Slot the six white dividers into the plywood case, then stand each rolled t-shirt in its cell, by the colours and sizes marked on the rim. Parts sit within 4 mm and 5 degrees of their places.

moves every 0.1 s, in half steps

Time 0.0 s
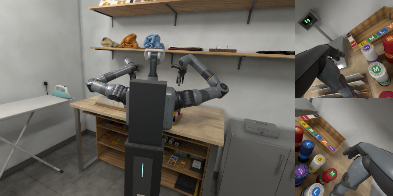C516 R575559591500600500516500599096t517487622i529606624m506607625r482607621e634555521 L474570623500600500484500401096t517513622i529394623m506393625r482393621e403563551

hold
R519518494506502499500 L475504497500496500500
R549546488514504497500 L435510493500492500500
R561560481518504496500 L416512489500490500500
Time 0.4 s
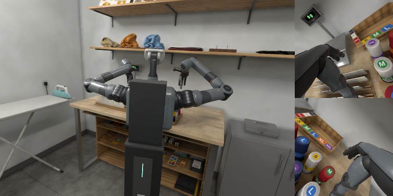C516 R582566590501600506518494598096t517487622i529606623m506607625r482607621e637556513 L464572622500600500488500401096t517513622i529394623m506393625r482393621e399562546

R559556480518504496500e523482375 L416510489500490500500
R554550483516504497500e500434365 L425510491500490500500
R541542489511502496500e478400376 L440510496500492502500
R525534493507500496500e449374402 L454508497500494502500
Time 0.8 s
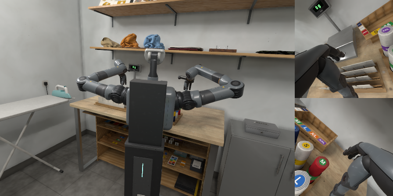C516 R593576587504599516519483597096t517487622i529606623m506607625r482607621e638544485 L450573620500600500494500400096t517513622i529394623m506393625r482393621e393557531

R523528495508502498500e435382426 L461506498
R530526496508504500500e444418446 L460506496500496500500e492518483
R535532493510504500500 L454508495500494500500e492544489
R553548489514504497500 L434512495500490500500e490552482
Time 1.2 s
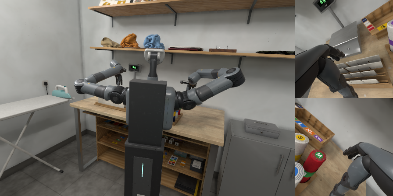C516 R600583586506597523521476595096t517487622i529606623m506607625r482607621e627525472 L440575620501600500498500400096t517513622i529394623m506393625r482393621e391561527

R566562484517504494500e475482477 L413514494498488502500e490554473
R569568479520504496500e473478477 L404516489498488502500e492554473
R571570479522504496500e485490485 L402516490500488500500e494550473
R571572479519506494500e510520488 L402518492498488500500
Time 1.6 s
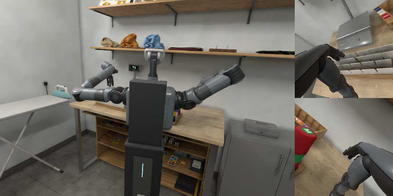C516 R615598582510593536523462590096t517487622i529606623m506607625r482607621e622521466 L418579617501600500508500400096t517513622i529394623m506393625r482393621e389573520

R562560485517506494500 L413514494498490502500
R541540491512504498500 L446508495498494502500
R522522496508502498500 L471504498500496502500
R514514497 L482504500
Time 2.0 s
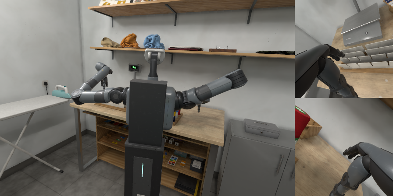C516 R623606580511589544524455586096t517487622i529606623m506607625r482607621e625526465 L407581616500600500512500401096t517513622i529394623m506393625r482393621e389578517

R514512497504502497500 L482502500500498500500
R514512497504502497500 L481502498500496500500
R514512497504502497500 L481502498
R516514497504502499500 L481504498
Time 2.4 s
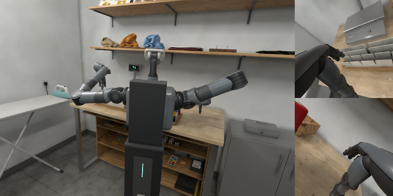C516 R626609579513588546524452585096t517487622i529606623m506607625r482607621e626528464 L403581616500600500514500401096t517513622i529394623m506393625r482393621e389579516

R519512494504502499500e509526486 L481504498500498500500
R519510494504502499500e514548470 L482502500500496500500
R509512496504500499500e514556470 L485500499
R502512500e509536486 L491500498
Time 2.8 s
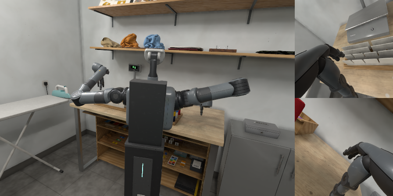C516 R629611579514587548524450583096t517487622i529606623m506607625r482607621e629536460 L400582616500600500516500401096t517513622i529394623m506393625r482393621e389580516

hold
hold
hold
hold
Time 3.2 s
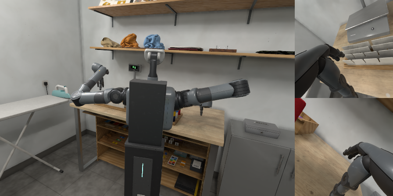C516 R629612579514587548524450583096t517487622i529606623m506607625r482607621e629538459 L399582616500600500516500401096t517513622i529394623m506393625r482393621e389580516

Lr500502501
Lr502525501
Lr505554485
Lr504559459
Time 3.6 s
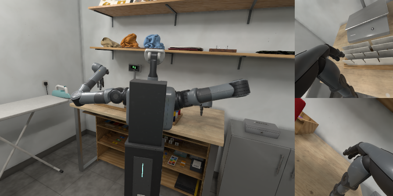C516 R629612579514587548524450583096t517487622i529606623m506607625r482607621e629538459 L399582616500600500516500401096t517513622i529394623m506393625r486436614e389580516

Lr502538447
hold
hold
Lr500500496
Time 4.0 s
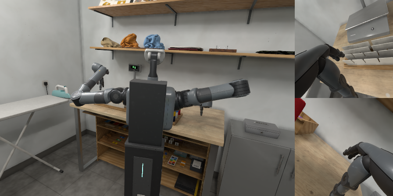C516 R629612579514587548524450583096t517487622i529606623m506607625r482607621e629538459 L399582616500600500516500401096t517513622i529394623m506393625r487460568e389580516

hold
R500492500e500494500 L500494500e500488498
R500482500e500482500 L500482500e500478498
R500472498e500470500 L500470500e500468500
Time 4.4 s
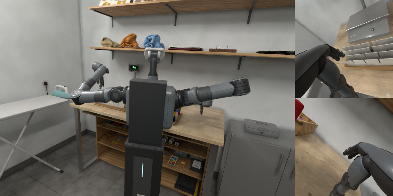C516 R629609579514587548524450583096t517487622i529606623m506607625r482607621e629536459 L399579616500600500516500401096t517513622i529394623m506393625r487460567e389578515

R500462498e500464498 L500462500e500462502
R500450500e497458496 L500452500e500456502
R500450500e497456496 L500450498e501456504
R500454500e498456498 L500452498e500456502
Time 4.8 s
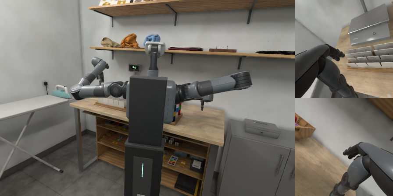C516 R629599579514587548524450583096t517487622i529606623m506607625r482607621e629527459 L399569616500600500516500401096t517513622i529394623m506393625r487460567e389569516

R500460500e500460500 L500460500e500460500
R500462500e500460500 L500462500e500460500
R500462500e500462500 L500462500e500462500
R500464500e502462502 L500464500e500462500
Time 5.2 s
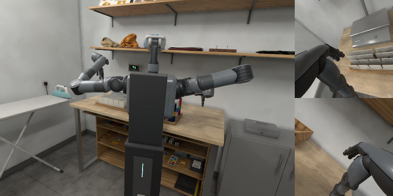C516 R629590579514587548524450583096t517487622i529606623m506607625r482607621e629518459 L399560616500600500516500401096t517513622i529394623m506393625r487460567e389560516

R500458500e500458500 L500458500e500458502
R500458500e500458500 L500458500e500458500
R500460500e500460500 L500460500e500460500
R500460500e500460500 L500460500e500460500
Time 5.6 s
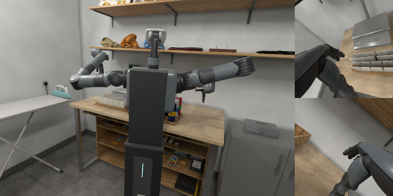C516 R629581579514587548524450583096t517487622i529606623m506607625r482607621e629509459 L399551616500600500516500401096t517513622i529394623m506393625r487460567e389551516

R500460500e500460500 L500460500e500460500
R500462500e500462500 L500462500e500460500
R500464500e500464500 L502464500e500464500
R500464500e500464500 L500464500e500464500
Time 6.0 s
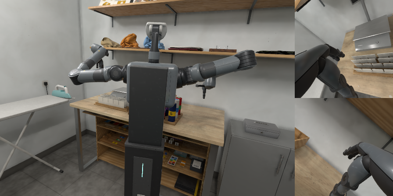C516 R629573579514587548524450583096t517487622i529606623m506607625r482607621e629501459 L399543616500600500516500401096t517513622i529394623m506393625r487460567e389543516

R500462500e500464500 L500464500e500464500
R500464500e500462500 L500464500e500464500
R500468500e502466502 L500468500e500466500
R500478500e505470505 L500476500e501470496
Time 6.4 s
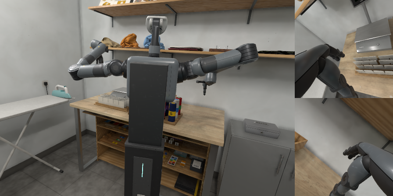C516 R629565579514587548524450583096t517487622i529606623m506607625r482607621e629493459 L399535616500600500516500401096t517513622i529394623m506393625r487460567e389535516

R500490500e505482503
hold
hold
hold
hold
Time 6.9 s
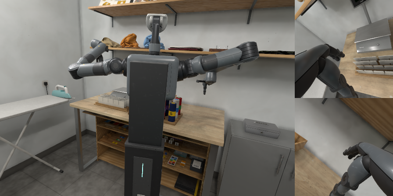C516 R629565579514587548524450583096t517487622i529606623m506607625r482607621e630491459 L399535616500600500516500401096t517513622i529394623m506393625r487460567e389533515

hold
B497500493
B491500478
R501498496 L502498498 B484501458
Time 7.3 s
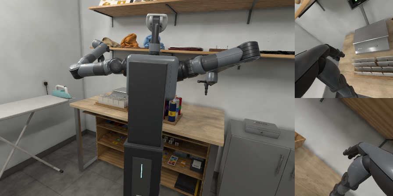C516 R632565572516587547527450582096t517487622i529606623m506607625r482607621e629491455 L404535619500600500512500401096t517513622i529394623m506393625r487460567e389533516

R504496491 B479501444
L505494493 B476501437
R503498493 B476502437
L500500500 B477501441
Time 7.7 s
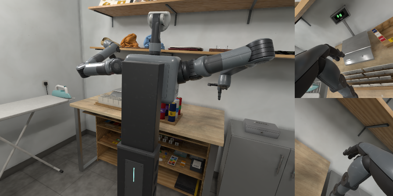C516 R647565536525587544543450575096t517487622i529606623m506607625r482607621e620491424 L432534625500600500492500400096t517513622i529394623m506393625r487460567e396533529

B481501453
B487501470
R497500507 L496502503 B495500486
R500502508 L496502503
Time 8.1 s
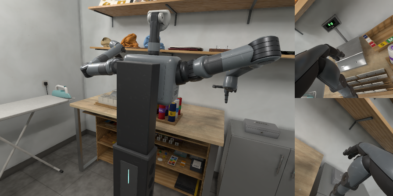C516 R649565521528586542548450572096t517487622i529606623m506607625r482607621e613491407 L442534626500600500485500401096t517513622i529394623m506393625r487460567e401533535

hold
hold
hold
hold
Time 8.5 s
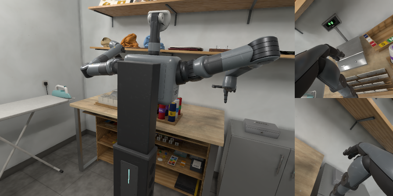C516 R649565522528587541548450572096t517487622i529606623m506607625r482607621e614491408 L441535627500600500485500401096t517513622i529394623m506393625r487460567e401533534

hold
R500500500
hold
hold
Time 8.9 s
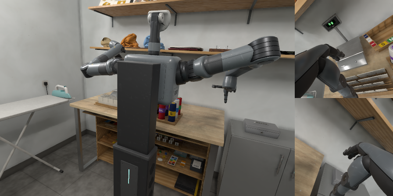C516 R649565522528587541548450572096t517487622i529606623m506607625r482607621e614491408 L442535627500600500485500401096t517513622i529394623m506393625r487460567e401533534

L488544509502506500500t500498501i500502501m500502500
L475586517504510499500t500493502i499507501m500508500
L468606523504512499500t500489502i499511501m500512500
L466606525504514499500t500489501i499512500m500512500
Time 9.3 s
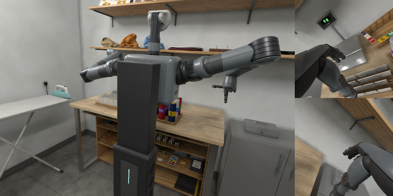C516 R649565522528587542548450572096t517487622i529606623m506607625r482607621e614491408 L437553631501600502477502403084t517504624i528404625m506403625r487460567e401541530

L468604525504514499500t500488500i499511500m500512500
L470602523506512499500t500490500i499512500m500512500
L472602520506512499500t500490500i499512500m500512500e507532482
L472602520504512499500t500489500i499511500m500512500e508526488
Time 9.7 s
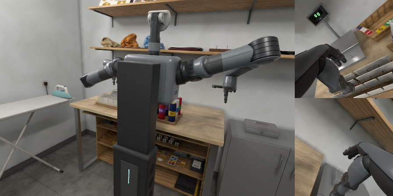C516 R649565522528587542548450572096t517487622i529606623m506607625r482607621e614491408 L430575636502600505468506405056t517491624i527419625m506418625r487460567e403549526

L470602523504512499500t500490500i499512500m500512500
L470604523506512499500t500491500i499511500m500512500
L468604523506512499500t500491500i499505500m500505500
L472598522504512499500t500494500
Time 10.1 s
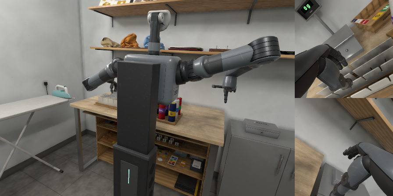C516 R649565522528587542548450572096t517487622i529606623m506607625r482607621e614491408 L423598641504600508459509409034t517480624i526430625m506430625r487460567e406555526

L479570517504508499500t500493499i500506499m500505499r500500499
L488540509504504499500t500499500i500502500m500503500
L495516503502502500500t500497500i500502500m500501500
Lt501488498i500505499m500504499r500499498
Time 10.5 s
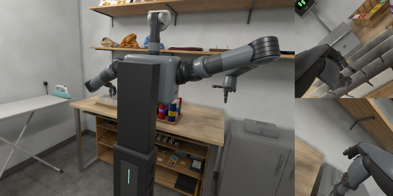C516 R649565522528587542548450572096t517487622i529606623m506607625r482607621e614491408 L421606643505599509456511411027t517475624i525433625m506432624r487460566e409558529

Lt500498500i500499500m500499500r500500501
Lm500499500r500500501
L500500500
hold
hold
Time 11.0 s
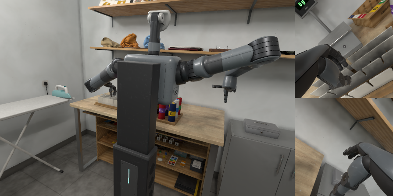C516 R649565522528587541548450572096t517487622i529606623m506607625r482607621e614491408 L421606643505599509456511411026t517474624i525432625m506432624r487460567e409558529

L500500498
hold
hold
hold
L502514498t500494500i500505500m500504500
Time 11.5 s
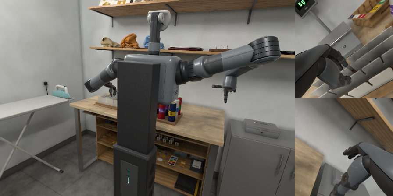C516 R649565522528587542548450572096t517487622i529606623m506607625r482607621e614491408 L421606642505599509456511411026t517474624i525432625m506432624r487460567e409558529

L503530495
L503538495i500505500m500504500
L502536498t500495500i500505500m500504500
L500528500t500496500i500505500m500504500
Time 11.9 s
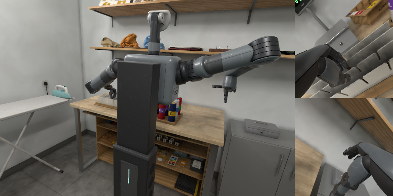C516 R649565522528587542548450572096t517487622i529606623m506607625r482607621e614491408 L422613642505599509456510411014t517468624i525438625m506437624r487460567e411561528

L500520500t500495500i500505500m500505500
Lt500495500i500505500m500505500
L500502500t500495500i499505500m500505500
Lt500495500i499506500m500505500
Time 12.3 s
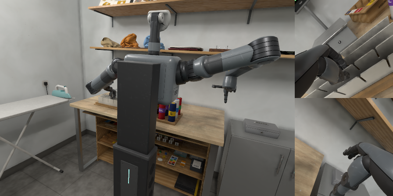C516 R649565522528587541548450572096t517487622i529606623m506607625r482607621e614491408 L422616642505599509456511411002t517462624i524444625m506443624r487460567e411562528

Lt500497500i500504500m500505500
Lt500498499i500502499m500501500
Lt501486495i499507497m500505497r500500499
Lt503479492i499510496m500507496r500505499
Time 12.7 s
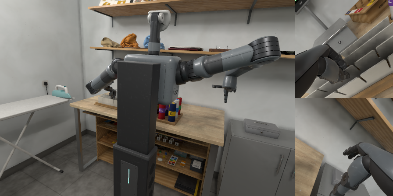C516 R649565522528587542548450572096t517487622i529606623m506607625r482607621e614491408 L422616642505599509456511411000t517461624i524446625m506445625r487460567e411562528

Lm500507496
Lt503482493r500504500
Li499511496r500503502
L500500500
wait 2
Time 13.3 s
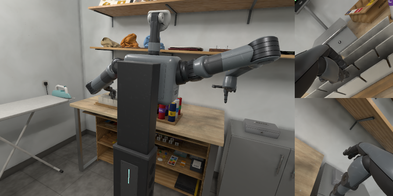C516 R649565522528587542548450572096t517487622i529606623m506607625r482607621e614491408 L422616642505599509456511411000t517460624i524446625m506445624r488467568e411562528

hold
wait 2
L500482500
L500460500
L500434500
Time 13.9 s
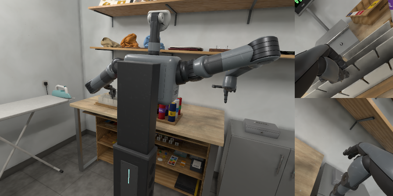C516 R649565522528587541548450572096t517487622i529606623m506607625r482607621e614491408 L422610642505599509456511411000t517460624i524446625m506445624r488467568e410560528

L500414500
L502406498
L506408501
L523420514500494500500
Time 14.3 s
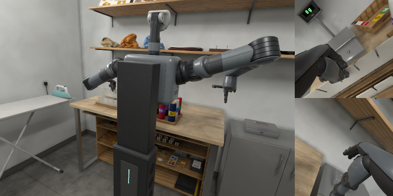C516 R649565522528587542548450572096t517487622i529606623m506607625r482607621e614491408 L423591642504599510457511410000t517460624i524446625m506445624r488467568e406554528

L544434526500486500500
L563448536500480500500
L572460542500478500500
L576466543500478500500
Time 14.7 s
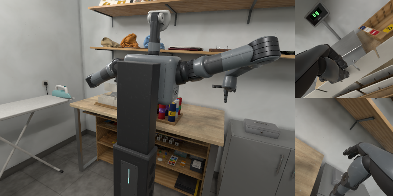C516 R649565522528587541548450572096t517487622i529606623m506607625r482607621e614491408 L436580650503599510471510405000t517460624i524446625m506446624r488467568e409552535

L572470540500480500500
L544480524502488500500
L514492507
L498500498
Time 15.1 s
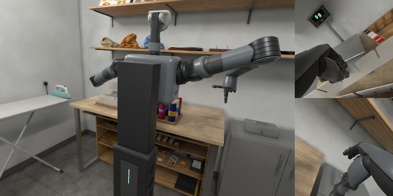C516 R649565522528587541548450572096t517487622i529606623m506607625r482607621e614491408 L444576655502599511478511403000t517460624i524446625m506446624r488467568e413551542

L495500497500500500500
R498500500
L502500502
B507500491
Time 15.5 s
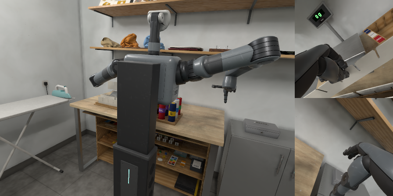C516 R649565522528587542548450572096t517487622i529606623m506607625r482607621e614491408 L444577655502599510478511403000t517460624i524446625m506446624r488467568e413551542

R502500500 B518500474
R504502501 L507502505 B530499455
B539498442
R511508506 L514504509 B544497437
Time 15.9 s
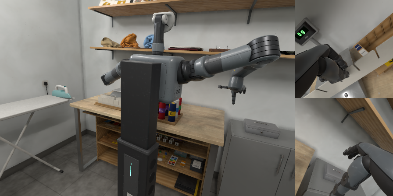C516 R663565513534587537558450564096t517487622i529606623m506607625r482607621e613491406 L480577674504599510464511407000t517460624i524446625m506446624r488467568e429551563

B544497438
B540498445
B532499457
R492494493 L491494494 B521499471
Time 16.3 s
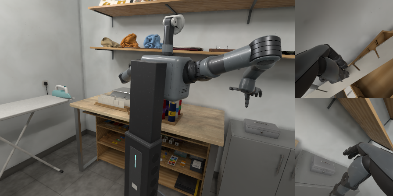C516 R679566502539587531568450555096t517487622i529606623m506607625r482607621e611491403 L523577689504599509450510414000t517460624i524446625m506446624r488467568e457551589

R491494498 L489496496 B509500487
L487498497
R492496500
hold
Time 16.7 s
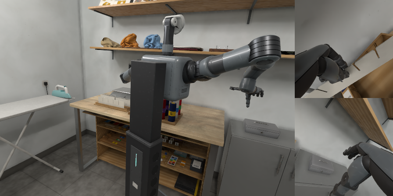C516 R679565501539587531568450554096t517487622i529606623m506607625r482607621e611491403 L524576690505599509449511414000t517460624i524446625m506446624r488467568e461551592

hold
hold
L504500501
hold
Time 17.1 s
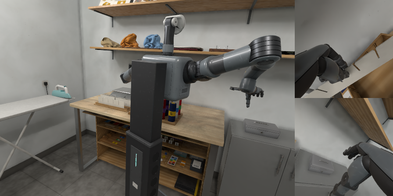C516 R680565501539587531568450554096t517487622i529606623m506607625r482607621e611491403 L525577690505599509449510414000t517460624i524446625m506446624r488467568e461551592

hold
hold
L540512508500488500500
L583524517500478500500
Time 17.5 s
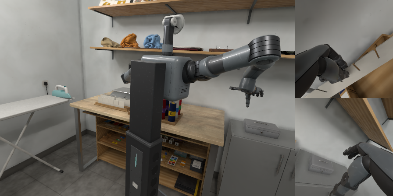C516 R679565501539586531568450554096t517487622i529606623m506607625r482607621e611491403 L530578691505599509454510412000t517460624i524446625m506446624r488467568e463552593

L602528520500476502500
L600528518503478505500
L578526512505482505500
L551522508505488503500
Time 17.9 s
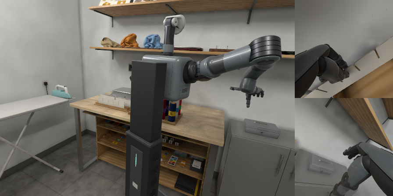C516 R680565501539587531568450554096t517487622i529606623m506607625r482607621e611491403 L549584695500599511467510406000t517460624i524446625m506446624r488467568e480555599

L523518503502494502500
R496498501 L506514501
L500510500
hold
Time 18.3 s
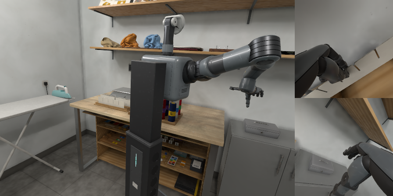C516 R679565501539587531568450554096t517487622i529606623m506607625r482607621e611491403 L551587695499599511469511406000t517460624i524446625m506446624r488467568e484556600

hold
R502500498 L502498500
L502500500500498500500
L504506497498494498500
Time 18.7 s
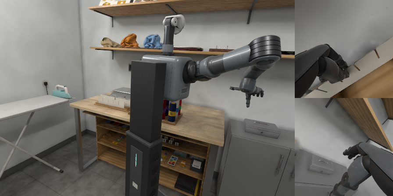C516 R679565501539587531568450554096t517487622i529606623m506607625r482607621e611491403 L551587695499599511470511405000t517460624i524446625m506446624r488467568e484557600

L504514497497492496500
L502520498497494496500
L500522500
L500518500500500500500
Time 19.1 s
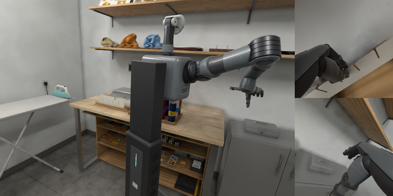C516 R679565501539587531568450554096t517487622i529606623m506607625r482607621e611491403 L551592695501600510473509404000t517460624i524446625m506446624r488467568e485558599

L502514500
L505510497
L507506496
L504506499500500498500
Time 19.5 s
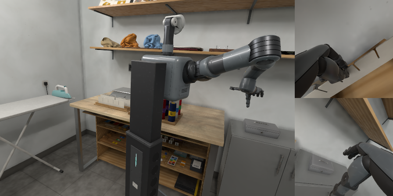C516 R679565501539587531568450554096t517487622i529606623m506607625r482607621e611491403 L552593694501600510473510404000t517460624i524446625m506446624r488467568e486559598

L500508500499500496500
L498510500499500494500
L498510500499500494500
L498512500
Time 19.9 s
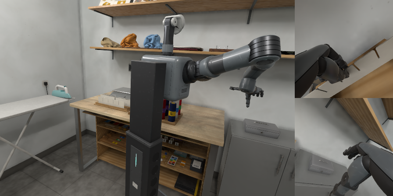C516 R679565501539587531568450554096t517487622i529606623m506607625r482607621e611491403 L551595695505599509474510404000t517460624i524446625m506445624r488467568e485560598

L498514500500500498500
L498516500
L498518500
hold
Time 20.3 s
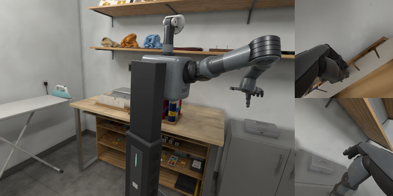C516 R679565501539587531568450554096t517487622i529606623m506607625r482607621e611491403 L551599695505599509474510404000t517460624i524446625m506446624r488467568e485561597

L500504500
hold
R500500500 L498498498
hold
hold
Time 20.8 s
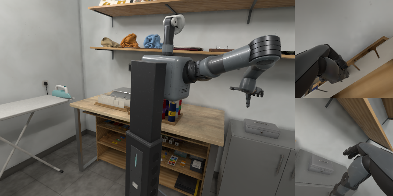C516 R679565501539587531568450554096t517487622i529606623m506607625r482607621e611491403 L551599694505599509474510404000t517460624i524446625m506446624r488467568e485561597

L500516500
L500532500
L500538500
L500536502
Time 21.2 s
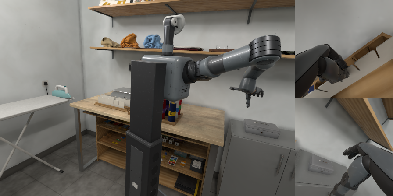C516 R679565501539587531568450554096t517487622i529606623m506607625r482607621e611491403 L551604695505599509474510404000t517460624i524446625m506446624r488467568e486563596

L500538500
L502538498
L500534500
L500526500
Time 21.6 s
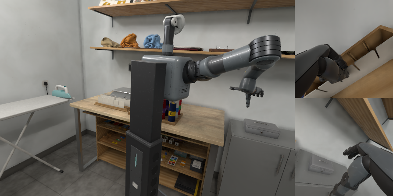C516 R679565501539587531568450554096t517487622i529606623m506607625r482607621e611491403 L551612695505599509474510404000t517460624i524446625m506446624r488467568e488565595

L500518500
L500512500
hold
hold
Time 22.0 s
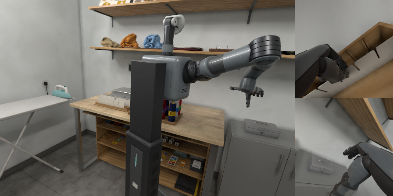C516 R679565501539587531568450554096t517487622i529606623m506607625r482607621e611491403 L551615695505599509474510404000t517460624i524446625m506446624r488467568e489565594

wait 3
Lt501491497i500505498m500503498
Lt499500500i500501500m500501500
Lt500501500i500499500m500499500
Lt500501500i500498500m500498500
Lt500502500i500498500m500498500
Lt500502500i500497500m500497500
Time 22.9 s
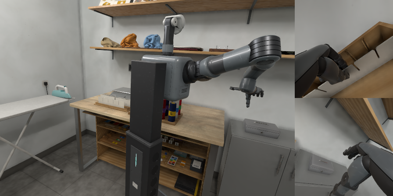C516 R679565501539587531568450554096t517487622i529606623m506607625r482607621e611491403 L551615695505599509474510404003t516463624i524443625m506443624r488467568e489565594

Lt500508499i501491499m500492500r500497499
Lt501512500i501487500m500488500r500496500
Lt500510500i501491500m500492501r500495499
Lm500496500
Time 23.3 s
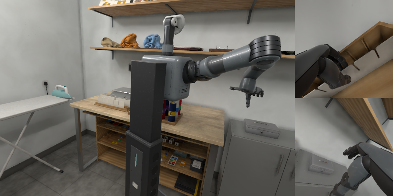C516 R679565501539587531568450554096t517487622i529606623m506607625r482607621e611491403 L551615695505599509474510404025t517474624i525432625m506432625r487462567e489565594

L500500500r500498499
Lr500499500
Lr500499500
hold
L500484500
L500456500
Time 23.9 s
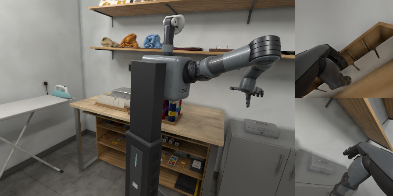C516 R679565501539587531568450554096t517487622i529606623m506607625r482607621e611491403 L551614695505599509474510404027t516475624i525432625m506432624r487460567e488565594

L498436500
L500430498
L500446498
L500474500e493488508
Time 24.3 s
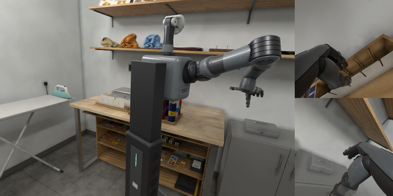C516 R679565501539587531568450554096t517487622i529606623m506607625r482607621e611491403 L551601694505599509474510404027t516475624i525432625m506432624r487460567e486562596

hold
hold
hold
hold
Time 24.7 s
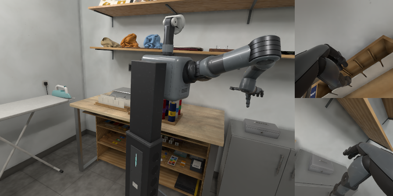C516 R679565501539587531568450554096t517487622i529606623m506607625r482607621e611491403 L551600695505599509474510404027t516475624i525432625m506432624r487460567e485561597

B500500504
B500500515
B500500531
L495502503 B500500546
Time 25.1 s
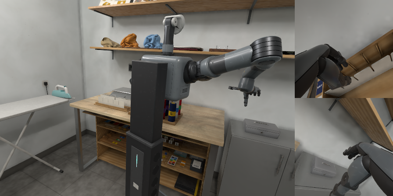C516 R679565510537587533565450558096t517487622i529606623m506607625r482607621e614491407 L539600695504599509480510403027t516475624i525432625m506432624r487460567e481561595

R497498505 L493502504 B500500558
R497498505 B500500566
R496500503 B500500571
R498500500 L498500498 B500500571
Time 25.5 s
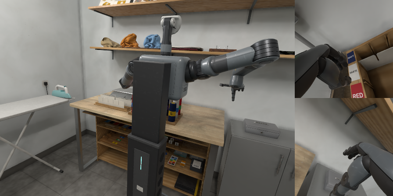C516 R670565541530587540552450569096t517487622i529606623m506607625r482607621e628491426 L496600695503599510500510400027t516475624i525432625m506432624r487460567e460561585

B500500567
B500500561
B500500551
R502500498 L502498500 B500500539
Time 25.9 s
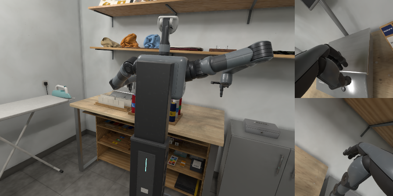C516 R658565565523587545539450577096t517487622i529606623m506607625r482607621e637491446 L460601686501599510517510402027t516475624i525432625m506432624r487460567e443561571

L504498501 B500500524
L506498501
R505500497
L504498499
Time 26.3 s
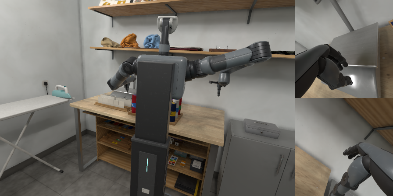C516 R656565569521587545537450578096t517487622i529606623m506607625r482607621e639491451 L455600685501599510520510402027t516475624i525432625m506432624r487460567e440561567

R502500498
hold
hold
hold
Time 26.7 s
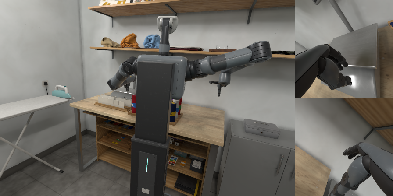C516 R656565568521587545537450578096t517487622i529606623m506607625r482607621e638491450 L455600685501599510519510402027t516475624i525432625m506432624r487460567e440561568

hold
L496500493500502500500
L472504463500514502500
L446508429500526502500
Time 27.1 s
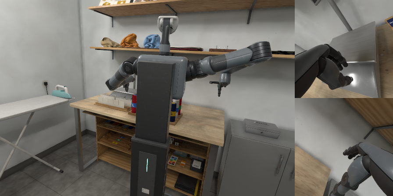C516 R657565569521587545537450578096t517487622i529606623m506607625r482607621e638491450 L452601680500599510512510401027t516475624i525432625m506432624r487460567e436562564

L435510411500532502500
L432508408500532502500
L435508411500532502500
L439510413498534500500
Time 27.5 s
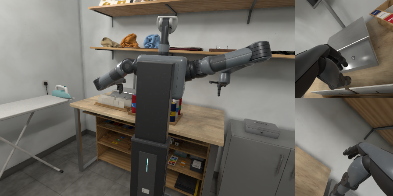C516 R656565568521587545537450578096t517487622i529606623m506607625r482607621e638491450 L437603660501599511489511401027t516475624i525432625m506432624r487460567e420558544

L439510413498534500500
R502500500 L437510413498534500500
L435510411498534498500
L437508415500532498500
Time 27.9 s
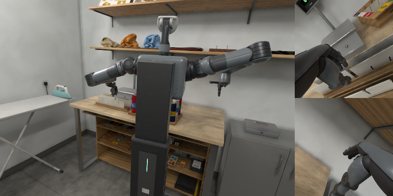C516 R656565568521587545537450578096t517487622i529606623m506607625r482607621e638491450 L423605641504599510465511407027t516475624i525432625m506432624r487460567e410548528

R498500500 L454506436500522498500
L472504463500514498500
L488502484
L497502496498502500500
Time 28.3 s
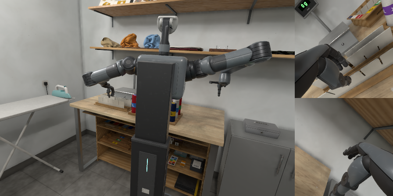C516 R656565568521587545537450578096t517487622i529606623m506607625r482607621e638491450 L418606633505599510457512411027t516475624i525432625m506432624r487460567e409546521

hold
hold
L498514500t500496500i500505500m500502501
L498530500t500494500i499507500m500504501
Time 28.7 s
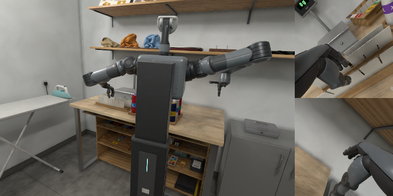C516 R656565568521587545537450578096t517487622i529606623m506607625r482607621e638491450 L418608634505599510456511411023t516473624i525434625m506433625r487460567e409546521

L498536500t500494500i499507499m500505500
L500536500t500494500i499507500m500506500
L500528500t500495500i499506500m500506500
L500520500t500495500i499506500m500506500
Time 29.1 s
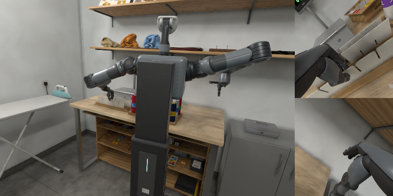C516 R656565568521587545537450578096t517487622i529606623m506607625r482607621e638491450 L418615634505599510457511411008t516466624i524443625m506440625r487460567e410550522

L500510500t500495499i499507499m500506499
Lt500494500m500506500
Lt500497500i500502500m500505500
Lt501495498i500504499m500502499
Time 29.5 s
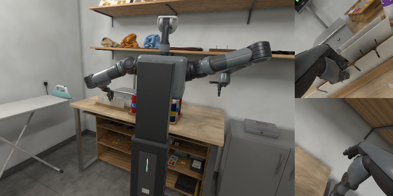C516 R656565568521587545537450578096t517487622i529606623m506607625r482607621e638491450 L418616634505599510457511411000t516463624i524446625m506446625r487460567e410550522

L498502500498500500500t503483493i499511496m500507496r500499498
Lt504471486i499516492m500512492r500500497
L500500500t505469484i499518491m500513492r500500497
Lt506470485r500505499
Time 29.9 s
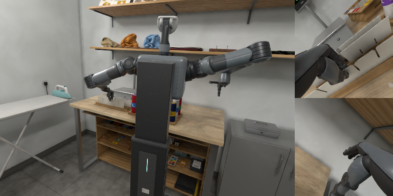C516 R656565568521587545537450578096t517487622i529606623m506607625r482607621e638491450 L418616634505599509457510411000t516460623i524447625m506447624r487460564e410550523

hold
Lr500504501
Lr500503503
hold
Lr500502503
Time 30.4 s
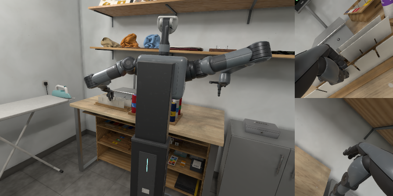C516 R656565568521587545537450578096t517487622i529606623m506607625r482607621e638491450 L418616634505599509456510411000t517460623i524447625m506447624r487466567e410550523

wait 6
L500498500
hold
hold
hold
L502476500
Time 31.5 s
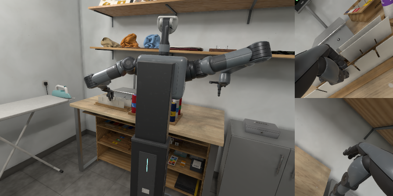C516 R656565568521587545537450578096t517487622i529606623m506607625r482607621e638491450 L418616634505599509457510411000t517460623i524447625m506447624r488467568e410550523

L502450500
L502424500
L502406502e484458491
L507396505e485456497
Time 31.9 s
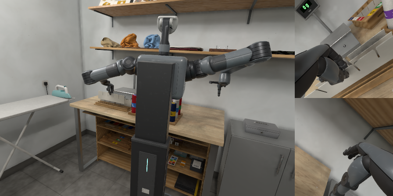C516 R656565568521587545537450578096t517487622i529606623m506607625r482607621e638491450 L418598634505599509457510410000t517460623i524447625m506447624r488467568e408544521

L517406513500500500500e489464506
L540440537500498500500
L566474560500496500500
L576492570500496500500
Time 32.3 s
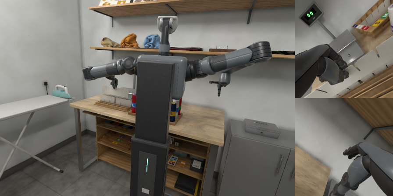C516 R656565568521587545537450578096t517487622i529606623m506607625r482607621e638491450 L428586643505599509458510410000t517460623i524447625m506447624r488467568e406538527

L578498572500496500500
L578500570
L580500569502496500500
L577500568
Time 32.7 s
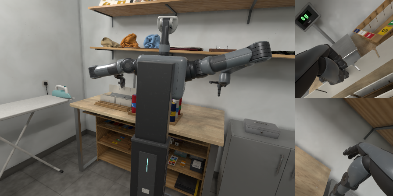C516 R656565568521587545537450578096t517487622i529606623m506607625r482607621e638491450 L446587659504600508461509409000t517460623i524447625m506447624r488467568e410537544

L580500569502496500500
L583500566502496500500
L586500562502496500500
L591500557502496500500
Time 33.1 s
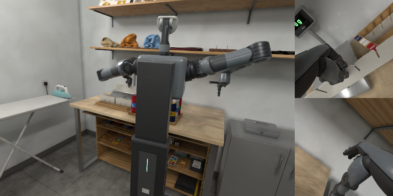C516 R656565569521587545537450578096t517487622i529606623m506607625r482607621e638491450 L463586673504600509463510408000t517460623i524447625m506447624r488467568e420543560

L594500550
L599500543502496502500
L601500536
L604498527500496500500
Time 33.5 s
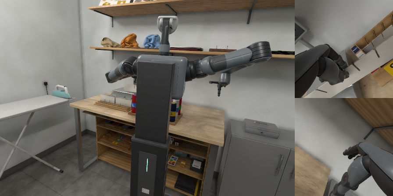C516 R656565568521587545537450578096t517487622i529606623m506607625r482607621e638491450 L485586682503600509465510407000t517460623i524447625m506447624r488467568e434548572

L606498519500496500500
L606498511
L605496503502498502500
L605494494502496502500
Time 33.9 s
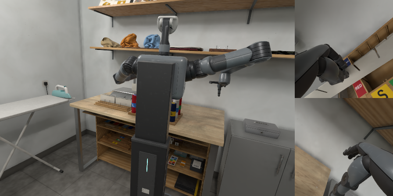C516 R656565568521587545537450578096t517487622i529606623m506607625r482607621e638491450 L508585684502600509468510406000t517460623i524447625m506447624r488467568e448551580

L606496488
L605496486500496500500
L603496485
L603496485500496502500
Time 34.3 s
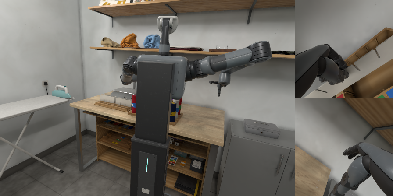C516 R656565568521587545537450578096t517487622i529606623m506607625r482607621e638491450 L530585681502600509470509405000t517460623i524447625m506447624r488467568e462553585

L599498485e564494515
L582502489502498500500e553492511
L558506492
L529512494
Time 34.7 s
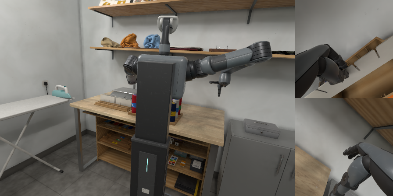C516 R656565568521587545537450578096t517487622i529606623m506607625r482607621e638491450 L547585679501600510472510405000t517460623i524447625m506447624r488467568e474552587

L510512498
L502508500
hold
hold
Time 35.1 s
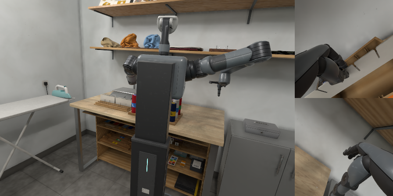C516 R656565568521587545537450578096t517487622i529606623m506607625r482607621e638491450 L547587679501599510472510405000t517460623i524447625m506447624r488467568e475553587

hold
L500508500500498502500
L500518500503496504500
L500522498
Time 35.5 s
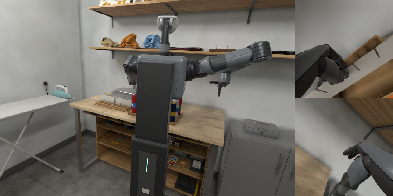C516 R656565568521587545537450578096t517487622i529606623m506607625r482607621e638491450 L547589679499599511473511404000t517460623i524447625m506447624r488467568e476553587

L500520500
L500516500
L500514500
L504510497500500502500
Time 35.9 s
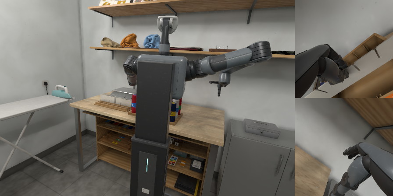C516 R656565568521587545537450578096t517487622i529606623m506607625r482607621e638491450 L547593679499599511473511404000t517460623i524447625m506447624r488467568e476555586

L507508496
L506506499500500498500
L498508500499500494500
L494508501499500494500
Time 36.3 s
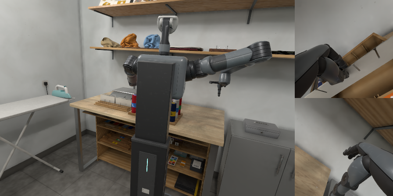C516 R656565568521587545537450578096t517487622i529606623m506607625r482607621e638491450 L548595678501599511473511404000t517460623i524447625m506447624r488467568e477555586

L494508501499500494500
L496508501
L496512501500500498500
L498516500
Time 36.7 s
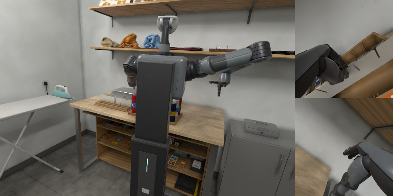C516 R656565568521587545537450578096t517487622i529606623m506607625r482607621e638491450 L547597679504599510474511404000t517460623i524447625m506447624r488467568e476556585

L498518500
L498512500
hold
hold
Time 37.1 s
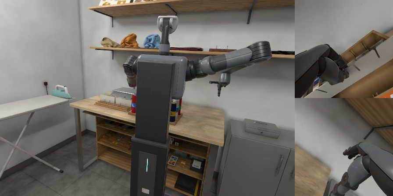C516 R656565568521587545537450578096t517487622i529606623m506607625r482607621e638491450 L547599679504599510474511404000t517460623i524447625m506447624r488467568e476557584

L500516498
L500532500
L500538500
L500536500
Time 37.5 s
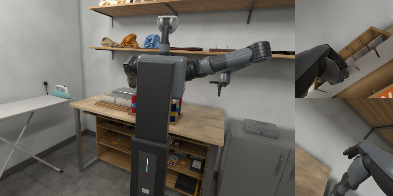C516 R656565568521587545537450578096t517487622i529606623m506607625r482607621e638491450 L547606679504599510474511404000t517460623i524447625m506447624r488467568e477559583

L500536498
L500536500
L498534500
L500528498
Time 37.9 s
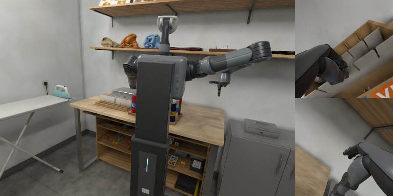C516 R656565568521587545537450578096t517487622i529606623m506607625r482607621e638491450 L547613679504599510474511404000t517460623i524447625m506447624r488467568e479560582

L500518500
L498512500
hold
hold
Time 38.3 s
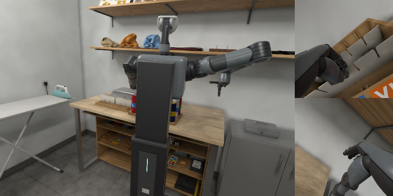C516 R656565568521587545537450578096t517487622i529606623m506607625r482607621e638491450 L547615679504599510474511404000t517460623i524447625m506447624r488467568e480561582

L500504500t503485494i499509496m500507496
Lt500501500i500501500m500501500
Li500499500m500499500
Lt500501500i500498500m500498500
Lt500501500i500498500m500498500
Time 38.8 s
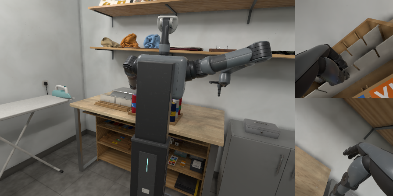C516 R656565568521587545537450578096t517487622i529606623m506607625r482607621e638491450 L547615679504599510474511404001t516463623i524445625m506445624r488467568e480561582

Lt500502500i500498500m500497500
Lt500509500i501490500m500492500r500497500
Lt500512500i501487500m500489500r500496500
Lt500509500r500496500
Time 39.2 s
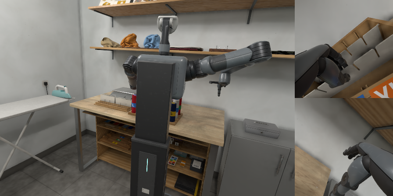C516 R656565568521587545537450578096t517487622i529606623m506607625r482607621e638491450 L547616679504599510474511404017t516470623i525437625m506437624r487465568e480561582

Li500495500m500495501r500496499
Lr500497499
Lm500499500r500498499
L498476500r500499500
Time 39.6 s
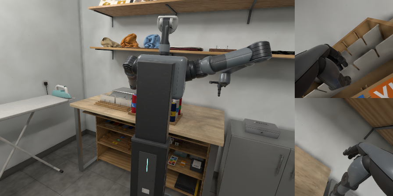C516 R656565568521587545537450578096t517487622i529606623m506607625r482607621e638491450 L547615679504599510474511404026t516475623i525432625m506432625r487461567e480561582

L496434499r500499500e474482514
L478418492500502500500
L447432480498504500500
L419456472498504500500
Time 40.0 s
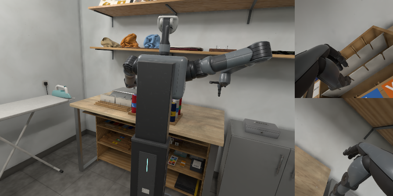C516 R657565568521587545537450578096t517487622i529606623m506607625r482607621e639491450 L539600676504599510472511405026t516475623i525432625m506432624r487460567e470559583

L406472469500506500500
L401482467498506500500
L399486468498506502500
L401486467
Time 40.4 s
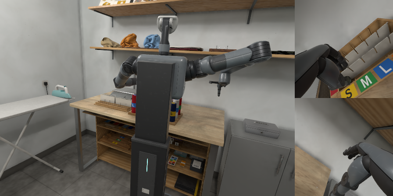C516 R656565568521587545537450578096t517487622i529606623m506607625r482607621e639491450 L518596669504599510468511406026t516475623i525432625m506432624r487460567e450559576

L403486467500504500500e410478460
L403486467498506500500e413470457
L399486468498506500500
L399484468498506500500
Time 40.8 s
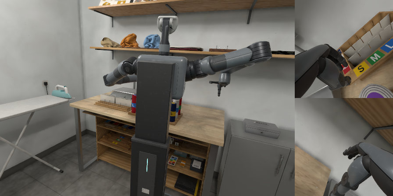C516 R656565568521587545537450578096t517487622i529606623m506607625r482607621e638491450 L497593662504599510464511407026t516475623i525432625m506432624r487460567e431554566

L401486467498506500500
L401486467500506500500
L401486467500506500500
L403484467498506500500
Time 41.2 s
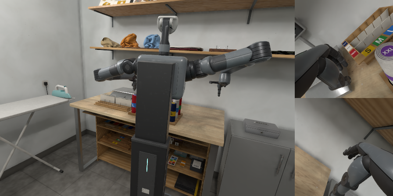C516 R656565568521587545537450578096t517487622i529606623m506607625r482607621e638491450 L475590654504599511460511409026t516475623i525432625m506432624r487460567e416543553

L403484467498504500500
L406496471498504500500
L414516471500506500500
L434546479500504500500
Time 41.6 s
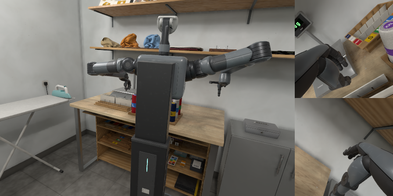C516 R656565568521587545537450578096t517487622i529606623m506607625r482607621e638491450 L456591648505599511457512410026t516475623i525432625m506432624r487460567e408531541

L465578489
L487582499498500500500
L498558502
L500530500
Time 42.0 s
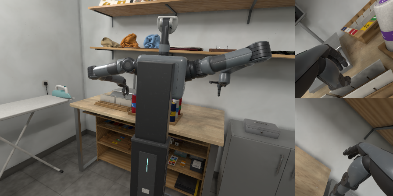C516 R656565569521587545537450578096t517487622i529606623m506607625r482607621e638491450 L453605647505599509457511411026t516475623i525432625m506432624r487460567e409537540

L500512498
hold
hold
hold
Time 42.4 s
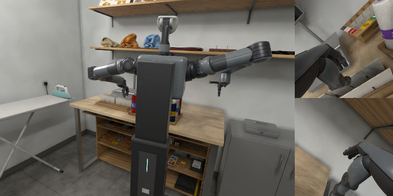C516 R656565568521587545537450578096t517487622i529606623m506607625r482607621e638491450 L453606647505599510457511410026t516475623i525432625m506432624r487460567e409539540

L500514498t501496500i499506499m500504500
L499530496
L499536496i499506500m500505500
L500534498t500497500i500504500m500505500
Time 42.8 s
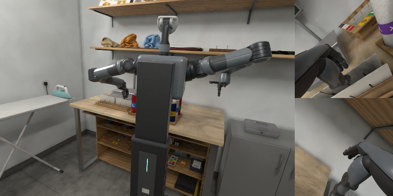C516 R656565568521587545537450578096t517487622i529606623m506607625r482607621e638491450 L453612646505599510457511410017t517471623i525438625m506437624r487460567e410542539

L500528500i500504500m500505500
L500520500t500497500i500505500m500505500
L500510500t500497500i500504500m500505500
Lt500497500i500505500m500505500
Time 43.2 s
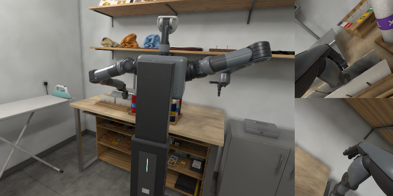C516 R656565568521587545537450578096t517487622i529606623m506607625r482607621e638491450 L453616646505599509457511410008t517468623i524443625m506443625r487460567e411544540

Lt500497500i500505500m500505500
Lt500497500i500505500m500505500
Lt500496501
Lt500499501
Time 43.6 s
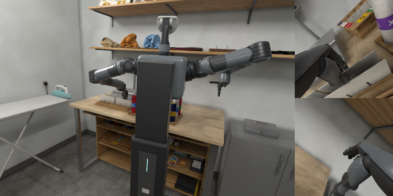C516 R656565568521587545537450578096t517487622i529606623m506607625r482607621e638491450 L453616646505599510457511410001t517465624i524448625m506448625r487460567e411544540

Lt500496499i500503499m500502499r500505499
Lm500502498
Lr500505499
Lt501496498i500502499r500503501
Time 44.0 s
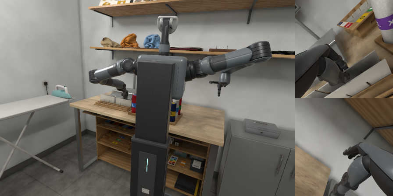C516 R656565568521587545537450578096t517487622i529606623m506607625r482607621e638491450 L453616646505599510457511410000t517465623i524449625m506448624r487466566e411544540

hold
hold
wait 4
L500476500
L500450500
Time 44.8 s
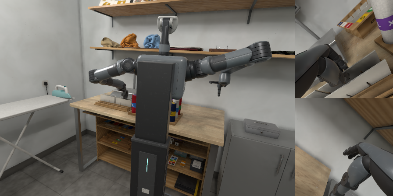C516 R656565568521587545537450578096t517487622i529606623m506607625r482607621e638491450 L453614646505599510457511410000t517465623i524449624m506448624r488467567e411543539

L502424500
L502406500
L502396500
L502396500498502500500
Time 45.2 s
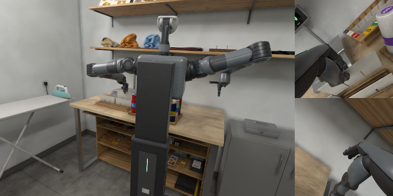C516 R656565568521587545537450578096t517487622i529606623m506607625r482607621e638491450 L453595646505599510457511410000t517465623i524448624m506448624r488467567e408531539

L502404500498514500500
L500416500500524500500
L500448500500520500500
hold
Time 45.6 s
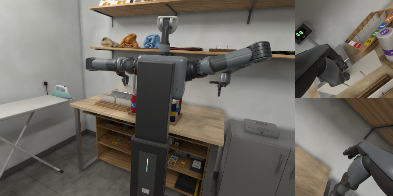C516 R656565568521587545537450578096t517487622i529606623m506607625r482607621e638491450 L453578646506599509446511416000t517465623i524448624m506448624r488467567e407523539

hold
hold
B501500499
B508500496
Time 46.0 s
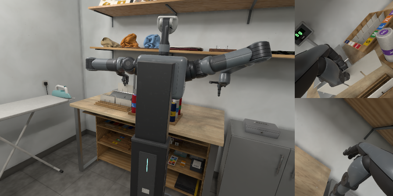C516 R656565568521587545537450578096t517487622i529606623m506607625r482607621e638491450 L453578646506599509446511417000t517465623i524448624m506448624r488467567e407523539

B521500489
B535499481
B547499475
R509508512 L509506514 B555499472
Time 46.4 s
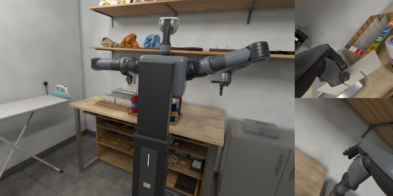C516 R664564574524586544541450576096t517487622i529606623m506607625r482607621e641491458 L465577662507599509442511420000t517465623i524448624m506448624r488467567e414523558

B558498471
B555498471
B549499476
B539499484
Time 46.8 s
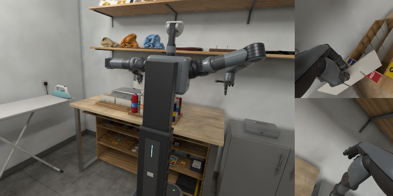C516 R681565586527587542547450573096t517487622i529606623m506607625r482607621e647491470 L490578690507599508435510425000t517465623i524448624m506448624r488467567e429522589

R495496495 L494496493 B525500488
B510500495
hold
hold
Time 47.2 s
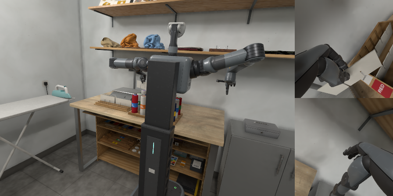C516 R685565589528587541549450572096t517487622i529606623m506607625r482607621e649491474 L496578697507599507433510426000t517465623i524448624m506448624r488467567e434522598

hold
hold
hold
hold
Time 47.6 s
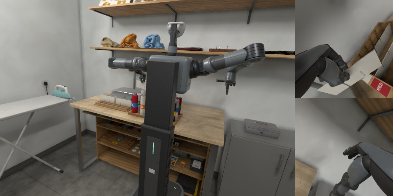C516 R684565588528587541548450572096t517487622i529606623m506607625r482607621e649491474 L496578696507599508434511426000t517465623i524448624m506448624r488467567e433523597

hold
hold
hold
L535502493500514500500
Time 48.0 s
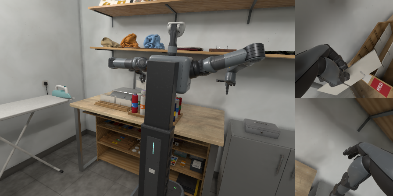C516 R684565588528587542548450572096t517487622i529606623m506607625r482607621e649491474 L495577696507599508434511426000t517465623i524448624m506448624r488467567e433522597

L571508487500530500500
L581506485500536500500
L578506484500536500500
L574506481500536500500
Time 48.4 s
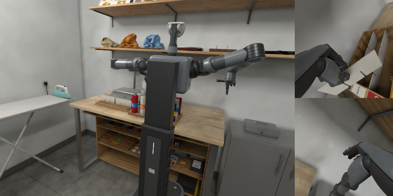C516 R685565588528587541549450572096t517487622i529606623m506607625r482607621e648491474 L512579693508599506417510445000t517465623i524448624m506448624r488467567e437525604

L572506481500536500500
L568506484500534500500
L570506485500534498500
L580506483500534498500
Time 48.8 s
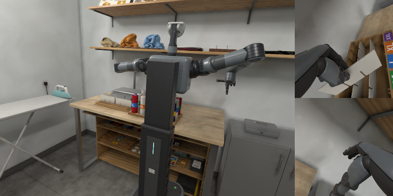C516 R684565588528587541548450572096t517487622i529606623m506607625r482607621e648491474 L527580689510599504406511469000t517465623i524448624m506448624r488467567e444534613

L592506481502534500500
L596508478504534501500
L596508478504534499500
L592506479504534499500
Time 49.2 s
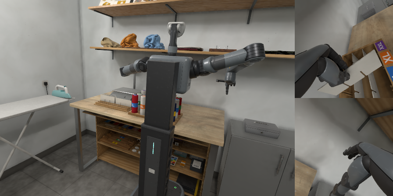C516 R684565588528587541548450572096t517487622i529606623m506607625r482607621e648491474 L548582685511599503401511495000t517465623i524448624m506448624r488467567e456542622

L586506480504534499500
L582508481506534499500
L574508483506532499500
L556510486504526499500
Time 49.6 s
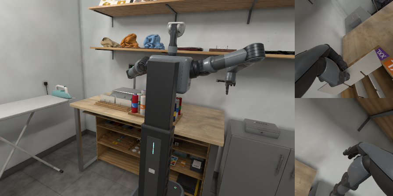C516 R684565588528587541548450572096t517487622i529606623m506607625r482607621e648491474 L566584681512599504403511521000t517465623i524448624m506448624r488467567e470547630

L537512490502516500500
L520514496
L508512498500502500500
L502506500
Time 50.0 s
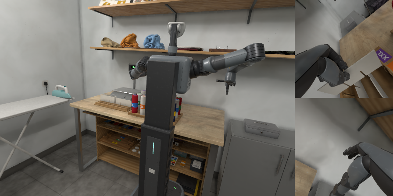C516 R684565588528587541548450572096t517487622i529606623m506607625r482607621e648491474 L572587680512599504405510528000t517465623i524448624m506448624r488467567e476549631

hold
hold
L504508497500500502500
L507516496
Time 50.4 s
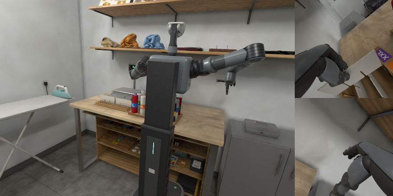C516 R684565588528587541548450572096t517487622i529606623m506607625r482607621e649491474 L572588679511599504405510529000t517465623i524448624m506448624r488467567e476549631

L506520499498502502500
L502522500e504500501
L500518498500500500500
L498514498
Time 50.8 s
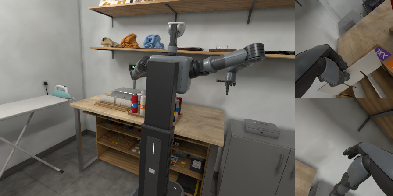C516 R684565588528587541548450572096t517487622i529606623m506607625r482607621e648491474 L573592679510599503405509529000t517465623i524448624m506448624r488467567e477549632

L496510493502500500500
L498506490
L500506498496500501500
L501508506492500502500
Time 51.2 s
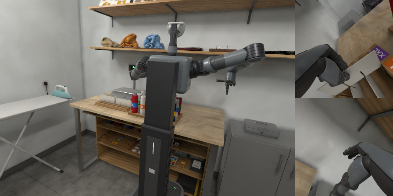C516 R684565588528587541548450572096t517487622i529606623m506607625r482607621e649491474 L572594678510599503405509529000t517465623i524448624m506448624r488467567e477550631

L504508507490500502500
L502508508491500504500
L501510506
L501512506496500501500
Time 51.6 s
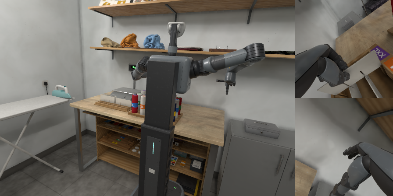C516 R684565588528587541548450572096t517487622i529606623m506607625r482607621e648491474 L573596680508600497405509529000t517465623i524448624m506448624r488467567e481550632

L501514504
L500516502
L500512500
hold
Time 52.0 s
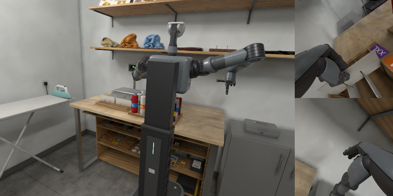C516 R684565588528587541548450572096t517487622i529606623m506607625r482607621e648491474 L573599680508600495405509528000t517465623i524448624m506448624r488467567e482551632

hold
hold
L500514500
L500530500
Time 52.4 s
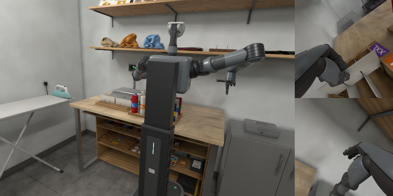C516 R684565588528587541548450572096t517487622i529606623m506607625r482607621e648491474 L573601680508600496405509528000t517465623i524448624m506448624r488467567e482552632

L500536500
L500536500
L498538500
L498538500
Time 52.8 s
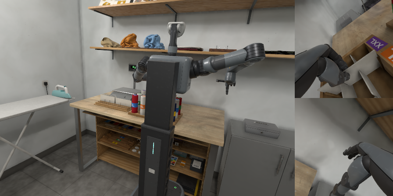C516 R684565588528587541548450572096t517487622i529606623m506607625r482607621e648491474 L573609680508600495405509528000t517465623i524448624m506448624r488467567e484555631

L498534500
L500526498
L500518500
L500512500
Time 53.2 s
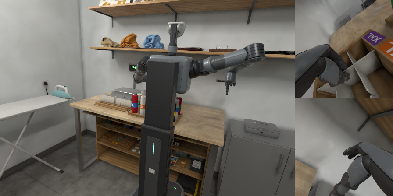C516 R684565588528587541548450572096t517487622i529606623m506607625r482607621e648491474 L573615680508600495405509528000t517465623i524448624m506448624r488467567e485557630

L500506500
hold
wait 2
Lt500498500i500501500m500501500
Lt499500500i500500501m500500501
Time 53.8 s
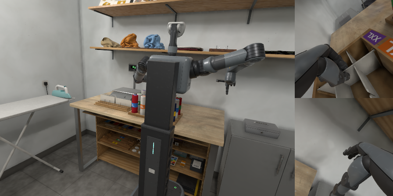C516 R684565588528587541548450572096t517487622i529606623m506607625r482607621e649491474 L573615680508600496405509528000t517465623i524448625m506448624r488467567e485557630

Lt500501500i500499500m500499500
Lt500502500i500497500m500498500
Lt500503500i500498499m500497499
Lt500503500i500499499m500497500
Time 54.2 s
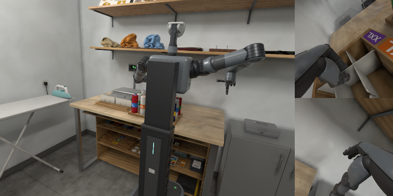C516 R684565588528587541548450572096t517487622i529606623m506607625r482607621e649491474 L573615680508600496405509528004t517467623i524448625m506446624r488467567e485557630

Lt500508500i502484498m500488500r500497500
Lt500509500i502479497m500487500r500496500
Lt500506501i502483498m500490501r500496500
Lt500501500i501493500r500496500
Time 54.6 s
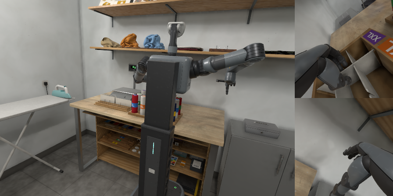C516 R684565588528587541548450572096t517487622i529606623m506607625r482607621e648491474 L573615680508600496405509528028t517476624i526430623m506433624r487462567e485557630

Lt500499500i500501501
Li500502501
L498476500
L496432499
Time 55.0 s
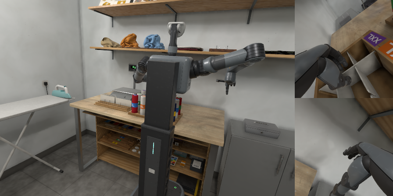C516 R684565588528587541548450572096t517487622i529606623m506607625r482607621e648491474 L573611680508600495405509528026t517475623i525431625m506432625r487460567e485556630

L473418497500494500500e452468504
L436442495500484500500
L407474493500478500500
L394494493500474500500
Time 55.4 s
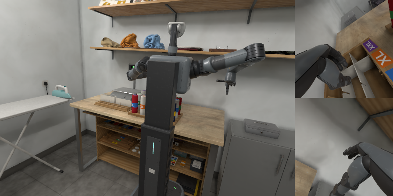C516 R684565588528587541548450572096t517487622i529606623m506607625r482607621e648491474 L558601679509600498402509516026t517474623i525432625m506432625r487460567e470551627

L391502494500474500500
L392504492500474500500
L396504491500476500500
L394504493500476500500
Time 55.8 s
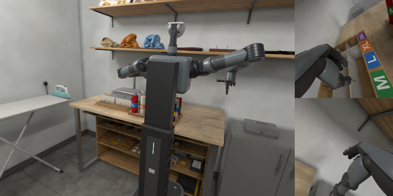C516 R684565588528587541548450572096t517487622i529606623m506607625r482607621e648491474 L535601678509600500400509497026t517474623i525432625m506432625r487460567e450545615

L394504493500474500500
L394506491500474500500e441444443
L394506493500476500500
L394504493500476500500
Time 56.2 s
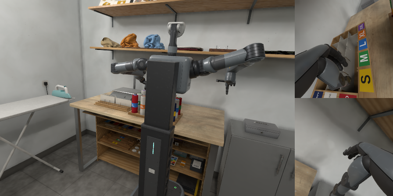C516 R684565588528587541548450572096t517487622i529606623m506607625r482607621e648491474 L511602676510599502403510477026t517474623i525432625m506432625r487460567e437534602

L394504493500474500500
L396504493500474500500
L394506493500476500500
L394506491498476500500
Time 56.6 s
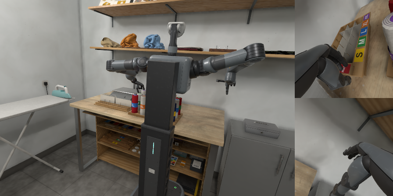C516 R684565588528587541548450572096t517487622i529606623m506607625r482607621e648491474 L488603675510599505410511459026t517474623i525432625m506432625r487460567e430528589

L392506494498474500500e482494444
L394506493500474502500
L394506493500476502500
L394504493498476500500
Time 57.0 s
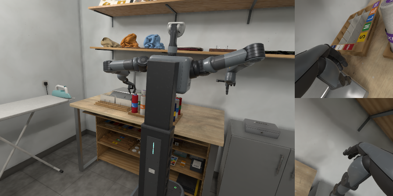C516 R684565588528587541548450572096t517487622i529606623m506607625r482607621e648491474 L464604673509599507419511442026t517474623i525432625m506432625r487460567e427529577

L392504494498474500500e495504464
L392504494500474500500e496500470
L395504495500474500500
L395504495500474500500
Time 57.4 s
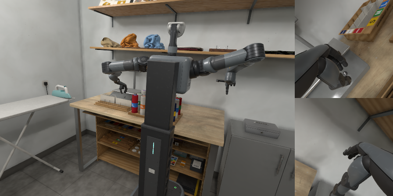C516 R684565588528587541548450572096t517487622i529606623m506607625r482607621e648491474 L441605672508599508432511427026t517474623i525432625m506432625r487460567e427530570

L394504493500474502500
L394504493500474502500e500508492
L394504493500474500500e501502496
L395504495500474500500
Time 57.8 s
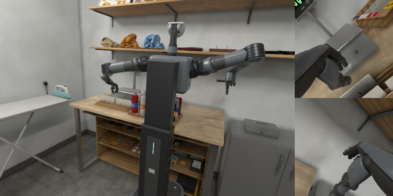C516 R684565588528587541548450572096t517487622i529606623m506607625r482607621e648491474 L418606670506599509448511415026t517474623i525432625m506432625r487460567e427533567

L411502496500478500500
L442502496500486500500
L469500498500492502500
hold
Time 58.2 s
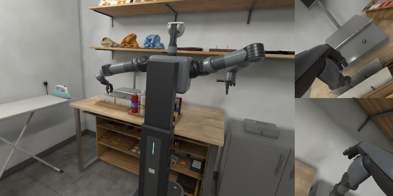C516 R684565588528587541548450572096t517487622i529606623m506607625r482607621e648491474 L406606669505599510456511411026t517474623i525432625m506432625r487460567e427535569

hold
L502500500
hold
L498510500t500496500i500505500m500506500
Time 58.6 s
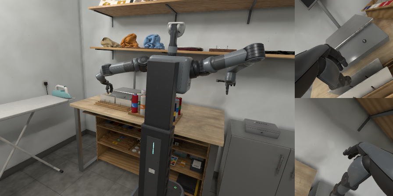C516 R684565588528587541548450572096t517487622i529606623m506607625r482607621e648491474 L406606669505599510456511411026t517474623i525432625m506433625r487460567e427535568

L498524500
L500534500498498500500t500496500i500505500m500506499
L500536500t500496500i500505500m500506499
L500532500i500505500m500505500
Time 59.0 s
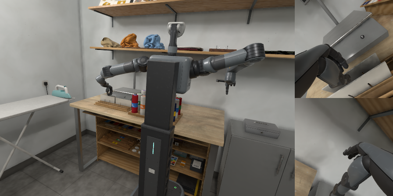C516 R684565588528587541548450572096t517487622i529606623m506607625r482607621e648491474 L406613669505599509457510410013t517469623i525439625m506441624r487460567e428538570

L500524500t500496500i500505500m500504500e502506510
L500516500t500496500i499505500m500505500e502506508
Lt500496500i499505500m500505500e501506504
Lt500496500i499506500m500505500
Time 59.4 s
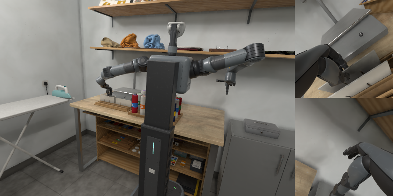C516 R684565588528587541548450572096t517487622i529606623m506607625r482607621e648491474 L406616669505599509457510410003t517465623i524445625m506446625r487460567e429540571

Lt500496500
Lt500495499i500503499m500503499
Lt502483493i499508496m500508495r500500498
Lt504472487i499513493m500514492r500500497
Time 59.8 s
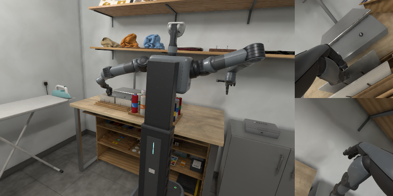C516 R684565588528587541548450572096t517487622i529606623m506607625r482607621e648491474 L406616669505599509457510410000t517462623i524448624m506448624r487460566e429540571

Lt505474488m500513492r500505499
Li499513494m500513492r500505500
hold
Lr500503502
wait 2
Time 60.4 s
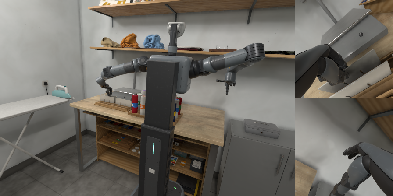C516 R684565588528587541548450572096t517487622i529606623m506607625r482607621e648491474 L406616669505599509457510410000t517461623i524448624m506448624r488467568e429540571

hold
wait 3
L500476500
L500446500
L502418498e487452478
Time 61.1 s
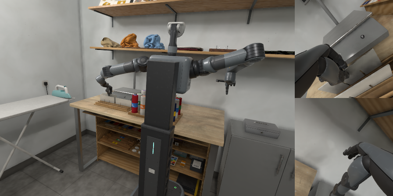C516 R684565588528587541548450572096t517487622i529606623m506607625r482607621e648491474 L406611669505599509457510410000t517461623i524448624m506448624r488467568e428537570

L504400499500502500500e488448480
L508394509e493470487
L512398520500504498500e500498498
L525420544500514500500e503500532
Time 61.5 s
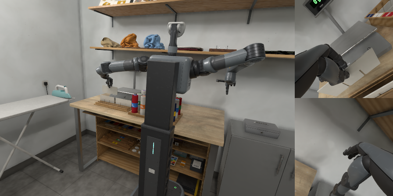C516 R684565588528587541548450572096t517487622i529606623m506607625r482607621e648491474 L407588671505599509456510411000t517461623i524447624m506448624r488467568e426530567

L545442568500524500500
L563456575500526500500
L575464566500524500500
L587474547500526500500
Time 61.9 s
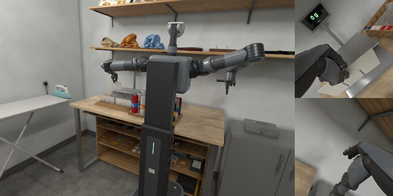C516 R684565588528587541548450572096t517487622i529606623m506607625r482607621e649491474 L420578686506599508440510421000t517461623i524447624m506449624r488467568e428528581

L598484529500526502500e507486531
L603492513502530502500e504488520
L605498505502532500500e505498515
L606502500502532500500e505502515
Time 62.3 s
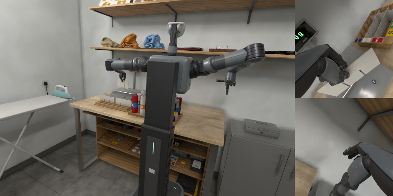C516 R684565588528587541548450572096t517487622i529606623m506607625r482607621e649491474 L442576690507599507424510436000t517461623i524447624m506449624r488467568e429526586

L608506498502530500500e505500515
L609508496500528500500e506496519
L609506492500526500500e506492521
L608506490502526500500e510494527
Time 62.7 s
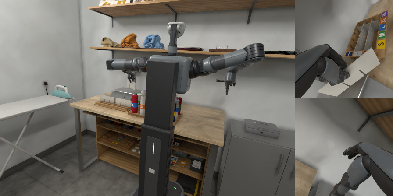C516 R684565588528587541548450572096t517487622i529606623m506607625r482607621e648491474 L466577690508600506412510454000t517461623i524447624m506449624r488467568e431525591

L606506490502526500500e513492532
L607506492502526500500
L607508492502526500500
L607508494502526500500
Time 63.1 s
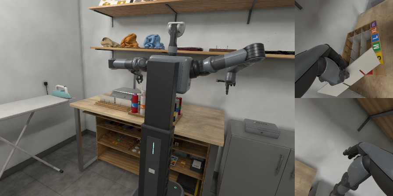C516 R684565588528587541548450572096t517487622i529606623m506607625r482607621e648491474 L490579688508599506404510473000t517461623i524447624m506449624r488467568e434524598

L607506494502526500500
L607506492502526500500
L607508492502526500500
L607508492502526500500
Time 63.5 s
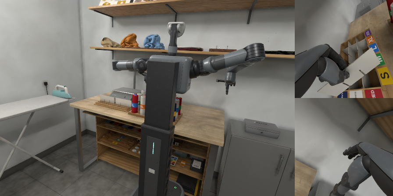C516 R684565588528587541548450572096t517487622i529606623m506607625r482607621e648491474 L513581686509599505401509493000t517461623i524447624m506449624r488467568e441529609

L607506492502526500500
L607506492502526500500
L609508494502526500500e562536550
L609508494502526500500e570530553
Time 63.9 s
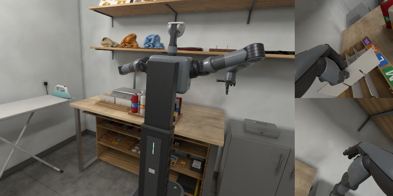C516 R684565588528587541548450572096t517487622i529606623m506607625r482607621e648491474 L537582685509599504401509513000t517461623i524447624m506449624r488467568e453538621

L603508493502524500500
L582510493502520500500
L556514494500514500500
L528514498
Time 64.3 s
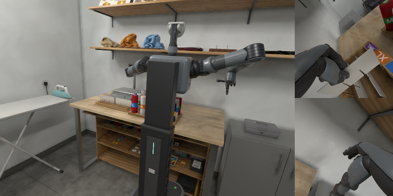C516 R685565588528587541549450572096t517487622i529606623m506607625r482607621e648491474 L556585683509600503404508528000t517461623i524447624m506449624r488467568e467543629

L510512498502502498500
L500508500
hold
hold
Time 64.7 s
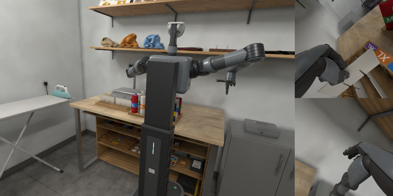C516 R684565588528587541548450572096t517487622i529606623m506607625r482607621e648491474 L557587683510599503405509529000t517461623i524447624m506449624r488467568e468545629

hold
L498510500500508500500
L494520501502514500500
L496524501
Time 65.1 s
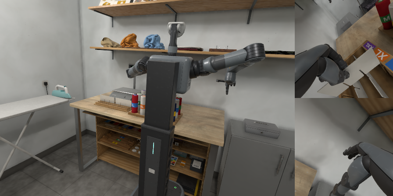C516 R684565588528587541548450572096t517487622i529606623m506607625r482607621e648491474 L557589683511599503407509534000t517461623i524447624m506449624r488467568e469545629

L498522500
L500518500
L500514498
L499510494502500500500
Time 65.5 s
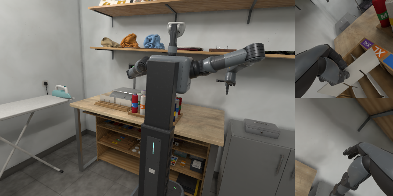C516 R684565588528587541548450572096t517487622i529606623m506607625r482607621e648491474 L556593683511599503407509535000t517461623i524447624m506449624r488467568e469547629

L498506492
L498504498496500501500
L499508504492500502500
L504508507491500504500
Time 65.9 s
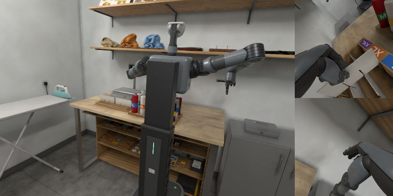C516 R684565588528587541548450572096t517487622i529606623m506607625r482607621e648491474 L556595683510599501407509535000t517461623i524447624m506449624r488467568e470548629

L504508507491500504500
L501510506492500502500
L501512504
L500516502
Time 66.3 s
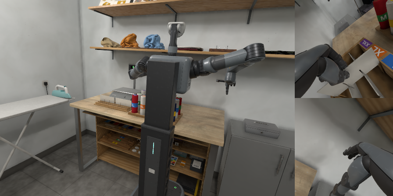C516 R684565588528587541548450572096t517487622i529606623m506607625r482607621e648491474 L557597684509600496407510535000t517461623i524447624m506449624r488467568e474548631

L500518502
L500512500
hold
hold
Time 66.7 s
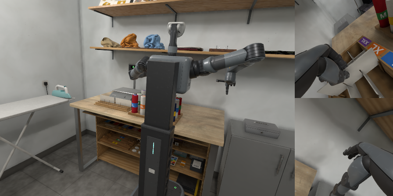C516 R684565588528587541548450572096t517487622i529606623m506607625r482607621e648491474 L557600684509600496407510535000t517461623i524447624m506449624r488467568e474549630

hold
L498514500
L498530500
L500536500
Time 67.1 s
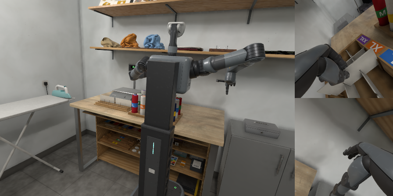C516 R684565588528587541548450572096t517487622i529606623m506607625r482607621e648491474 L557604684509600496407510535000t517461623i524447624m506449624r488467568e475550630

L500534502
L500538500
L500540498
L498534500
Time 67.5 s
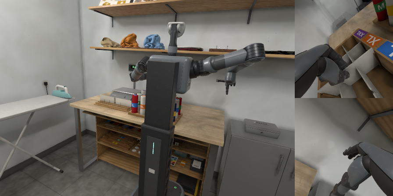C516 R684565588528587541548450572096t517487622i529606623m506607625r482607621e648491474 L557612684509600496407510535000t517461623i524447624m506449624r488467568e477553629

L500526500
L500518500
L498512500
hold
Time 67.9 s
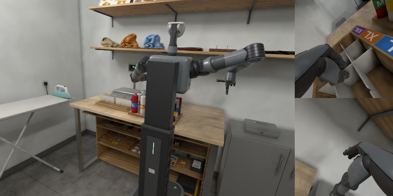C516 R684565588528587541548450572096t517487622i529606623m506607625r482607621e648491474 L557615684509600496407510535000t517461623i524447624m506449624r488467568e478555629

L500502500
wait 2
Lt503481493i499510496m500509495
Lt501493498i500504499m500503499
Lt500501500i500499500m500499500
Lt500501500i500499500m500499500
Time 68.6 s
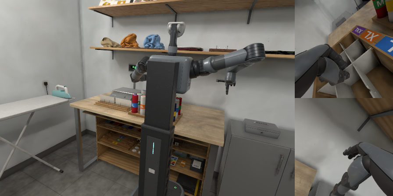C516 R684565588528587541548450572096t517487622i529606623m506607625r482607621e648491474 L557615684509600496407510535000t517463623i524446625m506448624r488467568e478555629

Lt500501500i500498500m500498500
Lt500502500i500498500m500498500
Lt500506500i501492500m500493500r500499500
Lt500512500i501488500m500487500r500496500
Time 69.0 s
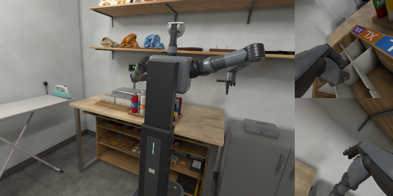C516 R684565588528587541548450572096t517487622i529606623m506607625r482607621e648491474 L557616685509600496407510535006t517465623i524443625m506444624r488467567e478555629

Lt500509500m500488500r500496500
Lr500496500
Lr500497499
Li500499500
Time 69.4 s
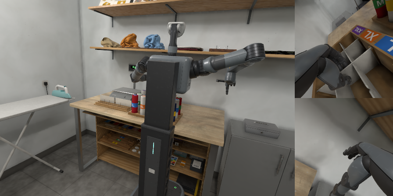C516 R684565588528587541548450572096t517487622i529606623m506607625r482607621e648491474 L557616684509600496407510535026t517474623i525432625m506432624r487461567e478555629

L498494500r500498500
L498460500e485478507
L496426499
L483426497500492500500
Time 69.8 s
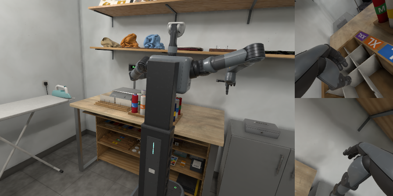C516 R684565588528587541548450572096t517487622i529606623m506607625r482607621e648491474 L556605685509600497406510534026t517475623i525432625m506432624r487460567e475551630

L469446496500482500500
L458466496500474500500
L453478498500470500500
L449486498500470498500
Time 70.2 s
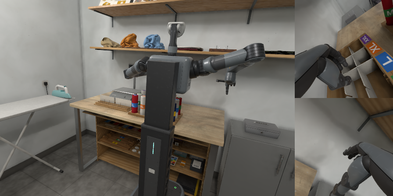C516 R684565588528587541548450572096t517487622i529606623m506607625r482607621e648491474 L547598684509600499401509514026t517475623i525432625m506432624r487460567e463547625

L449488498500470498500
L448488496500468500500
L448488496500468500500
L448488496500468500500
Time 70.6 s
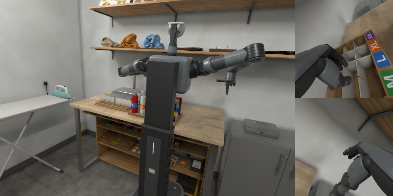C516 R684565588528587541548450572096t517487622i529606623m506607625r482607621e648491474 L535596683510600501401510490026t517475623i525432625m506432624r487460567e450542617

L452490496500472500500
L471494498500482500500
L490498500500494500500
L500500500
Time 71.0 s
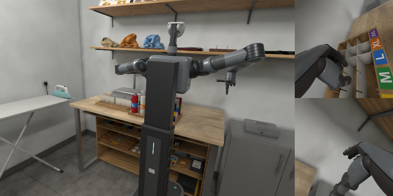C516 R684565588528587541548450572096t517487622i529606623m506607625r482607621e648491474 L530594683510599502403510479026t517475623i525432625m506432624r487460567e444537612

hold
hold
hold
hold
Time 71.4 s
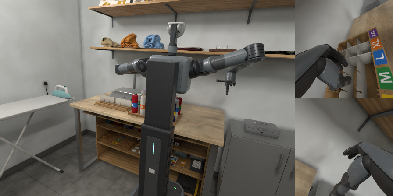C516 R684565588528587541548450572096t517487622i529606623m506607625r482607621e648491474 L530594683510600502403510479026t517475623i525432625m506432624r487460567e444537612

hold
hold
L500500500 B500500501
B495500510
B486500526
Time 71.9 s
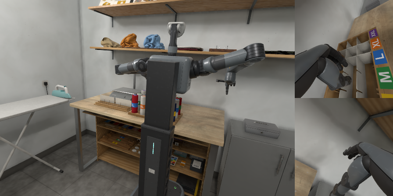C516 R684565589528587541548450572096t517487622i529606623m506607625r482607621e648491474 L529595683509600502403510479026t517475623i525432625m506432624r487460567e444537611

R496498499 L495498495 B476499546
L490496492 B469498560
B465498567
R495496497 L495498495 B466498565
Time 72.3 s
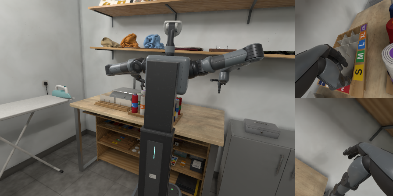C516 R667565599521587545536450579096t517487622i529606623m506607625r482607621e651491481 L499595667509600504407510464026t517475623i525432625m506432624r487460567e427537583

B469498560
B474498549
R507504503 B483499531
L503500505 B493499511
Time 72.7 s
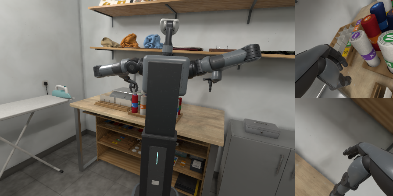C516 R650565606514586548524450583096t517487622i529606623m506607625r482607621e652491487 L473594648509599505414510450026t517475623i525432625m506432624r487460567e415537554

R504502501 L506502507
hold
L503502504
hold
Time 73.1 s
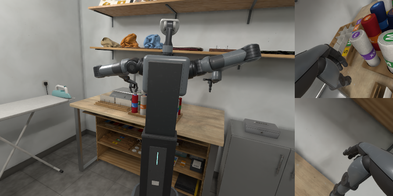C516 R651565606514587548524450583096t517487622i529606623m506607625r482607621e652491486 L475595649508600505414510450026t517475623i525432625m506432624r487460567e415537555

hold
hold
hold
hold
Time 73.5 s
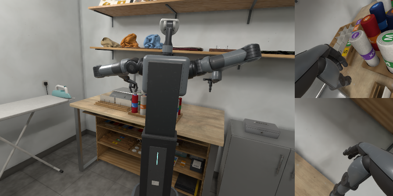C516 R651565605514587548524450583096t517487622i529606623m506607625r482607621e652491486 L474594648509600505414510450026t517475623i525432625m506432624r487460567e415537555

hold
L478510490500484500500 B500500500
L455520481500468500500
L446524477502464500500
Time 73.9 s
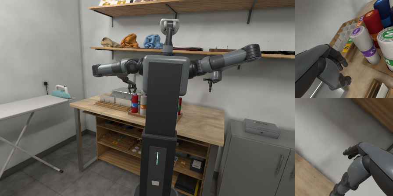C516 R651565606514587548524450583096t517487622i529606623m506607625r482607621e652491486 L470597647508600506420510440026t517475623i525432625m506432624r487460567e413534550

L446524477502464500500
L447524480500464500500
L449524482500464500500
L449524480500464500500
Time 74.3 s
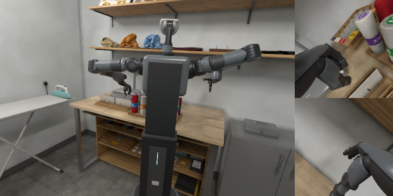C516 R651565606514587548524450583096t517487622i529606623m506607625r482607621e652491486 L458602642506599508440510421026t517475623i525432625m506432624r487460567e410526541

L453522479500466500500
L464518483500474500500
L478512490502484500500
L491504498500492500500
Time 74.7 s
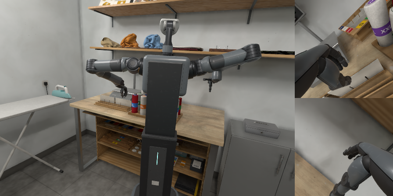C516 R651565606514587548524450583096t517487622i529606623m506607625r482607621e652491486 L450606639505599510456511411026t517475623i525432625m506432624r487460567e409527535

L498502500
hold
hold
L498514498502502500500t500498501i500503500m500502501
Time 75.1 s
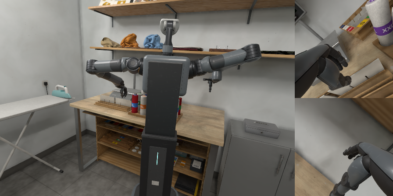C516 R651565606514587548524450583096t517487622i529606623m506607625r482607621e652491486 L449606639505599509457510410026t517475623i525432625m506432624r487460567e409527534

L495530497t500496501i500505500m500504501
L498538498i499505500m500505500
L500536500t500495500i499506500m500506500
L500530500t500494500i499506500m500506500
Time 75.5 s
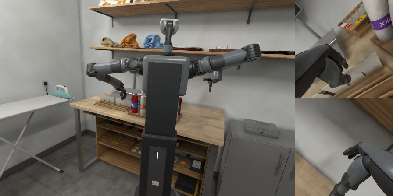C516 R651565606514587548524450583096t517487622i529606623m506607625r482607621e652491486 L449613638505599510457511411017t517470624i525438625m506437625r487460567e410533534

L500520500t500494500i499506500m500506500
L500510500t500495500i499506500m500506500
Lt500494500i499506500m500506500
Lt499494500i499505500m500506500
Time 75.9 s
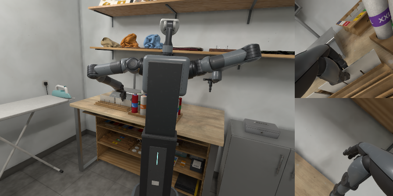C516 R651565606514587548524450583096t517487622i529606623m506607625r482607621e652491486 L449616638505599510457511411002t517464624i524445625m506445625r487460567e410535535

Lt500494499
Lt501488495i499507497m500506496r500500499
Lt503476489i499513494m500511493r500500497
Lt505467483i499518491m500515490
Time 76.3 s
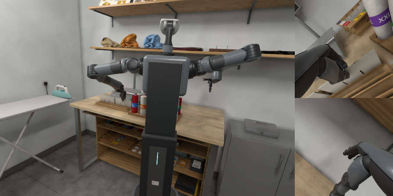C516 R651565606514587548524450583096t517487622i529606623m506607625r482607621e652491486 L449616638505599510457511411000t517461624i524447625m506447625r487460566e410535534

L500500500i499517492r500500497
Lt506469484r500504500
Lr500504500
Lr500504501
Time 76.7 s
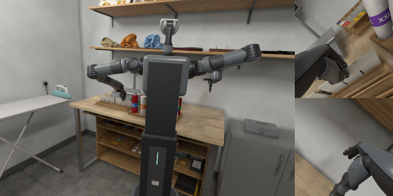C516 R651565606514587548524450583096t517487622i529606623m506607625r482607621e652491486 L449616638505599510457511411000t517460623i524447625m506447624r487464564e410535534

Lr500503502
hold
Lr500502503
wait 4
L500480500
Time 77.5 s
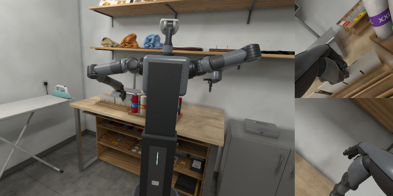C516 R651565606514587548524450583096t517487622i529606623m506607625r482607621e652491486 L449616638505599510457511411000t517460623i524447625m506447624r488467568e410535534

L500456500
L500432500
L500414498
L504404499
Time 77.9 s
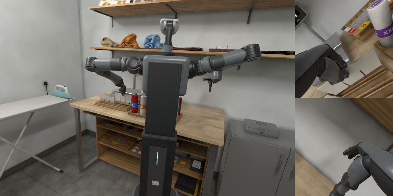C516 R651565606514587548524450583096t517487622i529606623m506607625r482607621e652491486 L448600638505599510457511410000t517460623i524447625m506447624r488467568e409522534

L509408502500502498500
L517420513500510500500
L524434526498520500500
L527450533498524500500
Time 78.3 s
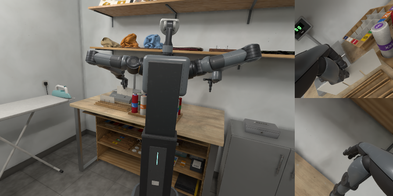C516 R651565605514587548524450583096t517487622i529606623m506607625r482607621e652491486 L452583642506599509448511415000t517460623i524447625m506447624r488467568e410511536

L527464533500522500500
L525470530500522500500e513474544
L523468530500522500500e503518532
L523468530500520500500e495562526
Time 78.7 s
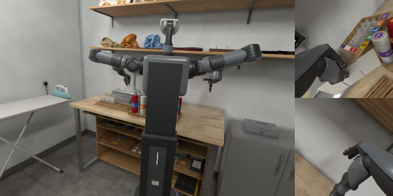C516 R651565606514587548524450583096t517487622i529606623m506607625r482607621e652491486 L458577649507599508435511425000t517460623i524447625m506447624r488467568e412508545

L524474526500518500500
L513486516500512500500
hold
hold
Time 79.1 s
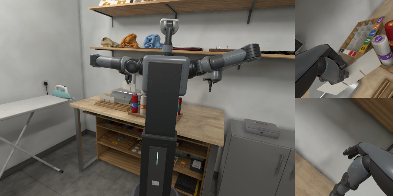C516 R651565606514587548524450583096t517487622i529606623m506607625r482607621e652491486 L460574652508599507429511430000t517460623i524447625m506447624r488467568e411516549

hold
hold
hold
L500500500 B506500499
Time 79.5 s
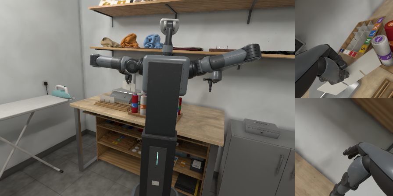C516 R651565606514587548524450583096t517487622i529606623m506607625r482607621e652491486 L460574652508599508429511430000t517460623i524447625m506447624r488467568e411516549

B519500495
B535500492
B546500489
B551500488
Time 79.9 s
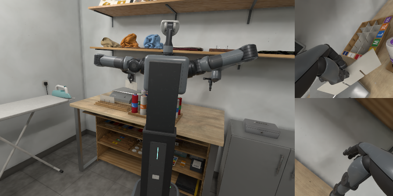C516 R656565618515586548526450582096t517487622i529606623m506607625r482607621e654491497 L467574669508599508428511432000t517460623i524447625m506447624r488467568e414516564

B549499488
B540500490
B525500495
hold
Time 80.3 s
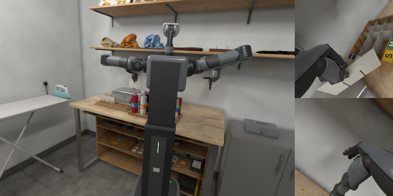C516 R662566632516587547528451582096t517487622i529606623m506607625r482607621e656491511 L474575687508599506426510434000t517460623i524447625m506447624r488467568e419516585

hold
hold
hold
hold
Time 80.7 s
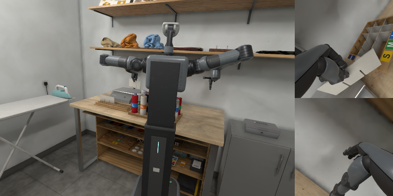C516 R661565629516586547528450582096t517487622i529606623m506607625r482607621e656491511 L473574684508599508426511434000t517460623i524447625m506447624r488467568e419516585

hold
hold
hold
L528502496500514500500
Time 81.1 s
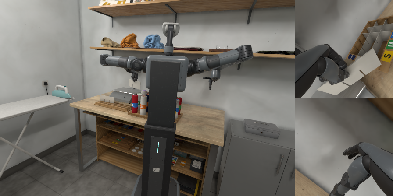C516 R661565630516587547528450582096t517487622i529606623m506607625r482607621e656491511 L474574685508599507425511434000t517460623i524447625m506447624r488467568e419516585

L559508500500528500500
L571512506500532500500
L571512508500534500500
L568510504500534500500
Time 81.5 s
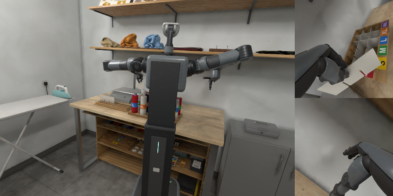C516 R661565630516587547528450582096t517487622i529606623m506607625r482607621e656491511 L490577686509599505411511455000t517460623i524447625m506448624r488467568e423528593

L563506499500532500500
L559506498500532500500
L562508501500532500500
L572512503502532500500
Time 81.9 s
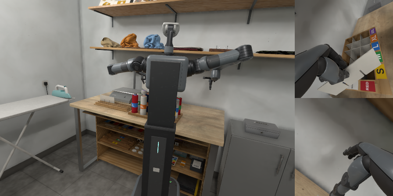C516 R661565630516587547528450582096t517487622i529606623m506607625r482607621e656491511 L503578686510599503403510479000t517460623i524447625m506448624r488467568e430537604

L585512505504532501500
L589512504504532501500
L584512503504532501500
L580510500504532499500e557512547
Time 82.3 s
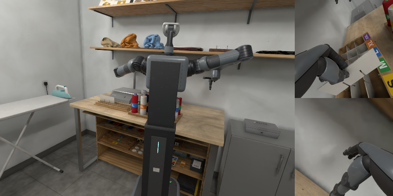C516 R661565630516587547528450582096t517487622i529606623m506607625r482607621e656491511 L522581687510599503401510504000t517460623i524447625m506448624r488467568e442543615

L574510501506532499500
L568510502506532501500
L564512501504532501500
L549514502504524499500
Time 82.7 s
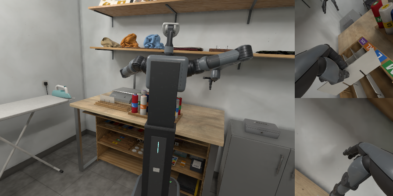C516 R661565630516587547528450582096t517487622i529606623m506607625r482607621e656491511 L537584687511599504404509528000t517460623i524447625m506448624r488467568e455544624

L533514501502514500500
L516512499
L506512499
hold
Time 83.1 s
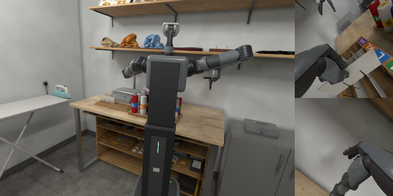C516 R661565630516587547528450582096t517487622i529606623m506607625r482607621e656491511 L540587687511599504406509532000t517460623i524447625m506448624r488467568e460546626

hold
hold
L500500500
L500502500
L500510502500500498500
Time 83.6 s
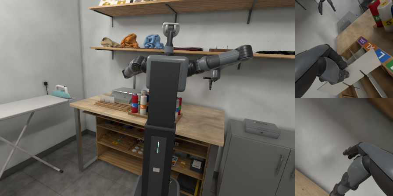C516 R661565630516587547528450582096t517487622i529606623m506607625r482607621e656491511 L540587687511599504406509531000t517460623i524447625m506448624r488467568e460546626

L501520506497500496500
L501522506
L500522502
L500518498
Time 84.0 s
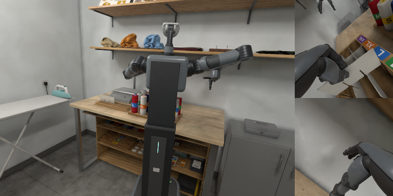C516 R661565630516587547528450582096t517487622i529606623m506607625r482607621e656491511 L541592688512599503406511531000t517460623i524447625m506448624r488467568e461548626

L500514498
L497508495502500500500
L496506493
L498506498496500501500
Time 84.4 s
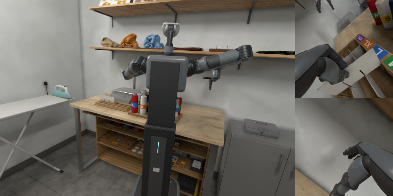C516 R661565630516587547528450582096t517487622i529606623m506607625r482607621e656491511 L540594687513599503406511531000t517460623i524447625m506448624r488467568e461549625

L501508504492500502500
L504508507490500502500
L504508507490500502500
L503510505
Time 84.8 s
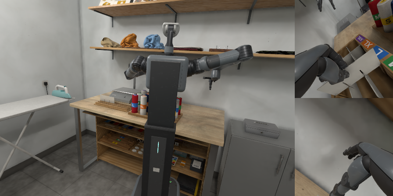C516 R661565630516587547528450582096t517487622i529606623m506607625r482607621e656491511 L541596689511599496406512531000t517460623i524447625m506448624r488467568e465548627

L501512504496500501500
L500514502
L500516502
L500512502
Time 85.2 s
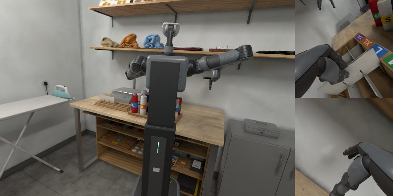C516 R661565630516587547528450582096t517487622i529606623m506607625r482607621e656491511 L541599689511599495406512530000t517460623i524447625m506448624r488467568e467549628

hold
hold
hold
L498514498
L498530500
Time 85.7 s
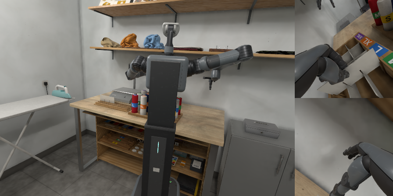C516 R661565630516587547528450582096t517487622i529606623m506607625r482607621e656491511 L541600689511599495406512530000t517460623i524447625m506448624r488467568e467550627

L500538500
L500536500
L500538500
L500538500e510504500
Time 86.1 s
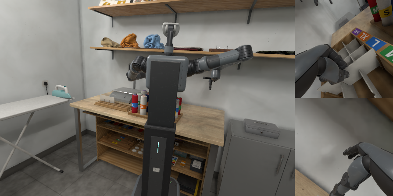C516 R661565630516587547528450582096t517487622i529606623m506607625r482607621e656491511 L541609689511599495406512530000t517460623i524447625m506448624r488467568e470552627

L500532498
L500526500
L500520500
L500512500
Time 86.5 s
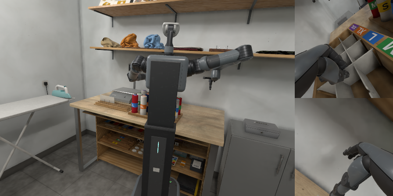C516 R661565630516587547528450582096t517487622i529606623m506607625r482607621e656491511 L541615689511599495406512530000t517460623i524447625m506448624r488467568e472553627

hold
hold
Lt503484494i499509497m500507496
Lt501500500i500501500m500501500
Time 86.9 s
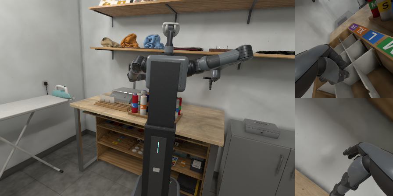C516 R661565630516587547528450582096t517487622i529606623m506607625r482607621e656491511 L541615689511599495406512530000t517461623i524446625m506447624r488467568e472553627

Lt500501500i500499500m500499500
Lt500501500i500499500m500499500
Lt500501499i500498499m500498499
Lt500502500i500497500m500497500
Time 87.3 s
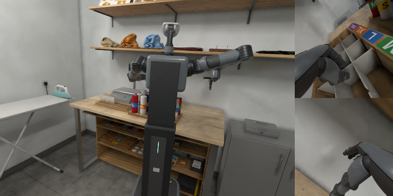C516 R661565630516587547528450582096t517487622i529606623m506607625r482607621e656491511 L541615689511599495406512530002t517463623i524444625m506445624r488467568e472553627

Lt500509500i501490499m500490500r500497500
Lt500513500i501487499m500487500r500496500
Lt500509500m500490500r500495499
Li500495500
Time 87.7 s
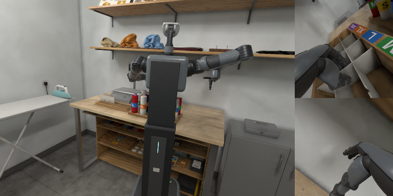C516 R661565630516587547528450582096t517487622i529606623m506607625r482607621e656491511 L541616689511599495406512530026t517474623i525432624m506432624r487462567e472553627

Lr500498499
Lr500499500
L500476500r500499500
L500432500
L491404498500498500500
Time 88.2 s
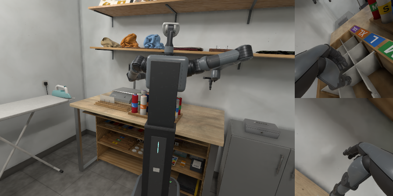C516 R661565630516587547528450582096t517487622i529606623m506607625r482607621e656491511 L541609689511599495406512530027t517475623i525432624m506432624r487460567e470552627

L476404493500494500500
L450424488500488500500
L421452484500478500500e411482463
L404472479500472500500
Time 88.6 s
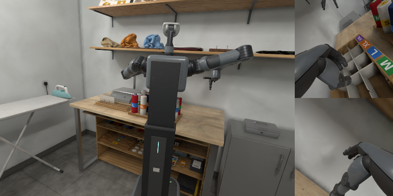C516 R662565630516587547528450582096t517487622i529606623m506607625r482607621e656491511 L531592687511599497403511521027t517475623i525432624m506432624r487460567e455547622

L397478478500470500500
L397478478500470500500
L399478478500470500500
L399480478500470500500
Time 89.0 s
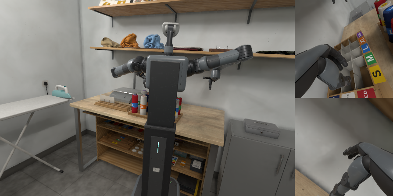C516 R661565630516587547528450582096t517487622i529606623m506607625r482607621e656491511 L508587682511599501401511498027t517475623i525432624m506432624r487460567e435542608

L399480478498470500500e434450428
L399480478498472500500e443440430
L397480478500472500500
L397480478500470500500
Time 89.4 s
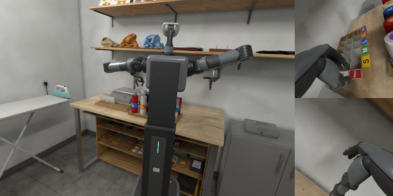C516 R661565630516587547528450582096t517487622i529606623m506607625r482607621e656491511 L486583677511599503404511476027t517475623i525432624m506432624r487460567e422530592

L399480478500470500500
L402480480500472500500
L406480481498472500500e485464438
L406482481498472500500e487502435
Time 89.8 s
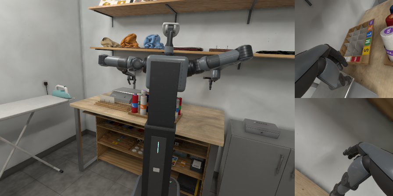C516 R661565630516587547528450582096t517487622i529606623m506607625r482607621e656491511 L464578673510599506412512455027t517475623i525432624m506432624r487460567e417517577

L399484478498472500500e490518435
L395482479498470500500e489518439
L395482477498470502500e495520446
L397480477498470502500e497518447
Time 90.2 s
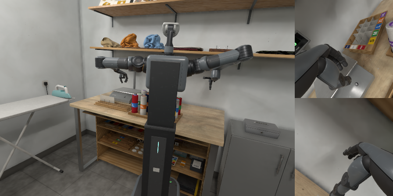C516 R661565630516587547528450582096t517487622i529606623m506607625r482607621e656491511 L442574668509599508424512436027t517475623i525432624m506432624r487460567e415521564

L397482478498470500500e498514453
L397482478498470500500e500510461
L397482478498470500500e501512467
L398484480498468500500e501504475
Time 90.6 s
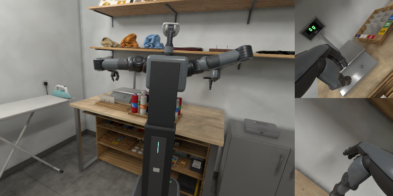C516 R661565630516587547528450582096t517487622i529606623m506607625r482607621e656491510 L420569664507599509440511421027t517475623i525432624m506432624r487460567e415524555

L402494482498468500500e501500477
L419518482500474502500
L447558489500486502500
L471588496
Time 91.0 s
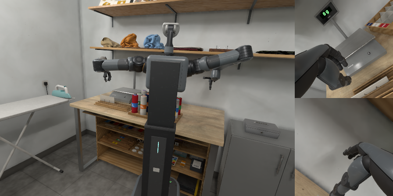C516 R661565630516587547528450582096t517487622i529606623m506607625r482607621e656491510 L402574660505599510456511411027t517475623i525432624m506432624r487460567e416526552

L488602500e502522510
L498606500
L500606500500498502500
L500590500
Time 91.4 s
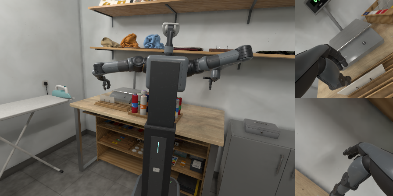C516 R661565630516587547528450582096t517487622i529606623m506607625r482607621e656491510 L401597660505599509456510411027t517475623i525432624m506432624r487460567e416533554

L502560500
L502532498
L500512498500500500500
L500502500
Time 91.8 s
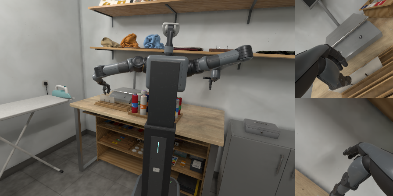C516 R661565630516587547528450582096t517487622i529606623m506607625r482607621e656491510 L401606660505599510456511411027t517475623i525432624m506432624r487460567e417537556

hold
hold
L505504503t500496500i500504500m500504500
L508508507
L505516505t500496500i500504500m500504500
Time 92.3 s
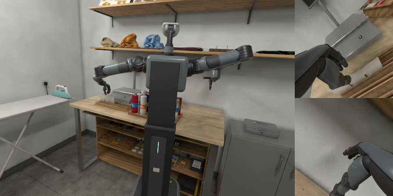C516 R661565630516587547528450582096t517487622i529606623m506607625r482607621e656491510 L402607661505599510456511411021t517472623i525434624m506435624r487460567e417538556

L500526502500498500500t500497500i500504500m500504500
L500534500t500497500i500504500m500504500e503510505
L500536498t500497500i500504500m500504500
L500530498t500497500i500504500m500505500
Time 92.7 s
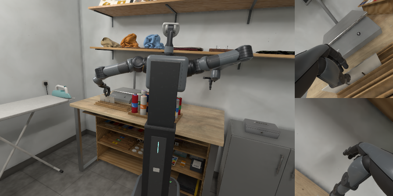C516 R661565630516587547528450582096t517487622i529606623m506607625r482607621e656491510 L402614661505599509457511410013t517468623i525439624m506439624r487460567e418540558

L500522500t500496500i500504500m500505500
L500510500i500504500m500505500
Lt500496500i500504500m500505500
Lt500496500i500504500m500505500
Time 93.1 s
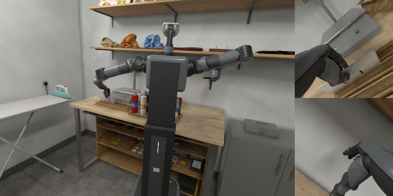C516 R661565630516587547528450582096t517487622i529606623m506607625r482607621e656491510 L402617661505599510457511410003t517464623i524444625m506445625r487460567e419542558

Li500505500
Lt500495498i500502499m500503498
Lt502483493i499507496m500508495r500500498
Lt504477490i499509495m500510493r500505499
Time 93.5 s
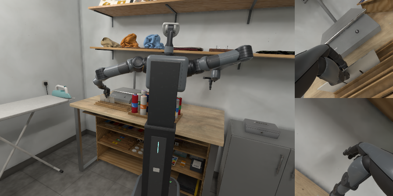C516 R661565630516587547528450582096t517487622i529606623m506607625r482607621e656491510 L402617661505599510457511410000t517462623i524447624m506447624r487460566e419542558

hold
Lm500511494
Lr500503502
hold
Lt503480492
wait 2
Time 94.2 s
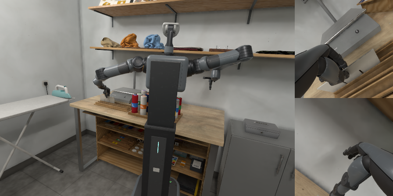C516 R661565630516587547528450582096t517487622i529606623m506607625r482607621e656491510 L402617661505599510457511410000t517461623i524447623m506447624r488467568e419542558

L500500500
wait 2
L500474500
L500446500
L500418500
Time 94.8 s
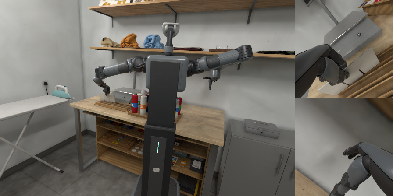C516 R661565630516587547528450582096t517487622i529606623m506607625r482607621e656491510 L402609661504599510457511410000t517461623i524446624m506448624r488467568e418539557

L504402499e490448480
L513396501500504500500e491450486
L528408506500508500500e494460491
L556442515500518500500e495474507
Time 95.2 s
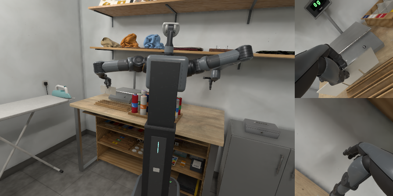C516 R661565630516587547528450582096t517487622i529606623m506607625r482607621e656491511 L406588661504599510453511412000t517461623i524446624m506448624r488467568e416529554

L585476523498530500500
L599492526498536498500
L604496527500536498500
L605498525500536500500e501494543
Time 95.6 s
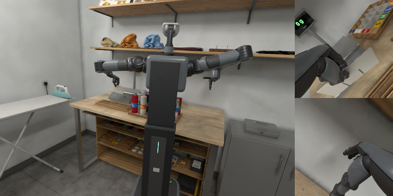C516 R661565630516587547528450582096t517487622i529606623m506607625r482607621e656491510 L428587667507599508432510428000t517461623i524446624m506448624r488467568e416528560

L605496525500536500500e502490549
L605496525502536498500e505494554
L604496527502534498500e508500558
L604496527500534500500e511504563
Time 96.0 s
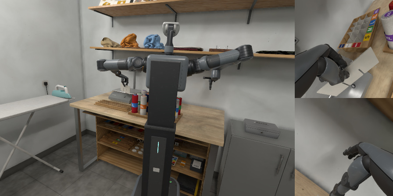C516 R661565630516587547528450582096t517487622i529606623m506607625r482607621e656491511 L452586673509599506415510448000t517461623i524446624m506448624r488467568e416526572

L604498527500536500500e516518566
L604496527502536500500
L605496525504534499500
L605496525504534497500
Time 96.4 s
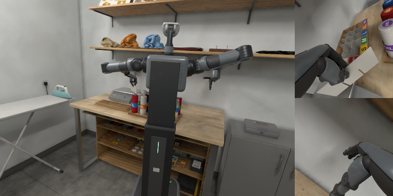C516 R661565630516587547528450582096t517487622i529606623m506607625r482607621e656491511 L475585679510599504404511473000t518461623i524446624m506448624r488467568e421532587

L606496527504536497500
L606496527504536499500
L606496527504534499500
L606496527504534499500
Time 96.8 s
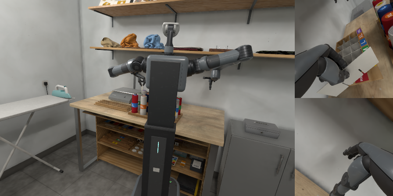C516 R661565630516587547528450582096t517487622i529606623m506607625r482607621e656491511 L498585685512599503401512501000t518461623i524446624m506448624r488467568e432542603

L605496525504534499500
L603496525504534501500
L599498524504534501500
L575502519504526499500
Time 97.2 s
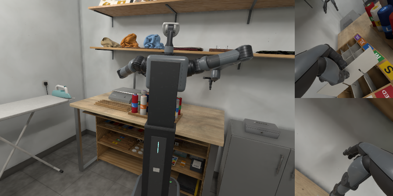C516 R661565630516587547528450582096t517487622i529606623m506607625r482607621e656491510 L520584691512599503404511526000t518461623i524446624m506448624r488467568e449545620

L548508513502516500500
L522512506502508500500
L506512501
hold
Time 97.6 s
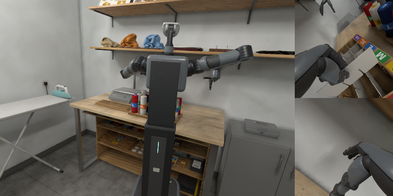C516 R661565630516587547528450582096t517487622i529606623m506607625r482607621e656491510 L524587692512599503406511532000t518461623i524446624m506448624r488467568e456546624

L500502500
hold
hold
hold
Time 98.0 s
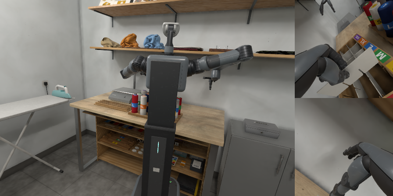C516 R661565630516587547528450582096t517487622i529606623m506607625r482607621e656491511 L525587692512599503406511532000t518461623i524446624m506448624r488467568e456546623

hold
L500506500500504502500
L502510500501506504500
L502512502503508505500
L502514502503508505500e506492507
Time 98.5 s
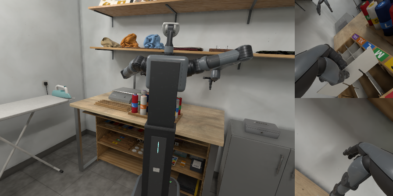C516 R661565630516587547528450582096t517487622i529606623m506607625r482607621e656491511 L525589692510599504407508535000t518461623i524446624m506448624r488467568e457546624

L500518500
L498520500
L500518500
L500514498502500500500
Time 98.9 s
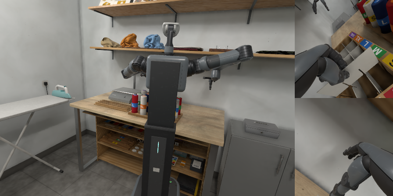C516 R661565630516587547528450582096t517487622i529606623m506607625r482607621e656491510 L525593692509600504407507537000t518461623i524446624m506448624r488467568e458546625

L499510494
L498506492
L500506498496500501500
L501506504493500504500
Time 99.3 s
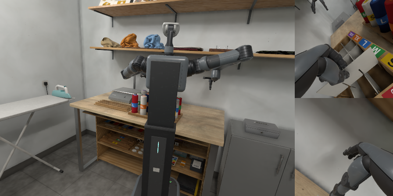C516 R661565630516587547528450582096t517487622i529606623m506607625r482607621e656491510 L525594691509600504407507537000t518461623i524446624m506448624r488467568e458547624

L502508508491500504500
L502508508490500502500
L501510506494500501500
L501512504496500501500
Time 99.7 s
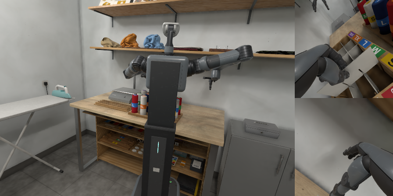C516 R661565630516587547528450582096t517487622i529606623m506607625r482607621e656491510 L525597693507600498407507537000t518461623i524446624m506448624r488467568e462547627

L500516502
L500516500
L500512500
hold
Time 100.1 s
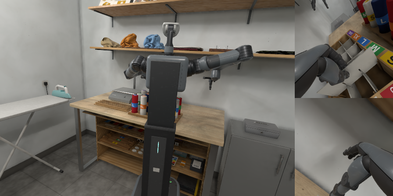C516 R661565630516587547528450582096t517487622i529606623m506607625r482607621e656491510 L525600693507600497407508537000t518461623i524446624m506448624r488467568e464547627

hold
hold
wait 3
L500498502
hold
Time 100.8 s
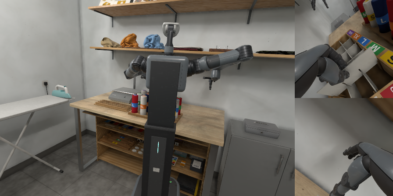C516 R661565630516587547528450582096t517487622i529606623m506607625r482607621e656491510 L525600693507600497407507537000t518461623i524446624m506448624r488467568e464547627

L500500500
hold
L500502500
L500514500
L500528500
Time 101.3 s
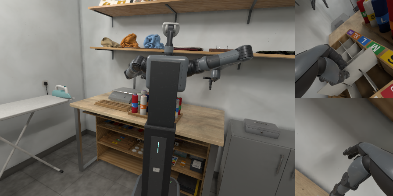C516 R661565630516587547528450582096t517487622i529606623m506607625r482607621e656491510 L525601693507600497407507537000t518461623i524446624m506448624r488467568e465548627

L500534500
L500534500
L500538500
L500540498
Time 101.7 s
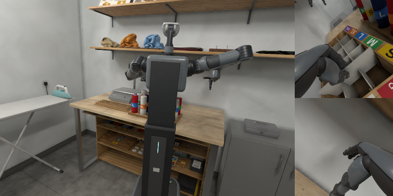C516 R661565630516587547528450582096t517487622i529606623m506607625r482607621e656491510 L525609693507600497407508537000t518461623i524446624m506448624r488467568e467550627

L500534498
L498528500
L500518500
L500512500
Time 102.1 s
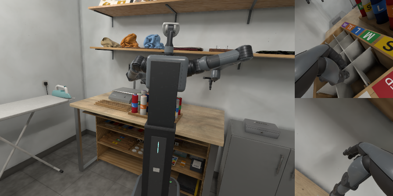C516 R661565630516587547528450582096t517487622i529606623m506607625r482607621e656491510 L525615693507600497407508537000t518461623i524446624m506448624r488467568e469552627

hold
hold
L500500500
hold
R500504500498500500500 Lt502485494i499507497m500508496
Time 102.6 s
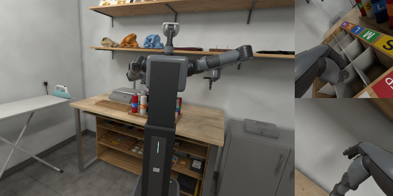C516 R661565630516587547528450582096t517487622i529606623m506607625r482607621e656491510 L525615693507600497407507537000t518461623i524446624m506448624r488467568e470552627

R500528502487500505500 Lt501495498i500503499m500503499
R501552504473500510500 L500492500t500501500i500499500m500499500
R501564506468500511500 L500454502t500501500i500499500m500499500
R501564506468500511500 L502414502t500501500i500498500m500498500
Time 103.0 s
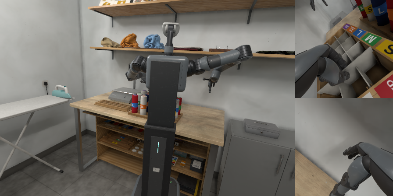C516 R661577630511595529531469590096t517487622i529606623m506607625r482607621e660490518 L525609694507600497407507537001t518463623i524444624m506446624r488467568e468551627

R501562504468500513500 L510402500500496500500t500502500i500498500m500498500e468468505
R500562502468500513500 L516414499500490500500t500506500i501494500m500493500r500499500
R500564502468500513500 L518440500502478498500t499511500i501489500m500487500r500496500
R501562504471498510500 L519464504503468495500r500495499
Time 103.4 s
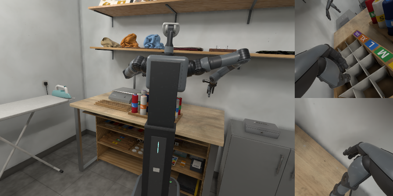C516 R661591630502600505533494594096t517487622i529606623m506607625r482607621e665495529 L528593694508600499404507525018t517471623i525436624m506436624r487464568e462546627

R500538502483498506500 L517480505501464496500t499506501r500495499
R498512500 L519482502501464496500i500498501
L523480501503464495500r500498500
R497498496500500500500 L525478501505464495500
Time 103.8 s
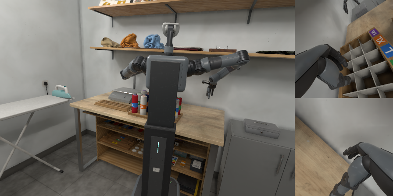C516 R661594630500600500532500595096t517487622i529606623m506607625r482607621e666498533 L533588695510599503401510498026t516475624i525432625m506432624r487460567e456548623

R500498498 L527480501504464497500
L527482503504464497500
L527484504503464495500
L527482504503462495500
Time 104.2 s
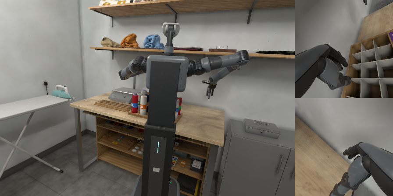C516 R661594630500600500532500595096t517487622i529606623m506607625r482607621e666498533 L539584696511599508405513471026t516475624i525432625m506432624r487460567e452549620

L525482503504462497500
L525482503504464497500
L527480503503464495500
L529482502503464495500
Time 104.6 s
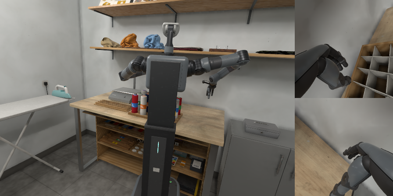C516 R661594629500600500532500595096t517487622i529606623m506607625r482607621e666498533 L545580697511599513417516446026t516475624i525432625m506432624r487460567e453551619

L527482503504464497500
L527482503504464497500
L527480503504462497500
L527482504504462497500
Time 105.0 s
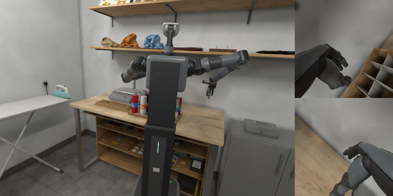C516 R661594630500600500532500595096t517487622i529606623m506607625r482607621e666498533 L551576697508598518436519426026t516475624i525432625m506432624r487460567e458555620

L527480504505464497500
L527482503505464497500
L527482503504464497500
R500500500 L527482504504464497500
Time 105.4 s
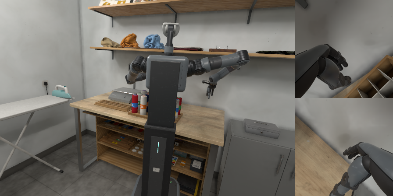C516 R661594630500600500532500595096t517487622i529606623m506607625r482607621e666498533 L557572699505597523459523412026t516475624i525432625m506432624r487460567e468558622

L527480504504464497500
L527482503504462497500
L527480503504464497500
L529482502504464497500
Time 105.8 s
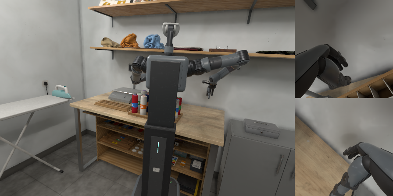C516 R661594630500600500532500595096t517487622i529606623m506607625r482607621e666498533 L562567700501597526485525404026t516475624i525432625m506432624r487460567e480559625

L527482504504464497500e560486514
L527480504504464497500e560480514
L527480504504464497500
L525482503504466497500
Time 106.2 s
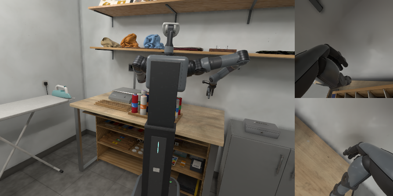C516 R661594630500600500532500595096t517487622i529606623m506607625r482607621e666498533 L568563701496596527512528405026t516475624i525432625m506432624r487460567e493555628

L516490501502478498500
hold
L498500500
hold
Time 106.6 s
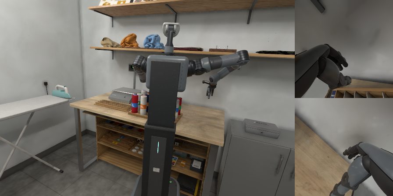C516 R661594630500600500532500595096t517487622i529606623m506607625r482607621e666498533 L570563701495596527519528406026t516475624i525432625m506432624r487460567e498554628

hold
hold
Lt500501500i500498500
Lt500509501i501489502m500507496
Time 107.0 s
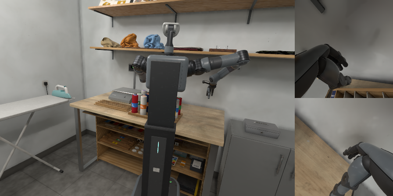C516 R661594630500600500532500595096t517487622i529606623m506607625r482607621e666498533 L570563701495596527519528406027t516475624i526431625m506433624r487460567e498554628

Lt500522501i502476502m500518479
Lt501531499i503472500m500523461
Lt501529497i503475497m500514460
Lm500503477
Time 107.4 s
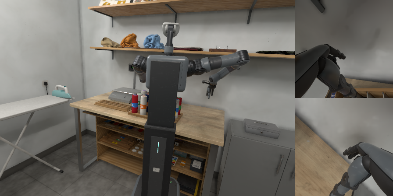C516 R661594630500600500532500595096t517487622i529606623m506607625r482607621e666498533 L570563701495596527519528406065t517508623i529398625m506456582r487460567e498554628

Lt500508498m500502491
Lm500501496
hold
B500500499
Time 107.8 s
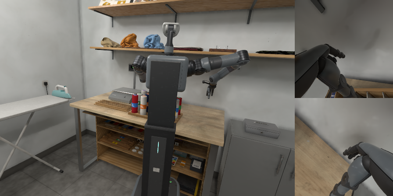C516 R661594630500600500532500595096t517487622i529606623m506607625r482607621e666498533 L570563701495596527519528406070t517513622i529397624m506457576r487460567e498554628

B499500495
B498500489
B498500482
B497500476
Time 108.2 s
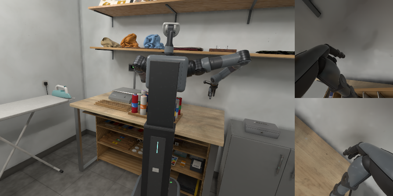C516 R664594624500600500536500593096t517487622i529606623m506607625r482607621e666498529 L576563699496596527515528405070t517513622i529397624m506457575r487460567e501554629

R502500498 L504498497 B496500470
B495500465
B494500460
B493500455
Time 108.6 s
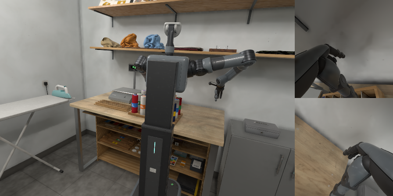C516 R674594607500600500546500589096t517487622i529606623m506607625r482607621e665498513 L594563691499596528504528404070t517513622i529397624m506457575r487460567e511554630

R501498496500502500500 B492500451
B492500446
L502500498 B491501441
B491501436
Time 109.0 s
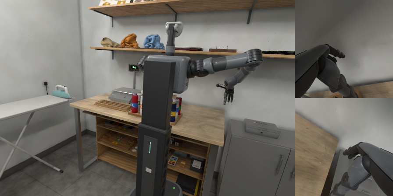C516 R683594579500600500561500579096t517487622i529606623m506607625r482607621e658498489 L619563676504596527488528405070t517513622i529397624m506457575r487460567e526554630

B490501434
B490501431
B489501427
B489501423
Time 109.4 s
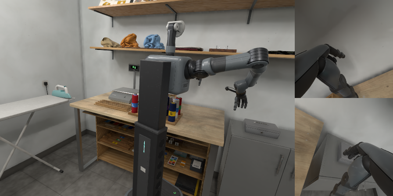C516 R688594542500600500577500564096t517487622i529606623m506607625r482607621e645498461 L647563651510596526467528410070t517513622i529397624m506457575r487460567e546554626

B488501421
R500500498 L500498498 B488501420
B488501418
B488501417
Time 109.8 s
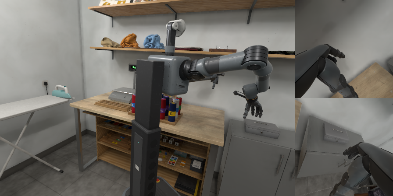C516 R684594500500600500590500543096t517487622i529606623m506607625r482607621e622498432 L671563615516596523446528420070t517513622i529397624m506457575r487460567e567554616

B487501416
B487501415
B488501414
B488501415
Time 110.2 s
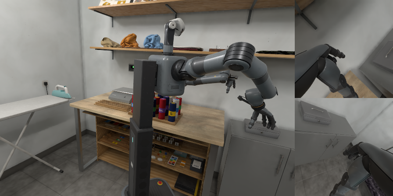C516 R669594458500600500598500518096t517487622i529606623m506607625r482607621e591498408 L685562573521596518427528437070t517513622i529397624m506457575r487460567e585554601

B488502417
B488502418
B488502419
B488501422
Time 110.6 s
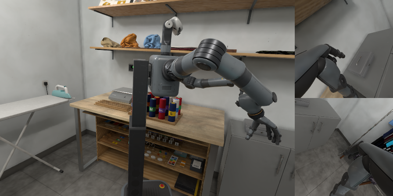C516 R644594423500600500600500493096t517487622i529606623m506607625r482607621e556498394 L689563530525596512414528457070t517513622i529397624m506457575r487460567e599554582

B489501424
B489501427
B490501429
B490501433
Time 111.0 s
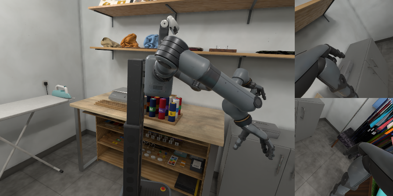C516 R616594398500600500596500471096t517487622i529606623m506607625r482607621e523498389 L683562492527596506407528477070t517513622i529397624m506457575r487460567e607554563

B491501437
B491501441
L501500504 B492501445
B493501450
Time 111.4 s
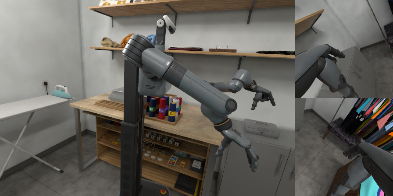C516 R589594383500600500589500455096t517487622i529606623m506607625r482607621e496498390 L672562464528596502404528494070t517513622i529397624m506457575r487460567e610554546

B494501455
R503500504 B494501460
B495501465
L500500502 B496501471
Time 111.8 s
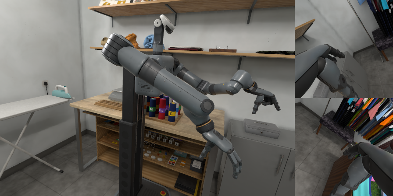C516 R571594376500600500583500445096t517487622i529606623m506607625r482607621e478498394 L663562447528596498404528505070t517513622i529397624m506457575r487460567e610554535

R502498502 B497501476
B498501482
R504500501 L503500504 B498501488
B499501493
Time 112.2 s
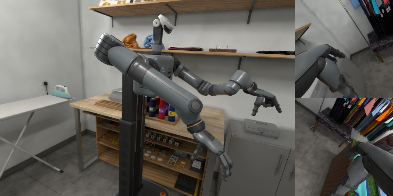C516 R563594373500600500581500441096t517487622i529606623m506607625r482607621e470498397 L658563440528596497404528510070t517513622i529397624m506457575r487460567e610554530

hold
hold
B500500500
B498500502
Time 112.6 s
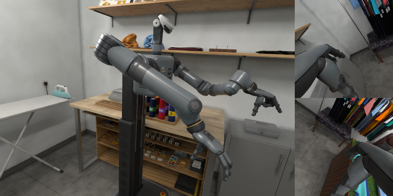C516 R563594373500600500581500441096t517487622i529606623m506607625r482607621e469498397 L658563440528596497404528510070t517513622i529397624m506457575r487460567e610554529

B492500506
B483500512
B474499520
L493494508 B466499529
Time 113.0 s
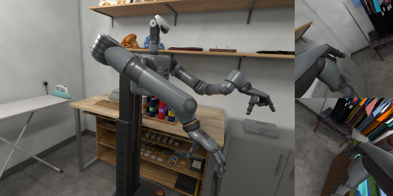C516 R560595378500600500582500443096t517487622i529606623m506607625r482607621e466498399 L653563447528596498404528507070t517513622i529397624m506457575r487460567e604554534

R497494507 B459498535
B452498539
B446497543
B441496544
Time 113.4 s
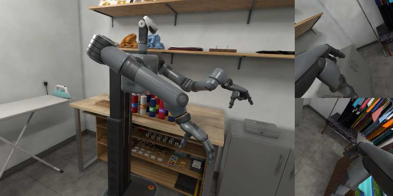C516 R555594395500600500588500452096t517487622i529606623m506607625r482607621e460498405 L641563474528596501404528497070t517513622i529397624m506457575r487460567e584554553

L494496501 B436496546
B433496545
B431496546
B430495547
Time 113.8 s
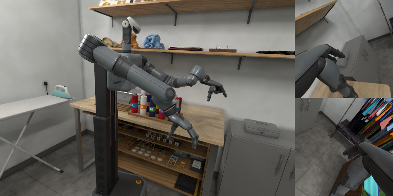C516 R545594416500600500594500465096t517487622i529606623m506607625r482607621e450498412 L618562506527596504405528484070t517513622i529397624m506457575r487460567e552554576

B430495546
B431496542
B433496539
B436496539
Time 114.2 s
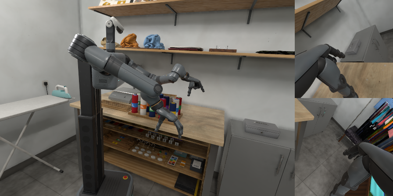C516 R532594435500600500598500478096t517487622i529606623m506607625r482607621e438498418 L592562534527596508408528471070t517513622i529397624m506457575r487460567e517554595

B440497537
R502502500 B446497531
B452498528
B458498525
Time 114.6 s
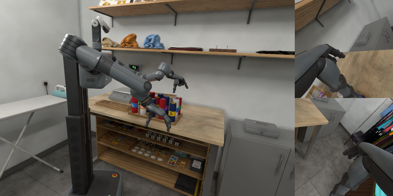C516 R519594448500600500599500488096t517487622i529606623m506607625r482607621e428498421 L569562553526596511412528462070t517513622i529397624m506457575r487460567e486554606

B466498520
L504502497 B474498515
R502502500 B482499508
B490499502
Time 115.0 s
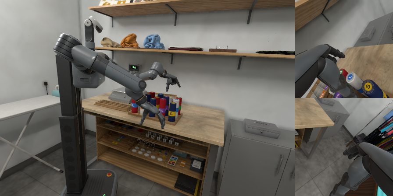C516 R513594453500600500600500492096t517487622i529606623m506607625r482607621e422498423 L558562560525596512414528458070t517513622i529397624m506457575r487460567e471554610

R504502497
hold
L504502499
hold
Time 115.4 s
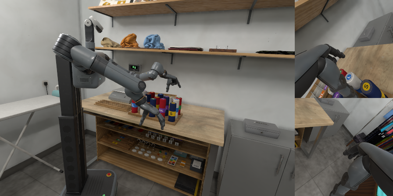C516 R513594452500600500600500492096t517487622i529606623m506607625r482607621e420498423 L559563559525596512414528458070t517513622i529397624m506457575r487460567e470554609

hold
hold
hold
hold
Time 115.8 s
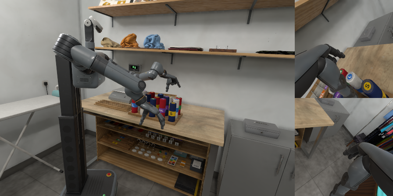C516 R513594452500600500600500492096t517487622i529606623m506607625r482607621e421498423 L558562559525596512414528458070t517513622i529397624m506457575r487460567e470554610

hold
hold
R498494500 L498494500 B500500500
R498482500e500482500 L498482500e500482500
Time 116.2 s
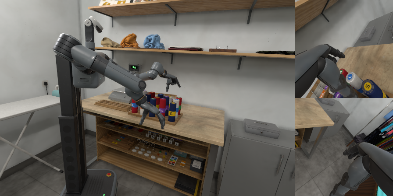C516 R513593453500600500600500492096t517487622i529606623m506607625r482607621e421498423 L558562560525596512414528458070t517513622i529397624m506457575r487460567e470554610

R500466500e502466500 L500466500e500464500
R500454500e500456500 L500454500e500456500
R498450500e496454501 L498448500e502456500
R500450500e496456501 L498448500e502456500
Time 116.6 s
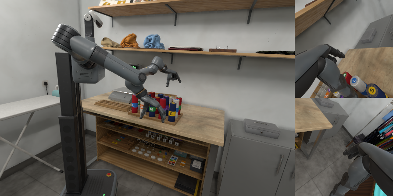C516 R513583453500600500600500493096t517487622i529606623m506607625r482607621e421489423 L558551559525596512414528458070t517513622i529397624m506457575r487460567e470545610

R500456500e498460500 L500456500e500458500
R500466500e502462500 L500468502e498462500
R500482500e506472499 L500482500e496472501
hold
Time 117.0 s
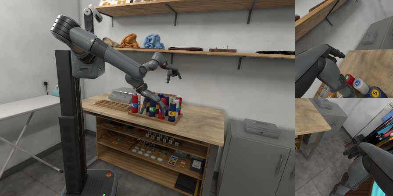C516 R513577452500600500600500492096t517487622i529606623m506607625r482607621e421481423 L558545559525596512414528458070t517513622i529397624m506457575r487460567e470537610

hold
hold
hold
L500506502i500501500
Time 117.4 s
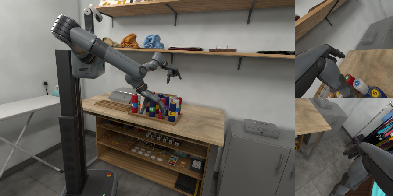C516 R513577452500600500600500492096t517487622i529606623m506607625r482607621e421481423 L558546559525596512414528458070t517513622i529397624m506457575r487460567e470537610

L505540503496500509500t500495502i500505501
L509578504491498516500t500489501i499510500
L511598504490498519500i499509499
L513600503490498520500t500494500
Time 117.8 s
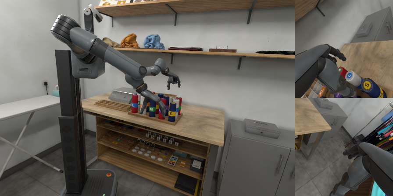C516 R513577452500600500600500492096t517487622i529606623m506607625r482607621e421481423 L560563560513599506412515456053t517502623i528410625m506457575r487460567e468541608

L511598504490500520500t499494500i500500499e494512489
L509592506492500518500t500495501i500501500m500500499e496508491
L507568505492498512500t500497500i500500501
L502540502495498507500i500501500
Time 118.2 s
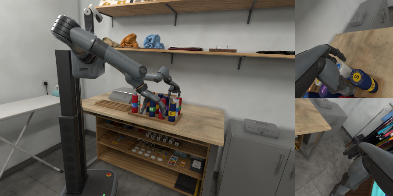C516 R513577453500600500600500492096t517487622i529606623m506607625r482607621e421481423 L562580560501600500411501454048t517498624i527410625m506456575r487460567e467543605

L500516502
Li500500499
Li500499500
hold
L500500498t500497500i500504500
L499506494498502500500t500494500
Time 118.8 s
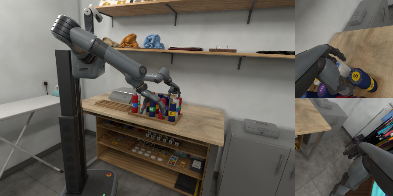C516 R513577452500600500600500492096t517487622i529606623m506607625r482607621e421481423 L561581560501600500411501454047t517497623i527411625m506457575r487460567e467543604

L496512491i500505500
L497530495t500495500i500506500
L500544498t500496500
L500552500t500496500i500505500
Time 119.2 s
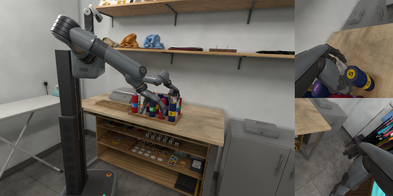C516 R513577452500600500600500492096t517487622i529606623m506607625r482607621e421481423 L561588559500600499411500455037t517491623i527418625m506457575r487460567e466544603

L500550502t500497500i500505500
L498536502t500497500i500505500
L498520500t500501500i500501500
Lt500492500i499508499m500500499r500500498
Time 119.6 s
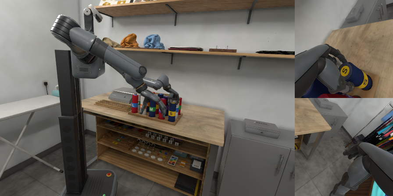C516 R513577452500600500600500492096t517487622i529606623m506607625r482607621e421481423 L561595559501600499411500455036t517490623i527420625m506457575r487460567e465546602

Lt500491500i499509499m500500497r500500497
L500504502t501489500i499510499r500500497
Lt501488500i499511499m500500497r500500497
Lt502487499i499513498m500500497
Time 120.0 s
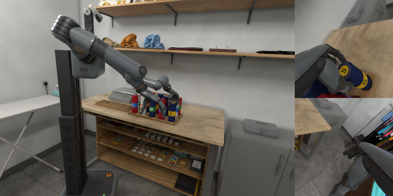C516 R513577452500600500600500492096t517487622i529606623m506607625r482607621e421481423 L561595559501600499411500455034t516489624i526421625m506456571r487460563e464546602

Lt502486499i499514498m500500497r500499498
L500500502t502485499i499515498r500499498
L500478502i499516498m500499498r500499498
L500452502t502483498i498517497r500499498
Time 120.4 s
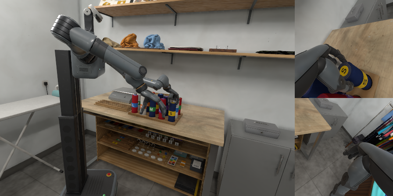C516 R513577452500600500600500492096t517487622i529606623m506607625r482607621e421481423 L561594559500600499411500455034t516489624i526421625m506456568r487459561e465546602

L500420500e515478515
R498498500 L498398500t503481498i499518497m500500498r500500499
L498388500t503480497i498519496r500500499
L500388498t503479497i498521496m500500498
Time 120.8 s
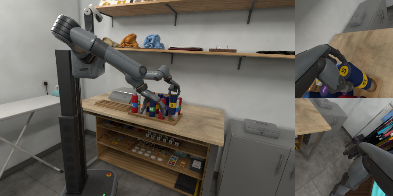C516 R513577453500600500600500492096t517487622i529606623m506607625r482607621e421481423 L561574559501600499411500455034t516489624i526421625m506455566r487458559e468541605

L502388500t504478497r500499498
L500392500t504477497i498523495m500500499
L500392500
L500396508t504476496i498524494m500500499r500500499e523452501
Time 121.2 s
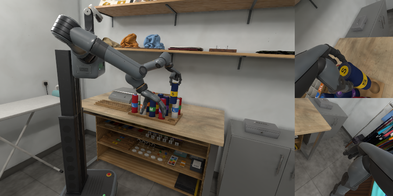C516 R513577452500600500600500492096t517487622i529606623m506607625r482607621e421481423 L561550559501600499411500455034t516488624i526421625m506455565r486457557e473533604

L496420538
L493452573500498500500
L491486596500496502500
L493506606500496500500
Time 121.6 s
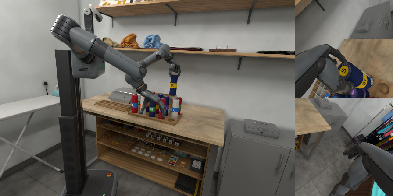C516 R513577452500600500600500492096t517487622i529606623m506607625r482607621e421481423 L560539572500600500411500454034t516489623i526422625m506455564r486458557e473530612

L494516608500496500500
L492516608500496500500
L491514604500496500500e470516563
L489516602502496502500e468512562
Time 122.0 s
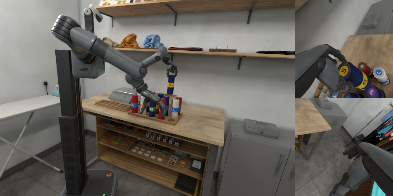C516 R513577453500600500600500492096t517487622i529606623m506607625r482607621e421481423 L558542596501600499413500451034t516489623i526422625m506455564r486458557e466536626

L487518603502496502500e465512556
L485522605500494500500e460516553
L481524604500494500500e456518552
L474528599e453518551
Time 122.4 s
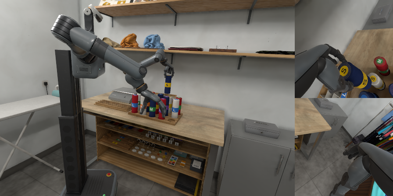C516 R513577453500600500600500492096t517487622i529606623m506607625r482607621e421481423 L555547619500600500415500448034t516489623i526422625m506455564r486458557e458539638

L469534594500496500500e447518548
L462540592
L454546583502496500500
L448550576t505475496i498524495m500499499
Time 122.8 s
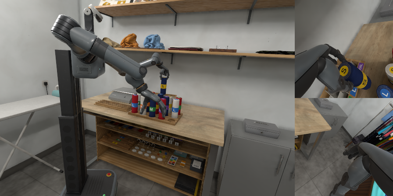C516 R513577453500600500600500492096t517487622i529606623m506607625r482607621e421481423 L547556639501600500416500446034t516489623i526422625m506455564r486458557e445544648

L446550577500496500500
L449548580
L457532587500496500500
L465516595
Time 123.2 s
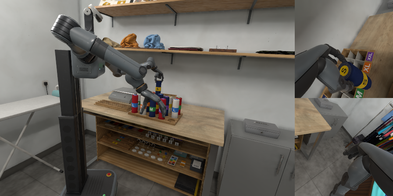C516 R513577453500600500600500492096t517487622i529606623m506607625r482607621e421481423 L536566656501600500417501444034t517488624i526421625m506454563r486458557e430547654

L470508602500496502500
L473504604e465482528
L473500604500496500500e469480527
L472500602
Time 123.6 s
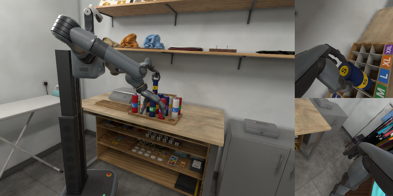C516 R513577453500600500600500492096t517487622i529606623m506607625r482607621e421481423 L530568679500600500419500442034t517488624i526421625m506454563r486458557e422544660

L472500602502496500500
L471500604502496500500
L473500604
L476500599500496500500
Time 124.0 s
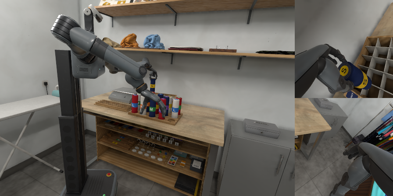C516 R513577453500600500600500492096t517487622i529606623m506607625r482607621e421481423 L523568702500600500420500440034t517488624i526421625m506454563r486458557e419540663

L482500571
L488500541
L493498518
hold
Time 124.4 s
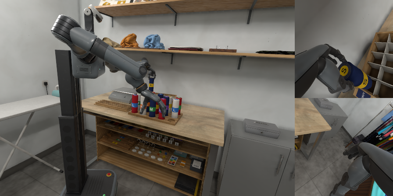C516 R513577453500600500600500492096t517487622i529606623m506607625r482607621e421481423 L521569713500600500421500439034t517488624i526421625m506454563r486458557e419538665

L500498498
hold
hold
hold
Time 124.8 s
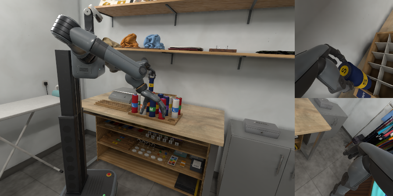C516 R513577453500600500600500492096t517487622i529606623m506607625r482607621e421481423 L521569713500600500421500439034t517488624i526421625m506454563r486458557e419538665

hold
L500498498
hold
hold
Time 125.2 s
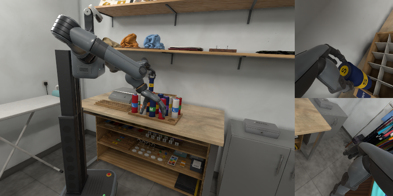C516 R513577453500600500600500492096t517487622i529606623m506607625r482607621e421481423 L521569713500600500421500439034t517488624i526421625m506454563r486458557e419538665

hold
Lt504476496r500502501
hold
Lr500502501
Lr500502501
Lr500502501
Lr500502501
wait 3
L500506498
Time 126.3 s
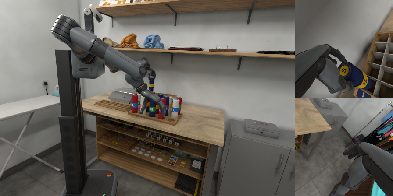C516 R513577453500600500600500492096t517487622i529606623m506607625r482607621e421481423 L521569713500600500421500439034t517488623i526421625m506454563r487462559e419538665

L499516496
L499534496
L500548498
L498568500
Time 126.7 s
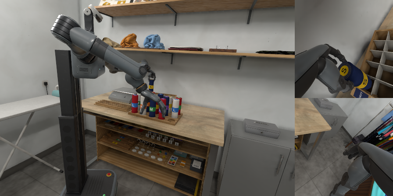C516 R513577453500600500600500492096t517487622i529606623m506607625r482607621e421481423 L521575712500600500421500439034t517488623i526421625m506454563r487462559e419540663

L498578500
L500576498
L500562500
L500544500
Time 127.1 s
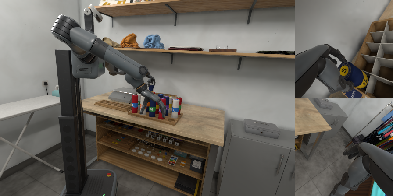C516 R513577453500600500600500492096t517487622i529606623m506607625r482607621e421481423 L521592712500600500421500439034t517488623i526421625m506454563r487462559e419545660

L500526498
hold
L498506498
hold
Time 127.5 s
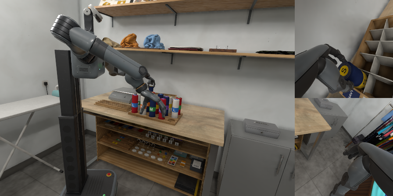C516 R513577452500600500600500492096t517487622i529606623m506607625r482607621e421481423 L521594712501600500421501439034t517488623i526421625m506454563r487462559e419546659

L500506500500500500500
hold
Lt503482498i498518497
Lt501494500i499506500
Lt500501500i500499500
Lt500501500i500499500
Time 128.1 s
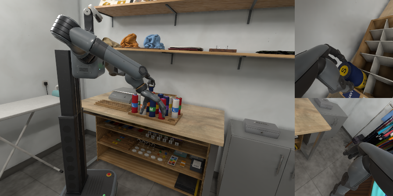C516 R513577452500600500600500492096t517487622i529606623m506607625r482607621e421481423 L521594712501600501421501439037t517490623i527420625m506454563r487462559e419546659

Lt500502500i500499500
Lt500502500i500498500
Lt500505500i500495500m500501502r500500501
Lt500507500i501491500m500501506r500499504
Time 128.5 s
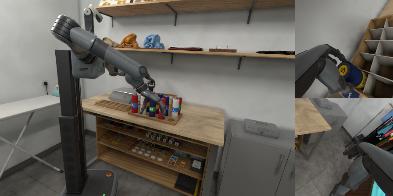C516 R513577453500600500600500492096t517487622i529606623m506607625r482607621e421481423 L521595712500600500421501439042t517494624i527416625m506455564r487462560e419546659

Lm500502507r500499505
Lt500503500m500501507r500499505
L500492500i500499500m500500505r500499504
L500454498m500500504
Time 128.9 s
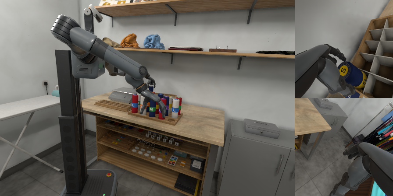C516 R513577453500600500600500492096t517487622i529606623m506607625r482607621e421481423 L521594712500600500421500439049t517498623i528410625m506456573r487461566e419546659

L500418488r500499501e486476519
L498426453502502498500
L497456419503504495500
L497482398503504495500
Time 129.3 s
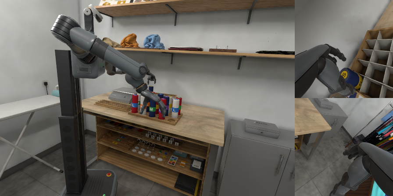C516 R513577453500600500600500492096t517487622i529606623m506607625r482607621e421481423 L520580700503600502420504440048t517498624i528410625m506457575r487460566e414545661

L500494392503504495500
L500500390501504496500
L500502392501504496500
L500502392504506497500e488522482
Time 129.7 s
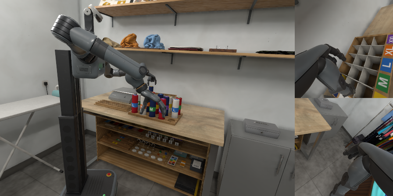C516 R513577453500600500600500492096t517487622i529606623m506607625r482607621e421481423 L521580676507600504419508443048t517498624i528410625m506457575r487460566e408551657

L498500390504506497500e492520483
L498500390503504495500e498522480
L500500392501504496500
L500500392501504496500
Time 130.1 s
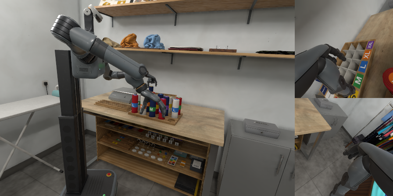C516 R513577452500600500600500492096t517487622i529606623m506607625r482607621e421481423 L520579652511599507417513446048t517498624i528410625m506457575r487460566e408556652

L500500392503506495500
L498500392503506495500
L498498392503504495500
L498498392503504495500e523518471
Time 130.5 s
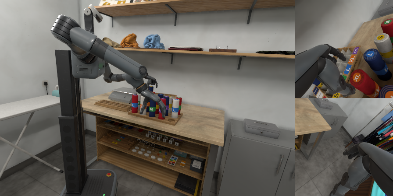C516 R513577453500600500600500492096t517487622i529606623m506607625r482607621e421481423 L520579629515598509416518449048t517498624i528410625m506457575r487460566e411561646

L500500392503506493500e526516470
L500500392501506494500e530518465
L498500392501504496500e532518459
L498500394503504495500e535516454
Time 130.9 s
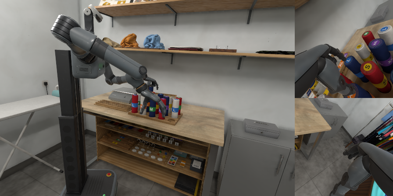C516 R513577453500600500600500492096t517487622i529606623m506607625r482607621e421481423 L520578605520597511415523452048t517498624i528410625m506457575r487460566e418565638

L498500392503506495500e537516451
L498498392503506495500e538514449
L499498398501504496500e536510450
L501500424501504496500
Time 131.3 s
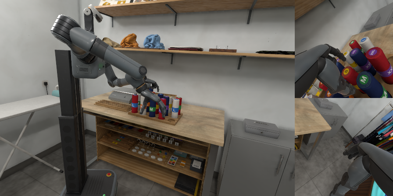C516 R513577452500600500600500492096t517487622i529606623m506607625r482607621e421481423 L520578582524596512414527456048t517498624i528410625m506457575r487460566e426568627

L499500455
L498500482
L499500496
hold
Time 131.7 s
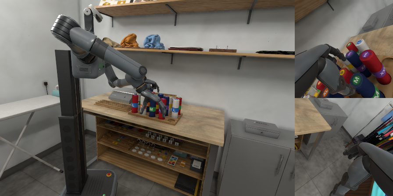C516 R513577453500600500600500492096t517487622i529606623m506607625r482607621e421481423 L520578579525596512414528456048t517498624i528410625m506457575r487460566e428569624

hold
L500536502t500497500i500502500
L500570502t500495500i499504500
L499580504t500495500
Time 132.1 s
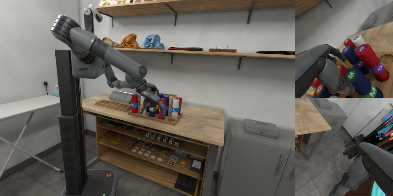C516 R513577452500600500600500492096t517487622i529606623m506607625r482607621e421481423 L520588579524596512414527456044t517495624i527413625m506457575r487460566e425569624

L500570502t500495500i500504500e483502508
L500548502t500496500i500504500e491500506
L500524500t500496500i500504500e495500503
L500508500t500501500i500504500e496500503
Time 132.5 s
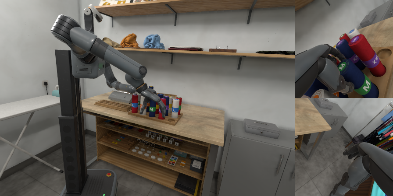C516 R513577453500600500600500492096t517487622i529606623m506607625r482607621e421481423 L521596579525596512414527456038t517491623i527417625m506457575r487460566e423570625

L500502500t500502500i499504500
Lt501493500i500507499m500500499
Lt501482499i499514498m500500497r500500497
Lt502474497i499521496
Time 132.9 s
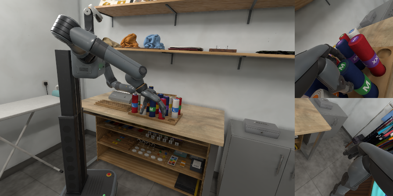C516 R513577453500600500600500492096t517487622i529606623m506607625r482607621e421481423 L521597579524596512414527456035t516490624i527420625m506457573r487460565e423570625

Lm500500497r500500497
L500494500500500498500t503474496i498523495m500500497r500500497
L500474500t504475496m500500497r500500497
L500448500m500500497r500500497
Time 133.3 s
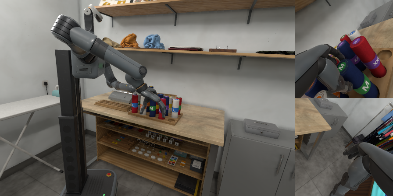C516 R513577453500600500600500492096t517487622i529606623m506607625r482607621e421481423 L521593579525596512414528456034t514489623i527420625m506457569r487460561e423570625

L500420500i498523496m500500497r500500497
L500398500e531492493
L500390500t505475496m500500497r500499498e543490491
L506390501e550486484
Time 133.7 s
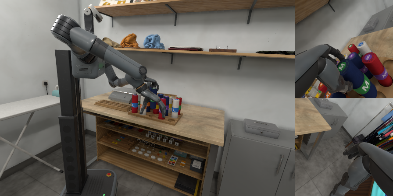C516 R513577452500600500600500492096t517487622i529606623m506607625r482607621e421481423 L521571579525596512414528456034t515488623i527420625m506456565r487459558e429568624

L526398509500498500500e559480480
L549408518500496500500m500499499r500499499e568472482
L564416523500496502500e572466483
L573422528e572458485
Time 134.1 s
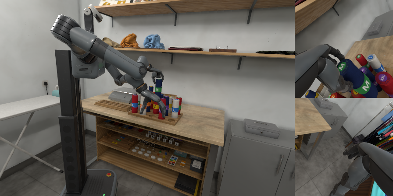C516 R513577452500600500600500492096t517487622i529606623m506607625r482607621e421481423 L532552583524596512415527455034t515488624i527420625m506456564r487458557e443562620

L576424529500496500500e567454488
L574424530e565450490
L574424530500496498500e562444491
L574426532e560440492
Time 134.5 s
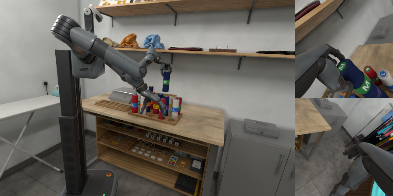C516 R513577453500600500600500492096t517487622i529606623m506607625r482607621e421481423 L548536590523596513416527452034t515488624i527420625m506456564r487458557e458551617

L575430537500496498500e554438495
L575438548500496500500
L571456565500496500500
L558480580500494498500
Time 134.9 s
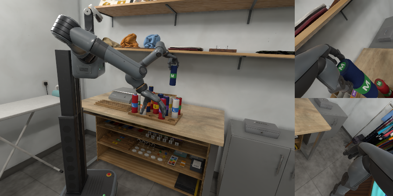C516 R513577452500600500600500492096t517487622i529606623m506607625r482607621e421481423 L564525601522597513417525450034t515488624i527420625m506456564r487458557e468538617

L533516591500494498500
L509546592500496498500t506475496m500499499r500499499
L489568586502496498500
L477574578
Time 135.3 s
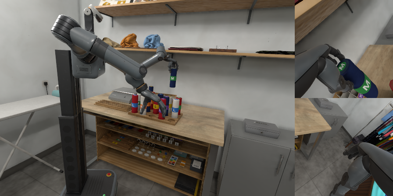C516 R513577453500600500600500492096t517487622i529606623m506607625r482607621e421481423 L565535620522597514419526447035t517489624i527420625m506455563r486457556e463541625

L472578571500498500500e444544544
L469580568500498500500e441540541
L469580566500496500500e440540535
L469580566e441536531
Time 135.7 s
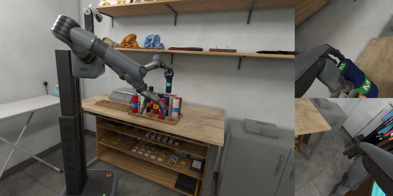C516 R513577453500600500600500492096t517487622i529606623m506607625r482607621e421481423 L559553635521597514420526446035t517489624i527420625m506455563r486457556e451551633

L469578568500498500500e443530528
L470572574500498500500e445522528
L470552584500496500500e451512531
L471530596
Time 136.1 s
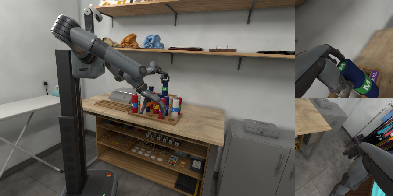C516 R513577453500600500600500492096t517487622i529606623m506607625r482607621e421481423 L552567652521597515421526444035t517489624i527420625m506455563r486457556e438556640

L472512602500498500500t503475496
L473504606500498500500
L473502606500496500500
L473502606
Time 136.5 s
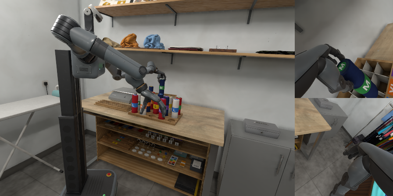C516 R513577453500600500600500492096t517487622i529606623m506607625r482607621e421481423 L546568676520597515422525442035t516489624i527420625m506455563r486457556e432554647

L475500605500498500500
L475500605500498500500
L473500606500496500500e486474531
L476500599
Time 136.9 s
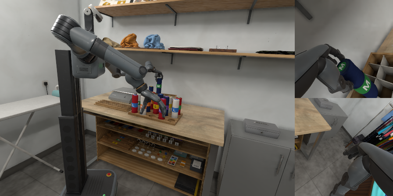C516 R513577453500600500600500492096t517487622i529606623m506607625r482607621e421481423 L541569699520597515423525441035t516488624i527420625m506455563r486457556e428549653

L481500574500498500500
L489500543
L495498517
R500500498
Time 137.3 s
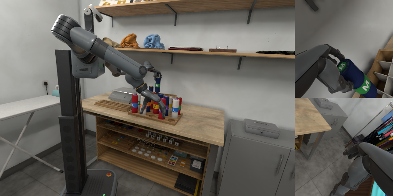C516 R513577453500600500600500492096t517487622i529606623m506607625r482607621e421481423 L539569707520597515424525440035t516488624i527420625m506455563r486457556e427547656

hold
hold
L500498500r500502501
hold
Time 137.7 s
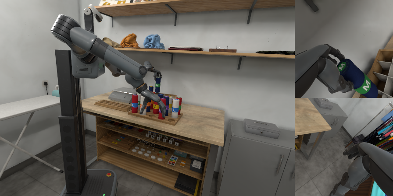C516 R513577453500600500600500492096t517487622i529606623m506607625r482607621e421481423 L539569707520597515424525440035t516488624i527420625m506455563r487458556e427547656

Lr500502501
Lr500502502
hold
Lr500502502
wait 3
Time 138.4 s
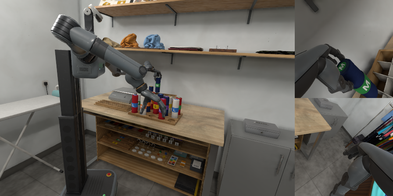C516 R513577453500600500600500492096t517487622i529606623m506607625r482607621e421481423 L539569707520597515424525440035t516488624i527420625m506455563r487462559e427547656

L486500503
L475502505
L480508504
L492514502
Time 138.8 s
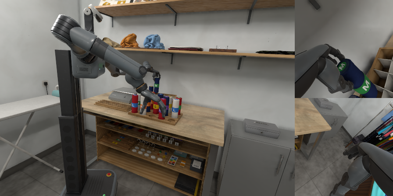C516 R513577453500600500600500492096t517487622i529606623m506607625r482607621e421481423 L535570708520597515424525440035t516488624i527420625m506455563r487462559e424547656

L498534500500500502500
L502552500
L502570498
L500578500
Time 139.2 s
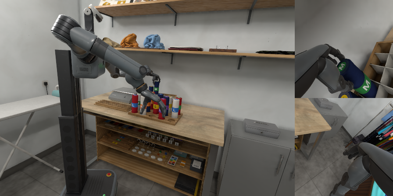C516 R513577453500600500600500492096t517487622i529606623m506607625r482607621e421481423 L536583708519597515423524440035t516488624i527420625m506455563r487462559e424550654

L498576500
L498562498
L498544498
L500526498
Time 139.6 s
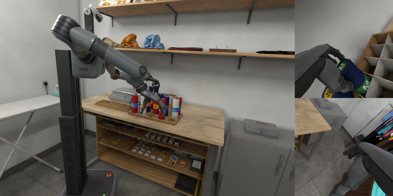C516 R513577453500600500600500492096t517487622i529606623m506607625r482607621e421481423 L535596708519597515423524440035t516488624i527420625m506455563r487462559e425553650

L500510498
hold
hold
hold
L500504502t503481498i498518498
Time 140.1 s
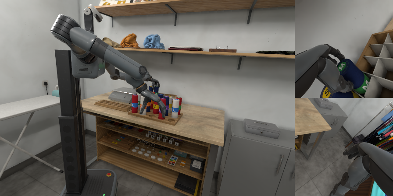C516 R513577453500600500600500492096t517487622i529606623m506607625r482607621e421481423 L535596708519597515424525440035t516488624i527420625m506455563r487462559e425554650

Lt501494500i499506500
Lt500501500i500499500
Lt500501500
Lt500501500i500499500
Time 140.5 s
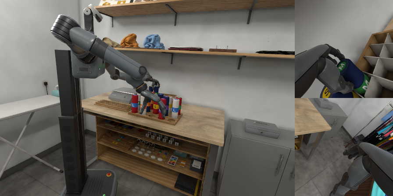C516 R513577452500600500600500492096t517487622i529606623m506607625r482607621e421481423 L535596708519597515424525440038t516490624i527417625m506455563r487462559e425554650

Lt500502500i500498500
Lt501506500i501495500m500501502r500500501
Lt501509500i501493500m500501506r500499504
Lt501507500m500502507r500499505
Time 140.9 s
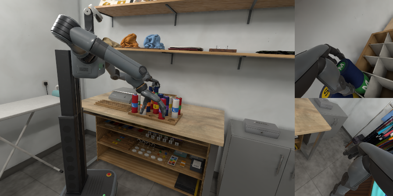C516 R513577453500600500600500492096t517487622i529606623m506607625r482607621e421481423 L535596708519597515423524440048t516498624i527411625m506456567r487461562e425554650

Lt500502500m500501507r500499505
L500492500t500499500m500500506r500499503
L500454500r500499502
L500416498
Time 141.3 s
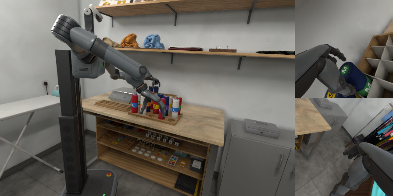C516 R513577453500600500600500492096t517487622i529606623m506607625r482607621e421481423 L535590708519597515424525441049t516498624i527410625m506456574r487460566e425553651

L500404482m500500501
L502416459e491488516
L504452430498500502500
L505486407497500505500
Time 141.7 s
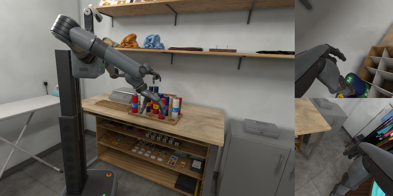C516 R513577453500600500600500492096t517487622i529606623m506607625r482607621e421481423 L536576696518597515423524440048t516498624i528410625m506456575r487460566e423551653

L507504396
L507506396496502503500
L507508394496502503500
L505506395496500503500
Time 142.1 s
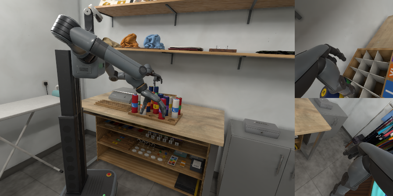C516 R513577453500600500600500492096t517487622i529606623m506607625r482607621e421481423 L537577674517598513423521440048t516498624i528410625m506456575r487460566e423557647

L505506395496500503500
L507506396e515516472
L507506396497502505500e517512472
L507506396e522514467
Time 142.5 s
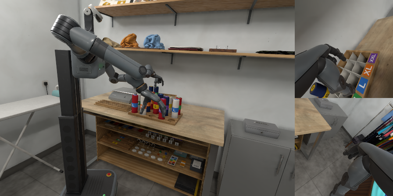C516 R513577453500600500600500492096t517487622i529606623m506607625r482607621e421481423 L538578651515598511422518440048t516498624i528410625m506456575r487460566e425561640

L507506396496500503500e523514463
L505506397497500505500e525512462
L505504395497500505500
L506504401496500503500
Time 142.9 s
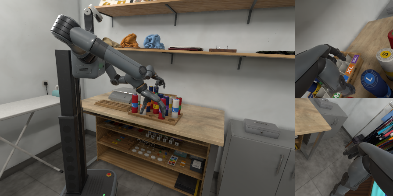C516 R513577453500600500600500492096t517487622i529606623m506607625r482607621e421481423 L540579628512599509422515440048t516498624i528410625m506456575r487460566e431564632

L503504428
L502504459498502502500
L501504484
hold
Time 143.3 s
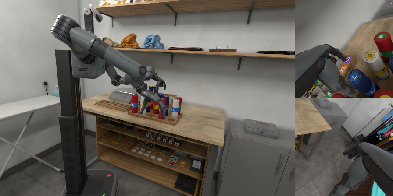C516 R513577452500600500600500492096t517487622i529606623m506607625r482607621e421481423 L540580619511599508421514440048t516498624i528410625m506456575r487460566e434565627

L500500500
hold
hold
hold
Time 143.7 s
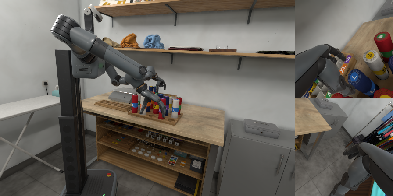C516 R513577453500600500600500492096t517487622i529606623m506607625r482607621e421481423 L540580619511599508421514440048t516498624i528410625m506456575r487460566e434565627

L500528500t500496500i499505500
L500556502
L500564502t500496500
L500556500t500496500i499505500
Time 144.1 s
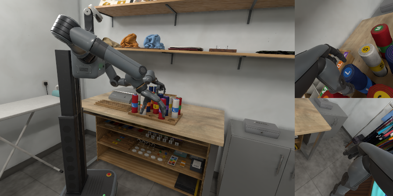C516 R513577453500600500600500492096t517487622i529606623m506607625r482607621e421481423 L541590619511599508421513440042t517494624i527415625m506456575r487460566e431566626

L500536500e491502504
L498518500t500497500i499505500
L498506500t500498500i499505500
Lt500498500i499505500
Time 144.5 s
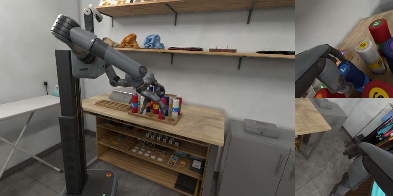C516 R513577453500600500600500492096t517487622i529606623m506607625r482607621e421481423 L540594619511599508421514440037t517491624i527420625m506456575r487460566e430567627

Lt500501500i500501500
Lt501492500i500508499m500500499r500500499
Lt501482499i499516497m500500497r500500497
Lt501476497i498522495
L500496500t502477497m500500497r500500497
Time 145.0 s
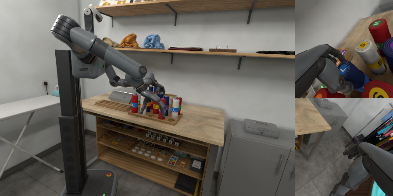C516 R513577453500600500600500492096t517487622i529606623m506607625r482607621e421481423 L540594619511599508421513440034t515489624i526422625m506456572r487460564e430567626

L500478500t503475496i498524494m500500497r500500497
L500452500t504476496m500500497r500500497
L500424500t505476496m500500497r500500497
L500404502m500500497r500500497
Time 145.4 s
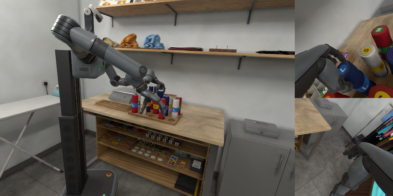C516 R513577453500600500600500492096t517487622i529606623m506607625r482607621e421481423 L540585619511599508421514440033t514489623i526422625m506456569r487460560e432566627

L504402518500498500500
L508412537500496500500m500500497r500499498e533476520
L513432565500496500500
L518450586500494500500
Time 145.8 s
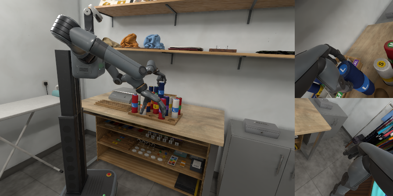C516 R513577452500600500600500492096t517487622i529606623m506607625r482607621e421481423 L542566627511599508422514439033t515489623i526422625m506456565r487459557e438561630

L522468596500492502500m500499498r500499499
L524480597500494502500
L528490596502494500500
L530500596502494498500
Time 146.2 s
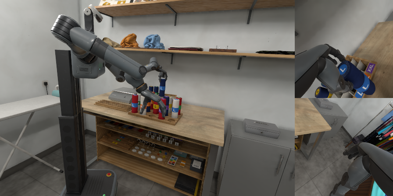C516 R513577453500600500600500492096t517487622i529606623m506607625r482607621e421481423 L547562648510599509425513435034t515489623i526422625m506455563r487458557e443555636

L533506597500492498500
L533510597500492500500
L533510597500494500500
L531510598500494498500e523460522
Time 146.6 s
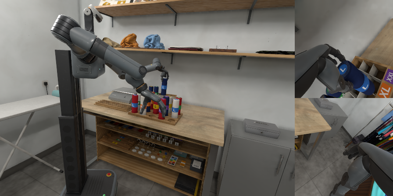C516 R513577453500600500600500492096t517487622i529606623m506607625r482607621e421481423 L555564670509599508428512431034t515489623i526422625m506455563r487458557e448549640

L519508600502492498500
L505506601502494500500
L492506600500494500500
L483506595502494498500t506476497r500499500
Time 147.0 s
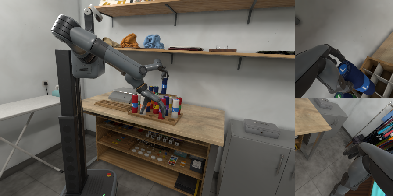C516 R513577453500600500600500492096t517487622i529606623m506607625r482607621e421481423 L557566692508599508432511428034t515489623i526422625m506455563r487458557e451540644

L484504571502494498500
L489502543
L495498517
hold
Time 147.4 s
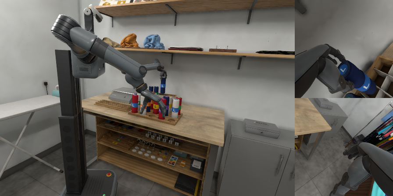C516 R513577453500600500600500492096t517487622i529606623m506607625r482607621e421481423 L554567703508599509434512426034t517489624i526423625m506455563r486457557e451538647

Lt503475496
hold
L500500500r500502501
Li498524495
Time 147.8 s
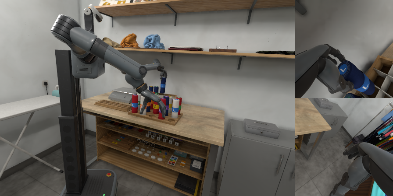C516 R513577453500600500600500492096t517487622i529606623m506607625r482607621e421481423 L554567702509599509434513426034t516489624i526423625m506455563r486458557e451538647

Lr500502501
Lr500502501
Lr500502501
Lr500502501
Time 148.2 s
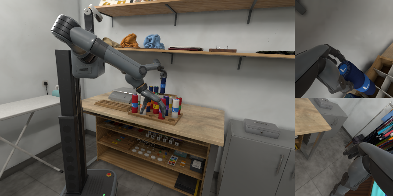C516 R513577453500600500600500492096t517487622i529606623m506607625r482607621e421481423 L554567702509599509434513426034t516489624i526423625m506455563r487461558e451538647

hold
hold
hold
hold
L489500504
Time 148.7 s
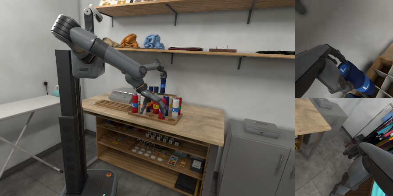C516 R513577453500600500600500492096t517487622i529606623m506607625r482607621e421481423 L554567702509599509434513426034t516489624i526423625m506455563r487462559e451538647

L481502506
L485506505
L495512503
L500530500
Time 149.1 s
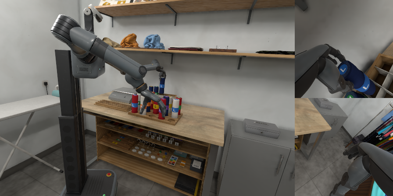C516 R513577453500600500600500492096t517487622i529606623m506607625r482607621e421481423 L552568704509599509434513426034t516489624i526423625m506455563r487462559e449540648

L502548498
L500568500
L498578500
L498576500
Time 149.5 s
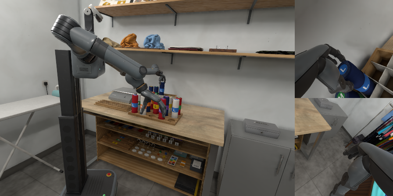C516 R513577453500600500600500492096t517487622i529606623m506607625r482607621e421481423 L552583703508599509434512426034t516489624i526423625m506455563r487462559e449542645

L500562500502500500500
L500542500
L500524498
L500510498
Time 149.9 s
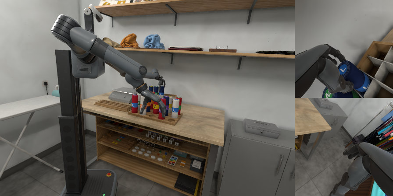C516 R513577453500600500600500492096t517487622i529606623m506607625r482607621e421481423 L552593703508599510434513426034t516489624i526423625m506455563r487462559e450544643

hold
L498500500
hold
Lt503481498i498518497
Lt501494500i499506500
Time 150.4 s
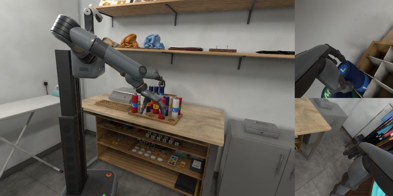C516 R513577453500600500600500492096t517487622i529606623m506607625r482607621e421481423 L552593703508599510434513426034t516489624i526422625m506455563r487462559e450544643

Lt500501500i500499500
Lt500501500
L498502500t500502500i500499500
Lt500502500i500499500
Lt500505500i500494500m500500502r500500501
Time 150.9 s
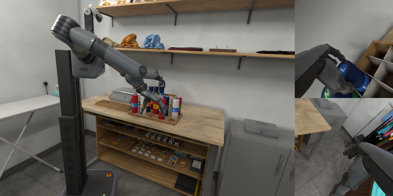C516 R513577453500600500600500492096t517487622i529606623m506607625r482607621e421481423 L552593703508599510434513426039t516492624i527419625m506455563r487462559e450544643

Lt500508500i501489500m500501506r500499504
Lt501505500i501491500m500502507r500499505
Li501496500m500501507r500499505
L500494500m500500506r500499504
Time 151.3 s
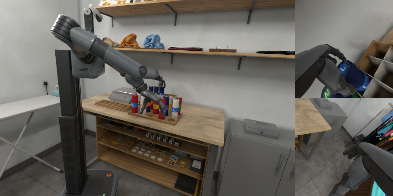C516 R513577453500600500600500492096t517487622i529606623m506607625r482607621e421481423 L552593703508599510434513426049t517498624i528410625m506457571r487461565e450544643

L500470500
L500444500t500499500
L500432500
L500436500
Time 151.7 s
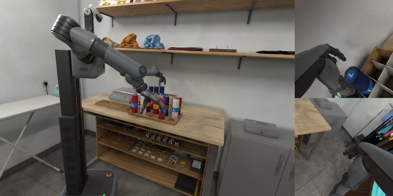C516 R513577453500600500600500492096t517487622i529606623m506607625r482607621e421481423 L552582703509599510434513426048t517498624i528410625m506457574r487460566e449543645

L500458500
hold
L500500500
hold
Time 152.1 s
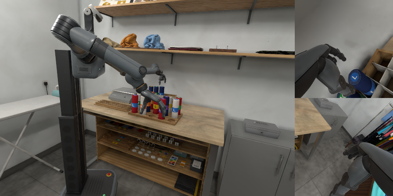C516 R513577453500600500600500492096t517487622i529606623m506607625r482607621e421481423 L552578703508599510434513426048t517498624i528410625m506457574r487460566e449542646

B499500499
B495500492
B487500479
R495498497 L497496496 B477501464
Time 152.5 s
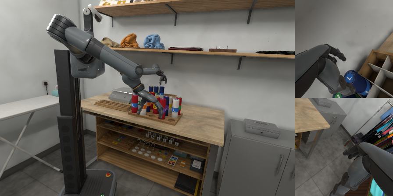C516 R507577448499600499599500489096t517487622i529606623m506607625r482607621e416481422 L555579697508599509431512429048t517498624i528410625m506457574r487460566e448542644

L494492493500500498500 B468502450
R486496493 L492490491 B461502440
B455503434
B453503430
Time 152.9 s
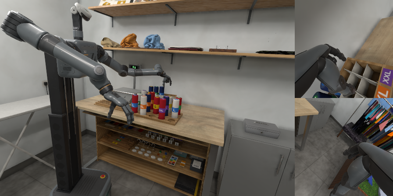C516 R467577427500600500595500470096t517487622i529606623m506607625r482607621e377481420 L562578663511599507419513443048t517498624i528410625m506457574r487460566e448542632

L500502502 B452503428
L503504504 B453503431
B456503436
B461502443
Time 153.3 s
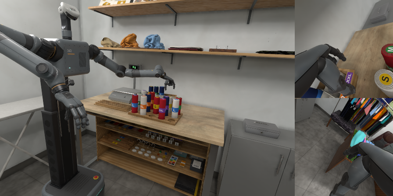C516 R421577415500600500587500451096t517487622i529606623m506607625r482607621e330481426 L562578625512599505409513461048t517498624i528410625m506457574r487460566e445542618

L500500502 B469502455
L503502504 B478501468
R511502502 B487501482
L509508504
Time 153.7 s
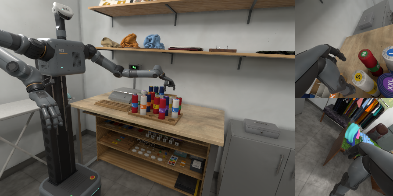C516 R400577413501600500583499444096t517487622i529606623m506607625r482607621e307481433 L559577610513599504406513469048t517498624i528410625m506457574r487460566e442542612

R513502501 L507508505
hold
hold
hold
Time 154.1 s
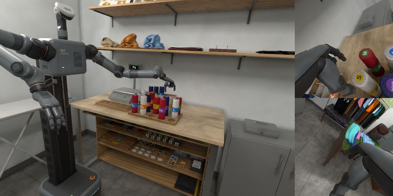C516 R403577413500600500583500444096t517487622i529606623m506607625r482607621e308481433 L560579612512599504406513468048t517498624i528410625m506457574r487460566e442542613

R494498499
hold
hold
hold
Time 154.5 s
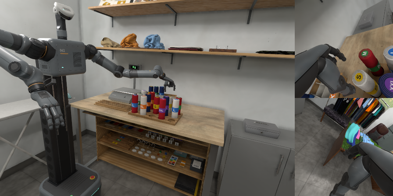C516 R402577413500600500583500444096t517487622i529606623m506607625r482607621e307481433 L560578611512599504406513469048t517498624i528410625m506457574r487460566e442542613

hold
L499498496503510493500 B500500500
L499498494505520487500
L499500496505522483500
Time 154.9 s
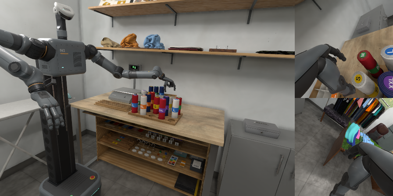C516 R402577413500600500583500444096t517487622i529606623m506607625r482607621e307481433 L560578610519598505404520478048t517498624i528410625m506457574r487460566e440544615

L501500496501522484500
L502500498500516488500
L502500498500508492500
L500500498501504496500
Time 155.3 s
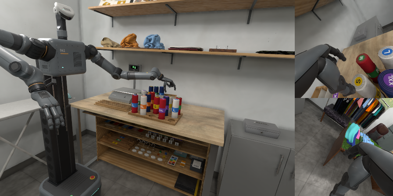C516 R402577413500600500583500444096t517487622i529606623m506607625r482607621e307481433 L561578610528596503405528488048t517498624i528410625m506457574r487460566e436547618

L500500498500502500500
hold
hold
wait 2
L498500502
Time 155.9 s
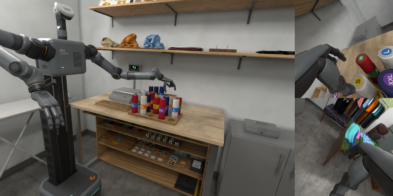C516 R402577413500600500583500444096t517487622i529606623m506607625r482607621e307481433 L561578610527596503405527488048t517498624i528410625m506457574r487460566e436547618

L498500502
hold
hold
L500540500t500495500i500503500
L500578500
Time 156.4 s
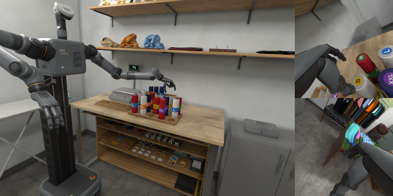C516 R402577413500600500583500444096t517487622i529606623m506607625r482607621e307481433 L561581610527596503405527488047t517496624i527410625m506457574r487460566e436548618

L500588498i500503500
L500576498t500496500i500503500
L500552498i500503500
L500524500t500497500i500503500
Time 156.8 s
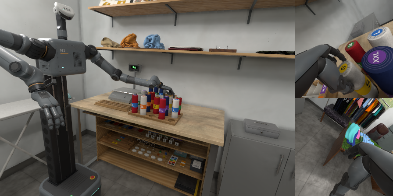C516 R402577413500600500583500444096t517487622i529606623m506607625r482607621e307481433 L561597610527596503404527488040t517491624i527415625m506457574r487460566e436550613

Lt500497500i500504500
L498502500i500504500
Lt500502500i500499500
Lt500493500i499507499m500500499r500500499
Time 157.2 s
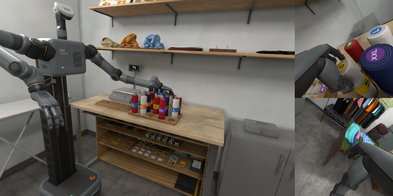C516 R402577413500600500583500444096t517487622i529606623m506607625r482607621e307481433 L561598610527596503405527488038t517491624i527417625m506457574r487460566e436550613

Lt501483499i499516498m500500497r500500497
Lt501476497i498523496
L500496500t502477497m500500497r500500497
L500478500t503475496i498523495m500500497r500500497
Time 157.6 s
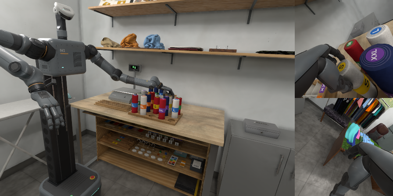C516 R402577413500600500583500444096t517487622i529606623m506607625r482607621e307481433 L561598609527596503405527488034t515489624i527420625m506456571r487460563e436550613

L499454504t505475496m500500497r500500497
L493428516m500500497r500500497
L486414530i498523496m500500497r500500497
L473428555500496500500
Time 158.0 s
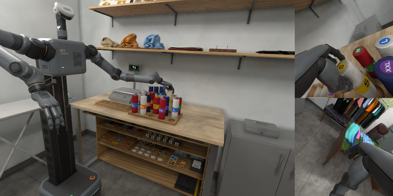C516 R402577413500600500583500444096t517487622i529606623m506607625r482607621e307481433 L560585613527596503405528488034t515488624i527420625m506456567r487460559e434549619

L463450577500494500500m500500497r500499498
L459464588500494502500
L460464590500494502500
L460466590500494502500m500499499r500499499e464488561
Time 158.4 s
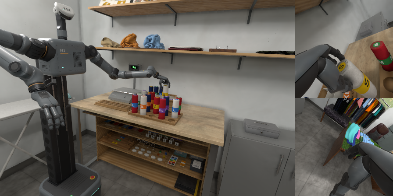C516 R402577413500600500583500444096t517487622i529606623m506607625r482607621e307481433 L551575631527596504405527483034t515488624i527420625m506456565r487459557e426549632

L459466588500494502500
L457470587
L455476587500496500500
L451488590500494502500
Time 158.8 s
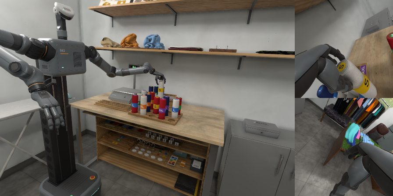C516 R402577413500600500583500444096t517487622i529606623m506607625r482607621e307481433 L541569650526596506406527480034t515488624i527419625m506455564r487458557e418547643

L449496590498492502500
L447500589
L447502589500494500500
L449502588500494502500t506475496r500499500
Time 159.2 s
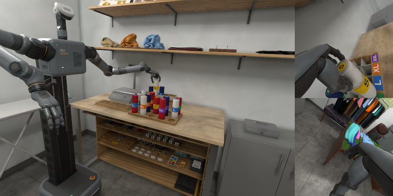C516 R402577413500600500583500444096t517487622i529606623m506607625r482607621e307481433 L530569670525597506407526476034t515488624i527419625m506455564r487458557e407546650

L449502588500494502500
L449500588500494502500
L450502584500494502500
L462500561
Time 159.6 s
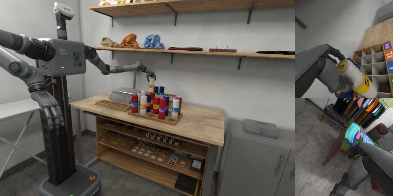C516 R402577413500600500583500444096t517487622i529606623m506607625r482607621e307481433 L519570689524597507407525471035t517488624i527419625m506455564r486457557e400543655

L477500535500496500500
L491500516
hold
hold
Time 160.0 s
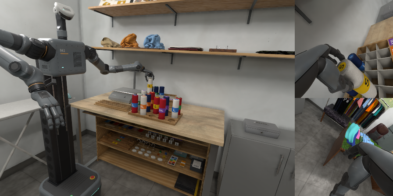C516 R402577413500600500583500444096t517487622i529606623m506607625r482607621e307481433 L516570694524597508408525470035t517488624i527419625m506455564r486457557e398543656

hold
hold
hold
L498498498
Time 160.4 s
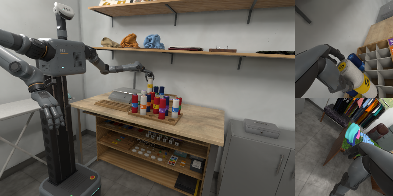C516 R402577413500600500583500444096t517487622i529606623m506607625r482607621e307481433 L516570694524597508408525470035t517488624i527419625m506455564r486457557e398543656

hold
hold
hold
Lt504475496r500502501
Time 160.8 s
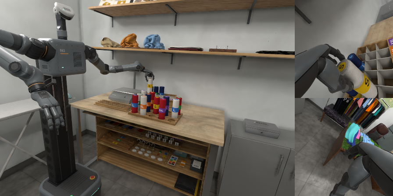C516 R402577413500600500583500444096t517487622i529606623m506607625r482607621e307481433 L515570694524597508408525470035t517488624i527419625m506455564r487458557e398543656

hold
Lr500502501
Lr500502501
Lr500502501
Lr500502501
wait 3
L498500511
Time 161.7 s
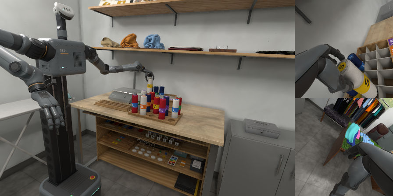C516 R402577413500600500583500444096t517487622i529606623m506607625r482607621e307481433 L515570694524597508408525470035t517488624i527419625m506455564r487462559e398543656

L498502519
L499506515
L501514506
L500534500
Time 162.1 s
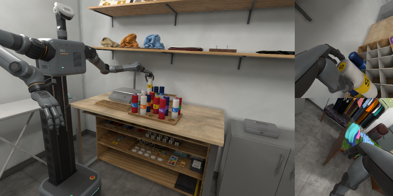C516 R402577413500600500583500444096t517487622i529606623m506607625r482607621e307481433 L515572697523597508408525470035t517488624i527419625m506455564r487462559e398543656

L500554500
L498572500
L500580500
L498576500
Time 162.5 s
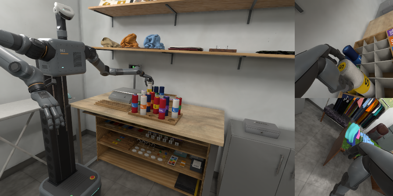C516 R402577413500600500583500444096t517487622i529606623m506607625r482607621e307481433 L515587697523597508408525470035t517488624i527419625m506455564r487462559e399547653

L498564500
L500544498
L500524498
L500508500
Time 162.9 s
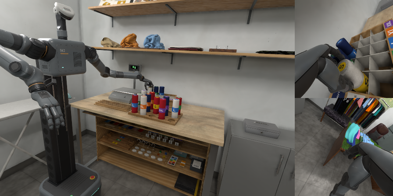C516 R402577413500600500583500444096t517487622i529606623m506607625r482607621e307481433 L515597697524597508408525470035t517488624i527419625m506455564r487462559e400549650

L498504500
hold
hold
Lt503481498i498518498
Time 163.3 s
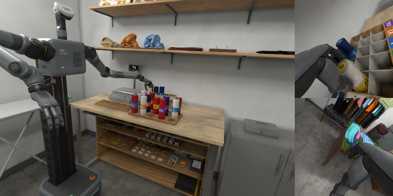C516 R402577413500600500583500444096t517487622i529606623m506607625r482607621e307481433 L515597697524597508408525470035t516488624i527419625m506455564r487462559e401549650

Lt501494500i499506500
Lt500501500i500499500
L500506500t500501500i500499500
Lt500502500i500499500
Lt500502500i500499500
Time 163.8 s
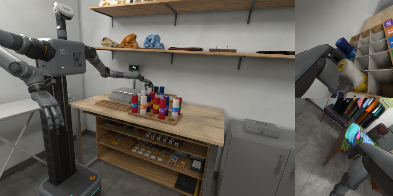C516 R402577413500600500583500444096t517487622i529606623m506607625r482607621e307481433 L515598697524597508408525470038t516491624i527417625m506455564r487462559e401550650

Lt500506500i500495500m500500502r500500501
Lt501507500i501492500m500501505r500499504
Li501495500m500501507r500499505
Lm500501507r500499505
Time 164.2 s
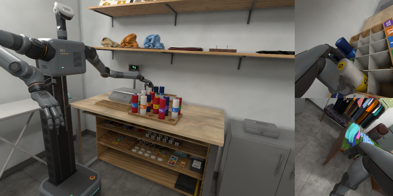C516 R402577413500600500583500444096t517487622i529606623m506607625r482607621e307481433 L515598697524597508408525470048t517498624i527410625m506457570r487461563e401550650

L500490500m500500505r500499504
L502454498m500500504
L501418487t500499500
L507424454500502502500
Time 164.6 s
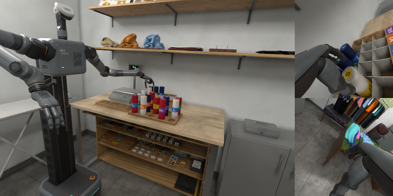C516 R402577413500600500583500444096t517487622i529606623m506607625r482607621e307481433 L516587695524597508408525470048t517498624i527410625m506457575r487460566e399548652

L512454418497502507500
L516480401498500509500e504510489
L519494394498500509500
L518500392498500509500
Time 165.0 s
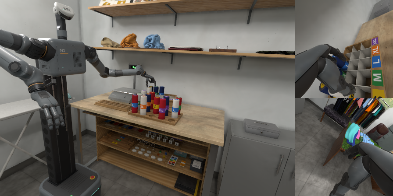C516 R402577413500600500583500444096t517487622i529606623m506607625r482607621e307481433 L519582673518598506407519470048t517497624i527410625m506457575r487460566e399550650

L519500394497500507500
L517498394497502507500
L516498392495502507500
L516496392495500507500
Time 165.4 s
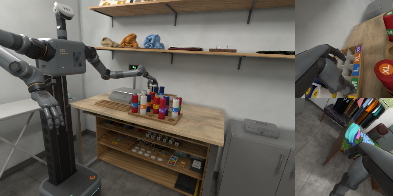C516 R402577413500600500583500444096t517487622i529606623m506607625r482607621e307481433 L523582649513599504406514470048t517497624i527410625m506457575r487460566e404554644

L516498392498500509500
L519500394498502509500
L519498394498502509500
L517498394496500509500
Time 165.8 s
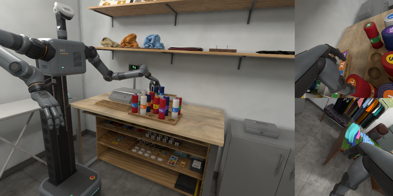C516 R402577413500600500583500444096t517487622i529606623m506607625r482607621e307481433 L527582625507600502405507470048t517497624i527410625m506457575r487460566e413556636

L517498394495500507500
L517498394497502507500
L516498399498502509500
L513498424
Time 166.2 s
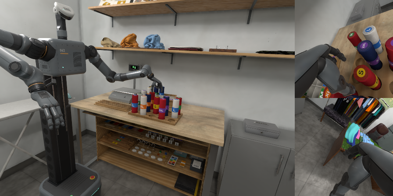C516 R402577413500600500583500444096t517487622i529606623m506607625r482607621e307481433 L530581603501600500404501471048t517497624i527410625m506457575r487460566e422557625

L507500456498500502500
L503500483e507496496
hold
hold
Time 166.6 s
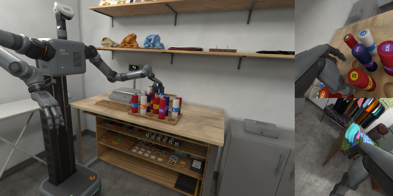C516 R402577413500600500583500444096t517487622i529606623m506607625r482607621e307481433 L531581599500600500404500471048t517497624i527410625m506457575r487460566e425556623

hold
hold
hold
hold
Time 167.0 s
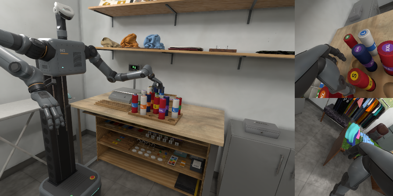C516 R402577413500600500583500444096t517487622i529606623m506607625r482607621e307481433 L531581599500600500404500471048t517497624i527410625m506457575r487460566e425556623

L500500500
hold
hold
hold
L502528500t500496500i500504500
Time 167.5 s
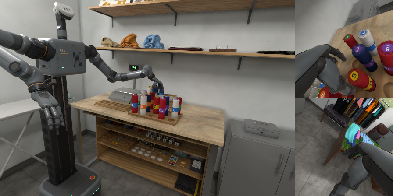C516 R402577413500600500583500444096t517487622i529606623m506607625r482607621e307481433 L531582599501600499404500471047t517497624i527410625m506457575r487460566e425556623

L500558502
L498566502500500502500i500504500
L500556500t500497500i500504500
L500538500t500497500i500504500
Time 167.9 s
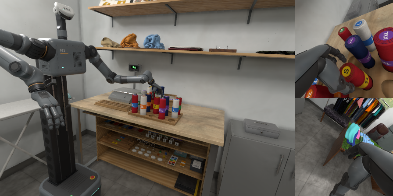C516 R402577413500600500583500444096t517487622i529606623m506607625r482607621e307481433 L531595600499600500404499471040t517493624i527416625m506457575r487460566e423558621

L500520500i500505500
Lt500498500i500505500
Lt500498500i500505500
Lt500497500i500505500
Lt500497500
Lt500487499i499513498m500500497r500499498
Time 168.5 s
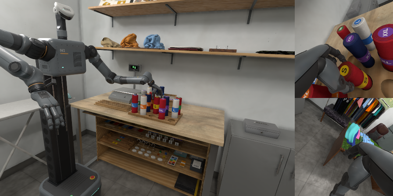C516 R402577413500600500583500444096t517487622i529606623m506607625r482607621e307481433 L531596599500600500404500471036t517491624i526421625m506457575r487460566e422559621

Lt501478497i498521495r500500497
L498496500t501477497i498522495m500500497r500500497
L498474500t503475496i498525494m500500497r500500497
L503448504m500500497r500500497
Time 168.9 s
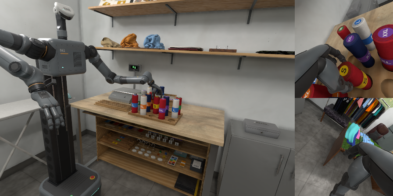C516 R402577413500600500583500444096t517487622i529606623m506607625r482607621e307481433 L531594599499600500404499471033t514489623i526423625m506457571r487460563e422558621

L510426520500498500500t505475496m500500497r500500497
L521418543500496500500m500500497r500500497
L532434567500496500500
L541460589500494500500m500500497r500499498
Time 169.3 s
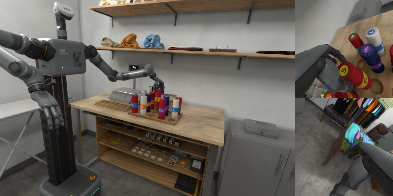C516 R402577413500600500583500444096t517487622i529606623m506607625r482607621e307481433 L535579608500600500405500469033t515489623i526423625m506457567r487460559e427553624

L535470601500494500500
L526470603500494500500e513466532
L512468606502494498500t505476497m500499498r500499498
L502464606502494498500
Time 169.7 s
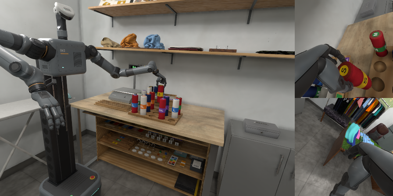C516 R402577413500600500583500444096t517487622i529606623m506607625r482607621e307481433 L541573631500600500407500464033t515489623i526423625m506456565r487458558e431546630

L489466604500492500500
L480472602500492500500
L458484594500494500500
L436494585502494500500
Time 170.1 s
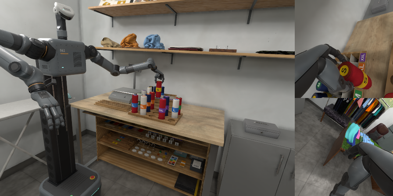C516 R402577413500600500583500444096t517487622i529606623m506607625r482607621e307481433 L536568653500600499408499460034t516489624i526423625m506456564r487458556e427543638

L423500579502492500500
L420502578500492500500
L420502576500494500500
L425502571500494500500
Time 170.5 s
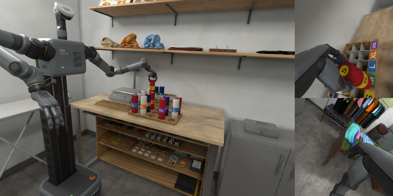C516 R402577413500600500583500444096t517487622i529606623m506607625r482607621e307481433 L519568670501600500411500455034t516489624i526423625m506456564r487458556e412547646

L446502552
L467502529
L486502513
L496500503
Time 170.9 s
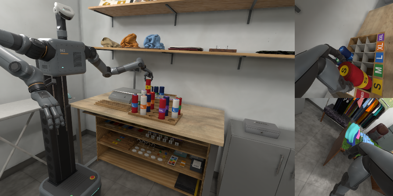C516 R402577413500600500583500444096t517487622i529606623m506607625r482607621e307481433 L510569678501600500412501453034t516489624i526423625m506456564r487458556e405549649

hold
Lt505475496r500499500
Lr500502501
hold
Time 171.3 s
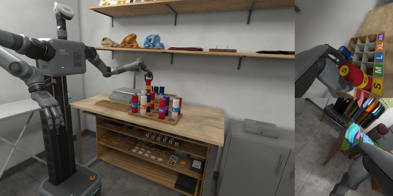C516 R402577413500600500583500444096t517487622i529606623m506607625r482607621e307481433 L511569678500600500412500453034t517489624i526423625m506456564r487458556e405549649

hold
Lr500502502
hold
Lr500502502
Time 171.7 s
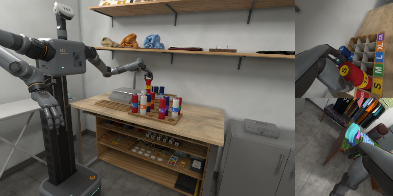C516 R402577413500600500583500444096t517487622i529606623m506607625r482607621e307481433 L511569678500600500412500453034t517489624i526423625m506456564r487461559e405549649

hold
hold
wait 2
L504500511e504490507
L506502521500498502500
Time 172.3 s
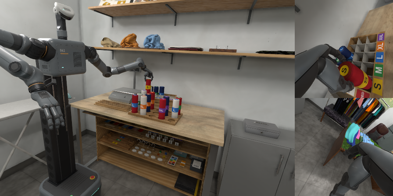C516 R402577413500600500583500444096t517487622i529606623m506607625r482607621e307481433 L511569679500600500412500453034t517489624i526423625m506456564r487462560e406548650

L505508515
L503514504
L500528500
L498546500
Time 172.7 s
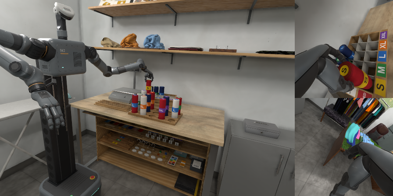C516 R402577413500600500583500444096t517487622i529606623m506607625r482607621e307481433 L512573681499600500412499453034t517489624i526423625m506456564r487462560e406548649

L498566500
L500578500
L500576500
L500564500
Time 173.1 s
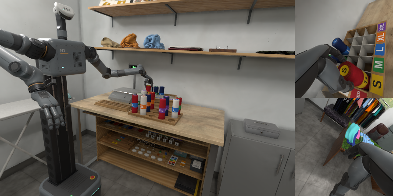C516 R402577413500600500583500444096t517487622i529606623m506607625r482607621e307481433 L512588681499600500412499453034t517489624i526423625m506456564r487462560e405552646

L500544498
L500524498
L498510500
hold
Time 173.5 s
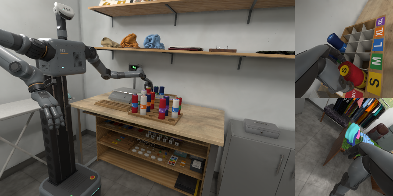C516 R402577413500600500583500444096t517487622i529606623m506607625r482607621e307481433 L512595681500600500412500453034t517489624i526423625m506456564r487462560e404553645

hold
hold
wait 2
L500502498t502487499i499513498
Lt500501500i500501500
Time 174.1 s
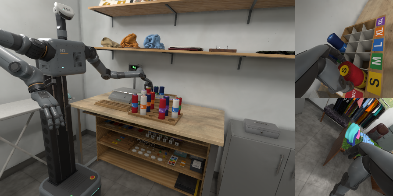C516 R402577413500600500583500444096t517487622i529606623m506607625r482607621e307481433 L512595681500600500412500453034t517490624i526422625m506456564r487462560e404553645

Li500499500
Lt500501500i500499500
Lt500501500i500498500
Lt500502500i500498500
Lt500507500i501490500m500501504r500499503
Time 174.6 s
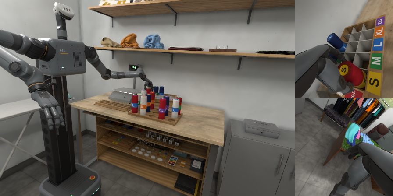C516 R402577413500600500583500444096t517487622i529606623m506607625r482607621e307481433 L512595681499600500412500453039t517493624i527419625m506456564r487462560e404553645

Li501490500m500500506r500499504
Lt500504500i501493500m500500506r500499504
Lm500500506r500499504
L500474500m500500505r500499503
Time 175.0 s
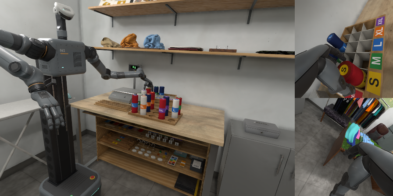C516 R402577413500600500583500444096t517487622i529606623m506607625r482607621e307481433 L511595681499600500412499453049t517498624i528410625m506456572r487461565e404553645

L499430496m500500504r500499502
L493410477501502496500
L479420447504502491500
L468440423508500488500
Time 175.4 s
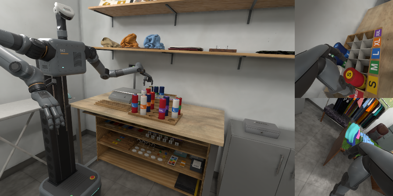C516 R402577413500600500583500444096t517487622i529606623m506607625r482607621e307481433 L509578673504600503412505453049t517498624i528410625m506456575r487460566e401553647

L465454409507500484500
L465464403507502484500e450528484
L465466403507502484500e454524483
L464468403507500484500e459524478
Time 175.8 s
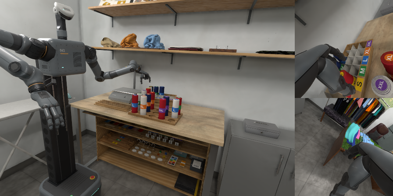C516 R402577413500600500583500444096t517487622i529606623m506607625r482607621e307481433 L502569653517598509413519455049t517498624i528410625m506456575r487460566e390559643

L463468401507500484500e464522475
L463466401507502484500e470520476
L465464399507502484500e475518477
L465476401509500484500e477516476
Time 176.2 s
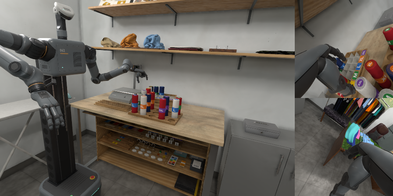C516 R402577413500600500583500444096t517487622i529606623m506607625r482607621e307481433 L494561632529594515416533456049t517498624i528410625m506456575r487460566e383564638

L466494405509502484500e470516474
L472530426505502487500e461514478
L486572460e454510483
L495584487e461504488
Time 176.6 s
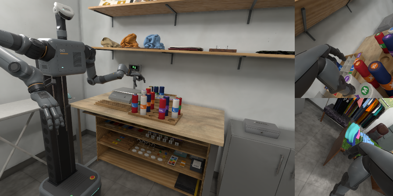C516 R402577413500600500583500444096t517487622i529606623m506607625r482607621e307481433 L490570619536591518419541458049t517498624i528410625m506456575r487460566e375567633

L500562498
L500534500
hold
hold
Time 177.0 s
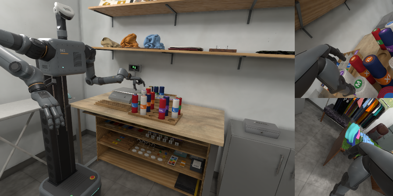C516 R402577413500600500583500444096t517487622i529606623m506607625r482607621e307481433 L490577619536591518419541458049t517498624i528410625m506456575r487460566e371567631

hold
hold
L498542502t500496500i499504500
L499582504
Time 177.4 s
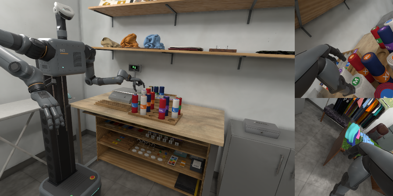C516 R402577413500600500583500444096t517487622i529606623m506607625r482607621e307481433 L490583619536592518419540458046t517496624i527412625m506456575r487460566e370567631

L498592502t500496500i500504500e480502490
L498580500t500496500i500504500e486502493
L500554500t500496500i500504500e492502493
L500528500i500505500e497502495
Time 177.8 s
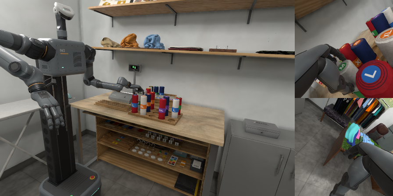C516 R402577413500600500583500444096t517487622i529606623m506607625r482607621e307481433 L490597619536591518419541458041t516493624i527415625m506456575r487460566e367568629

L500512500e500500498
Lt501489500i499513499m500500498r500499498
Lt501479498i498522497m500500497r500500497
Lt502477498i498523496m500500497r500500497
L500504502t503476497i498524496m500500497r500500497
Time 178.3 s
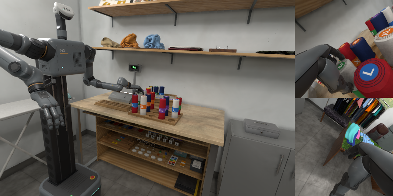C516 R402577413500600500583500444096t517487622i529606623m506607625r482607621e307481433 L489597619536591518419540458038t515491623i527418625m506456572r487460564e367568629

Lt504476497i498524496m500500497r500500497
L501500504m500500497r500500497
L502480502i498524496m500500497r500500497
L501456504
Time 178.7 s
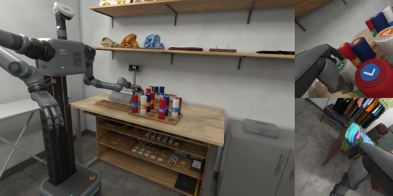C516 R402577413500600500583500444096t517487622i529606623m506607625r482607621e307481433 L489596619536592518419540458037t515491624i527419625m506456568r487460560e367568629

L491430516502498500500m500500497r500499498
L476418534e487484527
L460436555500496500500t504475497m500500497r500499498e466474534
L452460575e447468531
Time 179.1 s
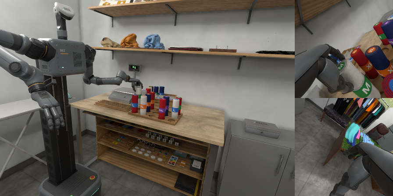C516 R402577413500600500583500444096t517487622i529606623m506607625r482607621e307481433 L485581626536592519419540457037t515491624i527419625m506456565r487459558e363564634

L465466589500496500500e456466532
L488462590500494502500m500499499r500499499e483470534
L521456583500492502500e524480538
L552454571500494502500
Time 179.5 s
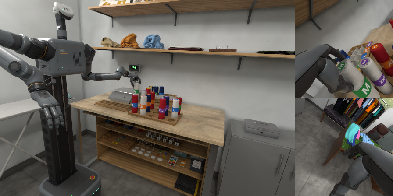C516 R402577413500600500583500444096t517487622i529606623m506607625r482607621e307481433 L482573645534592520421539453038t515491624i527419625m506455563r486458556e360558641

L573456558500494500500
L584460550500494500500
L592474532500494500500e603494515
L601490512500494500500e607494504
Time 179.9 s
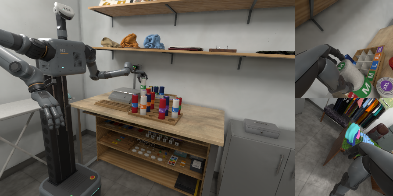C516 R402577413500600500583500444096t517487622i529606623m506607625r482607621e307481433 L499566656532592520422538450038t515491624i527419625m506455563r486457556e379557647

L604504497500494500500e606496490
L601510495500494500500
L586512523502494500500
L568510559502494500500
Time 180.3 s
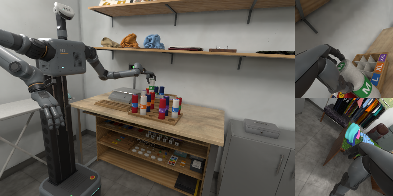C516 R402577413500600500583500444096t517487622i529606623m506607625r482607621e307481433 L521568658530593522424537447038t516491624i527419625m506455563r486457556e400555644

L547506586500496500500
L535502597500496500500e531470514
L529502600500496498500e531468514
L528504596500496498500e533470510
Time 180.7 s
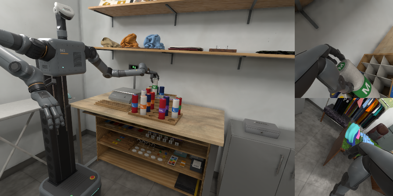C516 R402577413500600500583500444096t517487622i529606623m506607625r482607621e307481433 L530569679529593522426537444038t516491624i527419625m506455563r486457556e409549646

L521504569500496500500t505475497
L512502540
L506500517
hold
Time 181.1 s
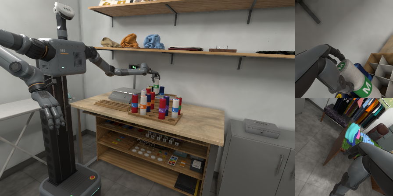C516 R402577413500600500583500444096t517487622i529606623m506607625r482607621e307481433 L533569689528593522427536442038t517491624i527419625m506455563r486457556e413545647

hold
hold
Lr500502501
hold
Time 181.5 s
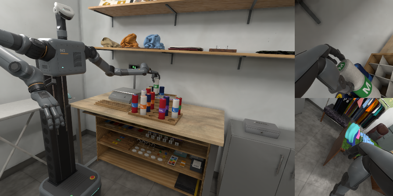C516 R402577413500600500583500444096t517487622i529606623m506607625r482607621e307481433 L533569689529593523427537442038t517491624i527419625m506455563r487458556e413545647

Lr500502501
Lr500502501
Lr500502502
Lr500502502
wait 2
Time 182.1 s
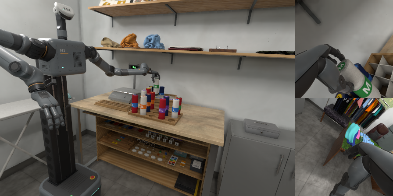C516 R402577413500600500583500444096t517487622i529606623m506607625r482607621e307481433 L533569689529593523427537442038t517491624i527419625m506455563r487462559e413545647

hold
L491500508
L485502517502500502500
L488506513
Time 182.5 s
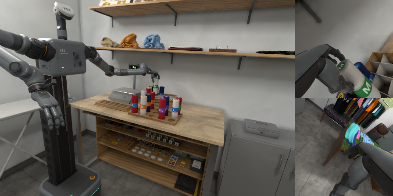C516 R402577413500600500583500444096t517487622i529606623m506607625r482607621e307481433 L531570692528593524427537443038t517491624i527419625m506455563r487462559e412545648

L497514505
L500534500
L500552500
L500568500
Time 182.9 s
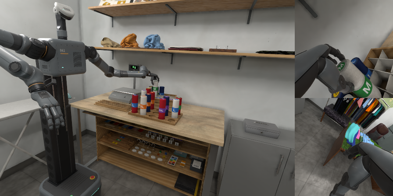C516 R402577413500600500583500444096t517487622i529606623m506607625r482607621e307481433 L531579692528593524427536443038t517491624i527419625m506455563r487462559e412547646

L500578500
L500574500
L498564500
L500544498
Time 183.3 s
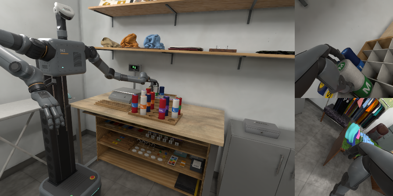C516 R402577413500600500583500444096t517487622i529606623m506607625r482607621e307481433 L531594692528593523426536443038t517491624i527419625m506455563r487462559e414551641

L498526498
L498510498
hold
hold
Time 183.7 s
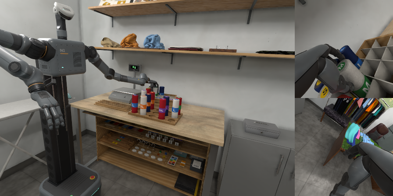C516 R402577413500600500583500444096t517487622i529606623m506607625r482607621e307481433 L531596692528593524427537443038t517491624i527419625m506455563r487462559e414552640

hold
Lt503481498i499517497
Lt501494500i500506500
Lt500501500i500499500
Lt500501500i500499500
Lt500502500i500499500
Lt500502500i500499500
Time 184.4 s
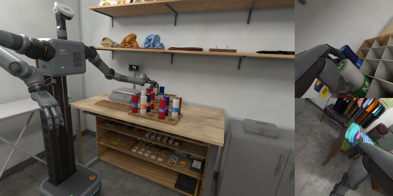C516 R402577413500600500583500444096t517487622i529606623m506607625r482607621e307481433 L531596692528593524427537443042t517493624i527416625m506455563r487462559e414552640

Lt500506500i500494500m500500502r500500501
Li500493500m500501505r500499504
Lt500503500i500496500m500500506r500499505
Lm500500506r500499504
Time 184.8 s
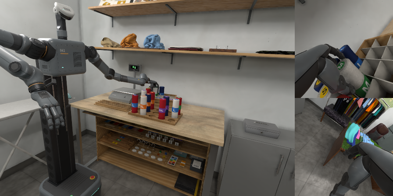C516 R402577413500600500583500444096t517487622i529606623m506607625r482607621e307481433 L531597692528593524427537443049t517498624i528410625m506455569r487461564e414552640

L502492500m500500506r500499503
L502454498m500501505r500499502
L498418488r500499502e480484531
L487426458496500503500t500499500
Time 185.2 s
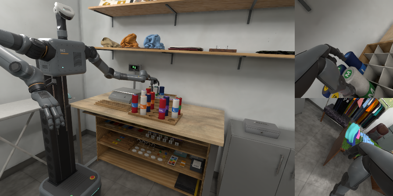C516 R402577413500600500583500444096t517487622i529606623m506607625r482607621e307481433 L531585690528593524427537443049t517498624i528410625m506456574r487460566e412550643

L478454425495500505500m500500501
L476478405495500507500
L476492397493500508500
L474500395493502508500
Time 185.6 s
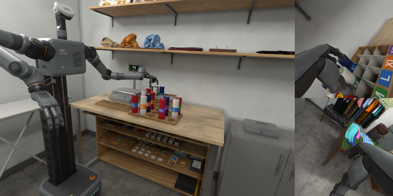C516 R402577413500600500583500444096t517487622i529606623m506607625r482607621e307481433 L525581669524595519425531441048t517497624i528410625m506456575r487460567e406554642

L474500395493502508500e485522485
L474500395495500507500e490520482
L473498397495500505500e493520477
L472498395493500508500e498520472
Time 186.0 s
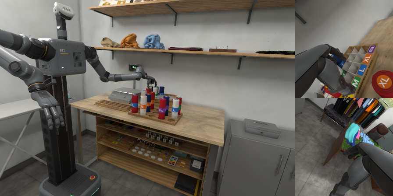C516 R402577413500600500583500444096t517487622i529606623m506607625r482607621e307481433 L519580646520597516424526441048t517497624i528410625m506456575r487460567e403559638

L474500395494500509500e504518471
L476500395494502509500
L476500395491502508500
L476498397493500508500
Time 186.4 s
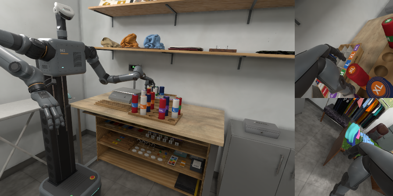C516 R402577413500600500583500444096t517487622i529606623m506607625r482607621e307481433 L514580623515598511422518440048t517497624i528410625m506456575r487460567e404563631

L476498403493500508500
L481498426
L489498455497500505500e510502488
L496500482e508498498
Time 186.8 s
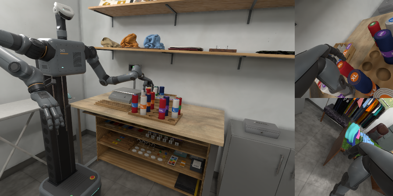C516 R402577413500600500583500444096t517487622i529606623m506607625r482607621e307481433 L510579609511599508421514440048t517497624i528410625m506456575r487460567e407565625

hold
L500500502
hold
hold
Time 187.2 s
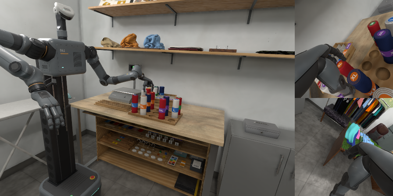C516 R402577413500600500583500444096t517487622i529606623m506607625r482607621e307481433 L510580610511599508421513440048t517497624i528410625m506456575r487460567e407565625

hold
L500526498t500496500i499506500
L500552498500502500500
L500560500i499505500
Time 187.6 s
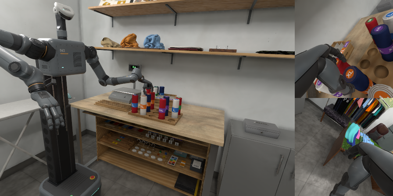C516 R402577413500600500583500444096t517487622i529606623m506607625r482607621e307481433 L510587609511599508421513440042t517494624i527415625m506456575r487460567e405566625

L500552500t500497500i499505500
L500536500t500497500i499505500
L498518500i500505500
Lt500498500i500505500
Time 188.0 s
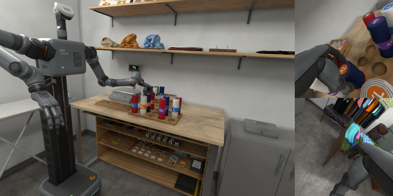C516 R402577413500600500583500444096t517487622i529606623m506607625r482607621e307481433 L510593609511599508421513440037t517492624i527420625m506456575r487460567e403567624

L500502500t500498500i500500501
Lt500497500i500504500
Lt501488500i499513498m500500497r500500497
Lt501480498i498523495
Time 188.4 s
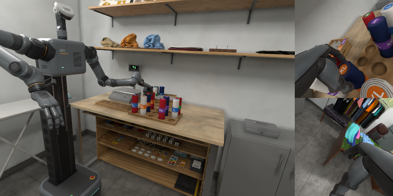C516 R402577413500600500583500444096t517487622i529606623m506607625r482607621e307481433 L510593609511599508421513440035t516490624i526422625m506456573r487460565e403567624

Lt501478497i498523494m500500497r500500497
L500498500t502475496i498524494m500500497r500500497
L500480500t504475496m500500497r500500497
L500458500m500500497r500500497
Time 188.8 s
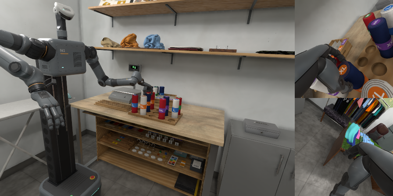C516 R402577413500600500583500444096t517487622i529606623m506607625r482607621e307481433 L510591609511599508421513440034t514490623i526423625m506456570r487460561e403567624

L500430500m500500497r500500497
L500410498e530486506
L509404492t505475497m500500497r500499498
L521410483500502500500
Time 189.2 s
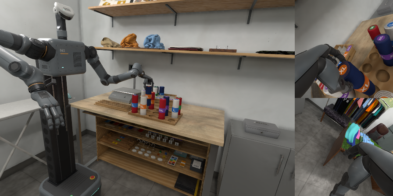C516 R402577413500600500583500444096t517487622i529606623m506607625r482607621e307481433 L511572608511599508421514441034t515490624i526423625m506456566r487459558e409565625

L540430465500504500500m500500497r500499498
L557450449500508502500
L565460441500508502500
L564464444500508500500m500499499r500499499
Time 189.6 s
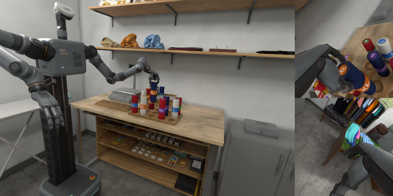C516 R402577413500600500583500444096t517487622i529606623m506607625r482607621e307481433 L524561597510599507418513445034t515490624i526423625m506456564r487458557e424559617

L538478466
L510490490
hold
L496498503
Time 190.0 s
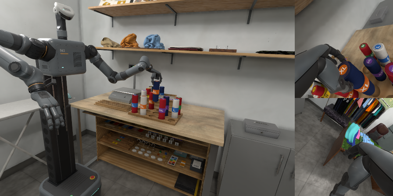C516 R402577413500600500583500444096t517487622i529606623m506607625r482607621e307481433 L527559594511599507417513446034t515490624i526423625m506455563r486458556e429556614

hold
hold
hold
L500500498
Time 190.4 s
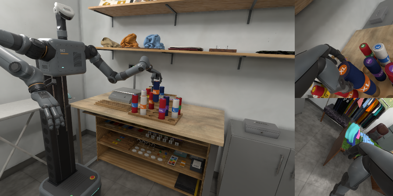C516 R402577413500600500583500444096t517487622i529606623m506607625r482607621e307481433 L527560594511599507417513446034t515490624i526423625m506455563r486458556e429556614

hold
Lt506475496
hold
L500500500
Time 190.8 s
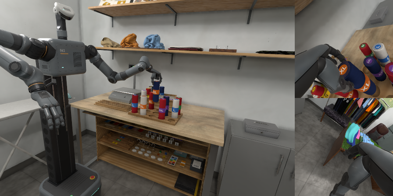C516 R402577413500600500583500444096t517487622i529606623m506607625r482607621e307481433 L527560594511599507417513446035t517490624i526423625m506455563r486458556e429556614

B503500503
B511500511
B523501523
L508504500 B535501536
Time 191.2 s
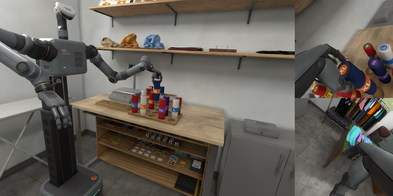C516 R413576413501600500585499448096t517487622i529606623m506607625r482607621e316481430 L529559600511599508420514442035t518490624i526423625m506455563r486458556e431556615

R516504499 L513508501t503475496 B545502545
B552502552
B558503557
B560503559
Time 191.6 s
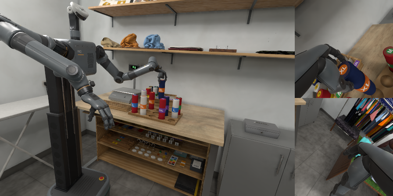C516 R459577418500600500593500462096t517487622i529606623m506607625r482607621e356481419 L543560622509599509430513430035t517490624i526423625m506455563r486458556e442556620

B560503558
B556503555
L498498502 B551503550
B543502541
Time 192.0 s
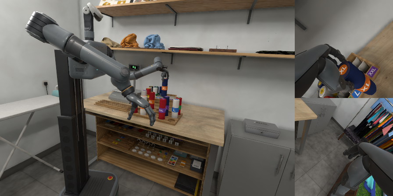C516 R503577431500600500598500478096t517487622i529606623m506607625r482607621e402481414 L552560646507599511442513419034t517490624i526423625m506455563r486458556e452556627

B533501530
L491494498 B521501519
R487496497 B509501509
L489490494
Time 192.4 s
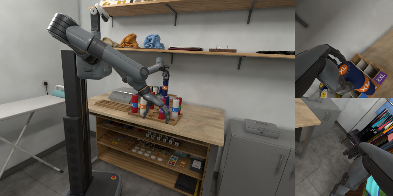C516 R516577436499600499599500483096t517487622i529606623m506607625r482607621e421481415 L555561653507599511446513417034t517490623i526423625m506455563r486458556e456556630

R487496497
hold
hold
hold
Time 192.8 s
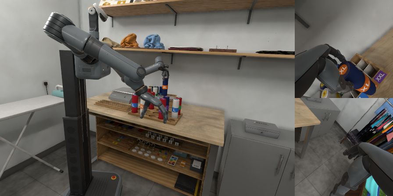C516 R514577435500600500598500483096t517487622i529606623m506607625r482607621e420481415 L554560652507599511446513417034t517490623i526423625m506455563r486458556e456556630

hold
hold
hold
hold
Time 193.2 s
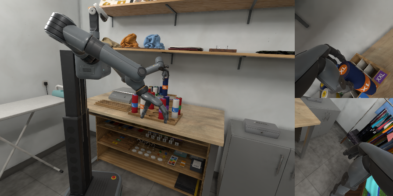C516 R514577436500600500599500483096t517487622i529606623m506607625r482607621e420481415 L554560652507599511446513417034t517490623i526423625m506455563r486458556e456556630

L514504540500504500500 B500500500
L531512581500510500500
L537516599500510500500
L535514599500508500500
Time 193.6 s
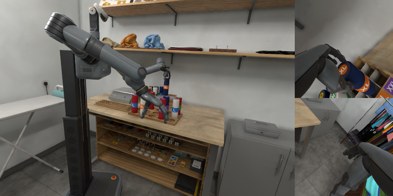C516 R515577436500600500599500483096t517487622i529606623m506607625r482607621e420481415 L560563669507599510441512420035t517490623i526423625m506455563r486458556e458552634

L533508599500508498500
L530504596500510498500
L530504596500510498500
L530504594502510498500
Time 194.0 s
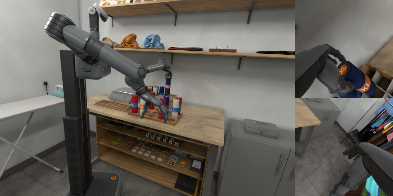C516 R514577435500600500599500483096t517487622i529606623m506607625r482607621e420481415 L567565689507599509436512424035t517490623i526423625m506455563r486458556e464543638

L523502571
L513500544502504498500
L504498520
L499496504
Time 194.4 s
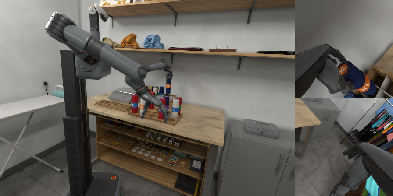C516 R515577436500600500599500483096t517487622i529606623m506607625r482607621e420481415 L570565698508599509434512426035t517490623i526423625m506455563r486458556e468537639

hold
hold
Lr500502501
hold
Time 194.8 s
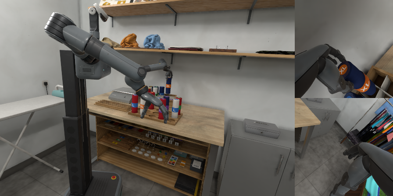C516 R515577436500600500599500483096t517487622i529606623m506607625r482607621e420481415 L570565697509599510434513426035t517490623i526423625m506455563r487459557e468537639

Lr500502501
Lr500502502
hold
Lr500502502
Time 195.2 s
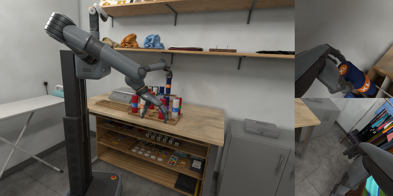C516 R514577436500600500599500483096t517487622i529606623m506607625r482607621e420481415 L570565697509599510434513426035t517490623i526423625m506455563r487461559e468537639

hold
hold
hold
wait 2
L500496498
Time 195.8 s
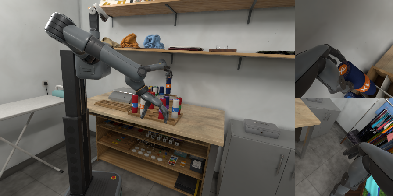C516 R515577436500600500599500483096t517487622i529606623m506607625r482607621e420481415 L570565697509599510434513426035t517490623i526423625m506455563r487462560e468537639

hold
hold
L498498500
hold
hold
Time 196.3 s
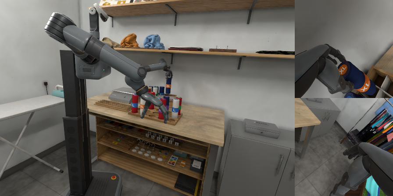C516 R515577436500600500599500483096t517487622i529606623m506607625r482607621e420481415 L570565697509599510434513426035t517490623i526423625m506455563r487462560e468537640

L493500506500500502500
L488502511
L489506508
L496512503
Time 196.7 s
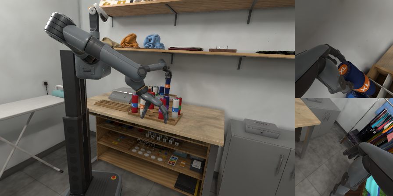C516 R514577436500600500599500483096t517487622i529606623m506607625r482607621e420481415 L568566699508599510434512426035t517490623i526423625m506455563r487462560e467538640

L500530500
L500550500
L500570500
L500578500
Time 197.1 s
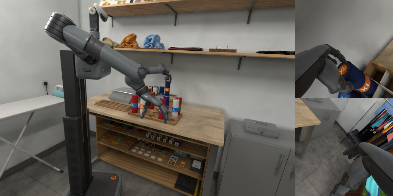C516 R515577436500600500599500483096t517487622i529606623m506607625r482607621e420481415 L568579699508599510434512426035t517490623i526423625m506455563r487462560e467540639

L498576500
L498562500
L498544498
L500524498
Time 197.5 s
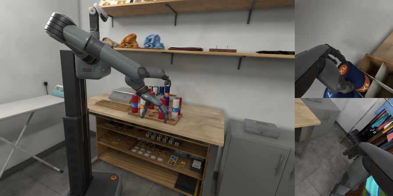C516 R515577436500600500599500483096t517487622i529606623m506607625r482607621e420481415 L568591699508599510434512426035t517490623i526423625m506455563r487462560e467542636

L500508500
L500500500
hold
hold
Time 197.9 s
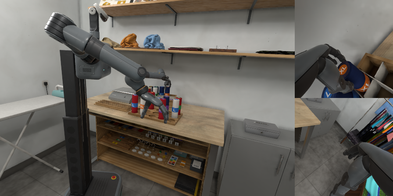C516 R515577436500600500599500483096t517487622i529606623m506607625r482607621e420481415 L568592699508599510434512426035t517490623i526423625m506455563r487462560e468542636

L498500500t502487499i499512498
Lt499500500i500501500
Lt500501500i500499500
Lt500501500i500499500
Lt501501500i500498500
Lt500502500i500498500
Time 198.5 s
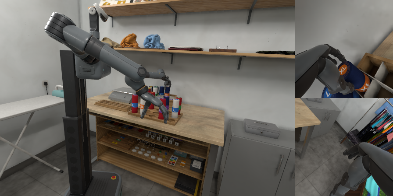C516 R514577436500600500599500483096t517487622i529606623m506607625r482607621e420481415 L568592699508599510434512426039t517493623i527420625m506455563r487462560e468542636

Lt501507500i501490500m500501504r500499503
Lt500506500i501490500m500500506r500499504
Lt500503500m500500506r500499504
Lm500500506r500499504
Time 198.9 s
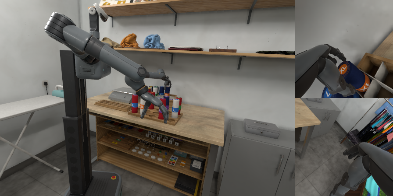C516 R514577436500600500599500483096t517487622i529606623m506607625r482607621e420481415 L568592699508599510434512426049t517498624i527410625m506456569r487461564e468542636

L500474498m500500505r500499503
L501430494m500501504r500499502
L504418471500502502500e485500515
L508444433498506502500
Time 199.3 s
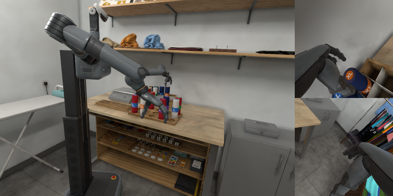C516 R514577436500600500599500483096t517487622i529606623m506607625r482607621e420481415 L568579695507599510433512427048t517498624i528410625m506457574r487460566e466542638

L511476404496510503500m500500501
L514494393496512503500
L516506390495512503500
L516508388495512503500
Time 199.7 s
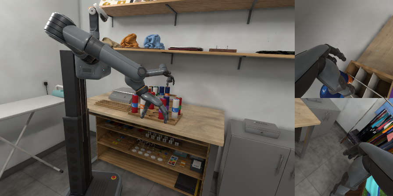C516 R515577435500600500599500483096t517487622i529606623m506607625r482607621e420481415 L571578671507600507427509433048t517498624i528410625m506457575r487460566e463548634

L514506391496512503500
L514504391496510503500
L514504391496510503500
L514504391496512503500
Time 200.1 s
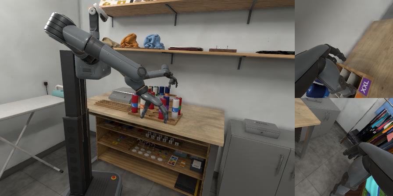C516 R514577436500600500599500483096t517487622i529606623m506607625r482607621e420481415 L574579647505600504421507439048t517498624i528410625m506457575r487460566e464552627

L514504393497512505500e512506471
L514504393497512505500
L514506391497512505500
L514506391497512505500
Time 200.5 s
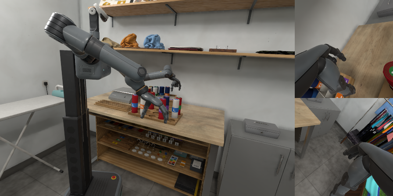C516 R514577436500600500599500483096t517487622i529606623m506607625r482607621e420481415 L577580623502600502416503446048t517498624i528410625m506457575r487460566e467554619

L514502391496514503500
L514504393496512503500
L512504410498510502500
L506502442498506502500
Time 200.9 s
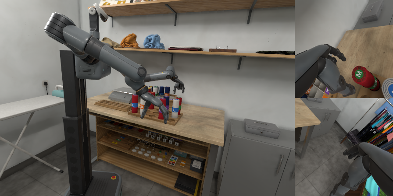C516 R514577435500600500599500483096t517487622i529606623m506607625r482607621e420481415 L580580602500600500412501453048t517498624i528410625m506457575r487460566e472553610

L504502471498504500500
L502500491
hold
L498500502500500500500
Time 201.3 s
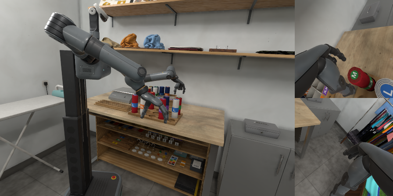C516 R514577436500600500599500483096t517487622i529606623m506607625r482607621e420481415 L581580600500600500411500454048t517498624i528410625m506457575r487460566e473553608

L498500500
L500514498t500495500i499506500
L504540497
L502558500i499506500
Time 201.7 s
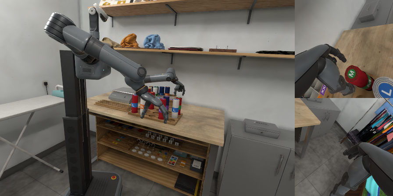C516 R514577435500600500599500483096t517487622i529606623m506607625r482607621e420481415 L581586600500600500411500454042t517494624i527415625m506457575r487460566e472554608

L500558502t500496500i499505500
L500544502t500496500i499505500
L500526500i499505500
L500510500t500497500i500501500
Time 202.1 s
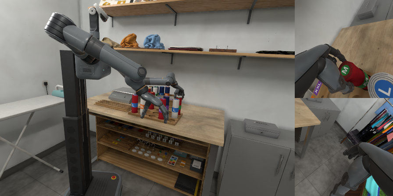C516 R514577436500600500599500483096t517487622i529606623m506607625r482607621e420481415 L581594600500600500411500454036t517491623i527420625m506457575r487460566e471555607

L498504500i500504500
Lt501488499i499513498m500500497r500499498
L500502500t501480498i498522496r500500497
Lt502478497i498523495m500500497r500500497
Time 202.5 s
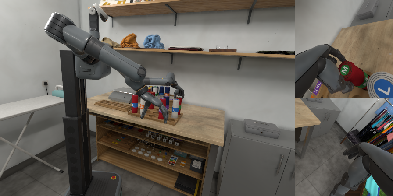C516 R514577436500600500599500483096t517487622i529606623m506607625r482607621e420481415 L581594600500600500411500454034t515489623i526422625m506456572r487460564e471555607

Lt503476497i498525495m500500497r500500497
Lm500500497r500500497
L500492500m500500497r500500497
L500478500t504475496m500500497r500500497
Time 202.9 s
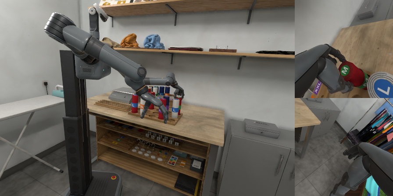C516 R514577435500600500599500483096t517487622i529606623m506607625r482607621e420481415 L581593600500600500411500454033t515489623i526423625m506456569r487460560e471555607

L502454502
L502432502m500500497r500499498e513484512
L504418501
L509414504500502500500
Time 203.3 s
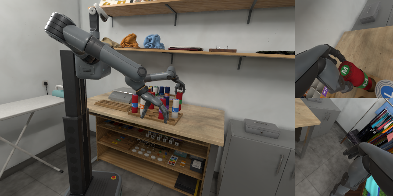C516 R514577436500600500599500483096t517487622i529606623m506607625r482607621e420481415 L582579600501600500411500454033t515489623i526422625m506456566r487459558e473552608

L516414507500504500500t505476496i498524494m500499498r500499498
L520416510
L518436507500502502500
L509470502
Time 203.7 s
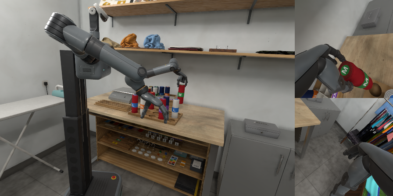C516 R515577436500600500599500483096t517487622i529606623m506607625r482607621e420481415 L586564602500600500410500456034t515489623i526422625m506455564r487458556e479545608

L500492502
hold
hold
hold
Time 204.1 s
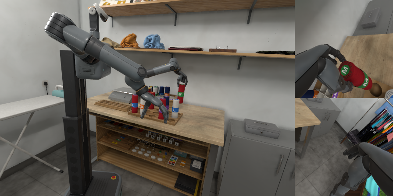C516 R514577436500600500599500483096t517487622i529606623m506607625r482607621e420481415 L585563602500600500410500456034t515489623i526422625m506455564r487458556e480545609

L500500500
hold
L500500500
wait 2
Lt506475497r500499500 B499500501
B493500510
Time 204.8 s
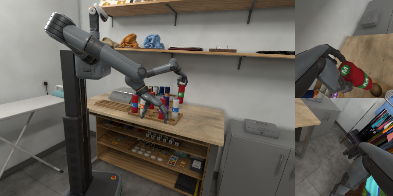C516 R514577436500600500599500483096t517487622i529606623m506607625r482607621e420481415 L586564602500600500410500456034t516489623i526422625m506455564r486458556e480545609

B483500527
R495498503 L493496506 B471499546
R491494508 B463498559
L486492511t503475496 B461498562
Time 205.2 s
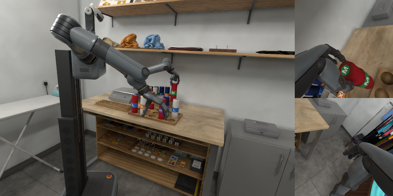C516 R516578450500600500600500495096t517487622i529606623m506607625r482607621e423481418 L567564623499600501416500446034t518489624i526422625m506455564r486457556e460545617

B463498557
B469498546
L508502490500500500500 B480499530
R509506492
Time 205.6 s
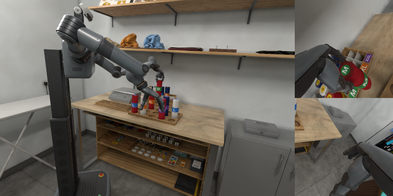C516 R512576468501600499600499509096t517487622i529606623m506607625r482607621e428481422 L537563647501600500425500434034t517489624i526422625m506455564r486457556e434545625

R509506494 L512504491
R507504496
hold
L495496503
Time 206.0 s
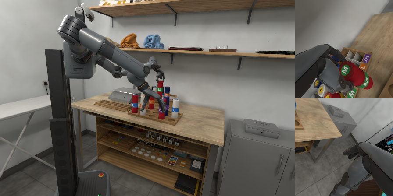C516 R514577466500600500600500509096t517487622i529606623m506607625r482607621e427481422 L540564645500600500424500435034t517489624i526422625m506455564r486457556e435545625

R492496502
hold
hold
hold
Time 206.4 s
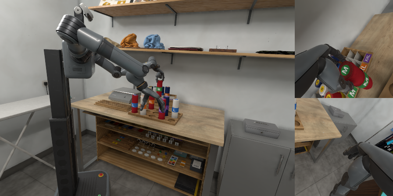C516 R513577466500600500600500509096t517487622i529606623m506607625r482607621e427481422 L539564646500600500424500435034t517489624i526422625m506455564r486457556e435545625

hold
L477506529500502500500
L457510558
L457510576500504500500
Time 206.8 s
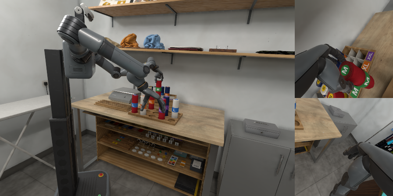C516 R513577466500600500600500509096t517487622i529606623m506607625r482607621e427481422 L535565651500600500424500435034t517489624i526422625m506455564r486457556e431547628

L470506584500504500500
L479506584500504500500
L481506577500504500500
L487502556
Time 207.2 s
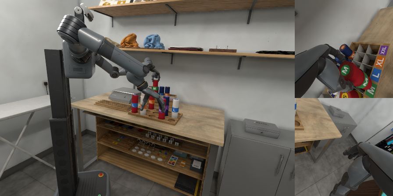C516 R513577467500600500600500509096t517487622i529606623m506607625r482607621e427481422 L529567669500600500422500438034t517489624i526422625m506455564r486457556e427547634

L491498535
hold
R498500498
R500500498
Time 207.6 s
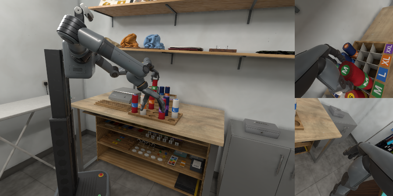C516 R513577467500600500600500509096t517487622i529606623m506607625r482607621e427481422 L528567674500600500422500438034t517489624i526422625m506455564r486457556e426546636

L500500500
Lr500502501
hold
Lr500502501
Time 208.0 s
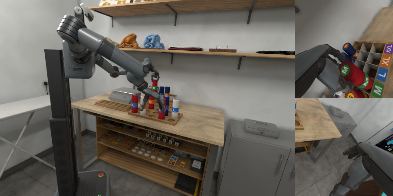C516 R513577466500600500600500509096t517487622i529606623m506607625r482607621e427481422 L528567674500600500422500438034t517489624i526422625m506455564r487459557e426546636

Lr500502501
Lr500502501
R500500500 Lr500502501
L500498500
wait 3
L496500509
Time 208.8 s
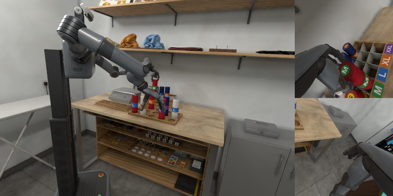C516 R513577467500600500600500509096t517487622i529606623m506607625r482607621e427481422 L528567674500600500422500438034t517489624i526422625m506455564r487461559e426546636

L493502518
L493506516
L497512507
L498528500
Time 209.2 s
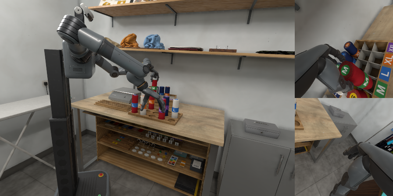C516 R513577467500600500600500509096t517487622i529606623m506607625r482607621e427481422 L527569677500600500422500438034t517489624i526422625m506455564r487461559e425546637

L500544498
L500564500
L500576500
L500576500
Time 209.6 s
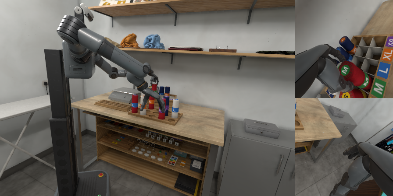C516 R513577466500600500600500509096t517487622i529606623m506607625r482607621e427481422 L528582677500600500422500438034t517489624i526422625m506455564r487462559e424549635

L498566500
L498544500
L500524498
L500510498
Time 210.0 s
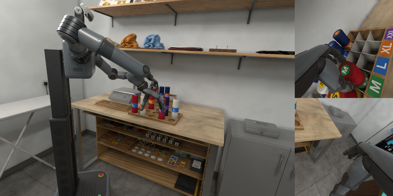C516 R513577467500600500600500509096t517487622i529606623m506607625r482607621e427481422 L528593677500600500422500438034t517489624i526422625m506455564r487462559e423551633

hold
hold
hold
Lt503481498i498518496r500501500
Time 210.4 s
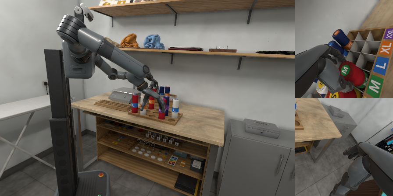C516 R513577466500600500600500509096t517487622i529606623m506607625r482607621e427481422 L528593677500600500422500438034t517489624i526422625m506455564r487462559e423551633

Lt501494500i499506499r500501500
Lt500501500i500499500r500499500
Lt500501500i500499500r500499500
Lt500502500i500499500
Lt500502500i500498500
Lt500505500i500494500m500500502r500500501
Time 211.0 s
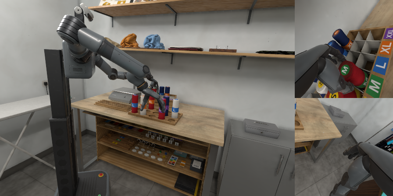C516 R513577466500600500600500509096t517487622i529606623m506607625r482607621e427481422 L527593677500600500422500438038t516492624i527419625m506455564r487461559e423551633

Lt500507500i501490500m500501505r500500504
Lt501505500i501492500m500500506r500500505
Lm500500506r500499505
L500492500i500499500m500500506r500499504
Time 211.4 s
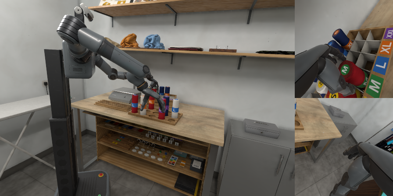C516 R513577466500600500600500509096t517487622i529606623m506607625r482607621e427481422 L527593677500600500422500438049t517498624i528410625m506456570r487461564e423551633

L500458498r500499503
L502424491
L510426461502502498500m500500501
L516452429505502495500e501508487
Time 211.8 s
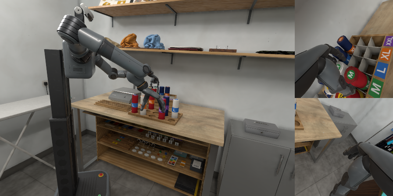C516 R513577467500600500600500509096t517487622i529606623m506607625r482607621e427481422 L528581673501600500421501438049t517498624i528410625m506456574r487460566e424550634

L522478410505500495500e501516477
L525494403505500495500
L524502401505500493500
L525502403505500493500
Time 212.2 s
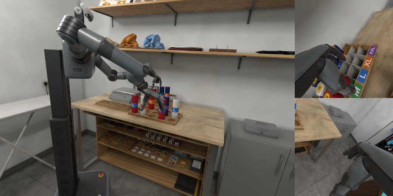C516 R513577466500600500600500509096t517487622i529606623m506607625r482607621e427481422 L534578653506600505422508438049t517498624i528410625m506456575r487460567e424554627

L525500403505502495500
L525498403505502495500
L523502403505500493500
L524502401505500493500
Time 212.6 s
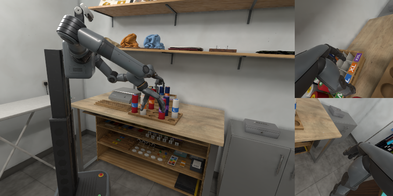C516 R513577466500600500600500509096t517487622i529606623m506607625r482607621e427481422 L539578632511599508422514439049t517498624i528410625m506456575r487460567e427556618

L524500401505500493500e517494474
L525500403505502493500e520486488
L523500405506502491500e524482489
L523500403504500491500e530476486
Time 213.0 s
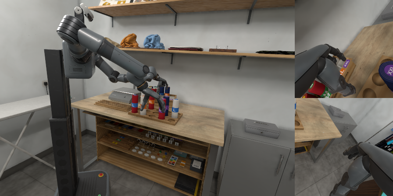C516 R513577466500600500600500509096t517487622i529606623m506607625r482607621e427481422 L545578610517598513422521441049t517498624i528410625m506456575r487460567e432554613

L522500401505500493500e536468486
L524500407505502493500e538462486
L517500433e531468490
L510500461502500498500e518480490
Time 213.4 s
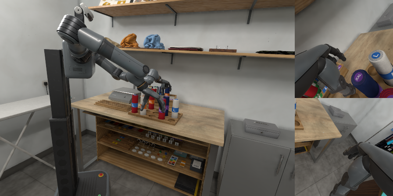C516 R513577466500600500600500509096t517487622i529606623m506607625r482607621e427481422 L550578591521596516423527442049t517498624i528410625m506456575r487460567e439546610

L503500485500500498500
hold
hold
hold
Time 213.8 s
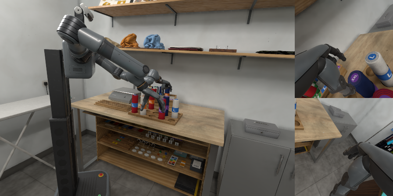C516 R513577467500600500600500509096t517487622i529606623m506607625r482607621e427481422 L550578589522596516424528442049t517498624i528410625m506456575r487460567e440546610

L502528498t500498500i500503500
L502556498500502500500t500496500i500505500
L500564498
L500554500t499496500i499505500
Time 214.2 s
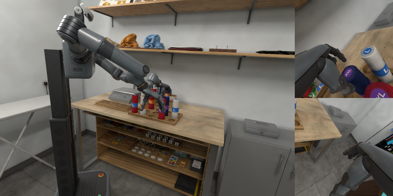C516 R513577466500600500600500509096t517487622i529606623m506607625r482607621e427481422 L551587589522596516423527442044t517495624i527414625m506456575r487460567e439548608

L498536502t499496500i499505500
L498518500i500505500
Lt500497500i499505500
Li500501500
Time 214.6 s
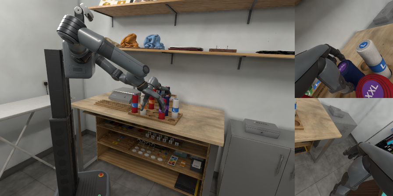C516 R513577466500600500600500509096t517487622i529606623m506607625r482607621e427481422 L550593589522596516423527442038t516492624i527419625m506456575r487460567e439548606

Lt501497500i500505500
Lt501488499i499514498m500500497r500499498
Lt501479498i498522496r500500497
Lt501477497i498522495m500500497r500500497
L500496500t503475497i498524495m500500497r500500497
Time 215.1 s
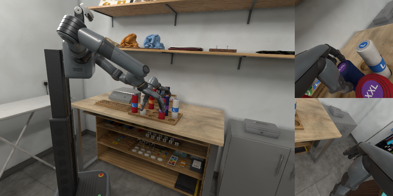C516 R513577466500600500600500509096t517487622i529606623m506607625r482607621e427481422 L550593589522596516423527442035t515490623i526422625m506456572r487460564e439548606

L500482500m500500497r500500497
L500462502m500500497r500500497
L503436505t505474497m500500497r500500497
L504416509
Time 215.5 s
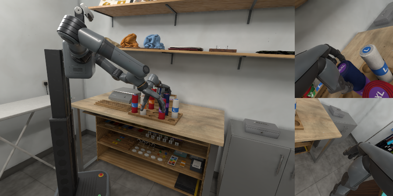C516 R513577466500600500600500509096t517487622i529606623m506607625r482607621e427481422 L551585589522596516423527442035t514491624i526423625m506456568r487460560e439547608

L510412520t505474496m500500497r500499497e517474521
L517418533500498502500
L522422545
L523430544m500499498r500499499
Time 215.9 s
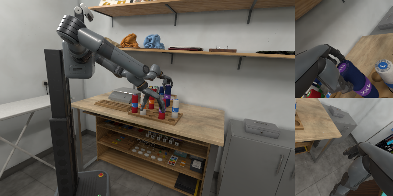C516 R513577466500600500600500509096t517487622i529606623m506607625r482607621e427481422 L554567596522596516423527442035t515490624i526422625m506456565r487459557e443541612

L514456530
hold
hold
hold
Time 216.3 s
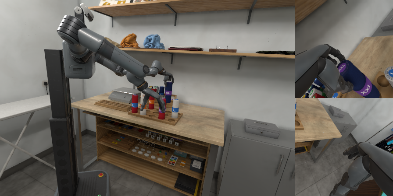C516 R513577467500600500600500509096t517487622i529606623m506607625r482607621e427481422 L556562600521596516423527442035t515490624i526422625m506455563r487458557e444539613

L500498498
hold
hold
hold
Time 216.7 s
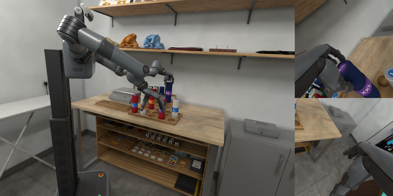C516 R513577466500600500600500509096t517487622i529606623m506607625r482607621e427481422 L556562600521596516423527442035t515490624i526422625m506455563r487458557e444539613

hold
Lt506475497r500499500 B503500501
B512500505
B524500512
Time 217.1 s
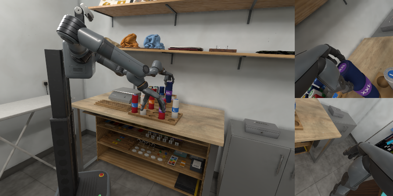C516 R514576466501600500600499508096t517487622i529606623m506607625r482607621e428481422 L557561599522596516423527442036t516490624i526422625m506455563r486457557e447539613

L508504500 B536501523
R513506505 L513508505 B546502533
L512508510498498502500 B553503536
B556503534
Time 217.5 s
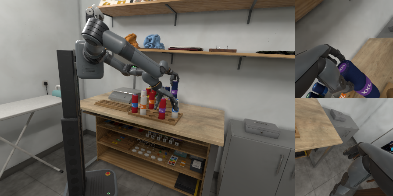C516 R537577478500600500599500514096t517487622i529606623m506607625r482607621e454481430 L573562613520596518427527437036t517491624i526422625m506455563r486457557e461539621

R499498504 B556503532
B552503529
B546503525
B536503518
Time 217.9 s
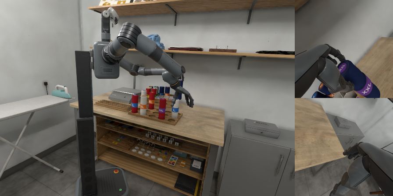C516 R564577498500600500598500522096t517487622i529606623m506607625r482607621e484481442 L589562635518596519432526431036t517491624i526422625m506455563r486457557e476539633

R493496497 L495496497t503474496 B524503512
B512502504
hold
hold
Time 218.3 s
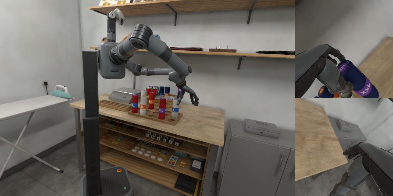C516 R572577504500600499597500524096t517487622i529606623m506607625r482607621e493481446 L593562642518597519434526430035t516490624i526422625m506455563r486457557e480539637

hold
hold
hold
R505502505
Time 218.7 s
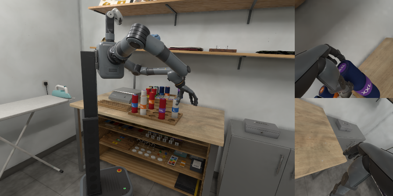C516 R570577502500600500597500524096t517487622i529606623m506607625r482607621e492481445 L593562640518596519434527430035t516490624i526422625m506455563r486457557e480539637

R500500502
hold
hold
L496498538 B500500500
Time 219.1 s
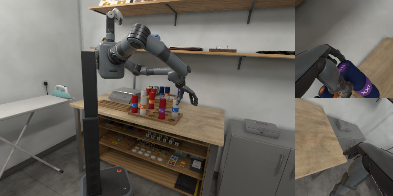C516 R570577503500600500597500524096t517487622i529606623m506607625r482607621e492481446 L592561640518596519434527430035t516490624i526422625m506455563r486457557e480539637

L496502578
L494506599498498500500
L492506598498498500500
L489502594
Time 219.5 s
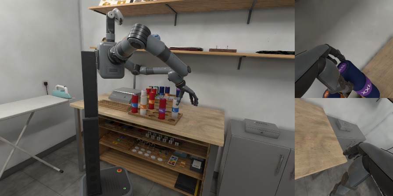C516 R571577503500600500597500524096t517487622i529606623m506607625r482607621e492481446 L592563659518597519434526429035t516490624i526422625m506455563r486457557e477538643

L488500588500498500500
L488498588
L486502589e487486535
L484504591500498500500
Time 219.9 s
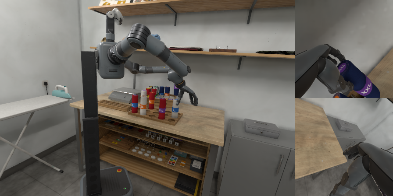C516 R571577502500600500597500524096t517487622i529606623m506607625r482607621e492481446 L589563679517597519435525429035t516490624i526422625m506455563r486457557e474536650

L482504590
L485502564
L489500537
L497498513
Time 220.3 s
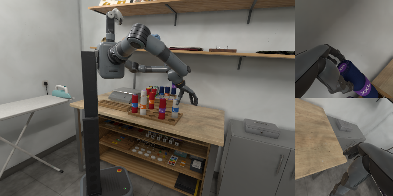C516 R571577503500600500597500524096t517487622i529606623m506607625r482607621e492481446 L586565694517597519435525428035t516490624i526422625m506455563r486457557e472534654

hold
hold
hold
hold
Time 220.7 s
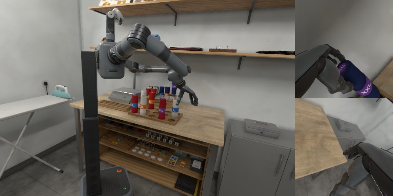C516 R571577503500600500597500524096t517487622i529606623m506607625r482607621e492481445 L586564694517597519435525428035t516490624i526422625m506455563r486457557e472534654

hold
L498498500
hold
L498498500
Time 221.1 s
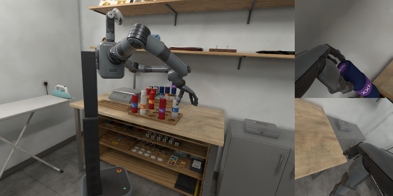C516 R571577503500600500597500524096t517487622i529606623m506607625r482607621e492481445 L586564694517597519435525428035t516490624i526422625m506455563r486457557e472534654

hold
L498498500
hold
Lt505474497r500503501
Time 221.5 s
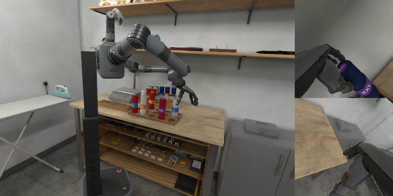C516 R571577503500600500597500524096t517487622i529606623m506607625r482607621e492481445 L586564694517597519435525428035t516490624i526422625m506455563r486457557e472534654

hold
Lt505474496
Lr500502501
Lr500502501
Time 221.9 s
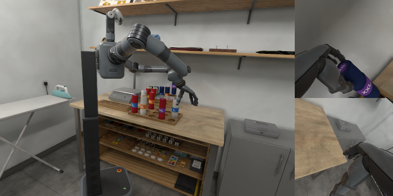C516 R571577503500600500597500524096t517487622i529606623m506607625r482607621e492481446 L586564694517597519435525428036t517490624i526422625m506455563r487460558e472534654

Lt504474496r500502501
hold
hold
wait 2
L490500502
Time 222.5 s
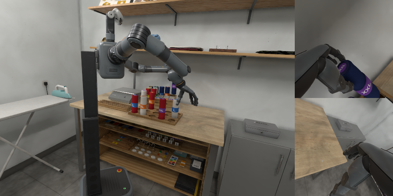C516 R571577503500600500597500524096t517487622i529606623m506607625r482607621e492481446 L586564694517597519435525428035t517490624i526422625m506455563r487462559e472534654

L485502505498500502500
L487508505
L494514501
L500532498
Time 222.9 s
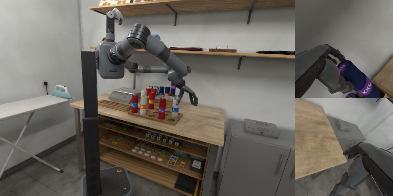C516 R571577503500600500597500524096t517487622i529606623m506607625r482607621e492481446 L583567695516597518435524428035t516490624i526422625m506455563r487462559e470536655

L502550498
L500570500
L498580500
L498576500
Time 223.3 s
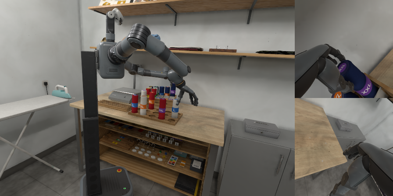C516 R571577503500600500597500524096t517487622i529606623m506607625r482607621e492481446 L584583695516597518435524428035t516490624i526422625m506455563r487462559e470539652

L498562500
L500542500
L500526498
hold
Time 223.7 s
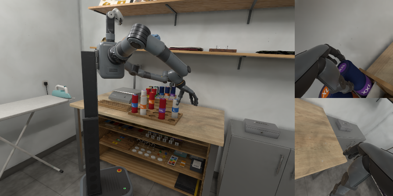C516 R571577503500600500597500524096t517487622i529606623m506607625r482607621e492481446 L584591695516597518435524428035t516490624i526422625m506455563r487462559e472541648

hold
hold
hold
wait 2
L500502500t502487499i499512498
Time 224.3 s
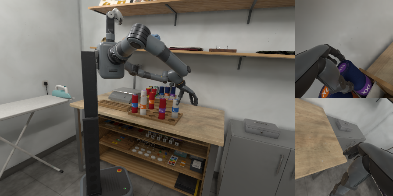C516 R571577503500600500597500524096t517487622i529606623m506607625r482607621e492481446 L584591695516597518435524428035t516490624i526422625m506455563r487462559e472541648

Lt500501500i500501500
Li500499500
Lt500501500i500499500
Lt500501500i500498500
Lt500502500i500498500
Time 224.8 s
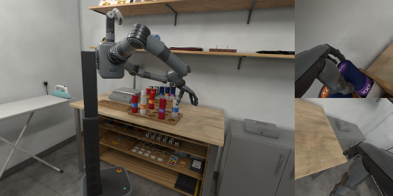C516 R571577503500600500597500524096t517487622i529606623m506607625r482607621e492481446 L584592695516597518435524428040t516493624i527419625m506455563r487462559e472541648

Lt501508500i501490500m500501504r500499503
Lt501507500i501491500m500500506r500499505
Lt501503500m500500506r500498506
Lt500499500m500500506
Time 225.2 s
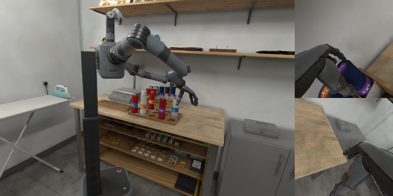C516 R571577503500600500597500524096t517487622i529606623m506607625r482607621e492481446 L584592695516597518435524428050t517499624i527410625m506455570r487461564e472541648

L500480500m500501505r500499503
L500448500m500501504
L497426496502498500500e487490527
L494422489504496497500m500500501e487492525
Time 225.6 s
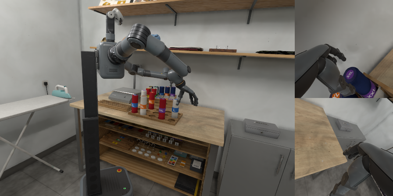C516 R571577503500600500597500524096t517487622i529606623m506607625r482607621e492481445 L583580694516597520436525428048t517498624i528410625m506457574r487460566e470540652

L491426477505490495500e487498515
L489434468509484492500
L492452471511484492500
L497478484
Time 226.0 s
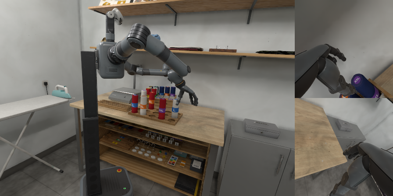C516 R571577503500600500597500524096t517487622i529606623m506607625r482607621e492481446 L581567689520594527445533424048t517498624i528410625m506456574r487460567e468540654

hold
hold
hold
hold
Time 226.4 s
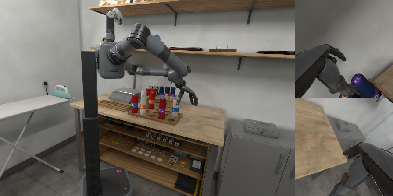C516 R571577503500600500597500524096t517487622i529606623m506607625r482607621e492481445 L582568689519594527445533423048t517498624i528410625m506456575r487460567e468541653

B500500499
B497500492
B493500479
L499498496 B489500464
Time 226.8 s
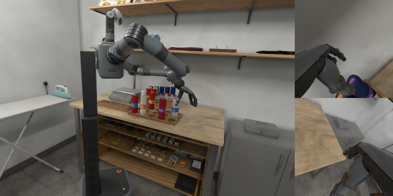C516 R567577497500600499598500520096t517487622i529606623m506607625r482607621e488481443 L585568682520594526442533426048t517498624i528410625m506456575r487460567e469541652

R494498493 B484501450
B480501440
L496494493 B478501433
R495498497 B477502430
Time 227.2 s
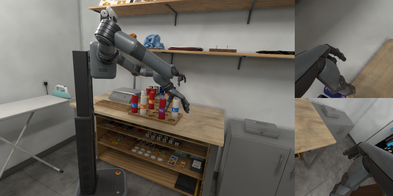C516 R545577467500600500600500502096t517487622i529606623m506607625r482607621e461481431 L598568646525594522429533438048t517498624i528410625m506456575r487460567e478540640

B476502428
L500500502 B477502431
B478501438
B481501444
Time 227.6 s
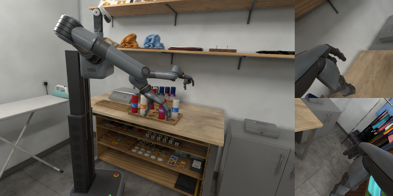C516 R515577441500600500598500481096t517487622i529606623m506607625r482607621e424481423 L604567605529594516418533454048t517498624i528410625m506456575r487460567e486540623

L499502504 B485501454
L501502506 B489501465
R505500503 B493500481
R507500505 L505504505
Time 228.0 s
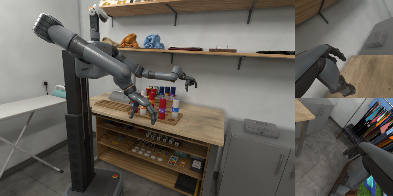C516 R500577432500600500596500472096t517487622i529606623m506607625r482607621e405481423 L603567587530594514414533461048t517498624i528410625m506456575r487460567e488540614

R508500507 L504504507
hold
hold
R498500498
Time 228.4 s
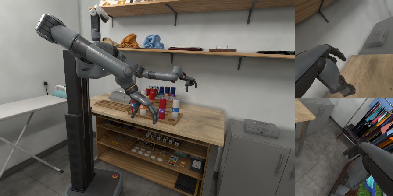C516 R502577433500600500596500472096t517487622i529606623m506607625r482607621e406481422 L604568589530594514414533461048t517498624i528410625m506456575r487460567e488541615

hold
hold
hold
L502502502
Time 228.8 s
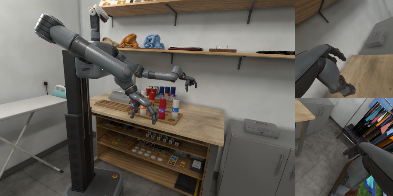C516 R502577433500600500596500472096t517487622i529606623m506607625r482607621e405481422 L604568589530594514414533461048t517498624i528410625m506456575r487460567e488541615

hold
B497500499
B487500497
B472500494
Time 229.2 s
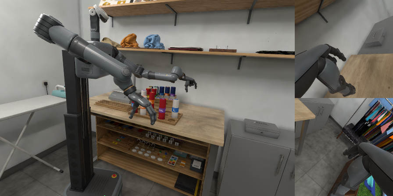C516 R499578433499600500596501472096t517487622i529606623m506607625r482607621e403481423 L602569588530595513413533462048t517498624i528410625m506456575r487460567e486541615

B458500490
B450500488
B448501487
B453500489
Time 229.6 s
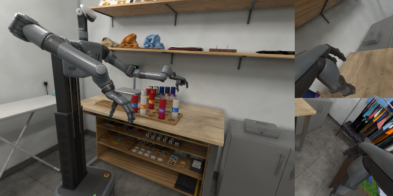C516 R470576433500600500595499468096t517487622i529606623m506607625r482607621e378481426 L579567584531594512412533465048t517498624i528410625m506456575r487460567e468541615

B465500493
B482500497
hold
hold
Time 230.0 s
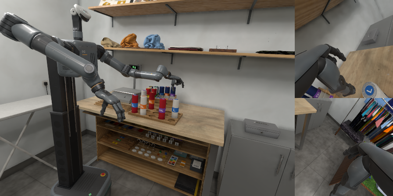C516 R464577433500600500594500467096t517487622i529606623m506607625r482607621e367481428 L574568583531594512412533466048t517498624i528410625m506456575r487460567e460541615

hold
hold
hold
hold
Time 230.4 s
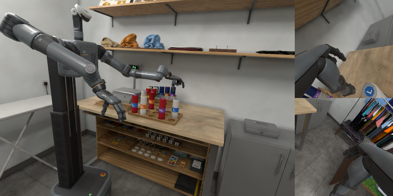C516 R463577433500600500594500467096t517487622i529606623m506607625r482607621e367481428 L574567583531594512412533466048t517498624i528410625m506456575r487460567e460541615

hold
hold
L492542481503488493500
L477568468507480484500
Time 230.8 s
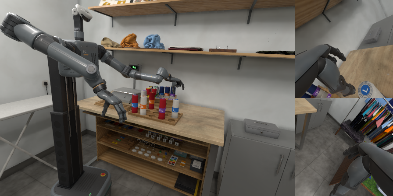C516 R465577433500600500594500467096t517487622i529606623m506607625r482607621e367481428 L573573581533593515415536461048t517498624i528410625m506456575r487460567e459542614

L478550474505486487500
L490514490
hold
hold
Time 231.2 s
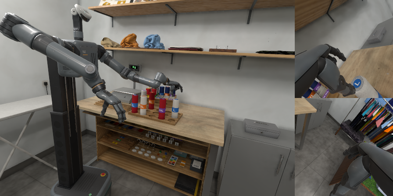C516 R464577433500600500594500467096t517487622i529606623m506607625r482607621e367481428 L571577579537591518419541459048t517498624i528410625m506456575r487460567e458545610

hold
hold
hold
L500500500
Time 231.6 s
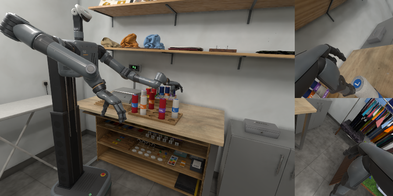C516 R464577433500600500594500467096t517487622i529606623m506607625r482607621e367481428 L571577579537591518418541459048t517498624i528410625m506456575r487460567e458545610

hold
hold
L500500500
hold
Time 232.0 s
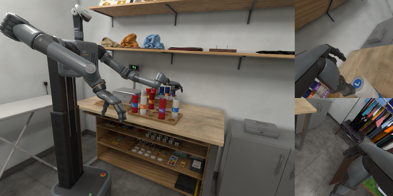C516 R464577433500600500594500467096t517487622i529606623m506607625r482607621e367481428 L572577579537591518418541459048t517498624i528410625m506456575r487460567e458545610

L498520498500498502500t500496500i499505500
L493556497500494502500
L493578497t500496500i499505500
L496580499502498500500t500497500i499505500
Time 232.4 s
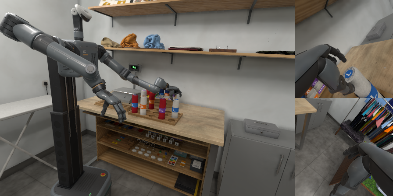C516 R464577433500600500594500467096t517487622i529606623m506607625r482607621e367481428 L570590578535592519419540457042t517494624i527415625m506456575r487460567e457546607

L498562502t500497500i499505500
L498536502t500497500i499505500
L498516502t500498500
Lt501489500i499514499m500500498r500499498
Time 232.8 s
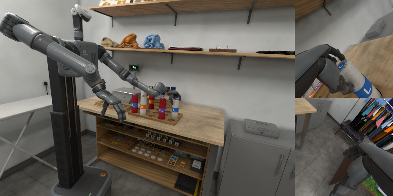C516 R464577433500600500594500467096t517487622i529606623m506607625r482607621e367481428 L570596579535591520419541457040t517493624i527417625m506456574r487460566e456547604

Lt501480499i498522497m500500497r500500497
Lt501477498i498524496m500500497r500500497
Lt502476497i498524495m500500497r500500497
Lt503476497i498524495m500500497r500500497
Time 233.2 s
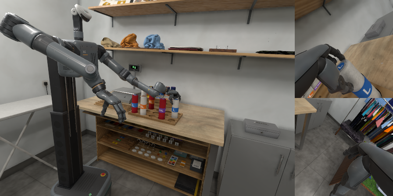C516 R464577433500600500594500467096t517487622i529606623m506607625r482607621e367481428 L570596578535592520419540457037t515491623i527419625m506456570r487460562e456547603

Lm500500497r500500497
L500494502t504476497m500500497r500500497
L500472502
L502444510m500500497r500499497
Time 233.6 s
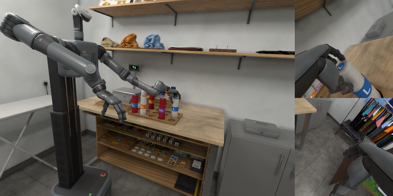C516 R464577433500600500594500467096t517487622i529606623m506607625r482607621e367481428 L570592579535592520419540457037t515492623i527420625m506456567r487460559e456547605

L497420525e504492548
L490424551500498500500
L486446579500496500500t505476497m500499498r500499499
L483468595498494500500
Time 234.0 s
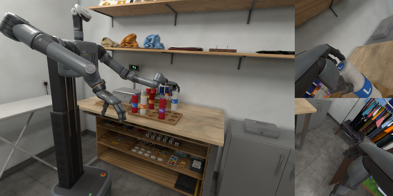C516 R464577433500600500594500467096t517487622i529606623m506607625r482607621e367481428 L568579592535592520420540455038t516492623i527420625m506456564r487458557e455547617

L484476601
L486478601500496502500
L484478599500494502500e477494566
L482476598500494500500
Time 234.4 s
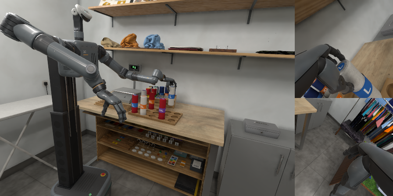C516 R464577433500600500594500467096t517487622i529606623m506607625r482607621e367481428 L565574614533592521422539452038t516492623i527420625m506455564r487458557e449547632

L482474600500496500500
L484476599500496502500
L484476599500494502500
L484480599498494500500e472482551
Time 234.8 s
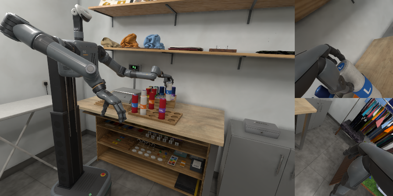C516 R464577433500600500594500467096t517487622i529606623m506607625r482607621e367481428 L561569636532592522423538449038t516492623i527420625m506455564r487458557e443545644

L482484600498494500500
L478488601
L476496599500496502500
L476500599500494502500
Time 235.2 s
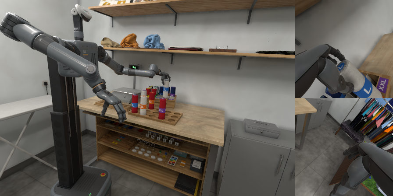C516 R464577433500600500594500467096t517487622i529606623m506607625r482607621e367481428 L556568658530593522424537446038t516492623i527420625m506455564r487458557e436542654

L476500599500494500500e467482538
L476502599500496500500
L474502601500496500500
L477502585500496500500
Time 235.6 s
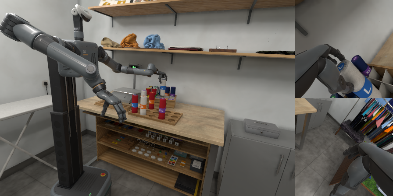C516 R464577433500600500594500467096t517487622i529606623m506607625r482607621e367481428 L551569680529593523426537443038t516492623i527420625m506455564r487458557e429538661

L485498554500496500500
L492498528
L498498509
hold
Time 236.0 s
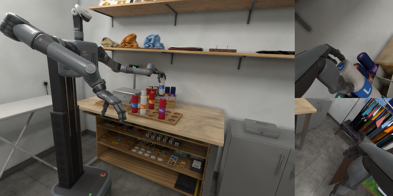C516 R464577433500600500594500467096t517487622i529606623m506607625r482607621e367481428 L549569685529593523427537443038t516492623i527420625m506455564r487458557e427537663

hold
hold
hold
hold
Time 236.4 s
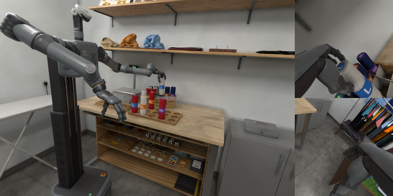C516 R464577433500600500594500467096t517487622i529606623m506607625r482607621e367481428 L549569685529593523427537443038t516492623i527420625m506455564r487458557e427537663

hold
L498496498
hold
hold
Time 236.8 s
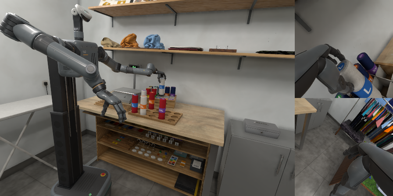C516 R464577433500600500594500467096t517487622i529606623m506607625r482607621e367481428 L549569685529593523427537443038t516492623i527420625m506455564r487458557e426537663

hold
L500500500r500502501
hold
Lr500502501
Lr500502501
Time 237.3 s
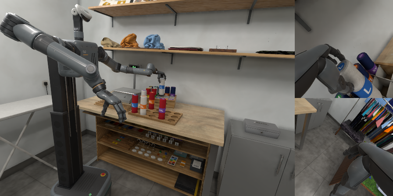C516 R464577433500600500594500467096t517487622i529606623m506607625r482607621e367481428 L549569685529593523427537443038t516492623i527420625m506455564r487460558e426537663

Lr500502501
Lr500502501
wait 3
L491500508
L486502513502500502500
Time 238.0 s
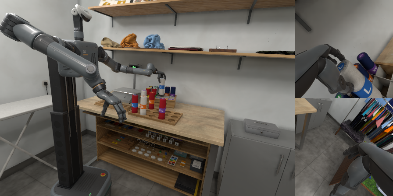C516 R464577433500600500594500467096t517487622i529606623m506607625r482607621e367481428 L549569686529593523427537443038t516492624i527420625m506455564r487462559e426537663

L490506510
L495512503
L498530500
L500546500
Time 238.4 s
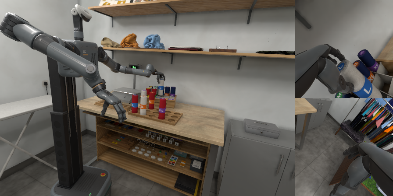C516 R464577433500600500594500467096t517487622i529606623m506607625r482607621e367481428 L547573687528593524427537443038t516492624i527420625m506455564r487462559e425538663

L500564500e501520487
L500578500e502524481
L498576500e504526479
L498564500
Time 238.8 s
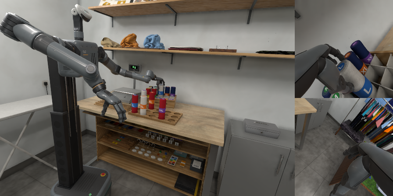C516 R464577433500600500594500467096t517487622i529606623m506607625r482607621e367481428 L547588687528593524427537443038t516492623i527420625m506455564r487462559e426543659

L500542500
L500524498
L498510498
hold
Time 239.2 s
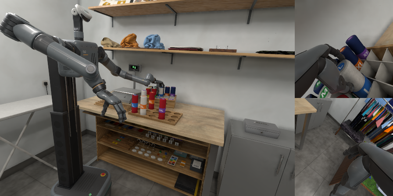C516 R464577433500600500594500467096t517487622i529606623m506607625r482607621e367481428 L547595687528593524427537443038t516492623i527420625m506455564r487462559e426546657

hold
hold
L500502502t503482498i499518497
L500502500t501494500i500506500
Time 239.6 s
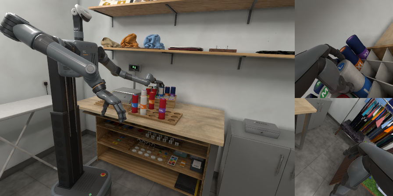C516 R464577433500600500594500467096t517487622i529606623m506607625r482607621e367481428 L547595687528593524427537443038t517492623i527420625m506455564r487462559e426546657

Lt500501500i500499500
Lt500501500i500499500
Lt500501500i500499500
Lt500502500i500498500
Lt500505500i501493500m500500502r500500501
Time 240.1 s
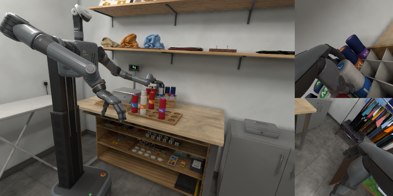C516 R464577433500600500594500467096t517487622i529606623m506607625r482607621e367481428 L547595687528593524427537443043t516495623i527417625m506455564r487462559e426546657

Lt500506500i501492500m500501505r500499504
Lt500503500i500495500m500500506r500499505
Lm500500506r500499504
L500492500m500500506r500498504
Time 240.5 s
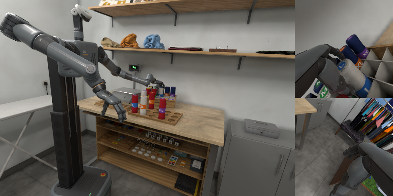C516 R464577433500600500594500467096t517487622i529606623m506607625r482607621e367481428 L547595687528593524427537443050t516499623i527410625m506456571r487461564e426546657

L500456500
L500416498m500500503
L492404483t500499500e485464534
L482416465500502500500
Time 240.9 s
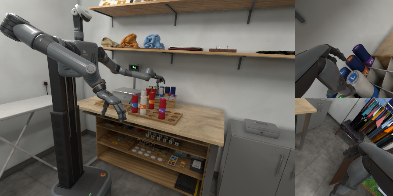C516 R464577433500600500594500467096t517487622i529606623m506607625r482607621e367481428 L546579685528593524427537443049t516499623i527410625m506456575r487460566e424541662

L471450439500504500500
L462484416500504500500
L456504407500504500500
L456506405500506498500e469518498
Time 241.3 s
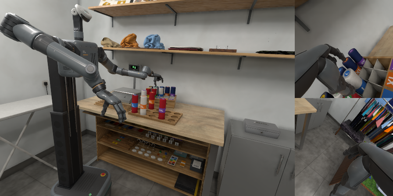C516 R464577433500600500594500467096t517487622i529606623m506607625r482607621e367481428 L538574667530593523425538446049t516498623i527410625m506456575r487460566e417542664

L455506403e475516497
L455508403500504500500e480518494
L456508405500506500500
L456506405
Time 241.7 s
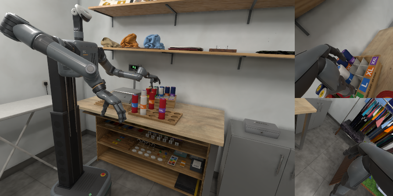C516 R464577433500600500594500467096t517487622i529606623m506607625r482607621e367481428 L528575646532592522424539448049t516498623i527410625m506456575r487460566e412546663

L455506403498504500500
L455506403500506500500e496522482
L456506405500506500500e500520482
L456506405500504500500e503524477
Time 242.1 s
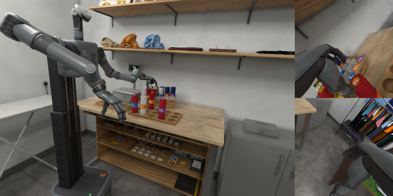C516 R464577433500600500594500467096t517487622i529606623m506607625r482607621e367481428 L518576625533592521422539451049t516498623i527410625m506456575r487460566e411551659

L456506405500504500500e504526473
L456506405500506500500e506528470
L456506405500506500500e509530465
L456506407500504498500e512530461
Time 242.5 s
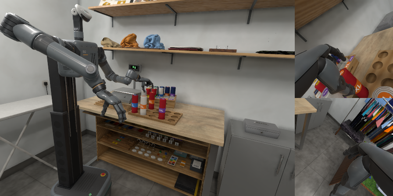C516 R464577433500600500594500467096t517487622i529606623m506607625r482607621e367481428 L509577604535592520421540454049t516498623i527410625m506456575r487460566e413557652

L456506407500504498500e513528456
L459504411498506500500e513526456
L470504435
L482502461
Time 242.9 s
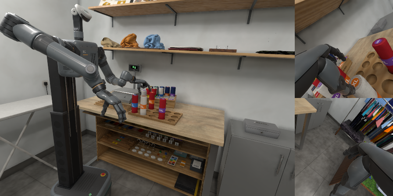C516 R464577433500600500594500467096t517487622i529606623m506607625r482607621e367481428 L501578588536592519420540456049t516498623i527410625m506456575r487460566e415563643

L492502483
hold
hold
hold
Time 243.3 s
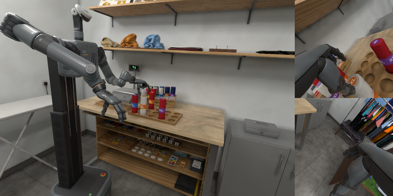C516 R464577433500600500594500467096t517487622i529606623m506607625r482607621e367481428 L501578587535592518419540456049t516498623i527410625m506456575r487460566e416564641

hold
hold
L496506509502504500500t500495500i499506500
L493516516
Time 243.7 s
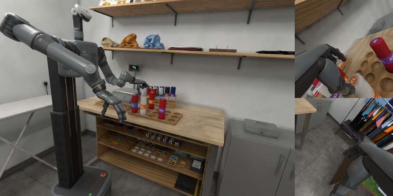C516 R464577433500600500594500467096t517487622i529606623m506607625r482607621e367481428 L500579588536591519419540458045t516496623i527413625m506456575r487460566e415563643

L495534513t500495500i499505500
L497552505500502500500t500496500i499505500
L500562500t500496500i499505500e489500504
L500562500t500496500i499505500e493500504
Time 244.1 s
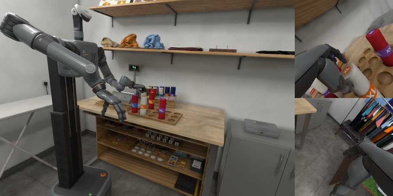C516 R464577433500600500594500467096t517487622i529606623m506607625r482607621e367481428 L500591589536591519418541459037t516491623i527420625m506456575r487460566e412563644

L500544500i499505500
L498526500t501498500
Lt502489500i499517498m500500498r500500498
L502508502t503479499i498525496m500500497r500500497
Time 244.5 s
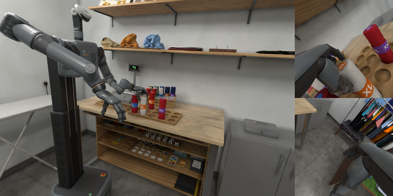C516 R464577433500600500594500467096t517487622i529606623m506607625r482607621e367481428 L499594589536591518419541459038t516491623i527418625m506456574r487460565e411563645

Lt503476498i498528495m500500497
Lm500500497r500500497
Li498526495m500500497r500500497
Lm500500497r500500497
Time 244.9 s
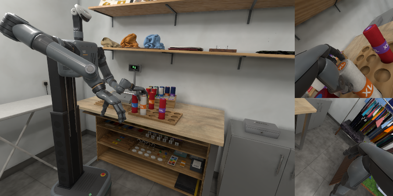C516 R464577433500600500594500467096t517487622i529606623m506607625r482607621e367481428 L499594589536592518418540458037t514491623i527419625m506456570r487460562e411563644

L500504502t505476497m500500497r500500497
L500484502
L506458501m500500497r500499497
L522428497500498498500
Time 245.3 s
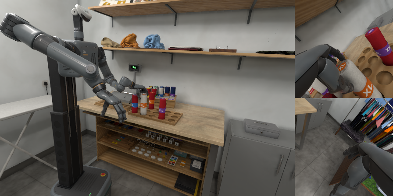C516 R464577433500600500594500467096t517487622i529606623m506607625r482607621e367481428 L501589589536592518418540458037t515492624i527420625m506456566r487459558e411563644

L541418491i498524495m500500497e549496482
L569434486500496500500m500499498r500499499e569494467
L591458487502494500500e573492460
L593474513500494500500
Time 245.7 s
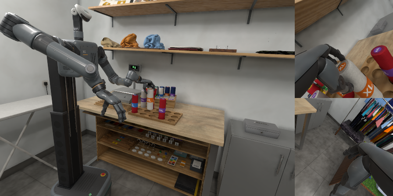C516 R464577433500600500594500467096t517487622i529606623m506607625r482607621e367481428 L516576587535592520420540456038t515492624i527421625m506455564r487458557e424562638

L585478546500496500500
L565482576500496500500
L545484597498496500500
L536484603498496500500e491474547
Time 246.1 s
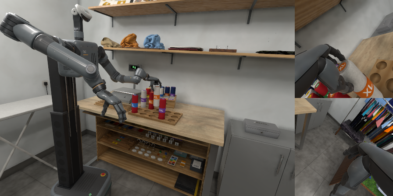C516 R464577433500600500594500467096t517487622i529606623m506607625r482607621e367481428 L530573604533592520421539453038t515492624i527421625m506455564r487458557e429558641

L537484601500496500500e495472544
L541486598500494500500e496474538
L541488598e497476533
L540486596500496500500e498476529
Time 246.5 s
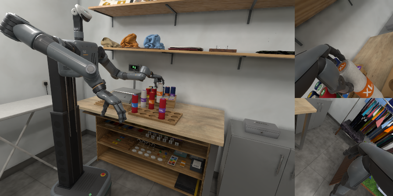C516 R464577433500600500594500467096t517487622i529606623m506607625r482607621e367481428 L539571626532592521422538450038t515492624i527421625m506455564r487458557e428552650

L539486598500494500500t505474497r500499500e501476526
L537484601e505474523
L537484599500496500500e506474519
L539486598500494500500e511474514
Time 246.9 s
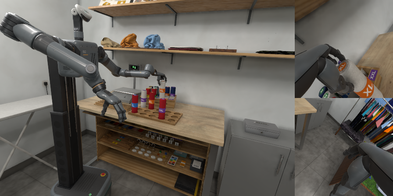C516 R464577433500600500594500467096t517487622i529606623m506607625r482607621e367481428 L547568647530593522424537447038t516492624i527421625m506455564r486457557e429547655

L541488598e515474511
L544490595500496498500e522476506
L548494592500494500500e532476497
L554498591500494500500e543474489
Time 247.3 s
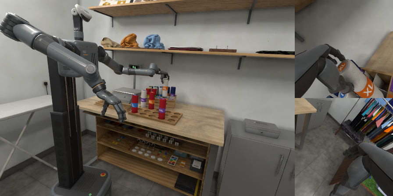C516 R464577433500600500594500467096t517487622i529606623m506607625r482607621e367481428 L557567669529593523426537444038t516492624i526421625m506455564r486457557e434541656

L554502585500496498500
L542504563500498498500
L524502536500498500500
L509498512
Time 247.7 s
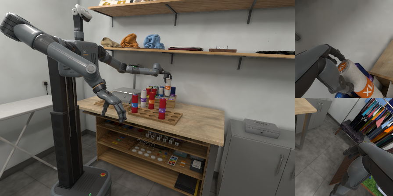C516 R464577433500600500594500467096t517487622i529606623m506607625r482607621e367481428 L565567681528593523427536442038t516492624i527421625m506455564r486457557e442537652

L500498500
hold
hold
hold
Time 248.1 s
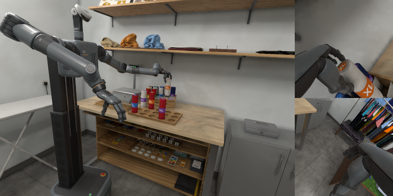C516 R464577433500600500594500467096t517487622i529606623m506607625r482607621e367481428 L565567680529593523427537443038t516492624i527421625m506455564r486457557e443537652

hold
hold
L500500498
hold
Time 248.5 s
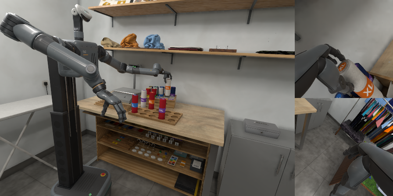C516 R464577433500600500594500467096t517487622i529606623m506607625r482607621e367481428 L565568680529593523427537443038t516492624i527421625m506455564r486457557e443537652

L500498500
hold
hold
Li498523495r500503501
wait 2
Lr500502501
Lr500502501
Lr500502501
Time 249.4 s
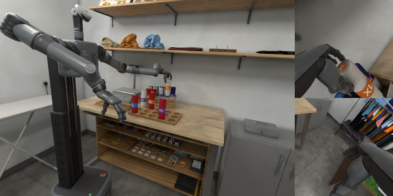C516 R464577433500600500594500467096t517487622i529606623m506607625r482607621e367481428 L565568680529593523427537443038t516492624i527421625m506455564r487462559e443537652

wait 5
L498496498
hold
hold
hold
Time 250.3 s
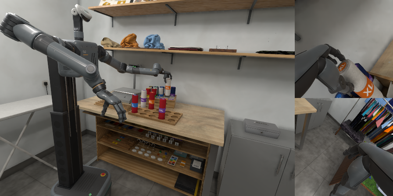C516 R464577433500600500594500467096t517487622i529606623m506607625r482607621e367481428 L565567680529593523427537443038t516492624i527421625m506455564r487462559e443537652

L490500512
L484502522
L487506517
L495510507
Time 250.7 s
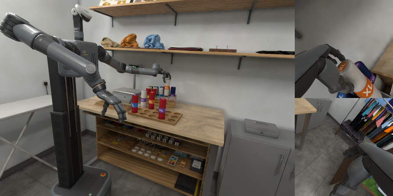C516 R464577433500600500594500467096t517487622i529606623m506607625r482607621e367481428 L563568683529593523427537443038t516492624i527421625m506455564r487462559e441537654

L498526500
L500544498
L500564500
L500576500
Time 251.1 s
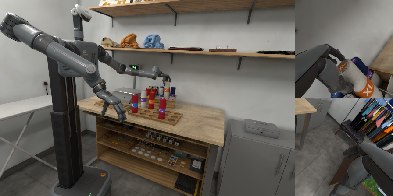C516 R464577433500600500594500467096t517487622i529606623m506607625r482607621e367481428 L563578684528593523427537443038t516492624i526421625m506455564r487462559e441540651

L498576500
L498564500
L500542500
L500524498
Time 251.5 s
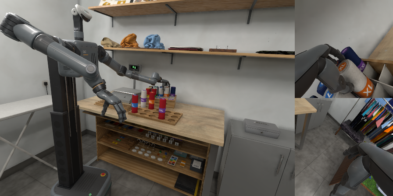C516 R464577433500600500594500467096t517487622i529606623m506607625r482607621e367481428 L563592684528593523427536443038t516492624i526421625m506455564r487462559e443544646

L498510498
hold
hold
L500500500
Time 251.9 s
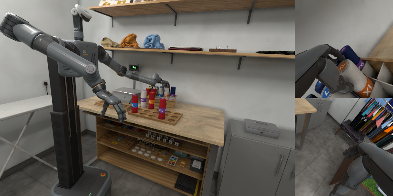C516 R464577433500600500594500467096t517487622i529606623m506607625r482607621e367481428 L563593684529593523427537443038t516492624i527421625m506455564r487462559e443544646

Lt503480498i498517497
Lt501493500i499506499
Lt500501500i500499500
Lt500501500i500499500
Lt500502500i500499500
Lt500502500i500499500
Lt501505500i501493500m500500502r500500501
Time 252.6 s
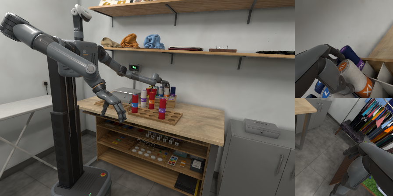C516 R464577433500600500594500467096t517487622i529606623m506607625r482607621e367481428 L563593683529593523427537443043t516495624i527417625m506455564r487462559e443544645

Lt501505500i501491500m500501505r500499504
Lt501502500i501494500m500502507r500498506
Lm500501507
L498492500t500499500m500500506r500499504
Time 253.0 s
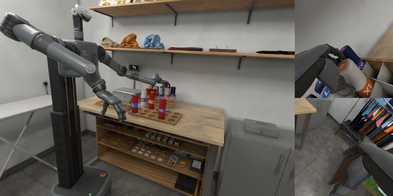C516 R464577433500600500594500467096t517487622i529606623m506607625r482607621e367481428 L563593683529593523427537443049t517498624i528410625m506457572r487460565e443544645

L498454498
L490418492498500500500e476480542
L462426473497504505500
L429460452495506507500
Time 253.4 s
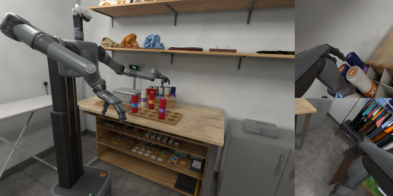C516 R464577433500600500594500467096t517487622i529606623m506607625r482607621e367481428 L557580679527594521425535443049t517498624i528410625m506456574r487460567e437542653

L414484440494508509500
L411496437494508509500
L411504435496508509500
L411506437496506509500e428500529
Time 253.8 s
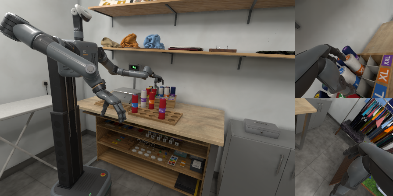C516 R464577433500600500594500467096t517487622i529606623m506607625r482607621e367481428 L537579665523596516420529447049t517498624i528410625m506456574r487460567e419544662

L411506437494506509500
L409504437494508509500
L409504435492508512500
L409504437492508512500
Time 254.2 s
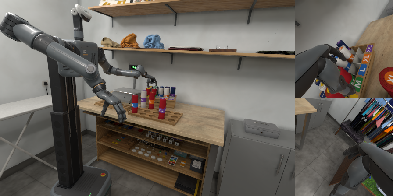C516 R464577433500600500594500467096t517487622i529606623m506607625r482607621e367481428 L518579651518598511416521450049t517498624i528410625m506456574r487460567e405544666

L409504437494508511500e441494510
L414506438494508509500e447492509
L438504456495506507500
L462502475497504507500
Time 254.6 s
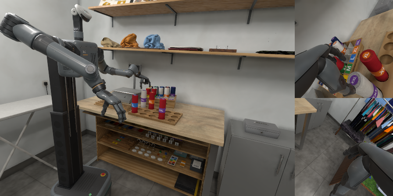C516 R464577433500600500594500467096t517487622i529606623m506607625r482607621e367481428 L502579640513599507412515454049t517498624i528410625m506456574r487460567e394543667

L483502489
hold
hold
hold
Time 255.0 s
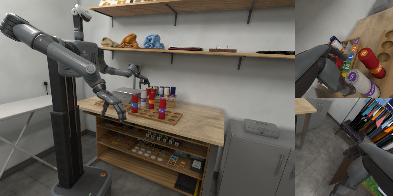C516 R464577433500600500594500467096t517487622i529606623m506607625r482607621e367481428 L501580639512599506412513455049t517498624i528410625m506456574r487460567e393543667

L496524501t500498500i500504500
L495546503t500496500i500506500
L496554503498500498500t500496500i500506500
L500548502t500496500i500506500
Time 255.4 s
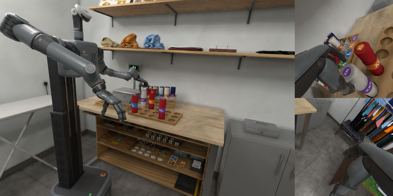C516 R464577433500600500594500467096t517487622i529606623m506607625r482607621e367481428 L500589640512599505412513454042t517494624i527416625m506456574r487460567e391545666

L500534500500500500500t500496500i500506500
L500514500i500505500
Lt500497500i500505500
L498502500
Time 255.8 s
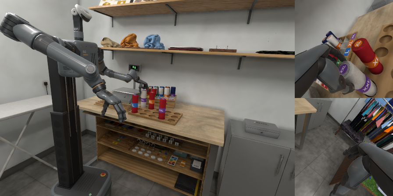C516 R464577433500600500594500467096t517487622i529606623m506607625r482607621e367481428 L500592640512599506412513454037t517492624i527420625m506456574r487460567e390546665

Lt500489500i499512499m500500498r500499498
L500502500t501479498i498521496m500500497r500500497
Lt501477497i498522495m500500497r500500497
Lt503475497i498524495m500500497r500500497
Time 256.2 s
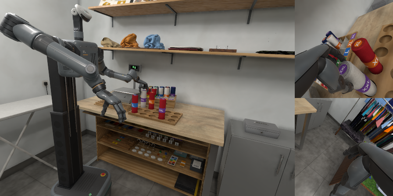C516 R464577433500600500594500467096t517487622i529606623m506607625r482607621e367481428 L500592640512599506412513454035t515490623i526422625m506456571r487460564e390546665

L500498500m500500497r500500497
L500476500m500500497r500500497e504488507
L502450502m500500497r500500497e507480513
L514422509e520478516
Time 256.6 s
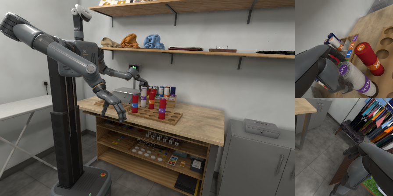C516 R464577433500600500594500467096t517487622i529606623m506607625r482607621e367481428 L501585640512599506412513454035t515491624i526423625m506456568r487460560e391544666

L528406517500498500500t505475496i498523494m500500497r500499497e534478515
L548412527500494500500e553480511
L567426539500492500500m500500497e567480508
L575434548502492502500t505475497m500499498r500499499
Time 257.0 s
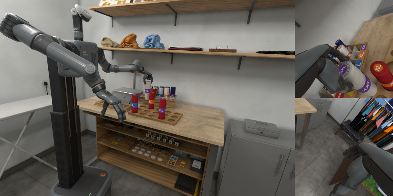C516 R464577433500600500594500467096t517487622i529606623m506607625r482607621e367481428 L512568647511599506414513451035t515491623i526423625m506456564r487459557e401540669

L571438545502492502500
L543460528
hold
L498496498
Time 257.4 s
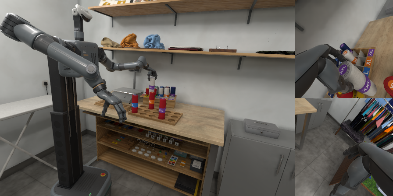C516 R464577433500600500594500467096t517487622i529606623m506607625r482607621e367481428 L520561652510599507415512449035t516491624i526423625m506455564r487458557e411537669

hold
B501500500
B509500500
B523500500
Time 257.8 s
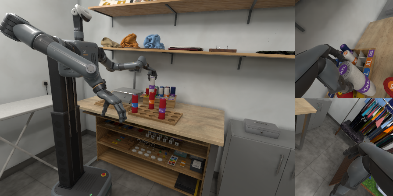C516 R465576433501600500594499467096t517487622i529606623m506607625r482607621e369481428 L521560652511599507415513449035t516491624i526423625m506455564r487458557e412537669

B538500500
B548500501
Lt506474496r500499500 B551500501
B546500501
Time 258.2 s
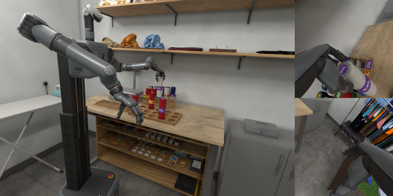C516 R488577429500600500595500467096t517487622i529606623m506607625r482607621e387481424 L543562647510599507415513448035t517491624i526423625m506455564r486457557e431537665

B536500500
B522500500
hold
hold
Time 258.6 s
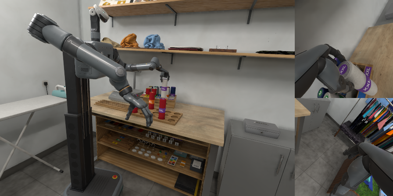C516 R495577427500600500595500467096t517487622i529606623m506607625r482607621e398481422 L551561646510599507415513448035t517491624i526423625m506455564r486457557e441537663

hold
hold
hold
L550508494500498500500t503475497
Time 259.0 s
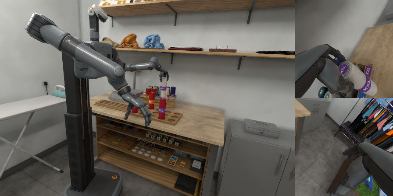C516 R494577427500600500595500467096t517487622i529606623m506607625r482607621e397481422 L551561646511599507415513448035t517491624i526423625m506455564r486457557e441537663

L583510497500494500500
L586506529500492500500
L570502563500492498500
L560502583500492498500
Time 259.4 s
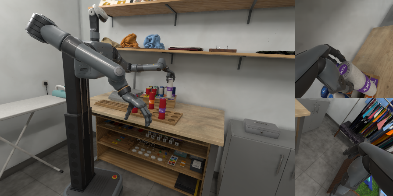C516 R494577427500600500595500467096t517487622i529606623m506607625r482607621e397481422 L568563654510599508418512444036t516491624i526423625m506455564r486457557e455536658

L556500591500494498500
L554500593500494498500
L553502587500492498500
L540500563
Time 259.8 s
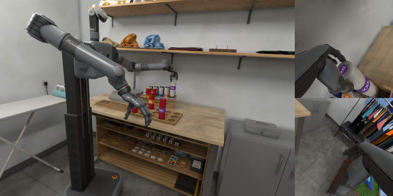C516 R494577427500600500595500467096t517487622i529606623m506607625r482607621e397481422 L580564673509599507421512439035t516491624i526423625m506455564r486457557e465533655

L524500536
L508498517502498500500
L499496506
hold
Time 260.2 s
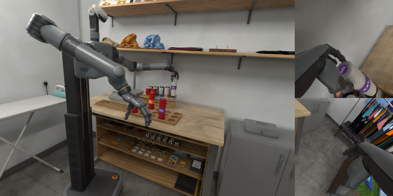C516 R494577427500600500595500467096t517487622i529606623m506607625r482607621e397481422 L582564676509599508422512439036t516491624i526423625m506455564r486457557e468532653

Lt505474496
Lr500503501
hold
hold
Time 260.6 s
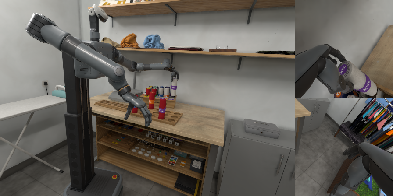C516 R494577427500600500595500467096t517487622i529606623m506607625r482607621e397481422 L582564676509599508422512439035t517491624i526423625m506455564r487460558e468532653

Lr500502501
Lr500502501
Lr500502501
hold
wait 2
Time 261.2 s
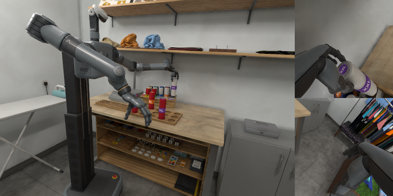C516 R494577427500600500595500467096t517487622i529606623m506607625r482607621e397481422 L582564676509599508422512439035t517491623i526423625m506455564r487462559e468532653

hold
L490500510500500498500e486494513
L481502518
L485506515
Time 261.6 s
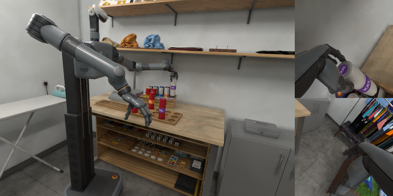C516 R494577427500600500595500467096t517487622i529606623m506607625r482607621e397481422 L580565679510599508422513439035t517491624i526423625m506455564r487462559e465531655

L493512506
L500530500
L502550500
L500568500
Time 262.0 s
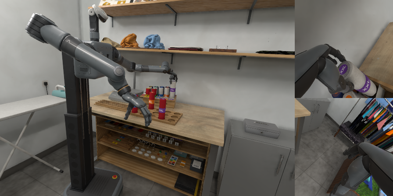C516 R494577427500600500595500467096t517487622i529606623m506607625r482607621e397481422 L580573679510599508422513439035t517491624i526423625m506455564r487462559e465533654

L498576500
L498574500
L498564500
L500544500
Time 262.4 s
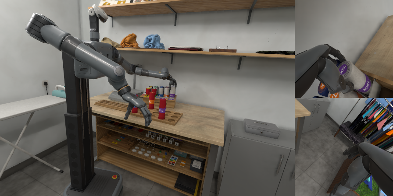C516 R494577427500600500595500467096t517487622i529606623m506607625r482607621e397481422 L579589679510599508422512439035t517491623i526423625m506455564r487462559e465539651

L500526498
L500510498
hold
hold
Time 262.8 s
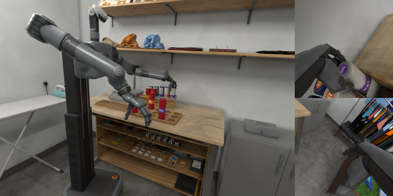C516 R494577427500600500595500467096t517487622i529606623m506607625r482607621e397481422 L580591679510599508422513439035t517491623i526423625m506455564r487462559e465540650

L498498500
Lt503480498i498518496
Lt501493500i499506499
Lt500501500i500499500
Lt500501500i500499500
L500500500t500502500i500499500
Lt500502500i500498500
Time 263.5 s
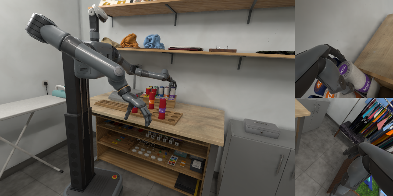C516 R494577427500600500595500467096t517487622i529606623m506607625r482607621e397481422 L579591679510599508422513439040t517494624i527420625m506455564r487462559e465540650

Lt500505500i500493500m500500502r500500501
Lt500507500i501489500m500501505r500499504
Lt500503500i501492500m500502507r500499505
Lm500501507r500499504
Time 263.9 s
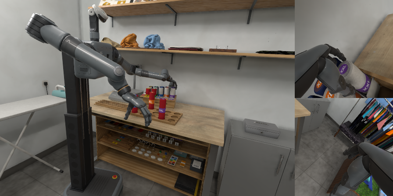C516 R494577427500600500595500467096t517487622i529606623m506607625r482607621e397481422 L579591679510599508422513439049t517499624i527410625m506457570r487461563e465540650

L498494500m500500506r500498504
L500470500t500499500
L500444500
L500432500m500500501
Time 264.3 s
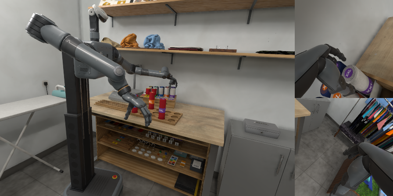C516 R494577427500600500595500467096t517487622i529606623m506607625r482607621e397481422 L579583679510599508422513439048t517498624i527410625m506456574r487460566e465538651

L498436500
L500460498e498482511
L500486500
hold
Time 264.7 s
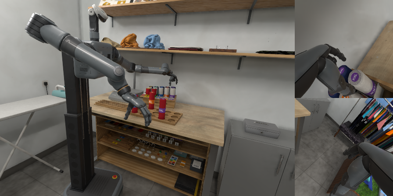C516 R494577427500600500595500467096t517487622i529606623m506607625r482607621e398481422 L579576679510599508422513439048t517498624i527410625m506456575r487460566e464535654

hold
hold
B499500500
B493500496
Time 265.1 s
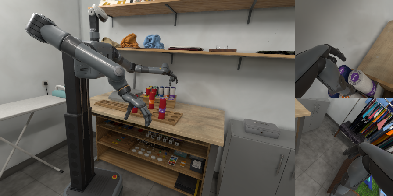C516 R494577427500600500595500467096t517487622i529606623m506607625r482607621e397481422 L579576679510599508422513439048t517498624i527410625m506456575r487460566e464535654

B481500489
B467501481
B455501475
R482492500 L485490499 B446501471
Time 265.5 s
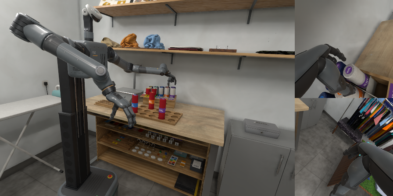C516 R472577425499600500592500462096t517487622i529606623m506607625r482607621e378481425 L572576671510599507418512444048t517498624i527410625m506456575r487460566e457535653

B440502469
B439502466
B440502467
R506502501 B445502472
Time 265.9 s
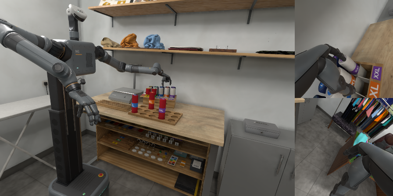C516 R432577425500600500588500453096t517487622i529606623m506607625r482607621e340481434 L557576659511599506413513452048t517498624i527410625m506456575r487460566e442535653

B453501476
B465501482
R506502501 L504502501 B477500489
hold
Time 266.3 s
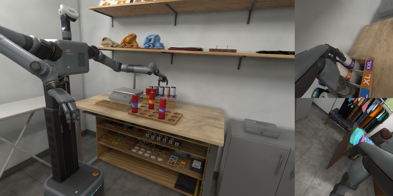C516 R412576427501600500586499448096t517487622i529606623m506607625r482607621e318481441 L548575655512599505411513457048t517498624i527410625m506456575r487460566e432535654

hold
hold
hold
hold
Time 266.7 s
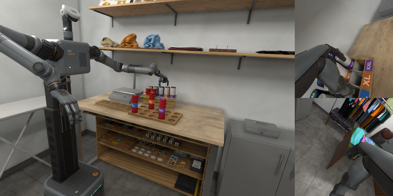C516 R415577427500600500586500449096t517487622i529606623m506607625r482607621e318481441 L550577655511599506411513456048t517498624i527410625m506456575r487460566e432535654

hold
hold
hold
hold
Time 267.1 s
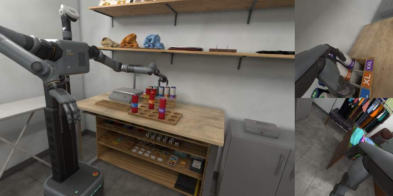C516 R413577427500600500586500448096t517487622i529606623m506607625r482607621e318481441 L549576655512599506411513456048t517498624i527410625m506456575r487460566e432535654

hold
L463502471502500498500
L422504441501500496500
L406504430503500495500
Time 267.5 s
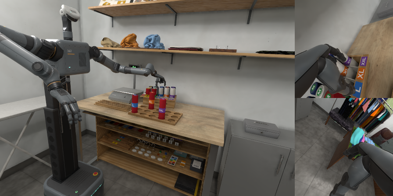C516 R414577427500600500586500448096t517487622i529606623m506607625r482607621e318481441 L539577647514599507411515456048t517498624i527410625m506456575r487460566e425538658

L410504429503500495500
L414508428502498498500
L415510428502498498500e452518516
L414510428502500498500e456516513
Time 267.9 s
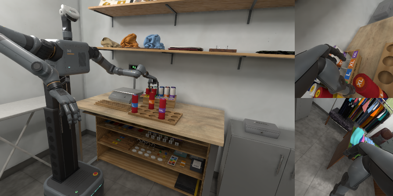C516 R414577427500600500586500448096t517487622i529606623m506607625r482607621e318481441 L521578631518598509412520456048t517498624i527410625m506456575r487460566e413543663

L410510429502500498500e461518508
L410508431501500496500
L410506429501500496500
L412506429502500498500
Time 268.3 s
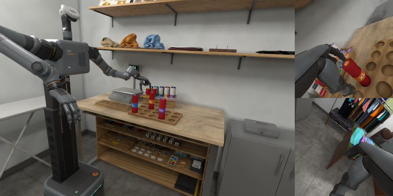C516 R413577427500600500586500448096t517487622i529606623m506607625r482607621e318481441 L501579616521597510413523456048t517498624i527410625m506456575r487460566e405547663

L414508430504498497500e480520490
L414510430504498497500e485520487
L416508432502500498500e487524484
L436506450500500498500e491520486
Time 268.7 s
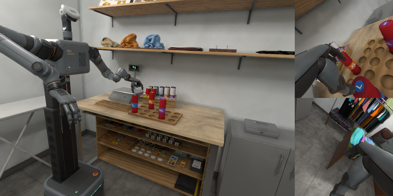C516 R414577427500600500586500448096t517487622i529606623m506607625r482607621e318481441 L484580602524596512414527456048t517498624i527410625m506456575r487460566e401552661

L461504471
L483502487500500500500
hold
hold
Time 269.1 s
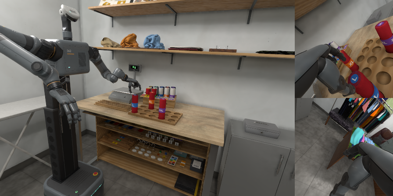C516 R414577427500600500586500448096t517487622i529606623m506607625r482607621e318481441 L480581599525596512414527456048t517498624i527410625m506456575r487460566e400554659

L500500500
L498504498t500497500i500503500
L498528498t500495500i499505500
L496554499502498502500
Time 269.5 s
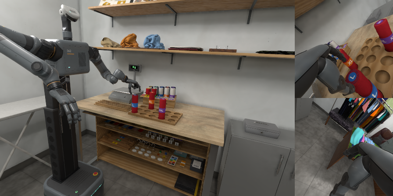C516 R413577427500600500586500448096t517487622i529606623m506607625r482607621e318481441 L480585599524596512414527456043t517494624i527414625m506456575r487460566e399554659

L498564498t500496500i499505500
L500556500t500496500i500505500e494504499
L500538500i500505500
L500518500t500497500i500501500
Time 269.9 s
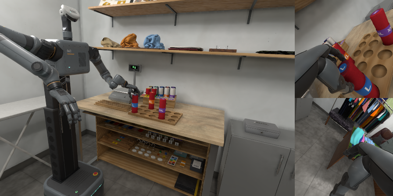C516 R414577427500600500586500448096t517487622i529606623m506607625r482607621e318481441 L480595599524596513415527456038t517491624i527418625m506456575r487460566e398556658

L498508500i500505500
Lt501488500i499514499m500500497r500500498
Lt501479498i498523496r500500497
Lt502477497i498523495m500500497
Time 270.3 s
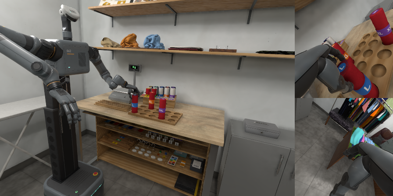C516 R413577427500600500586500448096t517487622i529606623m506607625r482607621e318481441 L480595599524596513414527456035t515490624i527420625m506456572r487460564e398556658

Lt503475497i498524495m500500497r500500497
Lm500500497r500500497
L500498502m500500497
L502478502m500500497r500500497
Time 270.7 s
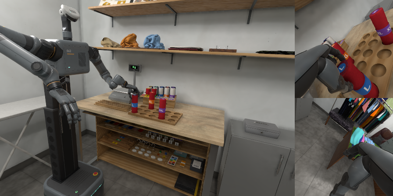C516 R413577427500600500586500448096t517487622i529606623m506607625r482607621e318481441 L479595599523596513414526456035t515490624i526421625m506456568r487460561e398556658

L502450502500500498500
L502416500t505475496m500500497r500499497e515490505
L501398504e524486505
L512406526500498500500e517480513
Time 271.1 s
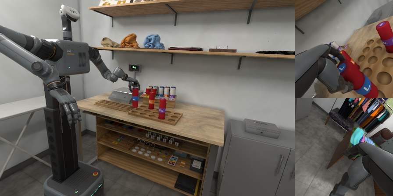C516 R414577427500600500586500448096t517487622i529606623m506607625r482607621e318481441 L480577600524596512415527455035t515490624i526421625m506456565r487459558e401554659

L527426554m500499498r500499499
L541452579500496500500
L546474595500494500500
L547484598500494500500e476472530
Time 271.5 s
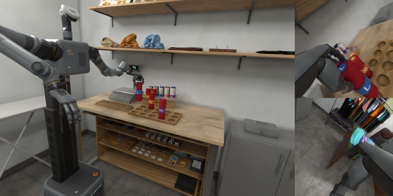C516 R414577427500600500586500448096t517487622i529606623m506607625r482607621e318481441 L489568618523597512416526452036t515490623i526421625m506455564r487458557e398549665

L547484598500494500500e481474524
L549484596502494500500e484478522
L549484596e489480517
L549484596500496500500e495482513
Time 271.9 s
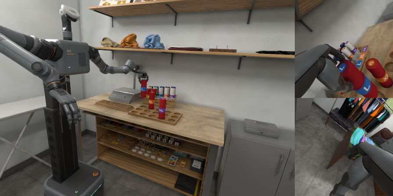C516 R414577427500600500586500448096t517487622i529606623m506607625r482607621e318481441 L500565639522597514417525450036t515490623i526421625m506455564r487458557e395543670

L551484596500494498500e504484509
L561488587500492498500t506475496r500499499e521486504
L574492568500494500500
L589502526502494500500
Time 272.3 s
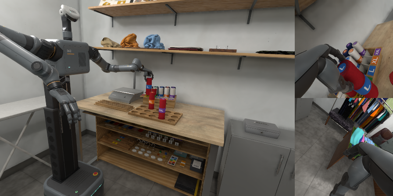C516 R413577427500600500586500448096t517487622i529606623m506607625r482607621e318481441 L514563656520597514420525446036t517490623i526421625m506455564r486457556e399540670

L600512491502494500500
L604514491500494498500
L601514512500494498500
L584512548500494498500
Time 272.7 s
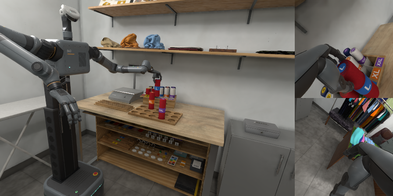C516 R414577426500600500586500448096t517487622i529606623m506607625r482607621e318481441 L536566657519597515422524442036t517490623i526421625m506455563r486457556e418539662

L564506572500494498500e543480481
L540504563e529482490
L523500540e517490494
L511500514e507496496
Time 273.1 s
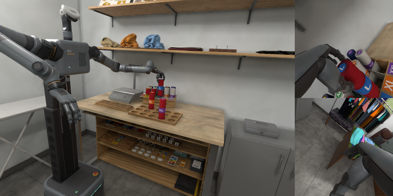C516 R414577427500600500586500448096t517487622i529606623m506607625r482607621e318481441 L544568670519597515423524440036t517490623i526421625m506455563r486457556e426536659

L504498501
Lt503475496
L498500498
Lr500502501
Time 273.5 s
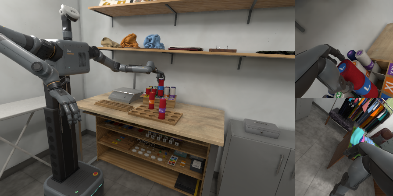C516 R414577427500600500586500448096t517487622i529606623m506607625r482607621e318481441 L544568669520597515423525441036t516490623i526421625m506455563r486457556e426536659

hold
Lt504475497r500502501
Lr500502501
Lr500502501
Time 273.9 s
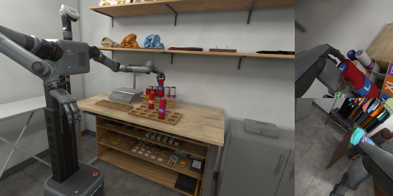C516 R414577427500600500586500448096t517487622i529606623m506607625r482607621e318481441 L544568669520597515423525441036t516490624i526421625m506455563r487460558e426536659

Lr500502501
hold
hold
hold
hold
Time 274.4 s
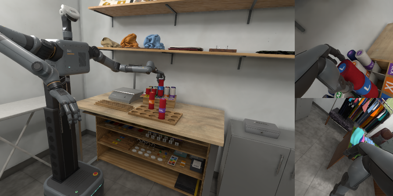C516 R414577427500600500586500448096t517487622i529606623m506607625r482607621e318481441 L544568669520597515423525441036t516490624i526421625m506455563r487461558e426536659

L496500509502498502500
L492502518503498504500
L493506514
L497512505
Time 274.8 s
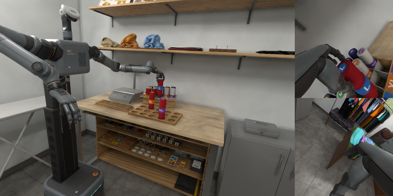C516 R414577427500600500586500448096t517487622i529606623m506607625r482607621e318481441 L543568672518597516424524440036t516490624i526421625m506455563r487461558e425536659

L498530500
L500550500
L500568500
L500578500
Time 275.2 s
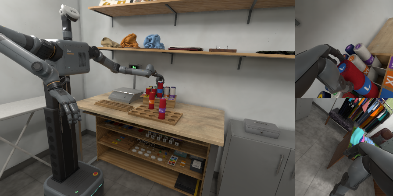C516 R414577427500600500586500448096t517487622i529606623m506607625r482607621e318481441 L543579672518597516424524440036t516490624i526421625m506455563r487461558e425539657

L500576500
L500564500
L498544500
L498526498
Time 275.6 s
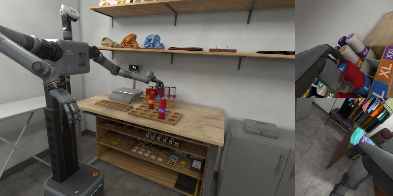C516 R414577427500600500586500448096t517487622i529606623m506607625r482607621e318481441 L543593672518597516424524440036t516490624i526421625m506455563r487461558e425544653

L498510498
hold
hold
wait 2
L500502500t503481498i498517497r500501501
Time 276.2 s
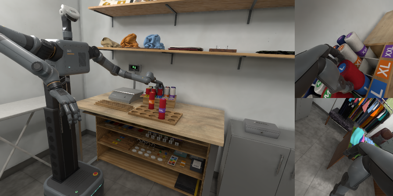C516 R414577427500600500586500448096t517487622i529606623m506607625r482607621e318481441 L543594672518597516424524440036t516490624i526421625m506455563r487461558e425544653

Lt501494500i499506500r500501500
Lt500501500i500499500r500499500
Lt500501500i500499500r500499499
Lt500502500i500499500
Lt500502500i500499500
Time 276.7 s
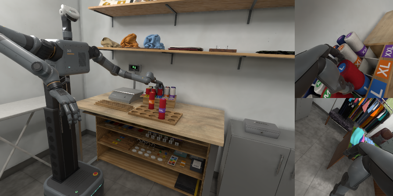C516 R414577427500600500586500448096t517487622i529606623m506607625r482607621e318481441 L543594672518597516424524440040t516493624i527418625m506455563r487461558e425544653

Lt501505500i501494500m500500502r500500502
Lt501506500i501491500m500501506r500500505
Lt501504500i501493500m500500506r500499506
Li500497500m500500506r500499505
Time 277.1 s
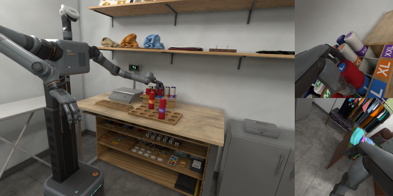C516 R414577427500600500586500448096t517487622i529606623m506607625r482607621e318481441 L543595672518597516424524440049t517498624i528410625m506456569r487461563e425544653

L500492500m500500505r500499504
L498454498m500501504e496482521
L494420491500502500500t500499500m500500503
L478426462502506498500
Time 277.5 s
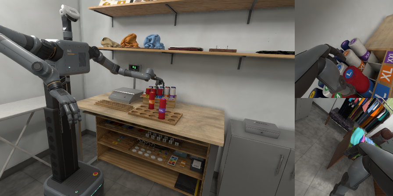C516 R414577427500600500586500448096t517487622i529606623m506607625r482607621e318481441 L542583670519597516423525441049t517498624i528410625m506456574r487460566e424541656

L461454432503508493500
L452478416504510491500
L451492410504512491500e458516515
L450500408505512493500e463516510
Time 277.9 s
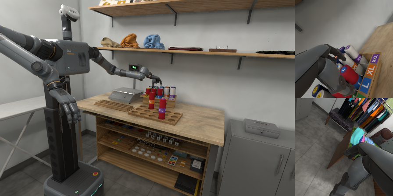C516 R413577427500600500586500448096t517487622i529606623m506607625r482607621e318481441 L532578652527595518421532448048t517497624i528410625m506456575r487460566e415544661

L448504407505512493500e466520505
L446504409504512491500e467522501
L449500413504512491500e473518497
L461500432503508493500e483514495
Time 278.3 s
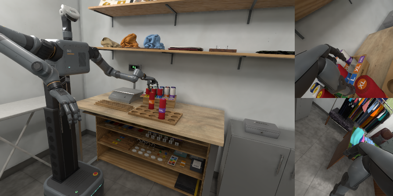C516 R414577427500600500586500448096t517487622i529606623m506607625r482607621e318481441 L522578633535592519419539456048t517497624i528410625m506456575r487460566e408548661

L477502460501506496500
L492502483
hold
hold
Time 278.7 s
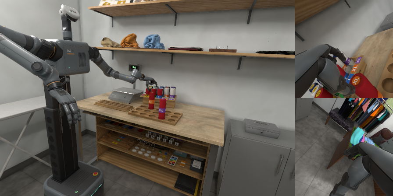C516 R414577427500600500586500448096t517487622i529606623m506607625r482607621e318481441 L520578630536591518419541458048t517497624i528410625m506456575r487460566e407549661

hold
L497532496t500498500i500502500
L495566495t500496500i500505500
L497576496500498500500t500496500
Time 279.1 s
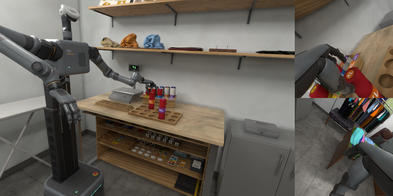C516 R413577427500600500586500448096t517487622i529606623m506607625r482607621e318481441 L519587629536592518419540458044t517495624i527413625m506456575r487460566e406551659

L500564500t500496500i500505500e496514489
L500542502t500496500i500505500
L498522500i500505500
L498510500
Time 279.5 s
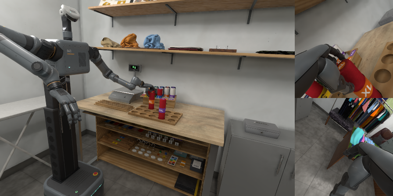C516 R414577427500600500586500448096t517487622i529606623m506607625r482607621e318481441 L519595629536591518419541457040t517492624i527416625m506456574r487460566e405554657

Lt500488500i499513499m500500498r500499498
Lt501479498i498522497m500500497r500500497
Lt501477498i498523497r500500497
Lt503476497i498525496m500500497r500500497
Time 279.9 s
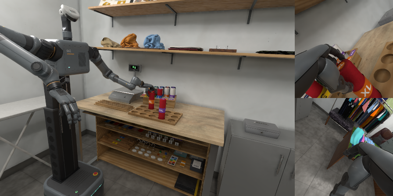C516 R413577426500600500586500448096t517487622i529606623m506607625r482607621e318481441 L519595629536592518419540457037t515490624i527418625m506456572r487460563e405554657

Lm500500497r500500497
L500500502t504476497m500500497r500500497
L500478502m500500497r500500497
L505452503
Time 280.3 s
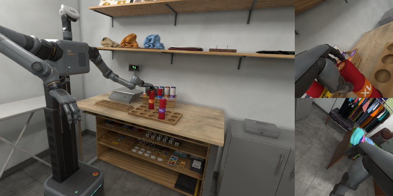C516 R414577427500600500586500448096t517487622i529606623m506607625r482607621e318481441 L519592629536592518419540457037t515491624i527419625m506456568r487460560e405553658

L519422510500498500500i498523496m500500497r500499497
L535410519500496500500e535472509
L558420535500494500500t505475497m500500497e551468502
L577440547500492502500m500499498r500499499e561472487
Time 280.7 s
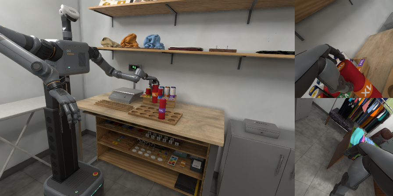C516 R413577427500600500586500448096t517487622i529606623m506607625r482607621e318481441 L529576635534592519420539454037t516491624i527419625m506456565r487459557e412548659

L588452551500490502500e565474478
L589454555498488500500e566472474
L584462562498490500500
L578470570500490500500
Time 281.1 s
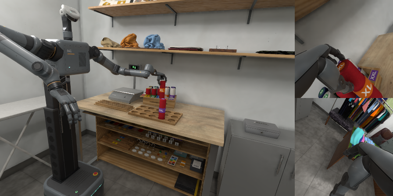C516 R414577427500600500586500448096t517487622i529606623m506607625r482607621e318481441 L548567648531593521423537448038t516491624i527419625m506455564r487458557e426542654

L570484579500490500500
L560498583500490500500
L543504567500492500500
L525504540
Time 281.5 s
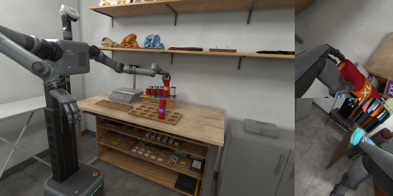C516 R414577427500600500586500448096t517487622i529606623m506607625r482607621e318481441 L559567663528593523426536443038t516491624i527419625m506455564r487458557e436537647

L510500516
L501498504500500498500
hold
hold
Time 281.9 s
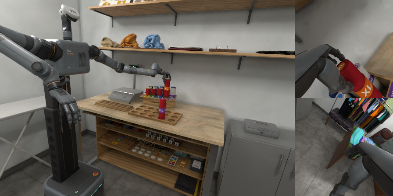C516 R413577427500600500586500448096t517487622i529606623m506607625r482607621e318481441 L560567665529593522427537443038t516491624i527419625m506455564r487458557e438536646

Lr500502501
hold
Lr500502501
Lr500502501
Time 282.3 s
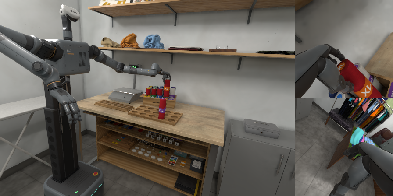C516 R414577427500600500586500448096t517487622i529606623m506607625r482607621e318481441 L560567665529593522427537443038t516491624i527419625m506455564r487460558e438536646

Lr500502501
Lr500502501
hold
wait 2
L494500509500500502500
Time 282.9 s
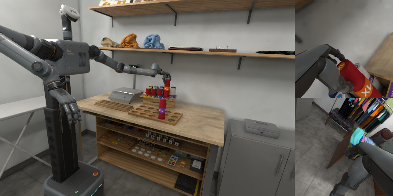C516 R414577427500600500586500448096t517487622i529606623m506607625r482607621e318481441 L560567665529593522427537443038t516491624i527419625m506455564r487462559e438536646

L491502516
L492506512
L497514505
L500530500
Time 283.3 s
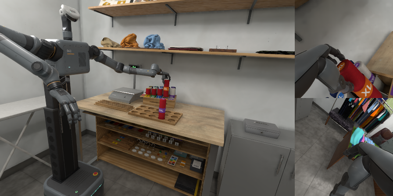C516 R414577427500600500586500448096t517487622i529606623m506607625r482607621e318481441 L559569667528593523426536443038t516491624i527419625m506455564r487462559e436536647

L500550498
L500568498
L500578500
L498574502e506512478
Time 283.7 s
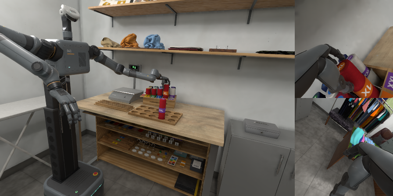C516 R414577427500600500586500448096t517487622i529606623m506607625r482607621e318481441 L559583667528593523426536443038t516491624i527419625m506455564r487462559e437540643

L498564500e508510478
L498544500e506508480
L498524498e506506491
L500508498
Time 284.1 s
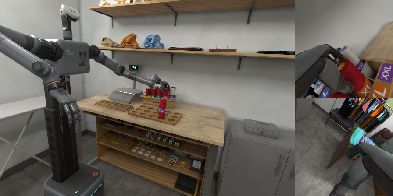C516 R414577427500600500586500448096t517487622i529606623m506607625r482607621e318481441 L559594667528593522426536443038t516491624i527419625m506455564r487462559e438542639

L498502500
hold
hold
L500504502t503481499i499517498
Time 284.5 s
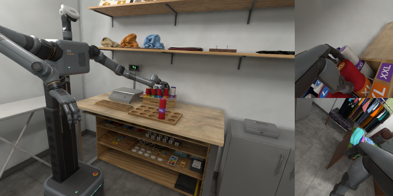C516 R413577427500600500586500448096t517487622i529606623m506607625r482607621e318481441 L559594667529593523426536443038t516491624i527419625m506455564r487462559e438542639

Lt501494500i500506500
Lt500501500i500499500
Lt500501500i500499500
Lt500502500i500499500
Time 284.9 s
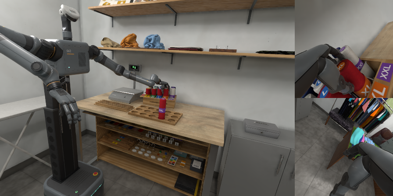C516 R413577426500600500586500448096t517487622i529606623m506607625r482607621e318481441 L559594667529593523426536443041t516493624i527417625m506455564r487462559e438542639

Lt500502500i500498500
Lt500505500i500493500m500500502r500500501
Lt501506500m500501505r500499504
Lt500503500m500502507r500499505
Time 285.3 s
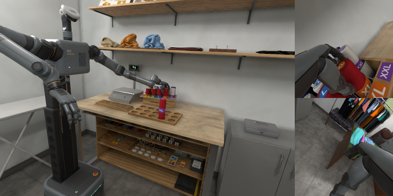C516 R414577427500600500586500448096t517487622i529606623m506607625r482607621e318481441 L559594667528593523426536443048t516498624i527411625m506455566r487462560e438542639

Li500499500m500501507r500499504
L500492498t500499500m500500506r500498504
L498456498
L493420497
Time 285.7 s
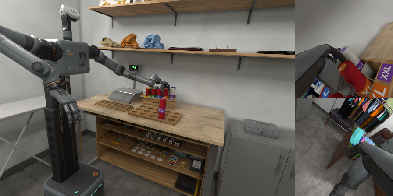C516 R414577427500600500586500448096t517487622i529606623m506607625r482607621e318481441 L559590667528593523426536443049t516498624i528410625m506456574r487460566e437541641

L470416484498498502500m500500501
L442434467495496507500
L426454456493494508500e451504551
L418466452493494508500
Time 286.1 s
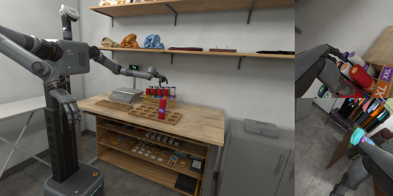C516 R414577427500600500586500448096t517487622i529606623m506607625r482607621e318481441 L548575661525594521427533440049t516498624i528410625m506456575r487460566e428541652

L416474450492494510500
L421476455492494510500
L451486471495496507500
hold
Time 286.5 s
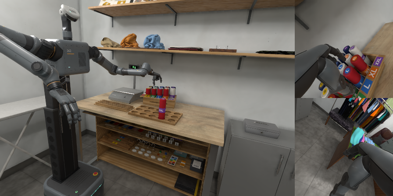C516 R413577427500600500586500448096t517487622i529606623m506607625r482607621e318481441 L533570652520596517428527436049t516498624i528410625m506456575r487460566e420544658

hold
hold
L500502500
B500500499
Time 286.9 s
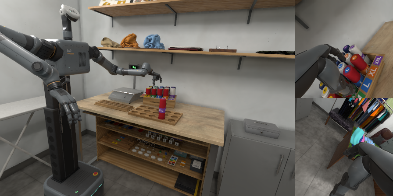C516 R414577427500600500586500448096t517487622i529606623m506607625r482607621e318481441 L533571651519597517428526436049t516498624i528410625m506456575r487460566e420544657

B505500490
B515500474
R501502496 L505500495 B525499457
B532499446
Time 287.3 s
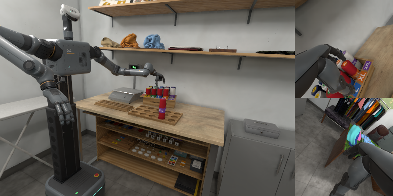C516 R407576420500600499581499442096t517487622i529606623m506607625r482607621e314481441 L543570635521597515423526442049t516498624i528410625m506456575r487460566e432544649

R506508491 L510504488 B536498441
B536498441
L498498498 B532499447
B526499459
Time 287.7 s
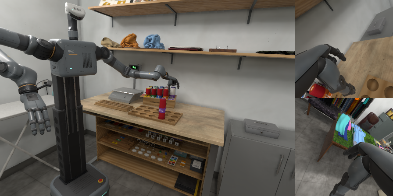C516 R394578402500600500570500428096t517487622i529606623m506607625r482607621e305481441 L567571588523597512414525457049t516498624i528410625m506456575r487460566e459544624

B516500473
L496498509
R501496506 L496498511
L496498511
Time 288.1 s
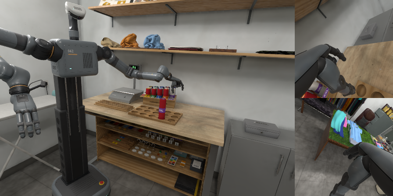C516 R390577398500600500567500425096t517487622i529606623m506607625r482607621e303481441 L571571578523597511412526460049t516498624i528410625m506456575r487460566e465544617

hold
hold
hold
hold
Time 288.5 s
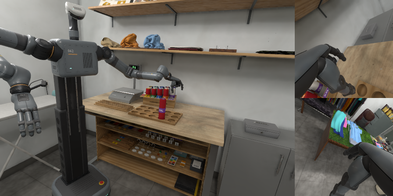C516 R390577399500600500566500425096t517487622i529606623m506607625r482607621e303481441 L571571578523597511412526460049t516498624i528410625m506456575r487460566e465544617

hold
hold
hold
L465510491499498504500
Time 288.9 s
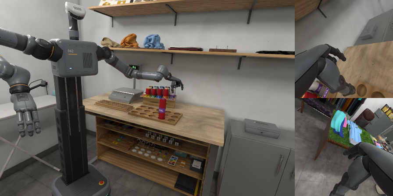C516 R390577399500600500566500425096t517487622i529606623m506607625r482607621e303481441 L571571578523597510412526461049t516498624i528410625m506456575r487460566e465544617

L430522480497496507500
L417524474495496507500
L415524477496496509500
L416524479496496509500e468520513
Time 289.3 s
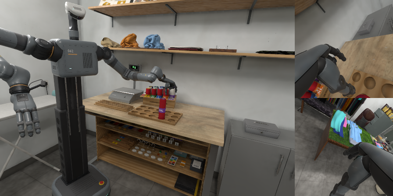C516 R390577399500600500566500425096t517487622i529606623m506607625r482607621e303481441 L554575573518598508412520457049t516498624i528410625m506456575r487460566e458549620

L420524480496496509500e470518512
L441520484498496509500e477514505
L465512491
L485506495498500502500
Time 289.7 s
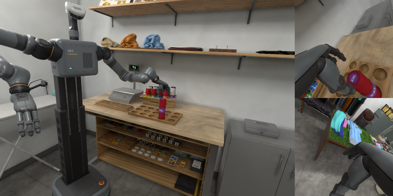C516 R390577399500600500566500425096t517487622i529606623m506607625r482607621e303481441 L541579570513599507412515455049t516498624i528410625m506456575r487460566e453552622

L495502497498500502500
hold
hold
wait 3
L502500502
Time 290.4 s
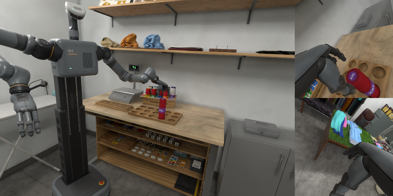C516 R390577399500600500566500425096t517487622i529606623m506607625r482607621e303481441 L541579569512599506412514455049t516498624i528410625m506456575r487460566e453552622

hold
hold
hold
L498524500t500497500i499505500
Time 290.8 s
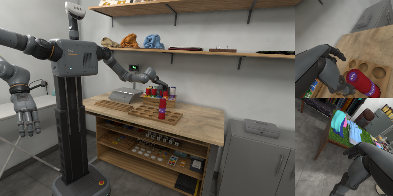C516 R390577399500600500566500425096t517487622i529606623m506607625r482607621e303481441 L541580569513599506412514455048t516498624i528410625m506456575r487460566e453552622

L496548501
L498554500t500497500
L498548500t500497500i499505500
L498532500
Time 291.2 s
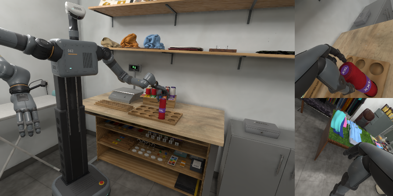C516 R390577399500600500566500425096t517487622i529606623m506607625r482607621e303481441 L540591569512599506412514455041t517494624i527417625m506456575r487460566e450554621

L500516500t500497500i499505500
Li499505500
Lt500498500i499505500
Lt500502500i500499500
Lt500493500i499507499m500500499r500500499
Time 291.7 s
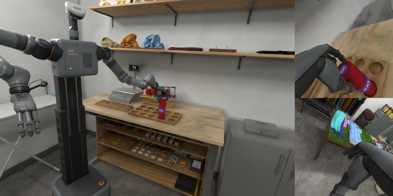C516 R390577399500600500566500425096t517487622i529606623m506607625r482607621e303481441 L541592569512599506412514455038t517493624i527420625m506456575r487460566e450555621

Lt501483499i499516497m500500497r500500497
Lt501476498i498523495
L500496500m500500497r500500497
L500478500t503476497i498524495m500500497r500500497e508492507
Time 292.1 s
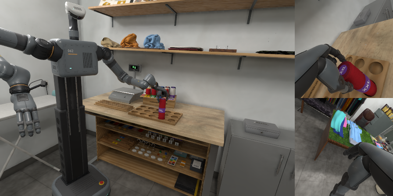C516 R390577399500600500566500425096t517487622i529606623m506607625r482607621e303481441 L540592569512599506412514455035t514491624i526423625m506456572r487460563e450555621

L501452504t505476497m500500497r500500497
L506430517t506475497m500500497r500500497
L513420534500498500500i498523494m500500497r500500497
L525438560500496500500
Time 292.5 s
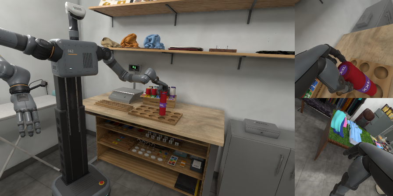C516 R390577399500600500566500425096t517487622i529606623m506607625r482607621e303481441 L542579573513599506412514454035t515491624i526423625m506456568r487460559e452551623

L534464583500494500500m500500497r500499498e496474531
L538476594500494500500
L540478596500494500500
L540480596502494500500m500499498r500499499
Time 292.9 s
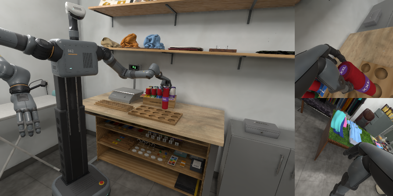C516 R390577399500600500566500425096t517487622i529606623m506607625r482607621e303481441 L550572593512599506414513451035t515491624i526423625m506456565r487459558e450547629

L538480594502494500500
L538478592500494500500e502476520
L538476592500494500500e506474517
L538478594500494500500e507476513
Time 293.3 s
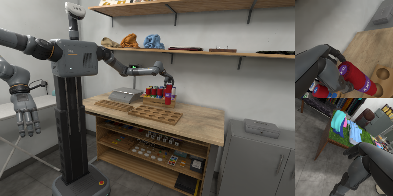C516 R390577399500600500566500425096t517487622i529606623m506607625r482607621e303481441 L558568613511599507416513447035t515491624i526423625m506455563r487458557e451542633

L538480594500494500500e510476510
L538480594500494498500e514476507
L538480594500494498500
L538482594502494500500
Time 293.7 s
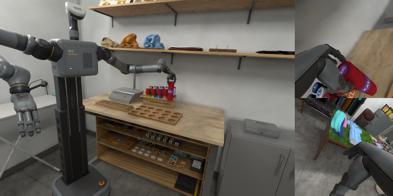C516 R390577399500600500566500425096t517487622i529606623m506607625r482607621e303481441 L567564634510599507419512443035t515491624i526423625m506455563r487458557e454536635

L536490595502494500500
L535496597500494500500
L530502594500494500500
L523502569502496498500
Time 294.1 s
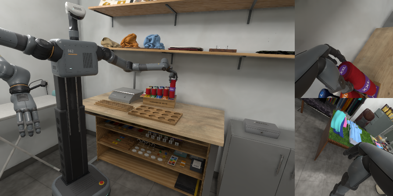C516 R390577399500600500566500425096t517487622i529606623m506607625r482607621e303481441 L574564655509599507421511440035t515491624i526423625m506455563r487458557e461531633

L512502540502496498500
L506498517
L500498502t506475496r500499500
hold
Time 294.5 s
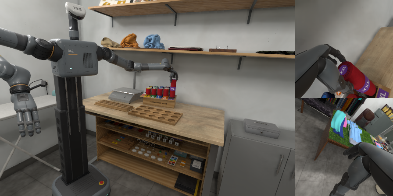C516 R390577399500600500566500425096t517487622i529606623m506607625r482607621e303481441 L576564661510599507422512439035t516491624i526423625m506455563r486458557e463529631

hold
Lr500502501
Lt504475497
Lr500503501
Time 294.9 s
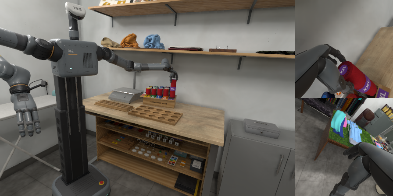C516 R390577399500600500566500425096t517487622i529606623m506607625r482607621e303481441 L576564661510599508422512439036t517491624i526423625m506455563r487459558e463529632

hold
Lr500502501
Lr500502501
hold
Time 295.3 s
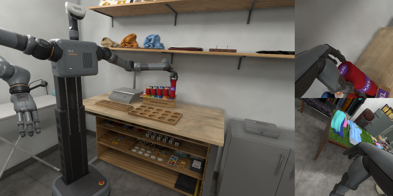C516 R390577399500600500566500425096t517487622i529606623m506607625r482607621e303481441 L576564661510599508422512439036t517491624i526423625m506455563r487461559e463529632

hold
hold
L494500511502500500500
L492502520502500502500
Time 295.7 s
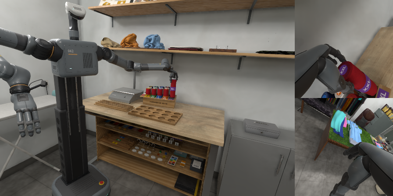C516 R390577399500600500566500425096t517487622i529606623m506607625r482607621e303481441 L576564662510599508422513439036t517491624i526423625m506455563r487462559e462529632

L493506516
L497512505
L498530498
L500548498
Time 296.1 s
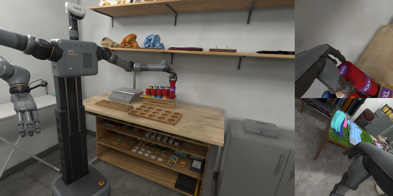C516 R390577399500600500566500425096t517487622i529606623m506607625r482607621e303481441 L575568664509599509422512439036t517491624i526423625m506455563r487462559e462531632

L500566500e498516490
L500578500
L500576502
L500564502
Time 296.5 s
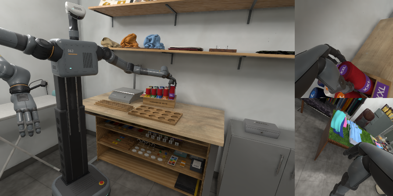C516 R390577399500600500566500425096t517487622i529606623m506607625r482607621e303481441 L575584664509599509422512439036t517491624i526423625m506455563r487462559e463535628

L500542500
L498524498
hold
L498500500
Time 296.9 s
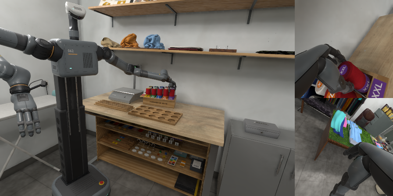C516 R390577399500600500566500425096t517487622i529606623m506607625r482607621e303481441 L575591664509599509422512439036t517491624i526423625m506455563r487462559e463537626

hold
hold
L500500500t503481498i498517496
Lt501494500i499506499
Lt500501500i500499500
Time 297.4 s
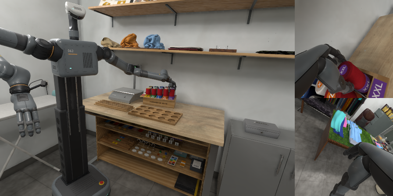C516 R390577399500600500566500425096t517487622i529606623m506607625r482607621e303481441 L575591664509599509422513439037t516492624i526423625m506455563r487462559e463537626

Lt500501500i500499500
Lt500501500i500499500
Lt500502500i500498500
Lt501505500i501493500m500500502r500500501
Lt501507500i501488500m500501505r500499504
Lt501504500i501491500m500502507r500498506
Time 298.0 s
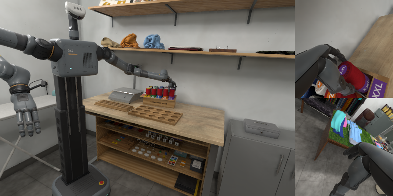C516 R390577399500600500566500425096t517487622i529606623m506607625r482607621e303481441 L575591664509599509422513439047t517498624i527414625m506455566r487462560e463537626

Lt499500500m500501507r500499505
L500492500t500498500m500500506r500499504
L500454500
L498414498
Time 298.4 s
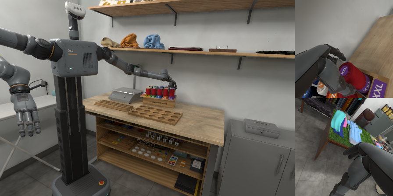C516 R390577399500600500566500425096t517487622i529606623m506607625r482607621e303481441 L575587664509599509422513439048t517498624i528410625m506457574r487460566e463536627

L484402491502494498500m500500501
L466410483502486498500
L445426471501478496500
L431442461503472495500e448512533
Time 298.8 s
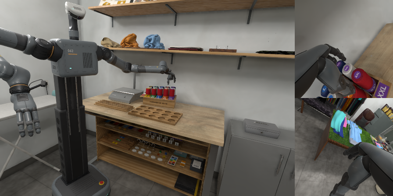C516 R390577399500600500566500425096t517487622i529606623m506607625r482607621e303481441 L568568660511599511429516432048t517498624i528410625m506457575r487460567e455534635

L427452462505468495500e456512525
L434458467505468497500
L450470476504474499500
L470482484502484500500
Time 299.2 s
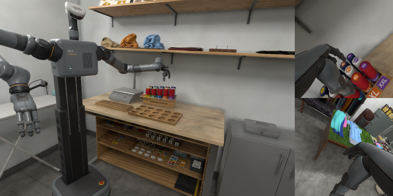C516 R390577399500600500566500425096t517487622i529606623m506607625r482607621e303481441 L554558653512598517446521419048t517498624i528410625m506457575r487460567e448537639

L486492493
hold
L500502500
hold
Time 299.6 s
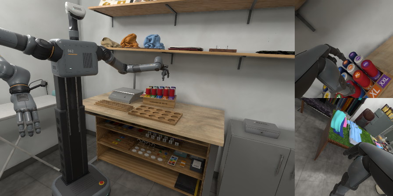C516 R390577399500600500566500425096t517487622i529606623m506607625r482607621e303481441 L553557652511598518448521417048t517498624i528410625m506457575r487460567e447538639

hold
hold
hold
hold
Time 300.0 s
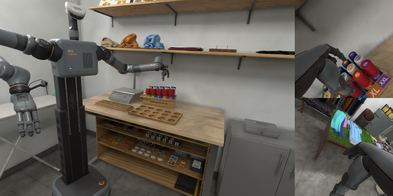C516 R390577399500600500566500425096t517487622i529606623m506607625r482607621e303481441 L553557652511598518448521417048t517498624i528410625m506457575r487460567e447538639

hold
hold
hold
hold
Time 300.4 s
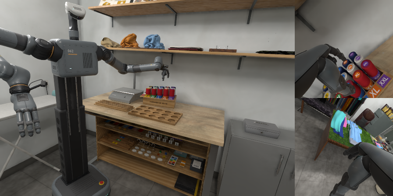C516 R390577399500600500566500425096t517487622i529606623m506607625r482607621e303481441 L553557652511598518448521417048t517498624i528410625m506457575r487460567e447538639

done
